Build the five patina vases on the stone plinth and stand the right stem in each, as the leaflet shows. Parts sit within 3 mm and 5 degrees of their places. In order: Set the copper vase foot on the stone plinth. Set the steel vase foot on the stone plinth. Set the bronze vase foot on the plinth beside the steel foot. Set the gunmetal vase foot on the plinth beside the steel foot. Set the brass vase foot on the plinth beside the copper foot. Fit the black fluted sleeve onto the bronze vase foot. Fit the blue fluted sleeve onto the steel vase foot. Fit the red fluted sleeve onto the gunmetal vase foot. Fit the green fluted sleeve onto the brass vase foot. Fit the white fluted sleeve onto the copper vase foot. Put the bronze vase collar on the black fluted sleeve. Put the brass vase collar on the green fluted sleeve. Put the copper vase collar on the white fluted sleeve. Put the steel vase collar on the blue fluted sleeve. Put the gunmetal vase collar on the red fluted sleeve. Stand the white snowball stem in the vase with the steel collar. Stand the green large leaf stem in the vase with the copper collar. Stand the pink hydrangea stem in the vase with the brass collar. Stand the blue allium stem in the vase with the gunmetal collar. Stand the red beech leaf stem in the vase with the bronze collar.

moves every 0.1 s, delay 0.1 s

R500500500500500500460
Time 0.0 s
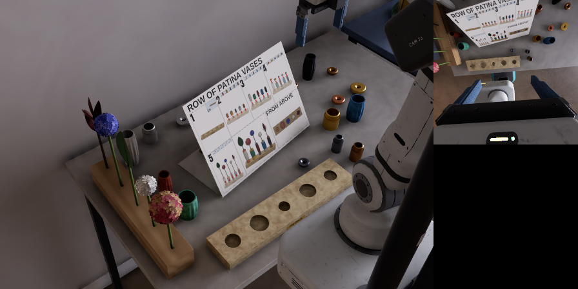C546 R557662496500600499579500561110e591601409

R501503504500501500460
R502509511499502499460
R504518522498503498460
R505526533497505498467
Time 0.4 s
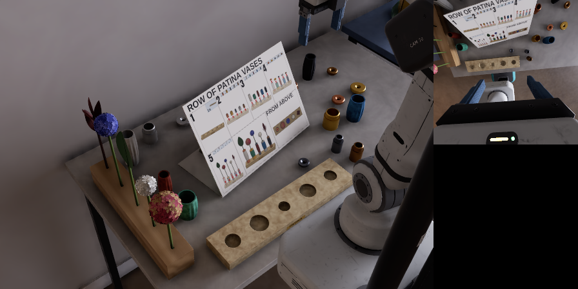C546 R557664498501600498580500560089e591601410

R506531539497506498500
R507534541497506498500
R507534542497505498500
R506535542497505498500
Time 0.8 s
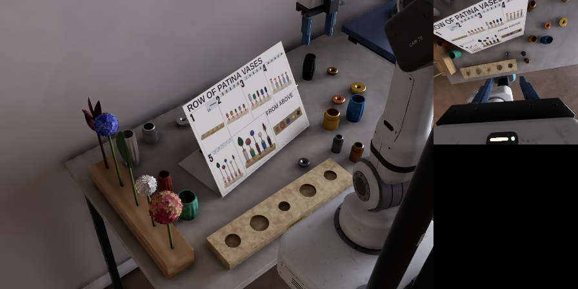C546 R560677514503600493585501553060e585601427

R506535543498504498500
R506534543499503498500
R507533543499503499500
R507534543500503499500
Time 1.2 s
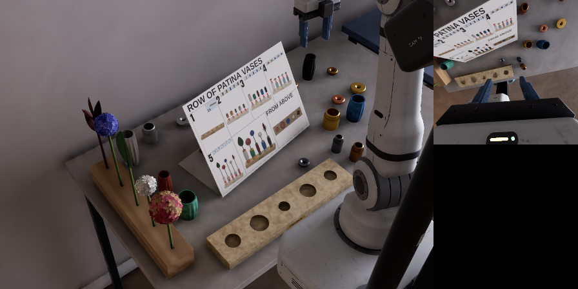C546 R563691531505599489588501548060e580605447

R507534543500503499500
R506533543500502500500
R507533544499502500500
R507534544
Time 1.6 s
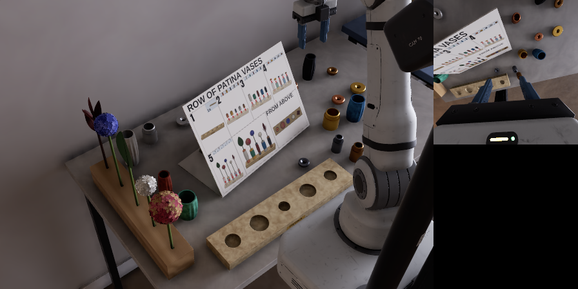C546 R566706549505599488589501545060e578613467

R506534544500502499500
R505534542500502499500
R505536542500502499500
R504538541500502500500
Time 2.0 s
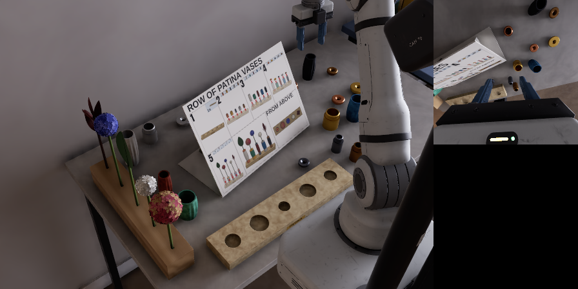C546 R569720566506599486591501542060e577626486

R502539539
R500540537500501500500
R497543533500501499500
R493547528
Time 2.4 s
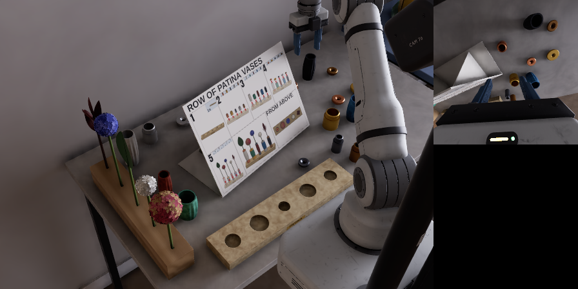C546 R570737582506599485592501540060e576643502

R488549519501501500500
R484550510
R485545503
R489537499
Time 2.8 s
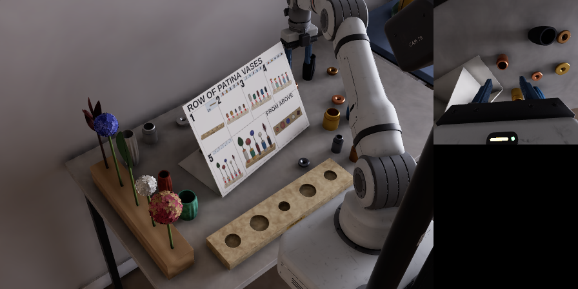C546 R566755589506599485592500539060e574661511

R494523498
R498512499
hold
R500501500
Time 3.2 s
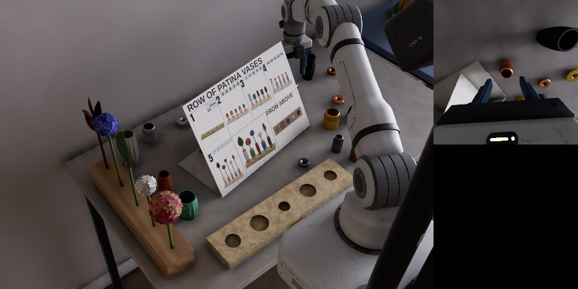C546 R563766588506599485592500539060e572667513

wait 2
R500500500
R502507499
R503516498
R503527498
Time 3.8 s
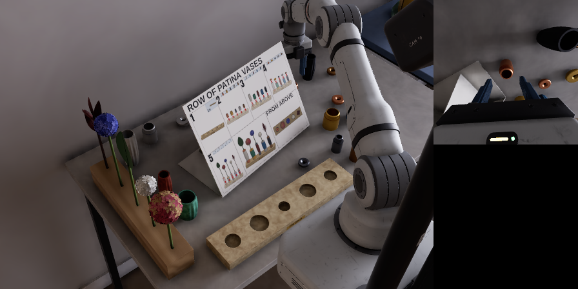C546 R563766588506599485592500539060e572667514

R501533499
R501532499
R500525499500500500460
R500514500500500500460
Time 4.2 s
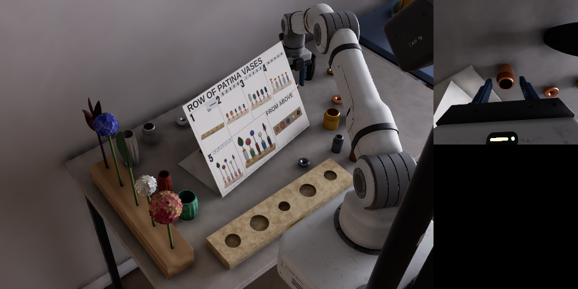C546 R564779588506599485592500539060e572674516

R500505500500500500460
R500500500500500500460
R500500500500500500460
R500500500500500500490
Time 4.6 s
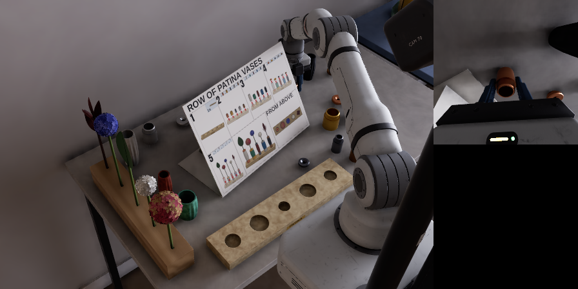C546 R564783588506599485592500539042e572677516

R500500500500500500490
R500500500500500500490
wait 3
R501492499
R504483499
R514473496
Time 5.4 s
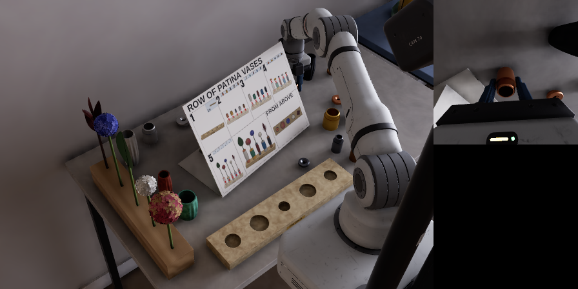C546 R564782587506599485592501539042e572677516

R525466490
R532463482500499500500
R533463474
R526467464500499500500
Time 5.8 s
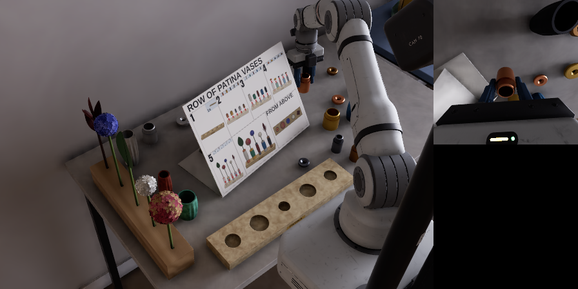C546 R572771584506599485592500540042e577663513

R518472457500499500500
R505479450
R496485446499499500500
R487491444499498500500
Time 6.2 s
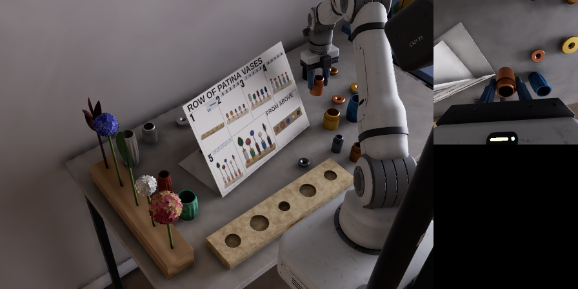C546 R580760567506599486591500541042e581643502

R483494444
R479497445500498500500
R477498446
R475500447499498500500
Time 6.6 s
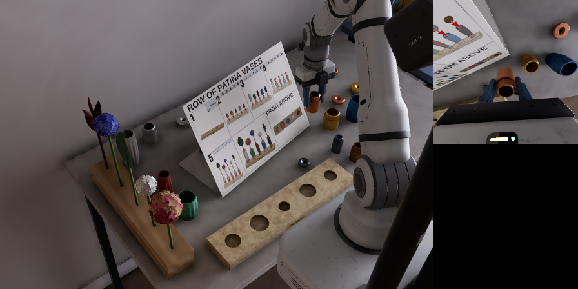C546 R572757542507599486590500543042e577630490

R473501447499498500500
R472502448499498500500
R472503449500497500500
R472503450500495500500
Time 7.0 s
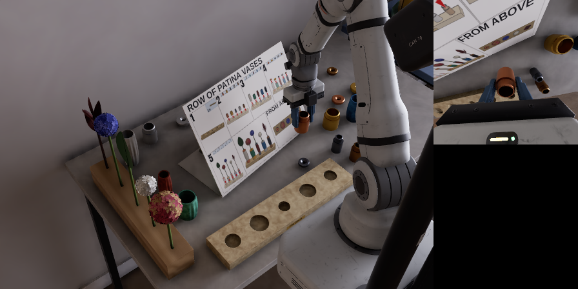C546 R561758521507599486589500546042e571622480

R471503450499493500500
R470503450499494500500
R470503450499495500500
R471503450500496501500
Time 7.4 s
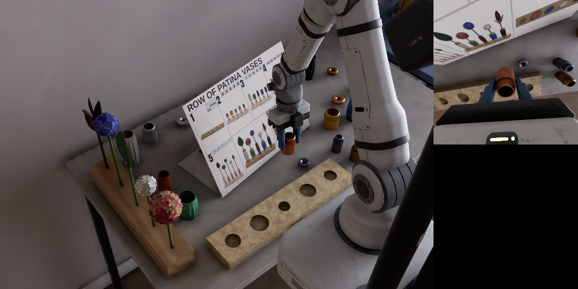C546 R549760500509599486585499553042e562618472

R471502450500497501500
R471503449500497500500
R471503450499497500500
R471504450
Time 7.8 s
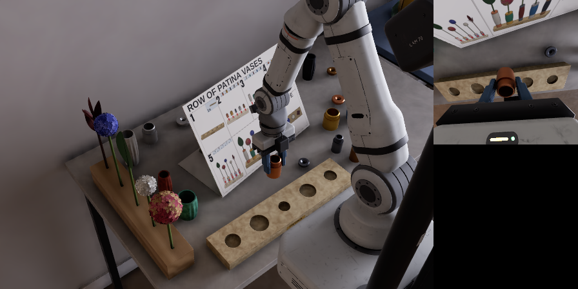C546 R538762482510599487582499557042e553616462

R471503450499498501500
R470504450
R470504450500498500500
R470505450500498500500
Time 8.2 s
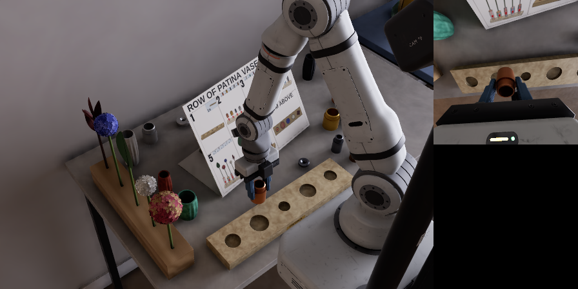C546 R524764459510599487580499559042e543616452

R471505451499498500500
R473506454499498500500
R476507461
R483509474
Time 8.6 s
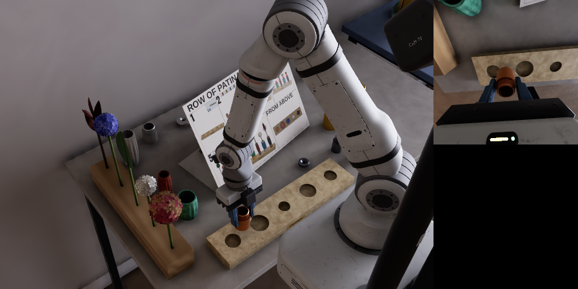C546 R513767440511599488579499562042e533618439

R491511486499500501500
R496509495
R499505499
hold
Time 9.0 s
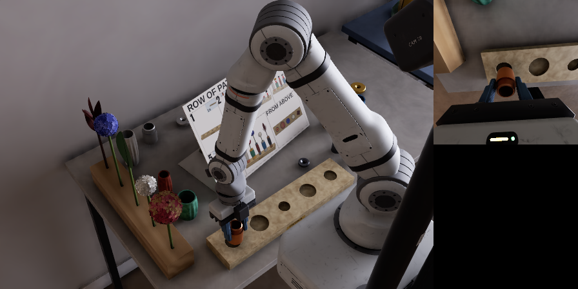C546 R510771434510599487578500562042e527622435

hold
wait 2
R499500500
R498501501
R497502501
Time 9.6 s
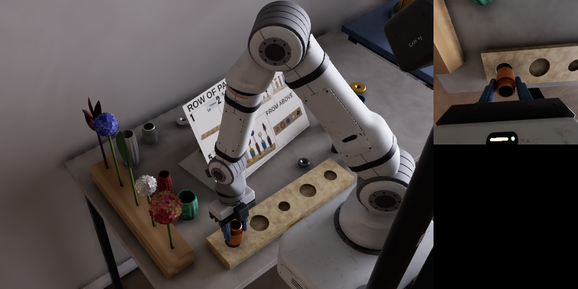C546 R510772434510599487578500562042e526623436

R497502501
R498502501
R499502500
R500502500
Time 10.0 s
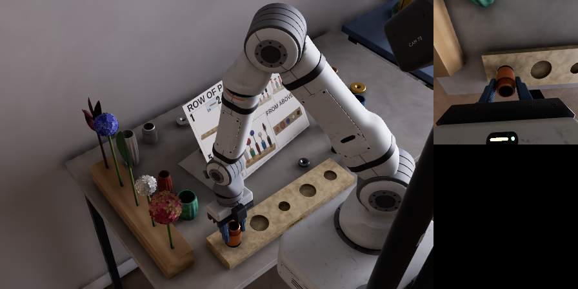C546 R509773435510599487578500562042e524624436

R500502500
R501503500
R501503500
R501503500
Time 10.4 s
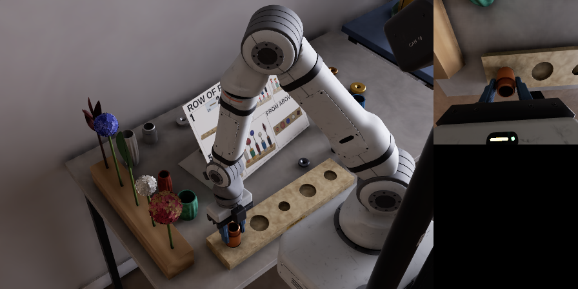C546 R508775435510599487578500562042e523625436

R500503500
R500503500
R500503500
R500502500
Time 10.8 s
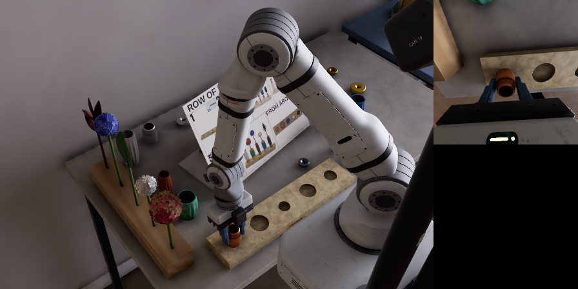C546 R509776435510599487578500562042e521627437

hold
R500499500
hold
hold
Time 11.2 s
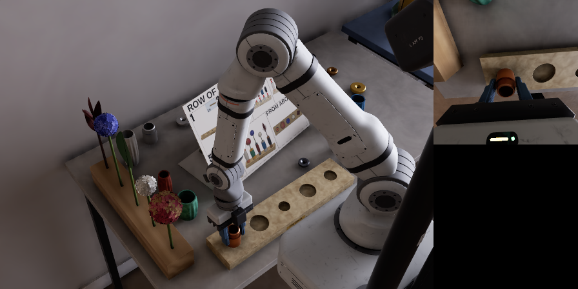C546 R508777435510599487578500562042e521627437

hold
hold
hold
R500499500500500500511
R501500500
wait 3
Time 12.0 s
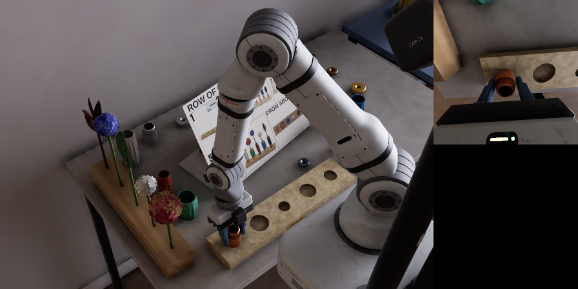C546 R509777435510599487578500562050e521627437

R500494500
R500485500
R500476500
R500471500500500500512
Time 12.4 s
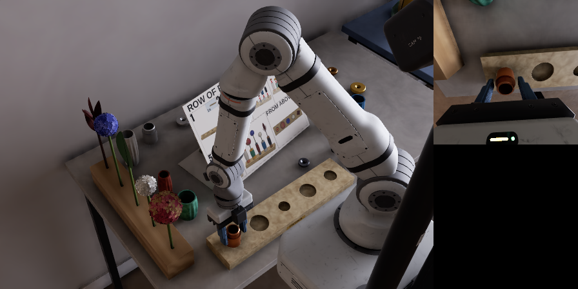C546 R509774435510599487578500562053e523625436

R495473504500502500500
R488480511500505500500
R478484521500509499500
R469485530500513499500
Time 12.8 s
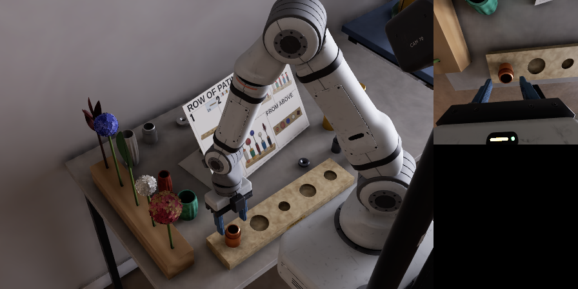C546 R507764437509599487580500560065e532618435

R464484536499515500500
R462484538499516500500
R462484538500516500500
R461485538500517500500
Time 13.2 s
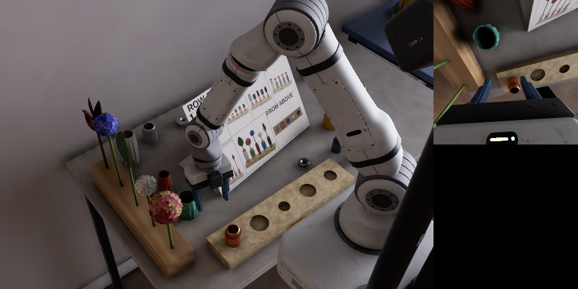C546 R493757451507598484591500542065e533619441

R461486538500517500500
R461486538500517500500
R461486538500516500500
R461486538500516500500
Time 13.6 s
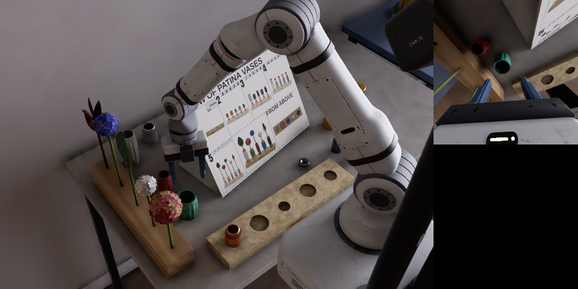C546 R477751467504598483598499519065e530623448

R462486539501516500500
R462487540502517501500
R464490541502517501500
R466495544501516501500
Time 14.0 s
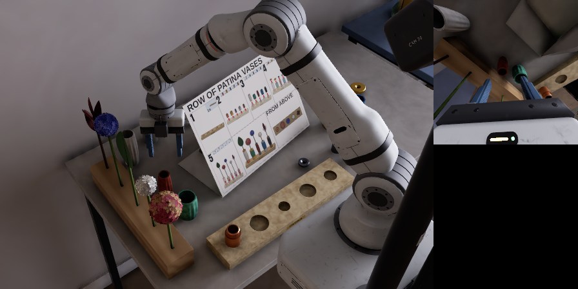C546 R461746483500599483600499496065e525630455

R471502547499516501500
R476508549498516501500
R482514550497516501500
R486519550496516502500
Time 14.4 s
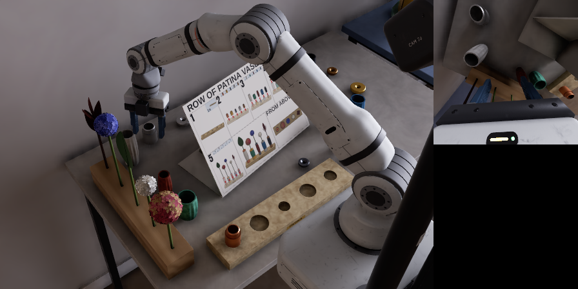C546 R449746502496598482596499473065e519642466

R489524549496515502500
R491526548496515503500
R493527545496514503500
R495527542496512503500
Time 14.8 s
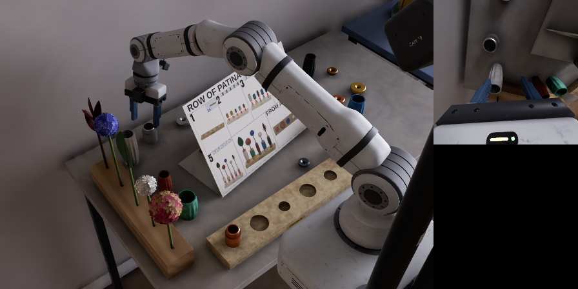C546 R445755522489597478588499453065e516660479

R497526532498509502500
R498524518499505502500
R498517507500503501500
R499509502
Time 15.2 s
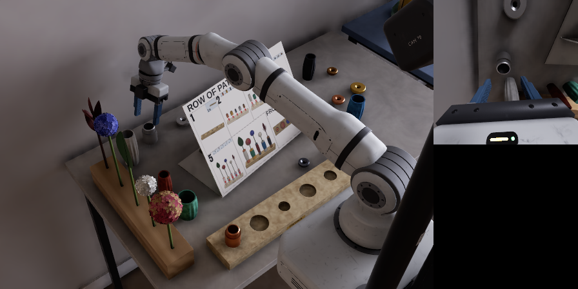C546 R444766535484596476581499442065e516678488

hold
R501501499
hold
R500500500
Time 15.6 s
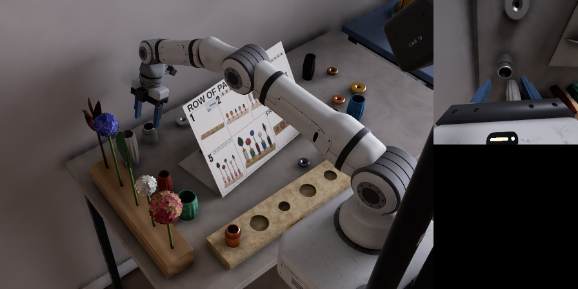C546 R443768536483596476580499441065e516680488

hold
hold
R500501500
R500506500
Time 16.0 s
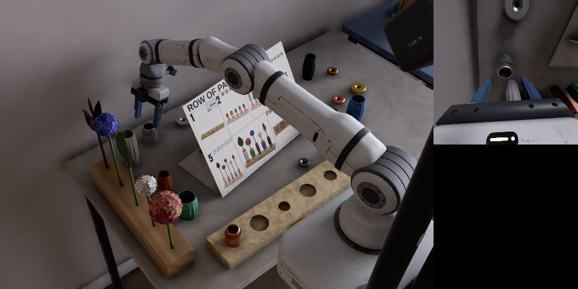C546 R443768536483596476580500441065e516680488

R500513501
R500523501
R500528500
R500527500
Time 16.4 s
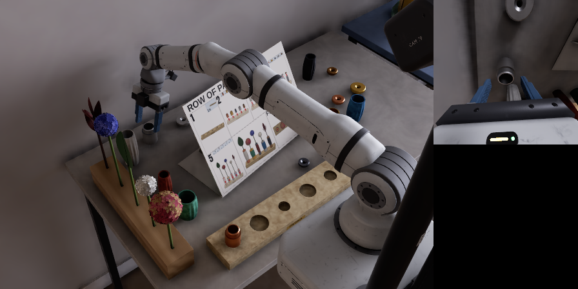C546 R443775536483596476580499441065e515684489

R500520500500500501460
R500512500500500501460
R500505500500500500460
R500501500500500500460
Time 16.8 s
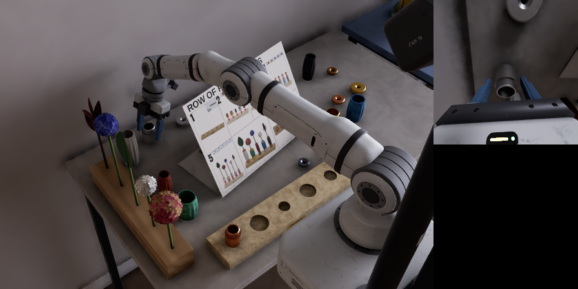C546 R443783536482595476580500441059e515690489

R500500500500500500460
R500499500500500500460
R500499500500500500490
R500499500500500500490
R500499500500500500490
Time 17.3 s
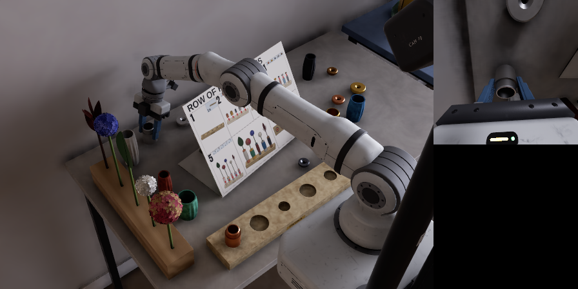C546 R443783536483595476580500441046e515691489

hold
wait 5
R501489499
R501479497
R503464490501499500500
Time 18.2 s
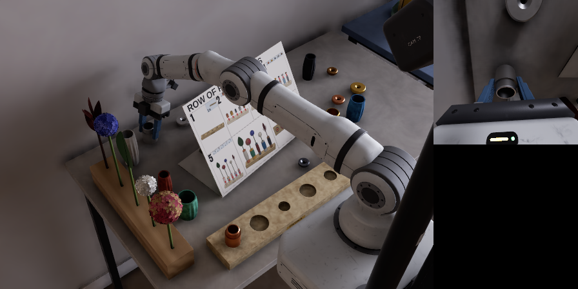C546 R443782536483596476580499441046e515690489

R506454481
R508447475500498500500
R510447471
R512450470
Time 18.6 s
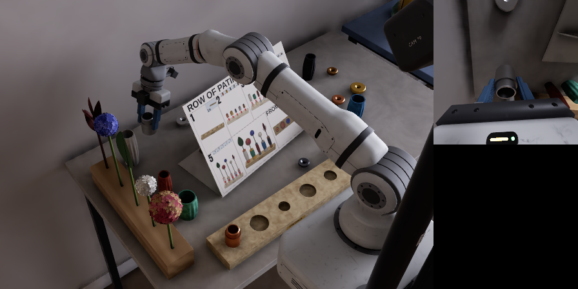C546 R445763528483596476582500442046e517670485

R513451467500499500500
R514454464
R516457461500498500500
R520463458
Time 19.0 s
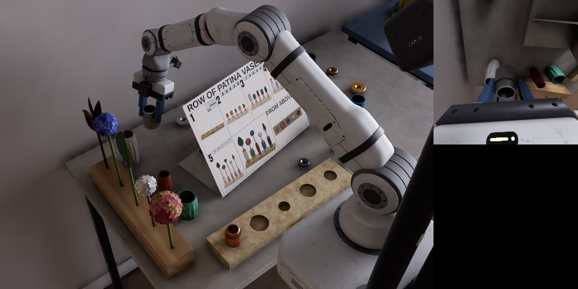C546 R450745515483596476582500443046e522647475

R523469455499498500500
R529477454499496500500
R533484455500493500500
R540493458500490499500
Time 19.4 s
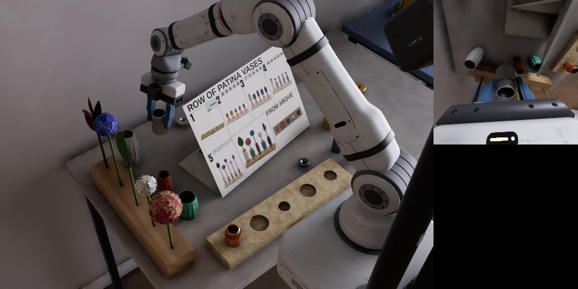C546 R460734496484596475585500447046e531629463

R546500463500487499500
R551507472499485499500
R554512480499484500500
R555515486499484500500
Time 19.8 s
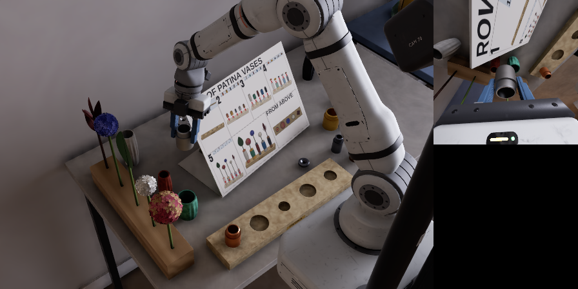C546 R479735482489596473593500463046e541619455

R556516490500484499500
R556517493500484499500
R556519495500484499500
R556519496500485500500
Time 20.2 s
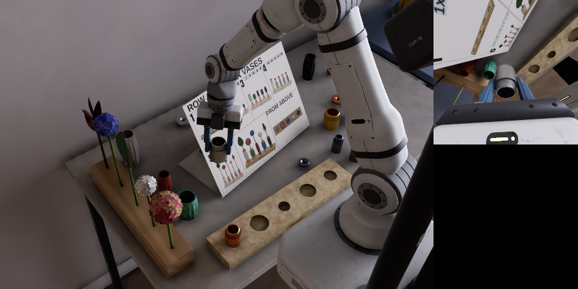C546 R501742478496596471599500485046e548614454

R556519497500485500500
R557519498500485499500
R556519499500485499500
R555520500500485499500
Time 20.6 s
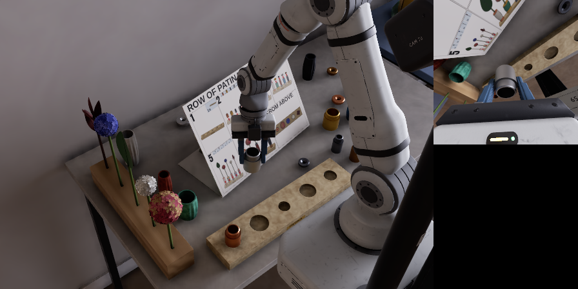C546 R524750477502596471600500506046e554613457

R555520500500485500500
R555521500500486500500
R555521501500486499500
R551521501500487499500
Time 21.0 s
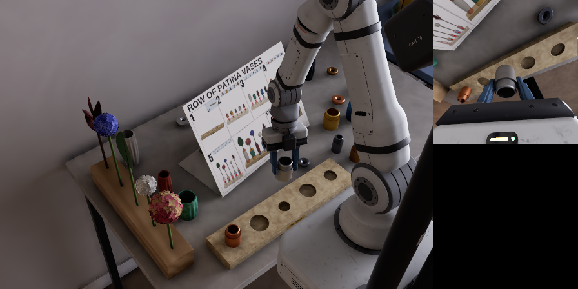C546 R547759476507596472597501526046e559615463

R545520501500489499500
R531519501500492499500
R517517501
R505511501500498500500
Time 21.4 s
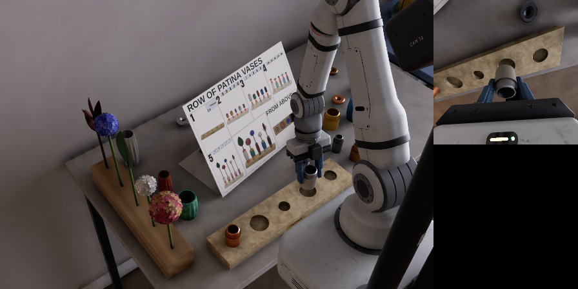C546 R563768476511596473592500539046e563619473

R501505501
hold
hold
R500499500
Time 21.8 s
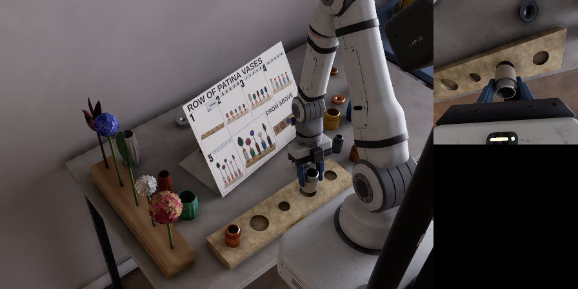C546 R564770476512596473592500540046e563622477

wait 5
R500499500
hold
hold
hold
R500500500
R500502500
R499503500
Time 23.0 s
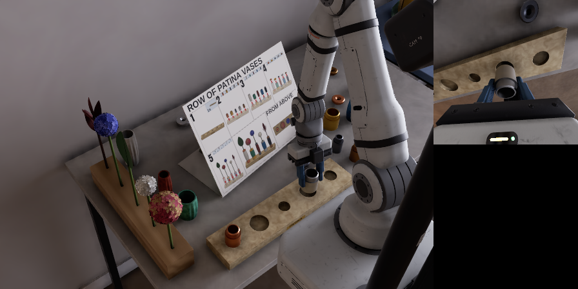C546 R564771476512596473592500540046e562622477

R499503500
R500503499
R500503499
R500503500
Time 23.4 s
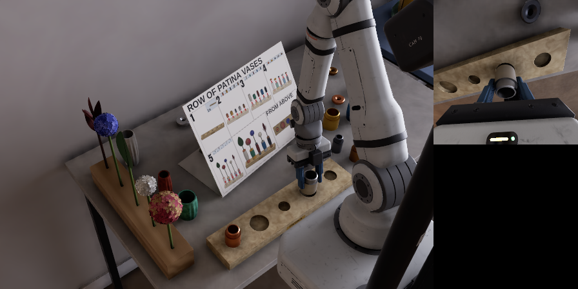C546 R563773476512596473592500540046e561624479

R500503500
R500503500
R500503500
R500503500
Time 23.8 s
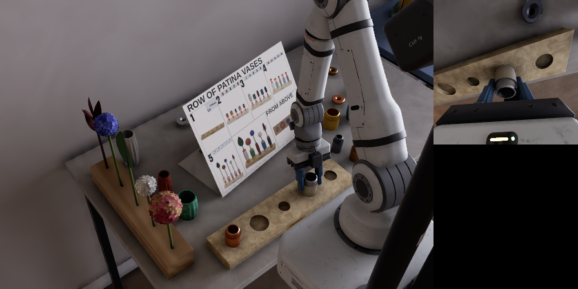C546 R563775476512596473592500540046e561626481

R500503500
R500503500
R500503500
R500502500
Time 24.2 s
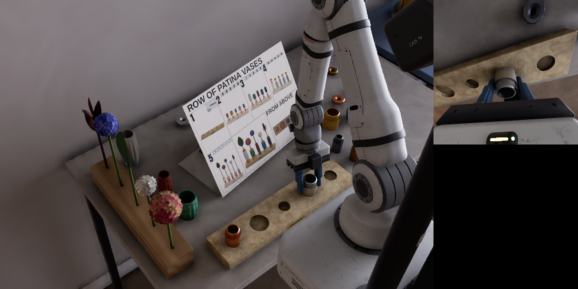C546 R563777476512596473592500540046e560627483

hold
R500498500
hold
hold
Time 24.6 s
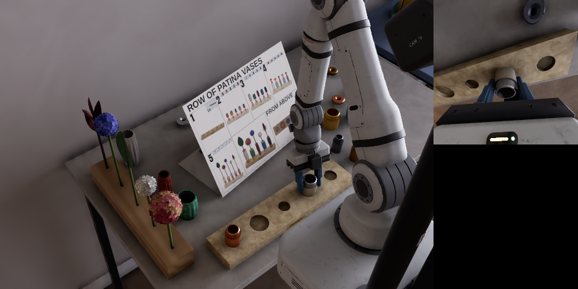C546 R563777476512596473592500540046e560627483

hold
hold
hold
R501500500500500500512
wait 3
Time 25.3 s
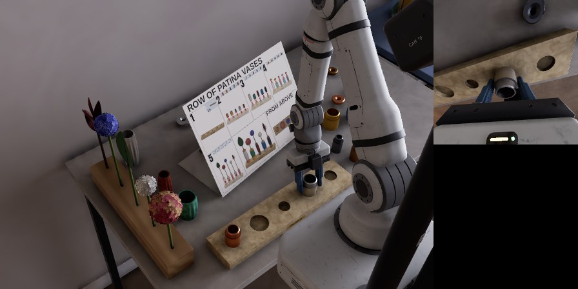C546 R563777476512596473592500540055e560627483

hold
hold
R500495499
R500486499
R500476500
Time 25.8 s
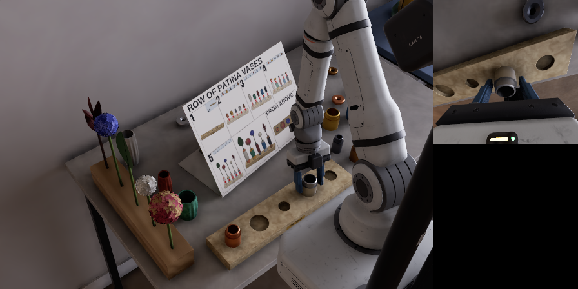C546 R563775476512596473592500540058e560627482

R500468500
R504464504500499500497
R510464510500497499500
R519466518500496499500
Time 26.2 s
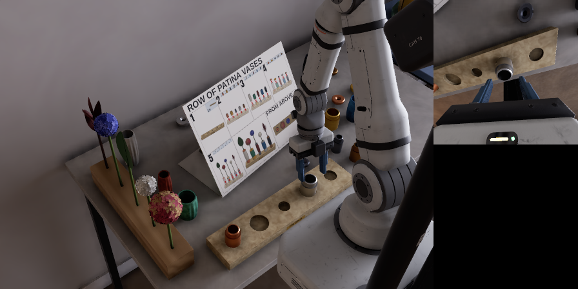C546 R564762477512596473591500541057e566617471

R528471526499495500500
R535478532499496500500
R539486536500497500500
R540493537500497499500
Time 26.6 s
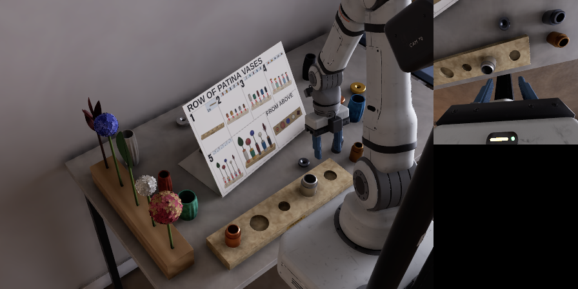C546 R576751488513596473589501546055e576611463

R541499537500496499500
R541505537500495499500
R541512536500493499500
R538520534501492499500
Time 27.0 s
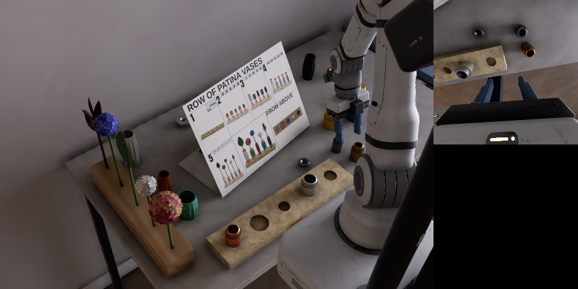C546 R591751501514596474586501550055e584613469

R533528530501491499500
R524532521500492499500
R513532512500494500500
R505525505
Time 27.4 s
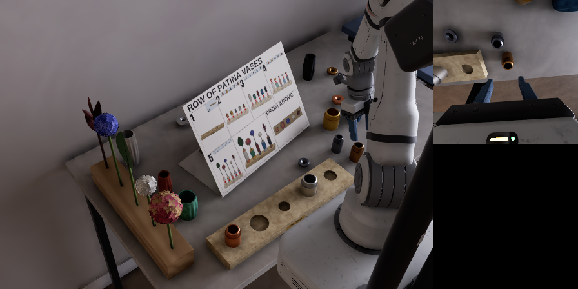C546 R605762513518595476580501561055e591622482

R502514502
R500505501
R500502500
hold
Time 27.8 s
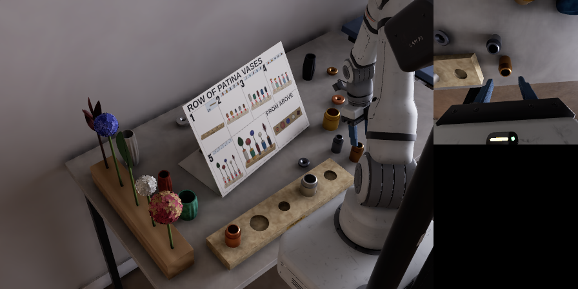C546 R606768514518596476579501562055e592627487

hold
hold
R500506500
R500514500
R500524501
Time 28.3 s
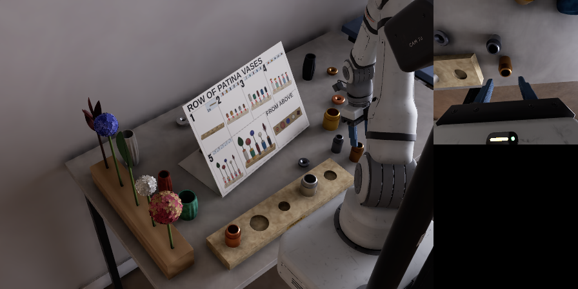C546 R606769514518596477579501562055e592627488

R500529501
R500527500
R500521500500499500460
R500512500500499500460
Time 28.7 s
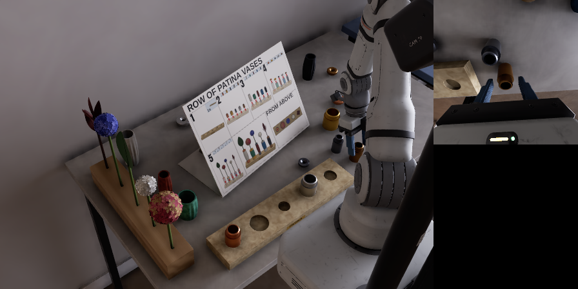C546 R606779514518595476579501562055e593635496

R500505500500500500460
R500501500501500500460
R500500499501500500460
R500500500500500500500
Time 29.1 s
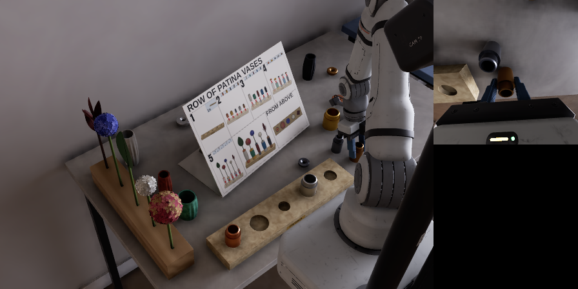C546 R606783514518596477578501562037e593637498

R500500500
hold
hold
R500491499
R498481497
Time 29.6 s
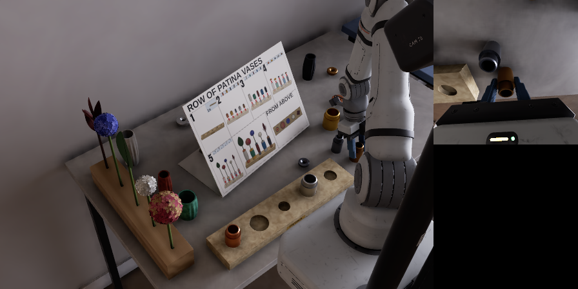C546 R606783514518595476578501562036e593637498

R492469490
R484461481
R476460474
R471466469
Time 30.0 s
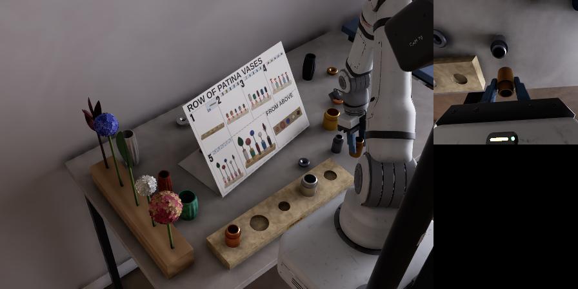C546 R603772510518596477578500562036e590628489

R466478466
R463490465
R467504469
R475514476
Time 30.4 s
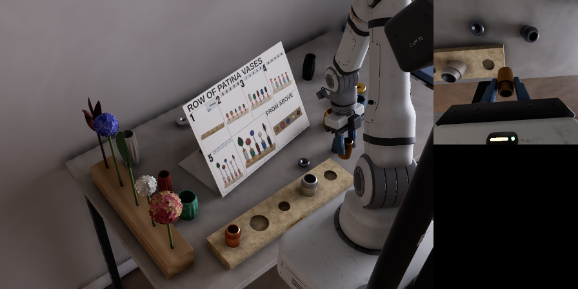C546 R589762497518596477578500562036e581618477

R485522486
R492524493
R497517498
R500508500
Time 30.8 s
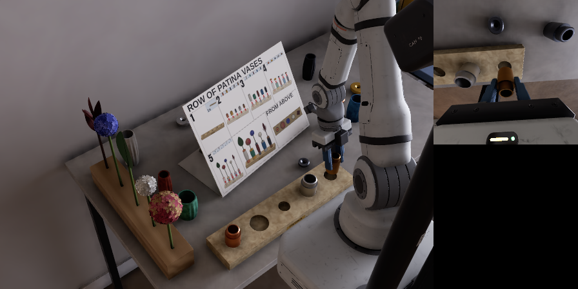C546 R582770490518595477578500562036e575623482

hold
hold
hold
R500499499
R500501499
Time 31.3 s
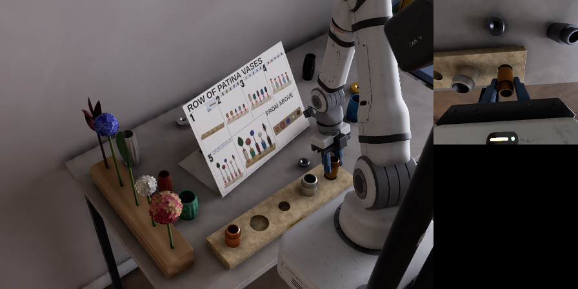C546 R582772490518596477578500562036e575624484

R500502499
R500503500
R500502500
R500503500
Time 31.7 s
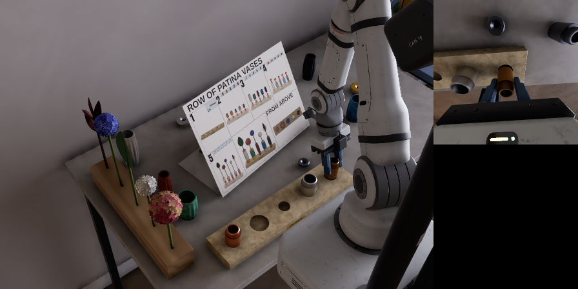C546 R582773490518595476578500562036e574625485

R500503500
R500504500
R500503500
R500504500
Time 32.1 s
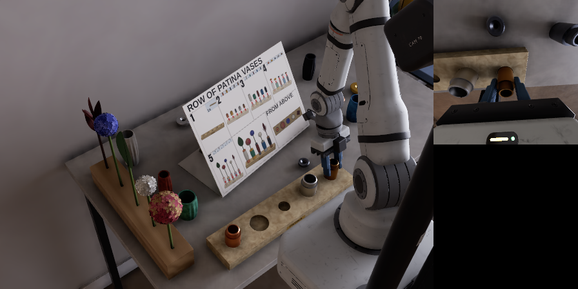C546 R582775490518596477578500562036e574627487

R500503500
R500503500
R500503500
hold
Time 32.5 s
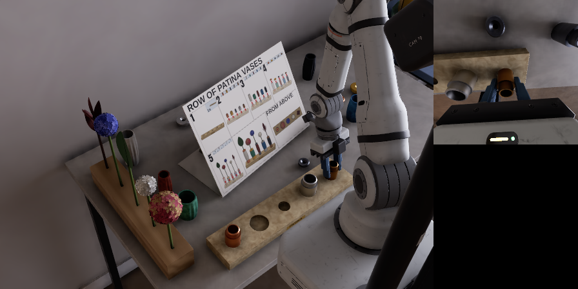C546 R582777490518595476578501562036e574628488

R500499500
hold
hold
hold
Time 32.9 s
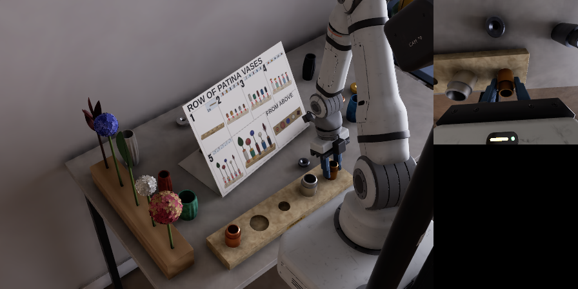C546 R582777490518595477578500562036e574628488

hold
hold
R500500500500500500512
hold
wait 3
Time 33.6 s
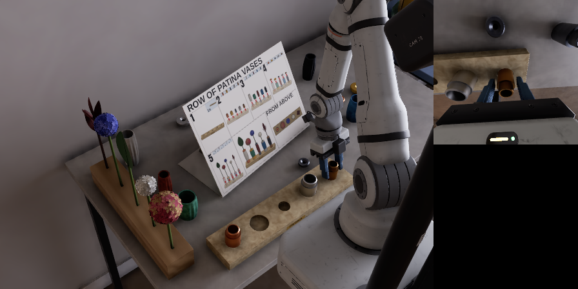C546 R582777490518595476578500562048e574628488

R500493499
R500483499
R500473500
R500466500
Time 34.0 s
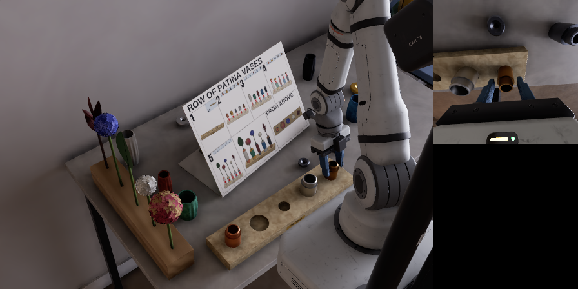C546 R582774490518596477578500562048e574626485

R502464507
R505465515
R509471528
R512478539
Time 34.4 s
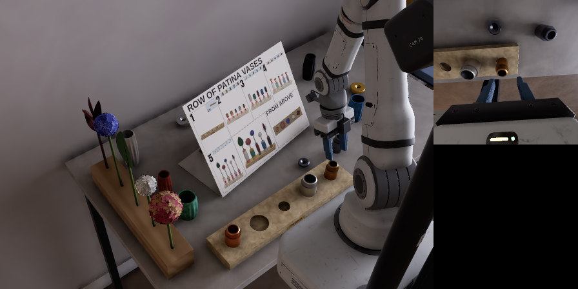C546 R583758494518596477578501562048e578616473

R515489547
R517500550
R516512546
R513523539
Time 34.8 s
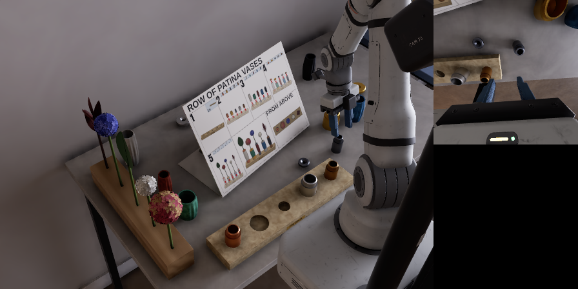C546 R590755513518596476578501562048e582618476

R509529527
R505530515
R502521506
R500511501
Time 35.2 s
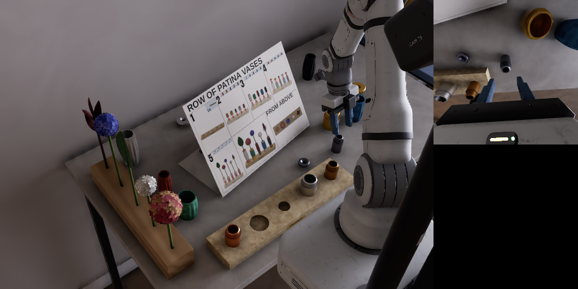C546 R593766523518595476578501562048e584628489

hold
R500501500
hold
R500500500
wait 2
R500507500
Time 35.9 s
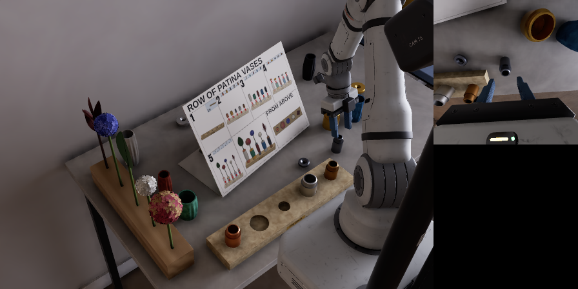C546 R593768523518596476578501562048e584630491

R500514500
R500523500
R500528500
R500527500
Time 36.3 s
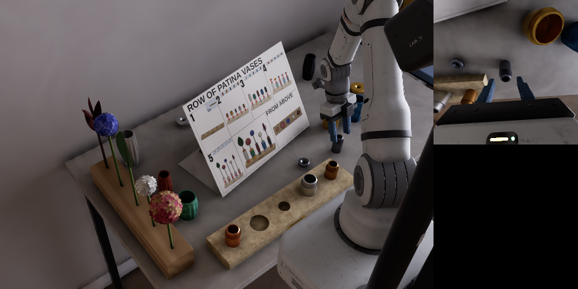C546 R593775523518595476578501562048e584633494

R500521500500500500460
R500512500500500500460
R500505499500500500460
R500501500
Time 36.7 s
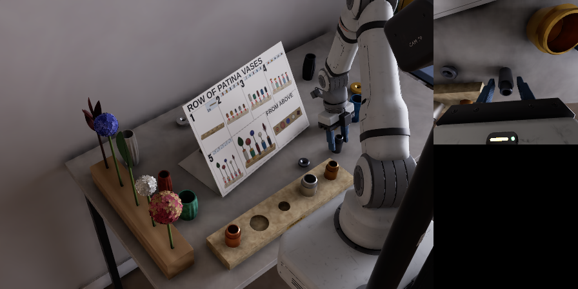C546 R593782523518595476578501562044e583640500

R500500500500500500460
hold
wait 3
R500492499
R498484497
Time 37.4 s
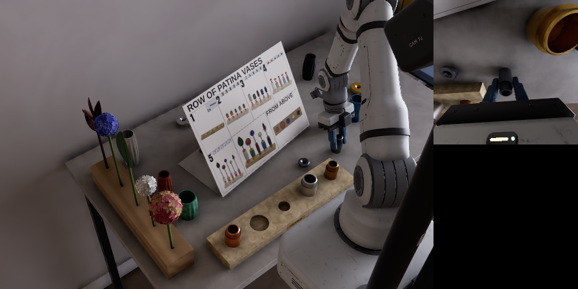C546 R593782523518595476578501562031e583640500

R491476490
R484472481
R476468473500499500500
R472467468
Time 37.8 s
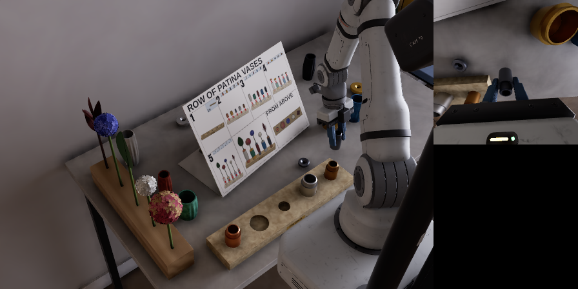C546 R591776520518595476578501562031e581633494

R470468465500499500500
R469470463500499500500
R469473462499498500500
R468477460
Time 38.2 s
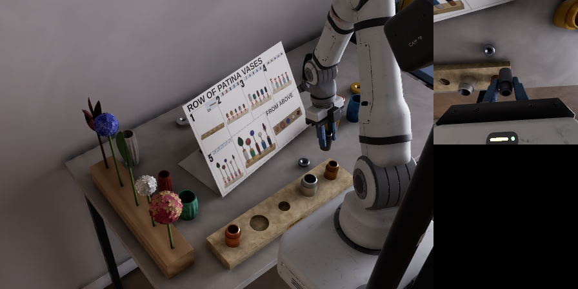C546 R579763508519596477577500563031e574621479

R467482458499498500500
R467487457
R467494455500498501500
R467501455500497501500
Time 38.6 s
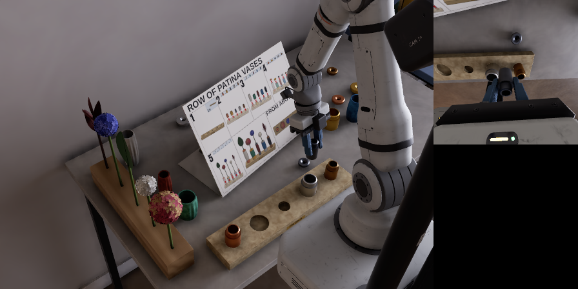C546 R566754491520595477575500566031e568613465

R469509455499497500500
R471516457499497500500
R476524464499496501500
R481530471499496501500
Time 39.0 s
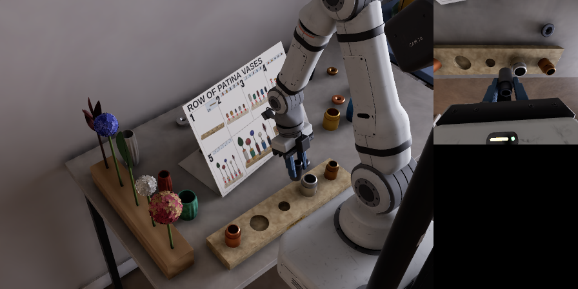C546 R551757471521595479572500569031e558613458

R488533482
R494530491500499500500
R498520497
R500509499
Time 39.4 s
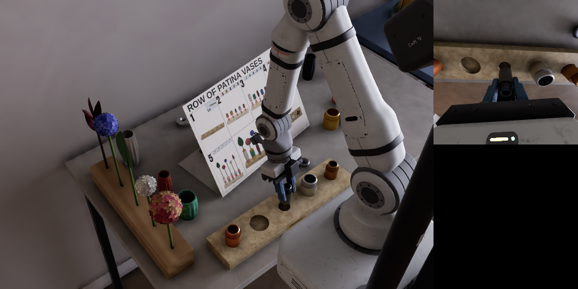C546 R545770463522595479570500572031e544621463

hold
hold
hold
R500500500
R500502499
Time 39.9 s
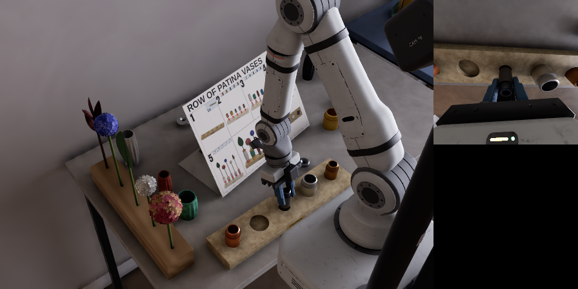C546 R545772463521595479569500572031e542623465

R500503499
R500503500
R501503500
R501504500
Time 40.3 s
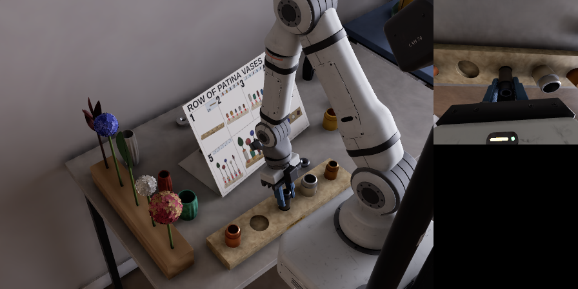C546 R545773462522595479569500572031e541624466

R500504500
R500504500
R500503500
R500503500
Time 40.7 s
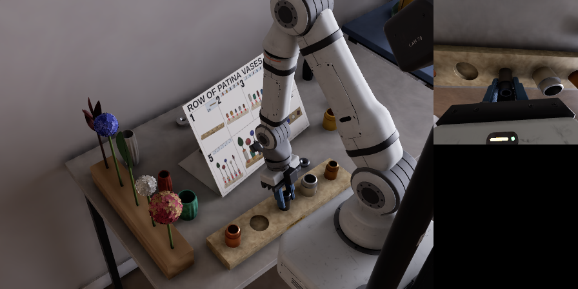C546 R546775462522595479569500572031e539626467

R500504500
R500504500
R500499500
hold
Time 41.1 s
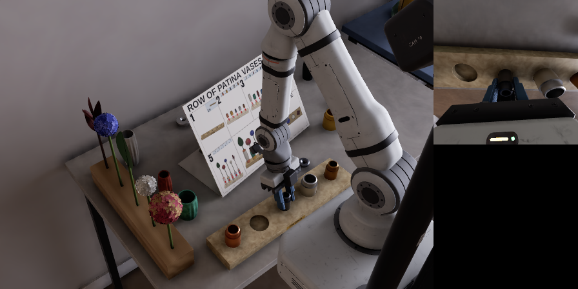C546 R546777462522595479569500572031e539627468

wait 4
R500499500500500500512
R500500500
hold
hold
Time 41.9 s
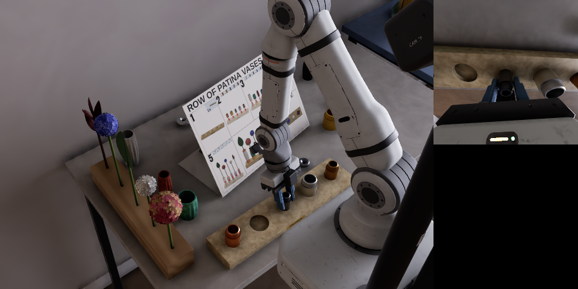C546 R546777462522595479569500572038e539627468

hold
R500494500
R500485500
R500475500
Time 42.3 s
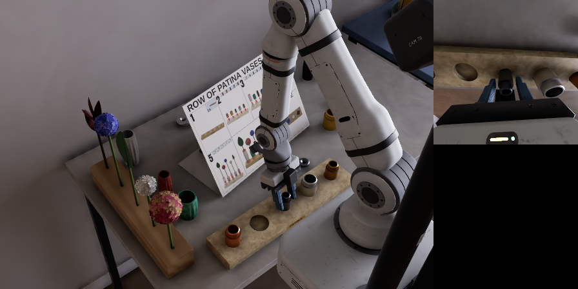C546 R546775462522595479569500572043e539627468

R501468500500500500527
R503466503
R506468509500498500500
R510473520499497500500
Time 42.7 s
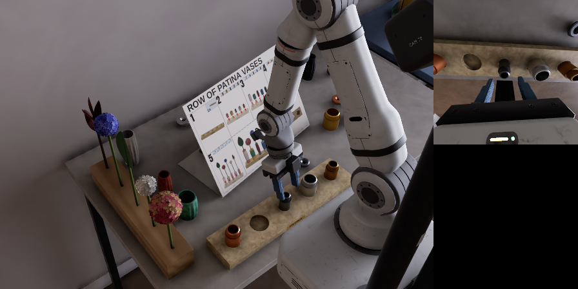C546 R546762463521596479569500572057e548617459

R514479532499496499500
R519486541500496499500
R522493546500496499500
R525499548500497499500
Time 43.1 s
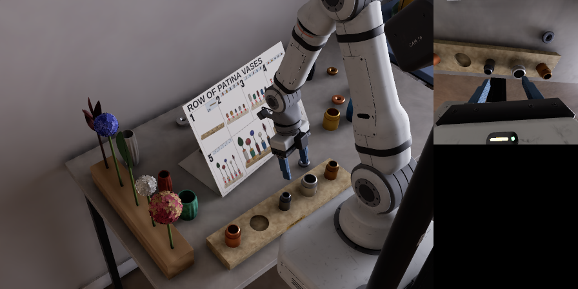C546 R553755477522595480565501576070e559612458

R526502549500497499500
R526503550
R525505549501498500500
R525506549
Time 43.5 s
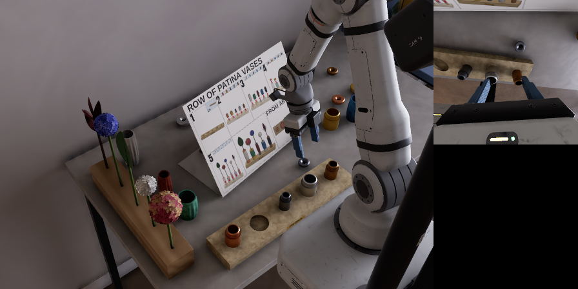C546 R563755497523595480563501578070e565615467

R525506549
R525506549501499500500
R526507549
R526508549500498500500
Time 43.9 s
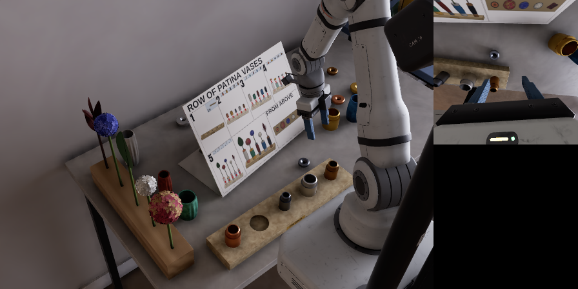C546 R574757516523595481562501579070e571621478

R525508549
R525509549501499499500
R525509548
R523509545501499500500
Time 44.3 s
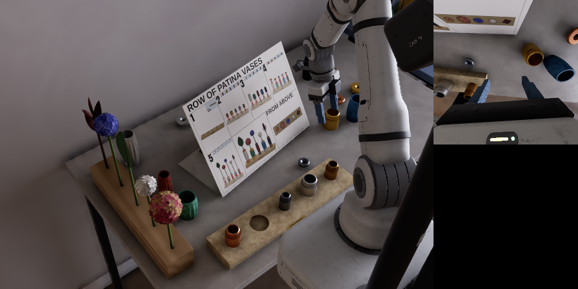C546 R585761536523595481560501580070e577629489

R521510540
R515511529
R508513516
R503512507
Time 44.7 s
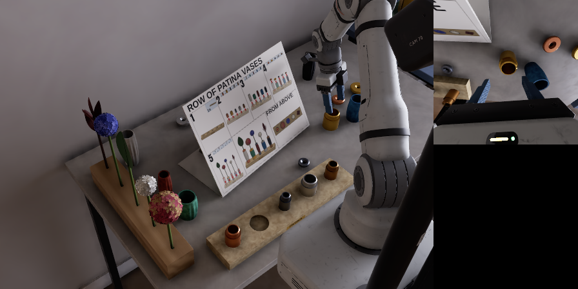C546 R592765549523595481560502580070e582638498

R501508502
hold
R500501499
hold
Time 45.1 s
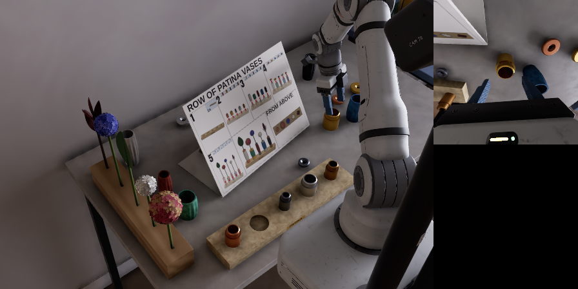C546 R593768551523596482560501580070e582641501

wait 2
R500506501
R500514501
R500524501
R500528501
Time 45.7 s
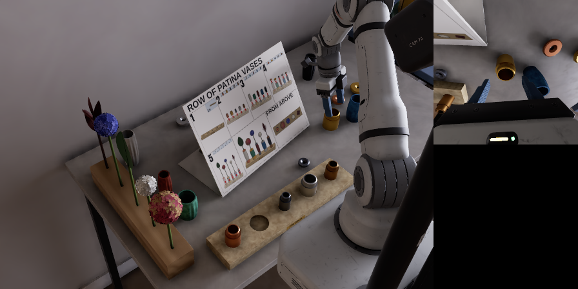C546 R593771551523596482560501580070e582643502

R500527500
R500521500500500500460
R500512499500500500460
R500505500501500500460
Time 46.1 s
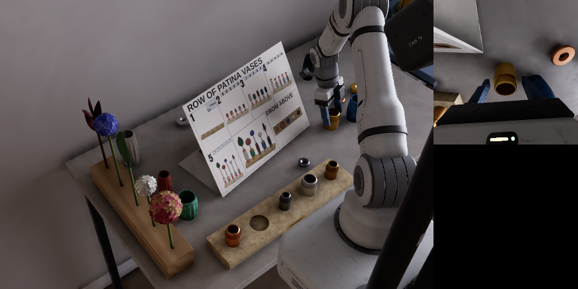C546 R593781552523595481560501580070e582650506

R500501500501500500460
R500500500500500500460
R500499500500500500460
R500499500500500500490
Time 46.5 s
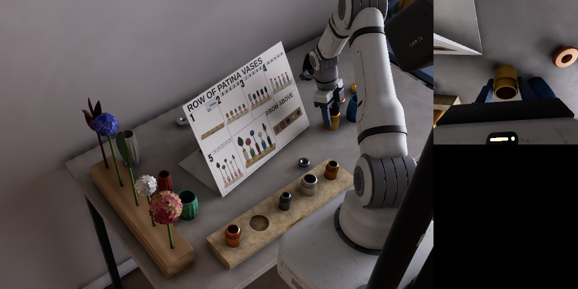C546 R593783551523596482560501580051e582651507

R500499500500500500490
R500499500500500500490
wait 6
R499492499
R498485497
R492480487
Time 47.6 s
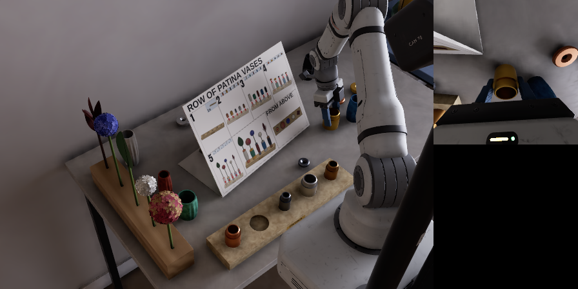C546 R593782551523596482560501580051e582650506

R484479475
R477479464500501500500
R472480457499502500500
R471481453499502500500
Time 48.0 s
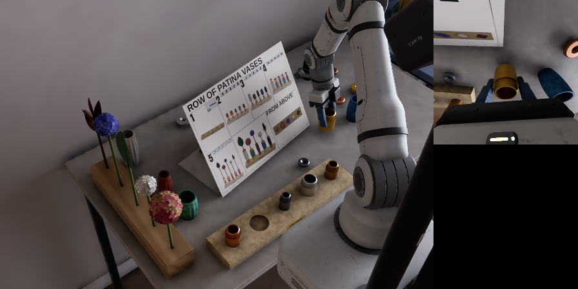C546 R586774540523596482561500580051e578641500

R470481452499502500500
R470481452500502500500
R469481451500502500500
R469482451500502500500
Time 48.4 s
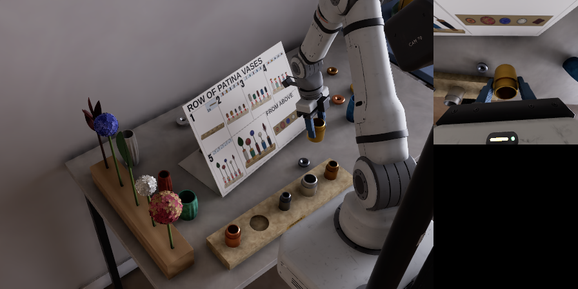C546 R573767521523596481563500578051e571630489

R470482452499503500500
R470483452499503500500
R470483452499503501500
R469483451500503501500
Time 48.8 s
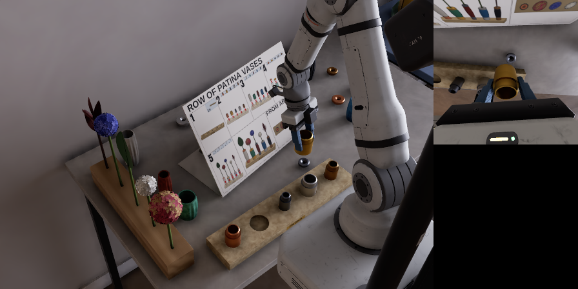C546 R560760502523595480565500576051e564621476

R469483452500504500500
R469485451499505500500
R469488451499507500500
R469492450499507500500
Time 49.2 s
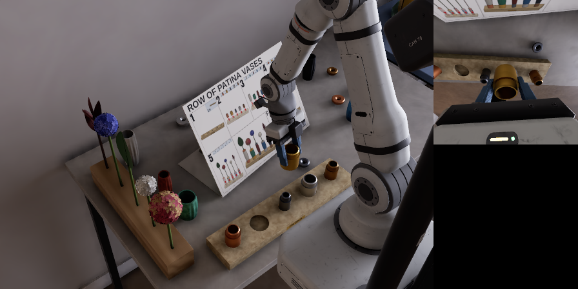C546 R547754482521595479570500572051e559614462

R469496450500507500500
R470504451500506501500
R472513453499505501500
R476524457499504500500
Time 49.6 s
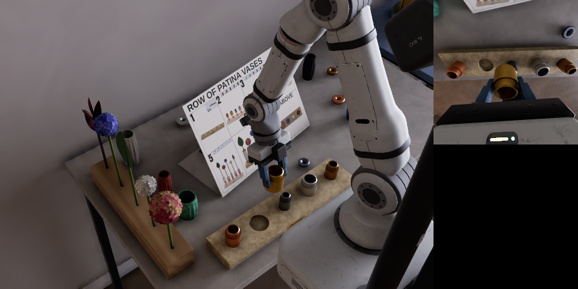C546 R535755462519596478576500565051e552612451

R480532464499503500500
R487533476
R493528487
R497517496
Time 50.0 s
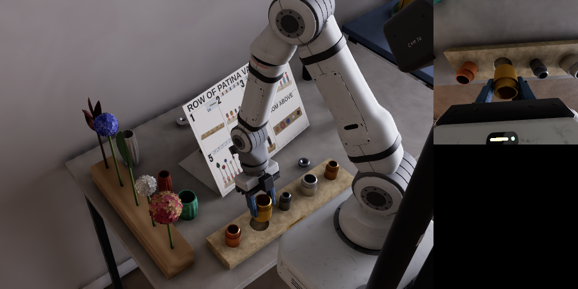C546 R528768449519595477578500563051e537619450

R498507499
hold
R500499500
hold
hold
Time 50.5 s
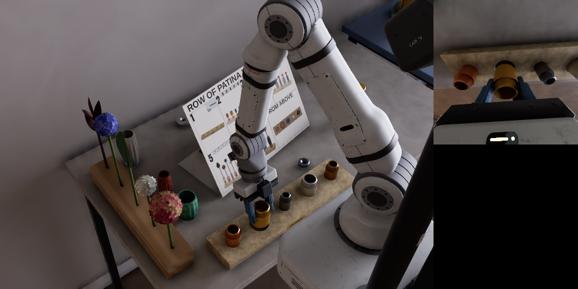C546 R527771448518595477578500563051e532623452

hold
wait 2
R501499500
hold
hold
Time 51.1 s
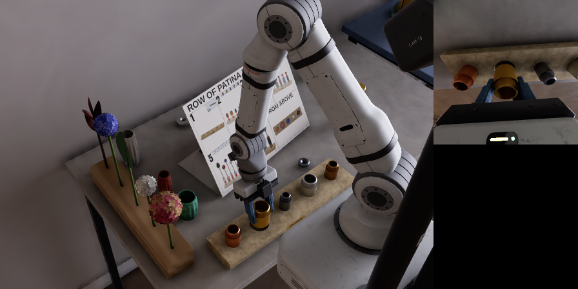C546 R527772448518595476578500563051e532623452

hold
R500499499
R499501500
R499503500
R499504500
R500504500
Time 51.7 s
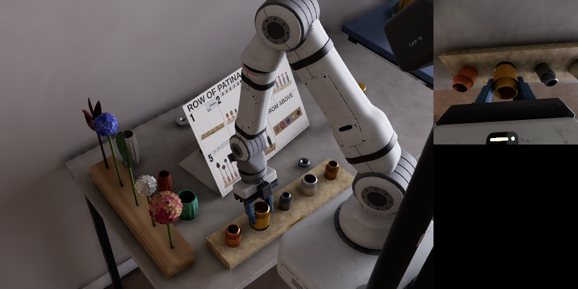C546 R527773448518595477578500563051e531624453

R500503500
R500502500
R500502500
R500503500
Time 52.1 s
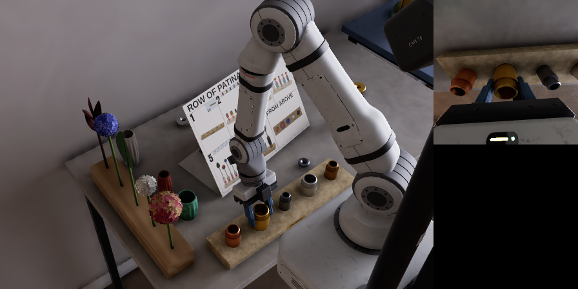C546 R527775448518595476578500563051e529626454

R500503500
R500503500
R500502500
R500501500
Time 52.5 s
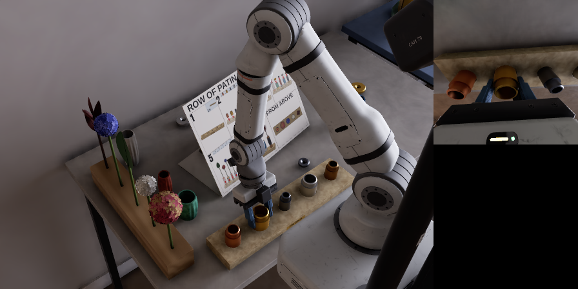C546 R527777448518595476578500563051e527628455

R500498500
hold
hold
hold
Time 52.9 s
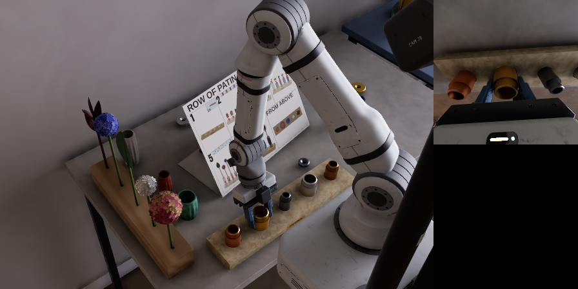C546 R527777448518595477578500563051e527628455

hold
hold
R501500500500500500512
hold
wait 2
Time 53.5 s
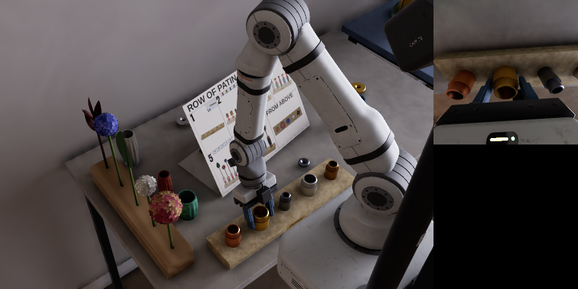C546 R527777448519595477578500563062e527628455

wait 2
R500494500
R500485500
R500476500
R500471499
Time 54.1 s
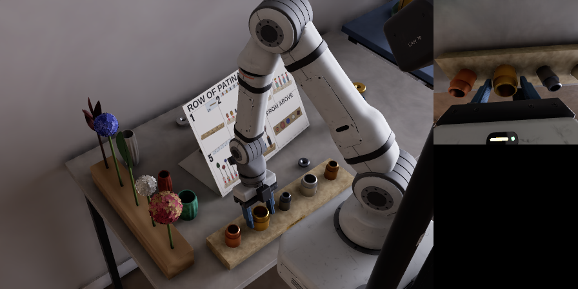C546 R527774448518595477578500563063e530626454

R503472505
R507479514501500501500
R513483527502500501500
R518483538503499502500
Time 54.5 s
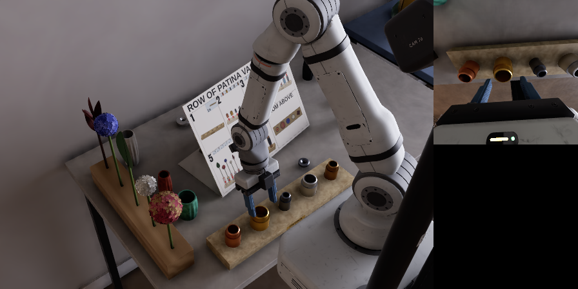C546 R528764451518596477578501563063e540617450

R522482546504499503500
R524483549504498503500
R524484550504498502500
R524484551504498502500
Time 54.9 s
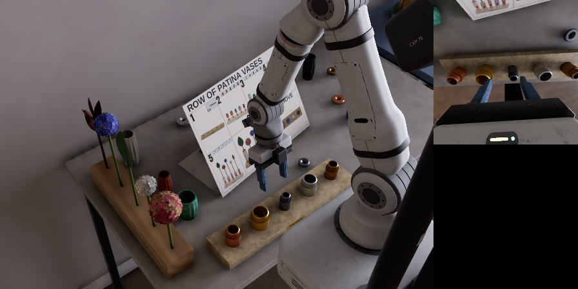C546 R537757468514597481577501564063e553612454

R524485551504499503500
R524485551504499503500
R524485551504498502500
R524486551504498502500
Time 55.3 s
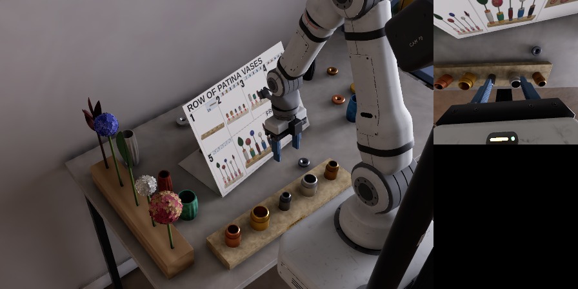C546 R547750489510599486576501565063e564610457

R523487552504498503500
R523489552505498503500
R522492553506498504500
R521495554507498506500
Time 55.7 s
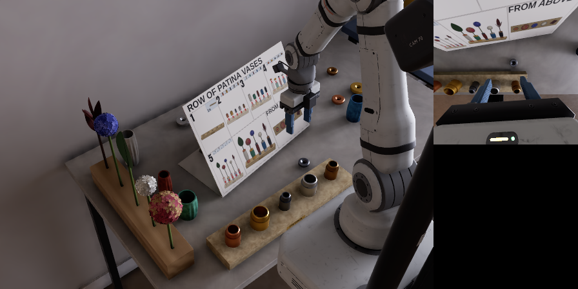C546 R557745509506600492574501567063e572611462

R519497556508498507500
R516500557508499507500
R513502558508499506500
R512504558507499506500
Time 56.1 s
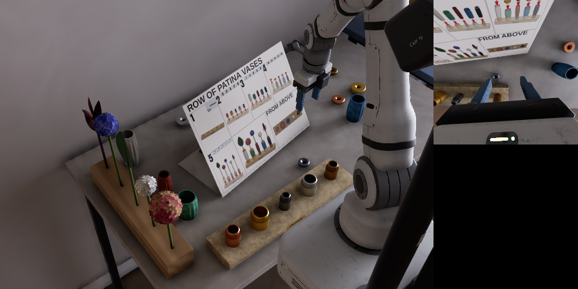C546 R565744532497600502572501569063e578614470

R511505558507499506500
R511506557507499506500
R510507557506500505500
R509507557506500505500
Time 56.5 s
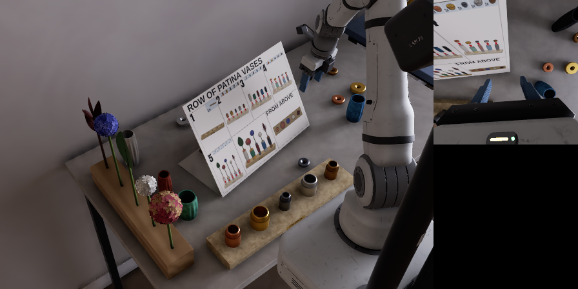C546 R570746555488599511571501570063e582622482

R509507557506499505500
R509507557506499505500
R509508557505500505500
R509509557505500505500
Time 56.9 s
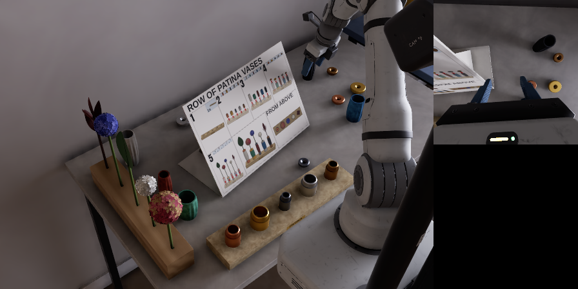C546 R574748576482597517571500571063e586633494

R509509557506499505500
R508509557506499505500
R508510554505500505500
R507511549505500505500
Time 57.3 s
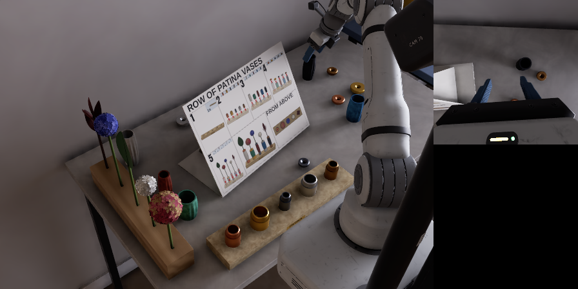C546 R579752602475594524570500572063e590650506

R505512537504500504500
R502513522
R500512510
R499508504
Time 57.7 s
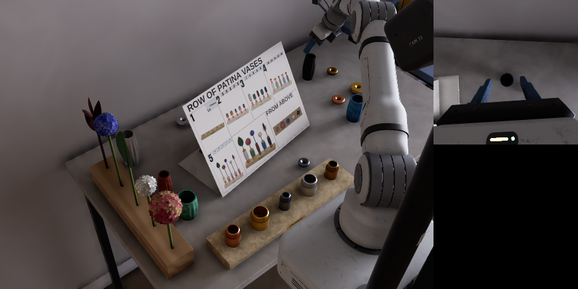C546 R582757617470591528570501572063e593667514

R500504501501500500500
hold
hold
hold
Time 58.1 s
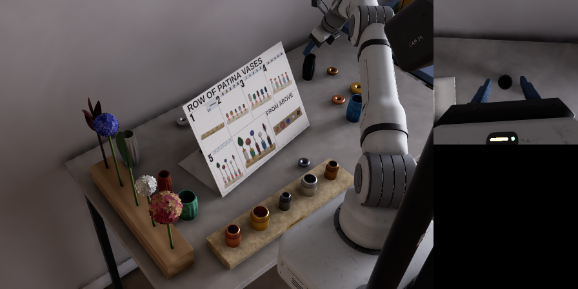C546 R581760618470591529570500572063e593669515

R498507499
R497516499
R498526499
R500531500
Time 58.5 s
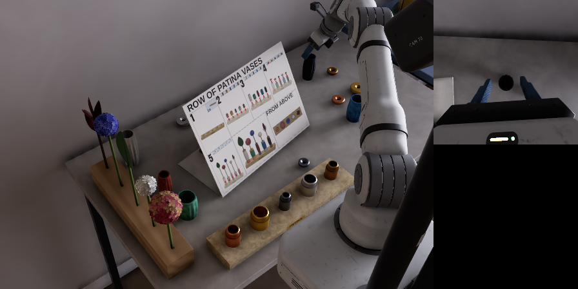C546 R581763617470591529570500572063e592670516

R500530499
R500523500500500500460
R500513500500500500460
R500505500500500500460
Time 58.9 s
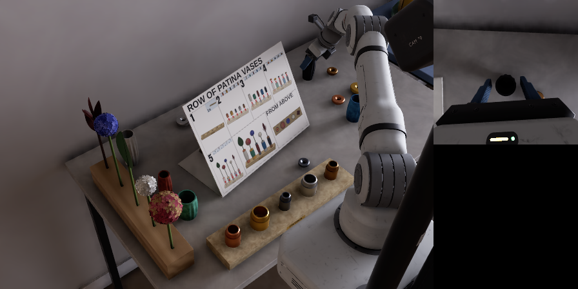C546 R581775617470591529570500572060e592677518

R500501500500500500460
R500499500501500500460
R500500500500500500490
R500500500500500500490
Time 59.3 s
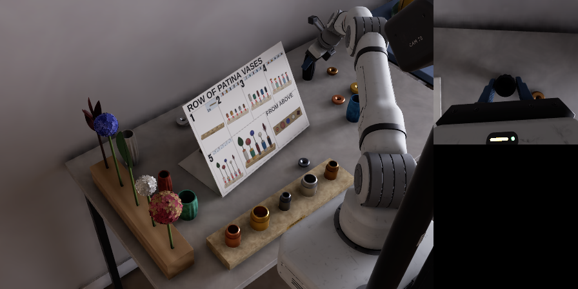C546 R581776617470591529570500572044e592678518

R500500500500500500490
hold
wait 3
R500491499
R500482496500499500500
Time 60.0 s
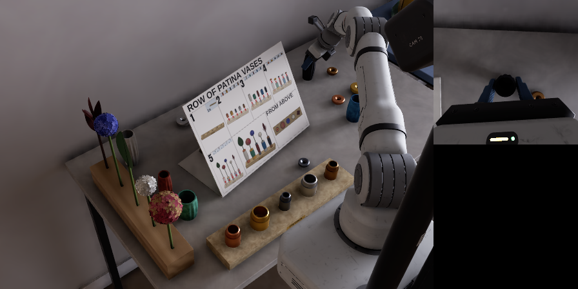C546 R581776617470591529570500572044e592678518

R501471485500496500500
R501466472500493500500
R501463461500491500500
R500464453500489500500
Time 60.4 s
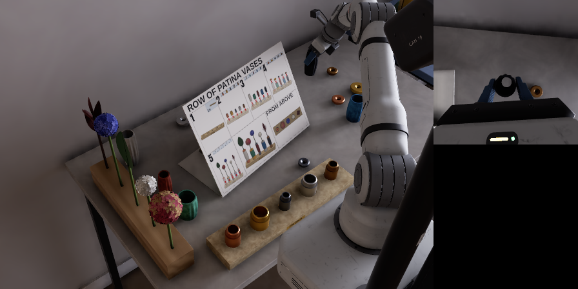C546 R581764610468591528565500576044e593666514

R500469448500486500500
R500474445499485500500
R500482442499484500500
R500488440499484500500
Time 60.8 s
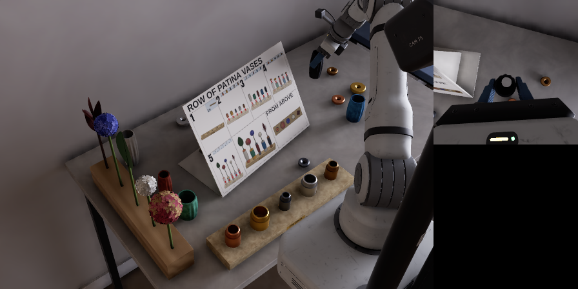C546 R580752589464591521550499587044e594645503

R500493439499485500500
R500495438499486501500
R500497438499485501500
R500497438500485500500
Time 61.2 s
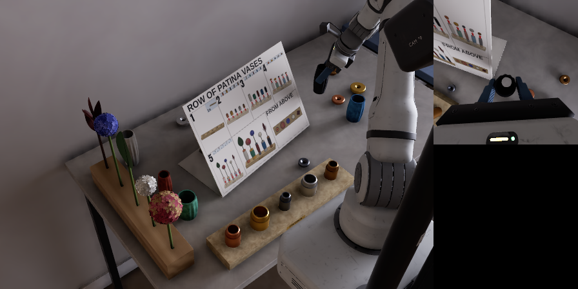C546 R580749564460591513531500595044e595631492

R500497439500486500500
R499497438499486500500
R500498438499486500500
R500498439499485500500
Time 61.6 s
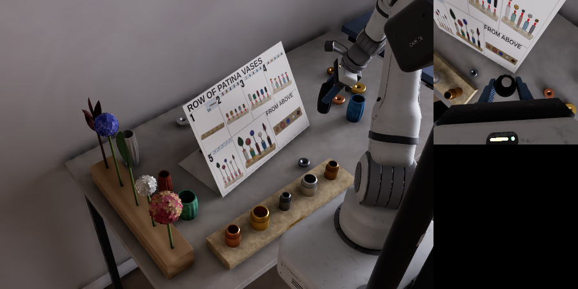C546 R580748539458591505511500599044e595621481

R500498439500485500500
R500498438500486500500
R501499438499486500500
R501499439499486500500
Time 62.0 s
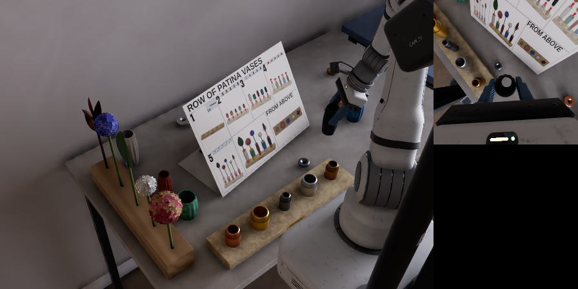C546 R580747515458591498492499600044e595614470

R501500445499487500500
R500502452500489500500
R500507468500492500500
R500511483499495500500
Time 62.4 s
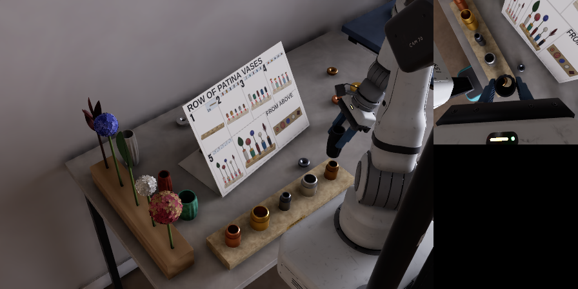C546 R579748493459591490475499597044e595610461

R500510494
R500505499
hold
R500500500
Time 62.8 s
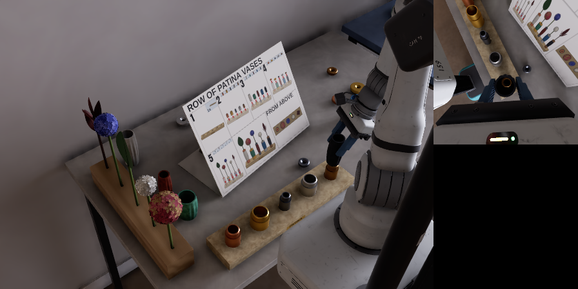C546 R579751491459590488472500596044e596611464

hold
R500500500
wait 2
R501500500
R502502501
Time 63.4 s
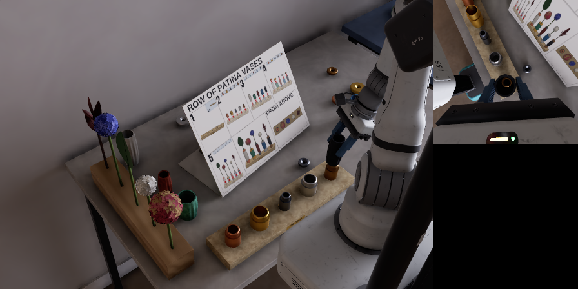C546 R579751491459590488473500596044e596611464

R502504501
R502505501
R501504500
R500504500
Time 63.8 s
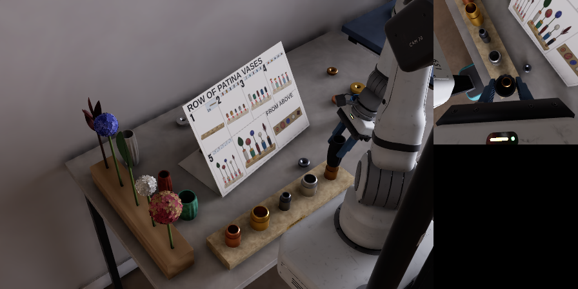C546 R580753491459590488472500596044e597612466

R500505500
R500505500
R500504500
R500504500
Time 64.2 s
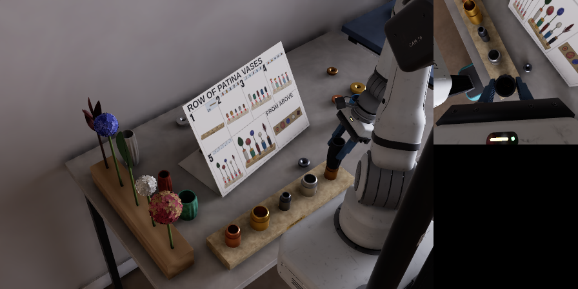C546 R580755491459590488472500596044e597613468

R500505500
R501505500
R501504500
R500504500
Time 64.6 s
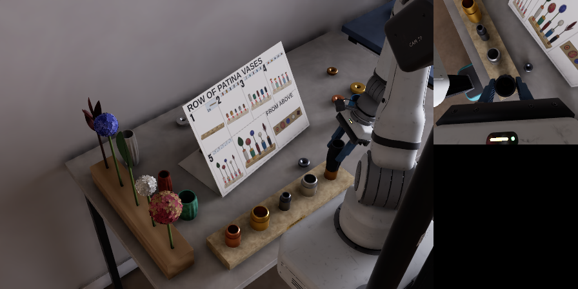C546 R580757491459590488472500596044e598615470

R500504500
R500499500
hold
hold
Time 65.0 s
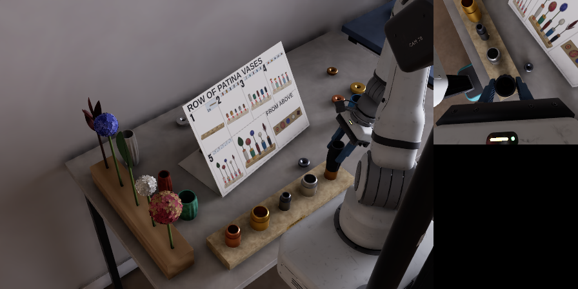C546 R580758491459590488473500596044e598615471

R500500500
hold
hold
R500500500500500500512
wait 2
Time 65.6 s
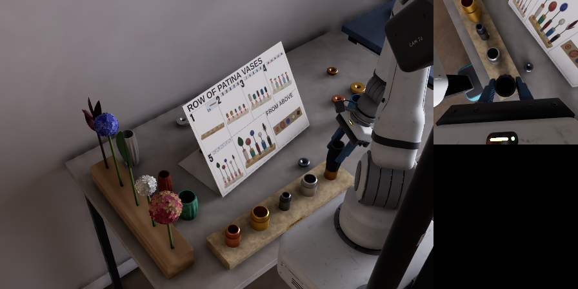C546 R580758491459590488473500596044e598615471

hold
hold
R500494500
R500484500
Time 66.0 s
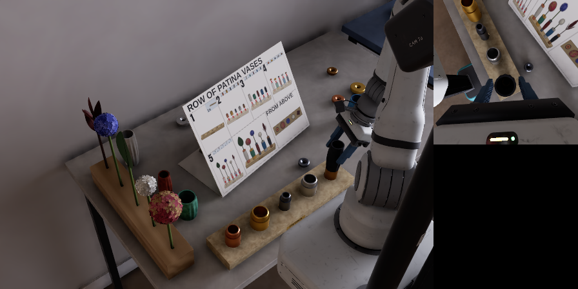C546 R580758491459590488473500596056e598615471

R500473499
R500465499501501500517
R501463503501504498500
R504465509501508494500
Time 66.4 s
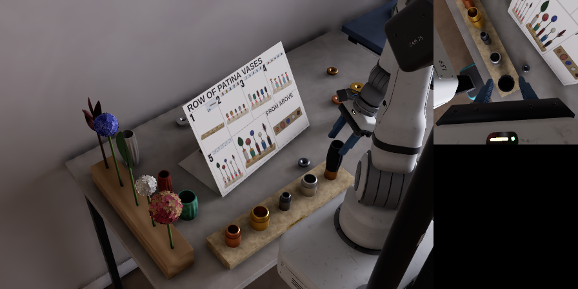C546 R580746491459591490474499596056e596609460

R507468517501512492500
R511470526501515491500
R515474536501516490500
R520479545501516489500
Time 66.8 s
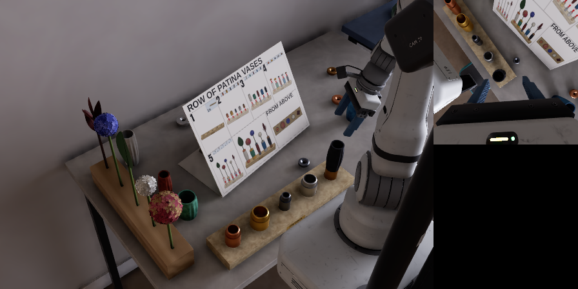C546 R584733499469595497491500600073e591604445

R522486550500517489500
R523493552499517489500
R522500550499517488500
R522507548498516488500
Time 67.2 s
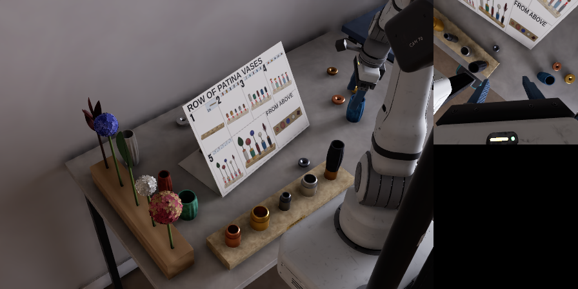C546 R593728519484599502515501599073e591605449

R521513545498516488500
R520519542497516489500
R519523540497516489500
R519527537496517489500
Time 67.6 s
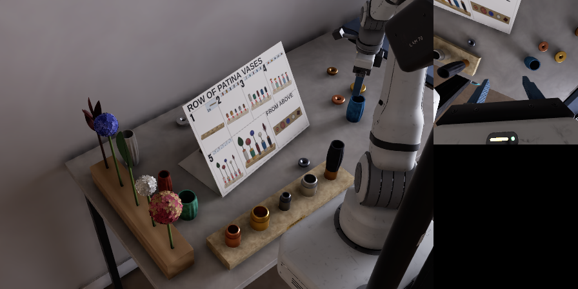C546 R602734537501600499537501593073e592612466

R518530536495517489500
R517533535494516490500
R516535533494515490500
R516536531494515491500
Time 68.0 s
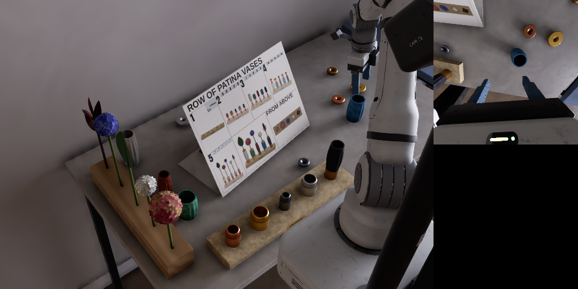C546 R609747552514598489557501582073e593625485

R512534524495513493500
R508530515497508495500
R503521506499504497500
R501510501500501499500
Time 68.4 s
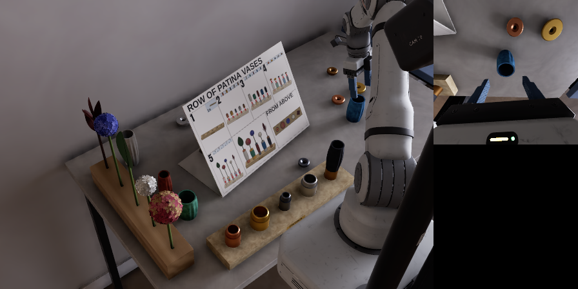C546 R614760561521596480569500572073e594641501

R500503500
R500501500
R500501500
hold
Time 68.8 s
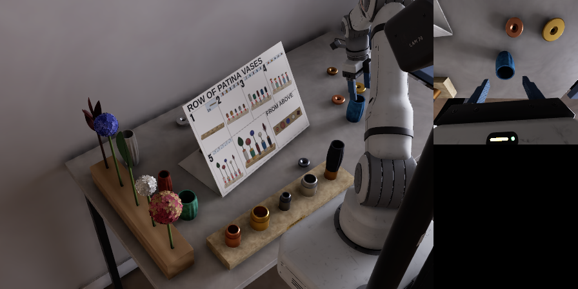C546 R614762561521596480570500572073e594644502

hold
R500501500
R500507500
R500515500
R500525500
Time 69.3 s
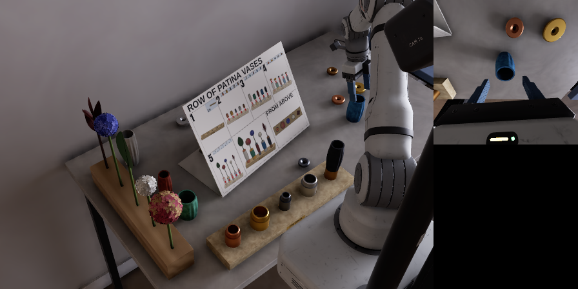C546 R614764561521596480569500572073e594644503

R500531500
R500530500
R500523500500500500460
R500512500500500500460
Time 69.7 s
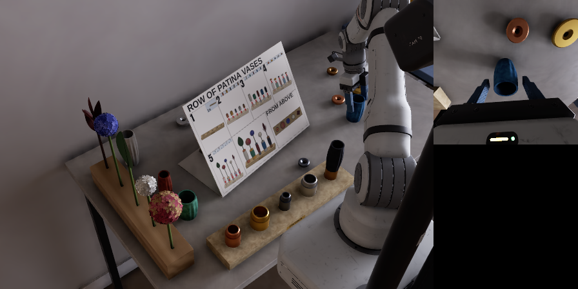C546 R614776561521596479570500572073e595651507

R500505500500500500460
R500501500500500500460
R500500499500500500460
R501500499500500500490
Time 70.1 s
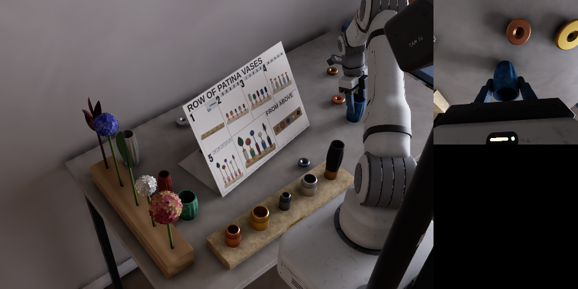C546 R614778561521596479570500572054e595654508

R501500499500500500490
R500500500500500500490
R500500500
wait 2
R500493499
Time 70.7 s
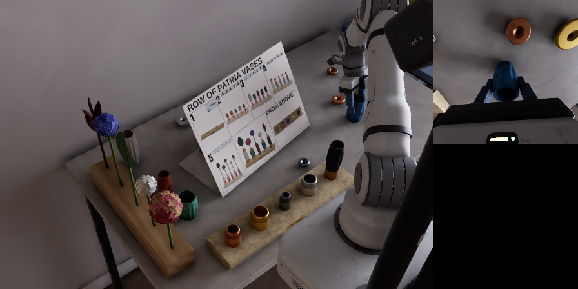C546 R614778561521596479570500572054e595653508

R498486497
R491480490
R483477480
R475475470
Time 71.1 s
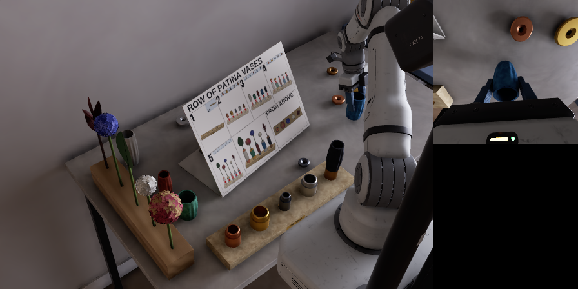C546 R612772558521596480570500572054e594649506

R470473464500501500500
R468473462
R467473461
R467474461
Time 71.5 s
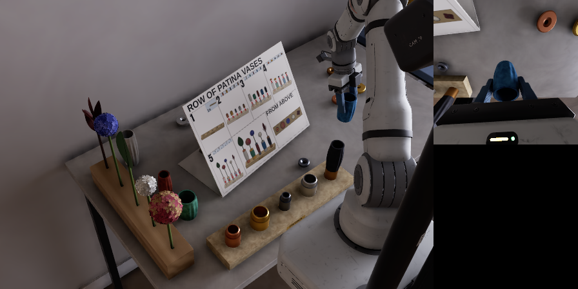C546 R601763546521596480570500571054e587635496

R467474460499501500500
R467475460499502501500
R467475460499502501500
R467475460500504500500
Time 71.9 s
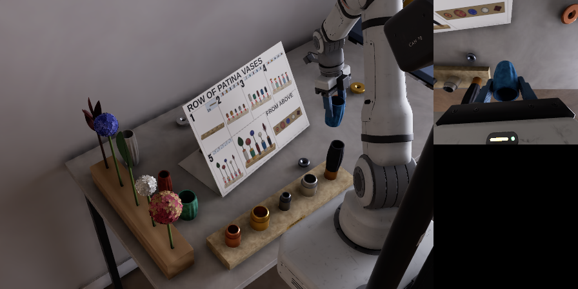C546 R586751528520596479571500570054e580623483

R467476459500505500500
R468478457499504500500
R470481456499503501500
R473486453
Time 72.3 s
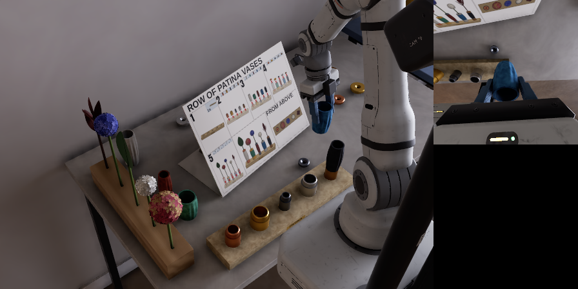C546 R572742511520596478575500567054e575613468

R476492451499502500500
R482502450499502500500
R489512451499503500500
R497522454
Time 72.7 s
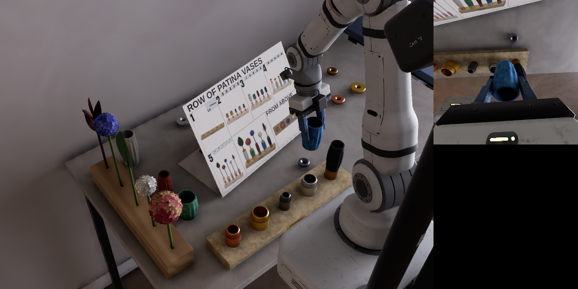C546 R563740491519596478576500565054e573608455

R501527460500502501500
R503528473
R502524486
R501515495499501500500
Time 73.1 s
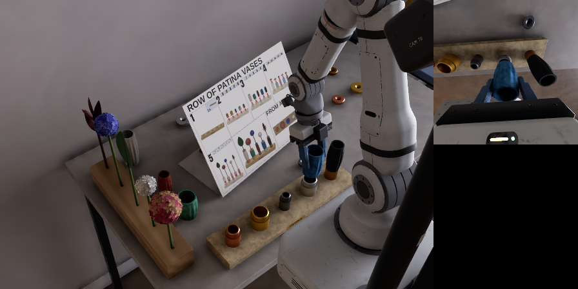C546 R564751477518596477578500563054e570608455

R500507499
hold
R501500500
hold
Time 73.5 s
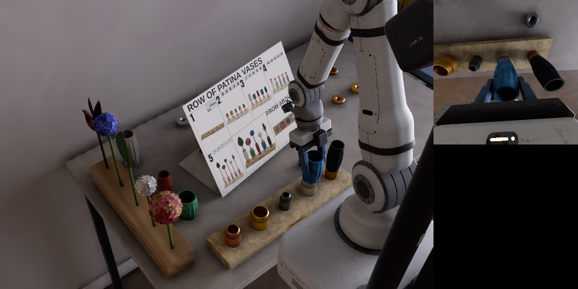C546 R564754476518596477578500562054e567611460

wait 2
R500500500
R499501500
R499502500
R499503501
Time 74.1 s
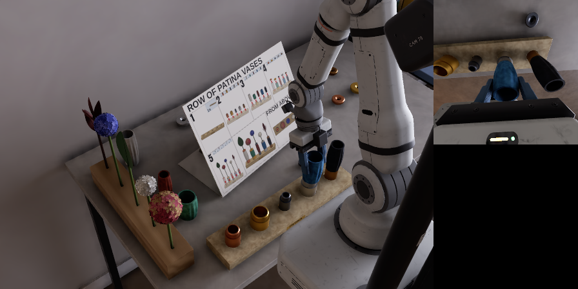C546 R564755476518595476578500562054e567611460

R500503501
R500503500
R500504500
R500505500
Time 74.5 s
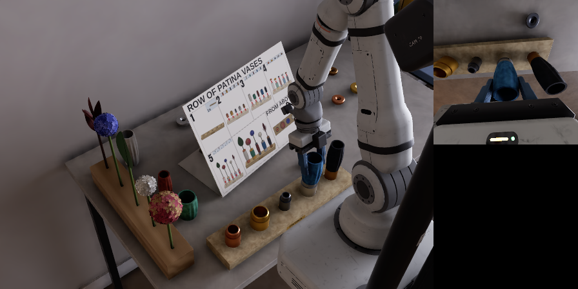C546 R564756477518596477578500562054e566612462

R500505500
R500504500
R500504500
R500504500
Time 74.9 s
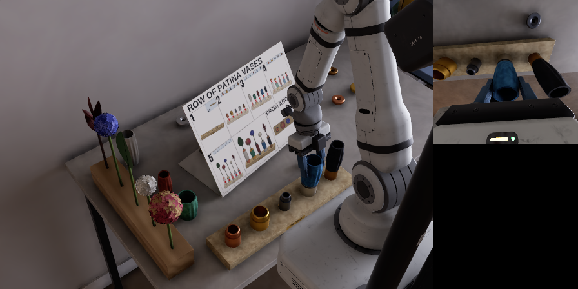C546 R564759477518595477578500562054e565613464

R500505500
R500505500
R500503500
R500499500
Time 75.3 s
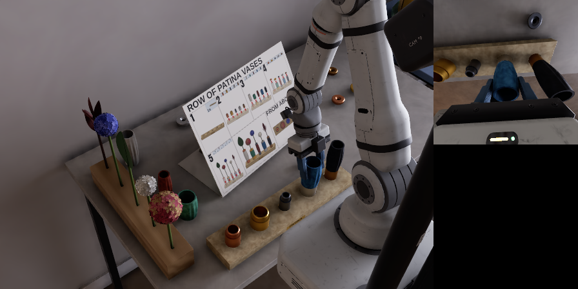C546 R563760477518595476578500562054e564614466

hold
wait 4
R500500500500500500512
hold
hold
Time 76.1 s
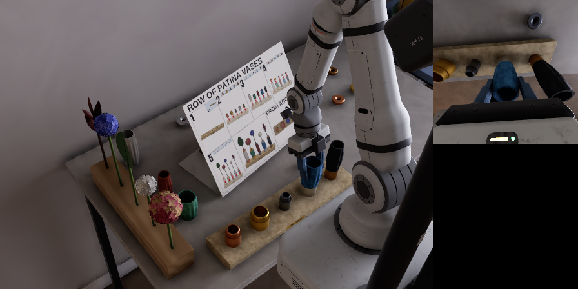C546 R563760477518595477578500562055e564614466

hold
R500498500
R500489500
R501480499
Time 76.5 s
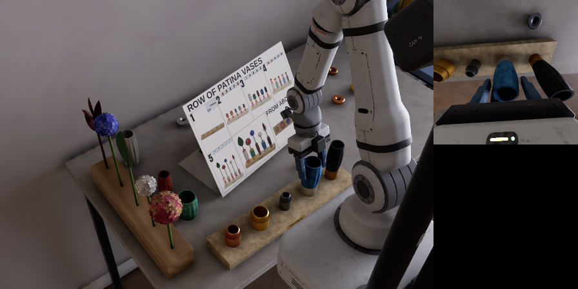C546 R563760477518595476578500562066e564614466

R501471499
R499469499
R491474500
R481482499500500499492
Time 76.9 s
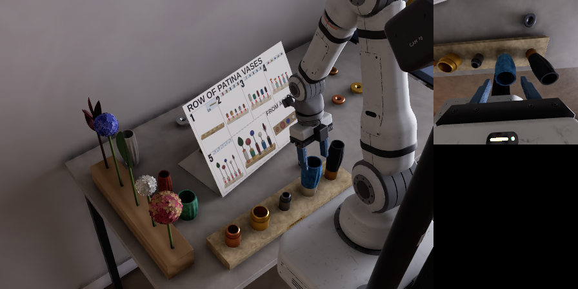C546 R563748477518596477578500562066e570608455

R466485499499501499500
R454485498
R447485498498502499500
R445486498
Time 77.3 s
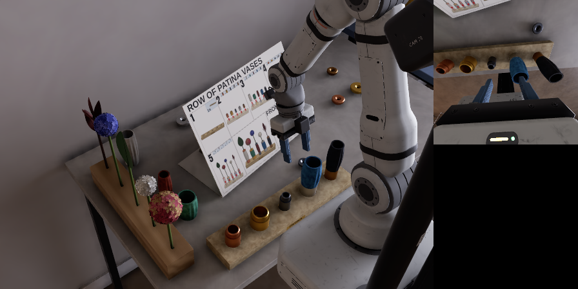C546 R548742476519595476579500561058e567607449

R445487498498502499500
R445487497
R444488497498502500500
R444489498498502500500
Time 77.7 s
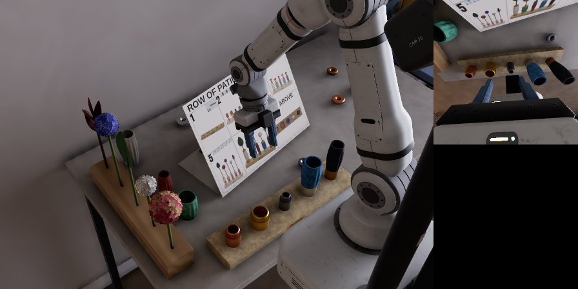C546 R526736475520594474580499560058e558609448

R444491498498502499500
R443494498498502499500
R443499498498502500500
R444504499498502500500
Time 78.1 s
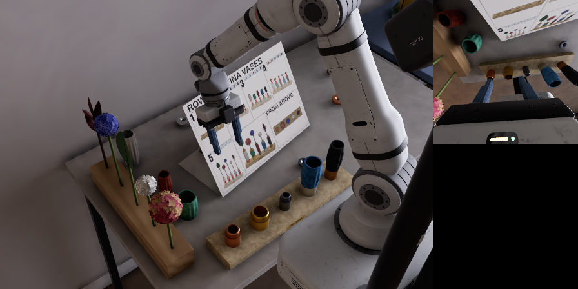C546 R502733475521593471582499558058e547614450

R444508499499502500500
R445513499499502500500
R448520500498502499500
R452528502497503499500
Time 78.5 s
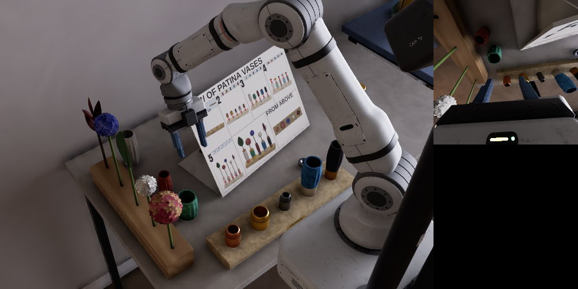C546 R480737474521592468583500556058e533623453

R458535504497503499500
R465537504498503499500
R478534503
R488528502499501500500
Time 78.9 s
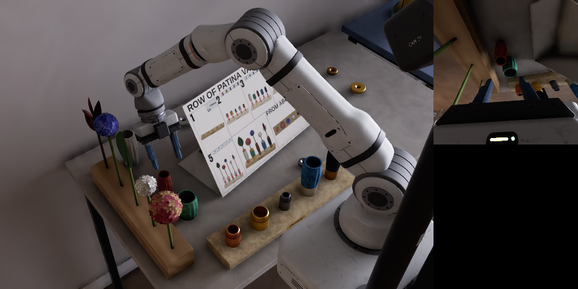C546 R464750476523591464585499553058e517639459

R496517501
R499508501500501501500
hold
hold
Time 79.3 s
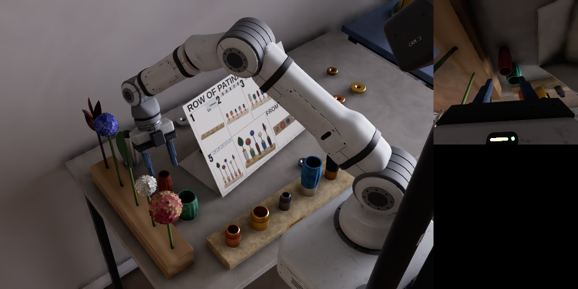C546 R462757476522590464586500552058e513646461

hold
R500501500
R501507500
R501515501
R500525501
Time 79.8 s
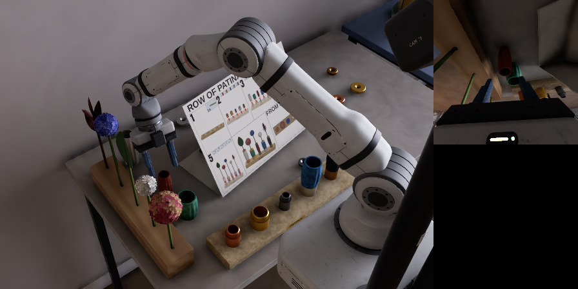C546 R462758476522591464586500552058e513646461

R500531501
R500530500
R500523500500500500460
R500513500500500500460
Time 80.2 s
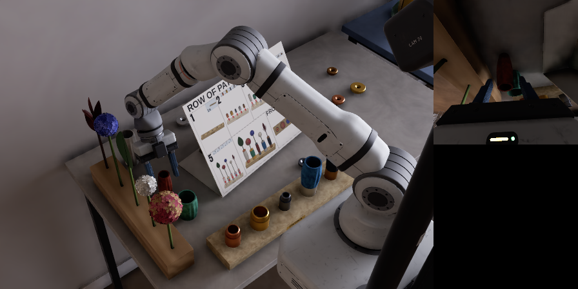C546 R462769476522590463586500552058e510653463

R501505499500500500460
R500500500
R500500500500500500460
R500500500500500500460
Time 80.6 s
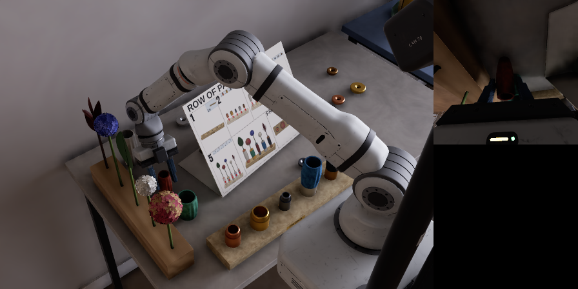C546 R462773476522590463586500552040e509655463

hold
hold
hold
R501491500
R501479500
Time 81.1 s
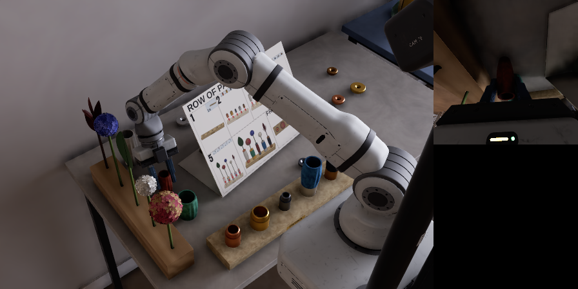C546 R462773476522590463586500552039e509655463

R503463499500499500500
R506453498500498500500
R513450495500497500500
R523454493500496500500
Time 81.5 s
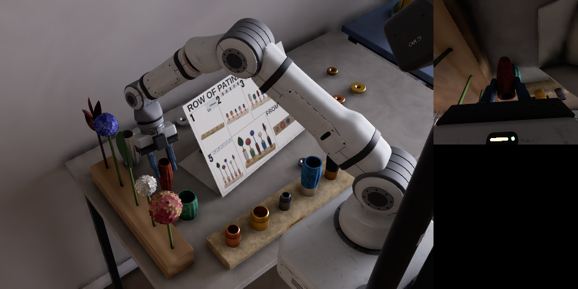C546 R464757476522591464585500553039e513647461

R534462491
R542469491500498500500
R549478491500497499500
R554485491500497499500
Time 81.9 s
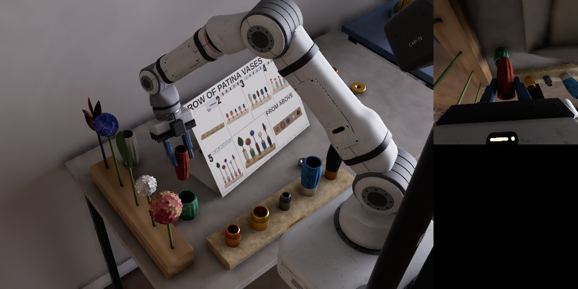C546 R475744473523591465583501556039e525631456

R556492491499496499500
R557497492499496500500
R557500493500495499500
R557502493500495499500
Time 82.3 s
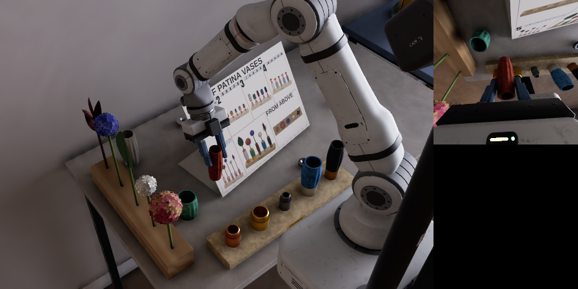C546 R501740468525591466579501561038e538619452

R557504493500495499500
R557506493500495500500
R557507493500494500500
R556507493500494499500
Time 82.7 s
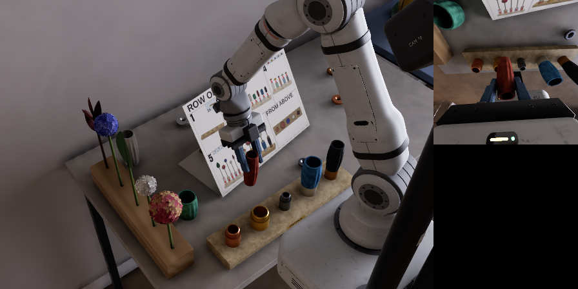C546 R524742465527591468575501566038e549613449

R551508494500495499500
R543510495500496499500
R529512497500497500500
R515514499
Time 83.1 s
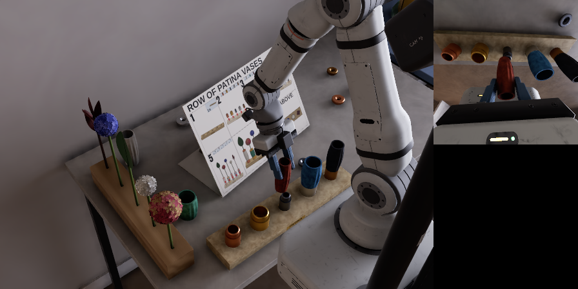C546 R544745462530590470570501571038e557609449

R505511500
R501506500
hold
hold
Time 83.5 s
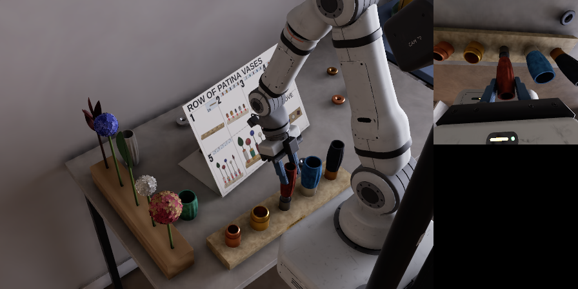C546 R546749462530591470570501572038e556611452

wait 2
R500501500
R500502500
R499503500
R499503499
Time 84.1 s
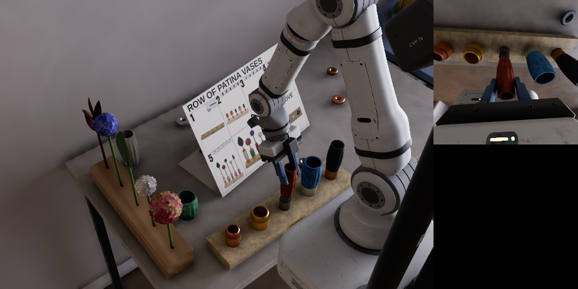C546 R546750462530591470570501572038e555611452

R500503499
R500504500
R500504500
R500505500
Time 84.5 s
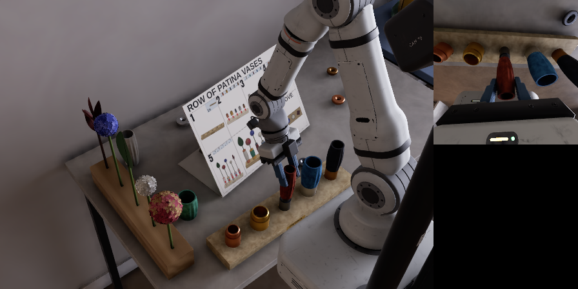C546 R546751462530591470570501572038e554612453

R500505500
R500505500
R500504500
R500504500
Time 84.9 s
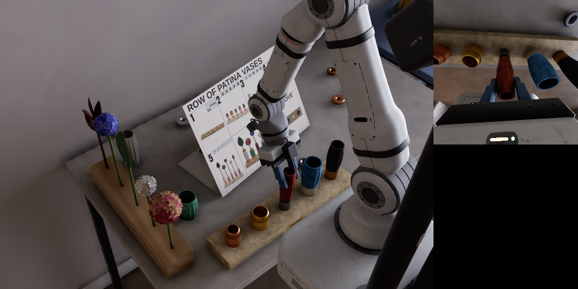C546 R546754462530591470570501572038e552613455

R500504500
R500505500
hold
R500499500
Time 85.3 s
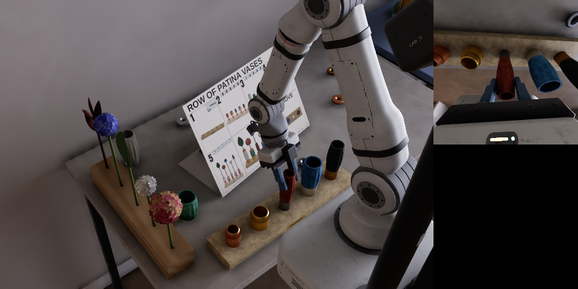C546 R546755462530590470570501572038e551614456

hold
hold
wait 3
R500500500500500500512
hold
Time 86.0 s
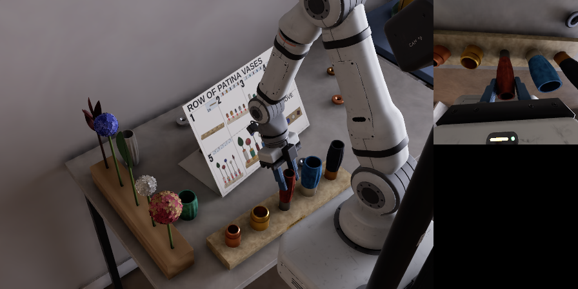C546 R546755462530591470570501572039e551614456

hold
hold
R500498500
R500489500
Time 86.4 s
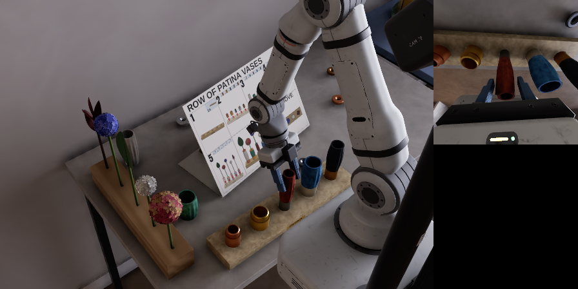C546 R546755462530591470570501572051e551614456

R500478499
R501468499
R499464499501500500527
R492466500502501501500
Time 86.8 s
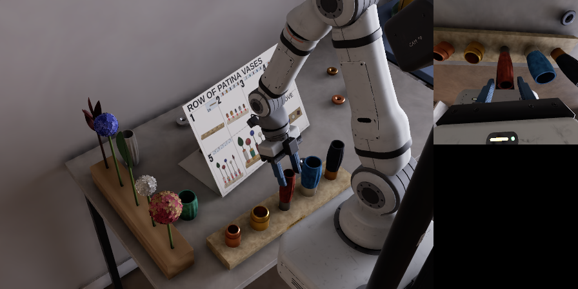C546 R546747462530591470570501572051e557610450

R482472500503503502500
R469481499503504504500
R458489498503504504500
R449500499503503503500
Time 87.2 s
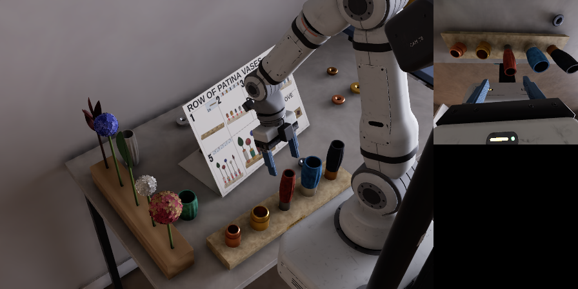C546 R539736462526593473572500569078e564605441

R445511499502502502500
R444519500502502502500
R445523500501502502500
R446525500501502502500
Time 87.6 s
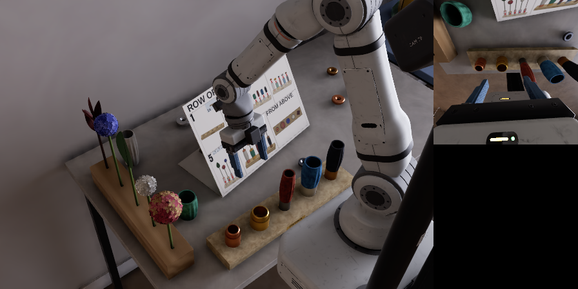C546 R517739462523594476574499567078e552610443

R447527500501502502500
R448528501501502501500
R450529501501503501500
R453530501
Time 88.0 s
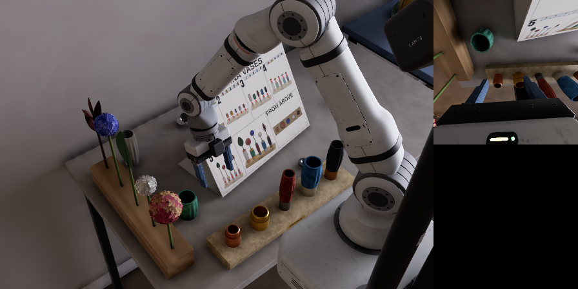C546 R496749462521595476576499565078e535620448

R458529501501502502500
R472526500
R485521500
R495514501
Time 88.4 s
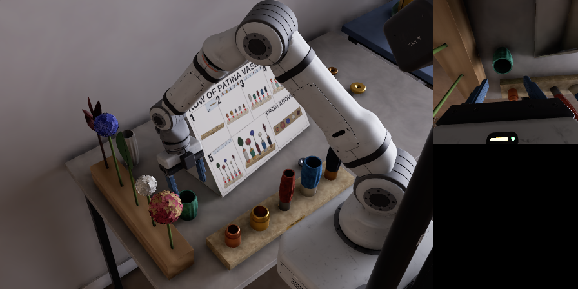C546 R479761462519595477578499563078e521631450

R499507501
hold
hold
hold
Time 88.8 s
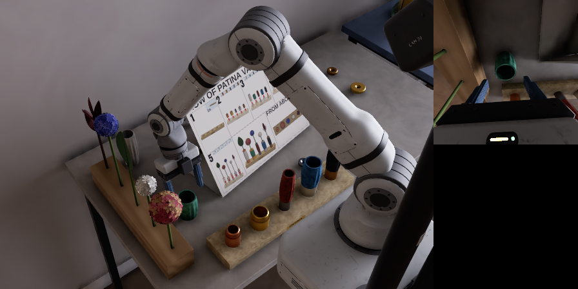C546 R478765462519596477578500563078e519634451

R500507501
R500516502
R500526501
R500531500
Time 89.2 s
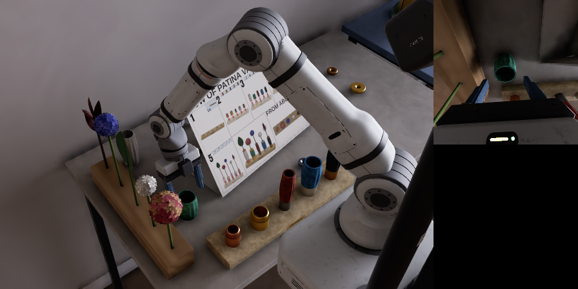C546 R478768463519596477578500563078e517636452

R500529500
R500522500500500500460
R500513500500500500460
R500505500500500500460
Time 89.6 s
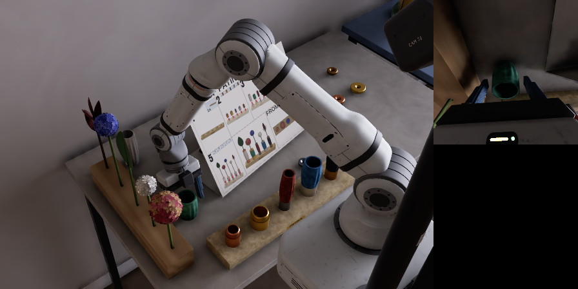C546 R478779463519595477578500563074e512643454

R500501500500500501460
R500500500500500501460
R500500500500500500490
R500500500500500500490
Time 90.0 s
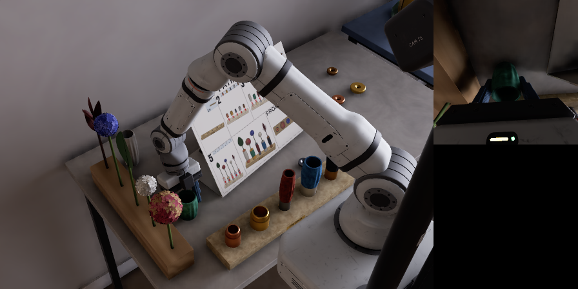C546 R478780463518596477578500563058e512644455

R500500500500500500490
hold
hold
hold
R501492500
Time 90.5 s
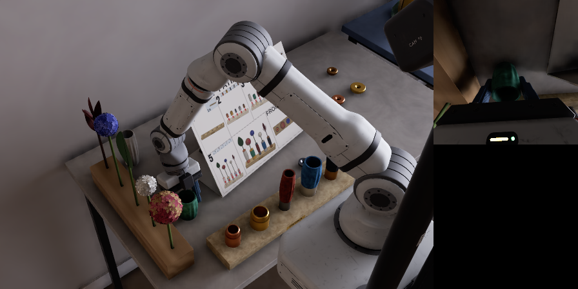C546 R478780463519595477578500563058e511644455

R504483499
R513473496
R524467493500499500500
R532463491500498500500
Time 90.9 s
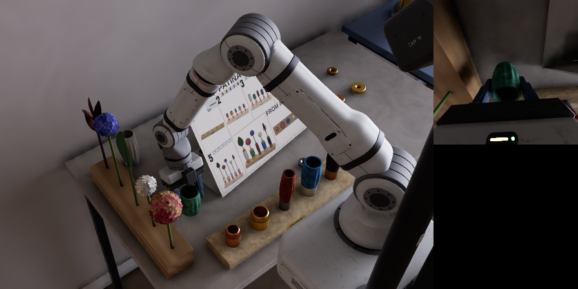C546 R481773462518596477578500563058e515639453

R538461489500497499500
R541462488500497499500
R543463487500496499500
R546466487500495500500
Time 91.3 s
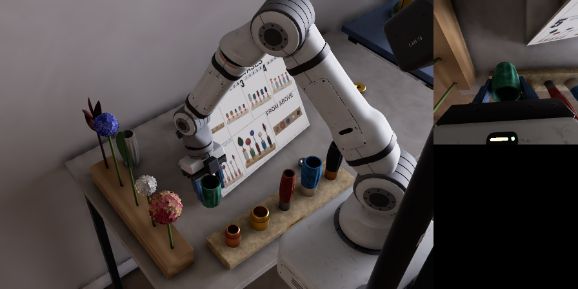C546 R496757457519596478575500566058e529624448

R547471487500493500500
R548481487500490499500
R547492487500488499500
R540504489499490499500
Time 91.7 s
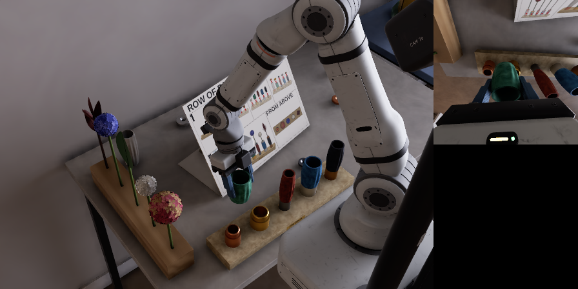C546 R516747452521596481567500574058e545612441

R532513492499493499500
R519520496500496499500
R509523498500497500500
R503517499
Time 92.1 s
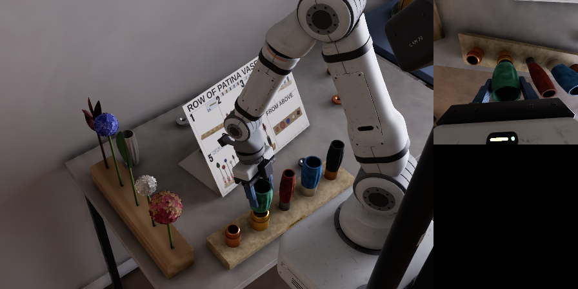C546 R526752449523595482561500579058e547611441

R501508500
hold
hold
hold
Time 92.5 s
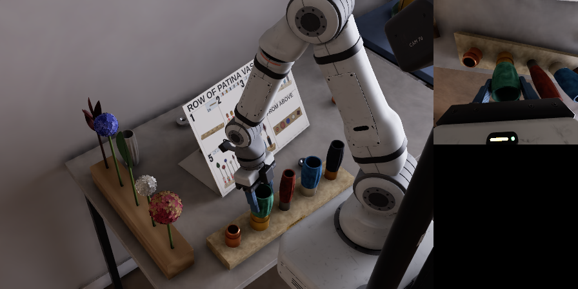C546 R527757449523596482560500580058e543613443

R500501500
R500502499
R500503499
R500503500
R500504500
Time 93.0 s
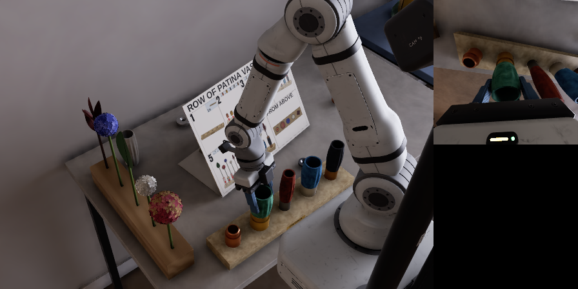C546 R527758448524596482560500580058e543614443

R500504500
R500504500
R500504500
R500505500
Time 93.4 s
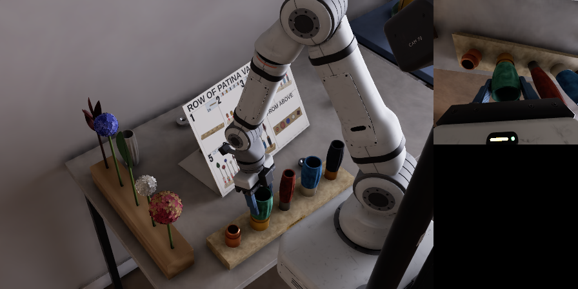C546 R527760448524596482560500580058e541615444

R500505500
R500505500
R500504500
R500504500
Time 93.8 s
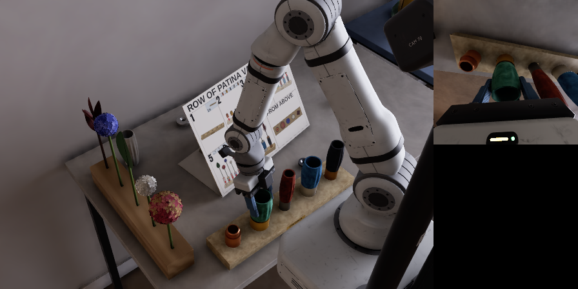C546 R527762448524596482560500580058e539616445

R500504500
R500504500
R500499500
hold
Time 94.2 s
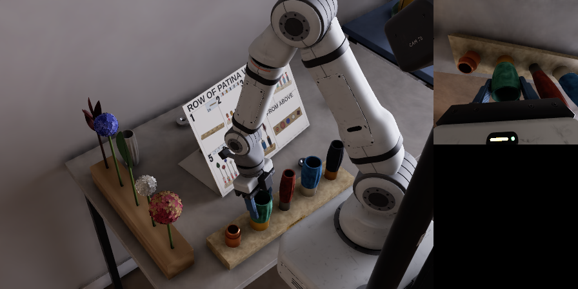C546 R527763448524595482560500580058e537617446

hold
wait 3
R500500500500500500513
hold
hold
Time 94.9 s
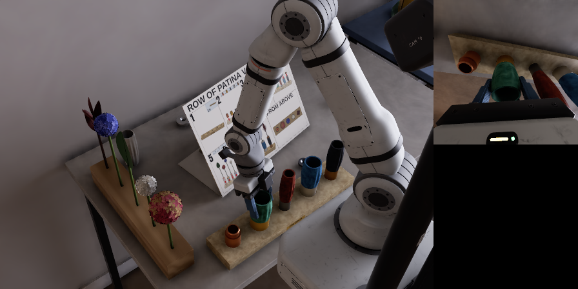C546 R527763448524596482560500580058e537617446

hold
hold
hold
R500499500
R501492500
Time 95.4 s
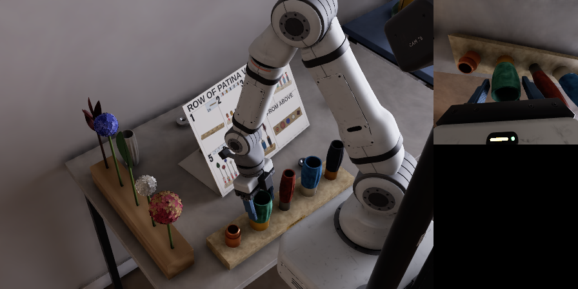C546 R527763448524596482560500580071e537617446

R501483500
R501473500
R499468500
R493472503500501500500
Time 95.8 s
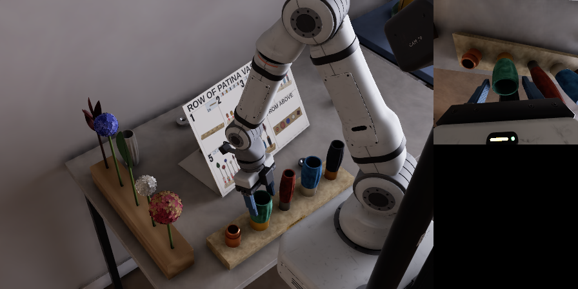C546 R527759449523596482560500580071e543613443

R486481507501503500497
R473486515501505500500
R461486521501507501500
R454485525501509501500
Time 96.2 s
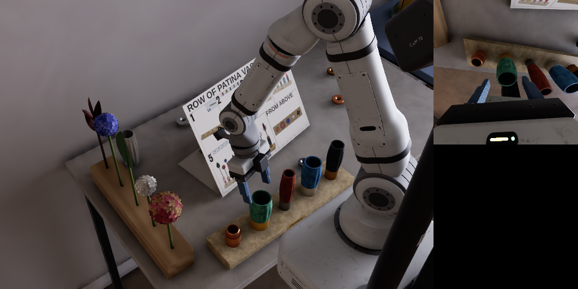C546 R521748452522596482563500578071e549610440

R451486526501509501500
R450487526501509502500
R451488526501509502500
R451488527502509502500
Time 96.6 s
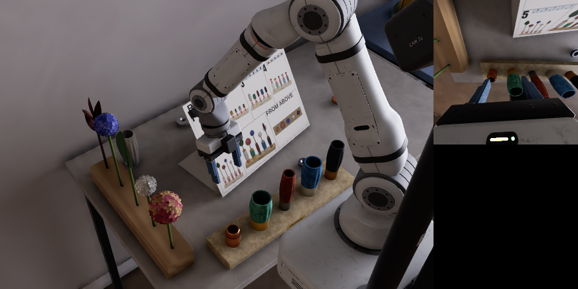C546 R502742462519596481572500570068e544613444

R450488527502509501500
R450489527502510501500
R451490527502510502500
R451491529502509502500
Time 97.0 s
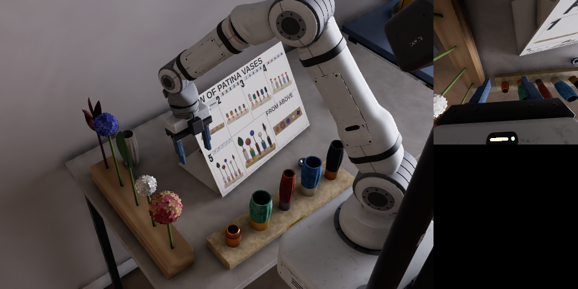C546 R482737474515597481581499559068e535620449

R452493530502509502500
R455496535502509502500
R459499539501508501500
R463502543501506501500
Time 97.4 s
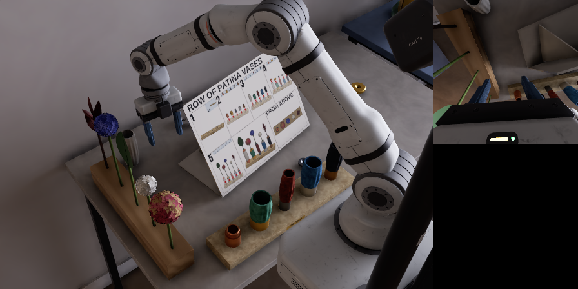C546 R464735484511598482587500550068e526629455

R465506545501505501500
R465512542502504501500
R463519536502503501500
R462527526502501501500
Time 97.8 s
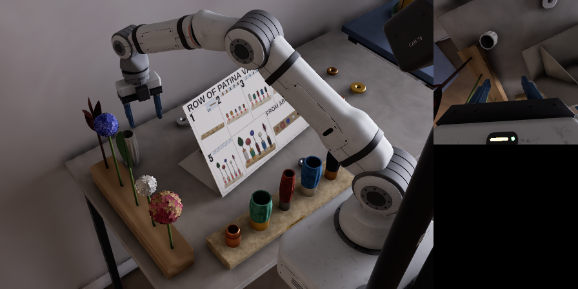C546 R448737504508598482591500541068e516646466

R463532519502501502500
R473532511502500502500
R484529505502500501500
R493519500
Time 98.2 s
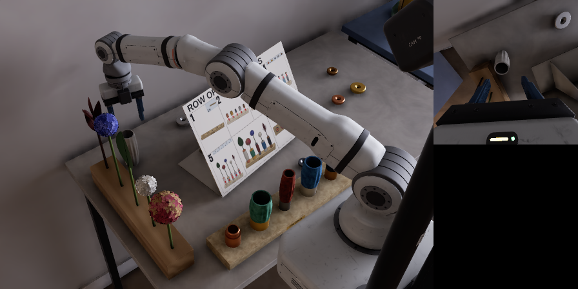C546 R434749513507599484592500540068e506671472

R498509499
R500502500
hold
hold
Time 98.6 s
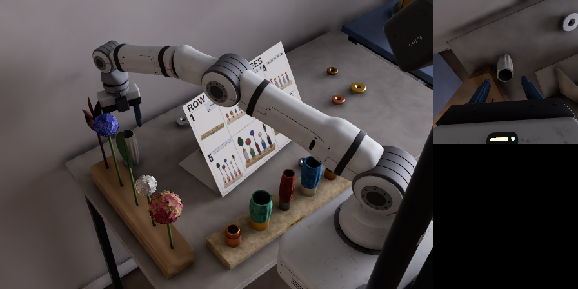C546 R432754513507599485592499540068e505676472

R500507500
R500515500
R500526500
R500531500
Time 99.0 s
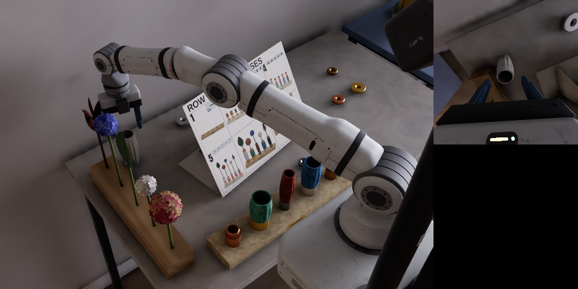C546 R432757513507599486592500540068e504677472

R500529499
R500522500500500500460
R500513500500500501460
R500506500500500501460
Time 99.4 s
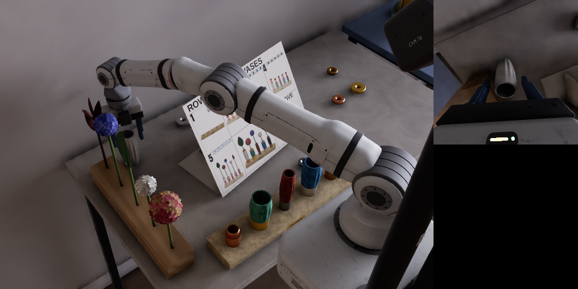C546 R432768513507599485592499540068e503683473

R500500500500500500460
R500500499500500500460
R500500500500500500460
R500500500500500500490
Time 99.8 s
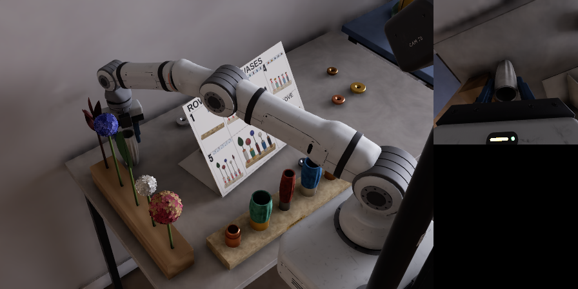C546 R432770513506599485592500540048e503684473

R500500500500500500490
R501500500500500500490
hold
hold
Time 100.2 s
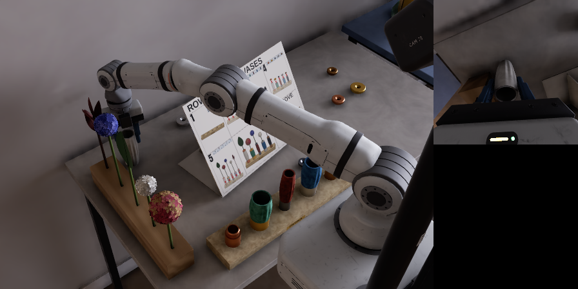C546 R432770513506599485592500540048e503684473

R501492500
R503482499
R510469497
R519461495
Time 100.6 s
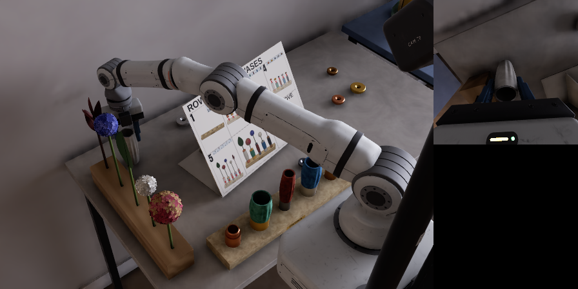C546 R433767513507599485592500540048e504681473

R528457490500499500500
R532459485500498500500
R534463477500497500500
R535469470500496499500
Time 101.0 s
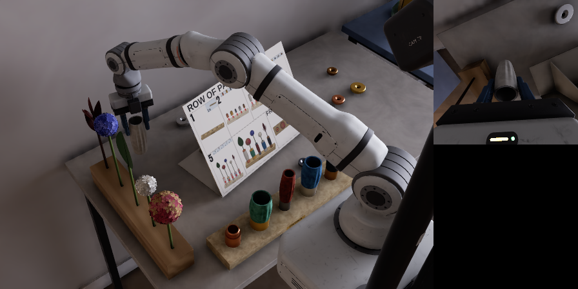C546 R442751510506599486591500541048e511658470

R534475463500494499500
R533481459500492499500
R533486458499492500500
R534491458499493500500
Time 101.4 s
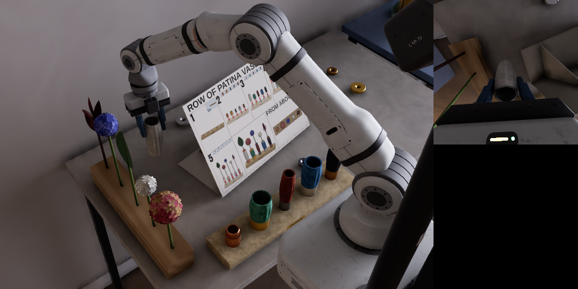C546 R456741496508599487588500548048e521636460

R536496458500494500500
R537499458500496499500
R537500459500497499500
R537500460499497499500
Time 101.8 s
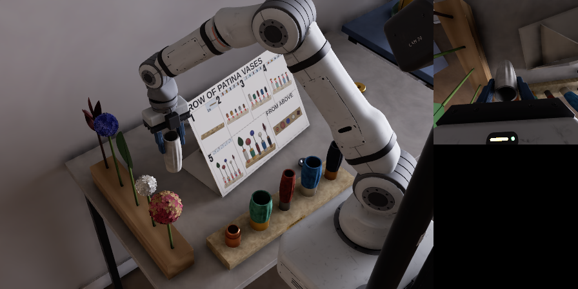C546 R470739478508599487583500555048e531623450

R537500459499497500500
R537500459500497500500
R537501459
R537501459500498499500
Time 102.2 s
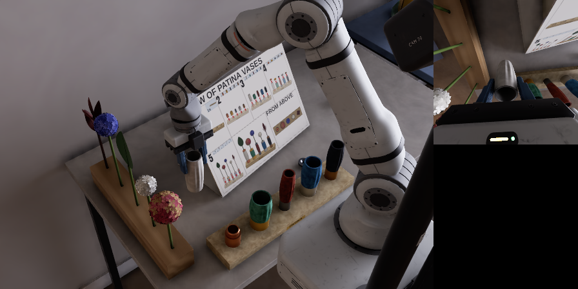C546 R485739461509599488581500558048e540614441

R537502460499498499500
R537502460499497500500
R533504464
R528505470500498500500
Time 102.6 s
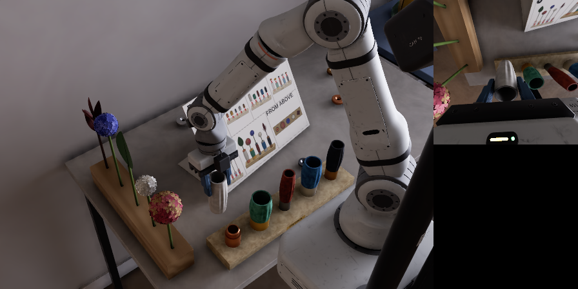C546 R498740447510599488580499561048e550608432

R518509481
R509511490
R503509497
R501505499
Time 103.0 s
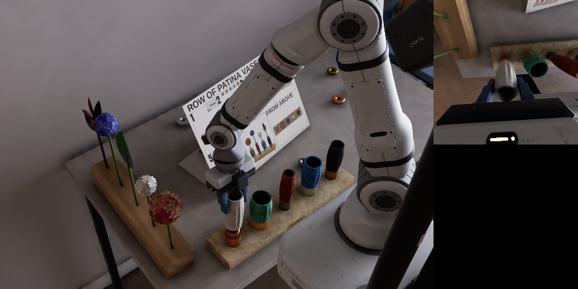C546 R508744435510599488578500562048e552607429

R500501500
hold
hold
hold
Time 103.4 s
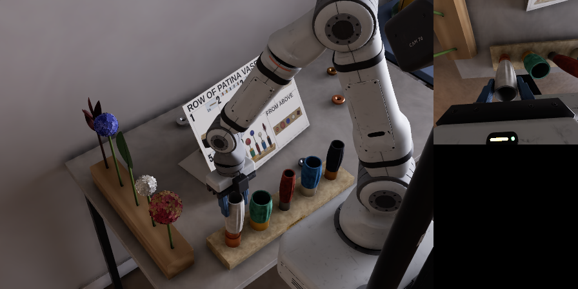C546 R508745435510599488578500562048e551608429

hold
R500501500
R499503500
R499505500
R499505500
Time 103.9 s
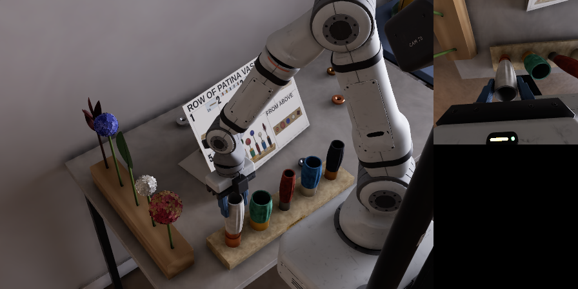C546 R508746435510599488578500562048e550608429

R500504500
R500504500
R500504500
R500505500
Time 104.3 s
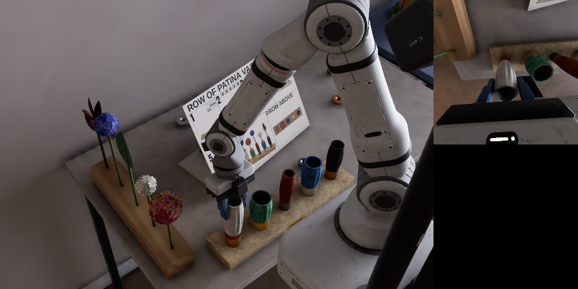C546 R508748435510599488578500562048e548609430

R500504500
R500504500
R500504500
R500505500
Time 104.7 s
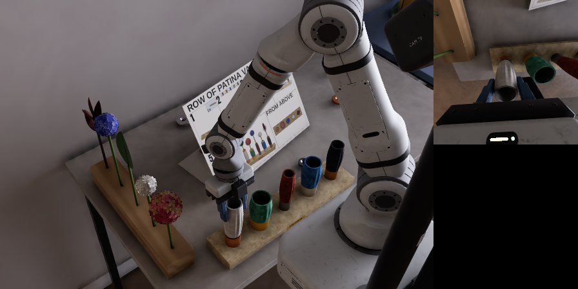C546 R508751435510599488578500562048e546610431

R500504500
R500504500
hold
hold
R500499500
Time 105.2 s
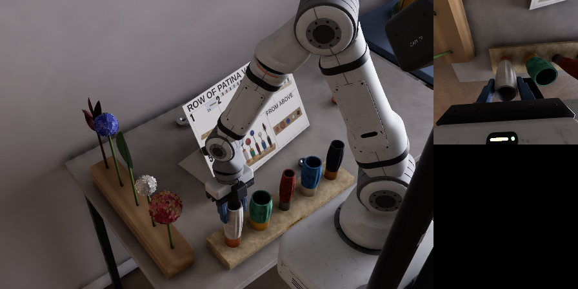C546 R508752435510599488578500562048e544611431

hold
hold
hold
R500500500500500500513
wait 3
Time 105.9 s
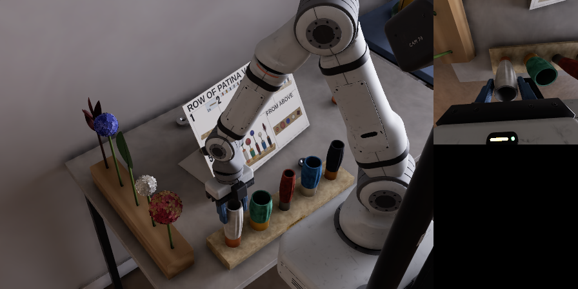C546 R508752435510599488578500562057e544611431

R500499500
R500493500
R500485500
R501475500
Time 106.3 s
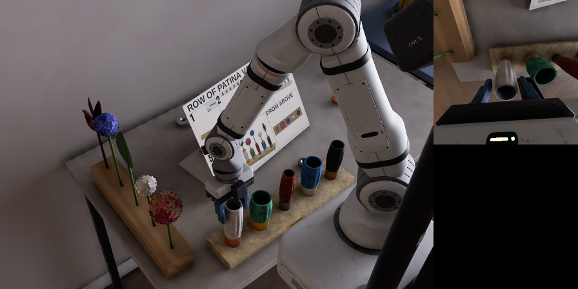C546 R508750435510599488578500562061e545610431

R501469500
R504472507
R509479516500500500496
R515483529501500500500
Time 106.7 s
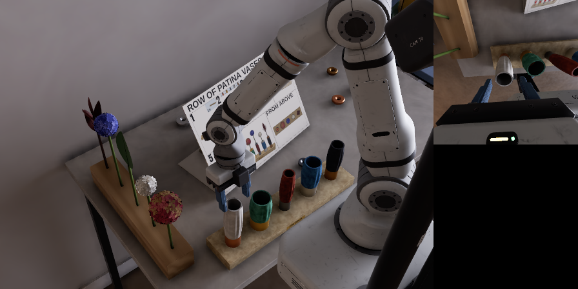C546 R509739437510599488578500562061e555606428

R521483540501500501500
R525484547501501501500
R526485550502501501500
R526487550
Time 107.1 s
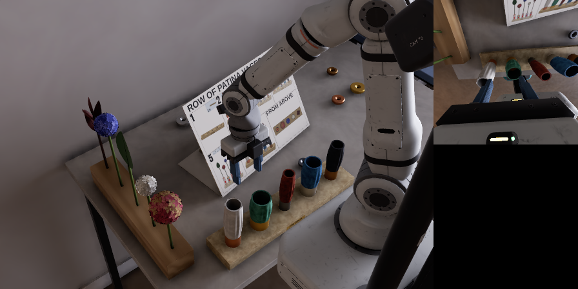C546 R518732453508599489579501562057e566603430

R526489551503500501500
R527491551
R527493552502500501500
R526496552502500501500
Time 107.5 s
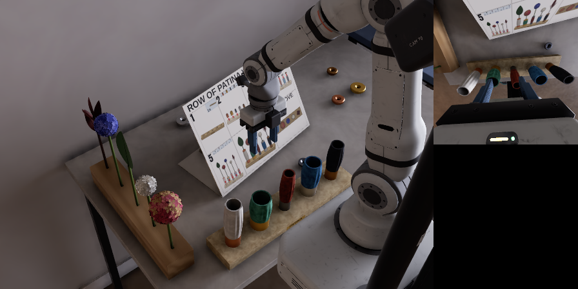C546 R529728474506599491579501562057e572602433

R526499552
R526502552502500500500
R527505553503501500500
R527508552
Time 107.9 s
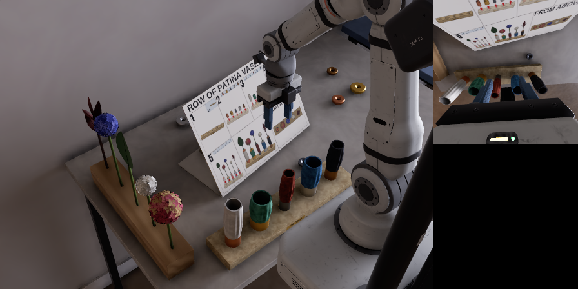C546 R540728495504600493579501561057e573604441

R526510552502500501500
R525513552502500501500
R526515551
R525517550502500500500
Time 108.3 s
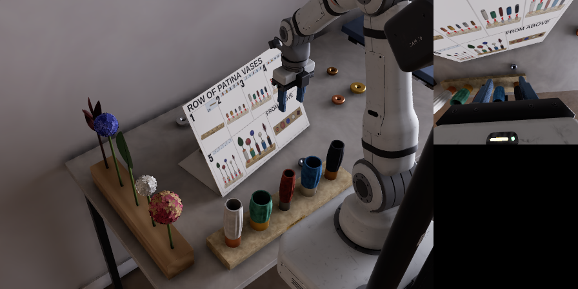C546 R551732516503600495580501561057e573607454

R525519550503500501500
R524520550504501502500
R524521550505501503500
R524521551507501504500
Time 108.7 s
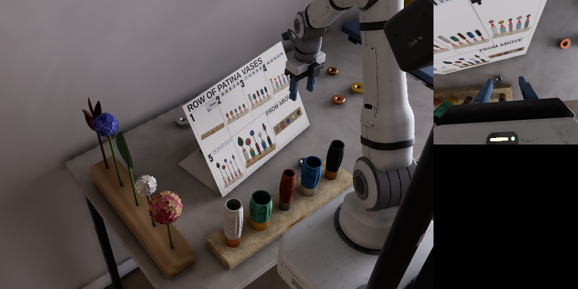C546 R561740536501600498580501560057e575614469

R523521552508502506500
R523520551509502506500
R524520551508502505500
R524520551507502504500
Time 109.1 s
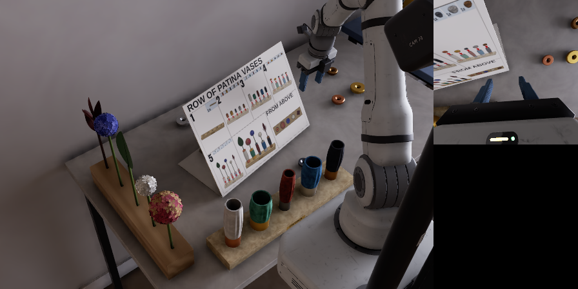C546 R571748556493599508581501558057e580623483

R524520551507502504500
R524521551507502504500
R524521550507502504500
R524521550507502504500
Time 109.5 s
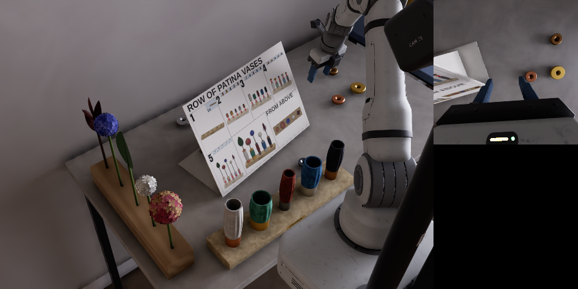C546 R582756577488598517583501556057e586634495

R523520550506502504500
R523521551506501504500
R524521551506501504500
R524522550507502503500
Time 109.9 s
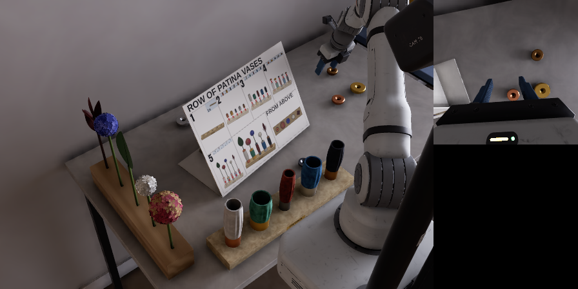C546 R592765597483595525584501554057e593650506

R523522549507502503500
R521522546506502503500
R520521543505502503500
R514520531504501502500
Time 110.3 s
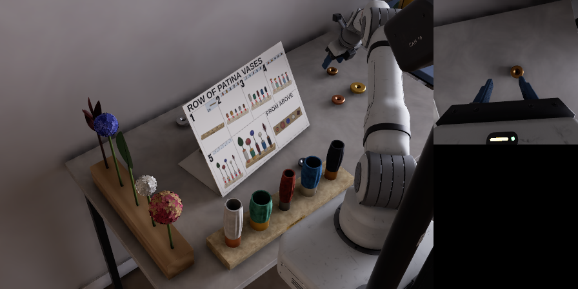C546 R602773616480592532585501552057e600670515

R507519518
R502514507502500501500
R500508502
hold
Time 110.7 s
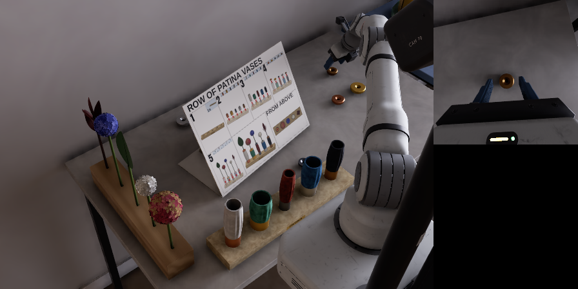C546 R605780622478591535586500552057e603686518

R499501500
hold
hold
hold
R501505500
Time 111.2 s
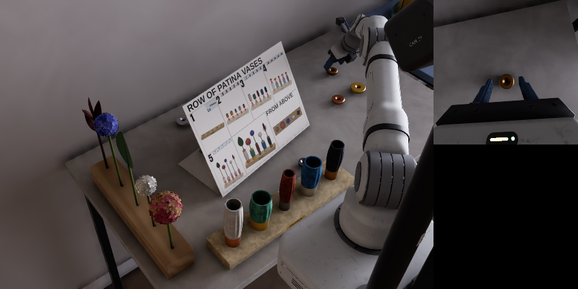C546 R604780622478591536586500552057e603686518

R501511500
R501516500
R500515501500500500460
R500511500500500500460
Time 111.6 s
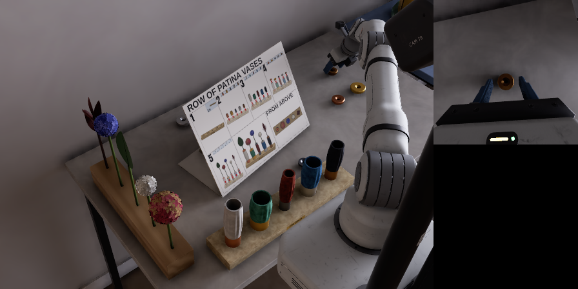C546 R605785622478591536585500552057e603690519

R500505500500500500460
R500501500500500500460
R500500500500500500460
R500500500500500500462
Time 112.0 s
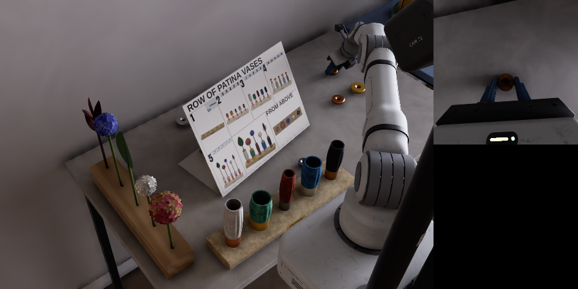C546 R605787622478591536585500552037e603693519

hold
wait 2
R500491499
R499481496
R498469487500497500500
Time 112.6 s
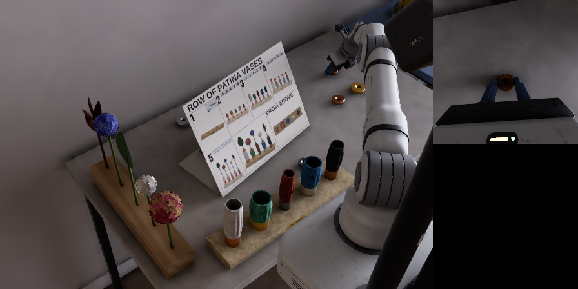C546 R605787622478591535585501552037e603692519

R496463475500494500500
R494460465500491500500
R492462457500489500500
R491467451499488500500
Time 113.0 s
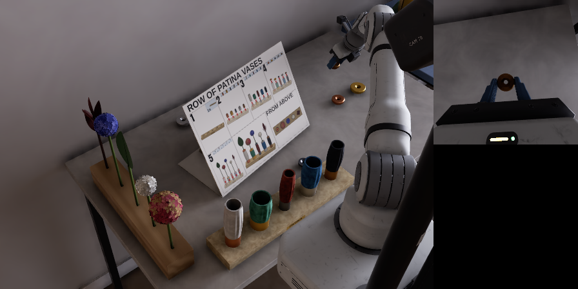C546 R603773614476591535582500558037e603671515

R491473448499488500500
R490479445499487500500
R490483443499485500500
R490485442499483500500
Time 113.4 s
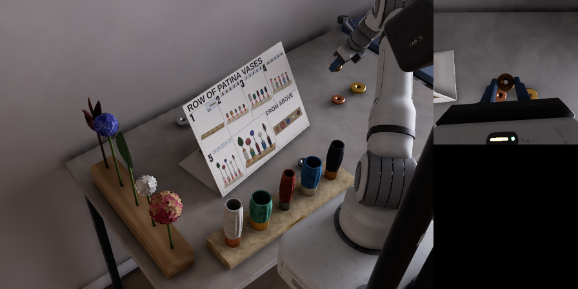C546 R599761594471591530571500571037e602648504

R490486441499482500500
R490487441500482500500
R489487442500482500500
R489487442499482501500
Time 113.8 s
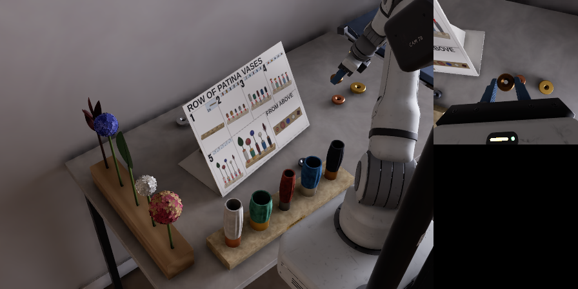C546 R595755570465591522552499585037e602634493

R490487442499482500500
R491487441499482500500
R490487441499482500500
R490487441499482500500
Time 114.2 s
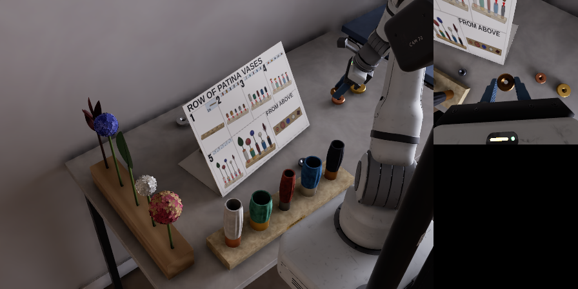C546 R590750546460591513529499596037e600623482

R490487442499482500500
R491487441499482501500
R491488441499482501500
R491488441500482500500
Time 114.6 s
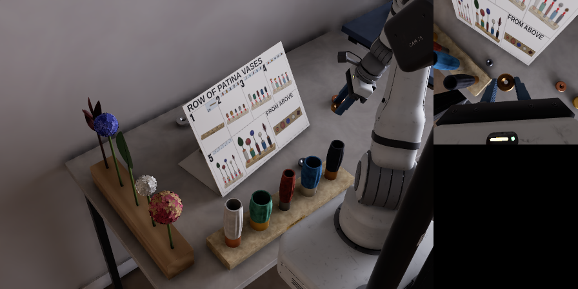C546 R586744523458591502505500600037e598614469

R491489442500482500500
R491491448499484500500
R493494456499487500500
R496501471499491500500
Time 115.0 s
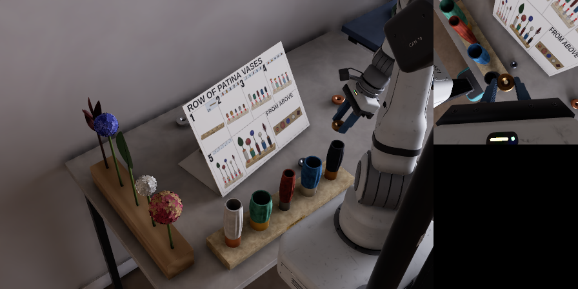C546 R582740500459591493481500598037e595607456

R498507485499495500500
R500508495
R500505499
R500502500
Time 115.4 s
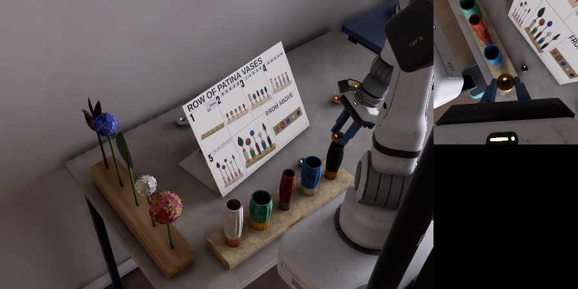C546 R580742492460591488473501596037e594607454

R500501500
hold
hold
hold
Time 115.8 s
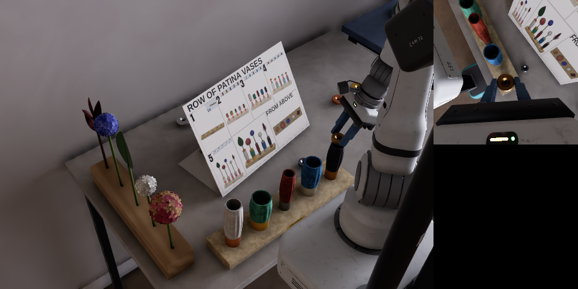C546 R580743491460591488473501596037e594607455

R500501500
R501503501
R501505501
R501505501
R501505500
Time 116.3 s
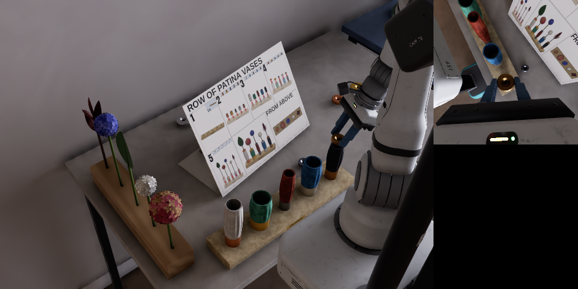C546 R581744492460591488473501596037e595607456

R501505500
R500505500
R500505500
R500505500
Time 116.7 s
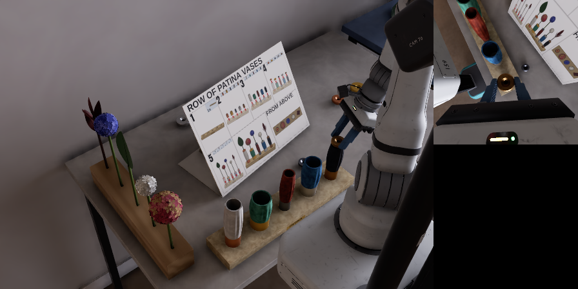C546 R581746492460591488473501596037e595609459

R500505500
R500503500
R500502500
hold
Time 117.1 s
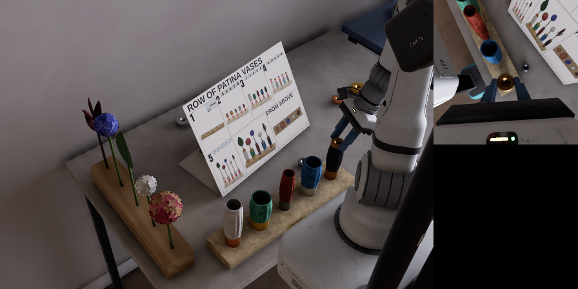C546 R581748492460591488473501596037e596609460

hold
R499502500
R498502499
hold
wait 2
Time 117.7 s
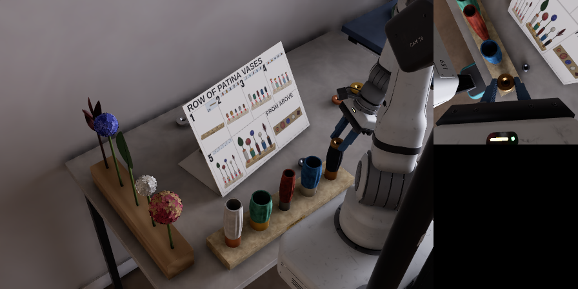C546 R581748492460591488473500596037e595609460

R500500500500500500500
hold
hold
hold
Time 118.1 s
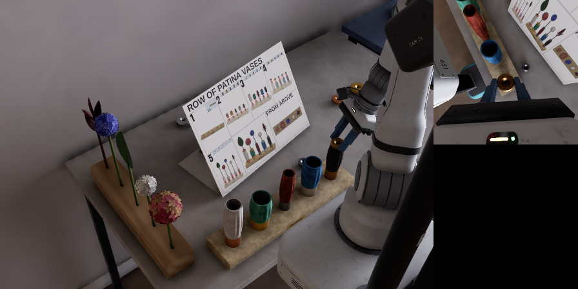C546 R581748492460591488473500596037e595609460

R500500500500500500513
hold
hold
hold
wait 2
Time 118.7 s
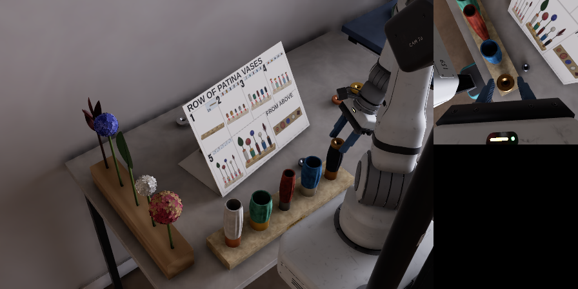C546 R581748492460591488473500596050e595609460

R500497500
R499490500
R501482503
R504477511501503497500
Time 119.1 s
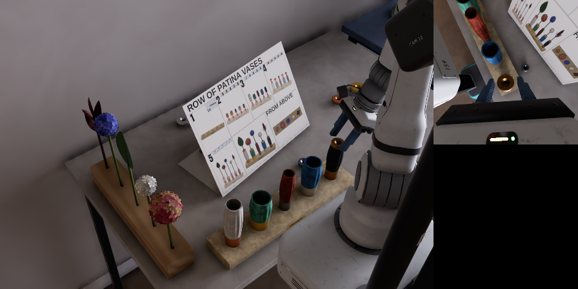C546 R581745492460591488473501596050e595608458

R510475523502506494522
R515476538502510490500
R520481548502512488500
R522491555502513487500
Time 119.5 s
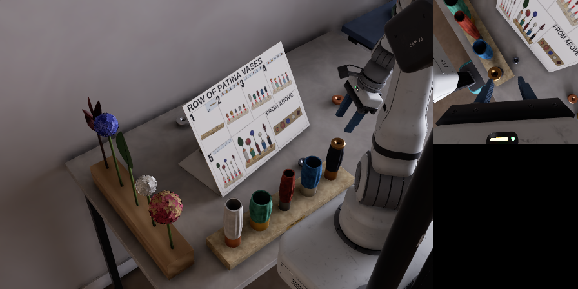C546 R586735503469595494483501599058e593605450

R522501556502513486500
R522510555501513486500
R521516554501512487500
R521521553500512487500
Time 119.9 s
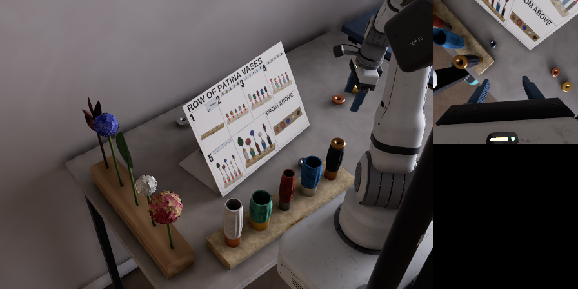C546 R595736525487599499501501600072e593609460

R520524551500511487500
R519526550500509489500
R519526549499507491500
R520527549499506492500
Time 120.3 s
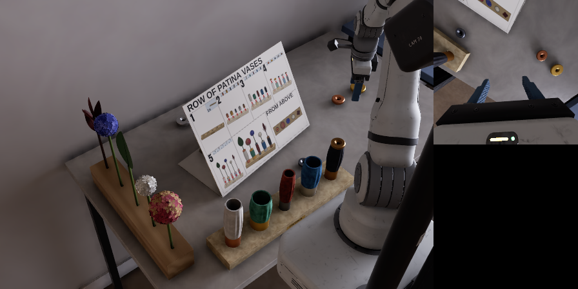C546 R603746546503600499516501599072e593619478

R519528549499506493500
R518528549499506493500
R518527548499505493500
R518527548499505493500
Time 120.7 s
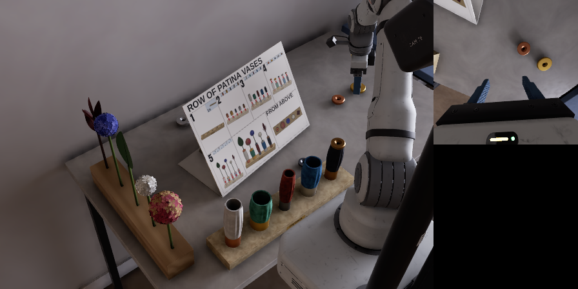C546 R611757566513599496524501597072e595635496

R518528548499506493500
R518529548499506494500
R517529546499505494500
R516527541498504494500
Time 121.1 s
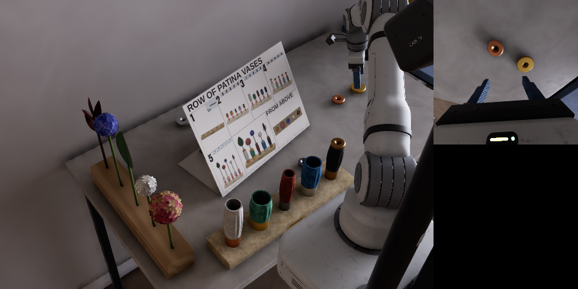C546 R619768586521597492532501595072e597657510

R512525533498503495500
R508523520499502497500
R504518509
R501511503
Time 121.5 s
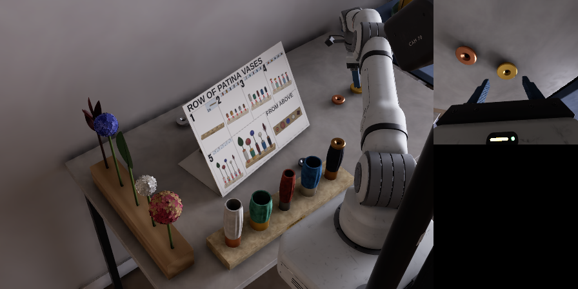C546 R623778597526596488536501593072e597683518

R500505501501500500500
hold
hold
R500500500
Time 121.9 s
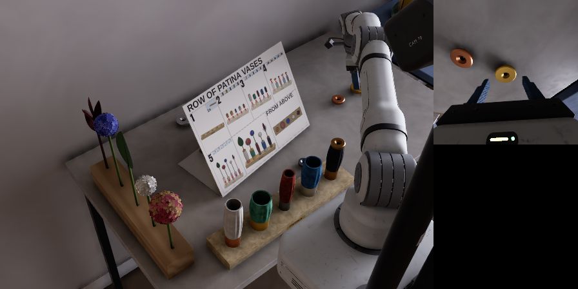C546 R624780597526596489536500593072e598686519

R500501500
hold
hold
R501505499
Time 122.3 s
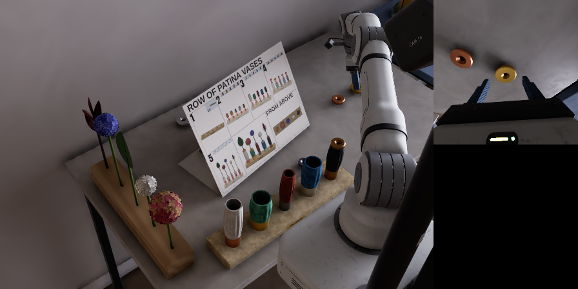C546 R624780597526596489536500593072e598686519

R502511499
R502516499
R501517500500500500460
R500511500500500500460
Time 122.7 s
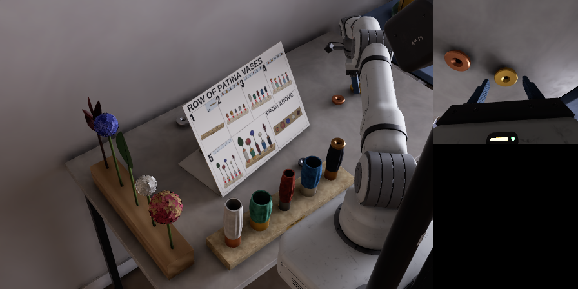C546 R624784597526596489536501593072e598689519

R500505500500500500460
hold
R500500500
R500500500500500500460
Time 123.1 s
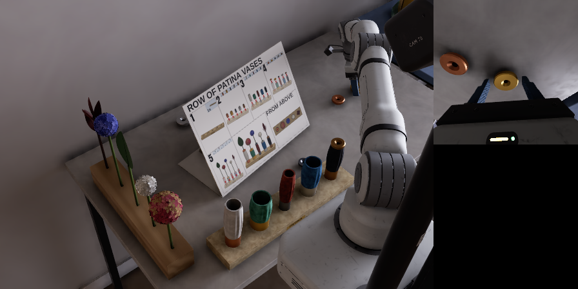C546 R624787597526596489536501593066e598691519

R500500500500500500460
R500500500500500500460
R500500500500500500490
R500500500500500500490
R500500500500500500490
hold
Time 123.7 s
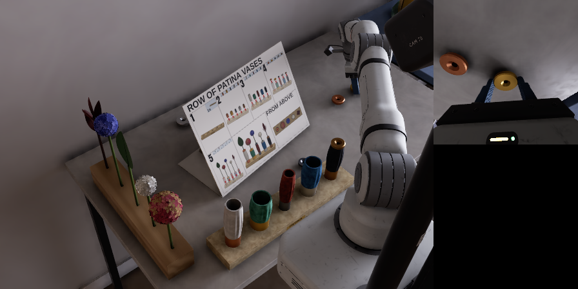C546 R624787597526596489536501593052e598691519

hold
R500492499
R498485496500501500500
R491478488500503500500
R482476476500505500500
R474473466500507500500
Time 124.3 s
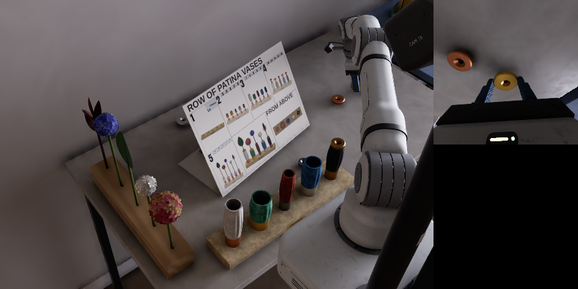C546 R623783595526596489538501593052e597685519

R470472460500509500500
R469472457499510500500
R468472457499509500500
R468473456499509500500
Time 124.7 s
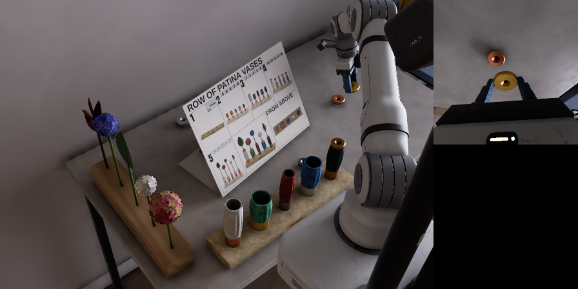C546 R611772580525596486548500588052e591661512

R468473456499509500500
R468474456499510500500
R468474457499509500500
R468474456500508501500
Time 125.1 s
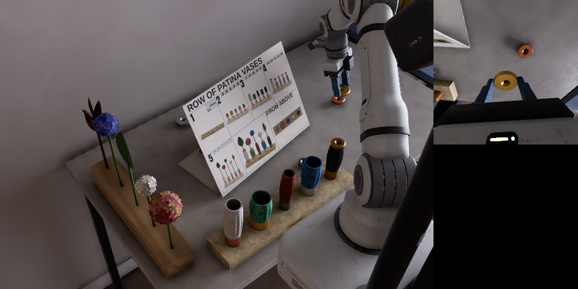C546 R598761563523596483559500581052e585643502

R468475456500507501500
R468476455499506500500
R468477455499505500500
R468477455499506500500
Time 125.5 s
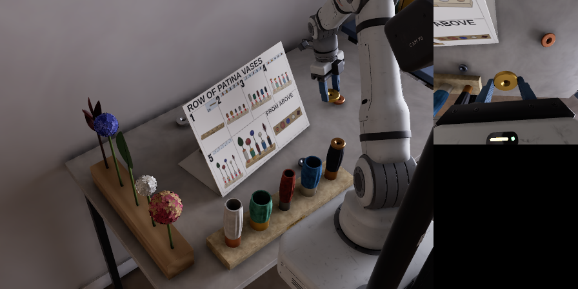C546 R585751545521596481567500574052e579629490

R469476455499507500500
R469476454499509500500
R469477454499509500500
R468479454499509501500
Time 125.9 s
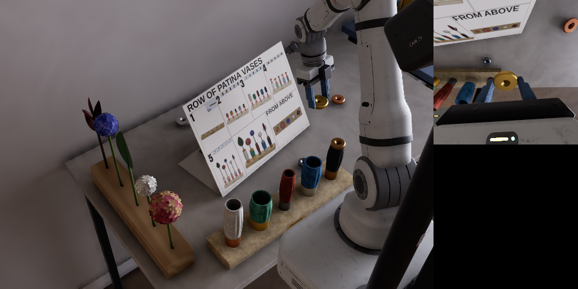C546 R572742527520596479574500568052e574618475

R468480454500509501500
R469482453500509500500
R469484451499509500500
R469487451499509500500
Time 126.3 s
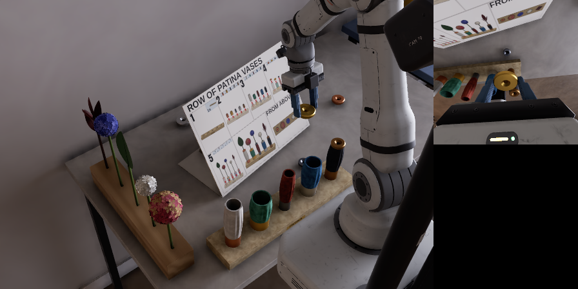C546 R560735510517596477581500559052e571610460

R469490451499508500500
R469494450499507501500
R469499449499506501500
R471505449499506501500
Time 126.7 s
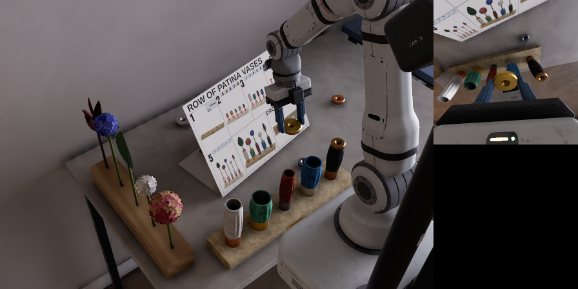C546 R546730488514596475588500548052e570606447

R472509449499505500500
R474514449499504500500
R475518451500503501500
R478522454500502501500
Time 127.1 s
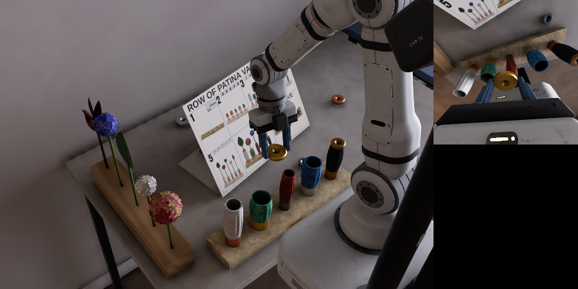C546 R534734467513596474591499542052e567604440

R481524460
R487524473499501500500
R492521486
R496514495
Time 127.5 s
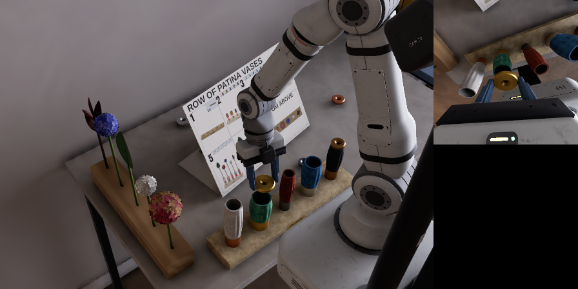C546 R527744451512596474592499540052e559606439

R498506498
R499501500
R500500500
hold
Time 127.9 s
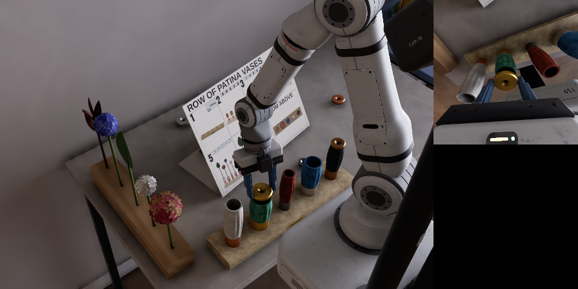C546 R526748449512596473592500540052e555608441

hold
hold
R500500500
R501503500
R501504500
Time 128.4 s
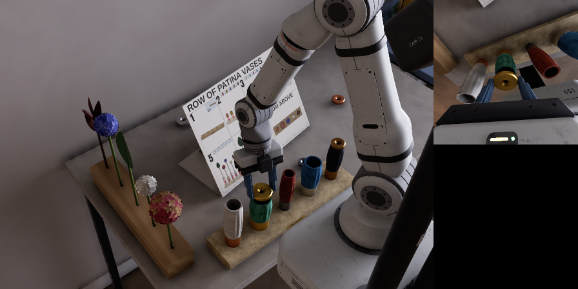C546 R526748449512596473592500540052e555608441

R501505499
R501504499
R500504500
R500504500
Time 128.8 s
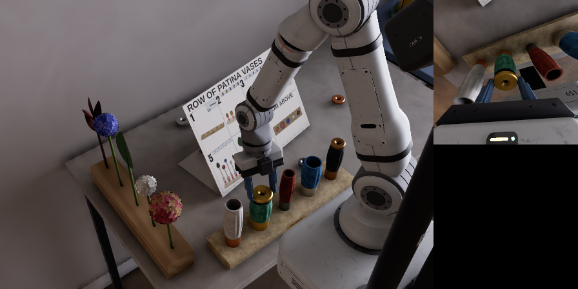C546 R526750449512596473592500540052e553609442

R500505500
R500505500
R500504500
R500503500
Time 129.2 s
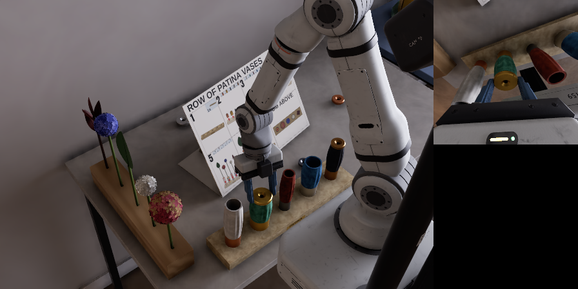C546 R526752449512596473592500540052e551610444

hold
hold
R500499500
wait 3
R500500500500500500513
hold
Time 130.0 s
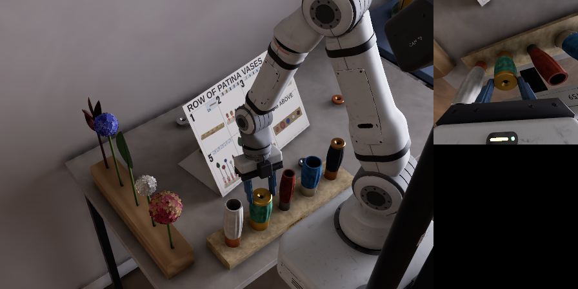C546 R526753449512596473592500540052e550610444

hold
hold
hold
hold
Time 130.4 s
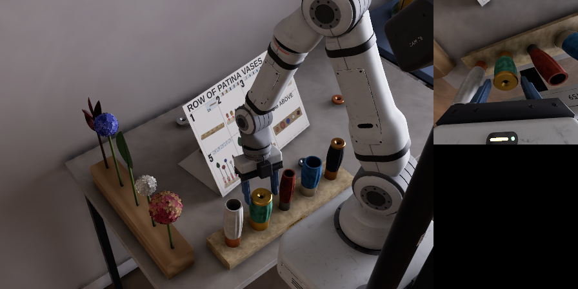C546 R526753449512596473592500540065e550611444

R500497500
R501489500
R502479503501499501497
R506470511502498501500
R511466523503497501500
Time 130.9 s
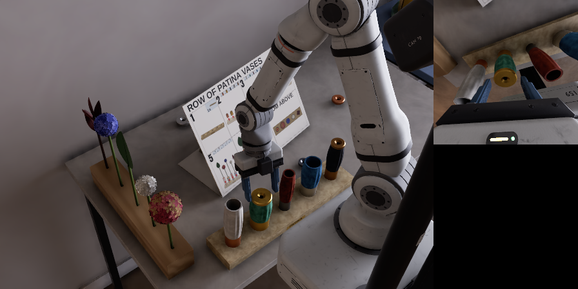C546 R526749449511596474592500540065e554608441

R517468535503496501500
R522475543504495502500
R526487549505495502500
R528497551505495502500
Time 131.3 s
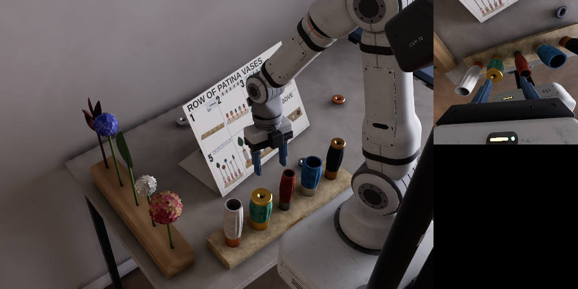C546 R533736462510597478589501545062e568604437

R529505552505495502500
R529510552505496502500
R529514551504496501500
R528517550504497501500
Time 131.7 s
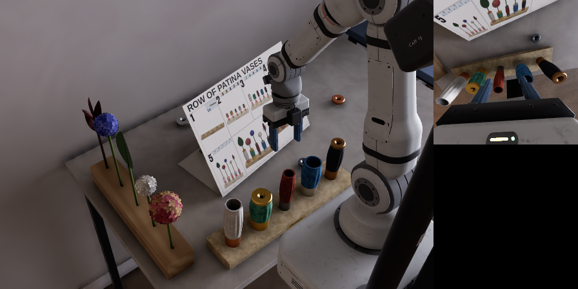C546 R545737483507599485586501550062e572604443

R528519550504497501500
R528519549503498501500
R528519549502498501500
R528520550502498501500
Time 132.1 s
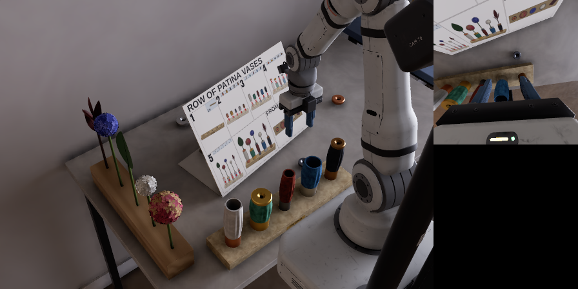C546 R557744503506599489584501554062e572609458

R528520550502498501500
R528520549503498501500
R528520549
R528520549503498500500
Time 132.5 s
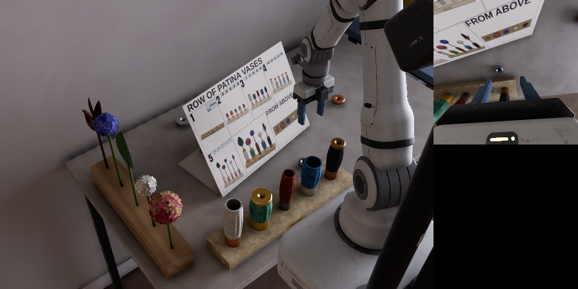C546 R567750520504600491583502556062e576617474

R528520549502498501500
R528520549502498501500
R528520549502498501500
R528521549503498501500
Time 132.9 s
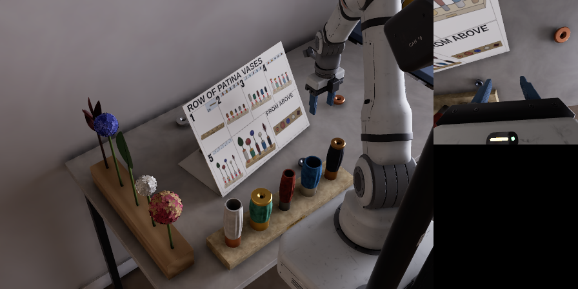C546 R580759542503600494581501558062e582627488

R527521549503498501500
R527521548502498501500
R527521548502498501500
R527521547502498501500
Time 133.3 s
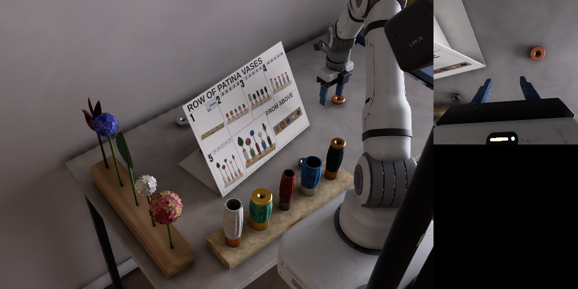C546 R592768562501600497580501560062e589640500

R525521544502499501500
R521520536502499501500
R513520523
R506516511
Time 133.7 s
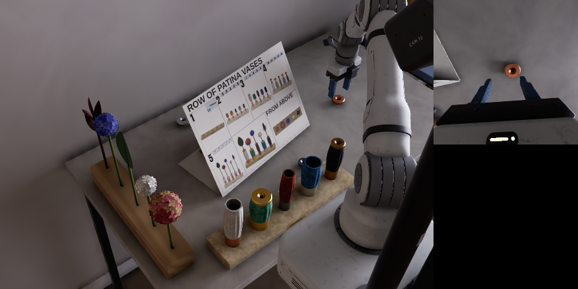C546 R602776579499600498578501562062e595656509

R501510504
R500505501
hold
hold
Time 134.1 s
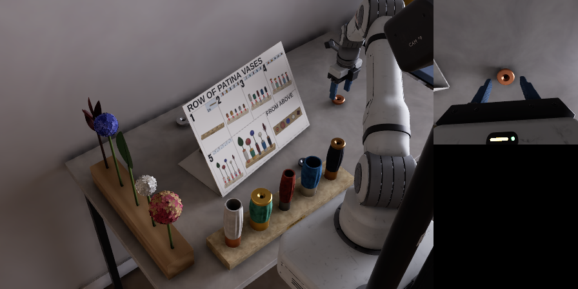C546 R604781582499600499578501562062e596661512

hold
R500505500
R500510499
R500514499
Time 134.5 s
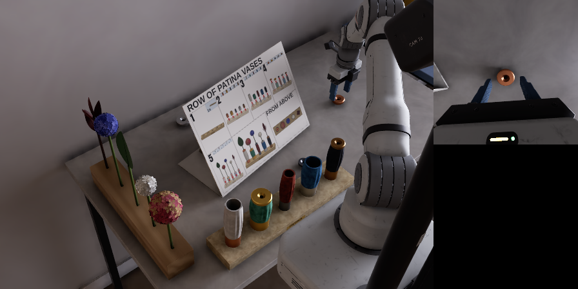C546 R604782582499600499578501562062e596661512

R500514500501500500460
R500510500500500500460
R500505500500500500460
R500501500500500500460
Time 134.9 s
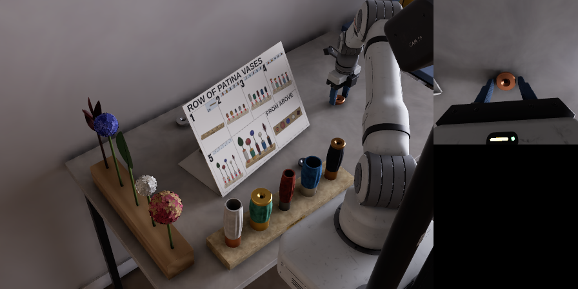C546 R604787582499600499578501562049e596664513

R500500499500500500460
R500500500500500500490
R500500500500500500490
R500500500500500500490
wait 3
R499493499
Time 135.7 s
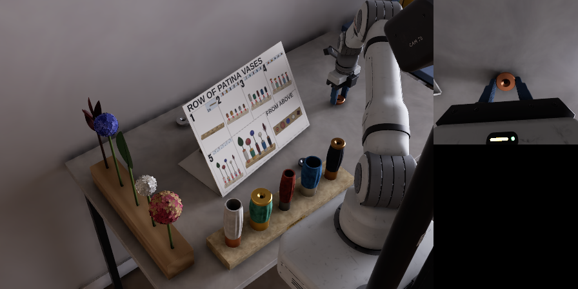C546 R604787582499600500578501562042e596665513

R498485496
R492479488
R486476477
R479474467
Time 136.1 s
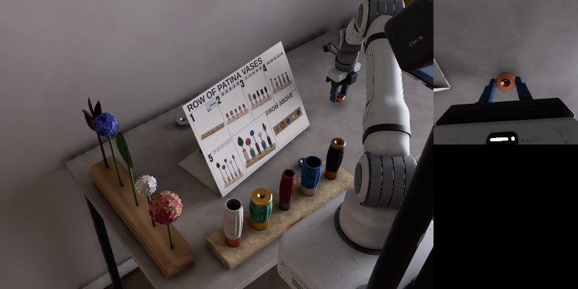C546 R601781579499600500578501562042e595660511

R475472460
R473472456
R473472456
R472473456
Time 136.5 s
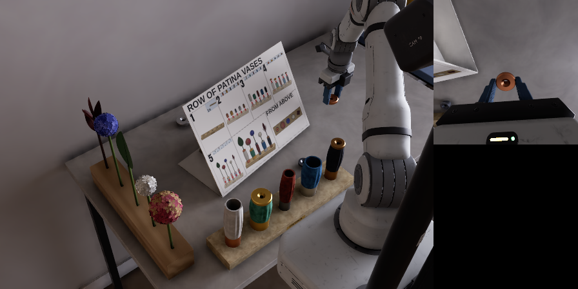C546 R591770563500600500578500562042e590643502

R472473456
R472473456
R473473456
R473474456
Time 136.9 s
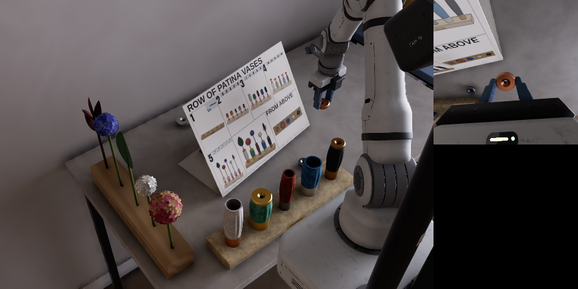C546 R579759545500600500578500562042e583628489

R472474456
R472474456
R472474456
R471477456
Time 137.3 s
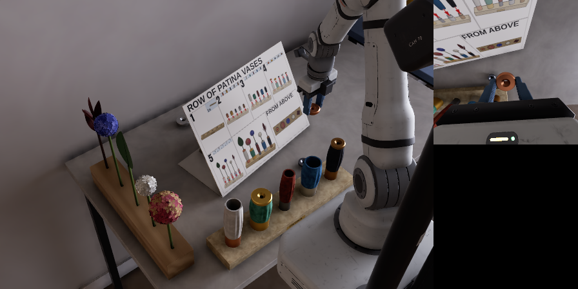C546 R569750529500600500578500562042e578616473

R470479455
R470483454
R470485453
R470488452
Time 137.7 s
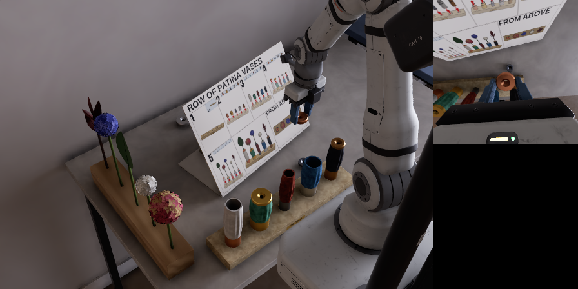C546 R556741509500600500578500562042e575608456

R469490452
R469491452
R469492452
R469493451
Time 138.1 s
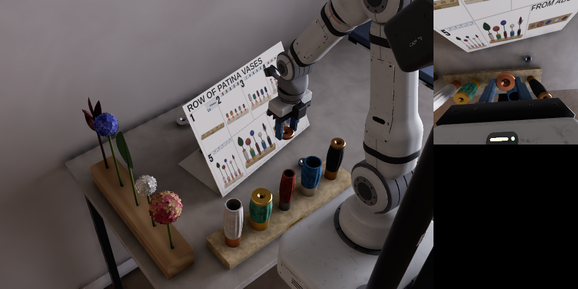C546 R543737489500600500578500562042e573604442

R468494451
R468494451
R469495451
R469495451
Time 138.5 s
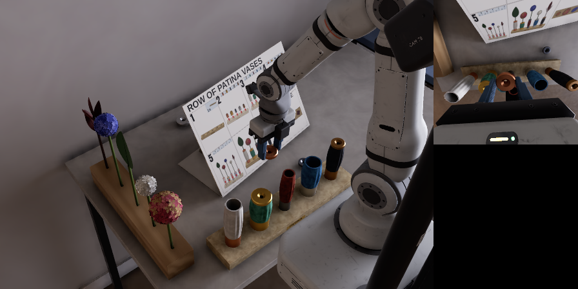C546 R530734469501600500578499562042e574602432

R468495451
R468496451
R468497452
R471499456
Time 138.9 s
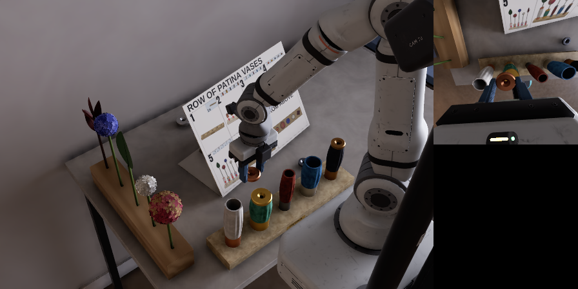C546 R517733449501600501578499562042e573602426

R475501462
R483506475
R490510487
R496509496
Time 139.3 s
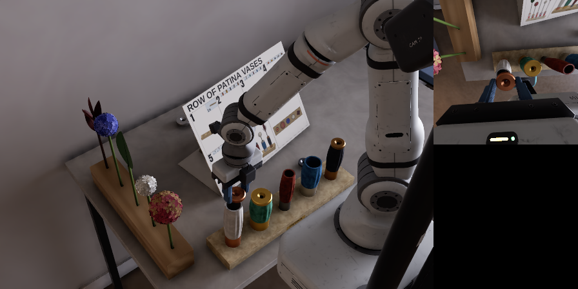C546 R509735436500600500578499562042e567603424

R498505499
hold
R500500500
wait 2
R500501500
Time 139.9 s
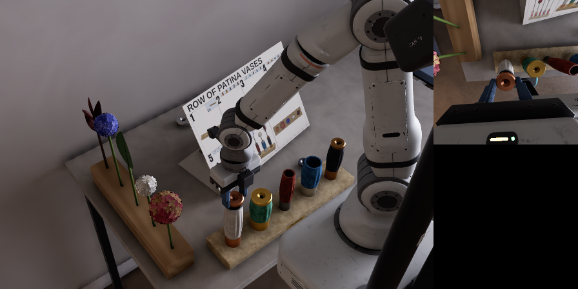C546 R508737435500600500578500562042e564603424

R499503500
R499504500
R499504500
R500504500
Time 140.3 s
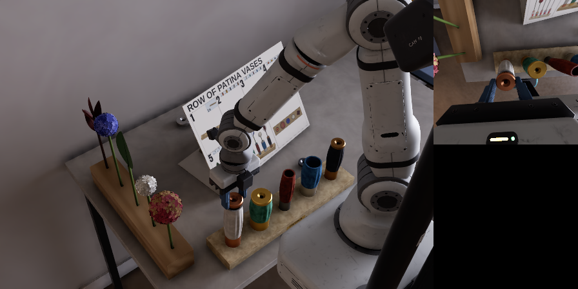C546 R508738435500600500578500562042e562604425

R501504500
R500504500
R500505500
R500505500
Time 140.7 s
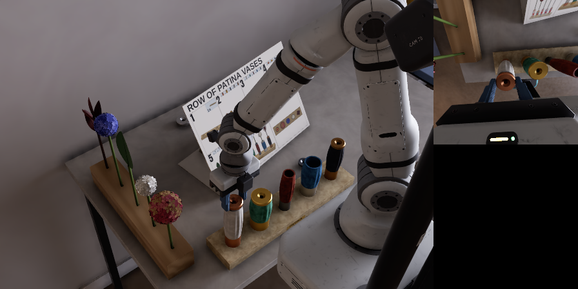C546 R508740435500600500578500562042e560604425

R500505500
R500503500
R500499500
hold
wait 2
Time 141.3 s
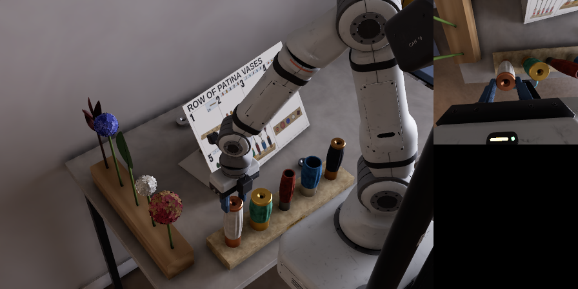C546 R508742435500600500578500562042e559605425

hold
hold
R500499500500500500513
R500500500
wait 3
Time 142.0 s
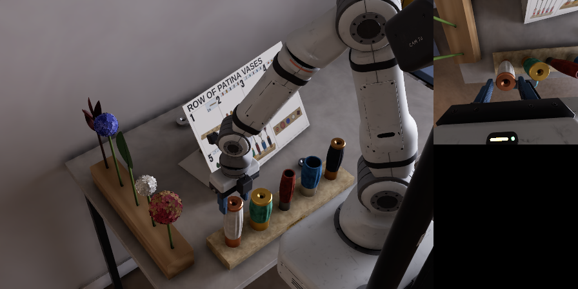C546 R508742435500600500578500562055e559605425

R501495500
R500487501500499500512
R497482507
R493483516500500500500
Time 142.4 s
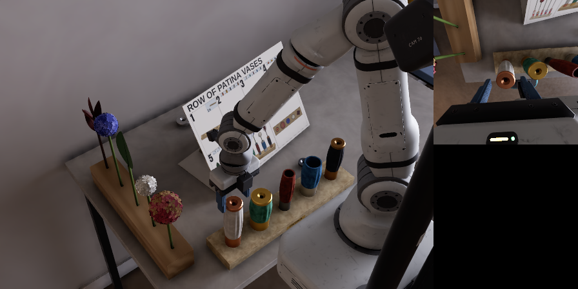C546 R508738436500600500578500563067e561604425

R486483529
R481481540
R478480547
R477481549
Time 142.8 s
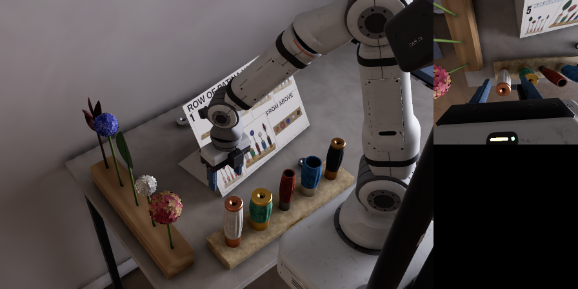C546 R502731449500600499578500562067e563604427

R477482549
R477482549
R477482550
R476482550
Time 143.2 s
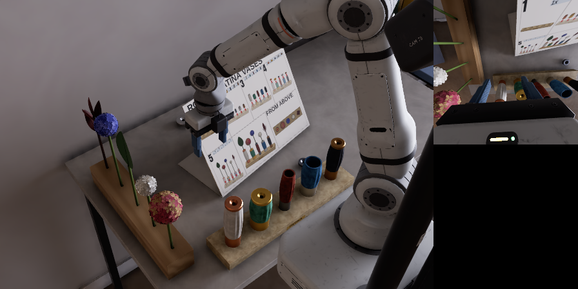C546 R493723469500600499578501563067e558606434

R476483550
R477484550
R477487551
R478492552
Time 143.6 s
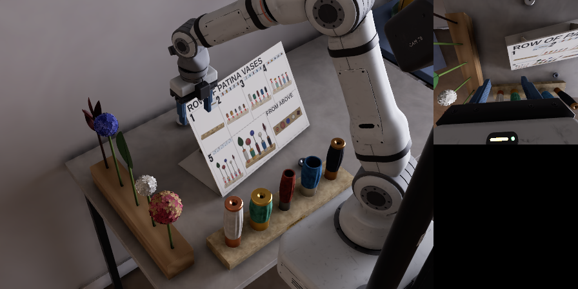C546 R484717487500600499578500563067e551610443

R479499552
R481506552
R484516551
R487526549
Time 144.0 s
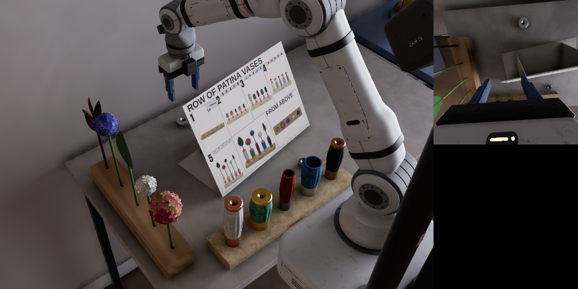C546 R475717511500600499578500563067e542618455

R490534545
R492539540
R494543537
R495546535
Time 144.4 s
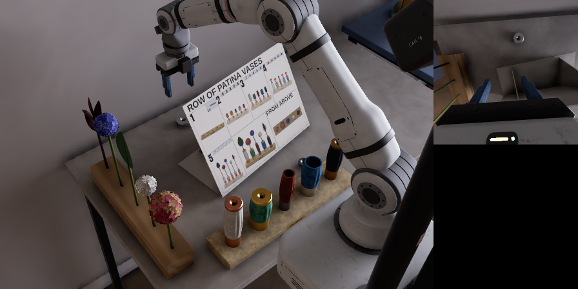C546 R471731529500600499578500563067e534631469

R496547533
R497548532
R498548531
R498549530
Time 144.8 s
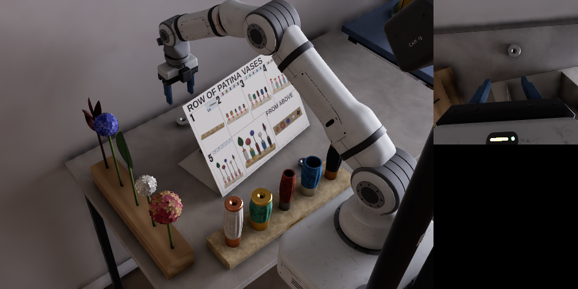C546 R470751543500600499578500563067e528647481

R498550528
R498550526
R499545521
R500537515
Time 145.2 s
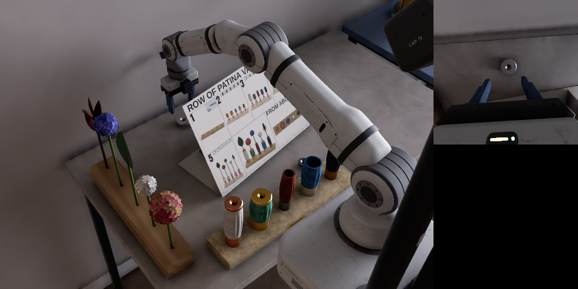C546 R470771555500600499578500563067e524667491

R499524507
R499512502
hold
hold
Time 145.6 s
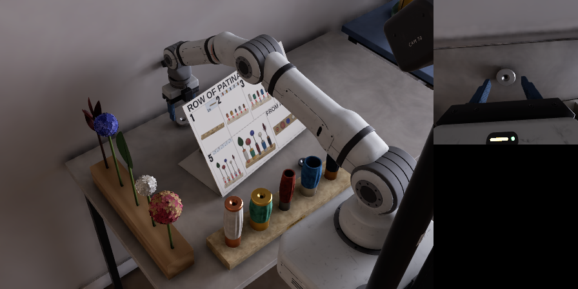C546 R470780557500600499578500563067e523678494

R500500500
hold
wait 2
R501505499
R502511498
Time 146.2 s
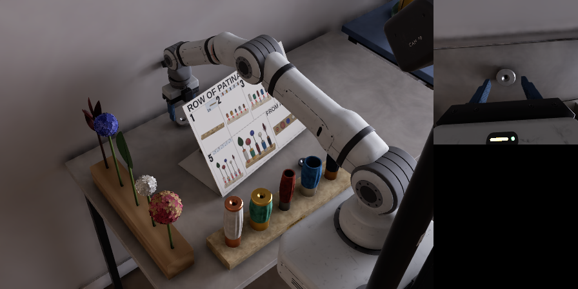C546 R470780557500600500578500563067e523678494

R502516499
R501516500500500500460
R500511500500500500460
R500505499500500500460
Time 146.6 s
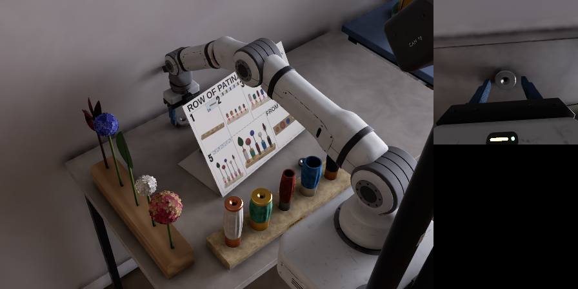C546 R470786557500600499578500563067e523681495

R500500500500500500460
R500500500500500500460
R500500500500500500460
R500500500500500500490
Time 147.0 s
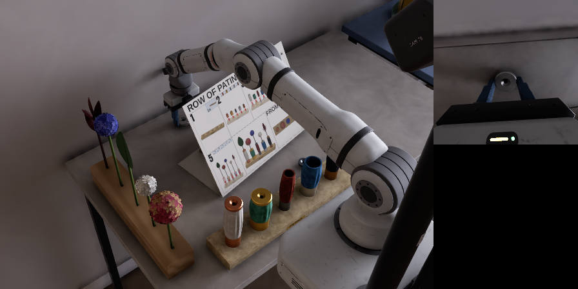C546 R470787557500600499578500563047e522682495

R500500500500500500490
R500500500500500500490
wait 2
R500491499
R501481498
R502465495
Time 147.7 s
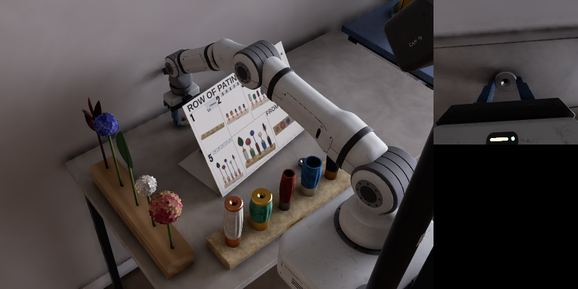C546 R470787557500600499578500563047e522681495

R505455490
R505448487500499500500
R506448485500498500500
R506448484500497500500
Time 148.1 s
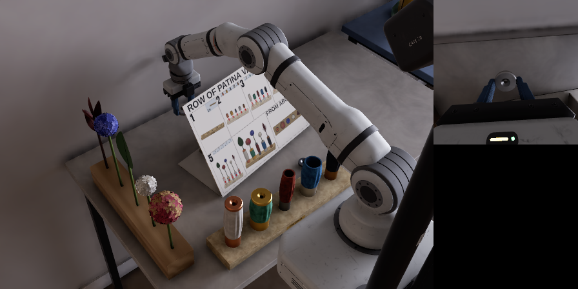C546 R472770554500600500578500563047e525666491

R507449482500496500500
R508449480500494500500
R509450479500491499500
R510451477499489499500
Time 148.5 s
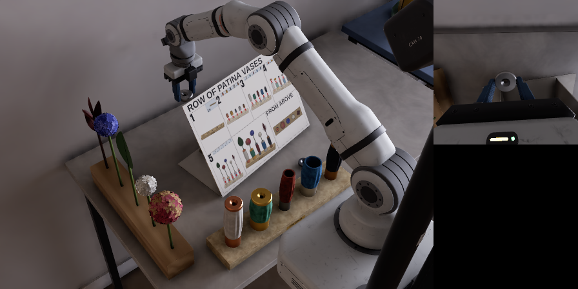C546 R474749547499600500574500567047e530648484

R510453475499487500500
R511454472500485500500
R512456470500485500500
R513458470500488499500
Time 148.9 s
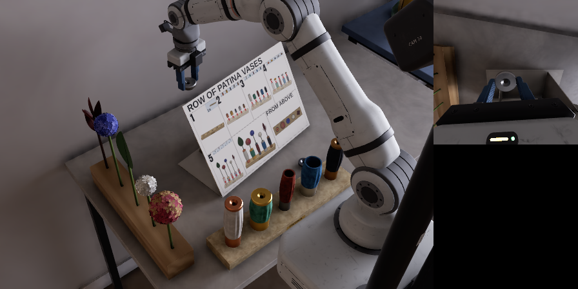C546 R478730537500600500560500580047e536633474

R513462472500492499500
R510470477500495500500
R507479484499498500500
R504489492
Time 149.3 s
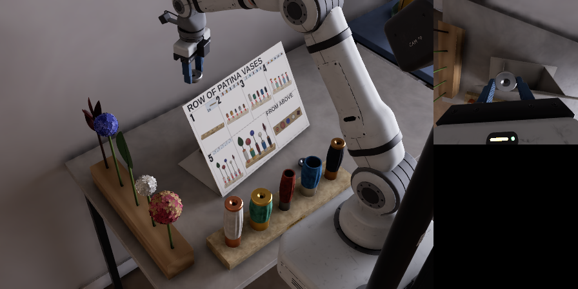C546 R482715525500600500549500587047e544621463

hold
hold
hold
B499500497
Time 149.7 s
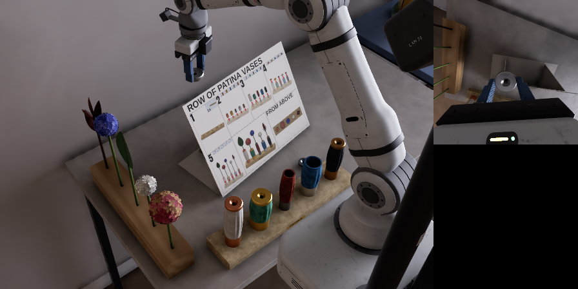C546 R483712523500600499549500587047e545619461

B497500489
B493500476
B488500461
R501499500 B484500446
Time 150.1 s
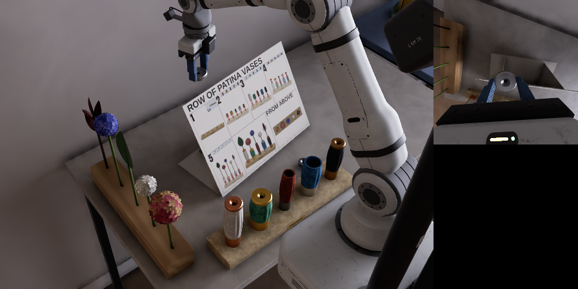C546 R486712524500600499551500586047e546619461

R502499501 B481499431
B479499417
R501499501 B476498403
B474498390
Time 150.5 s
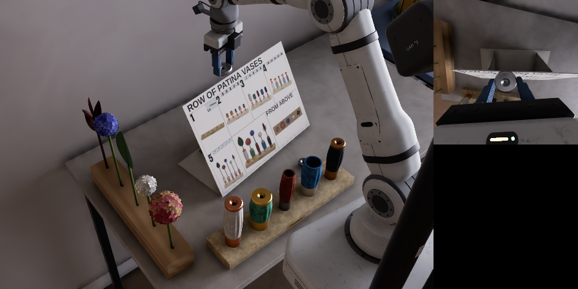C546 R506712530500600499562500579047e556619460

R501499500 B473497379
R501499500501501500500 B473496370
B474496362
B475495360
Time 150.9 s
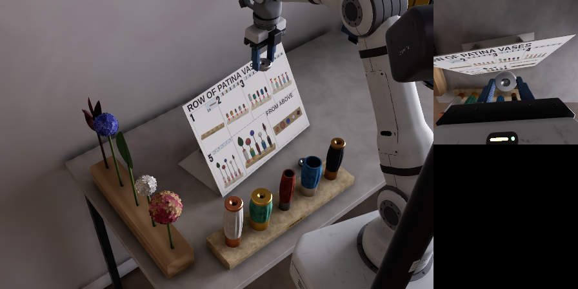C546 R535712535500600500576500565047e570619456

R501500500 B477494363
B479493371
R500499500 B483490381
B485490390
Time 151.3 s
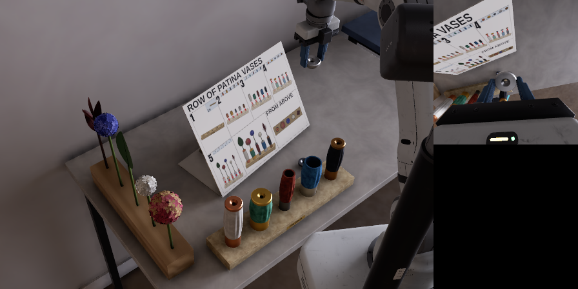C546 R568712536500600500588500548047e586619451

R498499499 B489489404
B493487421
R499500500 B497487440
B497486461
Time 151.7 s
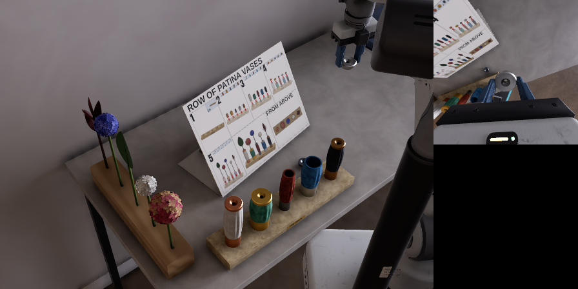C546 R592712535500600500594500533047e597619447

R498500500500499500500 B490486487
R496498498 B476485508
B463486521
B454488529
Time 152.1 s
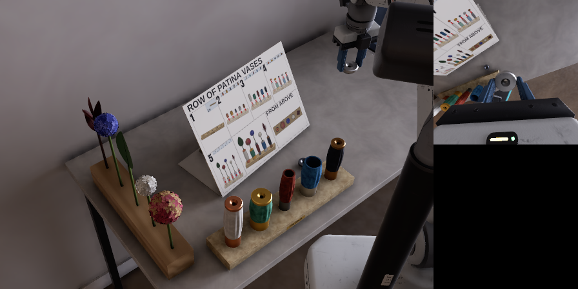C546 R588712528500600500593500536047e597619443

B449490536
R499501501 B450491543
B455492542
B464494534
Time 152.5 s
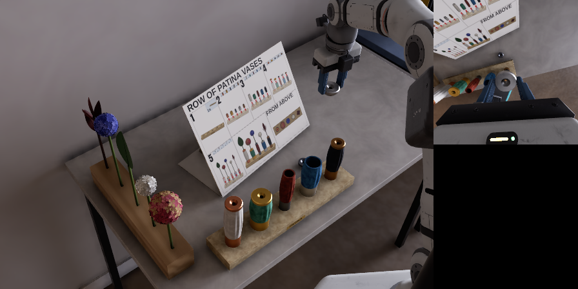C546 R571712504500600500588500547047e591619421

B477495522
R501500502499500500500 B491495507
hold
R501501503
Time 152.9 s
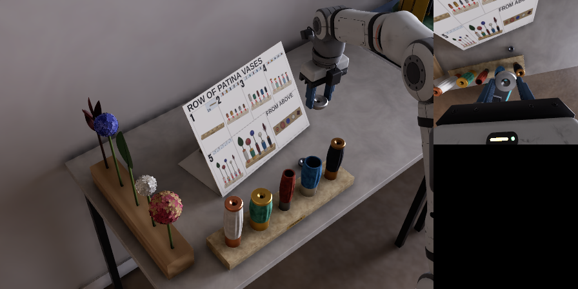C546 R564712494500600500586500551047e587619409

hold
hold
hold
hold
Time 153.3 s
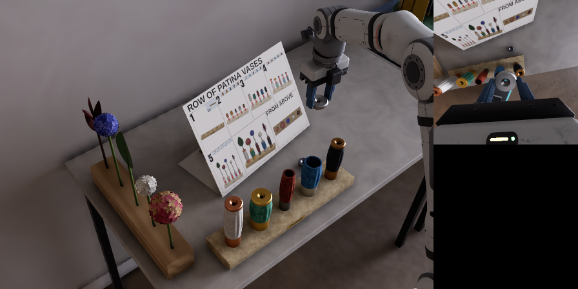C546 R564712494500600500586500551047e587619409

hold
hold
hold
R500500499 B500500500
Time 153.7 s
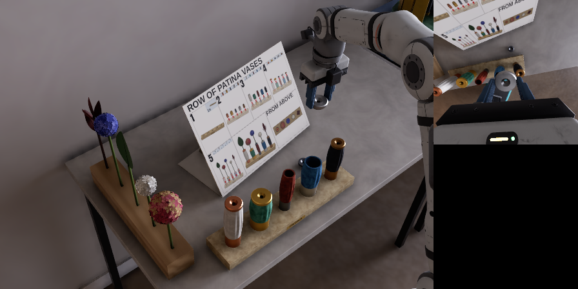C546 R564712494500600500586500551047e587619409

R499505495500499500500
R499511490
R498521484500497500500
R497529480500496500500
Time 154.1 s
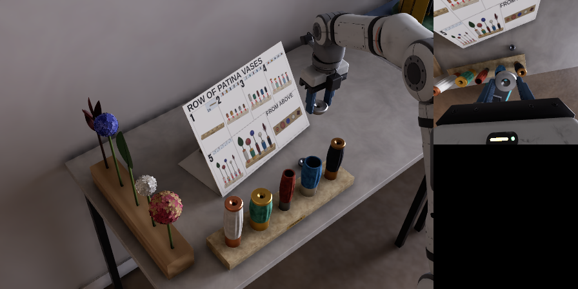C546 R563715491500600500585500552047e587619408

R497535475500494500500
R497538475500493500500
R498541479500493500500
R499541484500494500500
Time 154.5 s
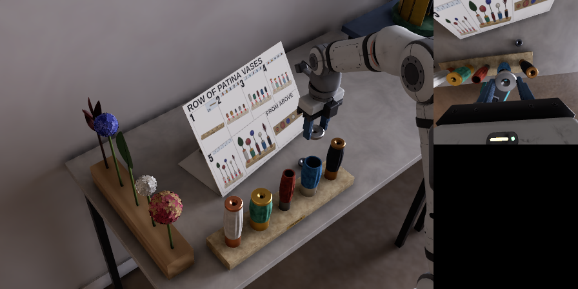C546 R562730482500600500580500560047e585618407

R500536490
R500528495
R500516498
R500507499
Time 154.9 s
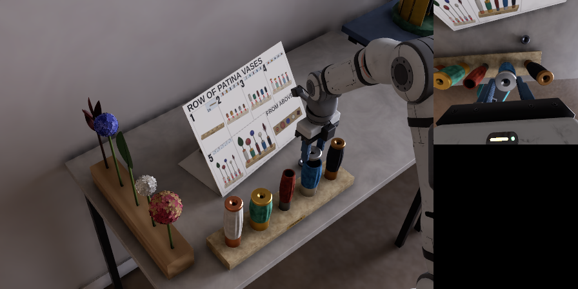C546 R562744478500600500578500563047e583622412

hold
hold
hold
R502499499
R504499498
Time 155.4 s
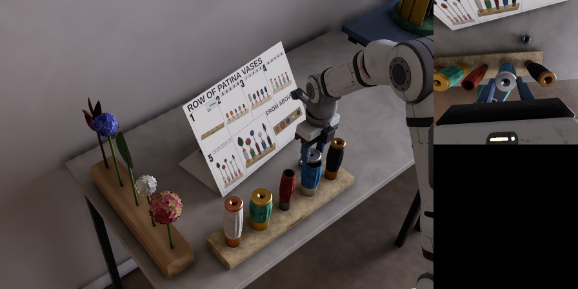C546 R562745478500600500578500563047e583623413

R505499497
R504499498
hold
hold
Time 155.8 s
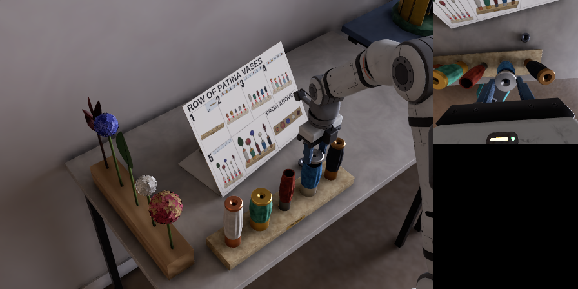C546 R563745477500600500578500563047e583622412

hold
R500500499
R501501500
R501503500
R501503500
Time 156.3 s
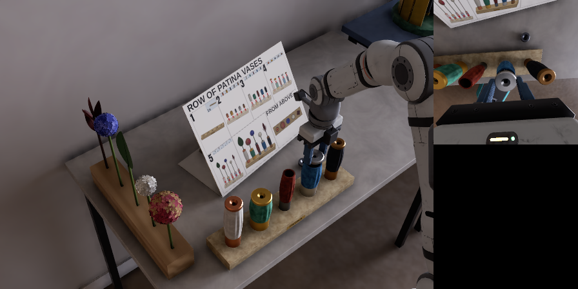C546 R564746477500600500578500563047e583622412

R500504499
R500503500
R500504500
R500504500
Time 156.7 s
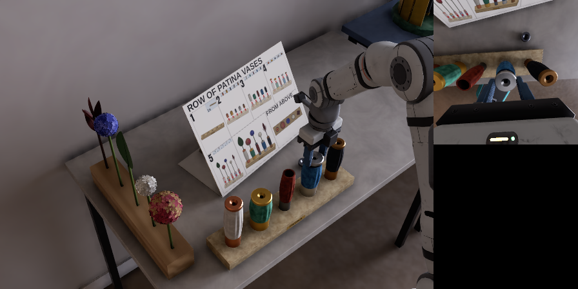C546 R564748477500600500578500563047e583623413

R501504499
R500504499
R500504500
R500505500
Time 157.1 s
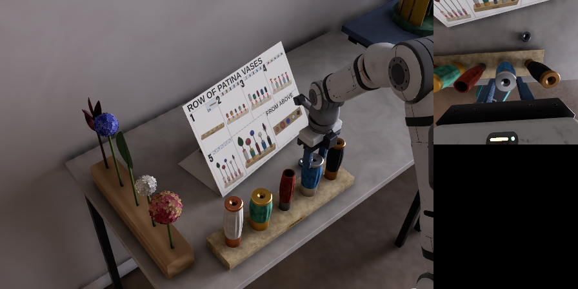C546 R564750477500600500578500563047e583624414

R500504500
hold
hold
R500499500
hold
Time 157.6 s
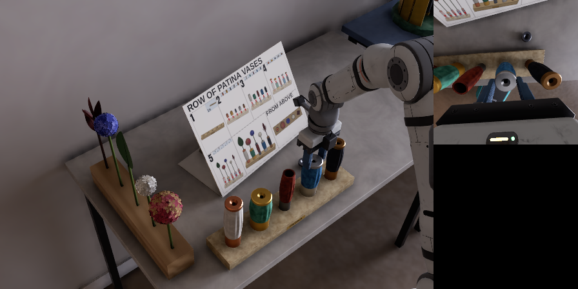C546 R564751477500600500578500563047e583624415

hold
hold
R500500500500500500513
hold
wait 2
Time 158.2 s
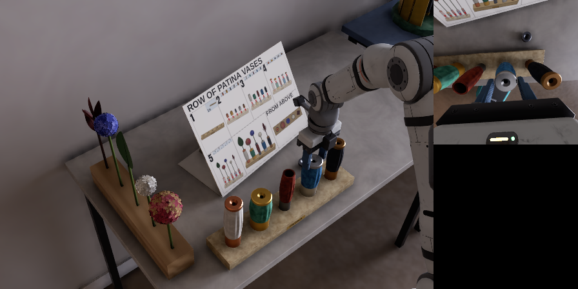C546 R564751477500600500578500563057e583624415

R500497500
R500490499
R501483502500500500492
R501478507499500500500
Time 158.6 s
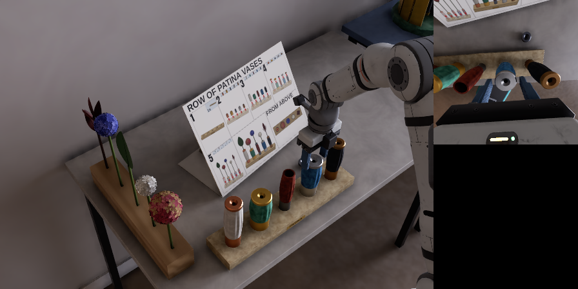C546 R563749477500600500578500563060e583624414

R500478515
R499484524498500499500
R499494531498501498500
R499507537498501498500
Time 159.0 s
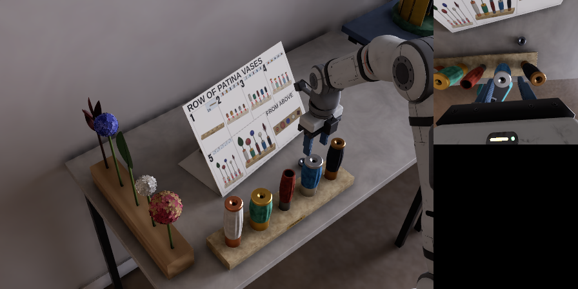C546 R564741483501600498578501563052e584623414

R499519538497502498500
R500531535496504497500
R502540530494505495500
R502545524492505494500
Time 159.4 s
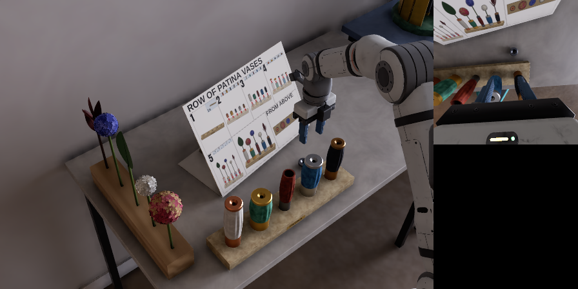C546 R564748498504600493580501560052e582636427

R502548519491505494500
R503549515491505494500
R503547511492504494500
R502540507495502496500
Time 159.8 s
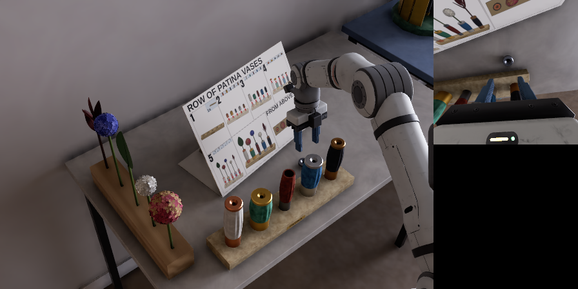C546 R565767506511597480584501554052e578660441

R500529504497501498500
R500515501
R500506500
hold
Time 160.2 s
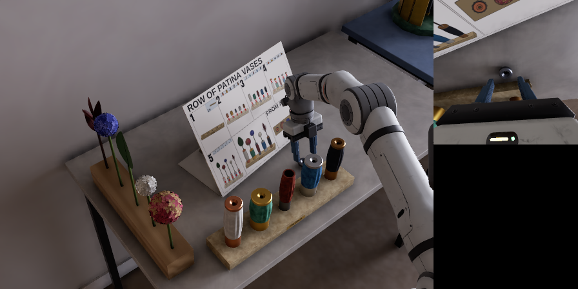C546 R565780508514595474585501552052e577674446

hold
hold
R500506500
R500511500
R500516500
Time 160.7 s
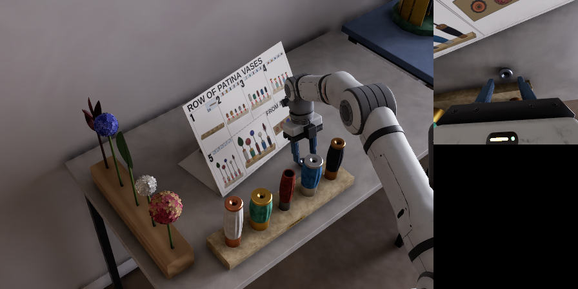C546 R565781508514595474585501552052e577675446

R500515501500500500460
R500510500500500500460
R500504500501500500460
R500501500501500500460
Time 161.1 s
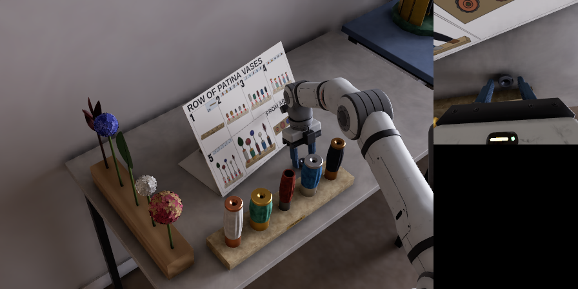C546 R565787508515595474585501552052e576680447

R500500500500500500460
R500500500
hold
hold
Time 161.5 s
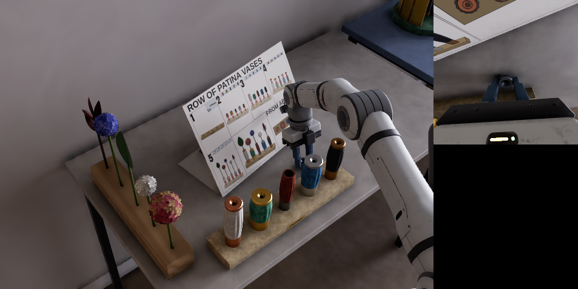C546 R565787508514596474585501552033e576679447

hold
R500491499
R499479497
R494464492500499500500
R489455486
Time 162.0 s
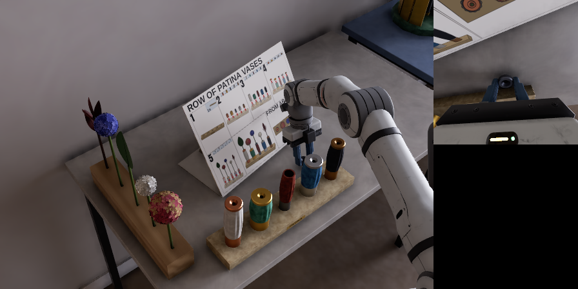C546 R565784508514596474585501552033e577676447

R486449481500499500500
R486448479500498500500
R485449477
R485450475499498500500
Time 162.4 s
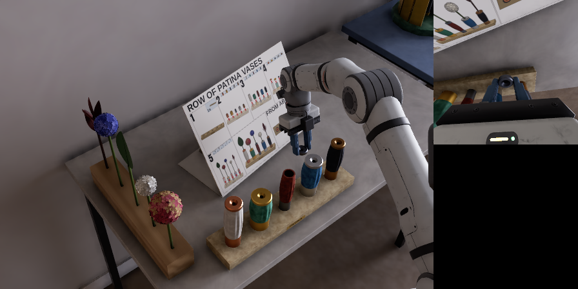C546 R560764501515596475584501554033e575658439

R484451472499498500500
R485453469499498500500
R485457464500498500500
R486463459500497500500
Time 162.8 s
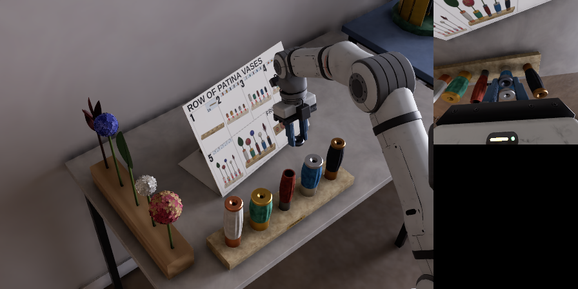C546 R553744490516596475583501556033e573642428

R486473454499497500500
R488483453499497499500
R490498460499497499500
R492509469500497500500
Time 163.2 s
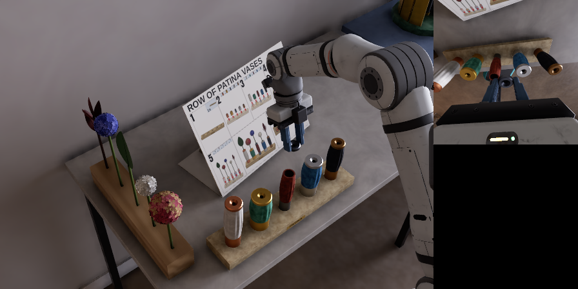C546 R548732473517596476580500559033e572627414

R495520481
R498523491500499500500
R499517497499499500500
R499508499
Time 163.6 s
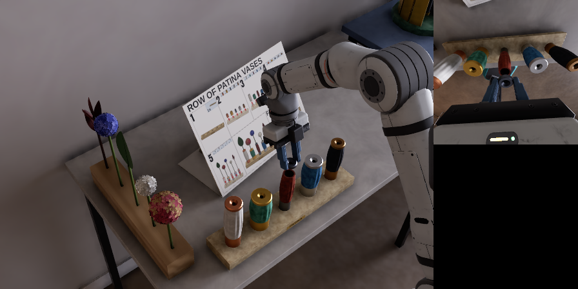C546 R545739463518596477579500562033e570626411

hold
hold
hold
R501500500
R501502500
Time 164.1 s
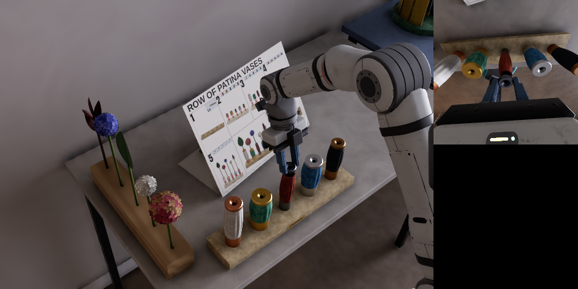C546 R545741463518595476578501562033e570627412

R501504500
R501505500
R501504499
R500504499
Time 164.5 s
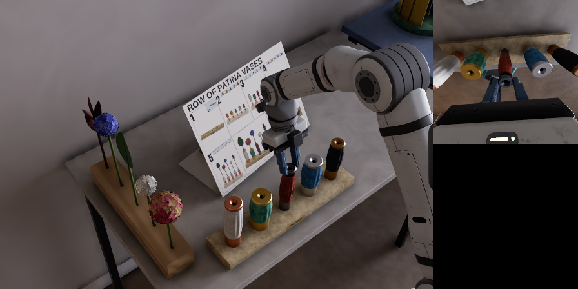C546 R545742463518595476578501562033e570627413

R500504500
R500505500
R500505500
R500505500
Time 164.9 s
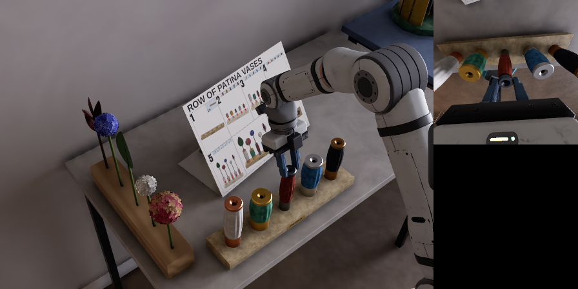C546 R545744463518595476578501562033e569628413

R500505500
hold
hold
R500500500
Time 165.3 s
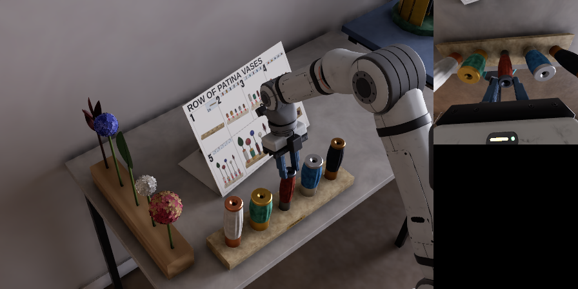C546 R545746463518595476578501562033e569629414

hold
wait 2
R500500500500500500512
hold
hold
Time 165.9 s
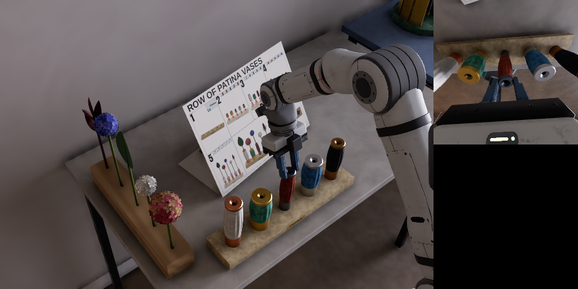C546 R545746463518595476578501562033e569629414

hold
hold
hold
R500499500
R500493500
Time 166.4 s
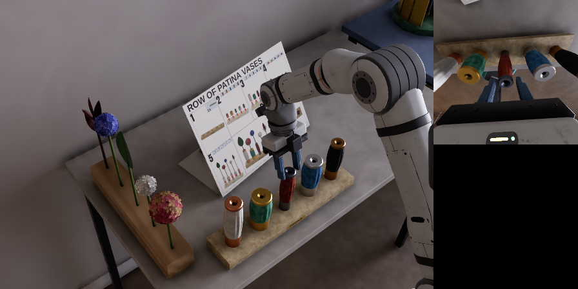C546 R545746463518595476578501562045e569629414

R500485499501500500485
R498480499503498502500
R494479498506496504500
R490481498510494506500
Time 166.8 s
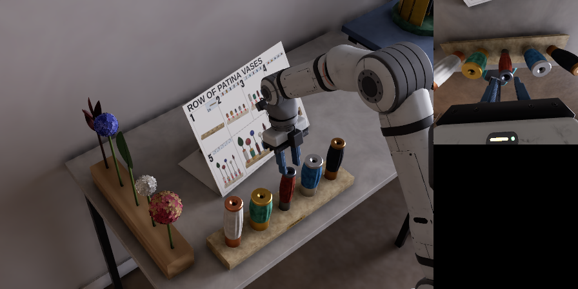C546 R545740463517596479577500564032e570626411

R487483498513493507500
R485486498515492508500
R484488499515492508500
R483490499515492508500
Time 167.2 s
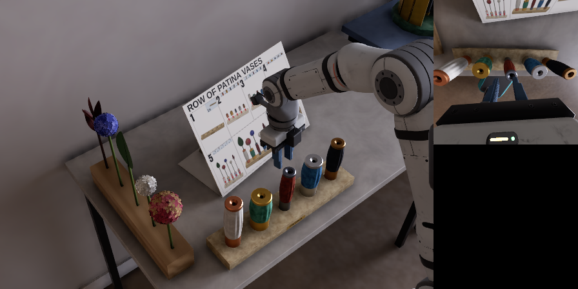C546 R539733462508600499570495571030e573618401

R483491499515492508500
R481493498516491508500
R479494498516491508500
R474496497515491508500
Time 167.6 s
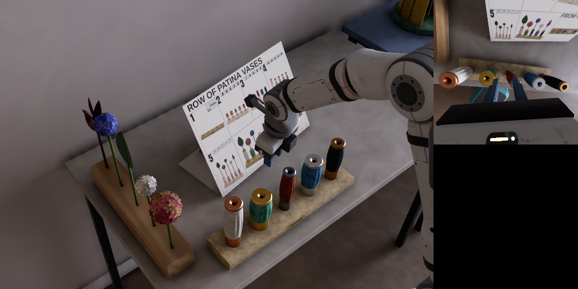C546 R532730462496598521563486577030e575613392

R470499497514491509500
R464504496513490510500
R460509495512490510500
R466509495508491508500
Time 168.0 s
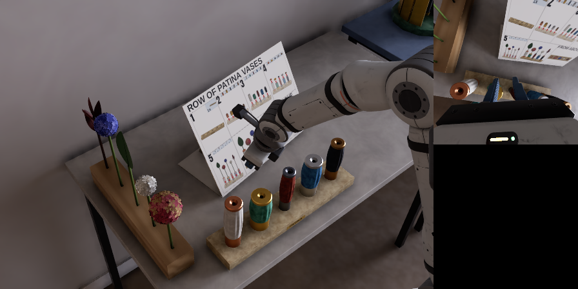C546 R521730461483591537555478580030e574611387

R478507496504494506500
R488504498502496504500
R490504498501496504500
R489504499501496503500
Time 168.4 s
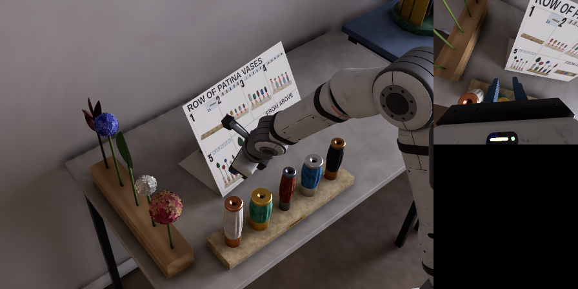C546 R510733460470586542549476584030e570613388

R489504499501497503500
R489504499501497503500
R488504498501496503500
R487506496500494504500
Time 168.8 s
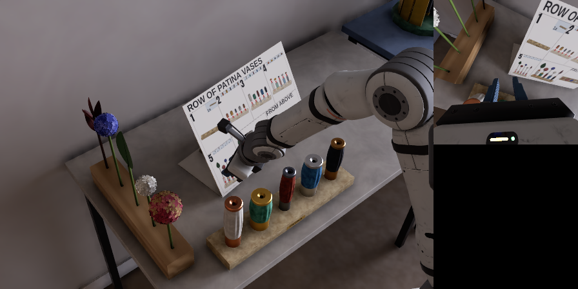C546 R505735459465584541546477586030e568614390

R485507497500493506500
R483507498500492507500
R483505499500490507500
R484505497499487509500
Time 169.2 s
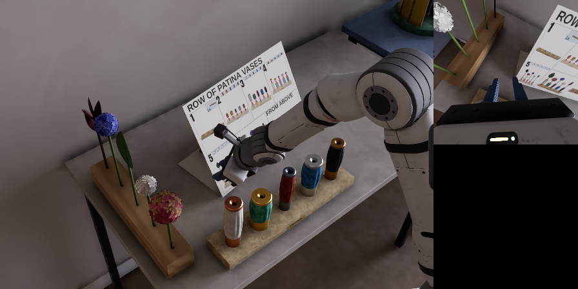C546 R498738458454580538539480590030e565617393

R485505496497485510500
R487504496496484510500
R490503496496483509500
R491501496495483509500
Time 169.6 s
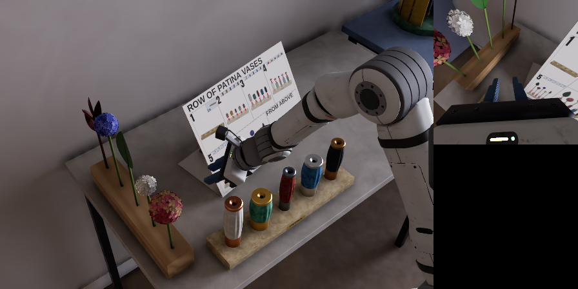C546 R493740457437574523521487597030e564620399

R491502495495483508500
R489503495495483508500
R487504495495483508500
R485505495494484509500
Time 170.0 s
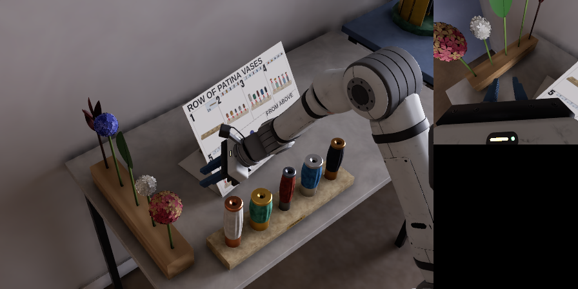C546 R488741455426567502498495600030e564625406

R482506495495484509500
R479507494495484509500
R477508493495484510500
R476510491495484510500
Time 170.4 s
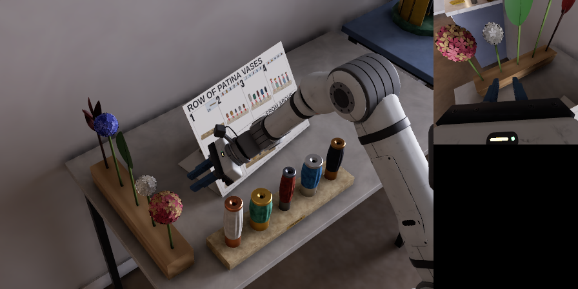C546 R481743453420556479475501597030e560635415

R474511490496484510500
R473511488496485511500
R474510486497487510500
R476508486498491508500
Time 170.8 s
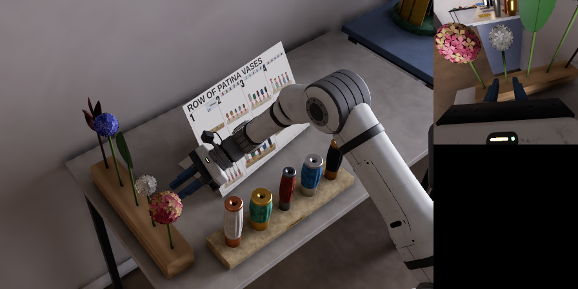C546 R470748448420543458454501589030e553649423

R480504488499495505500
R488502492
R495500497
hold
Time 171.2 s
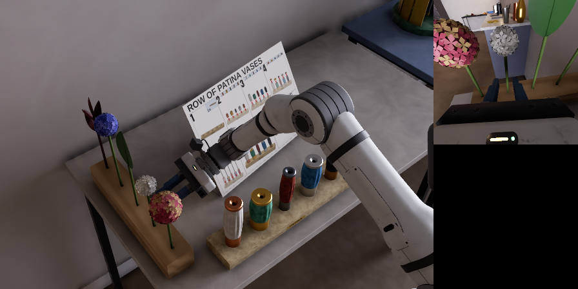C546 R463750445420537452448499586030e547656424

hold
hold
R492498496
R483496491
R477497487
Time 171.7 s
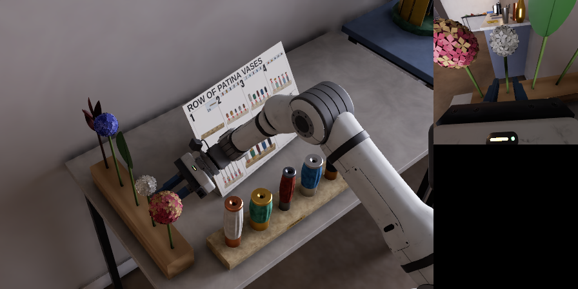C546 R462750444420537453449499586030e546656423

R479498488500500500470
R486500492
R494500497
hold
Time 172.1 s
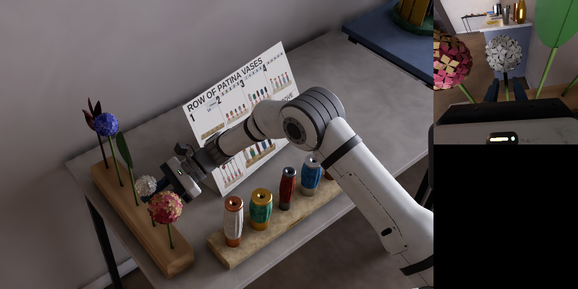C546 R454749440420537453449499586030e542657420

R500499500
hold
hold
hold
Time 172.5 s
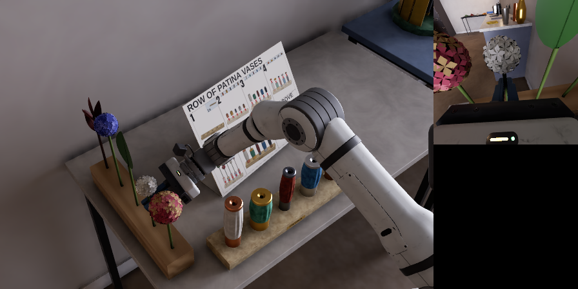C546 R453749439420538453449500586006e542657420

hold
R500490500
R500478500
R500467499
R501463500
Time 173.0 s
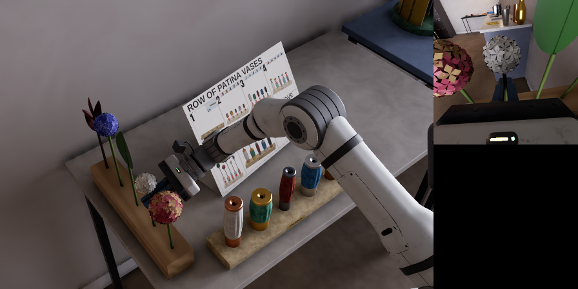C546 R453747439420538452449500586006e543655419

R503465501500501500500
R507469504500503500500
R519470510500508500500
R530468516500513500500
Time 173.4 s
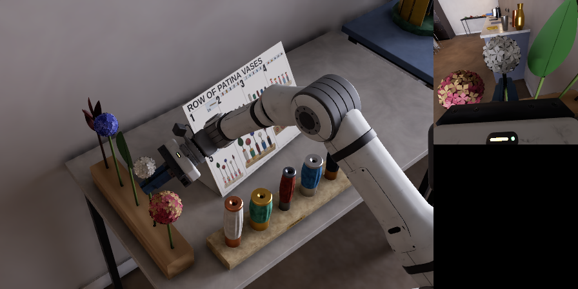C546 R454731440419537454451500587006e547645415

R539467520500516500500
R542467521500517500500
R543468522500518500500
R545468523500517500500
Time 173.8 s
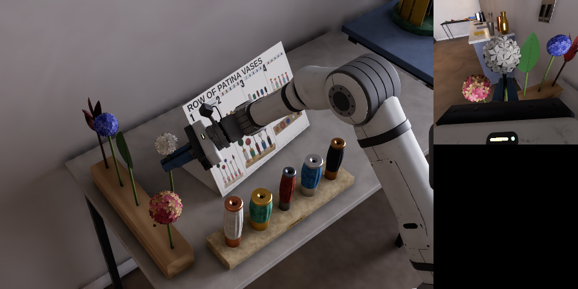C546 R469718448411537472470500595006e560630410

R547470522500516500500
R548473522500514501500
R550479522500514501500
R553485521500513500500
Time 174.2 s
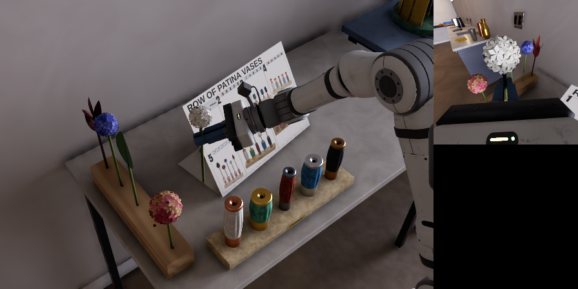C546 R488705457407537493493499600006e575618402

R555490520500512500500
R555494519500511500500
R556498519500510500500
R557500518500510500500
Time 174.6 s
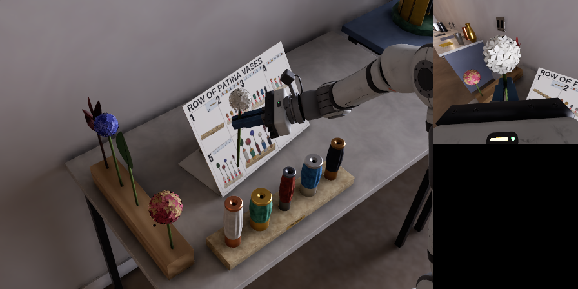C546 R508701464407536508508499600006e587612397

R557500518500510500500
R557501517500509500500
R557503517500509500500
R556505517500509500500
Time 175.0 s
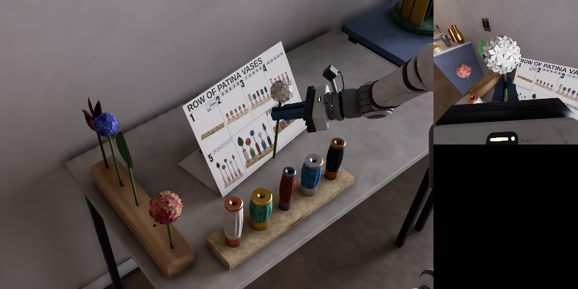C546 R535700472409536523524499597006e596610395

R552506516500508500500
R545508514500507500500
R530512509
R515514505500502500500
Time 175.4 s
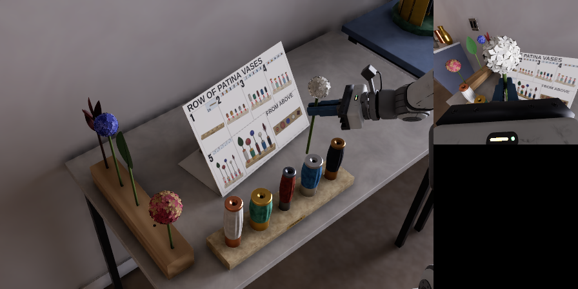C546 R556703478413536533535500594006e604611397

R505511502
R501506500
hold
hold
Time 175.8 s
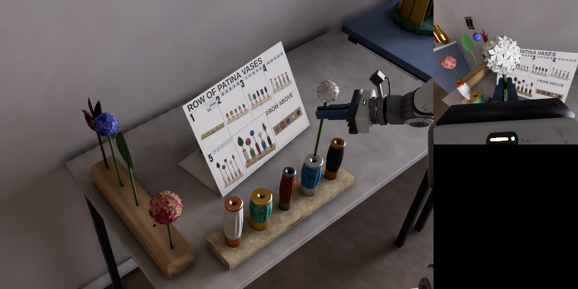C546 R560707479413536535537500593006e606612400

hold
R500504501
R499507501499500499500
R499510502
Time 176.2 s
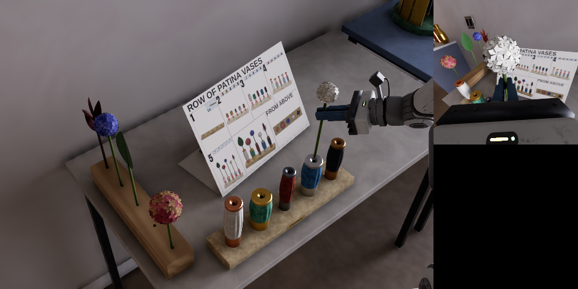C546 R560708479413536535537500593006e606613401

R499509501
R500510500
R500510499
R500510500
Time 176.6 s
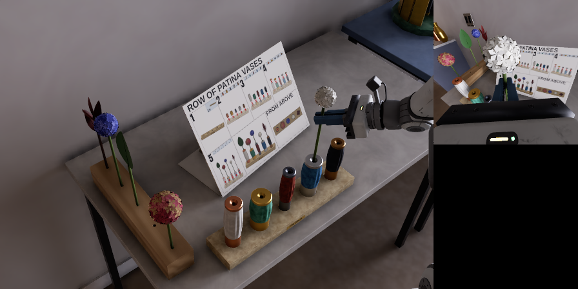C546 R560712479414537534537500593006e606614404

R501511500
R501517500
R500524500
R500534500
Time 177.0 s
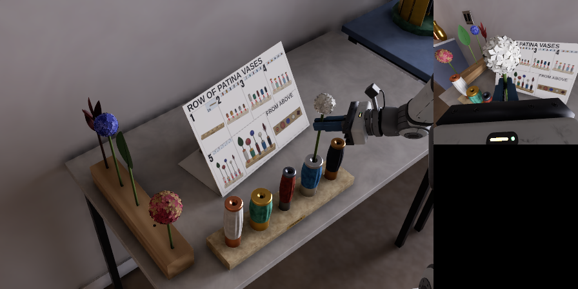C546 R560718479413537534537500593006e607617408

R500542500
R501545500500501500500
R500542500
R500533499
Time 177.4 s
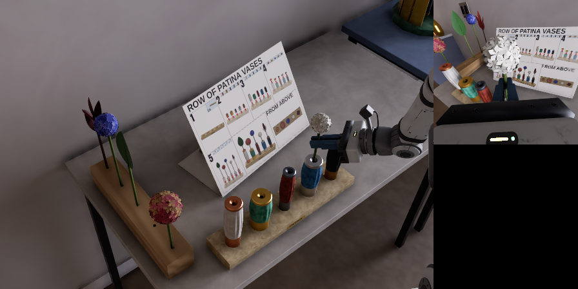C546 R560735479414536535537500593006e607626420

R500524499
R501514500
R500507500
hold
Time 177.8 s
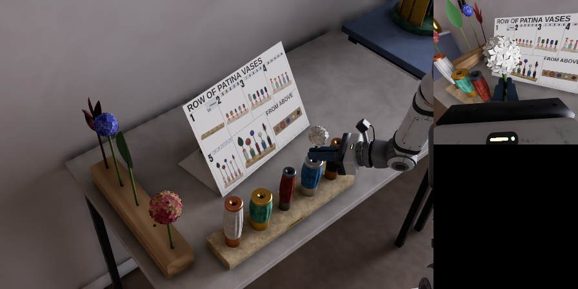C546 R560744479414536535538500593006e608634428

hold
hold
R500501500500500500518
hold
hold
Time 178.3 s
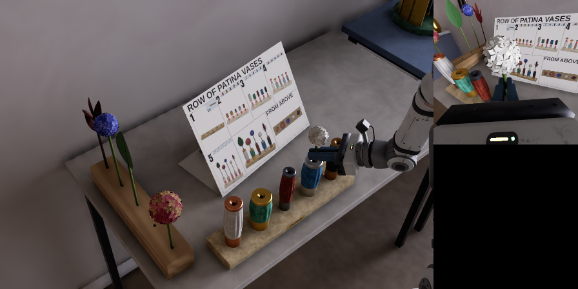C546 R560744479414536535538500593006e608634428

hold
hold
hold
R505499498
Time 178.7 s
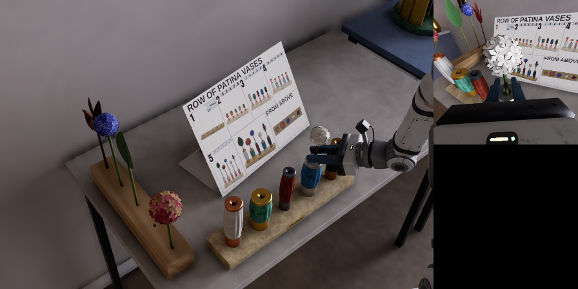C546 R560745479414536535538500593024e608634428

R513499494
R520498491
R523495490499501499500
R523486489499505498506
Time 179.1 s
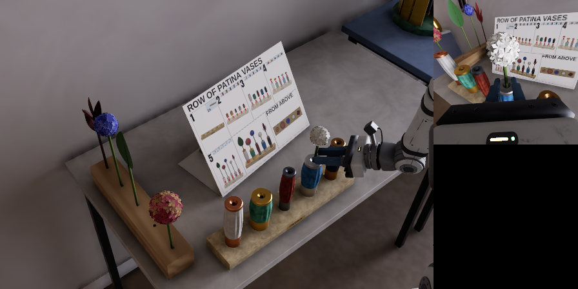C546 R566744477414537535538500593024e611634427

R522473485498510496500
R517463482497514494500
R508457481497516494500
R495459483497515495500
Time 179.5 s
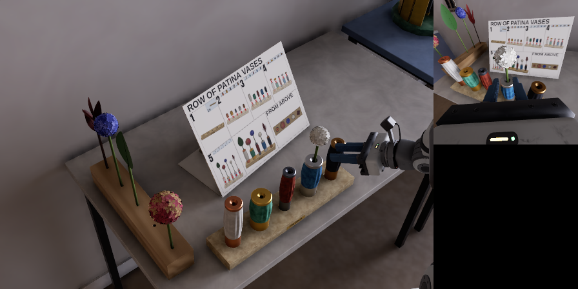C546 R574732471423543547552500586030e614622414

R483463485498513497500
R470468488499511499500
R459472490500509500500
R451477492501507501500
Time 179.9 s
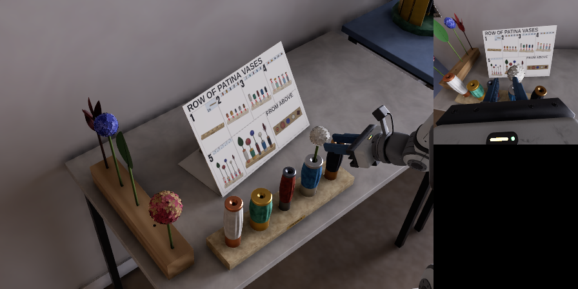C546 R565718465434547559566500575030e604607390

R448482493502505502500
R447486494502504502500
R446488494502504502500
R446490494503505503500
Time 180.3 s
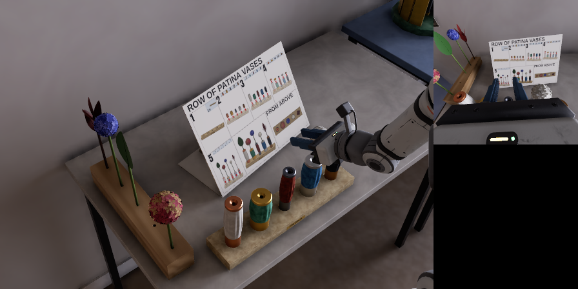C546 R544710463438545565572500569030e596604379

R446492494503505503500
R446495494503505503500
R445495493503505502500
R446497491503506502500
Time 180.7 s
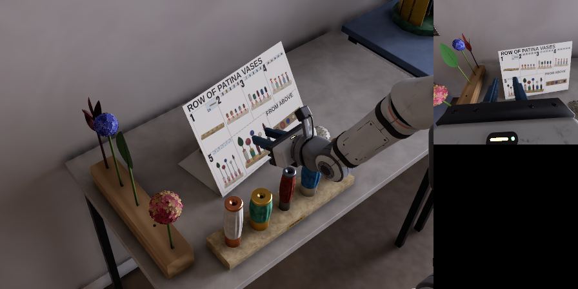C546 R521708460442540571577499564030e586605377

R446498490503507503500
R447500489503508503500
R448500488502509502500
R449501487502510502500
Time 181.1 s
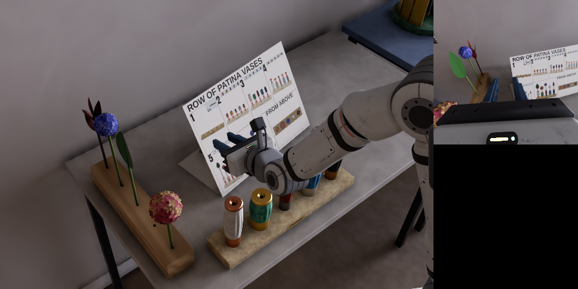C546 R499707456448535578583499555030e572608378

R450503485503511502500
R450506483503513501500
R451507482502514501500
R453509480502515501500
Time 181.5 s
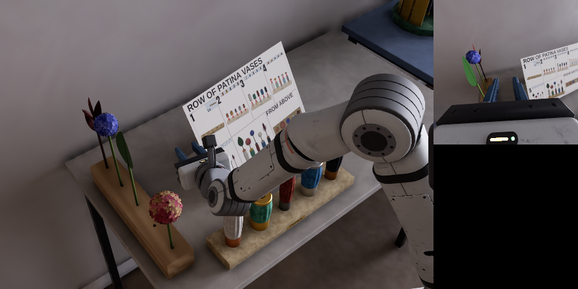C546 R478709450462531587591499541030e555615375

R454511480502516501500
R455514480502517501500
R456517480502518500500
R459521482502518500500
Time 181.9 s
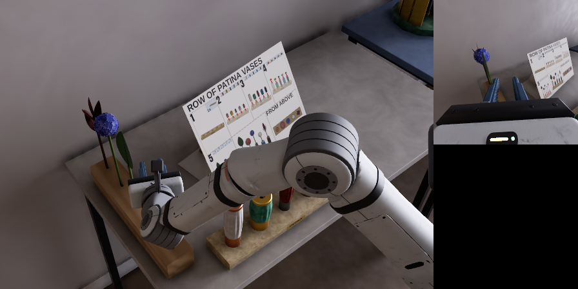C546 R459714442483528594598499518030e535628371

R462526485502517500500
R470531493502515500500
R478534502502512500500
R488536513501508501500
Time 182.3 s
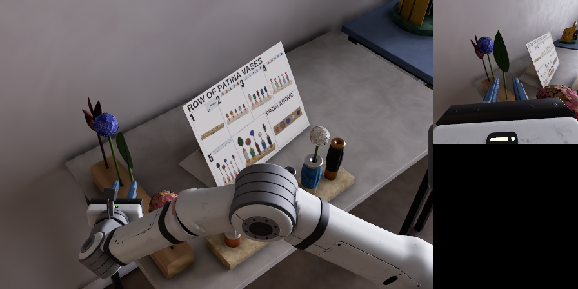C546 R445726437506526596600498494030e517651367

R496537523501505501500
R501530527
R503519526
R503507519
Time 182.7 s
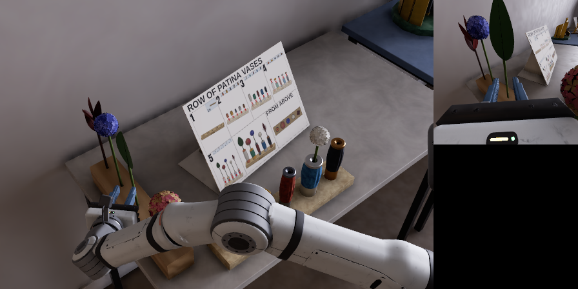C546 R443739446512525596599499488030e510668372

R502502511
hold
R500500501
hold
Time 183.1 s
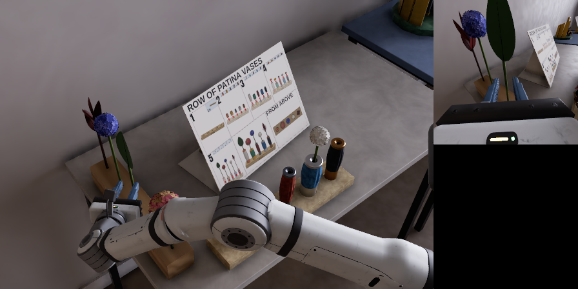C546 R444741450512525596599499488030e510670375

hold
R501499510
R502498520
R503498527
R502499525500500500470
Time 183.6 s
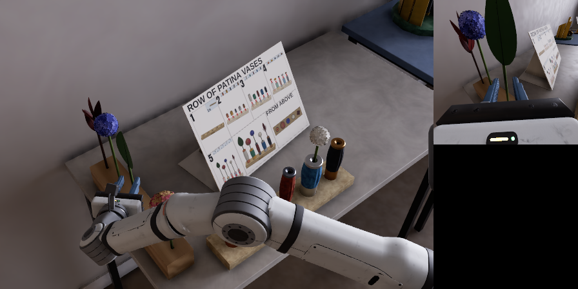C546 R444740455512525596599499488030e510670377

R501500516
R501500507
hold
hold
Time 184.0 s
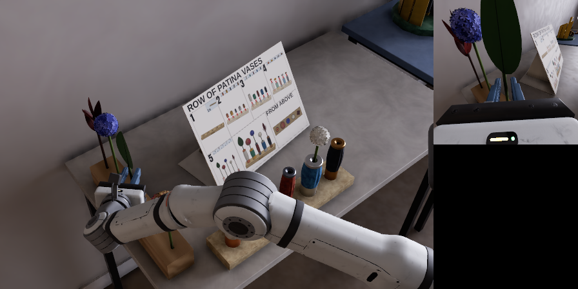C546 R445740461512525596599499488017e511671381

hold
hold
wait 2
R500490500
R500479500
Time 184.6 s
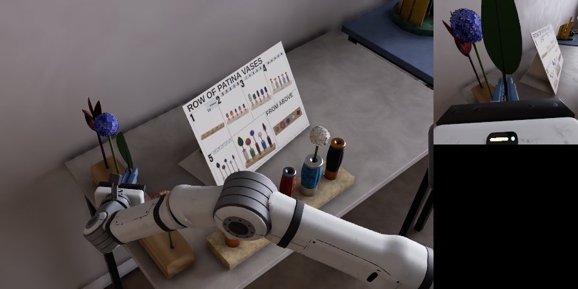C546 R445740461512524596599499488006e511671381

R500467500
R501461500500499500500
R501456500500496500500
R503454500500493500500
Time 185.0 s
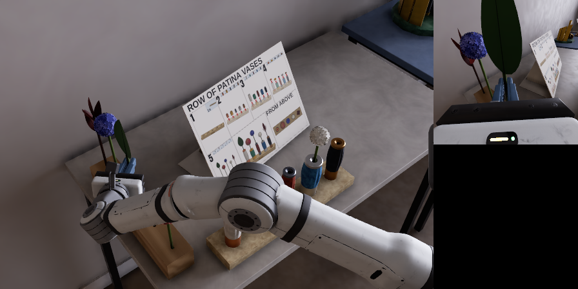C546 R445729461511525596599498489006e514664380

R506453500500487500500
R508454501500483500500
R512456500499481500500
R515461499499481500500
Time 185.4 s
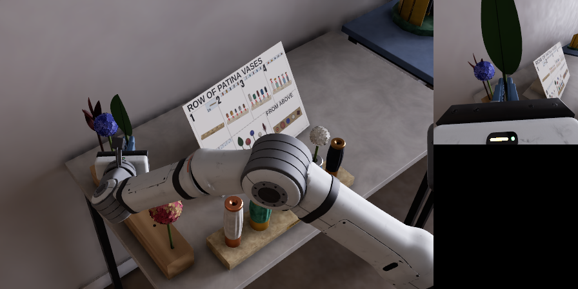C546 R446710461495524597600498506006e524644379

R515471498499480500500
R513480498500480500500
R510487497500480500500
R509490496499480500500
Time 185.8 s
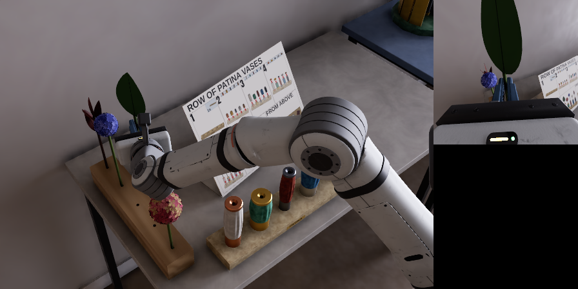C546 R452697461468525591594499533006e541626378

R512491494499480500500
R515491493500481500500
R517492492500482500500
R518493491500482500500
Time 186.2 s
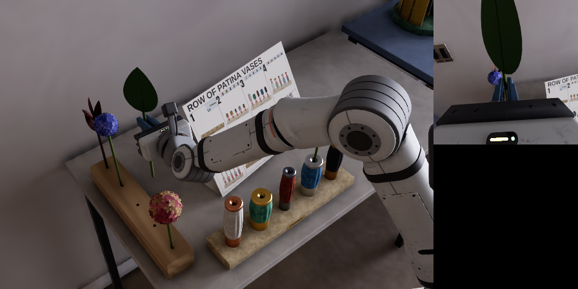C546 R457693459444526579581499558006e553617378

R520493491500483500500
R522494490500484500500
R523494489500485500500
R525495488500486500500
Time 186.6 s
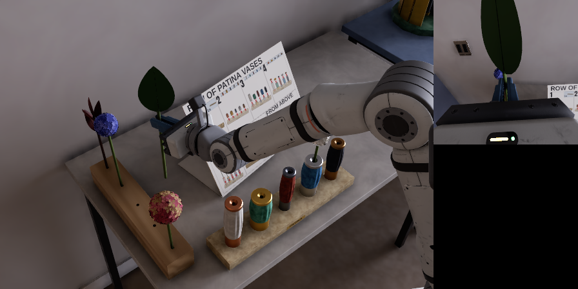C546 R465690455427526563566499576006e565611378

R527495487500486500500
R530495486500485500500
R533494485500484500500
R536495484500483499500
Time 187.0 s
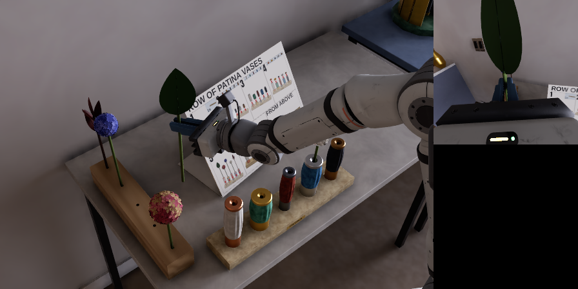C546 R476688450416526548549500587006e576607377

R539495482500483499500
R542496481500482500500
R543497481500483500500
R540500483499484500500
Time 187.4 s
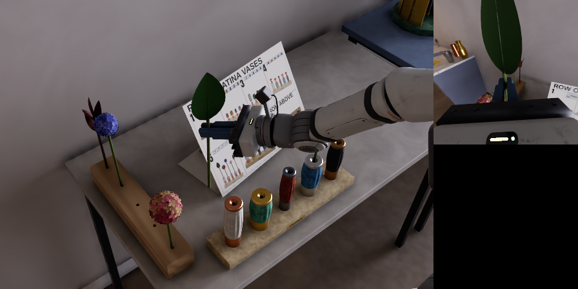C546 R492686442407526527527500596006e587604374

R527505488499489500500
R514511494500494500500
R503510498
R500505500
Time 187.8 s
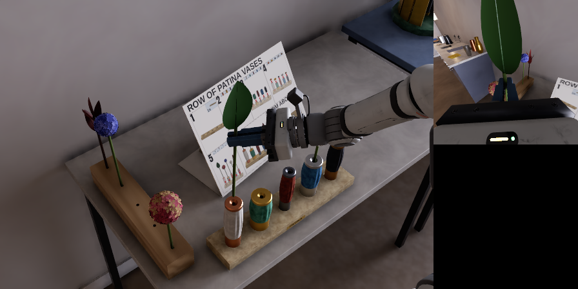C546 R505688437404526511512501599006e591603374

R500501500
hold
hold
R500500500
hold
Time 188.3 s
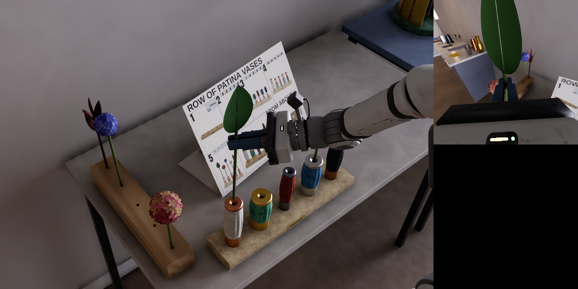C546 R505689437404526511511500599006e591604375

R500502500
R500506500
R501510499
R501511499
R500511500
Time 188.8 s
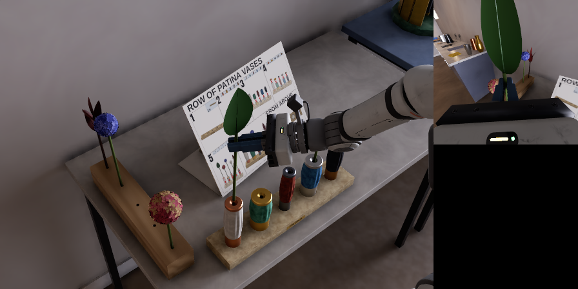C546 R505691437404526511511500599006e590604377

R500510500
R500512500
R500514500
R500522500
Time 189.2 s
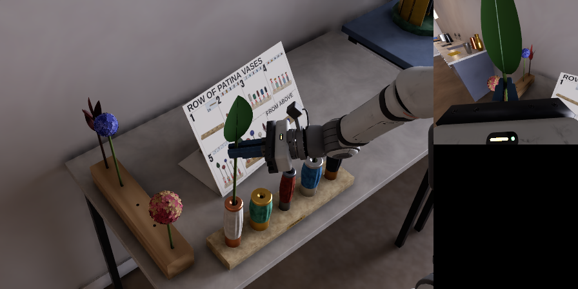C546 R505696437404526511511500599006e588606381

R500533500
R499543500
R499549500
R500551500
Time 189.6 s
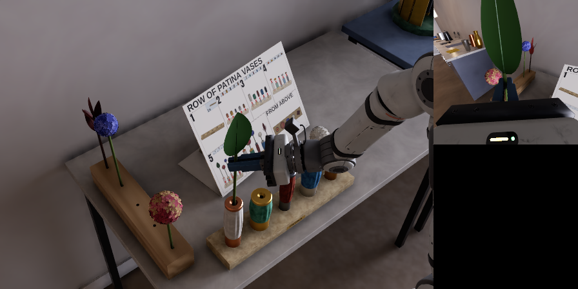C546 R505709437404526511511500599006e582610391

R500551500
R500544500
R500534500
R501521500
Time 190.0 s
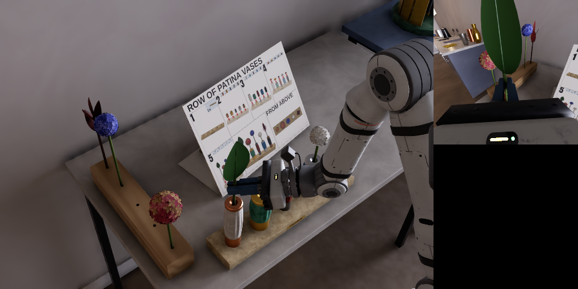C546 R505729437404526511511500599006e572623408

R501510499
R500504500
hold
hold
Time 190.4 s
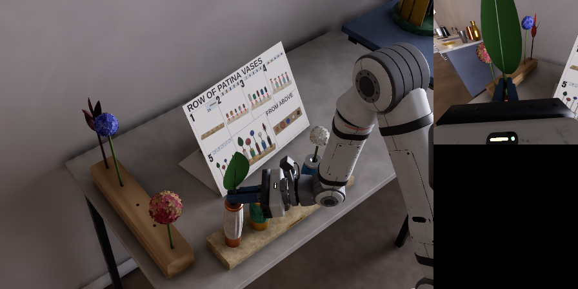C546 R505735436404526511511500599006e570628413

hold
R500500500
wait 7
R500500500500500500518
hold
hold
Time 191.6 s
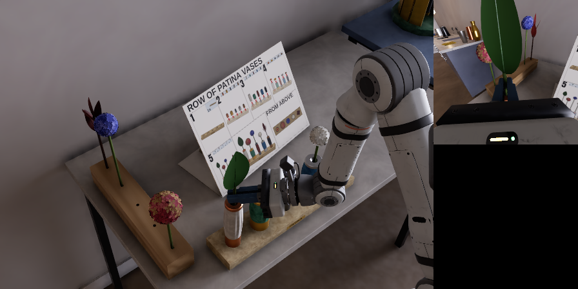C546 R505735437404526511511500599006e570628413

hold
hold
hold
R502500500
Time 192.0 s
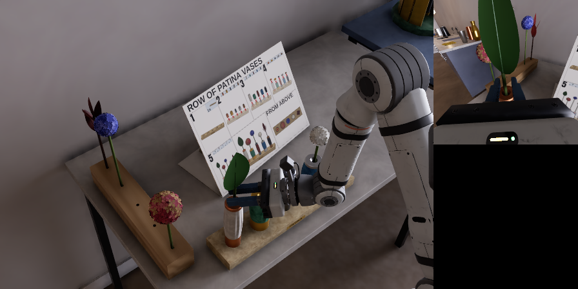C546 R505735437404526511511500599024e570628413

R510500499
R519501497
R528502495500499499500
R532504491500498498506
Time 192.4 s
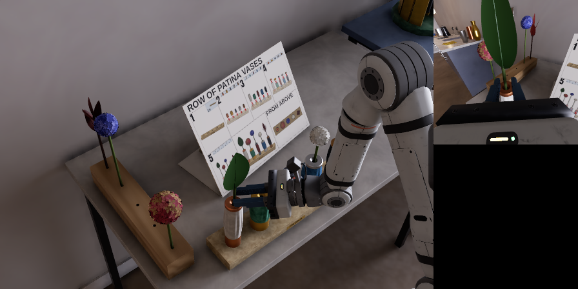C546 R510735436404526511511500599024e572627414

R530510484500496496500
R523517477500494493500
R511522473499493490500
R499524472499495490500
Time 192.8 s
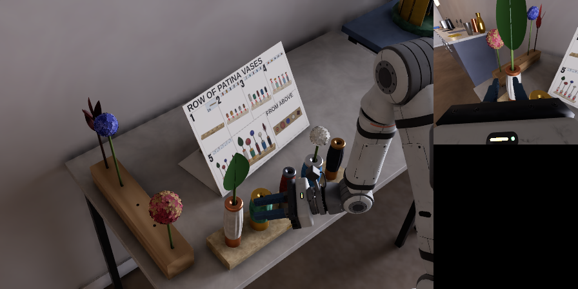C546 R521740428406533505505500600030e579627417

R484524472500497492500
R472523473500500494500
R461518475500504496500
R456513479500508498500
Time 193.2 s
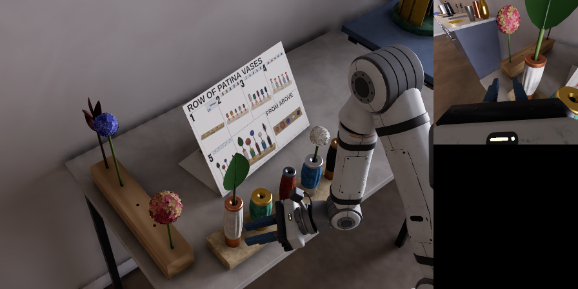C546 R515749419409542502502500600030e569630416

R456508486500513500500
R460504494501516502500
R465500500501518503500
R469499504501519502500
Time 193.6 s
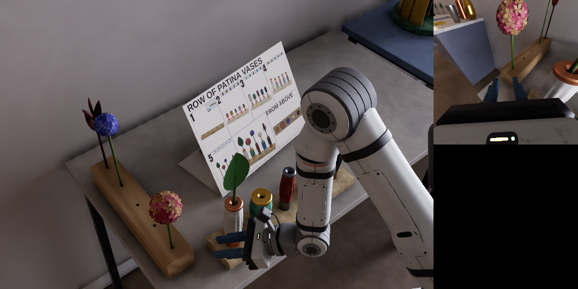C546 R496753413412543519521499598030e548634404

R472497507501519502500
R474496509501519502500
R475496510501519503500
R476496510501518502500
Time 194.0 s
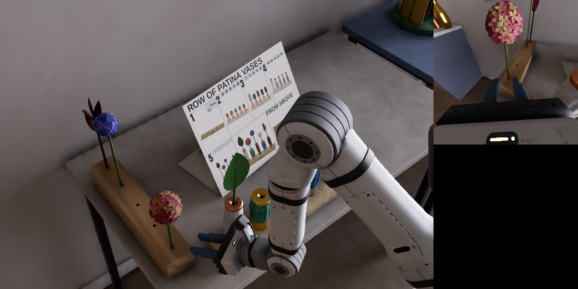C546 R484752416419540542545499589030e537635390

R478497511501513501500
R481497512500508501500
R488499509500504501500
R494499505
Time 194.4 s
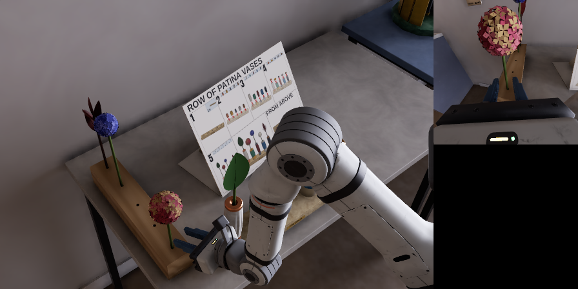C546 R476751420426538555559500580030e532636382

R498500501
hold
hold
hold
R493499506
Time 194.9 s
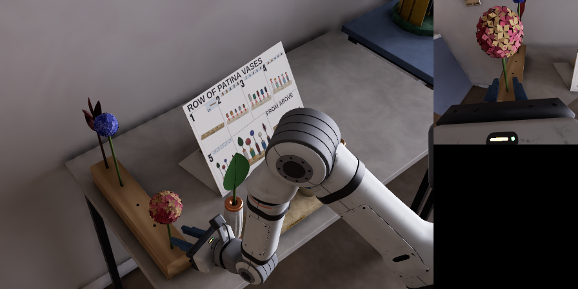C546 R475752421426538556560499580030e531636382

R486499512
R481499516
R481499514500500500470
R487499509
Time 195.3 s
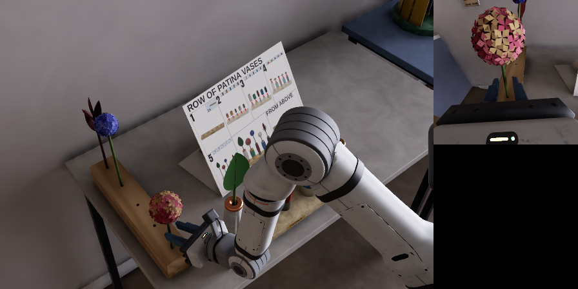C546 R470751425426538556560500580030e531637384

R495500504
hold
hold
hold
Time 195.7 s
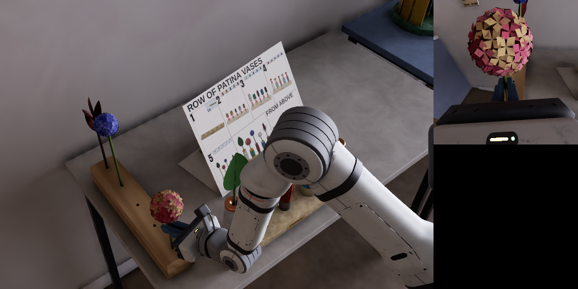C546 R467751427426538556560500580006e531638385

hold
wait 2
R500490500
R500480500
R500469499
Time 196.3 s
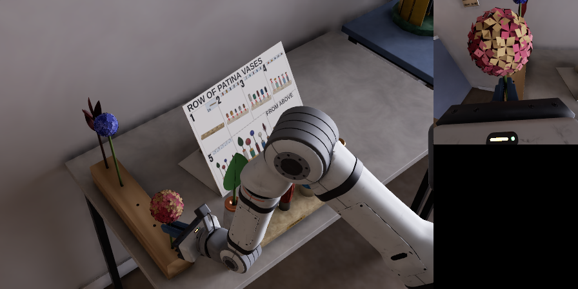C546 R467751427426538556560500580006e532637384

R500463499
R500459498
R501457495
R503453490
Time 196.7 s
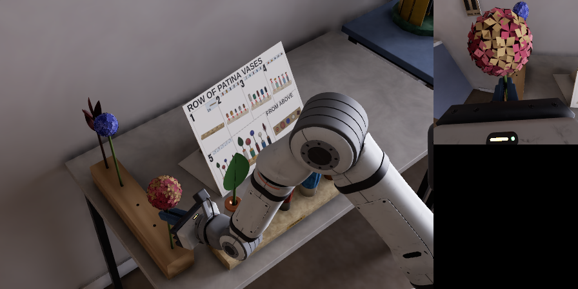C546 R467736427426538555560499580006e541626380

R505448487
R509445489
R513446493
R518449503
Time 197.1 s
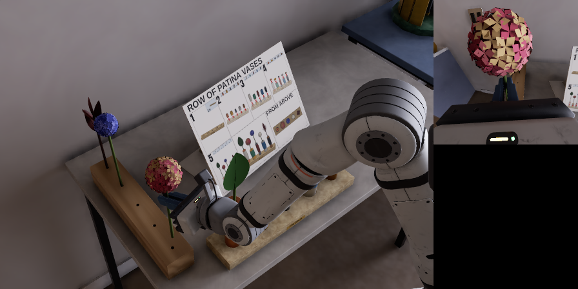C546 R469715422426538555560500580006e558613371

R523454511
R529461522
R533467530501500501500
R536475536
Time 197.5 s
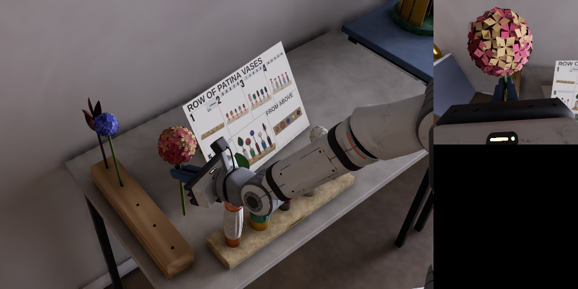C546 R478696426426538555560500580006e578604365

R538482538
R540488539
R541493538500500500500
R543499534500499500500
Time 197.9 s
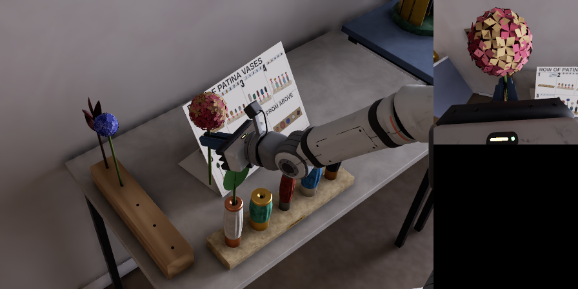C546 R493688441425537555559500581006e589602364

R544506529501498500500
R543516520501496500500
R539525511500493500500
R532536502500488500500
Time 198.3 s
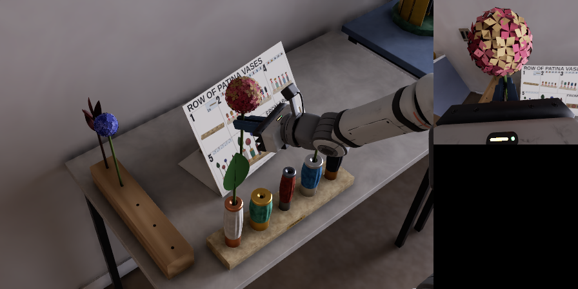C546 R512690453423536553557499583006e593602367

R526544495500484500500
R517544493500486500500
R509536495500491500500
R503521497500496500500
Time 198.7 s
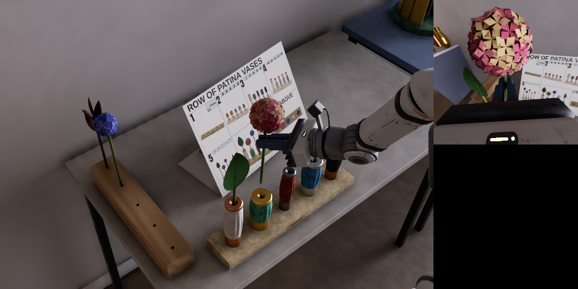C546 R523706452415536538540500591006e591606383

R501509499
R500502499
hold
hold
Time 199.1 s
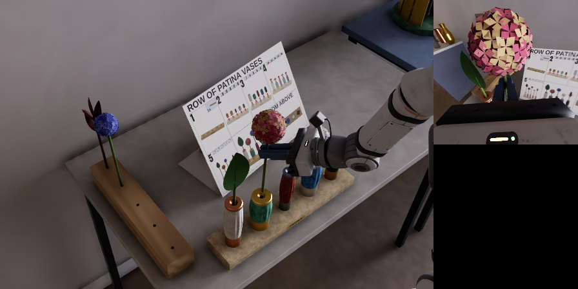C546 R524712451413536535537500593006e589608389

hold
R500504501
R499508501
R499511501
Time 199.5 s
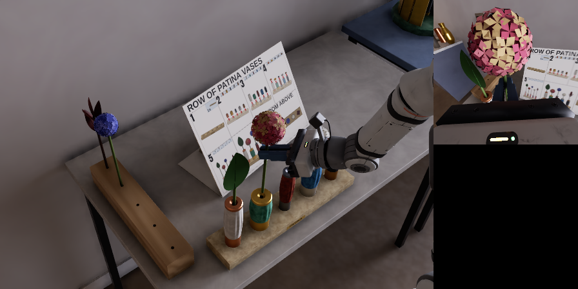C546 R524713451413536535537500593006e589608390

R500511500
R500511499
R500511500
R500513500
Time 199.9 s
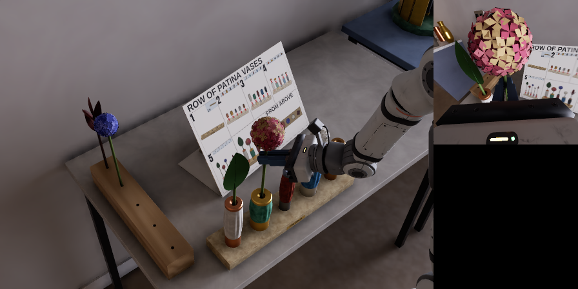C546 R523718452413536535537500593006e587611394

R500517500
R500526500
R500536500
R500545500
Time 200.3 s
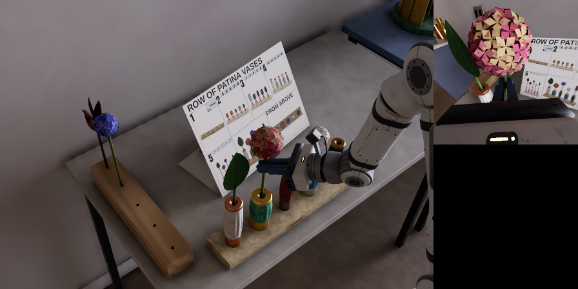C546 R523727451413536535537500593006e585615402

R500547500
R500539500
R500527500
R500515500
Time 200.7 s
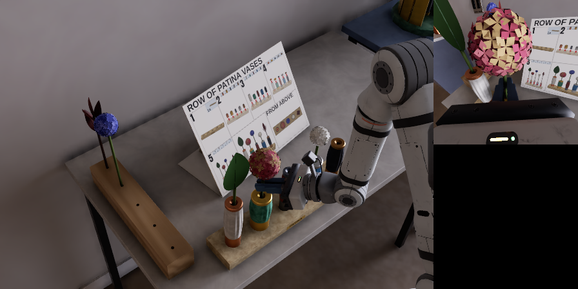C546 R523744452413536535537500593006e579629418

R500507500
hold
hold
R500501500
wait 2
R500500500
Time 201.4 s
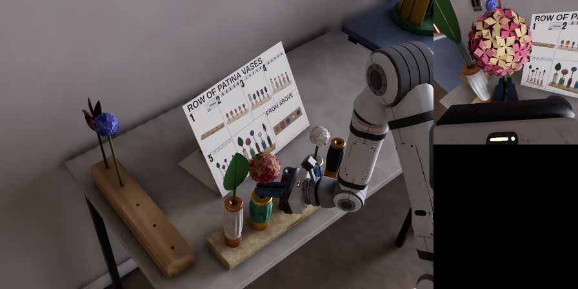C546 R523747451413536535537500593006e577632422

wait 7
R500500500500500500518
hold
hold
hold
hold
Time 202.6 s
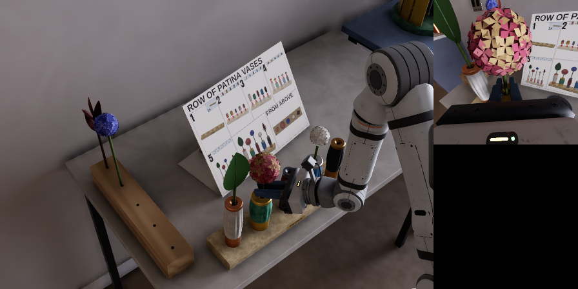C546 R523747451413536535537500593020e577632422

hold
R502500499
R510500496
R518500493
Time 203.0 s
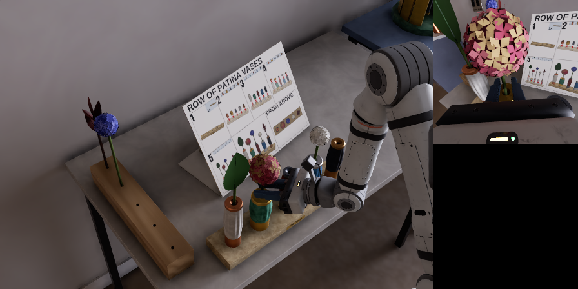C546 R524747451413536535537500593024e577632422

R524496492500499499500
R526490492500498498506
R529478493499497497500
R530465495498497496500
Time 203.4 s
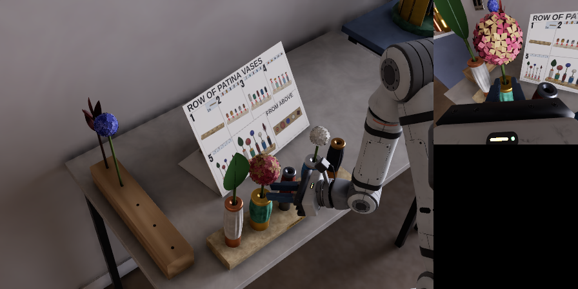C546 R532745448413537534536499593024e585630421

R526455498498498496500
R517450500499501496500
R503448504499505498500
R491448507500508500500
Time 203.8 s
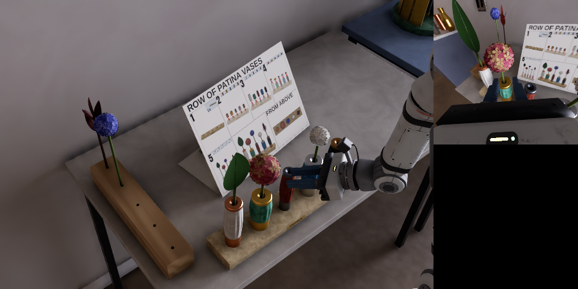C546 R543728447415542531534500594030e596614402

R479450509501510502500
R471453510502512503500
R464457511502514503500
R461460511502514503500
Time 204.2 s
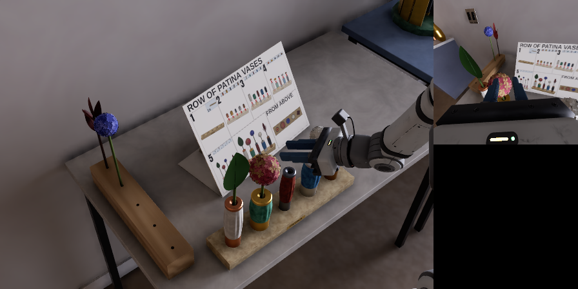C546 R537710450419541541545500589030e596604378

R458463509502513503500
R456466508502511503500
R454468507502510502500
R453470506501508501500
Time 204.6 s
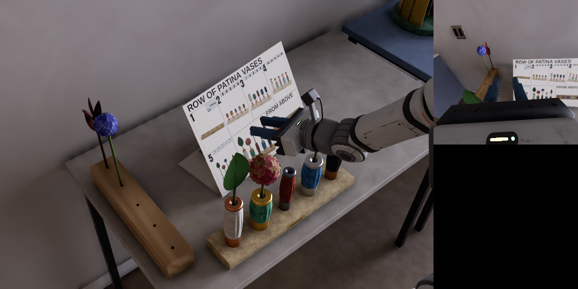C546 R518692455427536558562499578030e594602367

R452472503500506500500
R451475501500505500500
R448480499499503500500
R446485498499501499500
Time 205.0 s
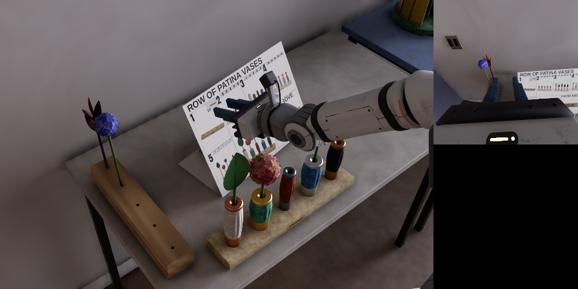C546 R499681457433536565570499572030e590602366

R445492498499500499500
R445501498499500499500
R447513499499501499500
R451523501
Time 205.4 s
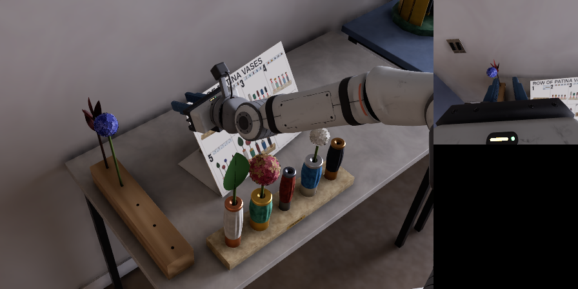C546 R476677456435538565570499571030e578605371

R457533502500502500500
R463540504501503501500
R468545505502504502500
R473548507503505503500
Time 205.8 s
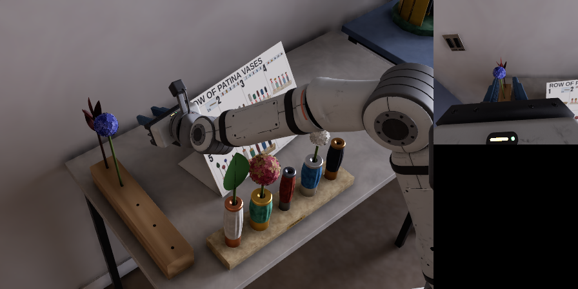C546 R458690457437539567573499569030e560613378

R476550507503506503500
R479551508503506503500
R480551508503506502500
R482551509503506502500
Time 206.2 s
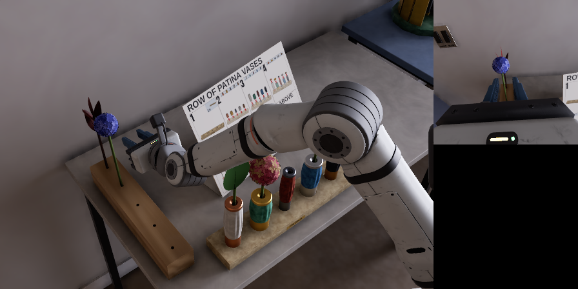C546 R447711460441533574578499563030e543627384

R483551509503506503500
R484551509503506503500
R486547510503506502500
R487540511503505502500
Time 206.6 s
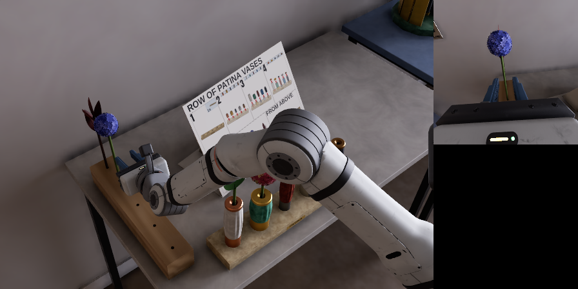C546 R440732464447528580583499556030e527645389

R489526512502503501500
R491513511501501501500
R495503508
R498501504
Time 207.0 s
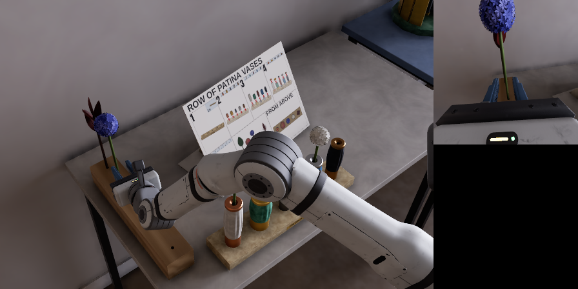C546 R435744469451525583586499551030e520659392

R499500502
hold
hold
R499500501
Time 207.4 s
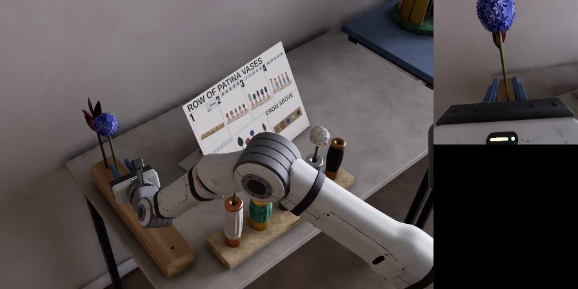C546 R435744470450525583586499551030e520660393

R495499508
R491498516
R488498521
R488499520500500500470
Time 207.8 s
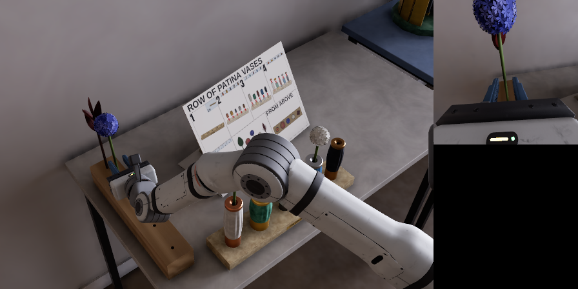C546 R432744474450525583586499551030e520662394

R492500513
R497499506
hold
hold
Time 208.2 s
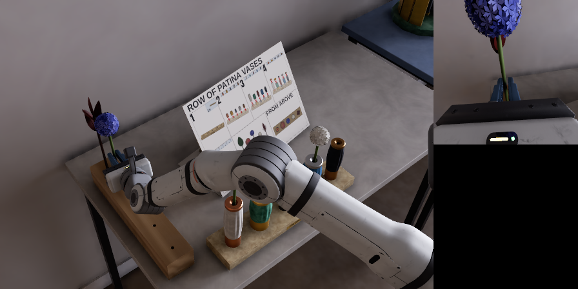C546 R430744479451525583586499551007e520666397

hold
hold
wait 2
R500490500
R500479500
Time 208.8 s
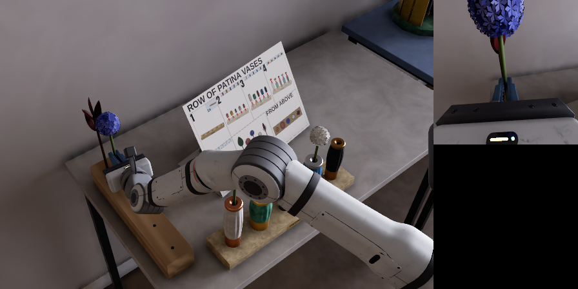C546 R430744479450525583586499551006e520666397

R500468499
R500463499
R502463501
R507464502500498500500
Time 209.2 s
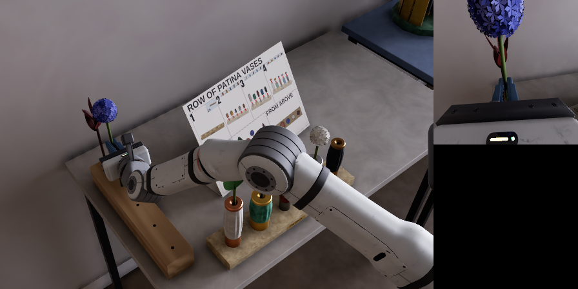C546 R429731479450525583586499551006e522658395

R516463505500495500500
R525459508501492500500
R532457509500490500500
R536458508500489500500
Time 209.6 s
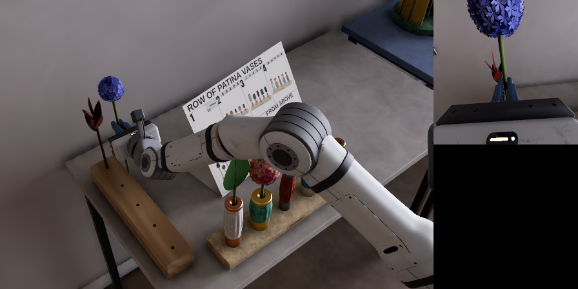C546 R437715481444524579581499558006e531645395

R539460507500490500500
R541463506500490500500
R544467504500490500500
R548472501500491500500
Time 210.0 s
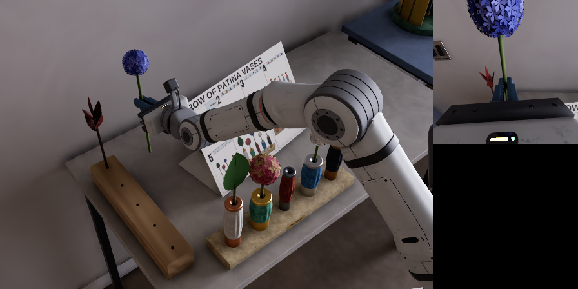C546 R453699484433524570572499570006e548629396

R552479497500492500500
R553485494500492500500
R554493491500492500500
R554497488500493501500
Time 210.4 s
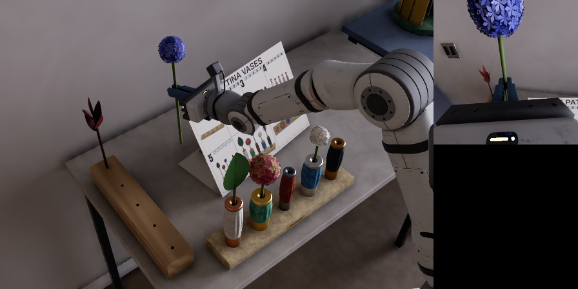C546 R474691482425524562563499578006e565617393

R555500486500494501500
R555501486500495500500
R555502487500496500500
R555502487500497500500
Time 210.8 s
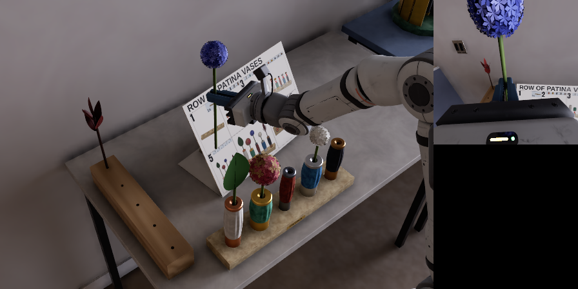C546 R497691476420524555557499582006e578610389

R555501486501497500500
R555501486501497500500
R555502487500497500500
R555503488500497500500
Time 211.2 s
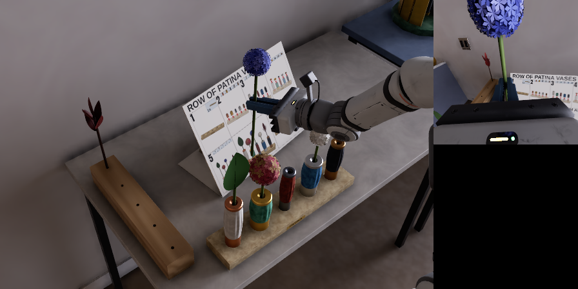C546 R520691470418523552553499585006e589606384

R550504488500497500500
R543505490500497501500
R528509494
R514513498
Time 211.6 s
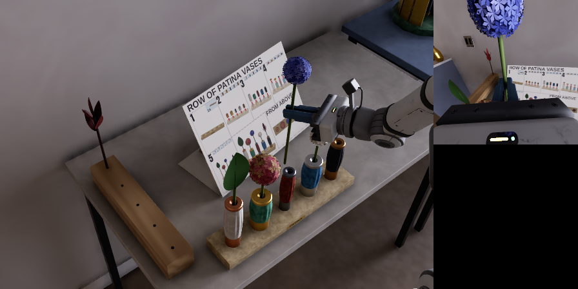C546 R540693465416523548550500587006e597604380

R504510501
R501506501
hold
hold
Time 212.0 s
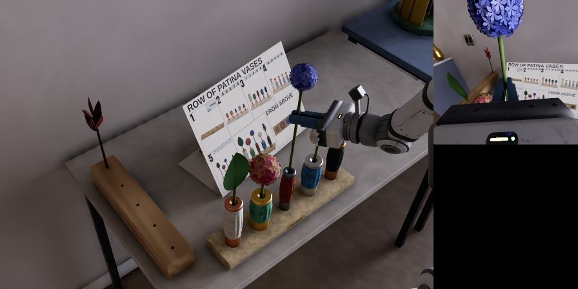C546 R542697465416523548550500587006e598605384

hold
R501504502
R501507504
R501510504
R500510502
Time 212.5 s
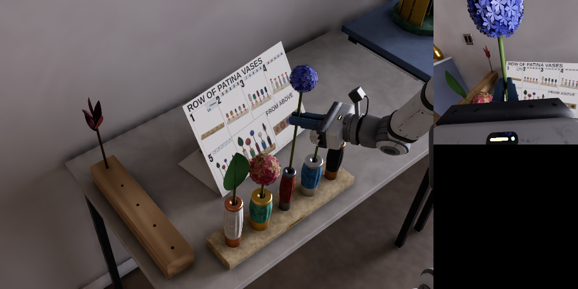C546 R542699466416523548550500587006e598606386

R501510500
R500510499
R500512500
R500514500
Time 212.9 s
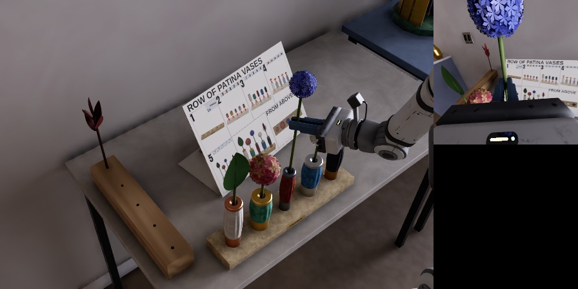C546 R542703466416523548550500587006e598608390

R500522500
R500530500
R500541500
R500548501
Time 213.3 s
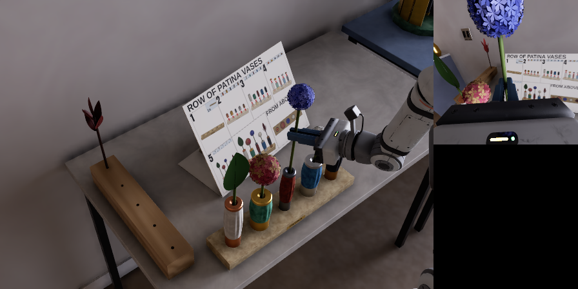C546 R542713466416523548550500587006e596612399

R501550501
R501547501
R500537499
R500527499
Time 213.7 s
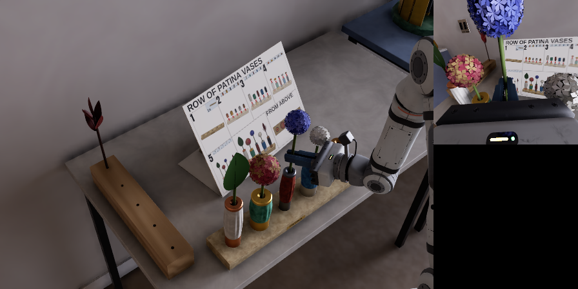C546 R542733466415523548550500587006e594626419

R500515500
R500507500
hold
hold
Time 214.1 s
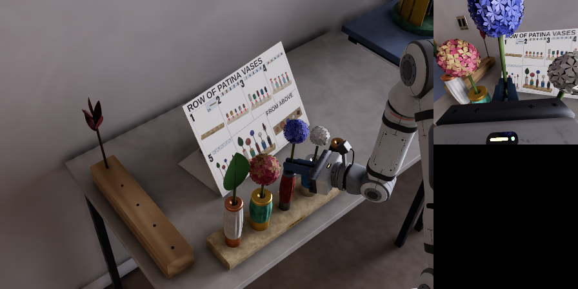C546 R542739466416523548550500587006e593632426

R500501500500500499500
hold
hold
R500500500500500500500
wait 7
R500500500500500500518
hold
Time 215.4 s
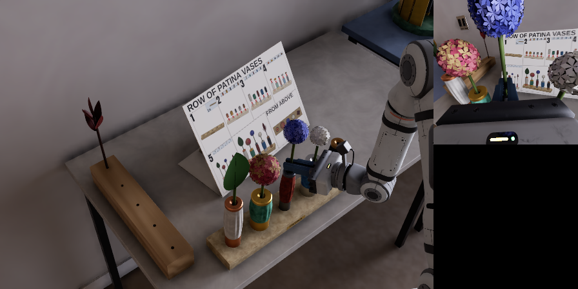C546 R542739466416523549550500587006e593632426

hold
hold
R502500499
R509500495
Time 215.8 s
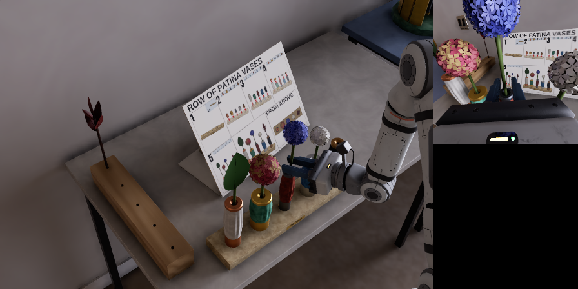C546 R542739466416523549550500587024e593632426

R517499491
R521496489500500499500
R520490489500499499506
R518477489499499498500
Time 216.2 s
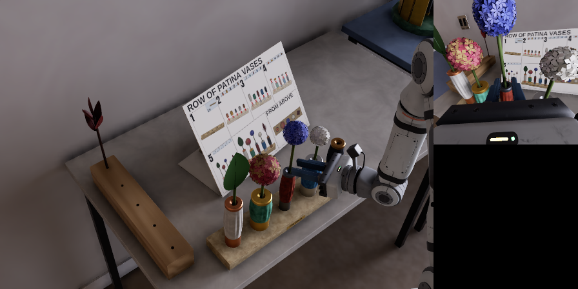C546 R549738462416524548550499587024e598631425

R517464490499500497500
R516453490499500497500
R513448491498501497500
R508446495498502497500
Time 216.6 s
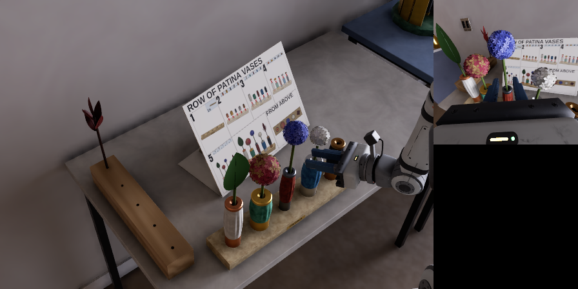C546 R555725459416527548549499587030e603618410

R502446499498503497500
R493450504499504498500
R484456510500506499500
R473464516500509500500
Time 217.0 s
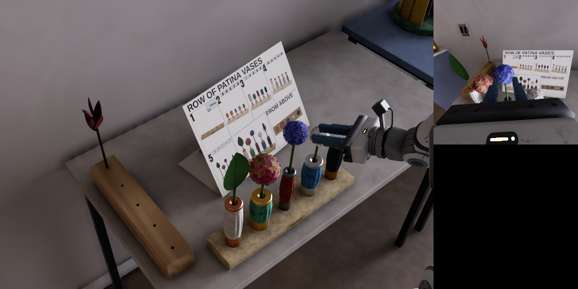C546 R555701459420531551554499584030e603604381

R464471521500510501500
R457479524501510501500
R453486527501511501500
R451492527501510501500
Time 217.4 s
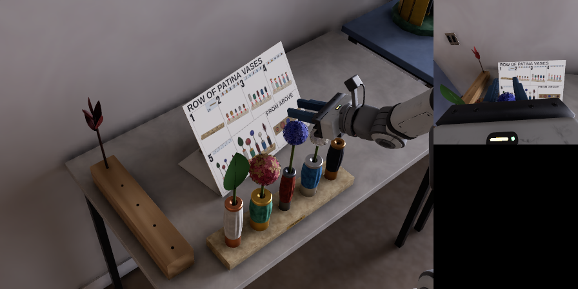C546 R540690467428531562565499576030e599602370

R450496526500509500500
R450500525500508499500
R450503524499508499500
R449505523498506498500
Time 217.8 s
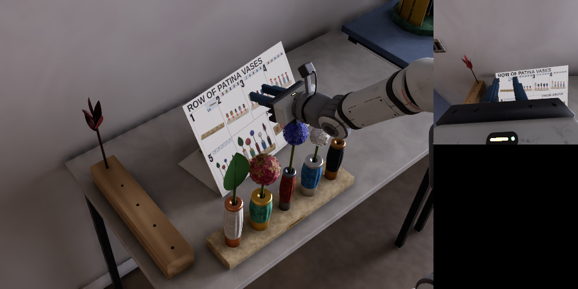C546 R520688478436531571574499567030e590604377

R449507522497505497500
R448510519496504496500
R448514516495503495500
R447518512495502495500
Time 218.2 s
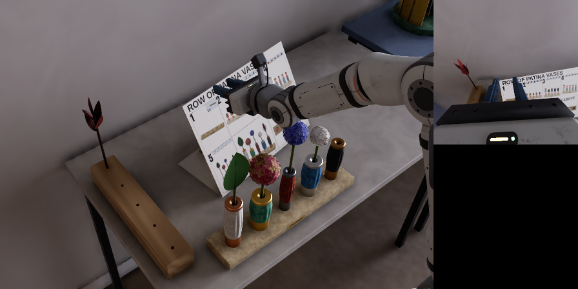C546 R499691487443537573578500562030e578609385

R448522508496501496500
R450527502496502497500
R452530498497503497500
R454533495498503498500
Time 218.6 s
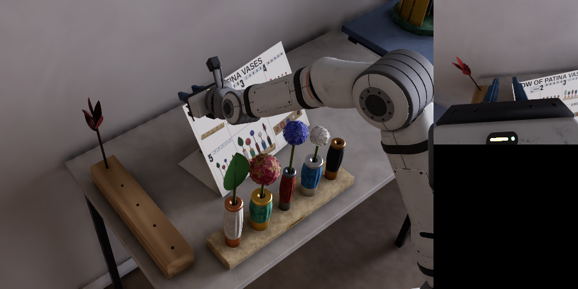C546 R478701489447545572580500560030e564617393

R456534493500503499500
R458535491500504500500
R459536489501505500500
R460536488502505501500
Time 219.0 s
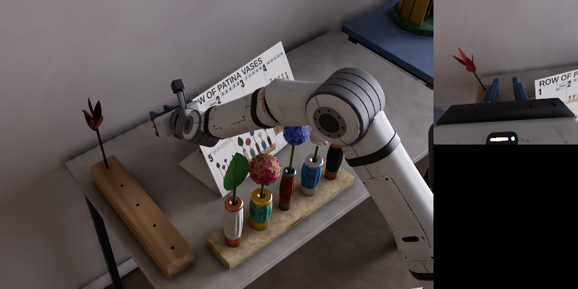C546 R460715486451546574583499555030e548628396

R460537487502505501500
R461537488502506501500
R461537488502506502500
R461537490503506502500
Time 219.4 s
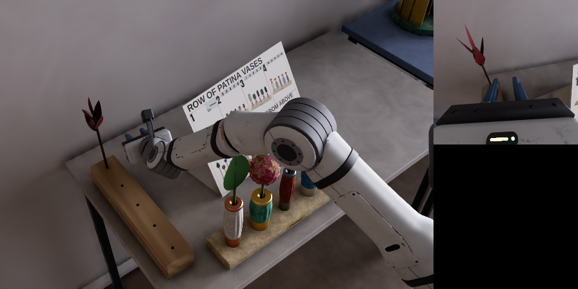C546 R443730482457544579588498548030e533644396

R461536493503505502500
R464533498503505501500
R468526504503504501500
R477515512
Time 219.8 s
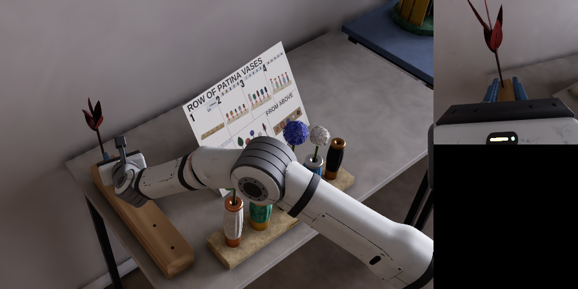C546 R430743479462540583591498542030e519665395

R485506516501501501500
R492500513
R496500506
R499499502
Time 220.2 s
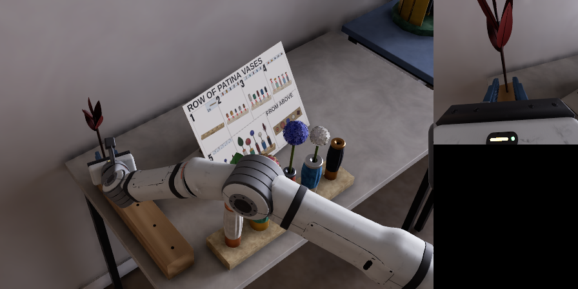C546 R422748485464538585592498539030e515678397

hold
hold
hold
R498498506
R495496513
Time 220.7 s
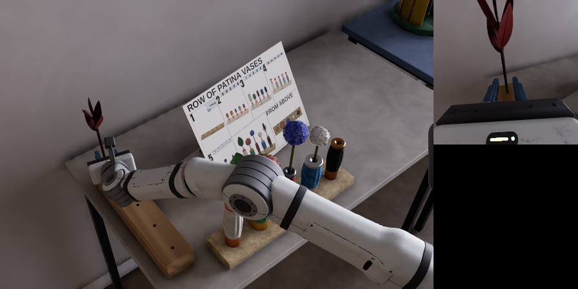C546 R422748485464538585592499540030e515679397

R493497519
R492499520
R493499517
R494499512
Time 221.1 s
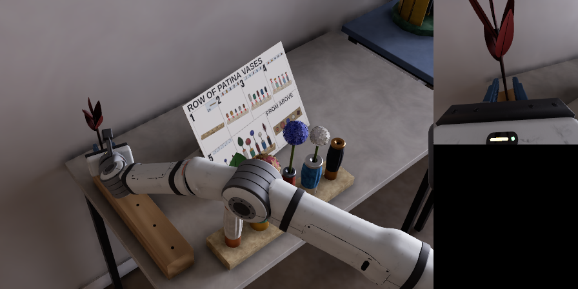C546 R420747492464538585592499539030e515686400

R497499506
R499500502
hold
R500499500500500500470
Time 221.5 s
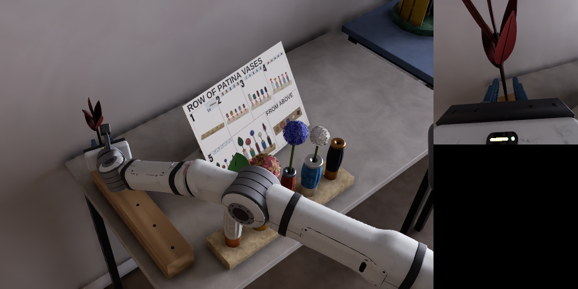C546 R418747495464538585592499540030e515691401

hold
R500499501
hold
hold
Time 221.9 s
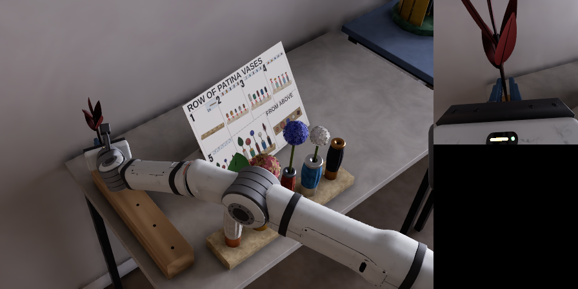C546 R418747495464538585592499540009e515691401

hold
hold
R500500500
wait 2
R500491500
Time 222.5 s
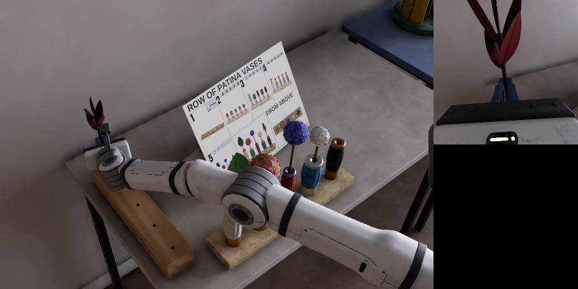C546 R418747495464538585592499540006e515692402

R500480500
R501468499
R501464499
R502464500501499500500
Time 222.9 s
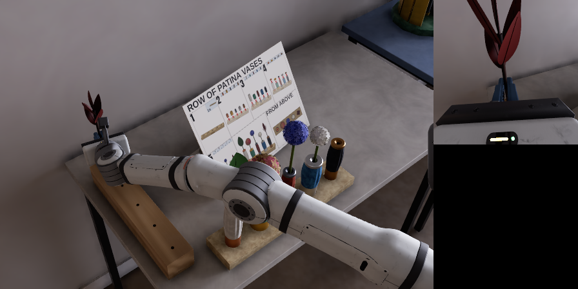C546 R418740495464538585592499540006e516686401

R505468500500498500500
R515469500500495500500
R524468498500492500500
R533465497500489500500
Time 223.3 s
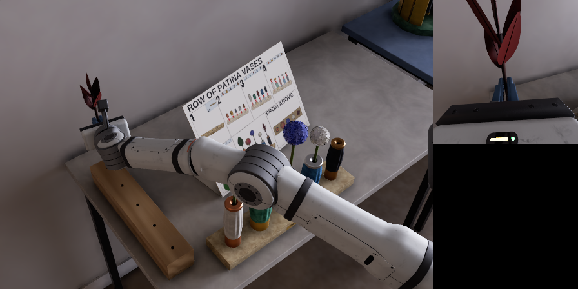C546 R420726495461538584590499543006e519672401

R537465496500488499500
R538468497499488499500
R536471497499489499500
R532474498499491500500
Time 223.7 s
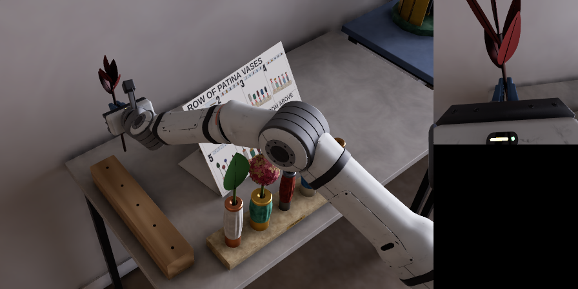C546 R434712494448538577582498557006e533647401

R529477498500492500500
R528481499500493500500
R527483499500494500500
R527483499500495500500
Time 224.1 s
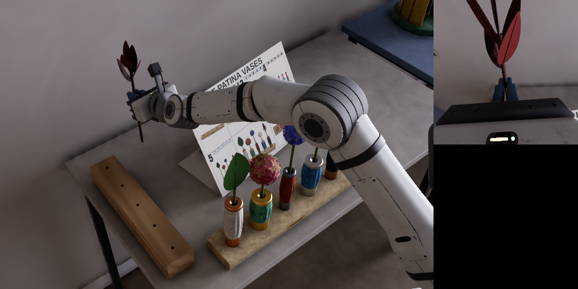C546 R447702493439538570575498566006e545633400

R527484499500495500500
R529485500499495500500
R532486501499496499500
R537486501500497499500
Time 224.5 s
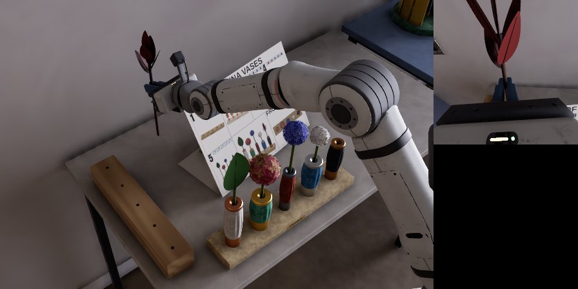C546 R458696492434538565570499571006e555625398

R542486501500497500500
R547488503500496500500
R548489504500496500500
R544490504499494499500
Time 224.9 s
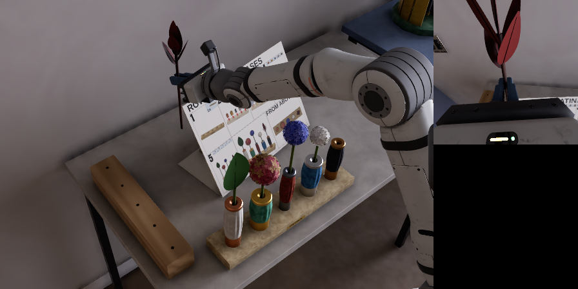C546 R475690493431538562566499575006e566618396

R540491503499492499500
R540494503500489499500
R544497503500487500500
R548499502500484500500
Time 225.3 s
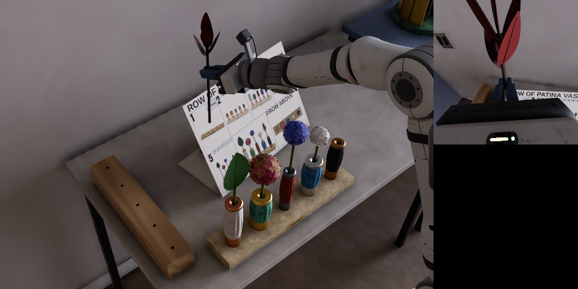C546 R493687494425539554558499581006e577613395

R552501500499481499500
R554504498499480499500
R555506498500480500500
R554507498500480500500
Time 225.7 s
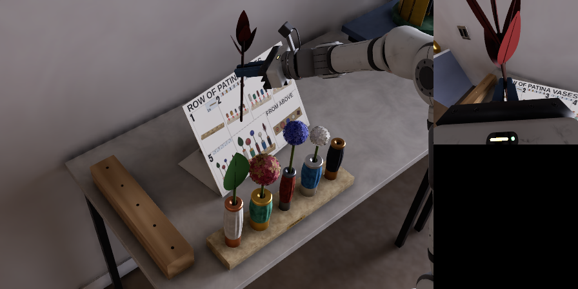C546 R514687494415540534536499593006e588613399

R554508498500480500500
R555508498500480500500
R555509498500480500500
R555509498500480500500
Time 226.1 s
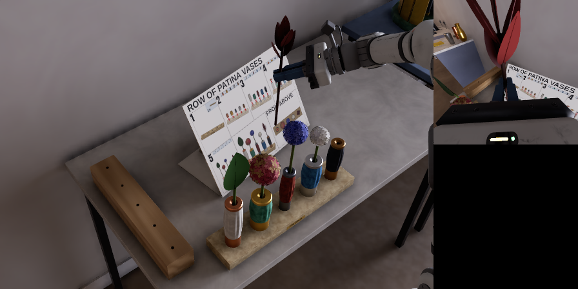C546 R537690493409540509510499600006e597617408

R555510498501480500500
R555510498501480500500
R555511498500480500500
R550512498500482500500
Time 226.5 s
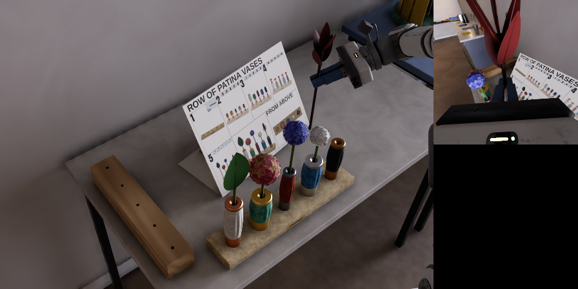C546 R560694491410540484482499598006e607625418

R543512499500484501500
R528513499501489501500
R514515500501494501500
R504511500
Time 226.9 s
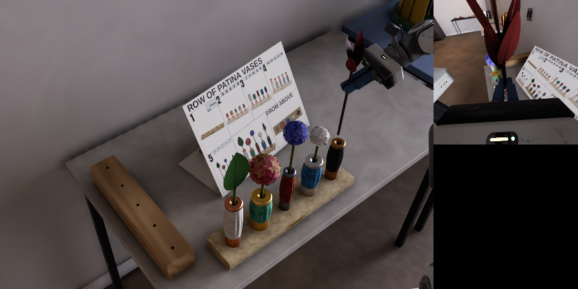C546 R578699490415540465461500592006e614634427

R500506500
hold
hold
hold
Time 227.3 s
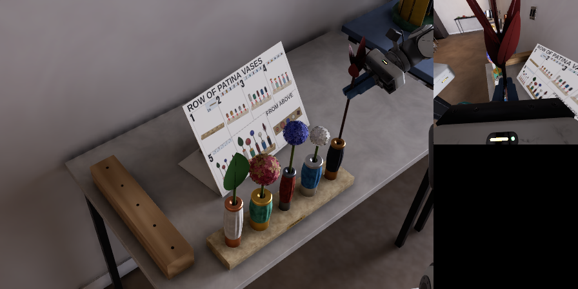C546 R579702490416539463460499592006e614636429

hold
R500503500
R500507500499500500500
R500510500
R500510500
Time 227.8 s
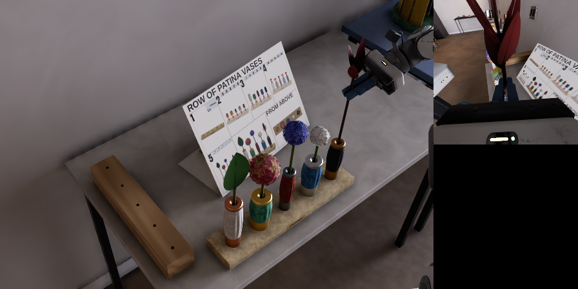C546 R579703490416539463460499592006e614637430

R500510500
R500510500
R500511500
R500513500
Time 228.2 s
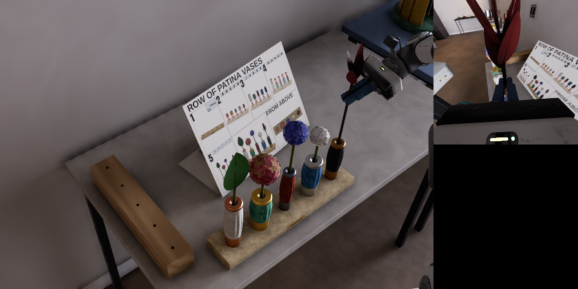C546 R579708490416539463460500592006e615639431

R500519500
R500527500
R500538500
R500545500
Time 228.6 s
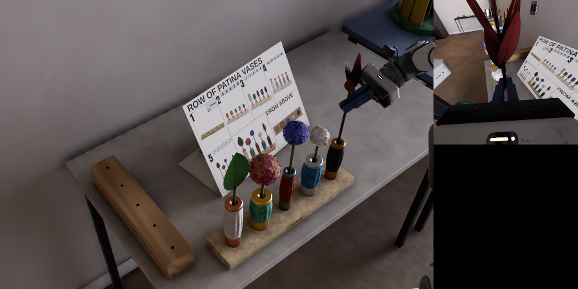C546 R579716490416539463460500592006e615642434

R501548500
R501545500
R501535500
R500524500
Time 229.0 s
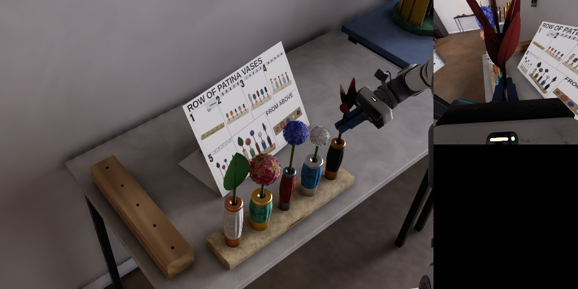C546 R579735490416539463460500591006e616652440

R500514500
R500507500
hold
hold
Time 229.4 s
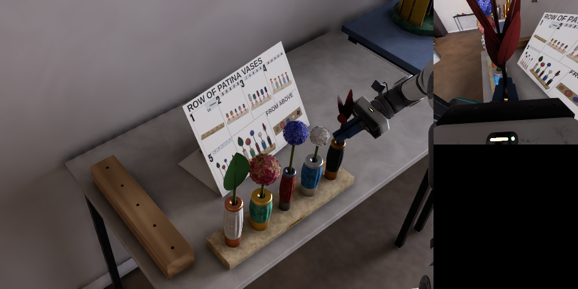C546 R579742490416539463460500592006e616657442

hold
R500500500
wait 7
R500500500500500500518
hold
hold
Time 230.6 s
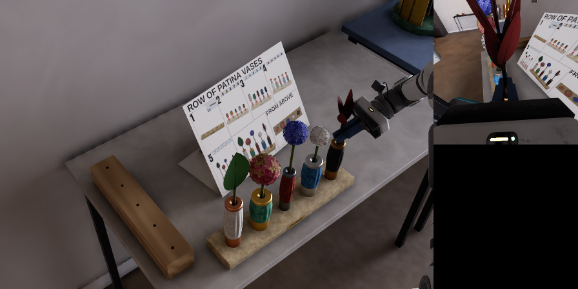C546 R579742490416539463460500592008e616657442

hold
hold
hold
R502500501
R510500504
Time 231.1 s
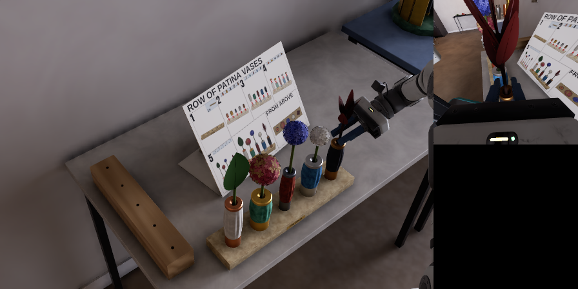C546 R579742490416539463460500592024e616657442

R520500508500500500540
R532498514500500500540
R538495517500500500540
R538492517500500500535
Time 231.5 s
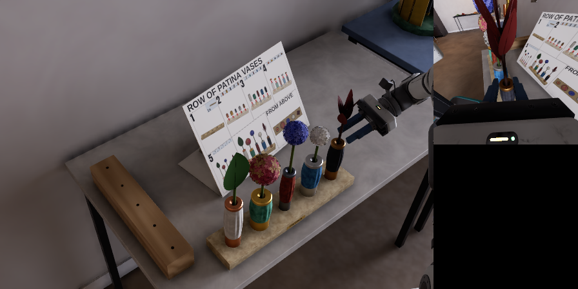C546 R586741493416539463460500592035e620660443

R531491514
R518493508
R507497503
hold
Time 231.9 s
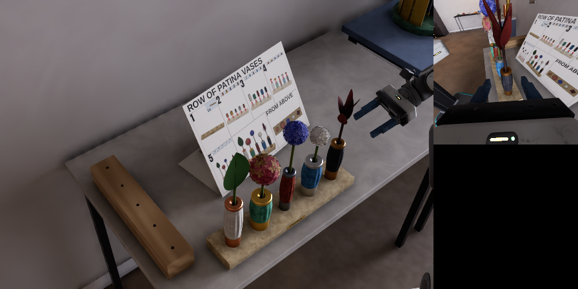C546 R599738499416539463460500591070e627666444

R500499500
R500499500
hold
hold
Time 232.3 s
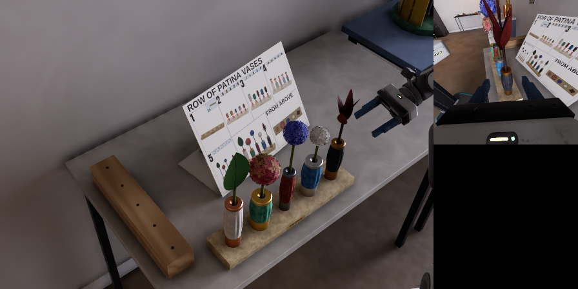C546 R599738499416539463460500592070e627666444

hold
hold
hold
hold
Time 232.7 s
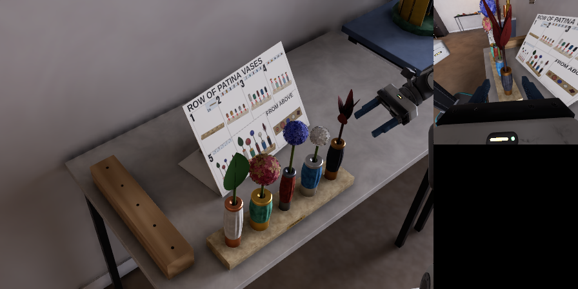C546 R599738499416539463460500592070e627666444

hold
hold
hold
hold
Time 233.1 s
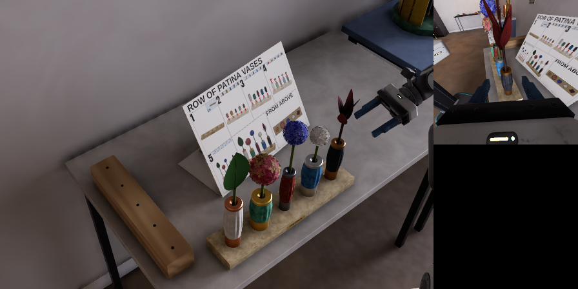C546 R599738499416539463460500592070e627666444

done
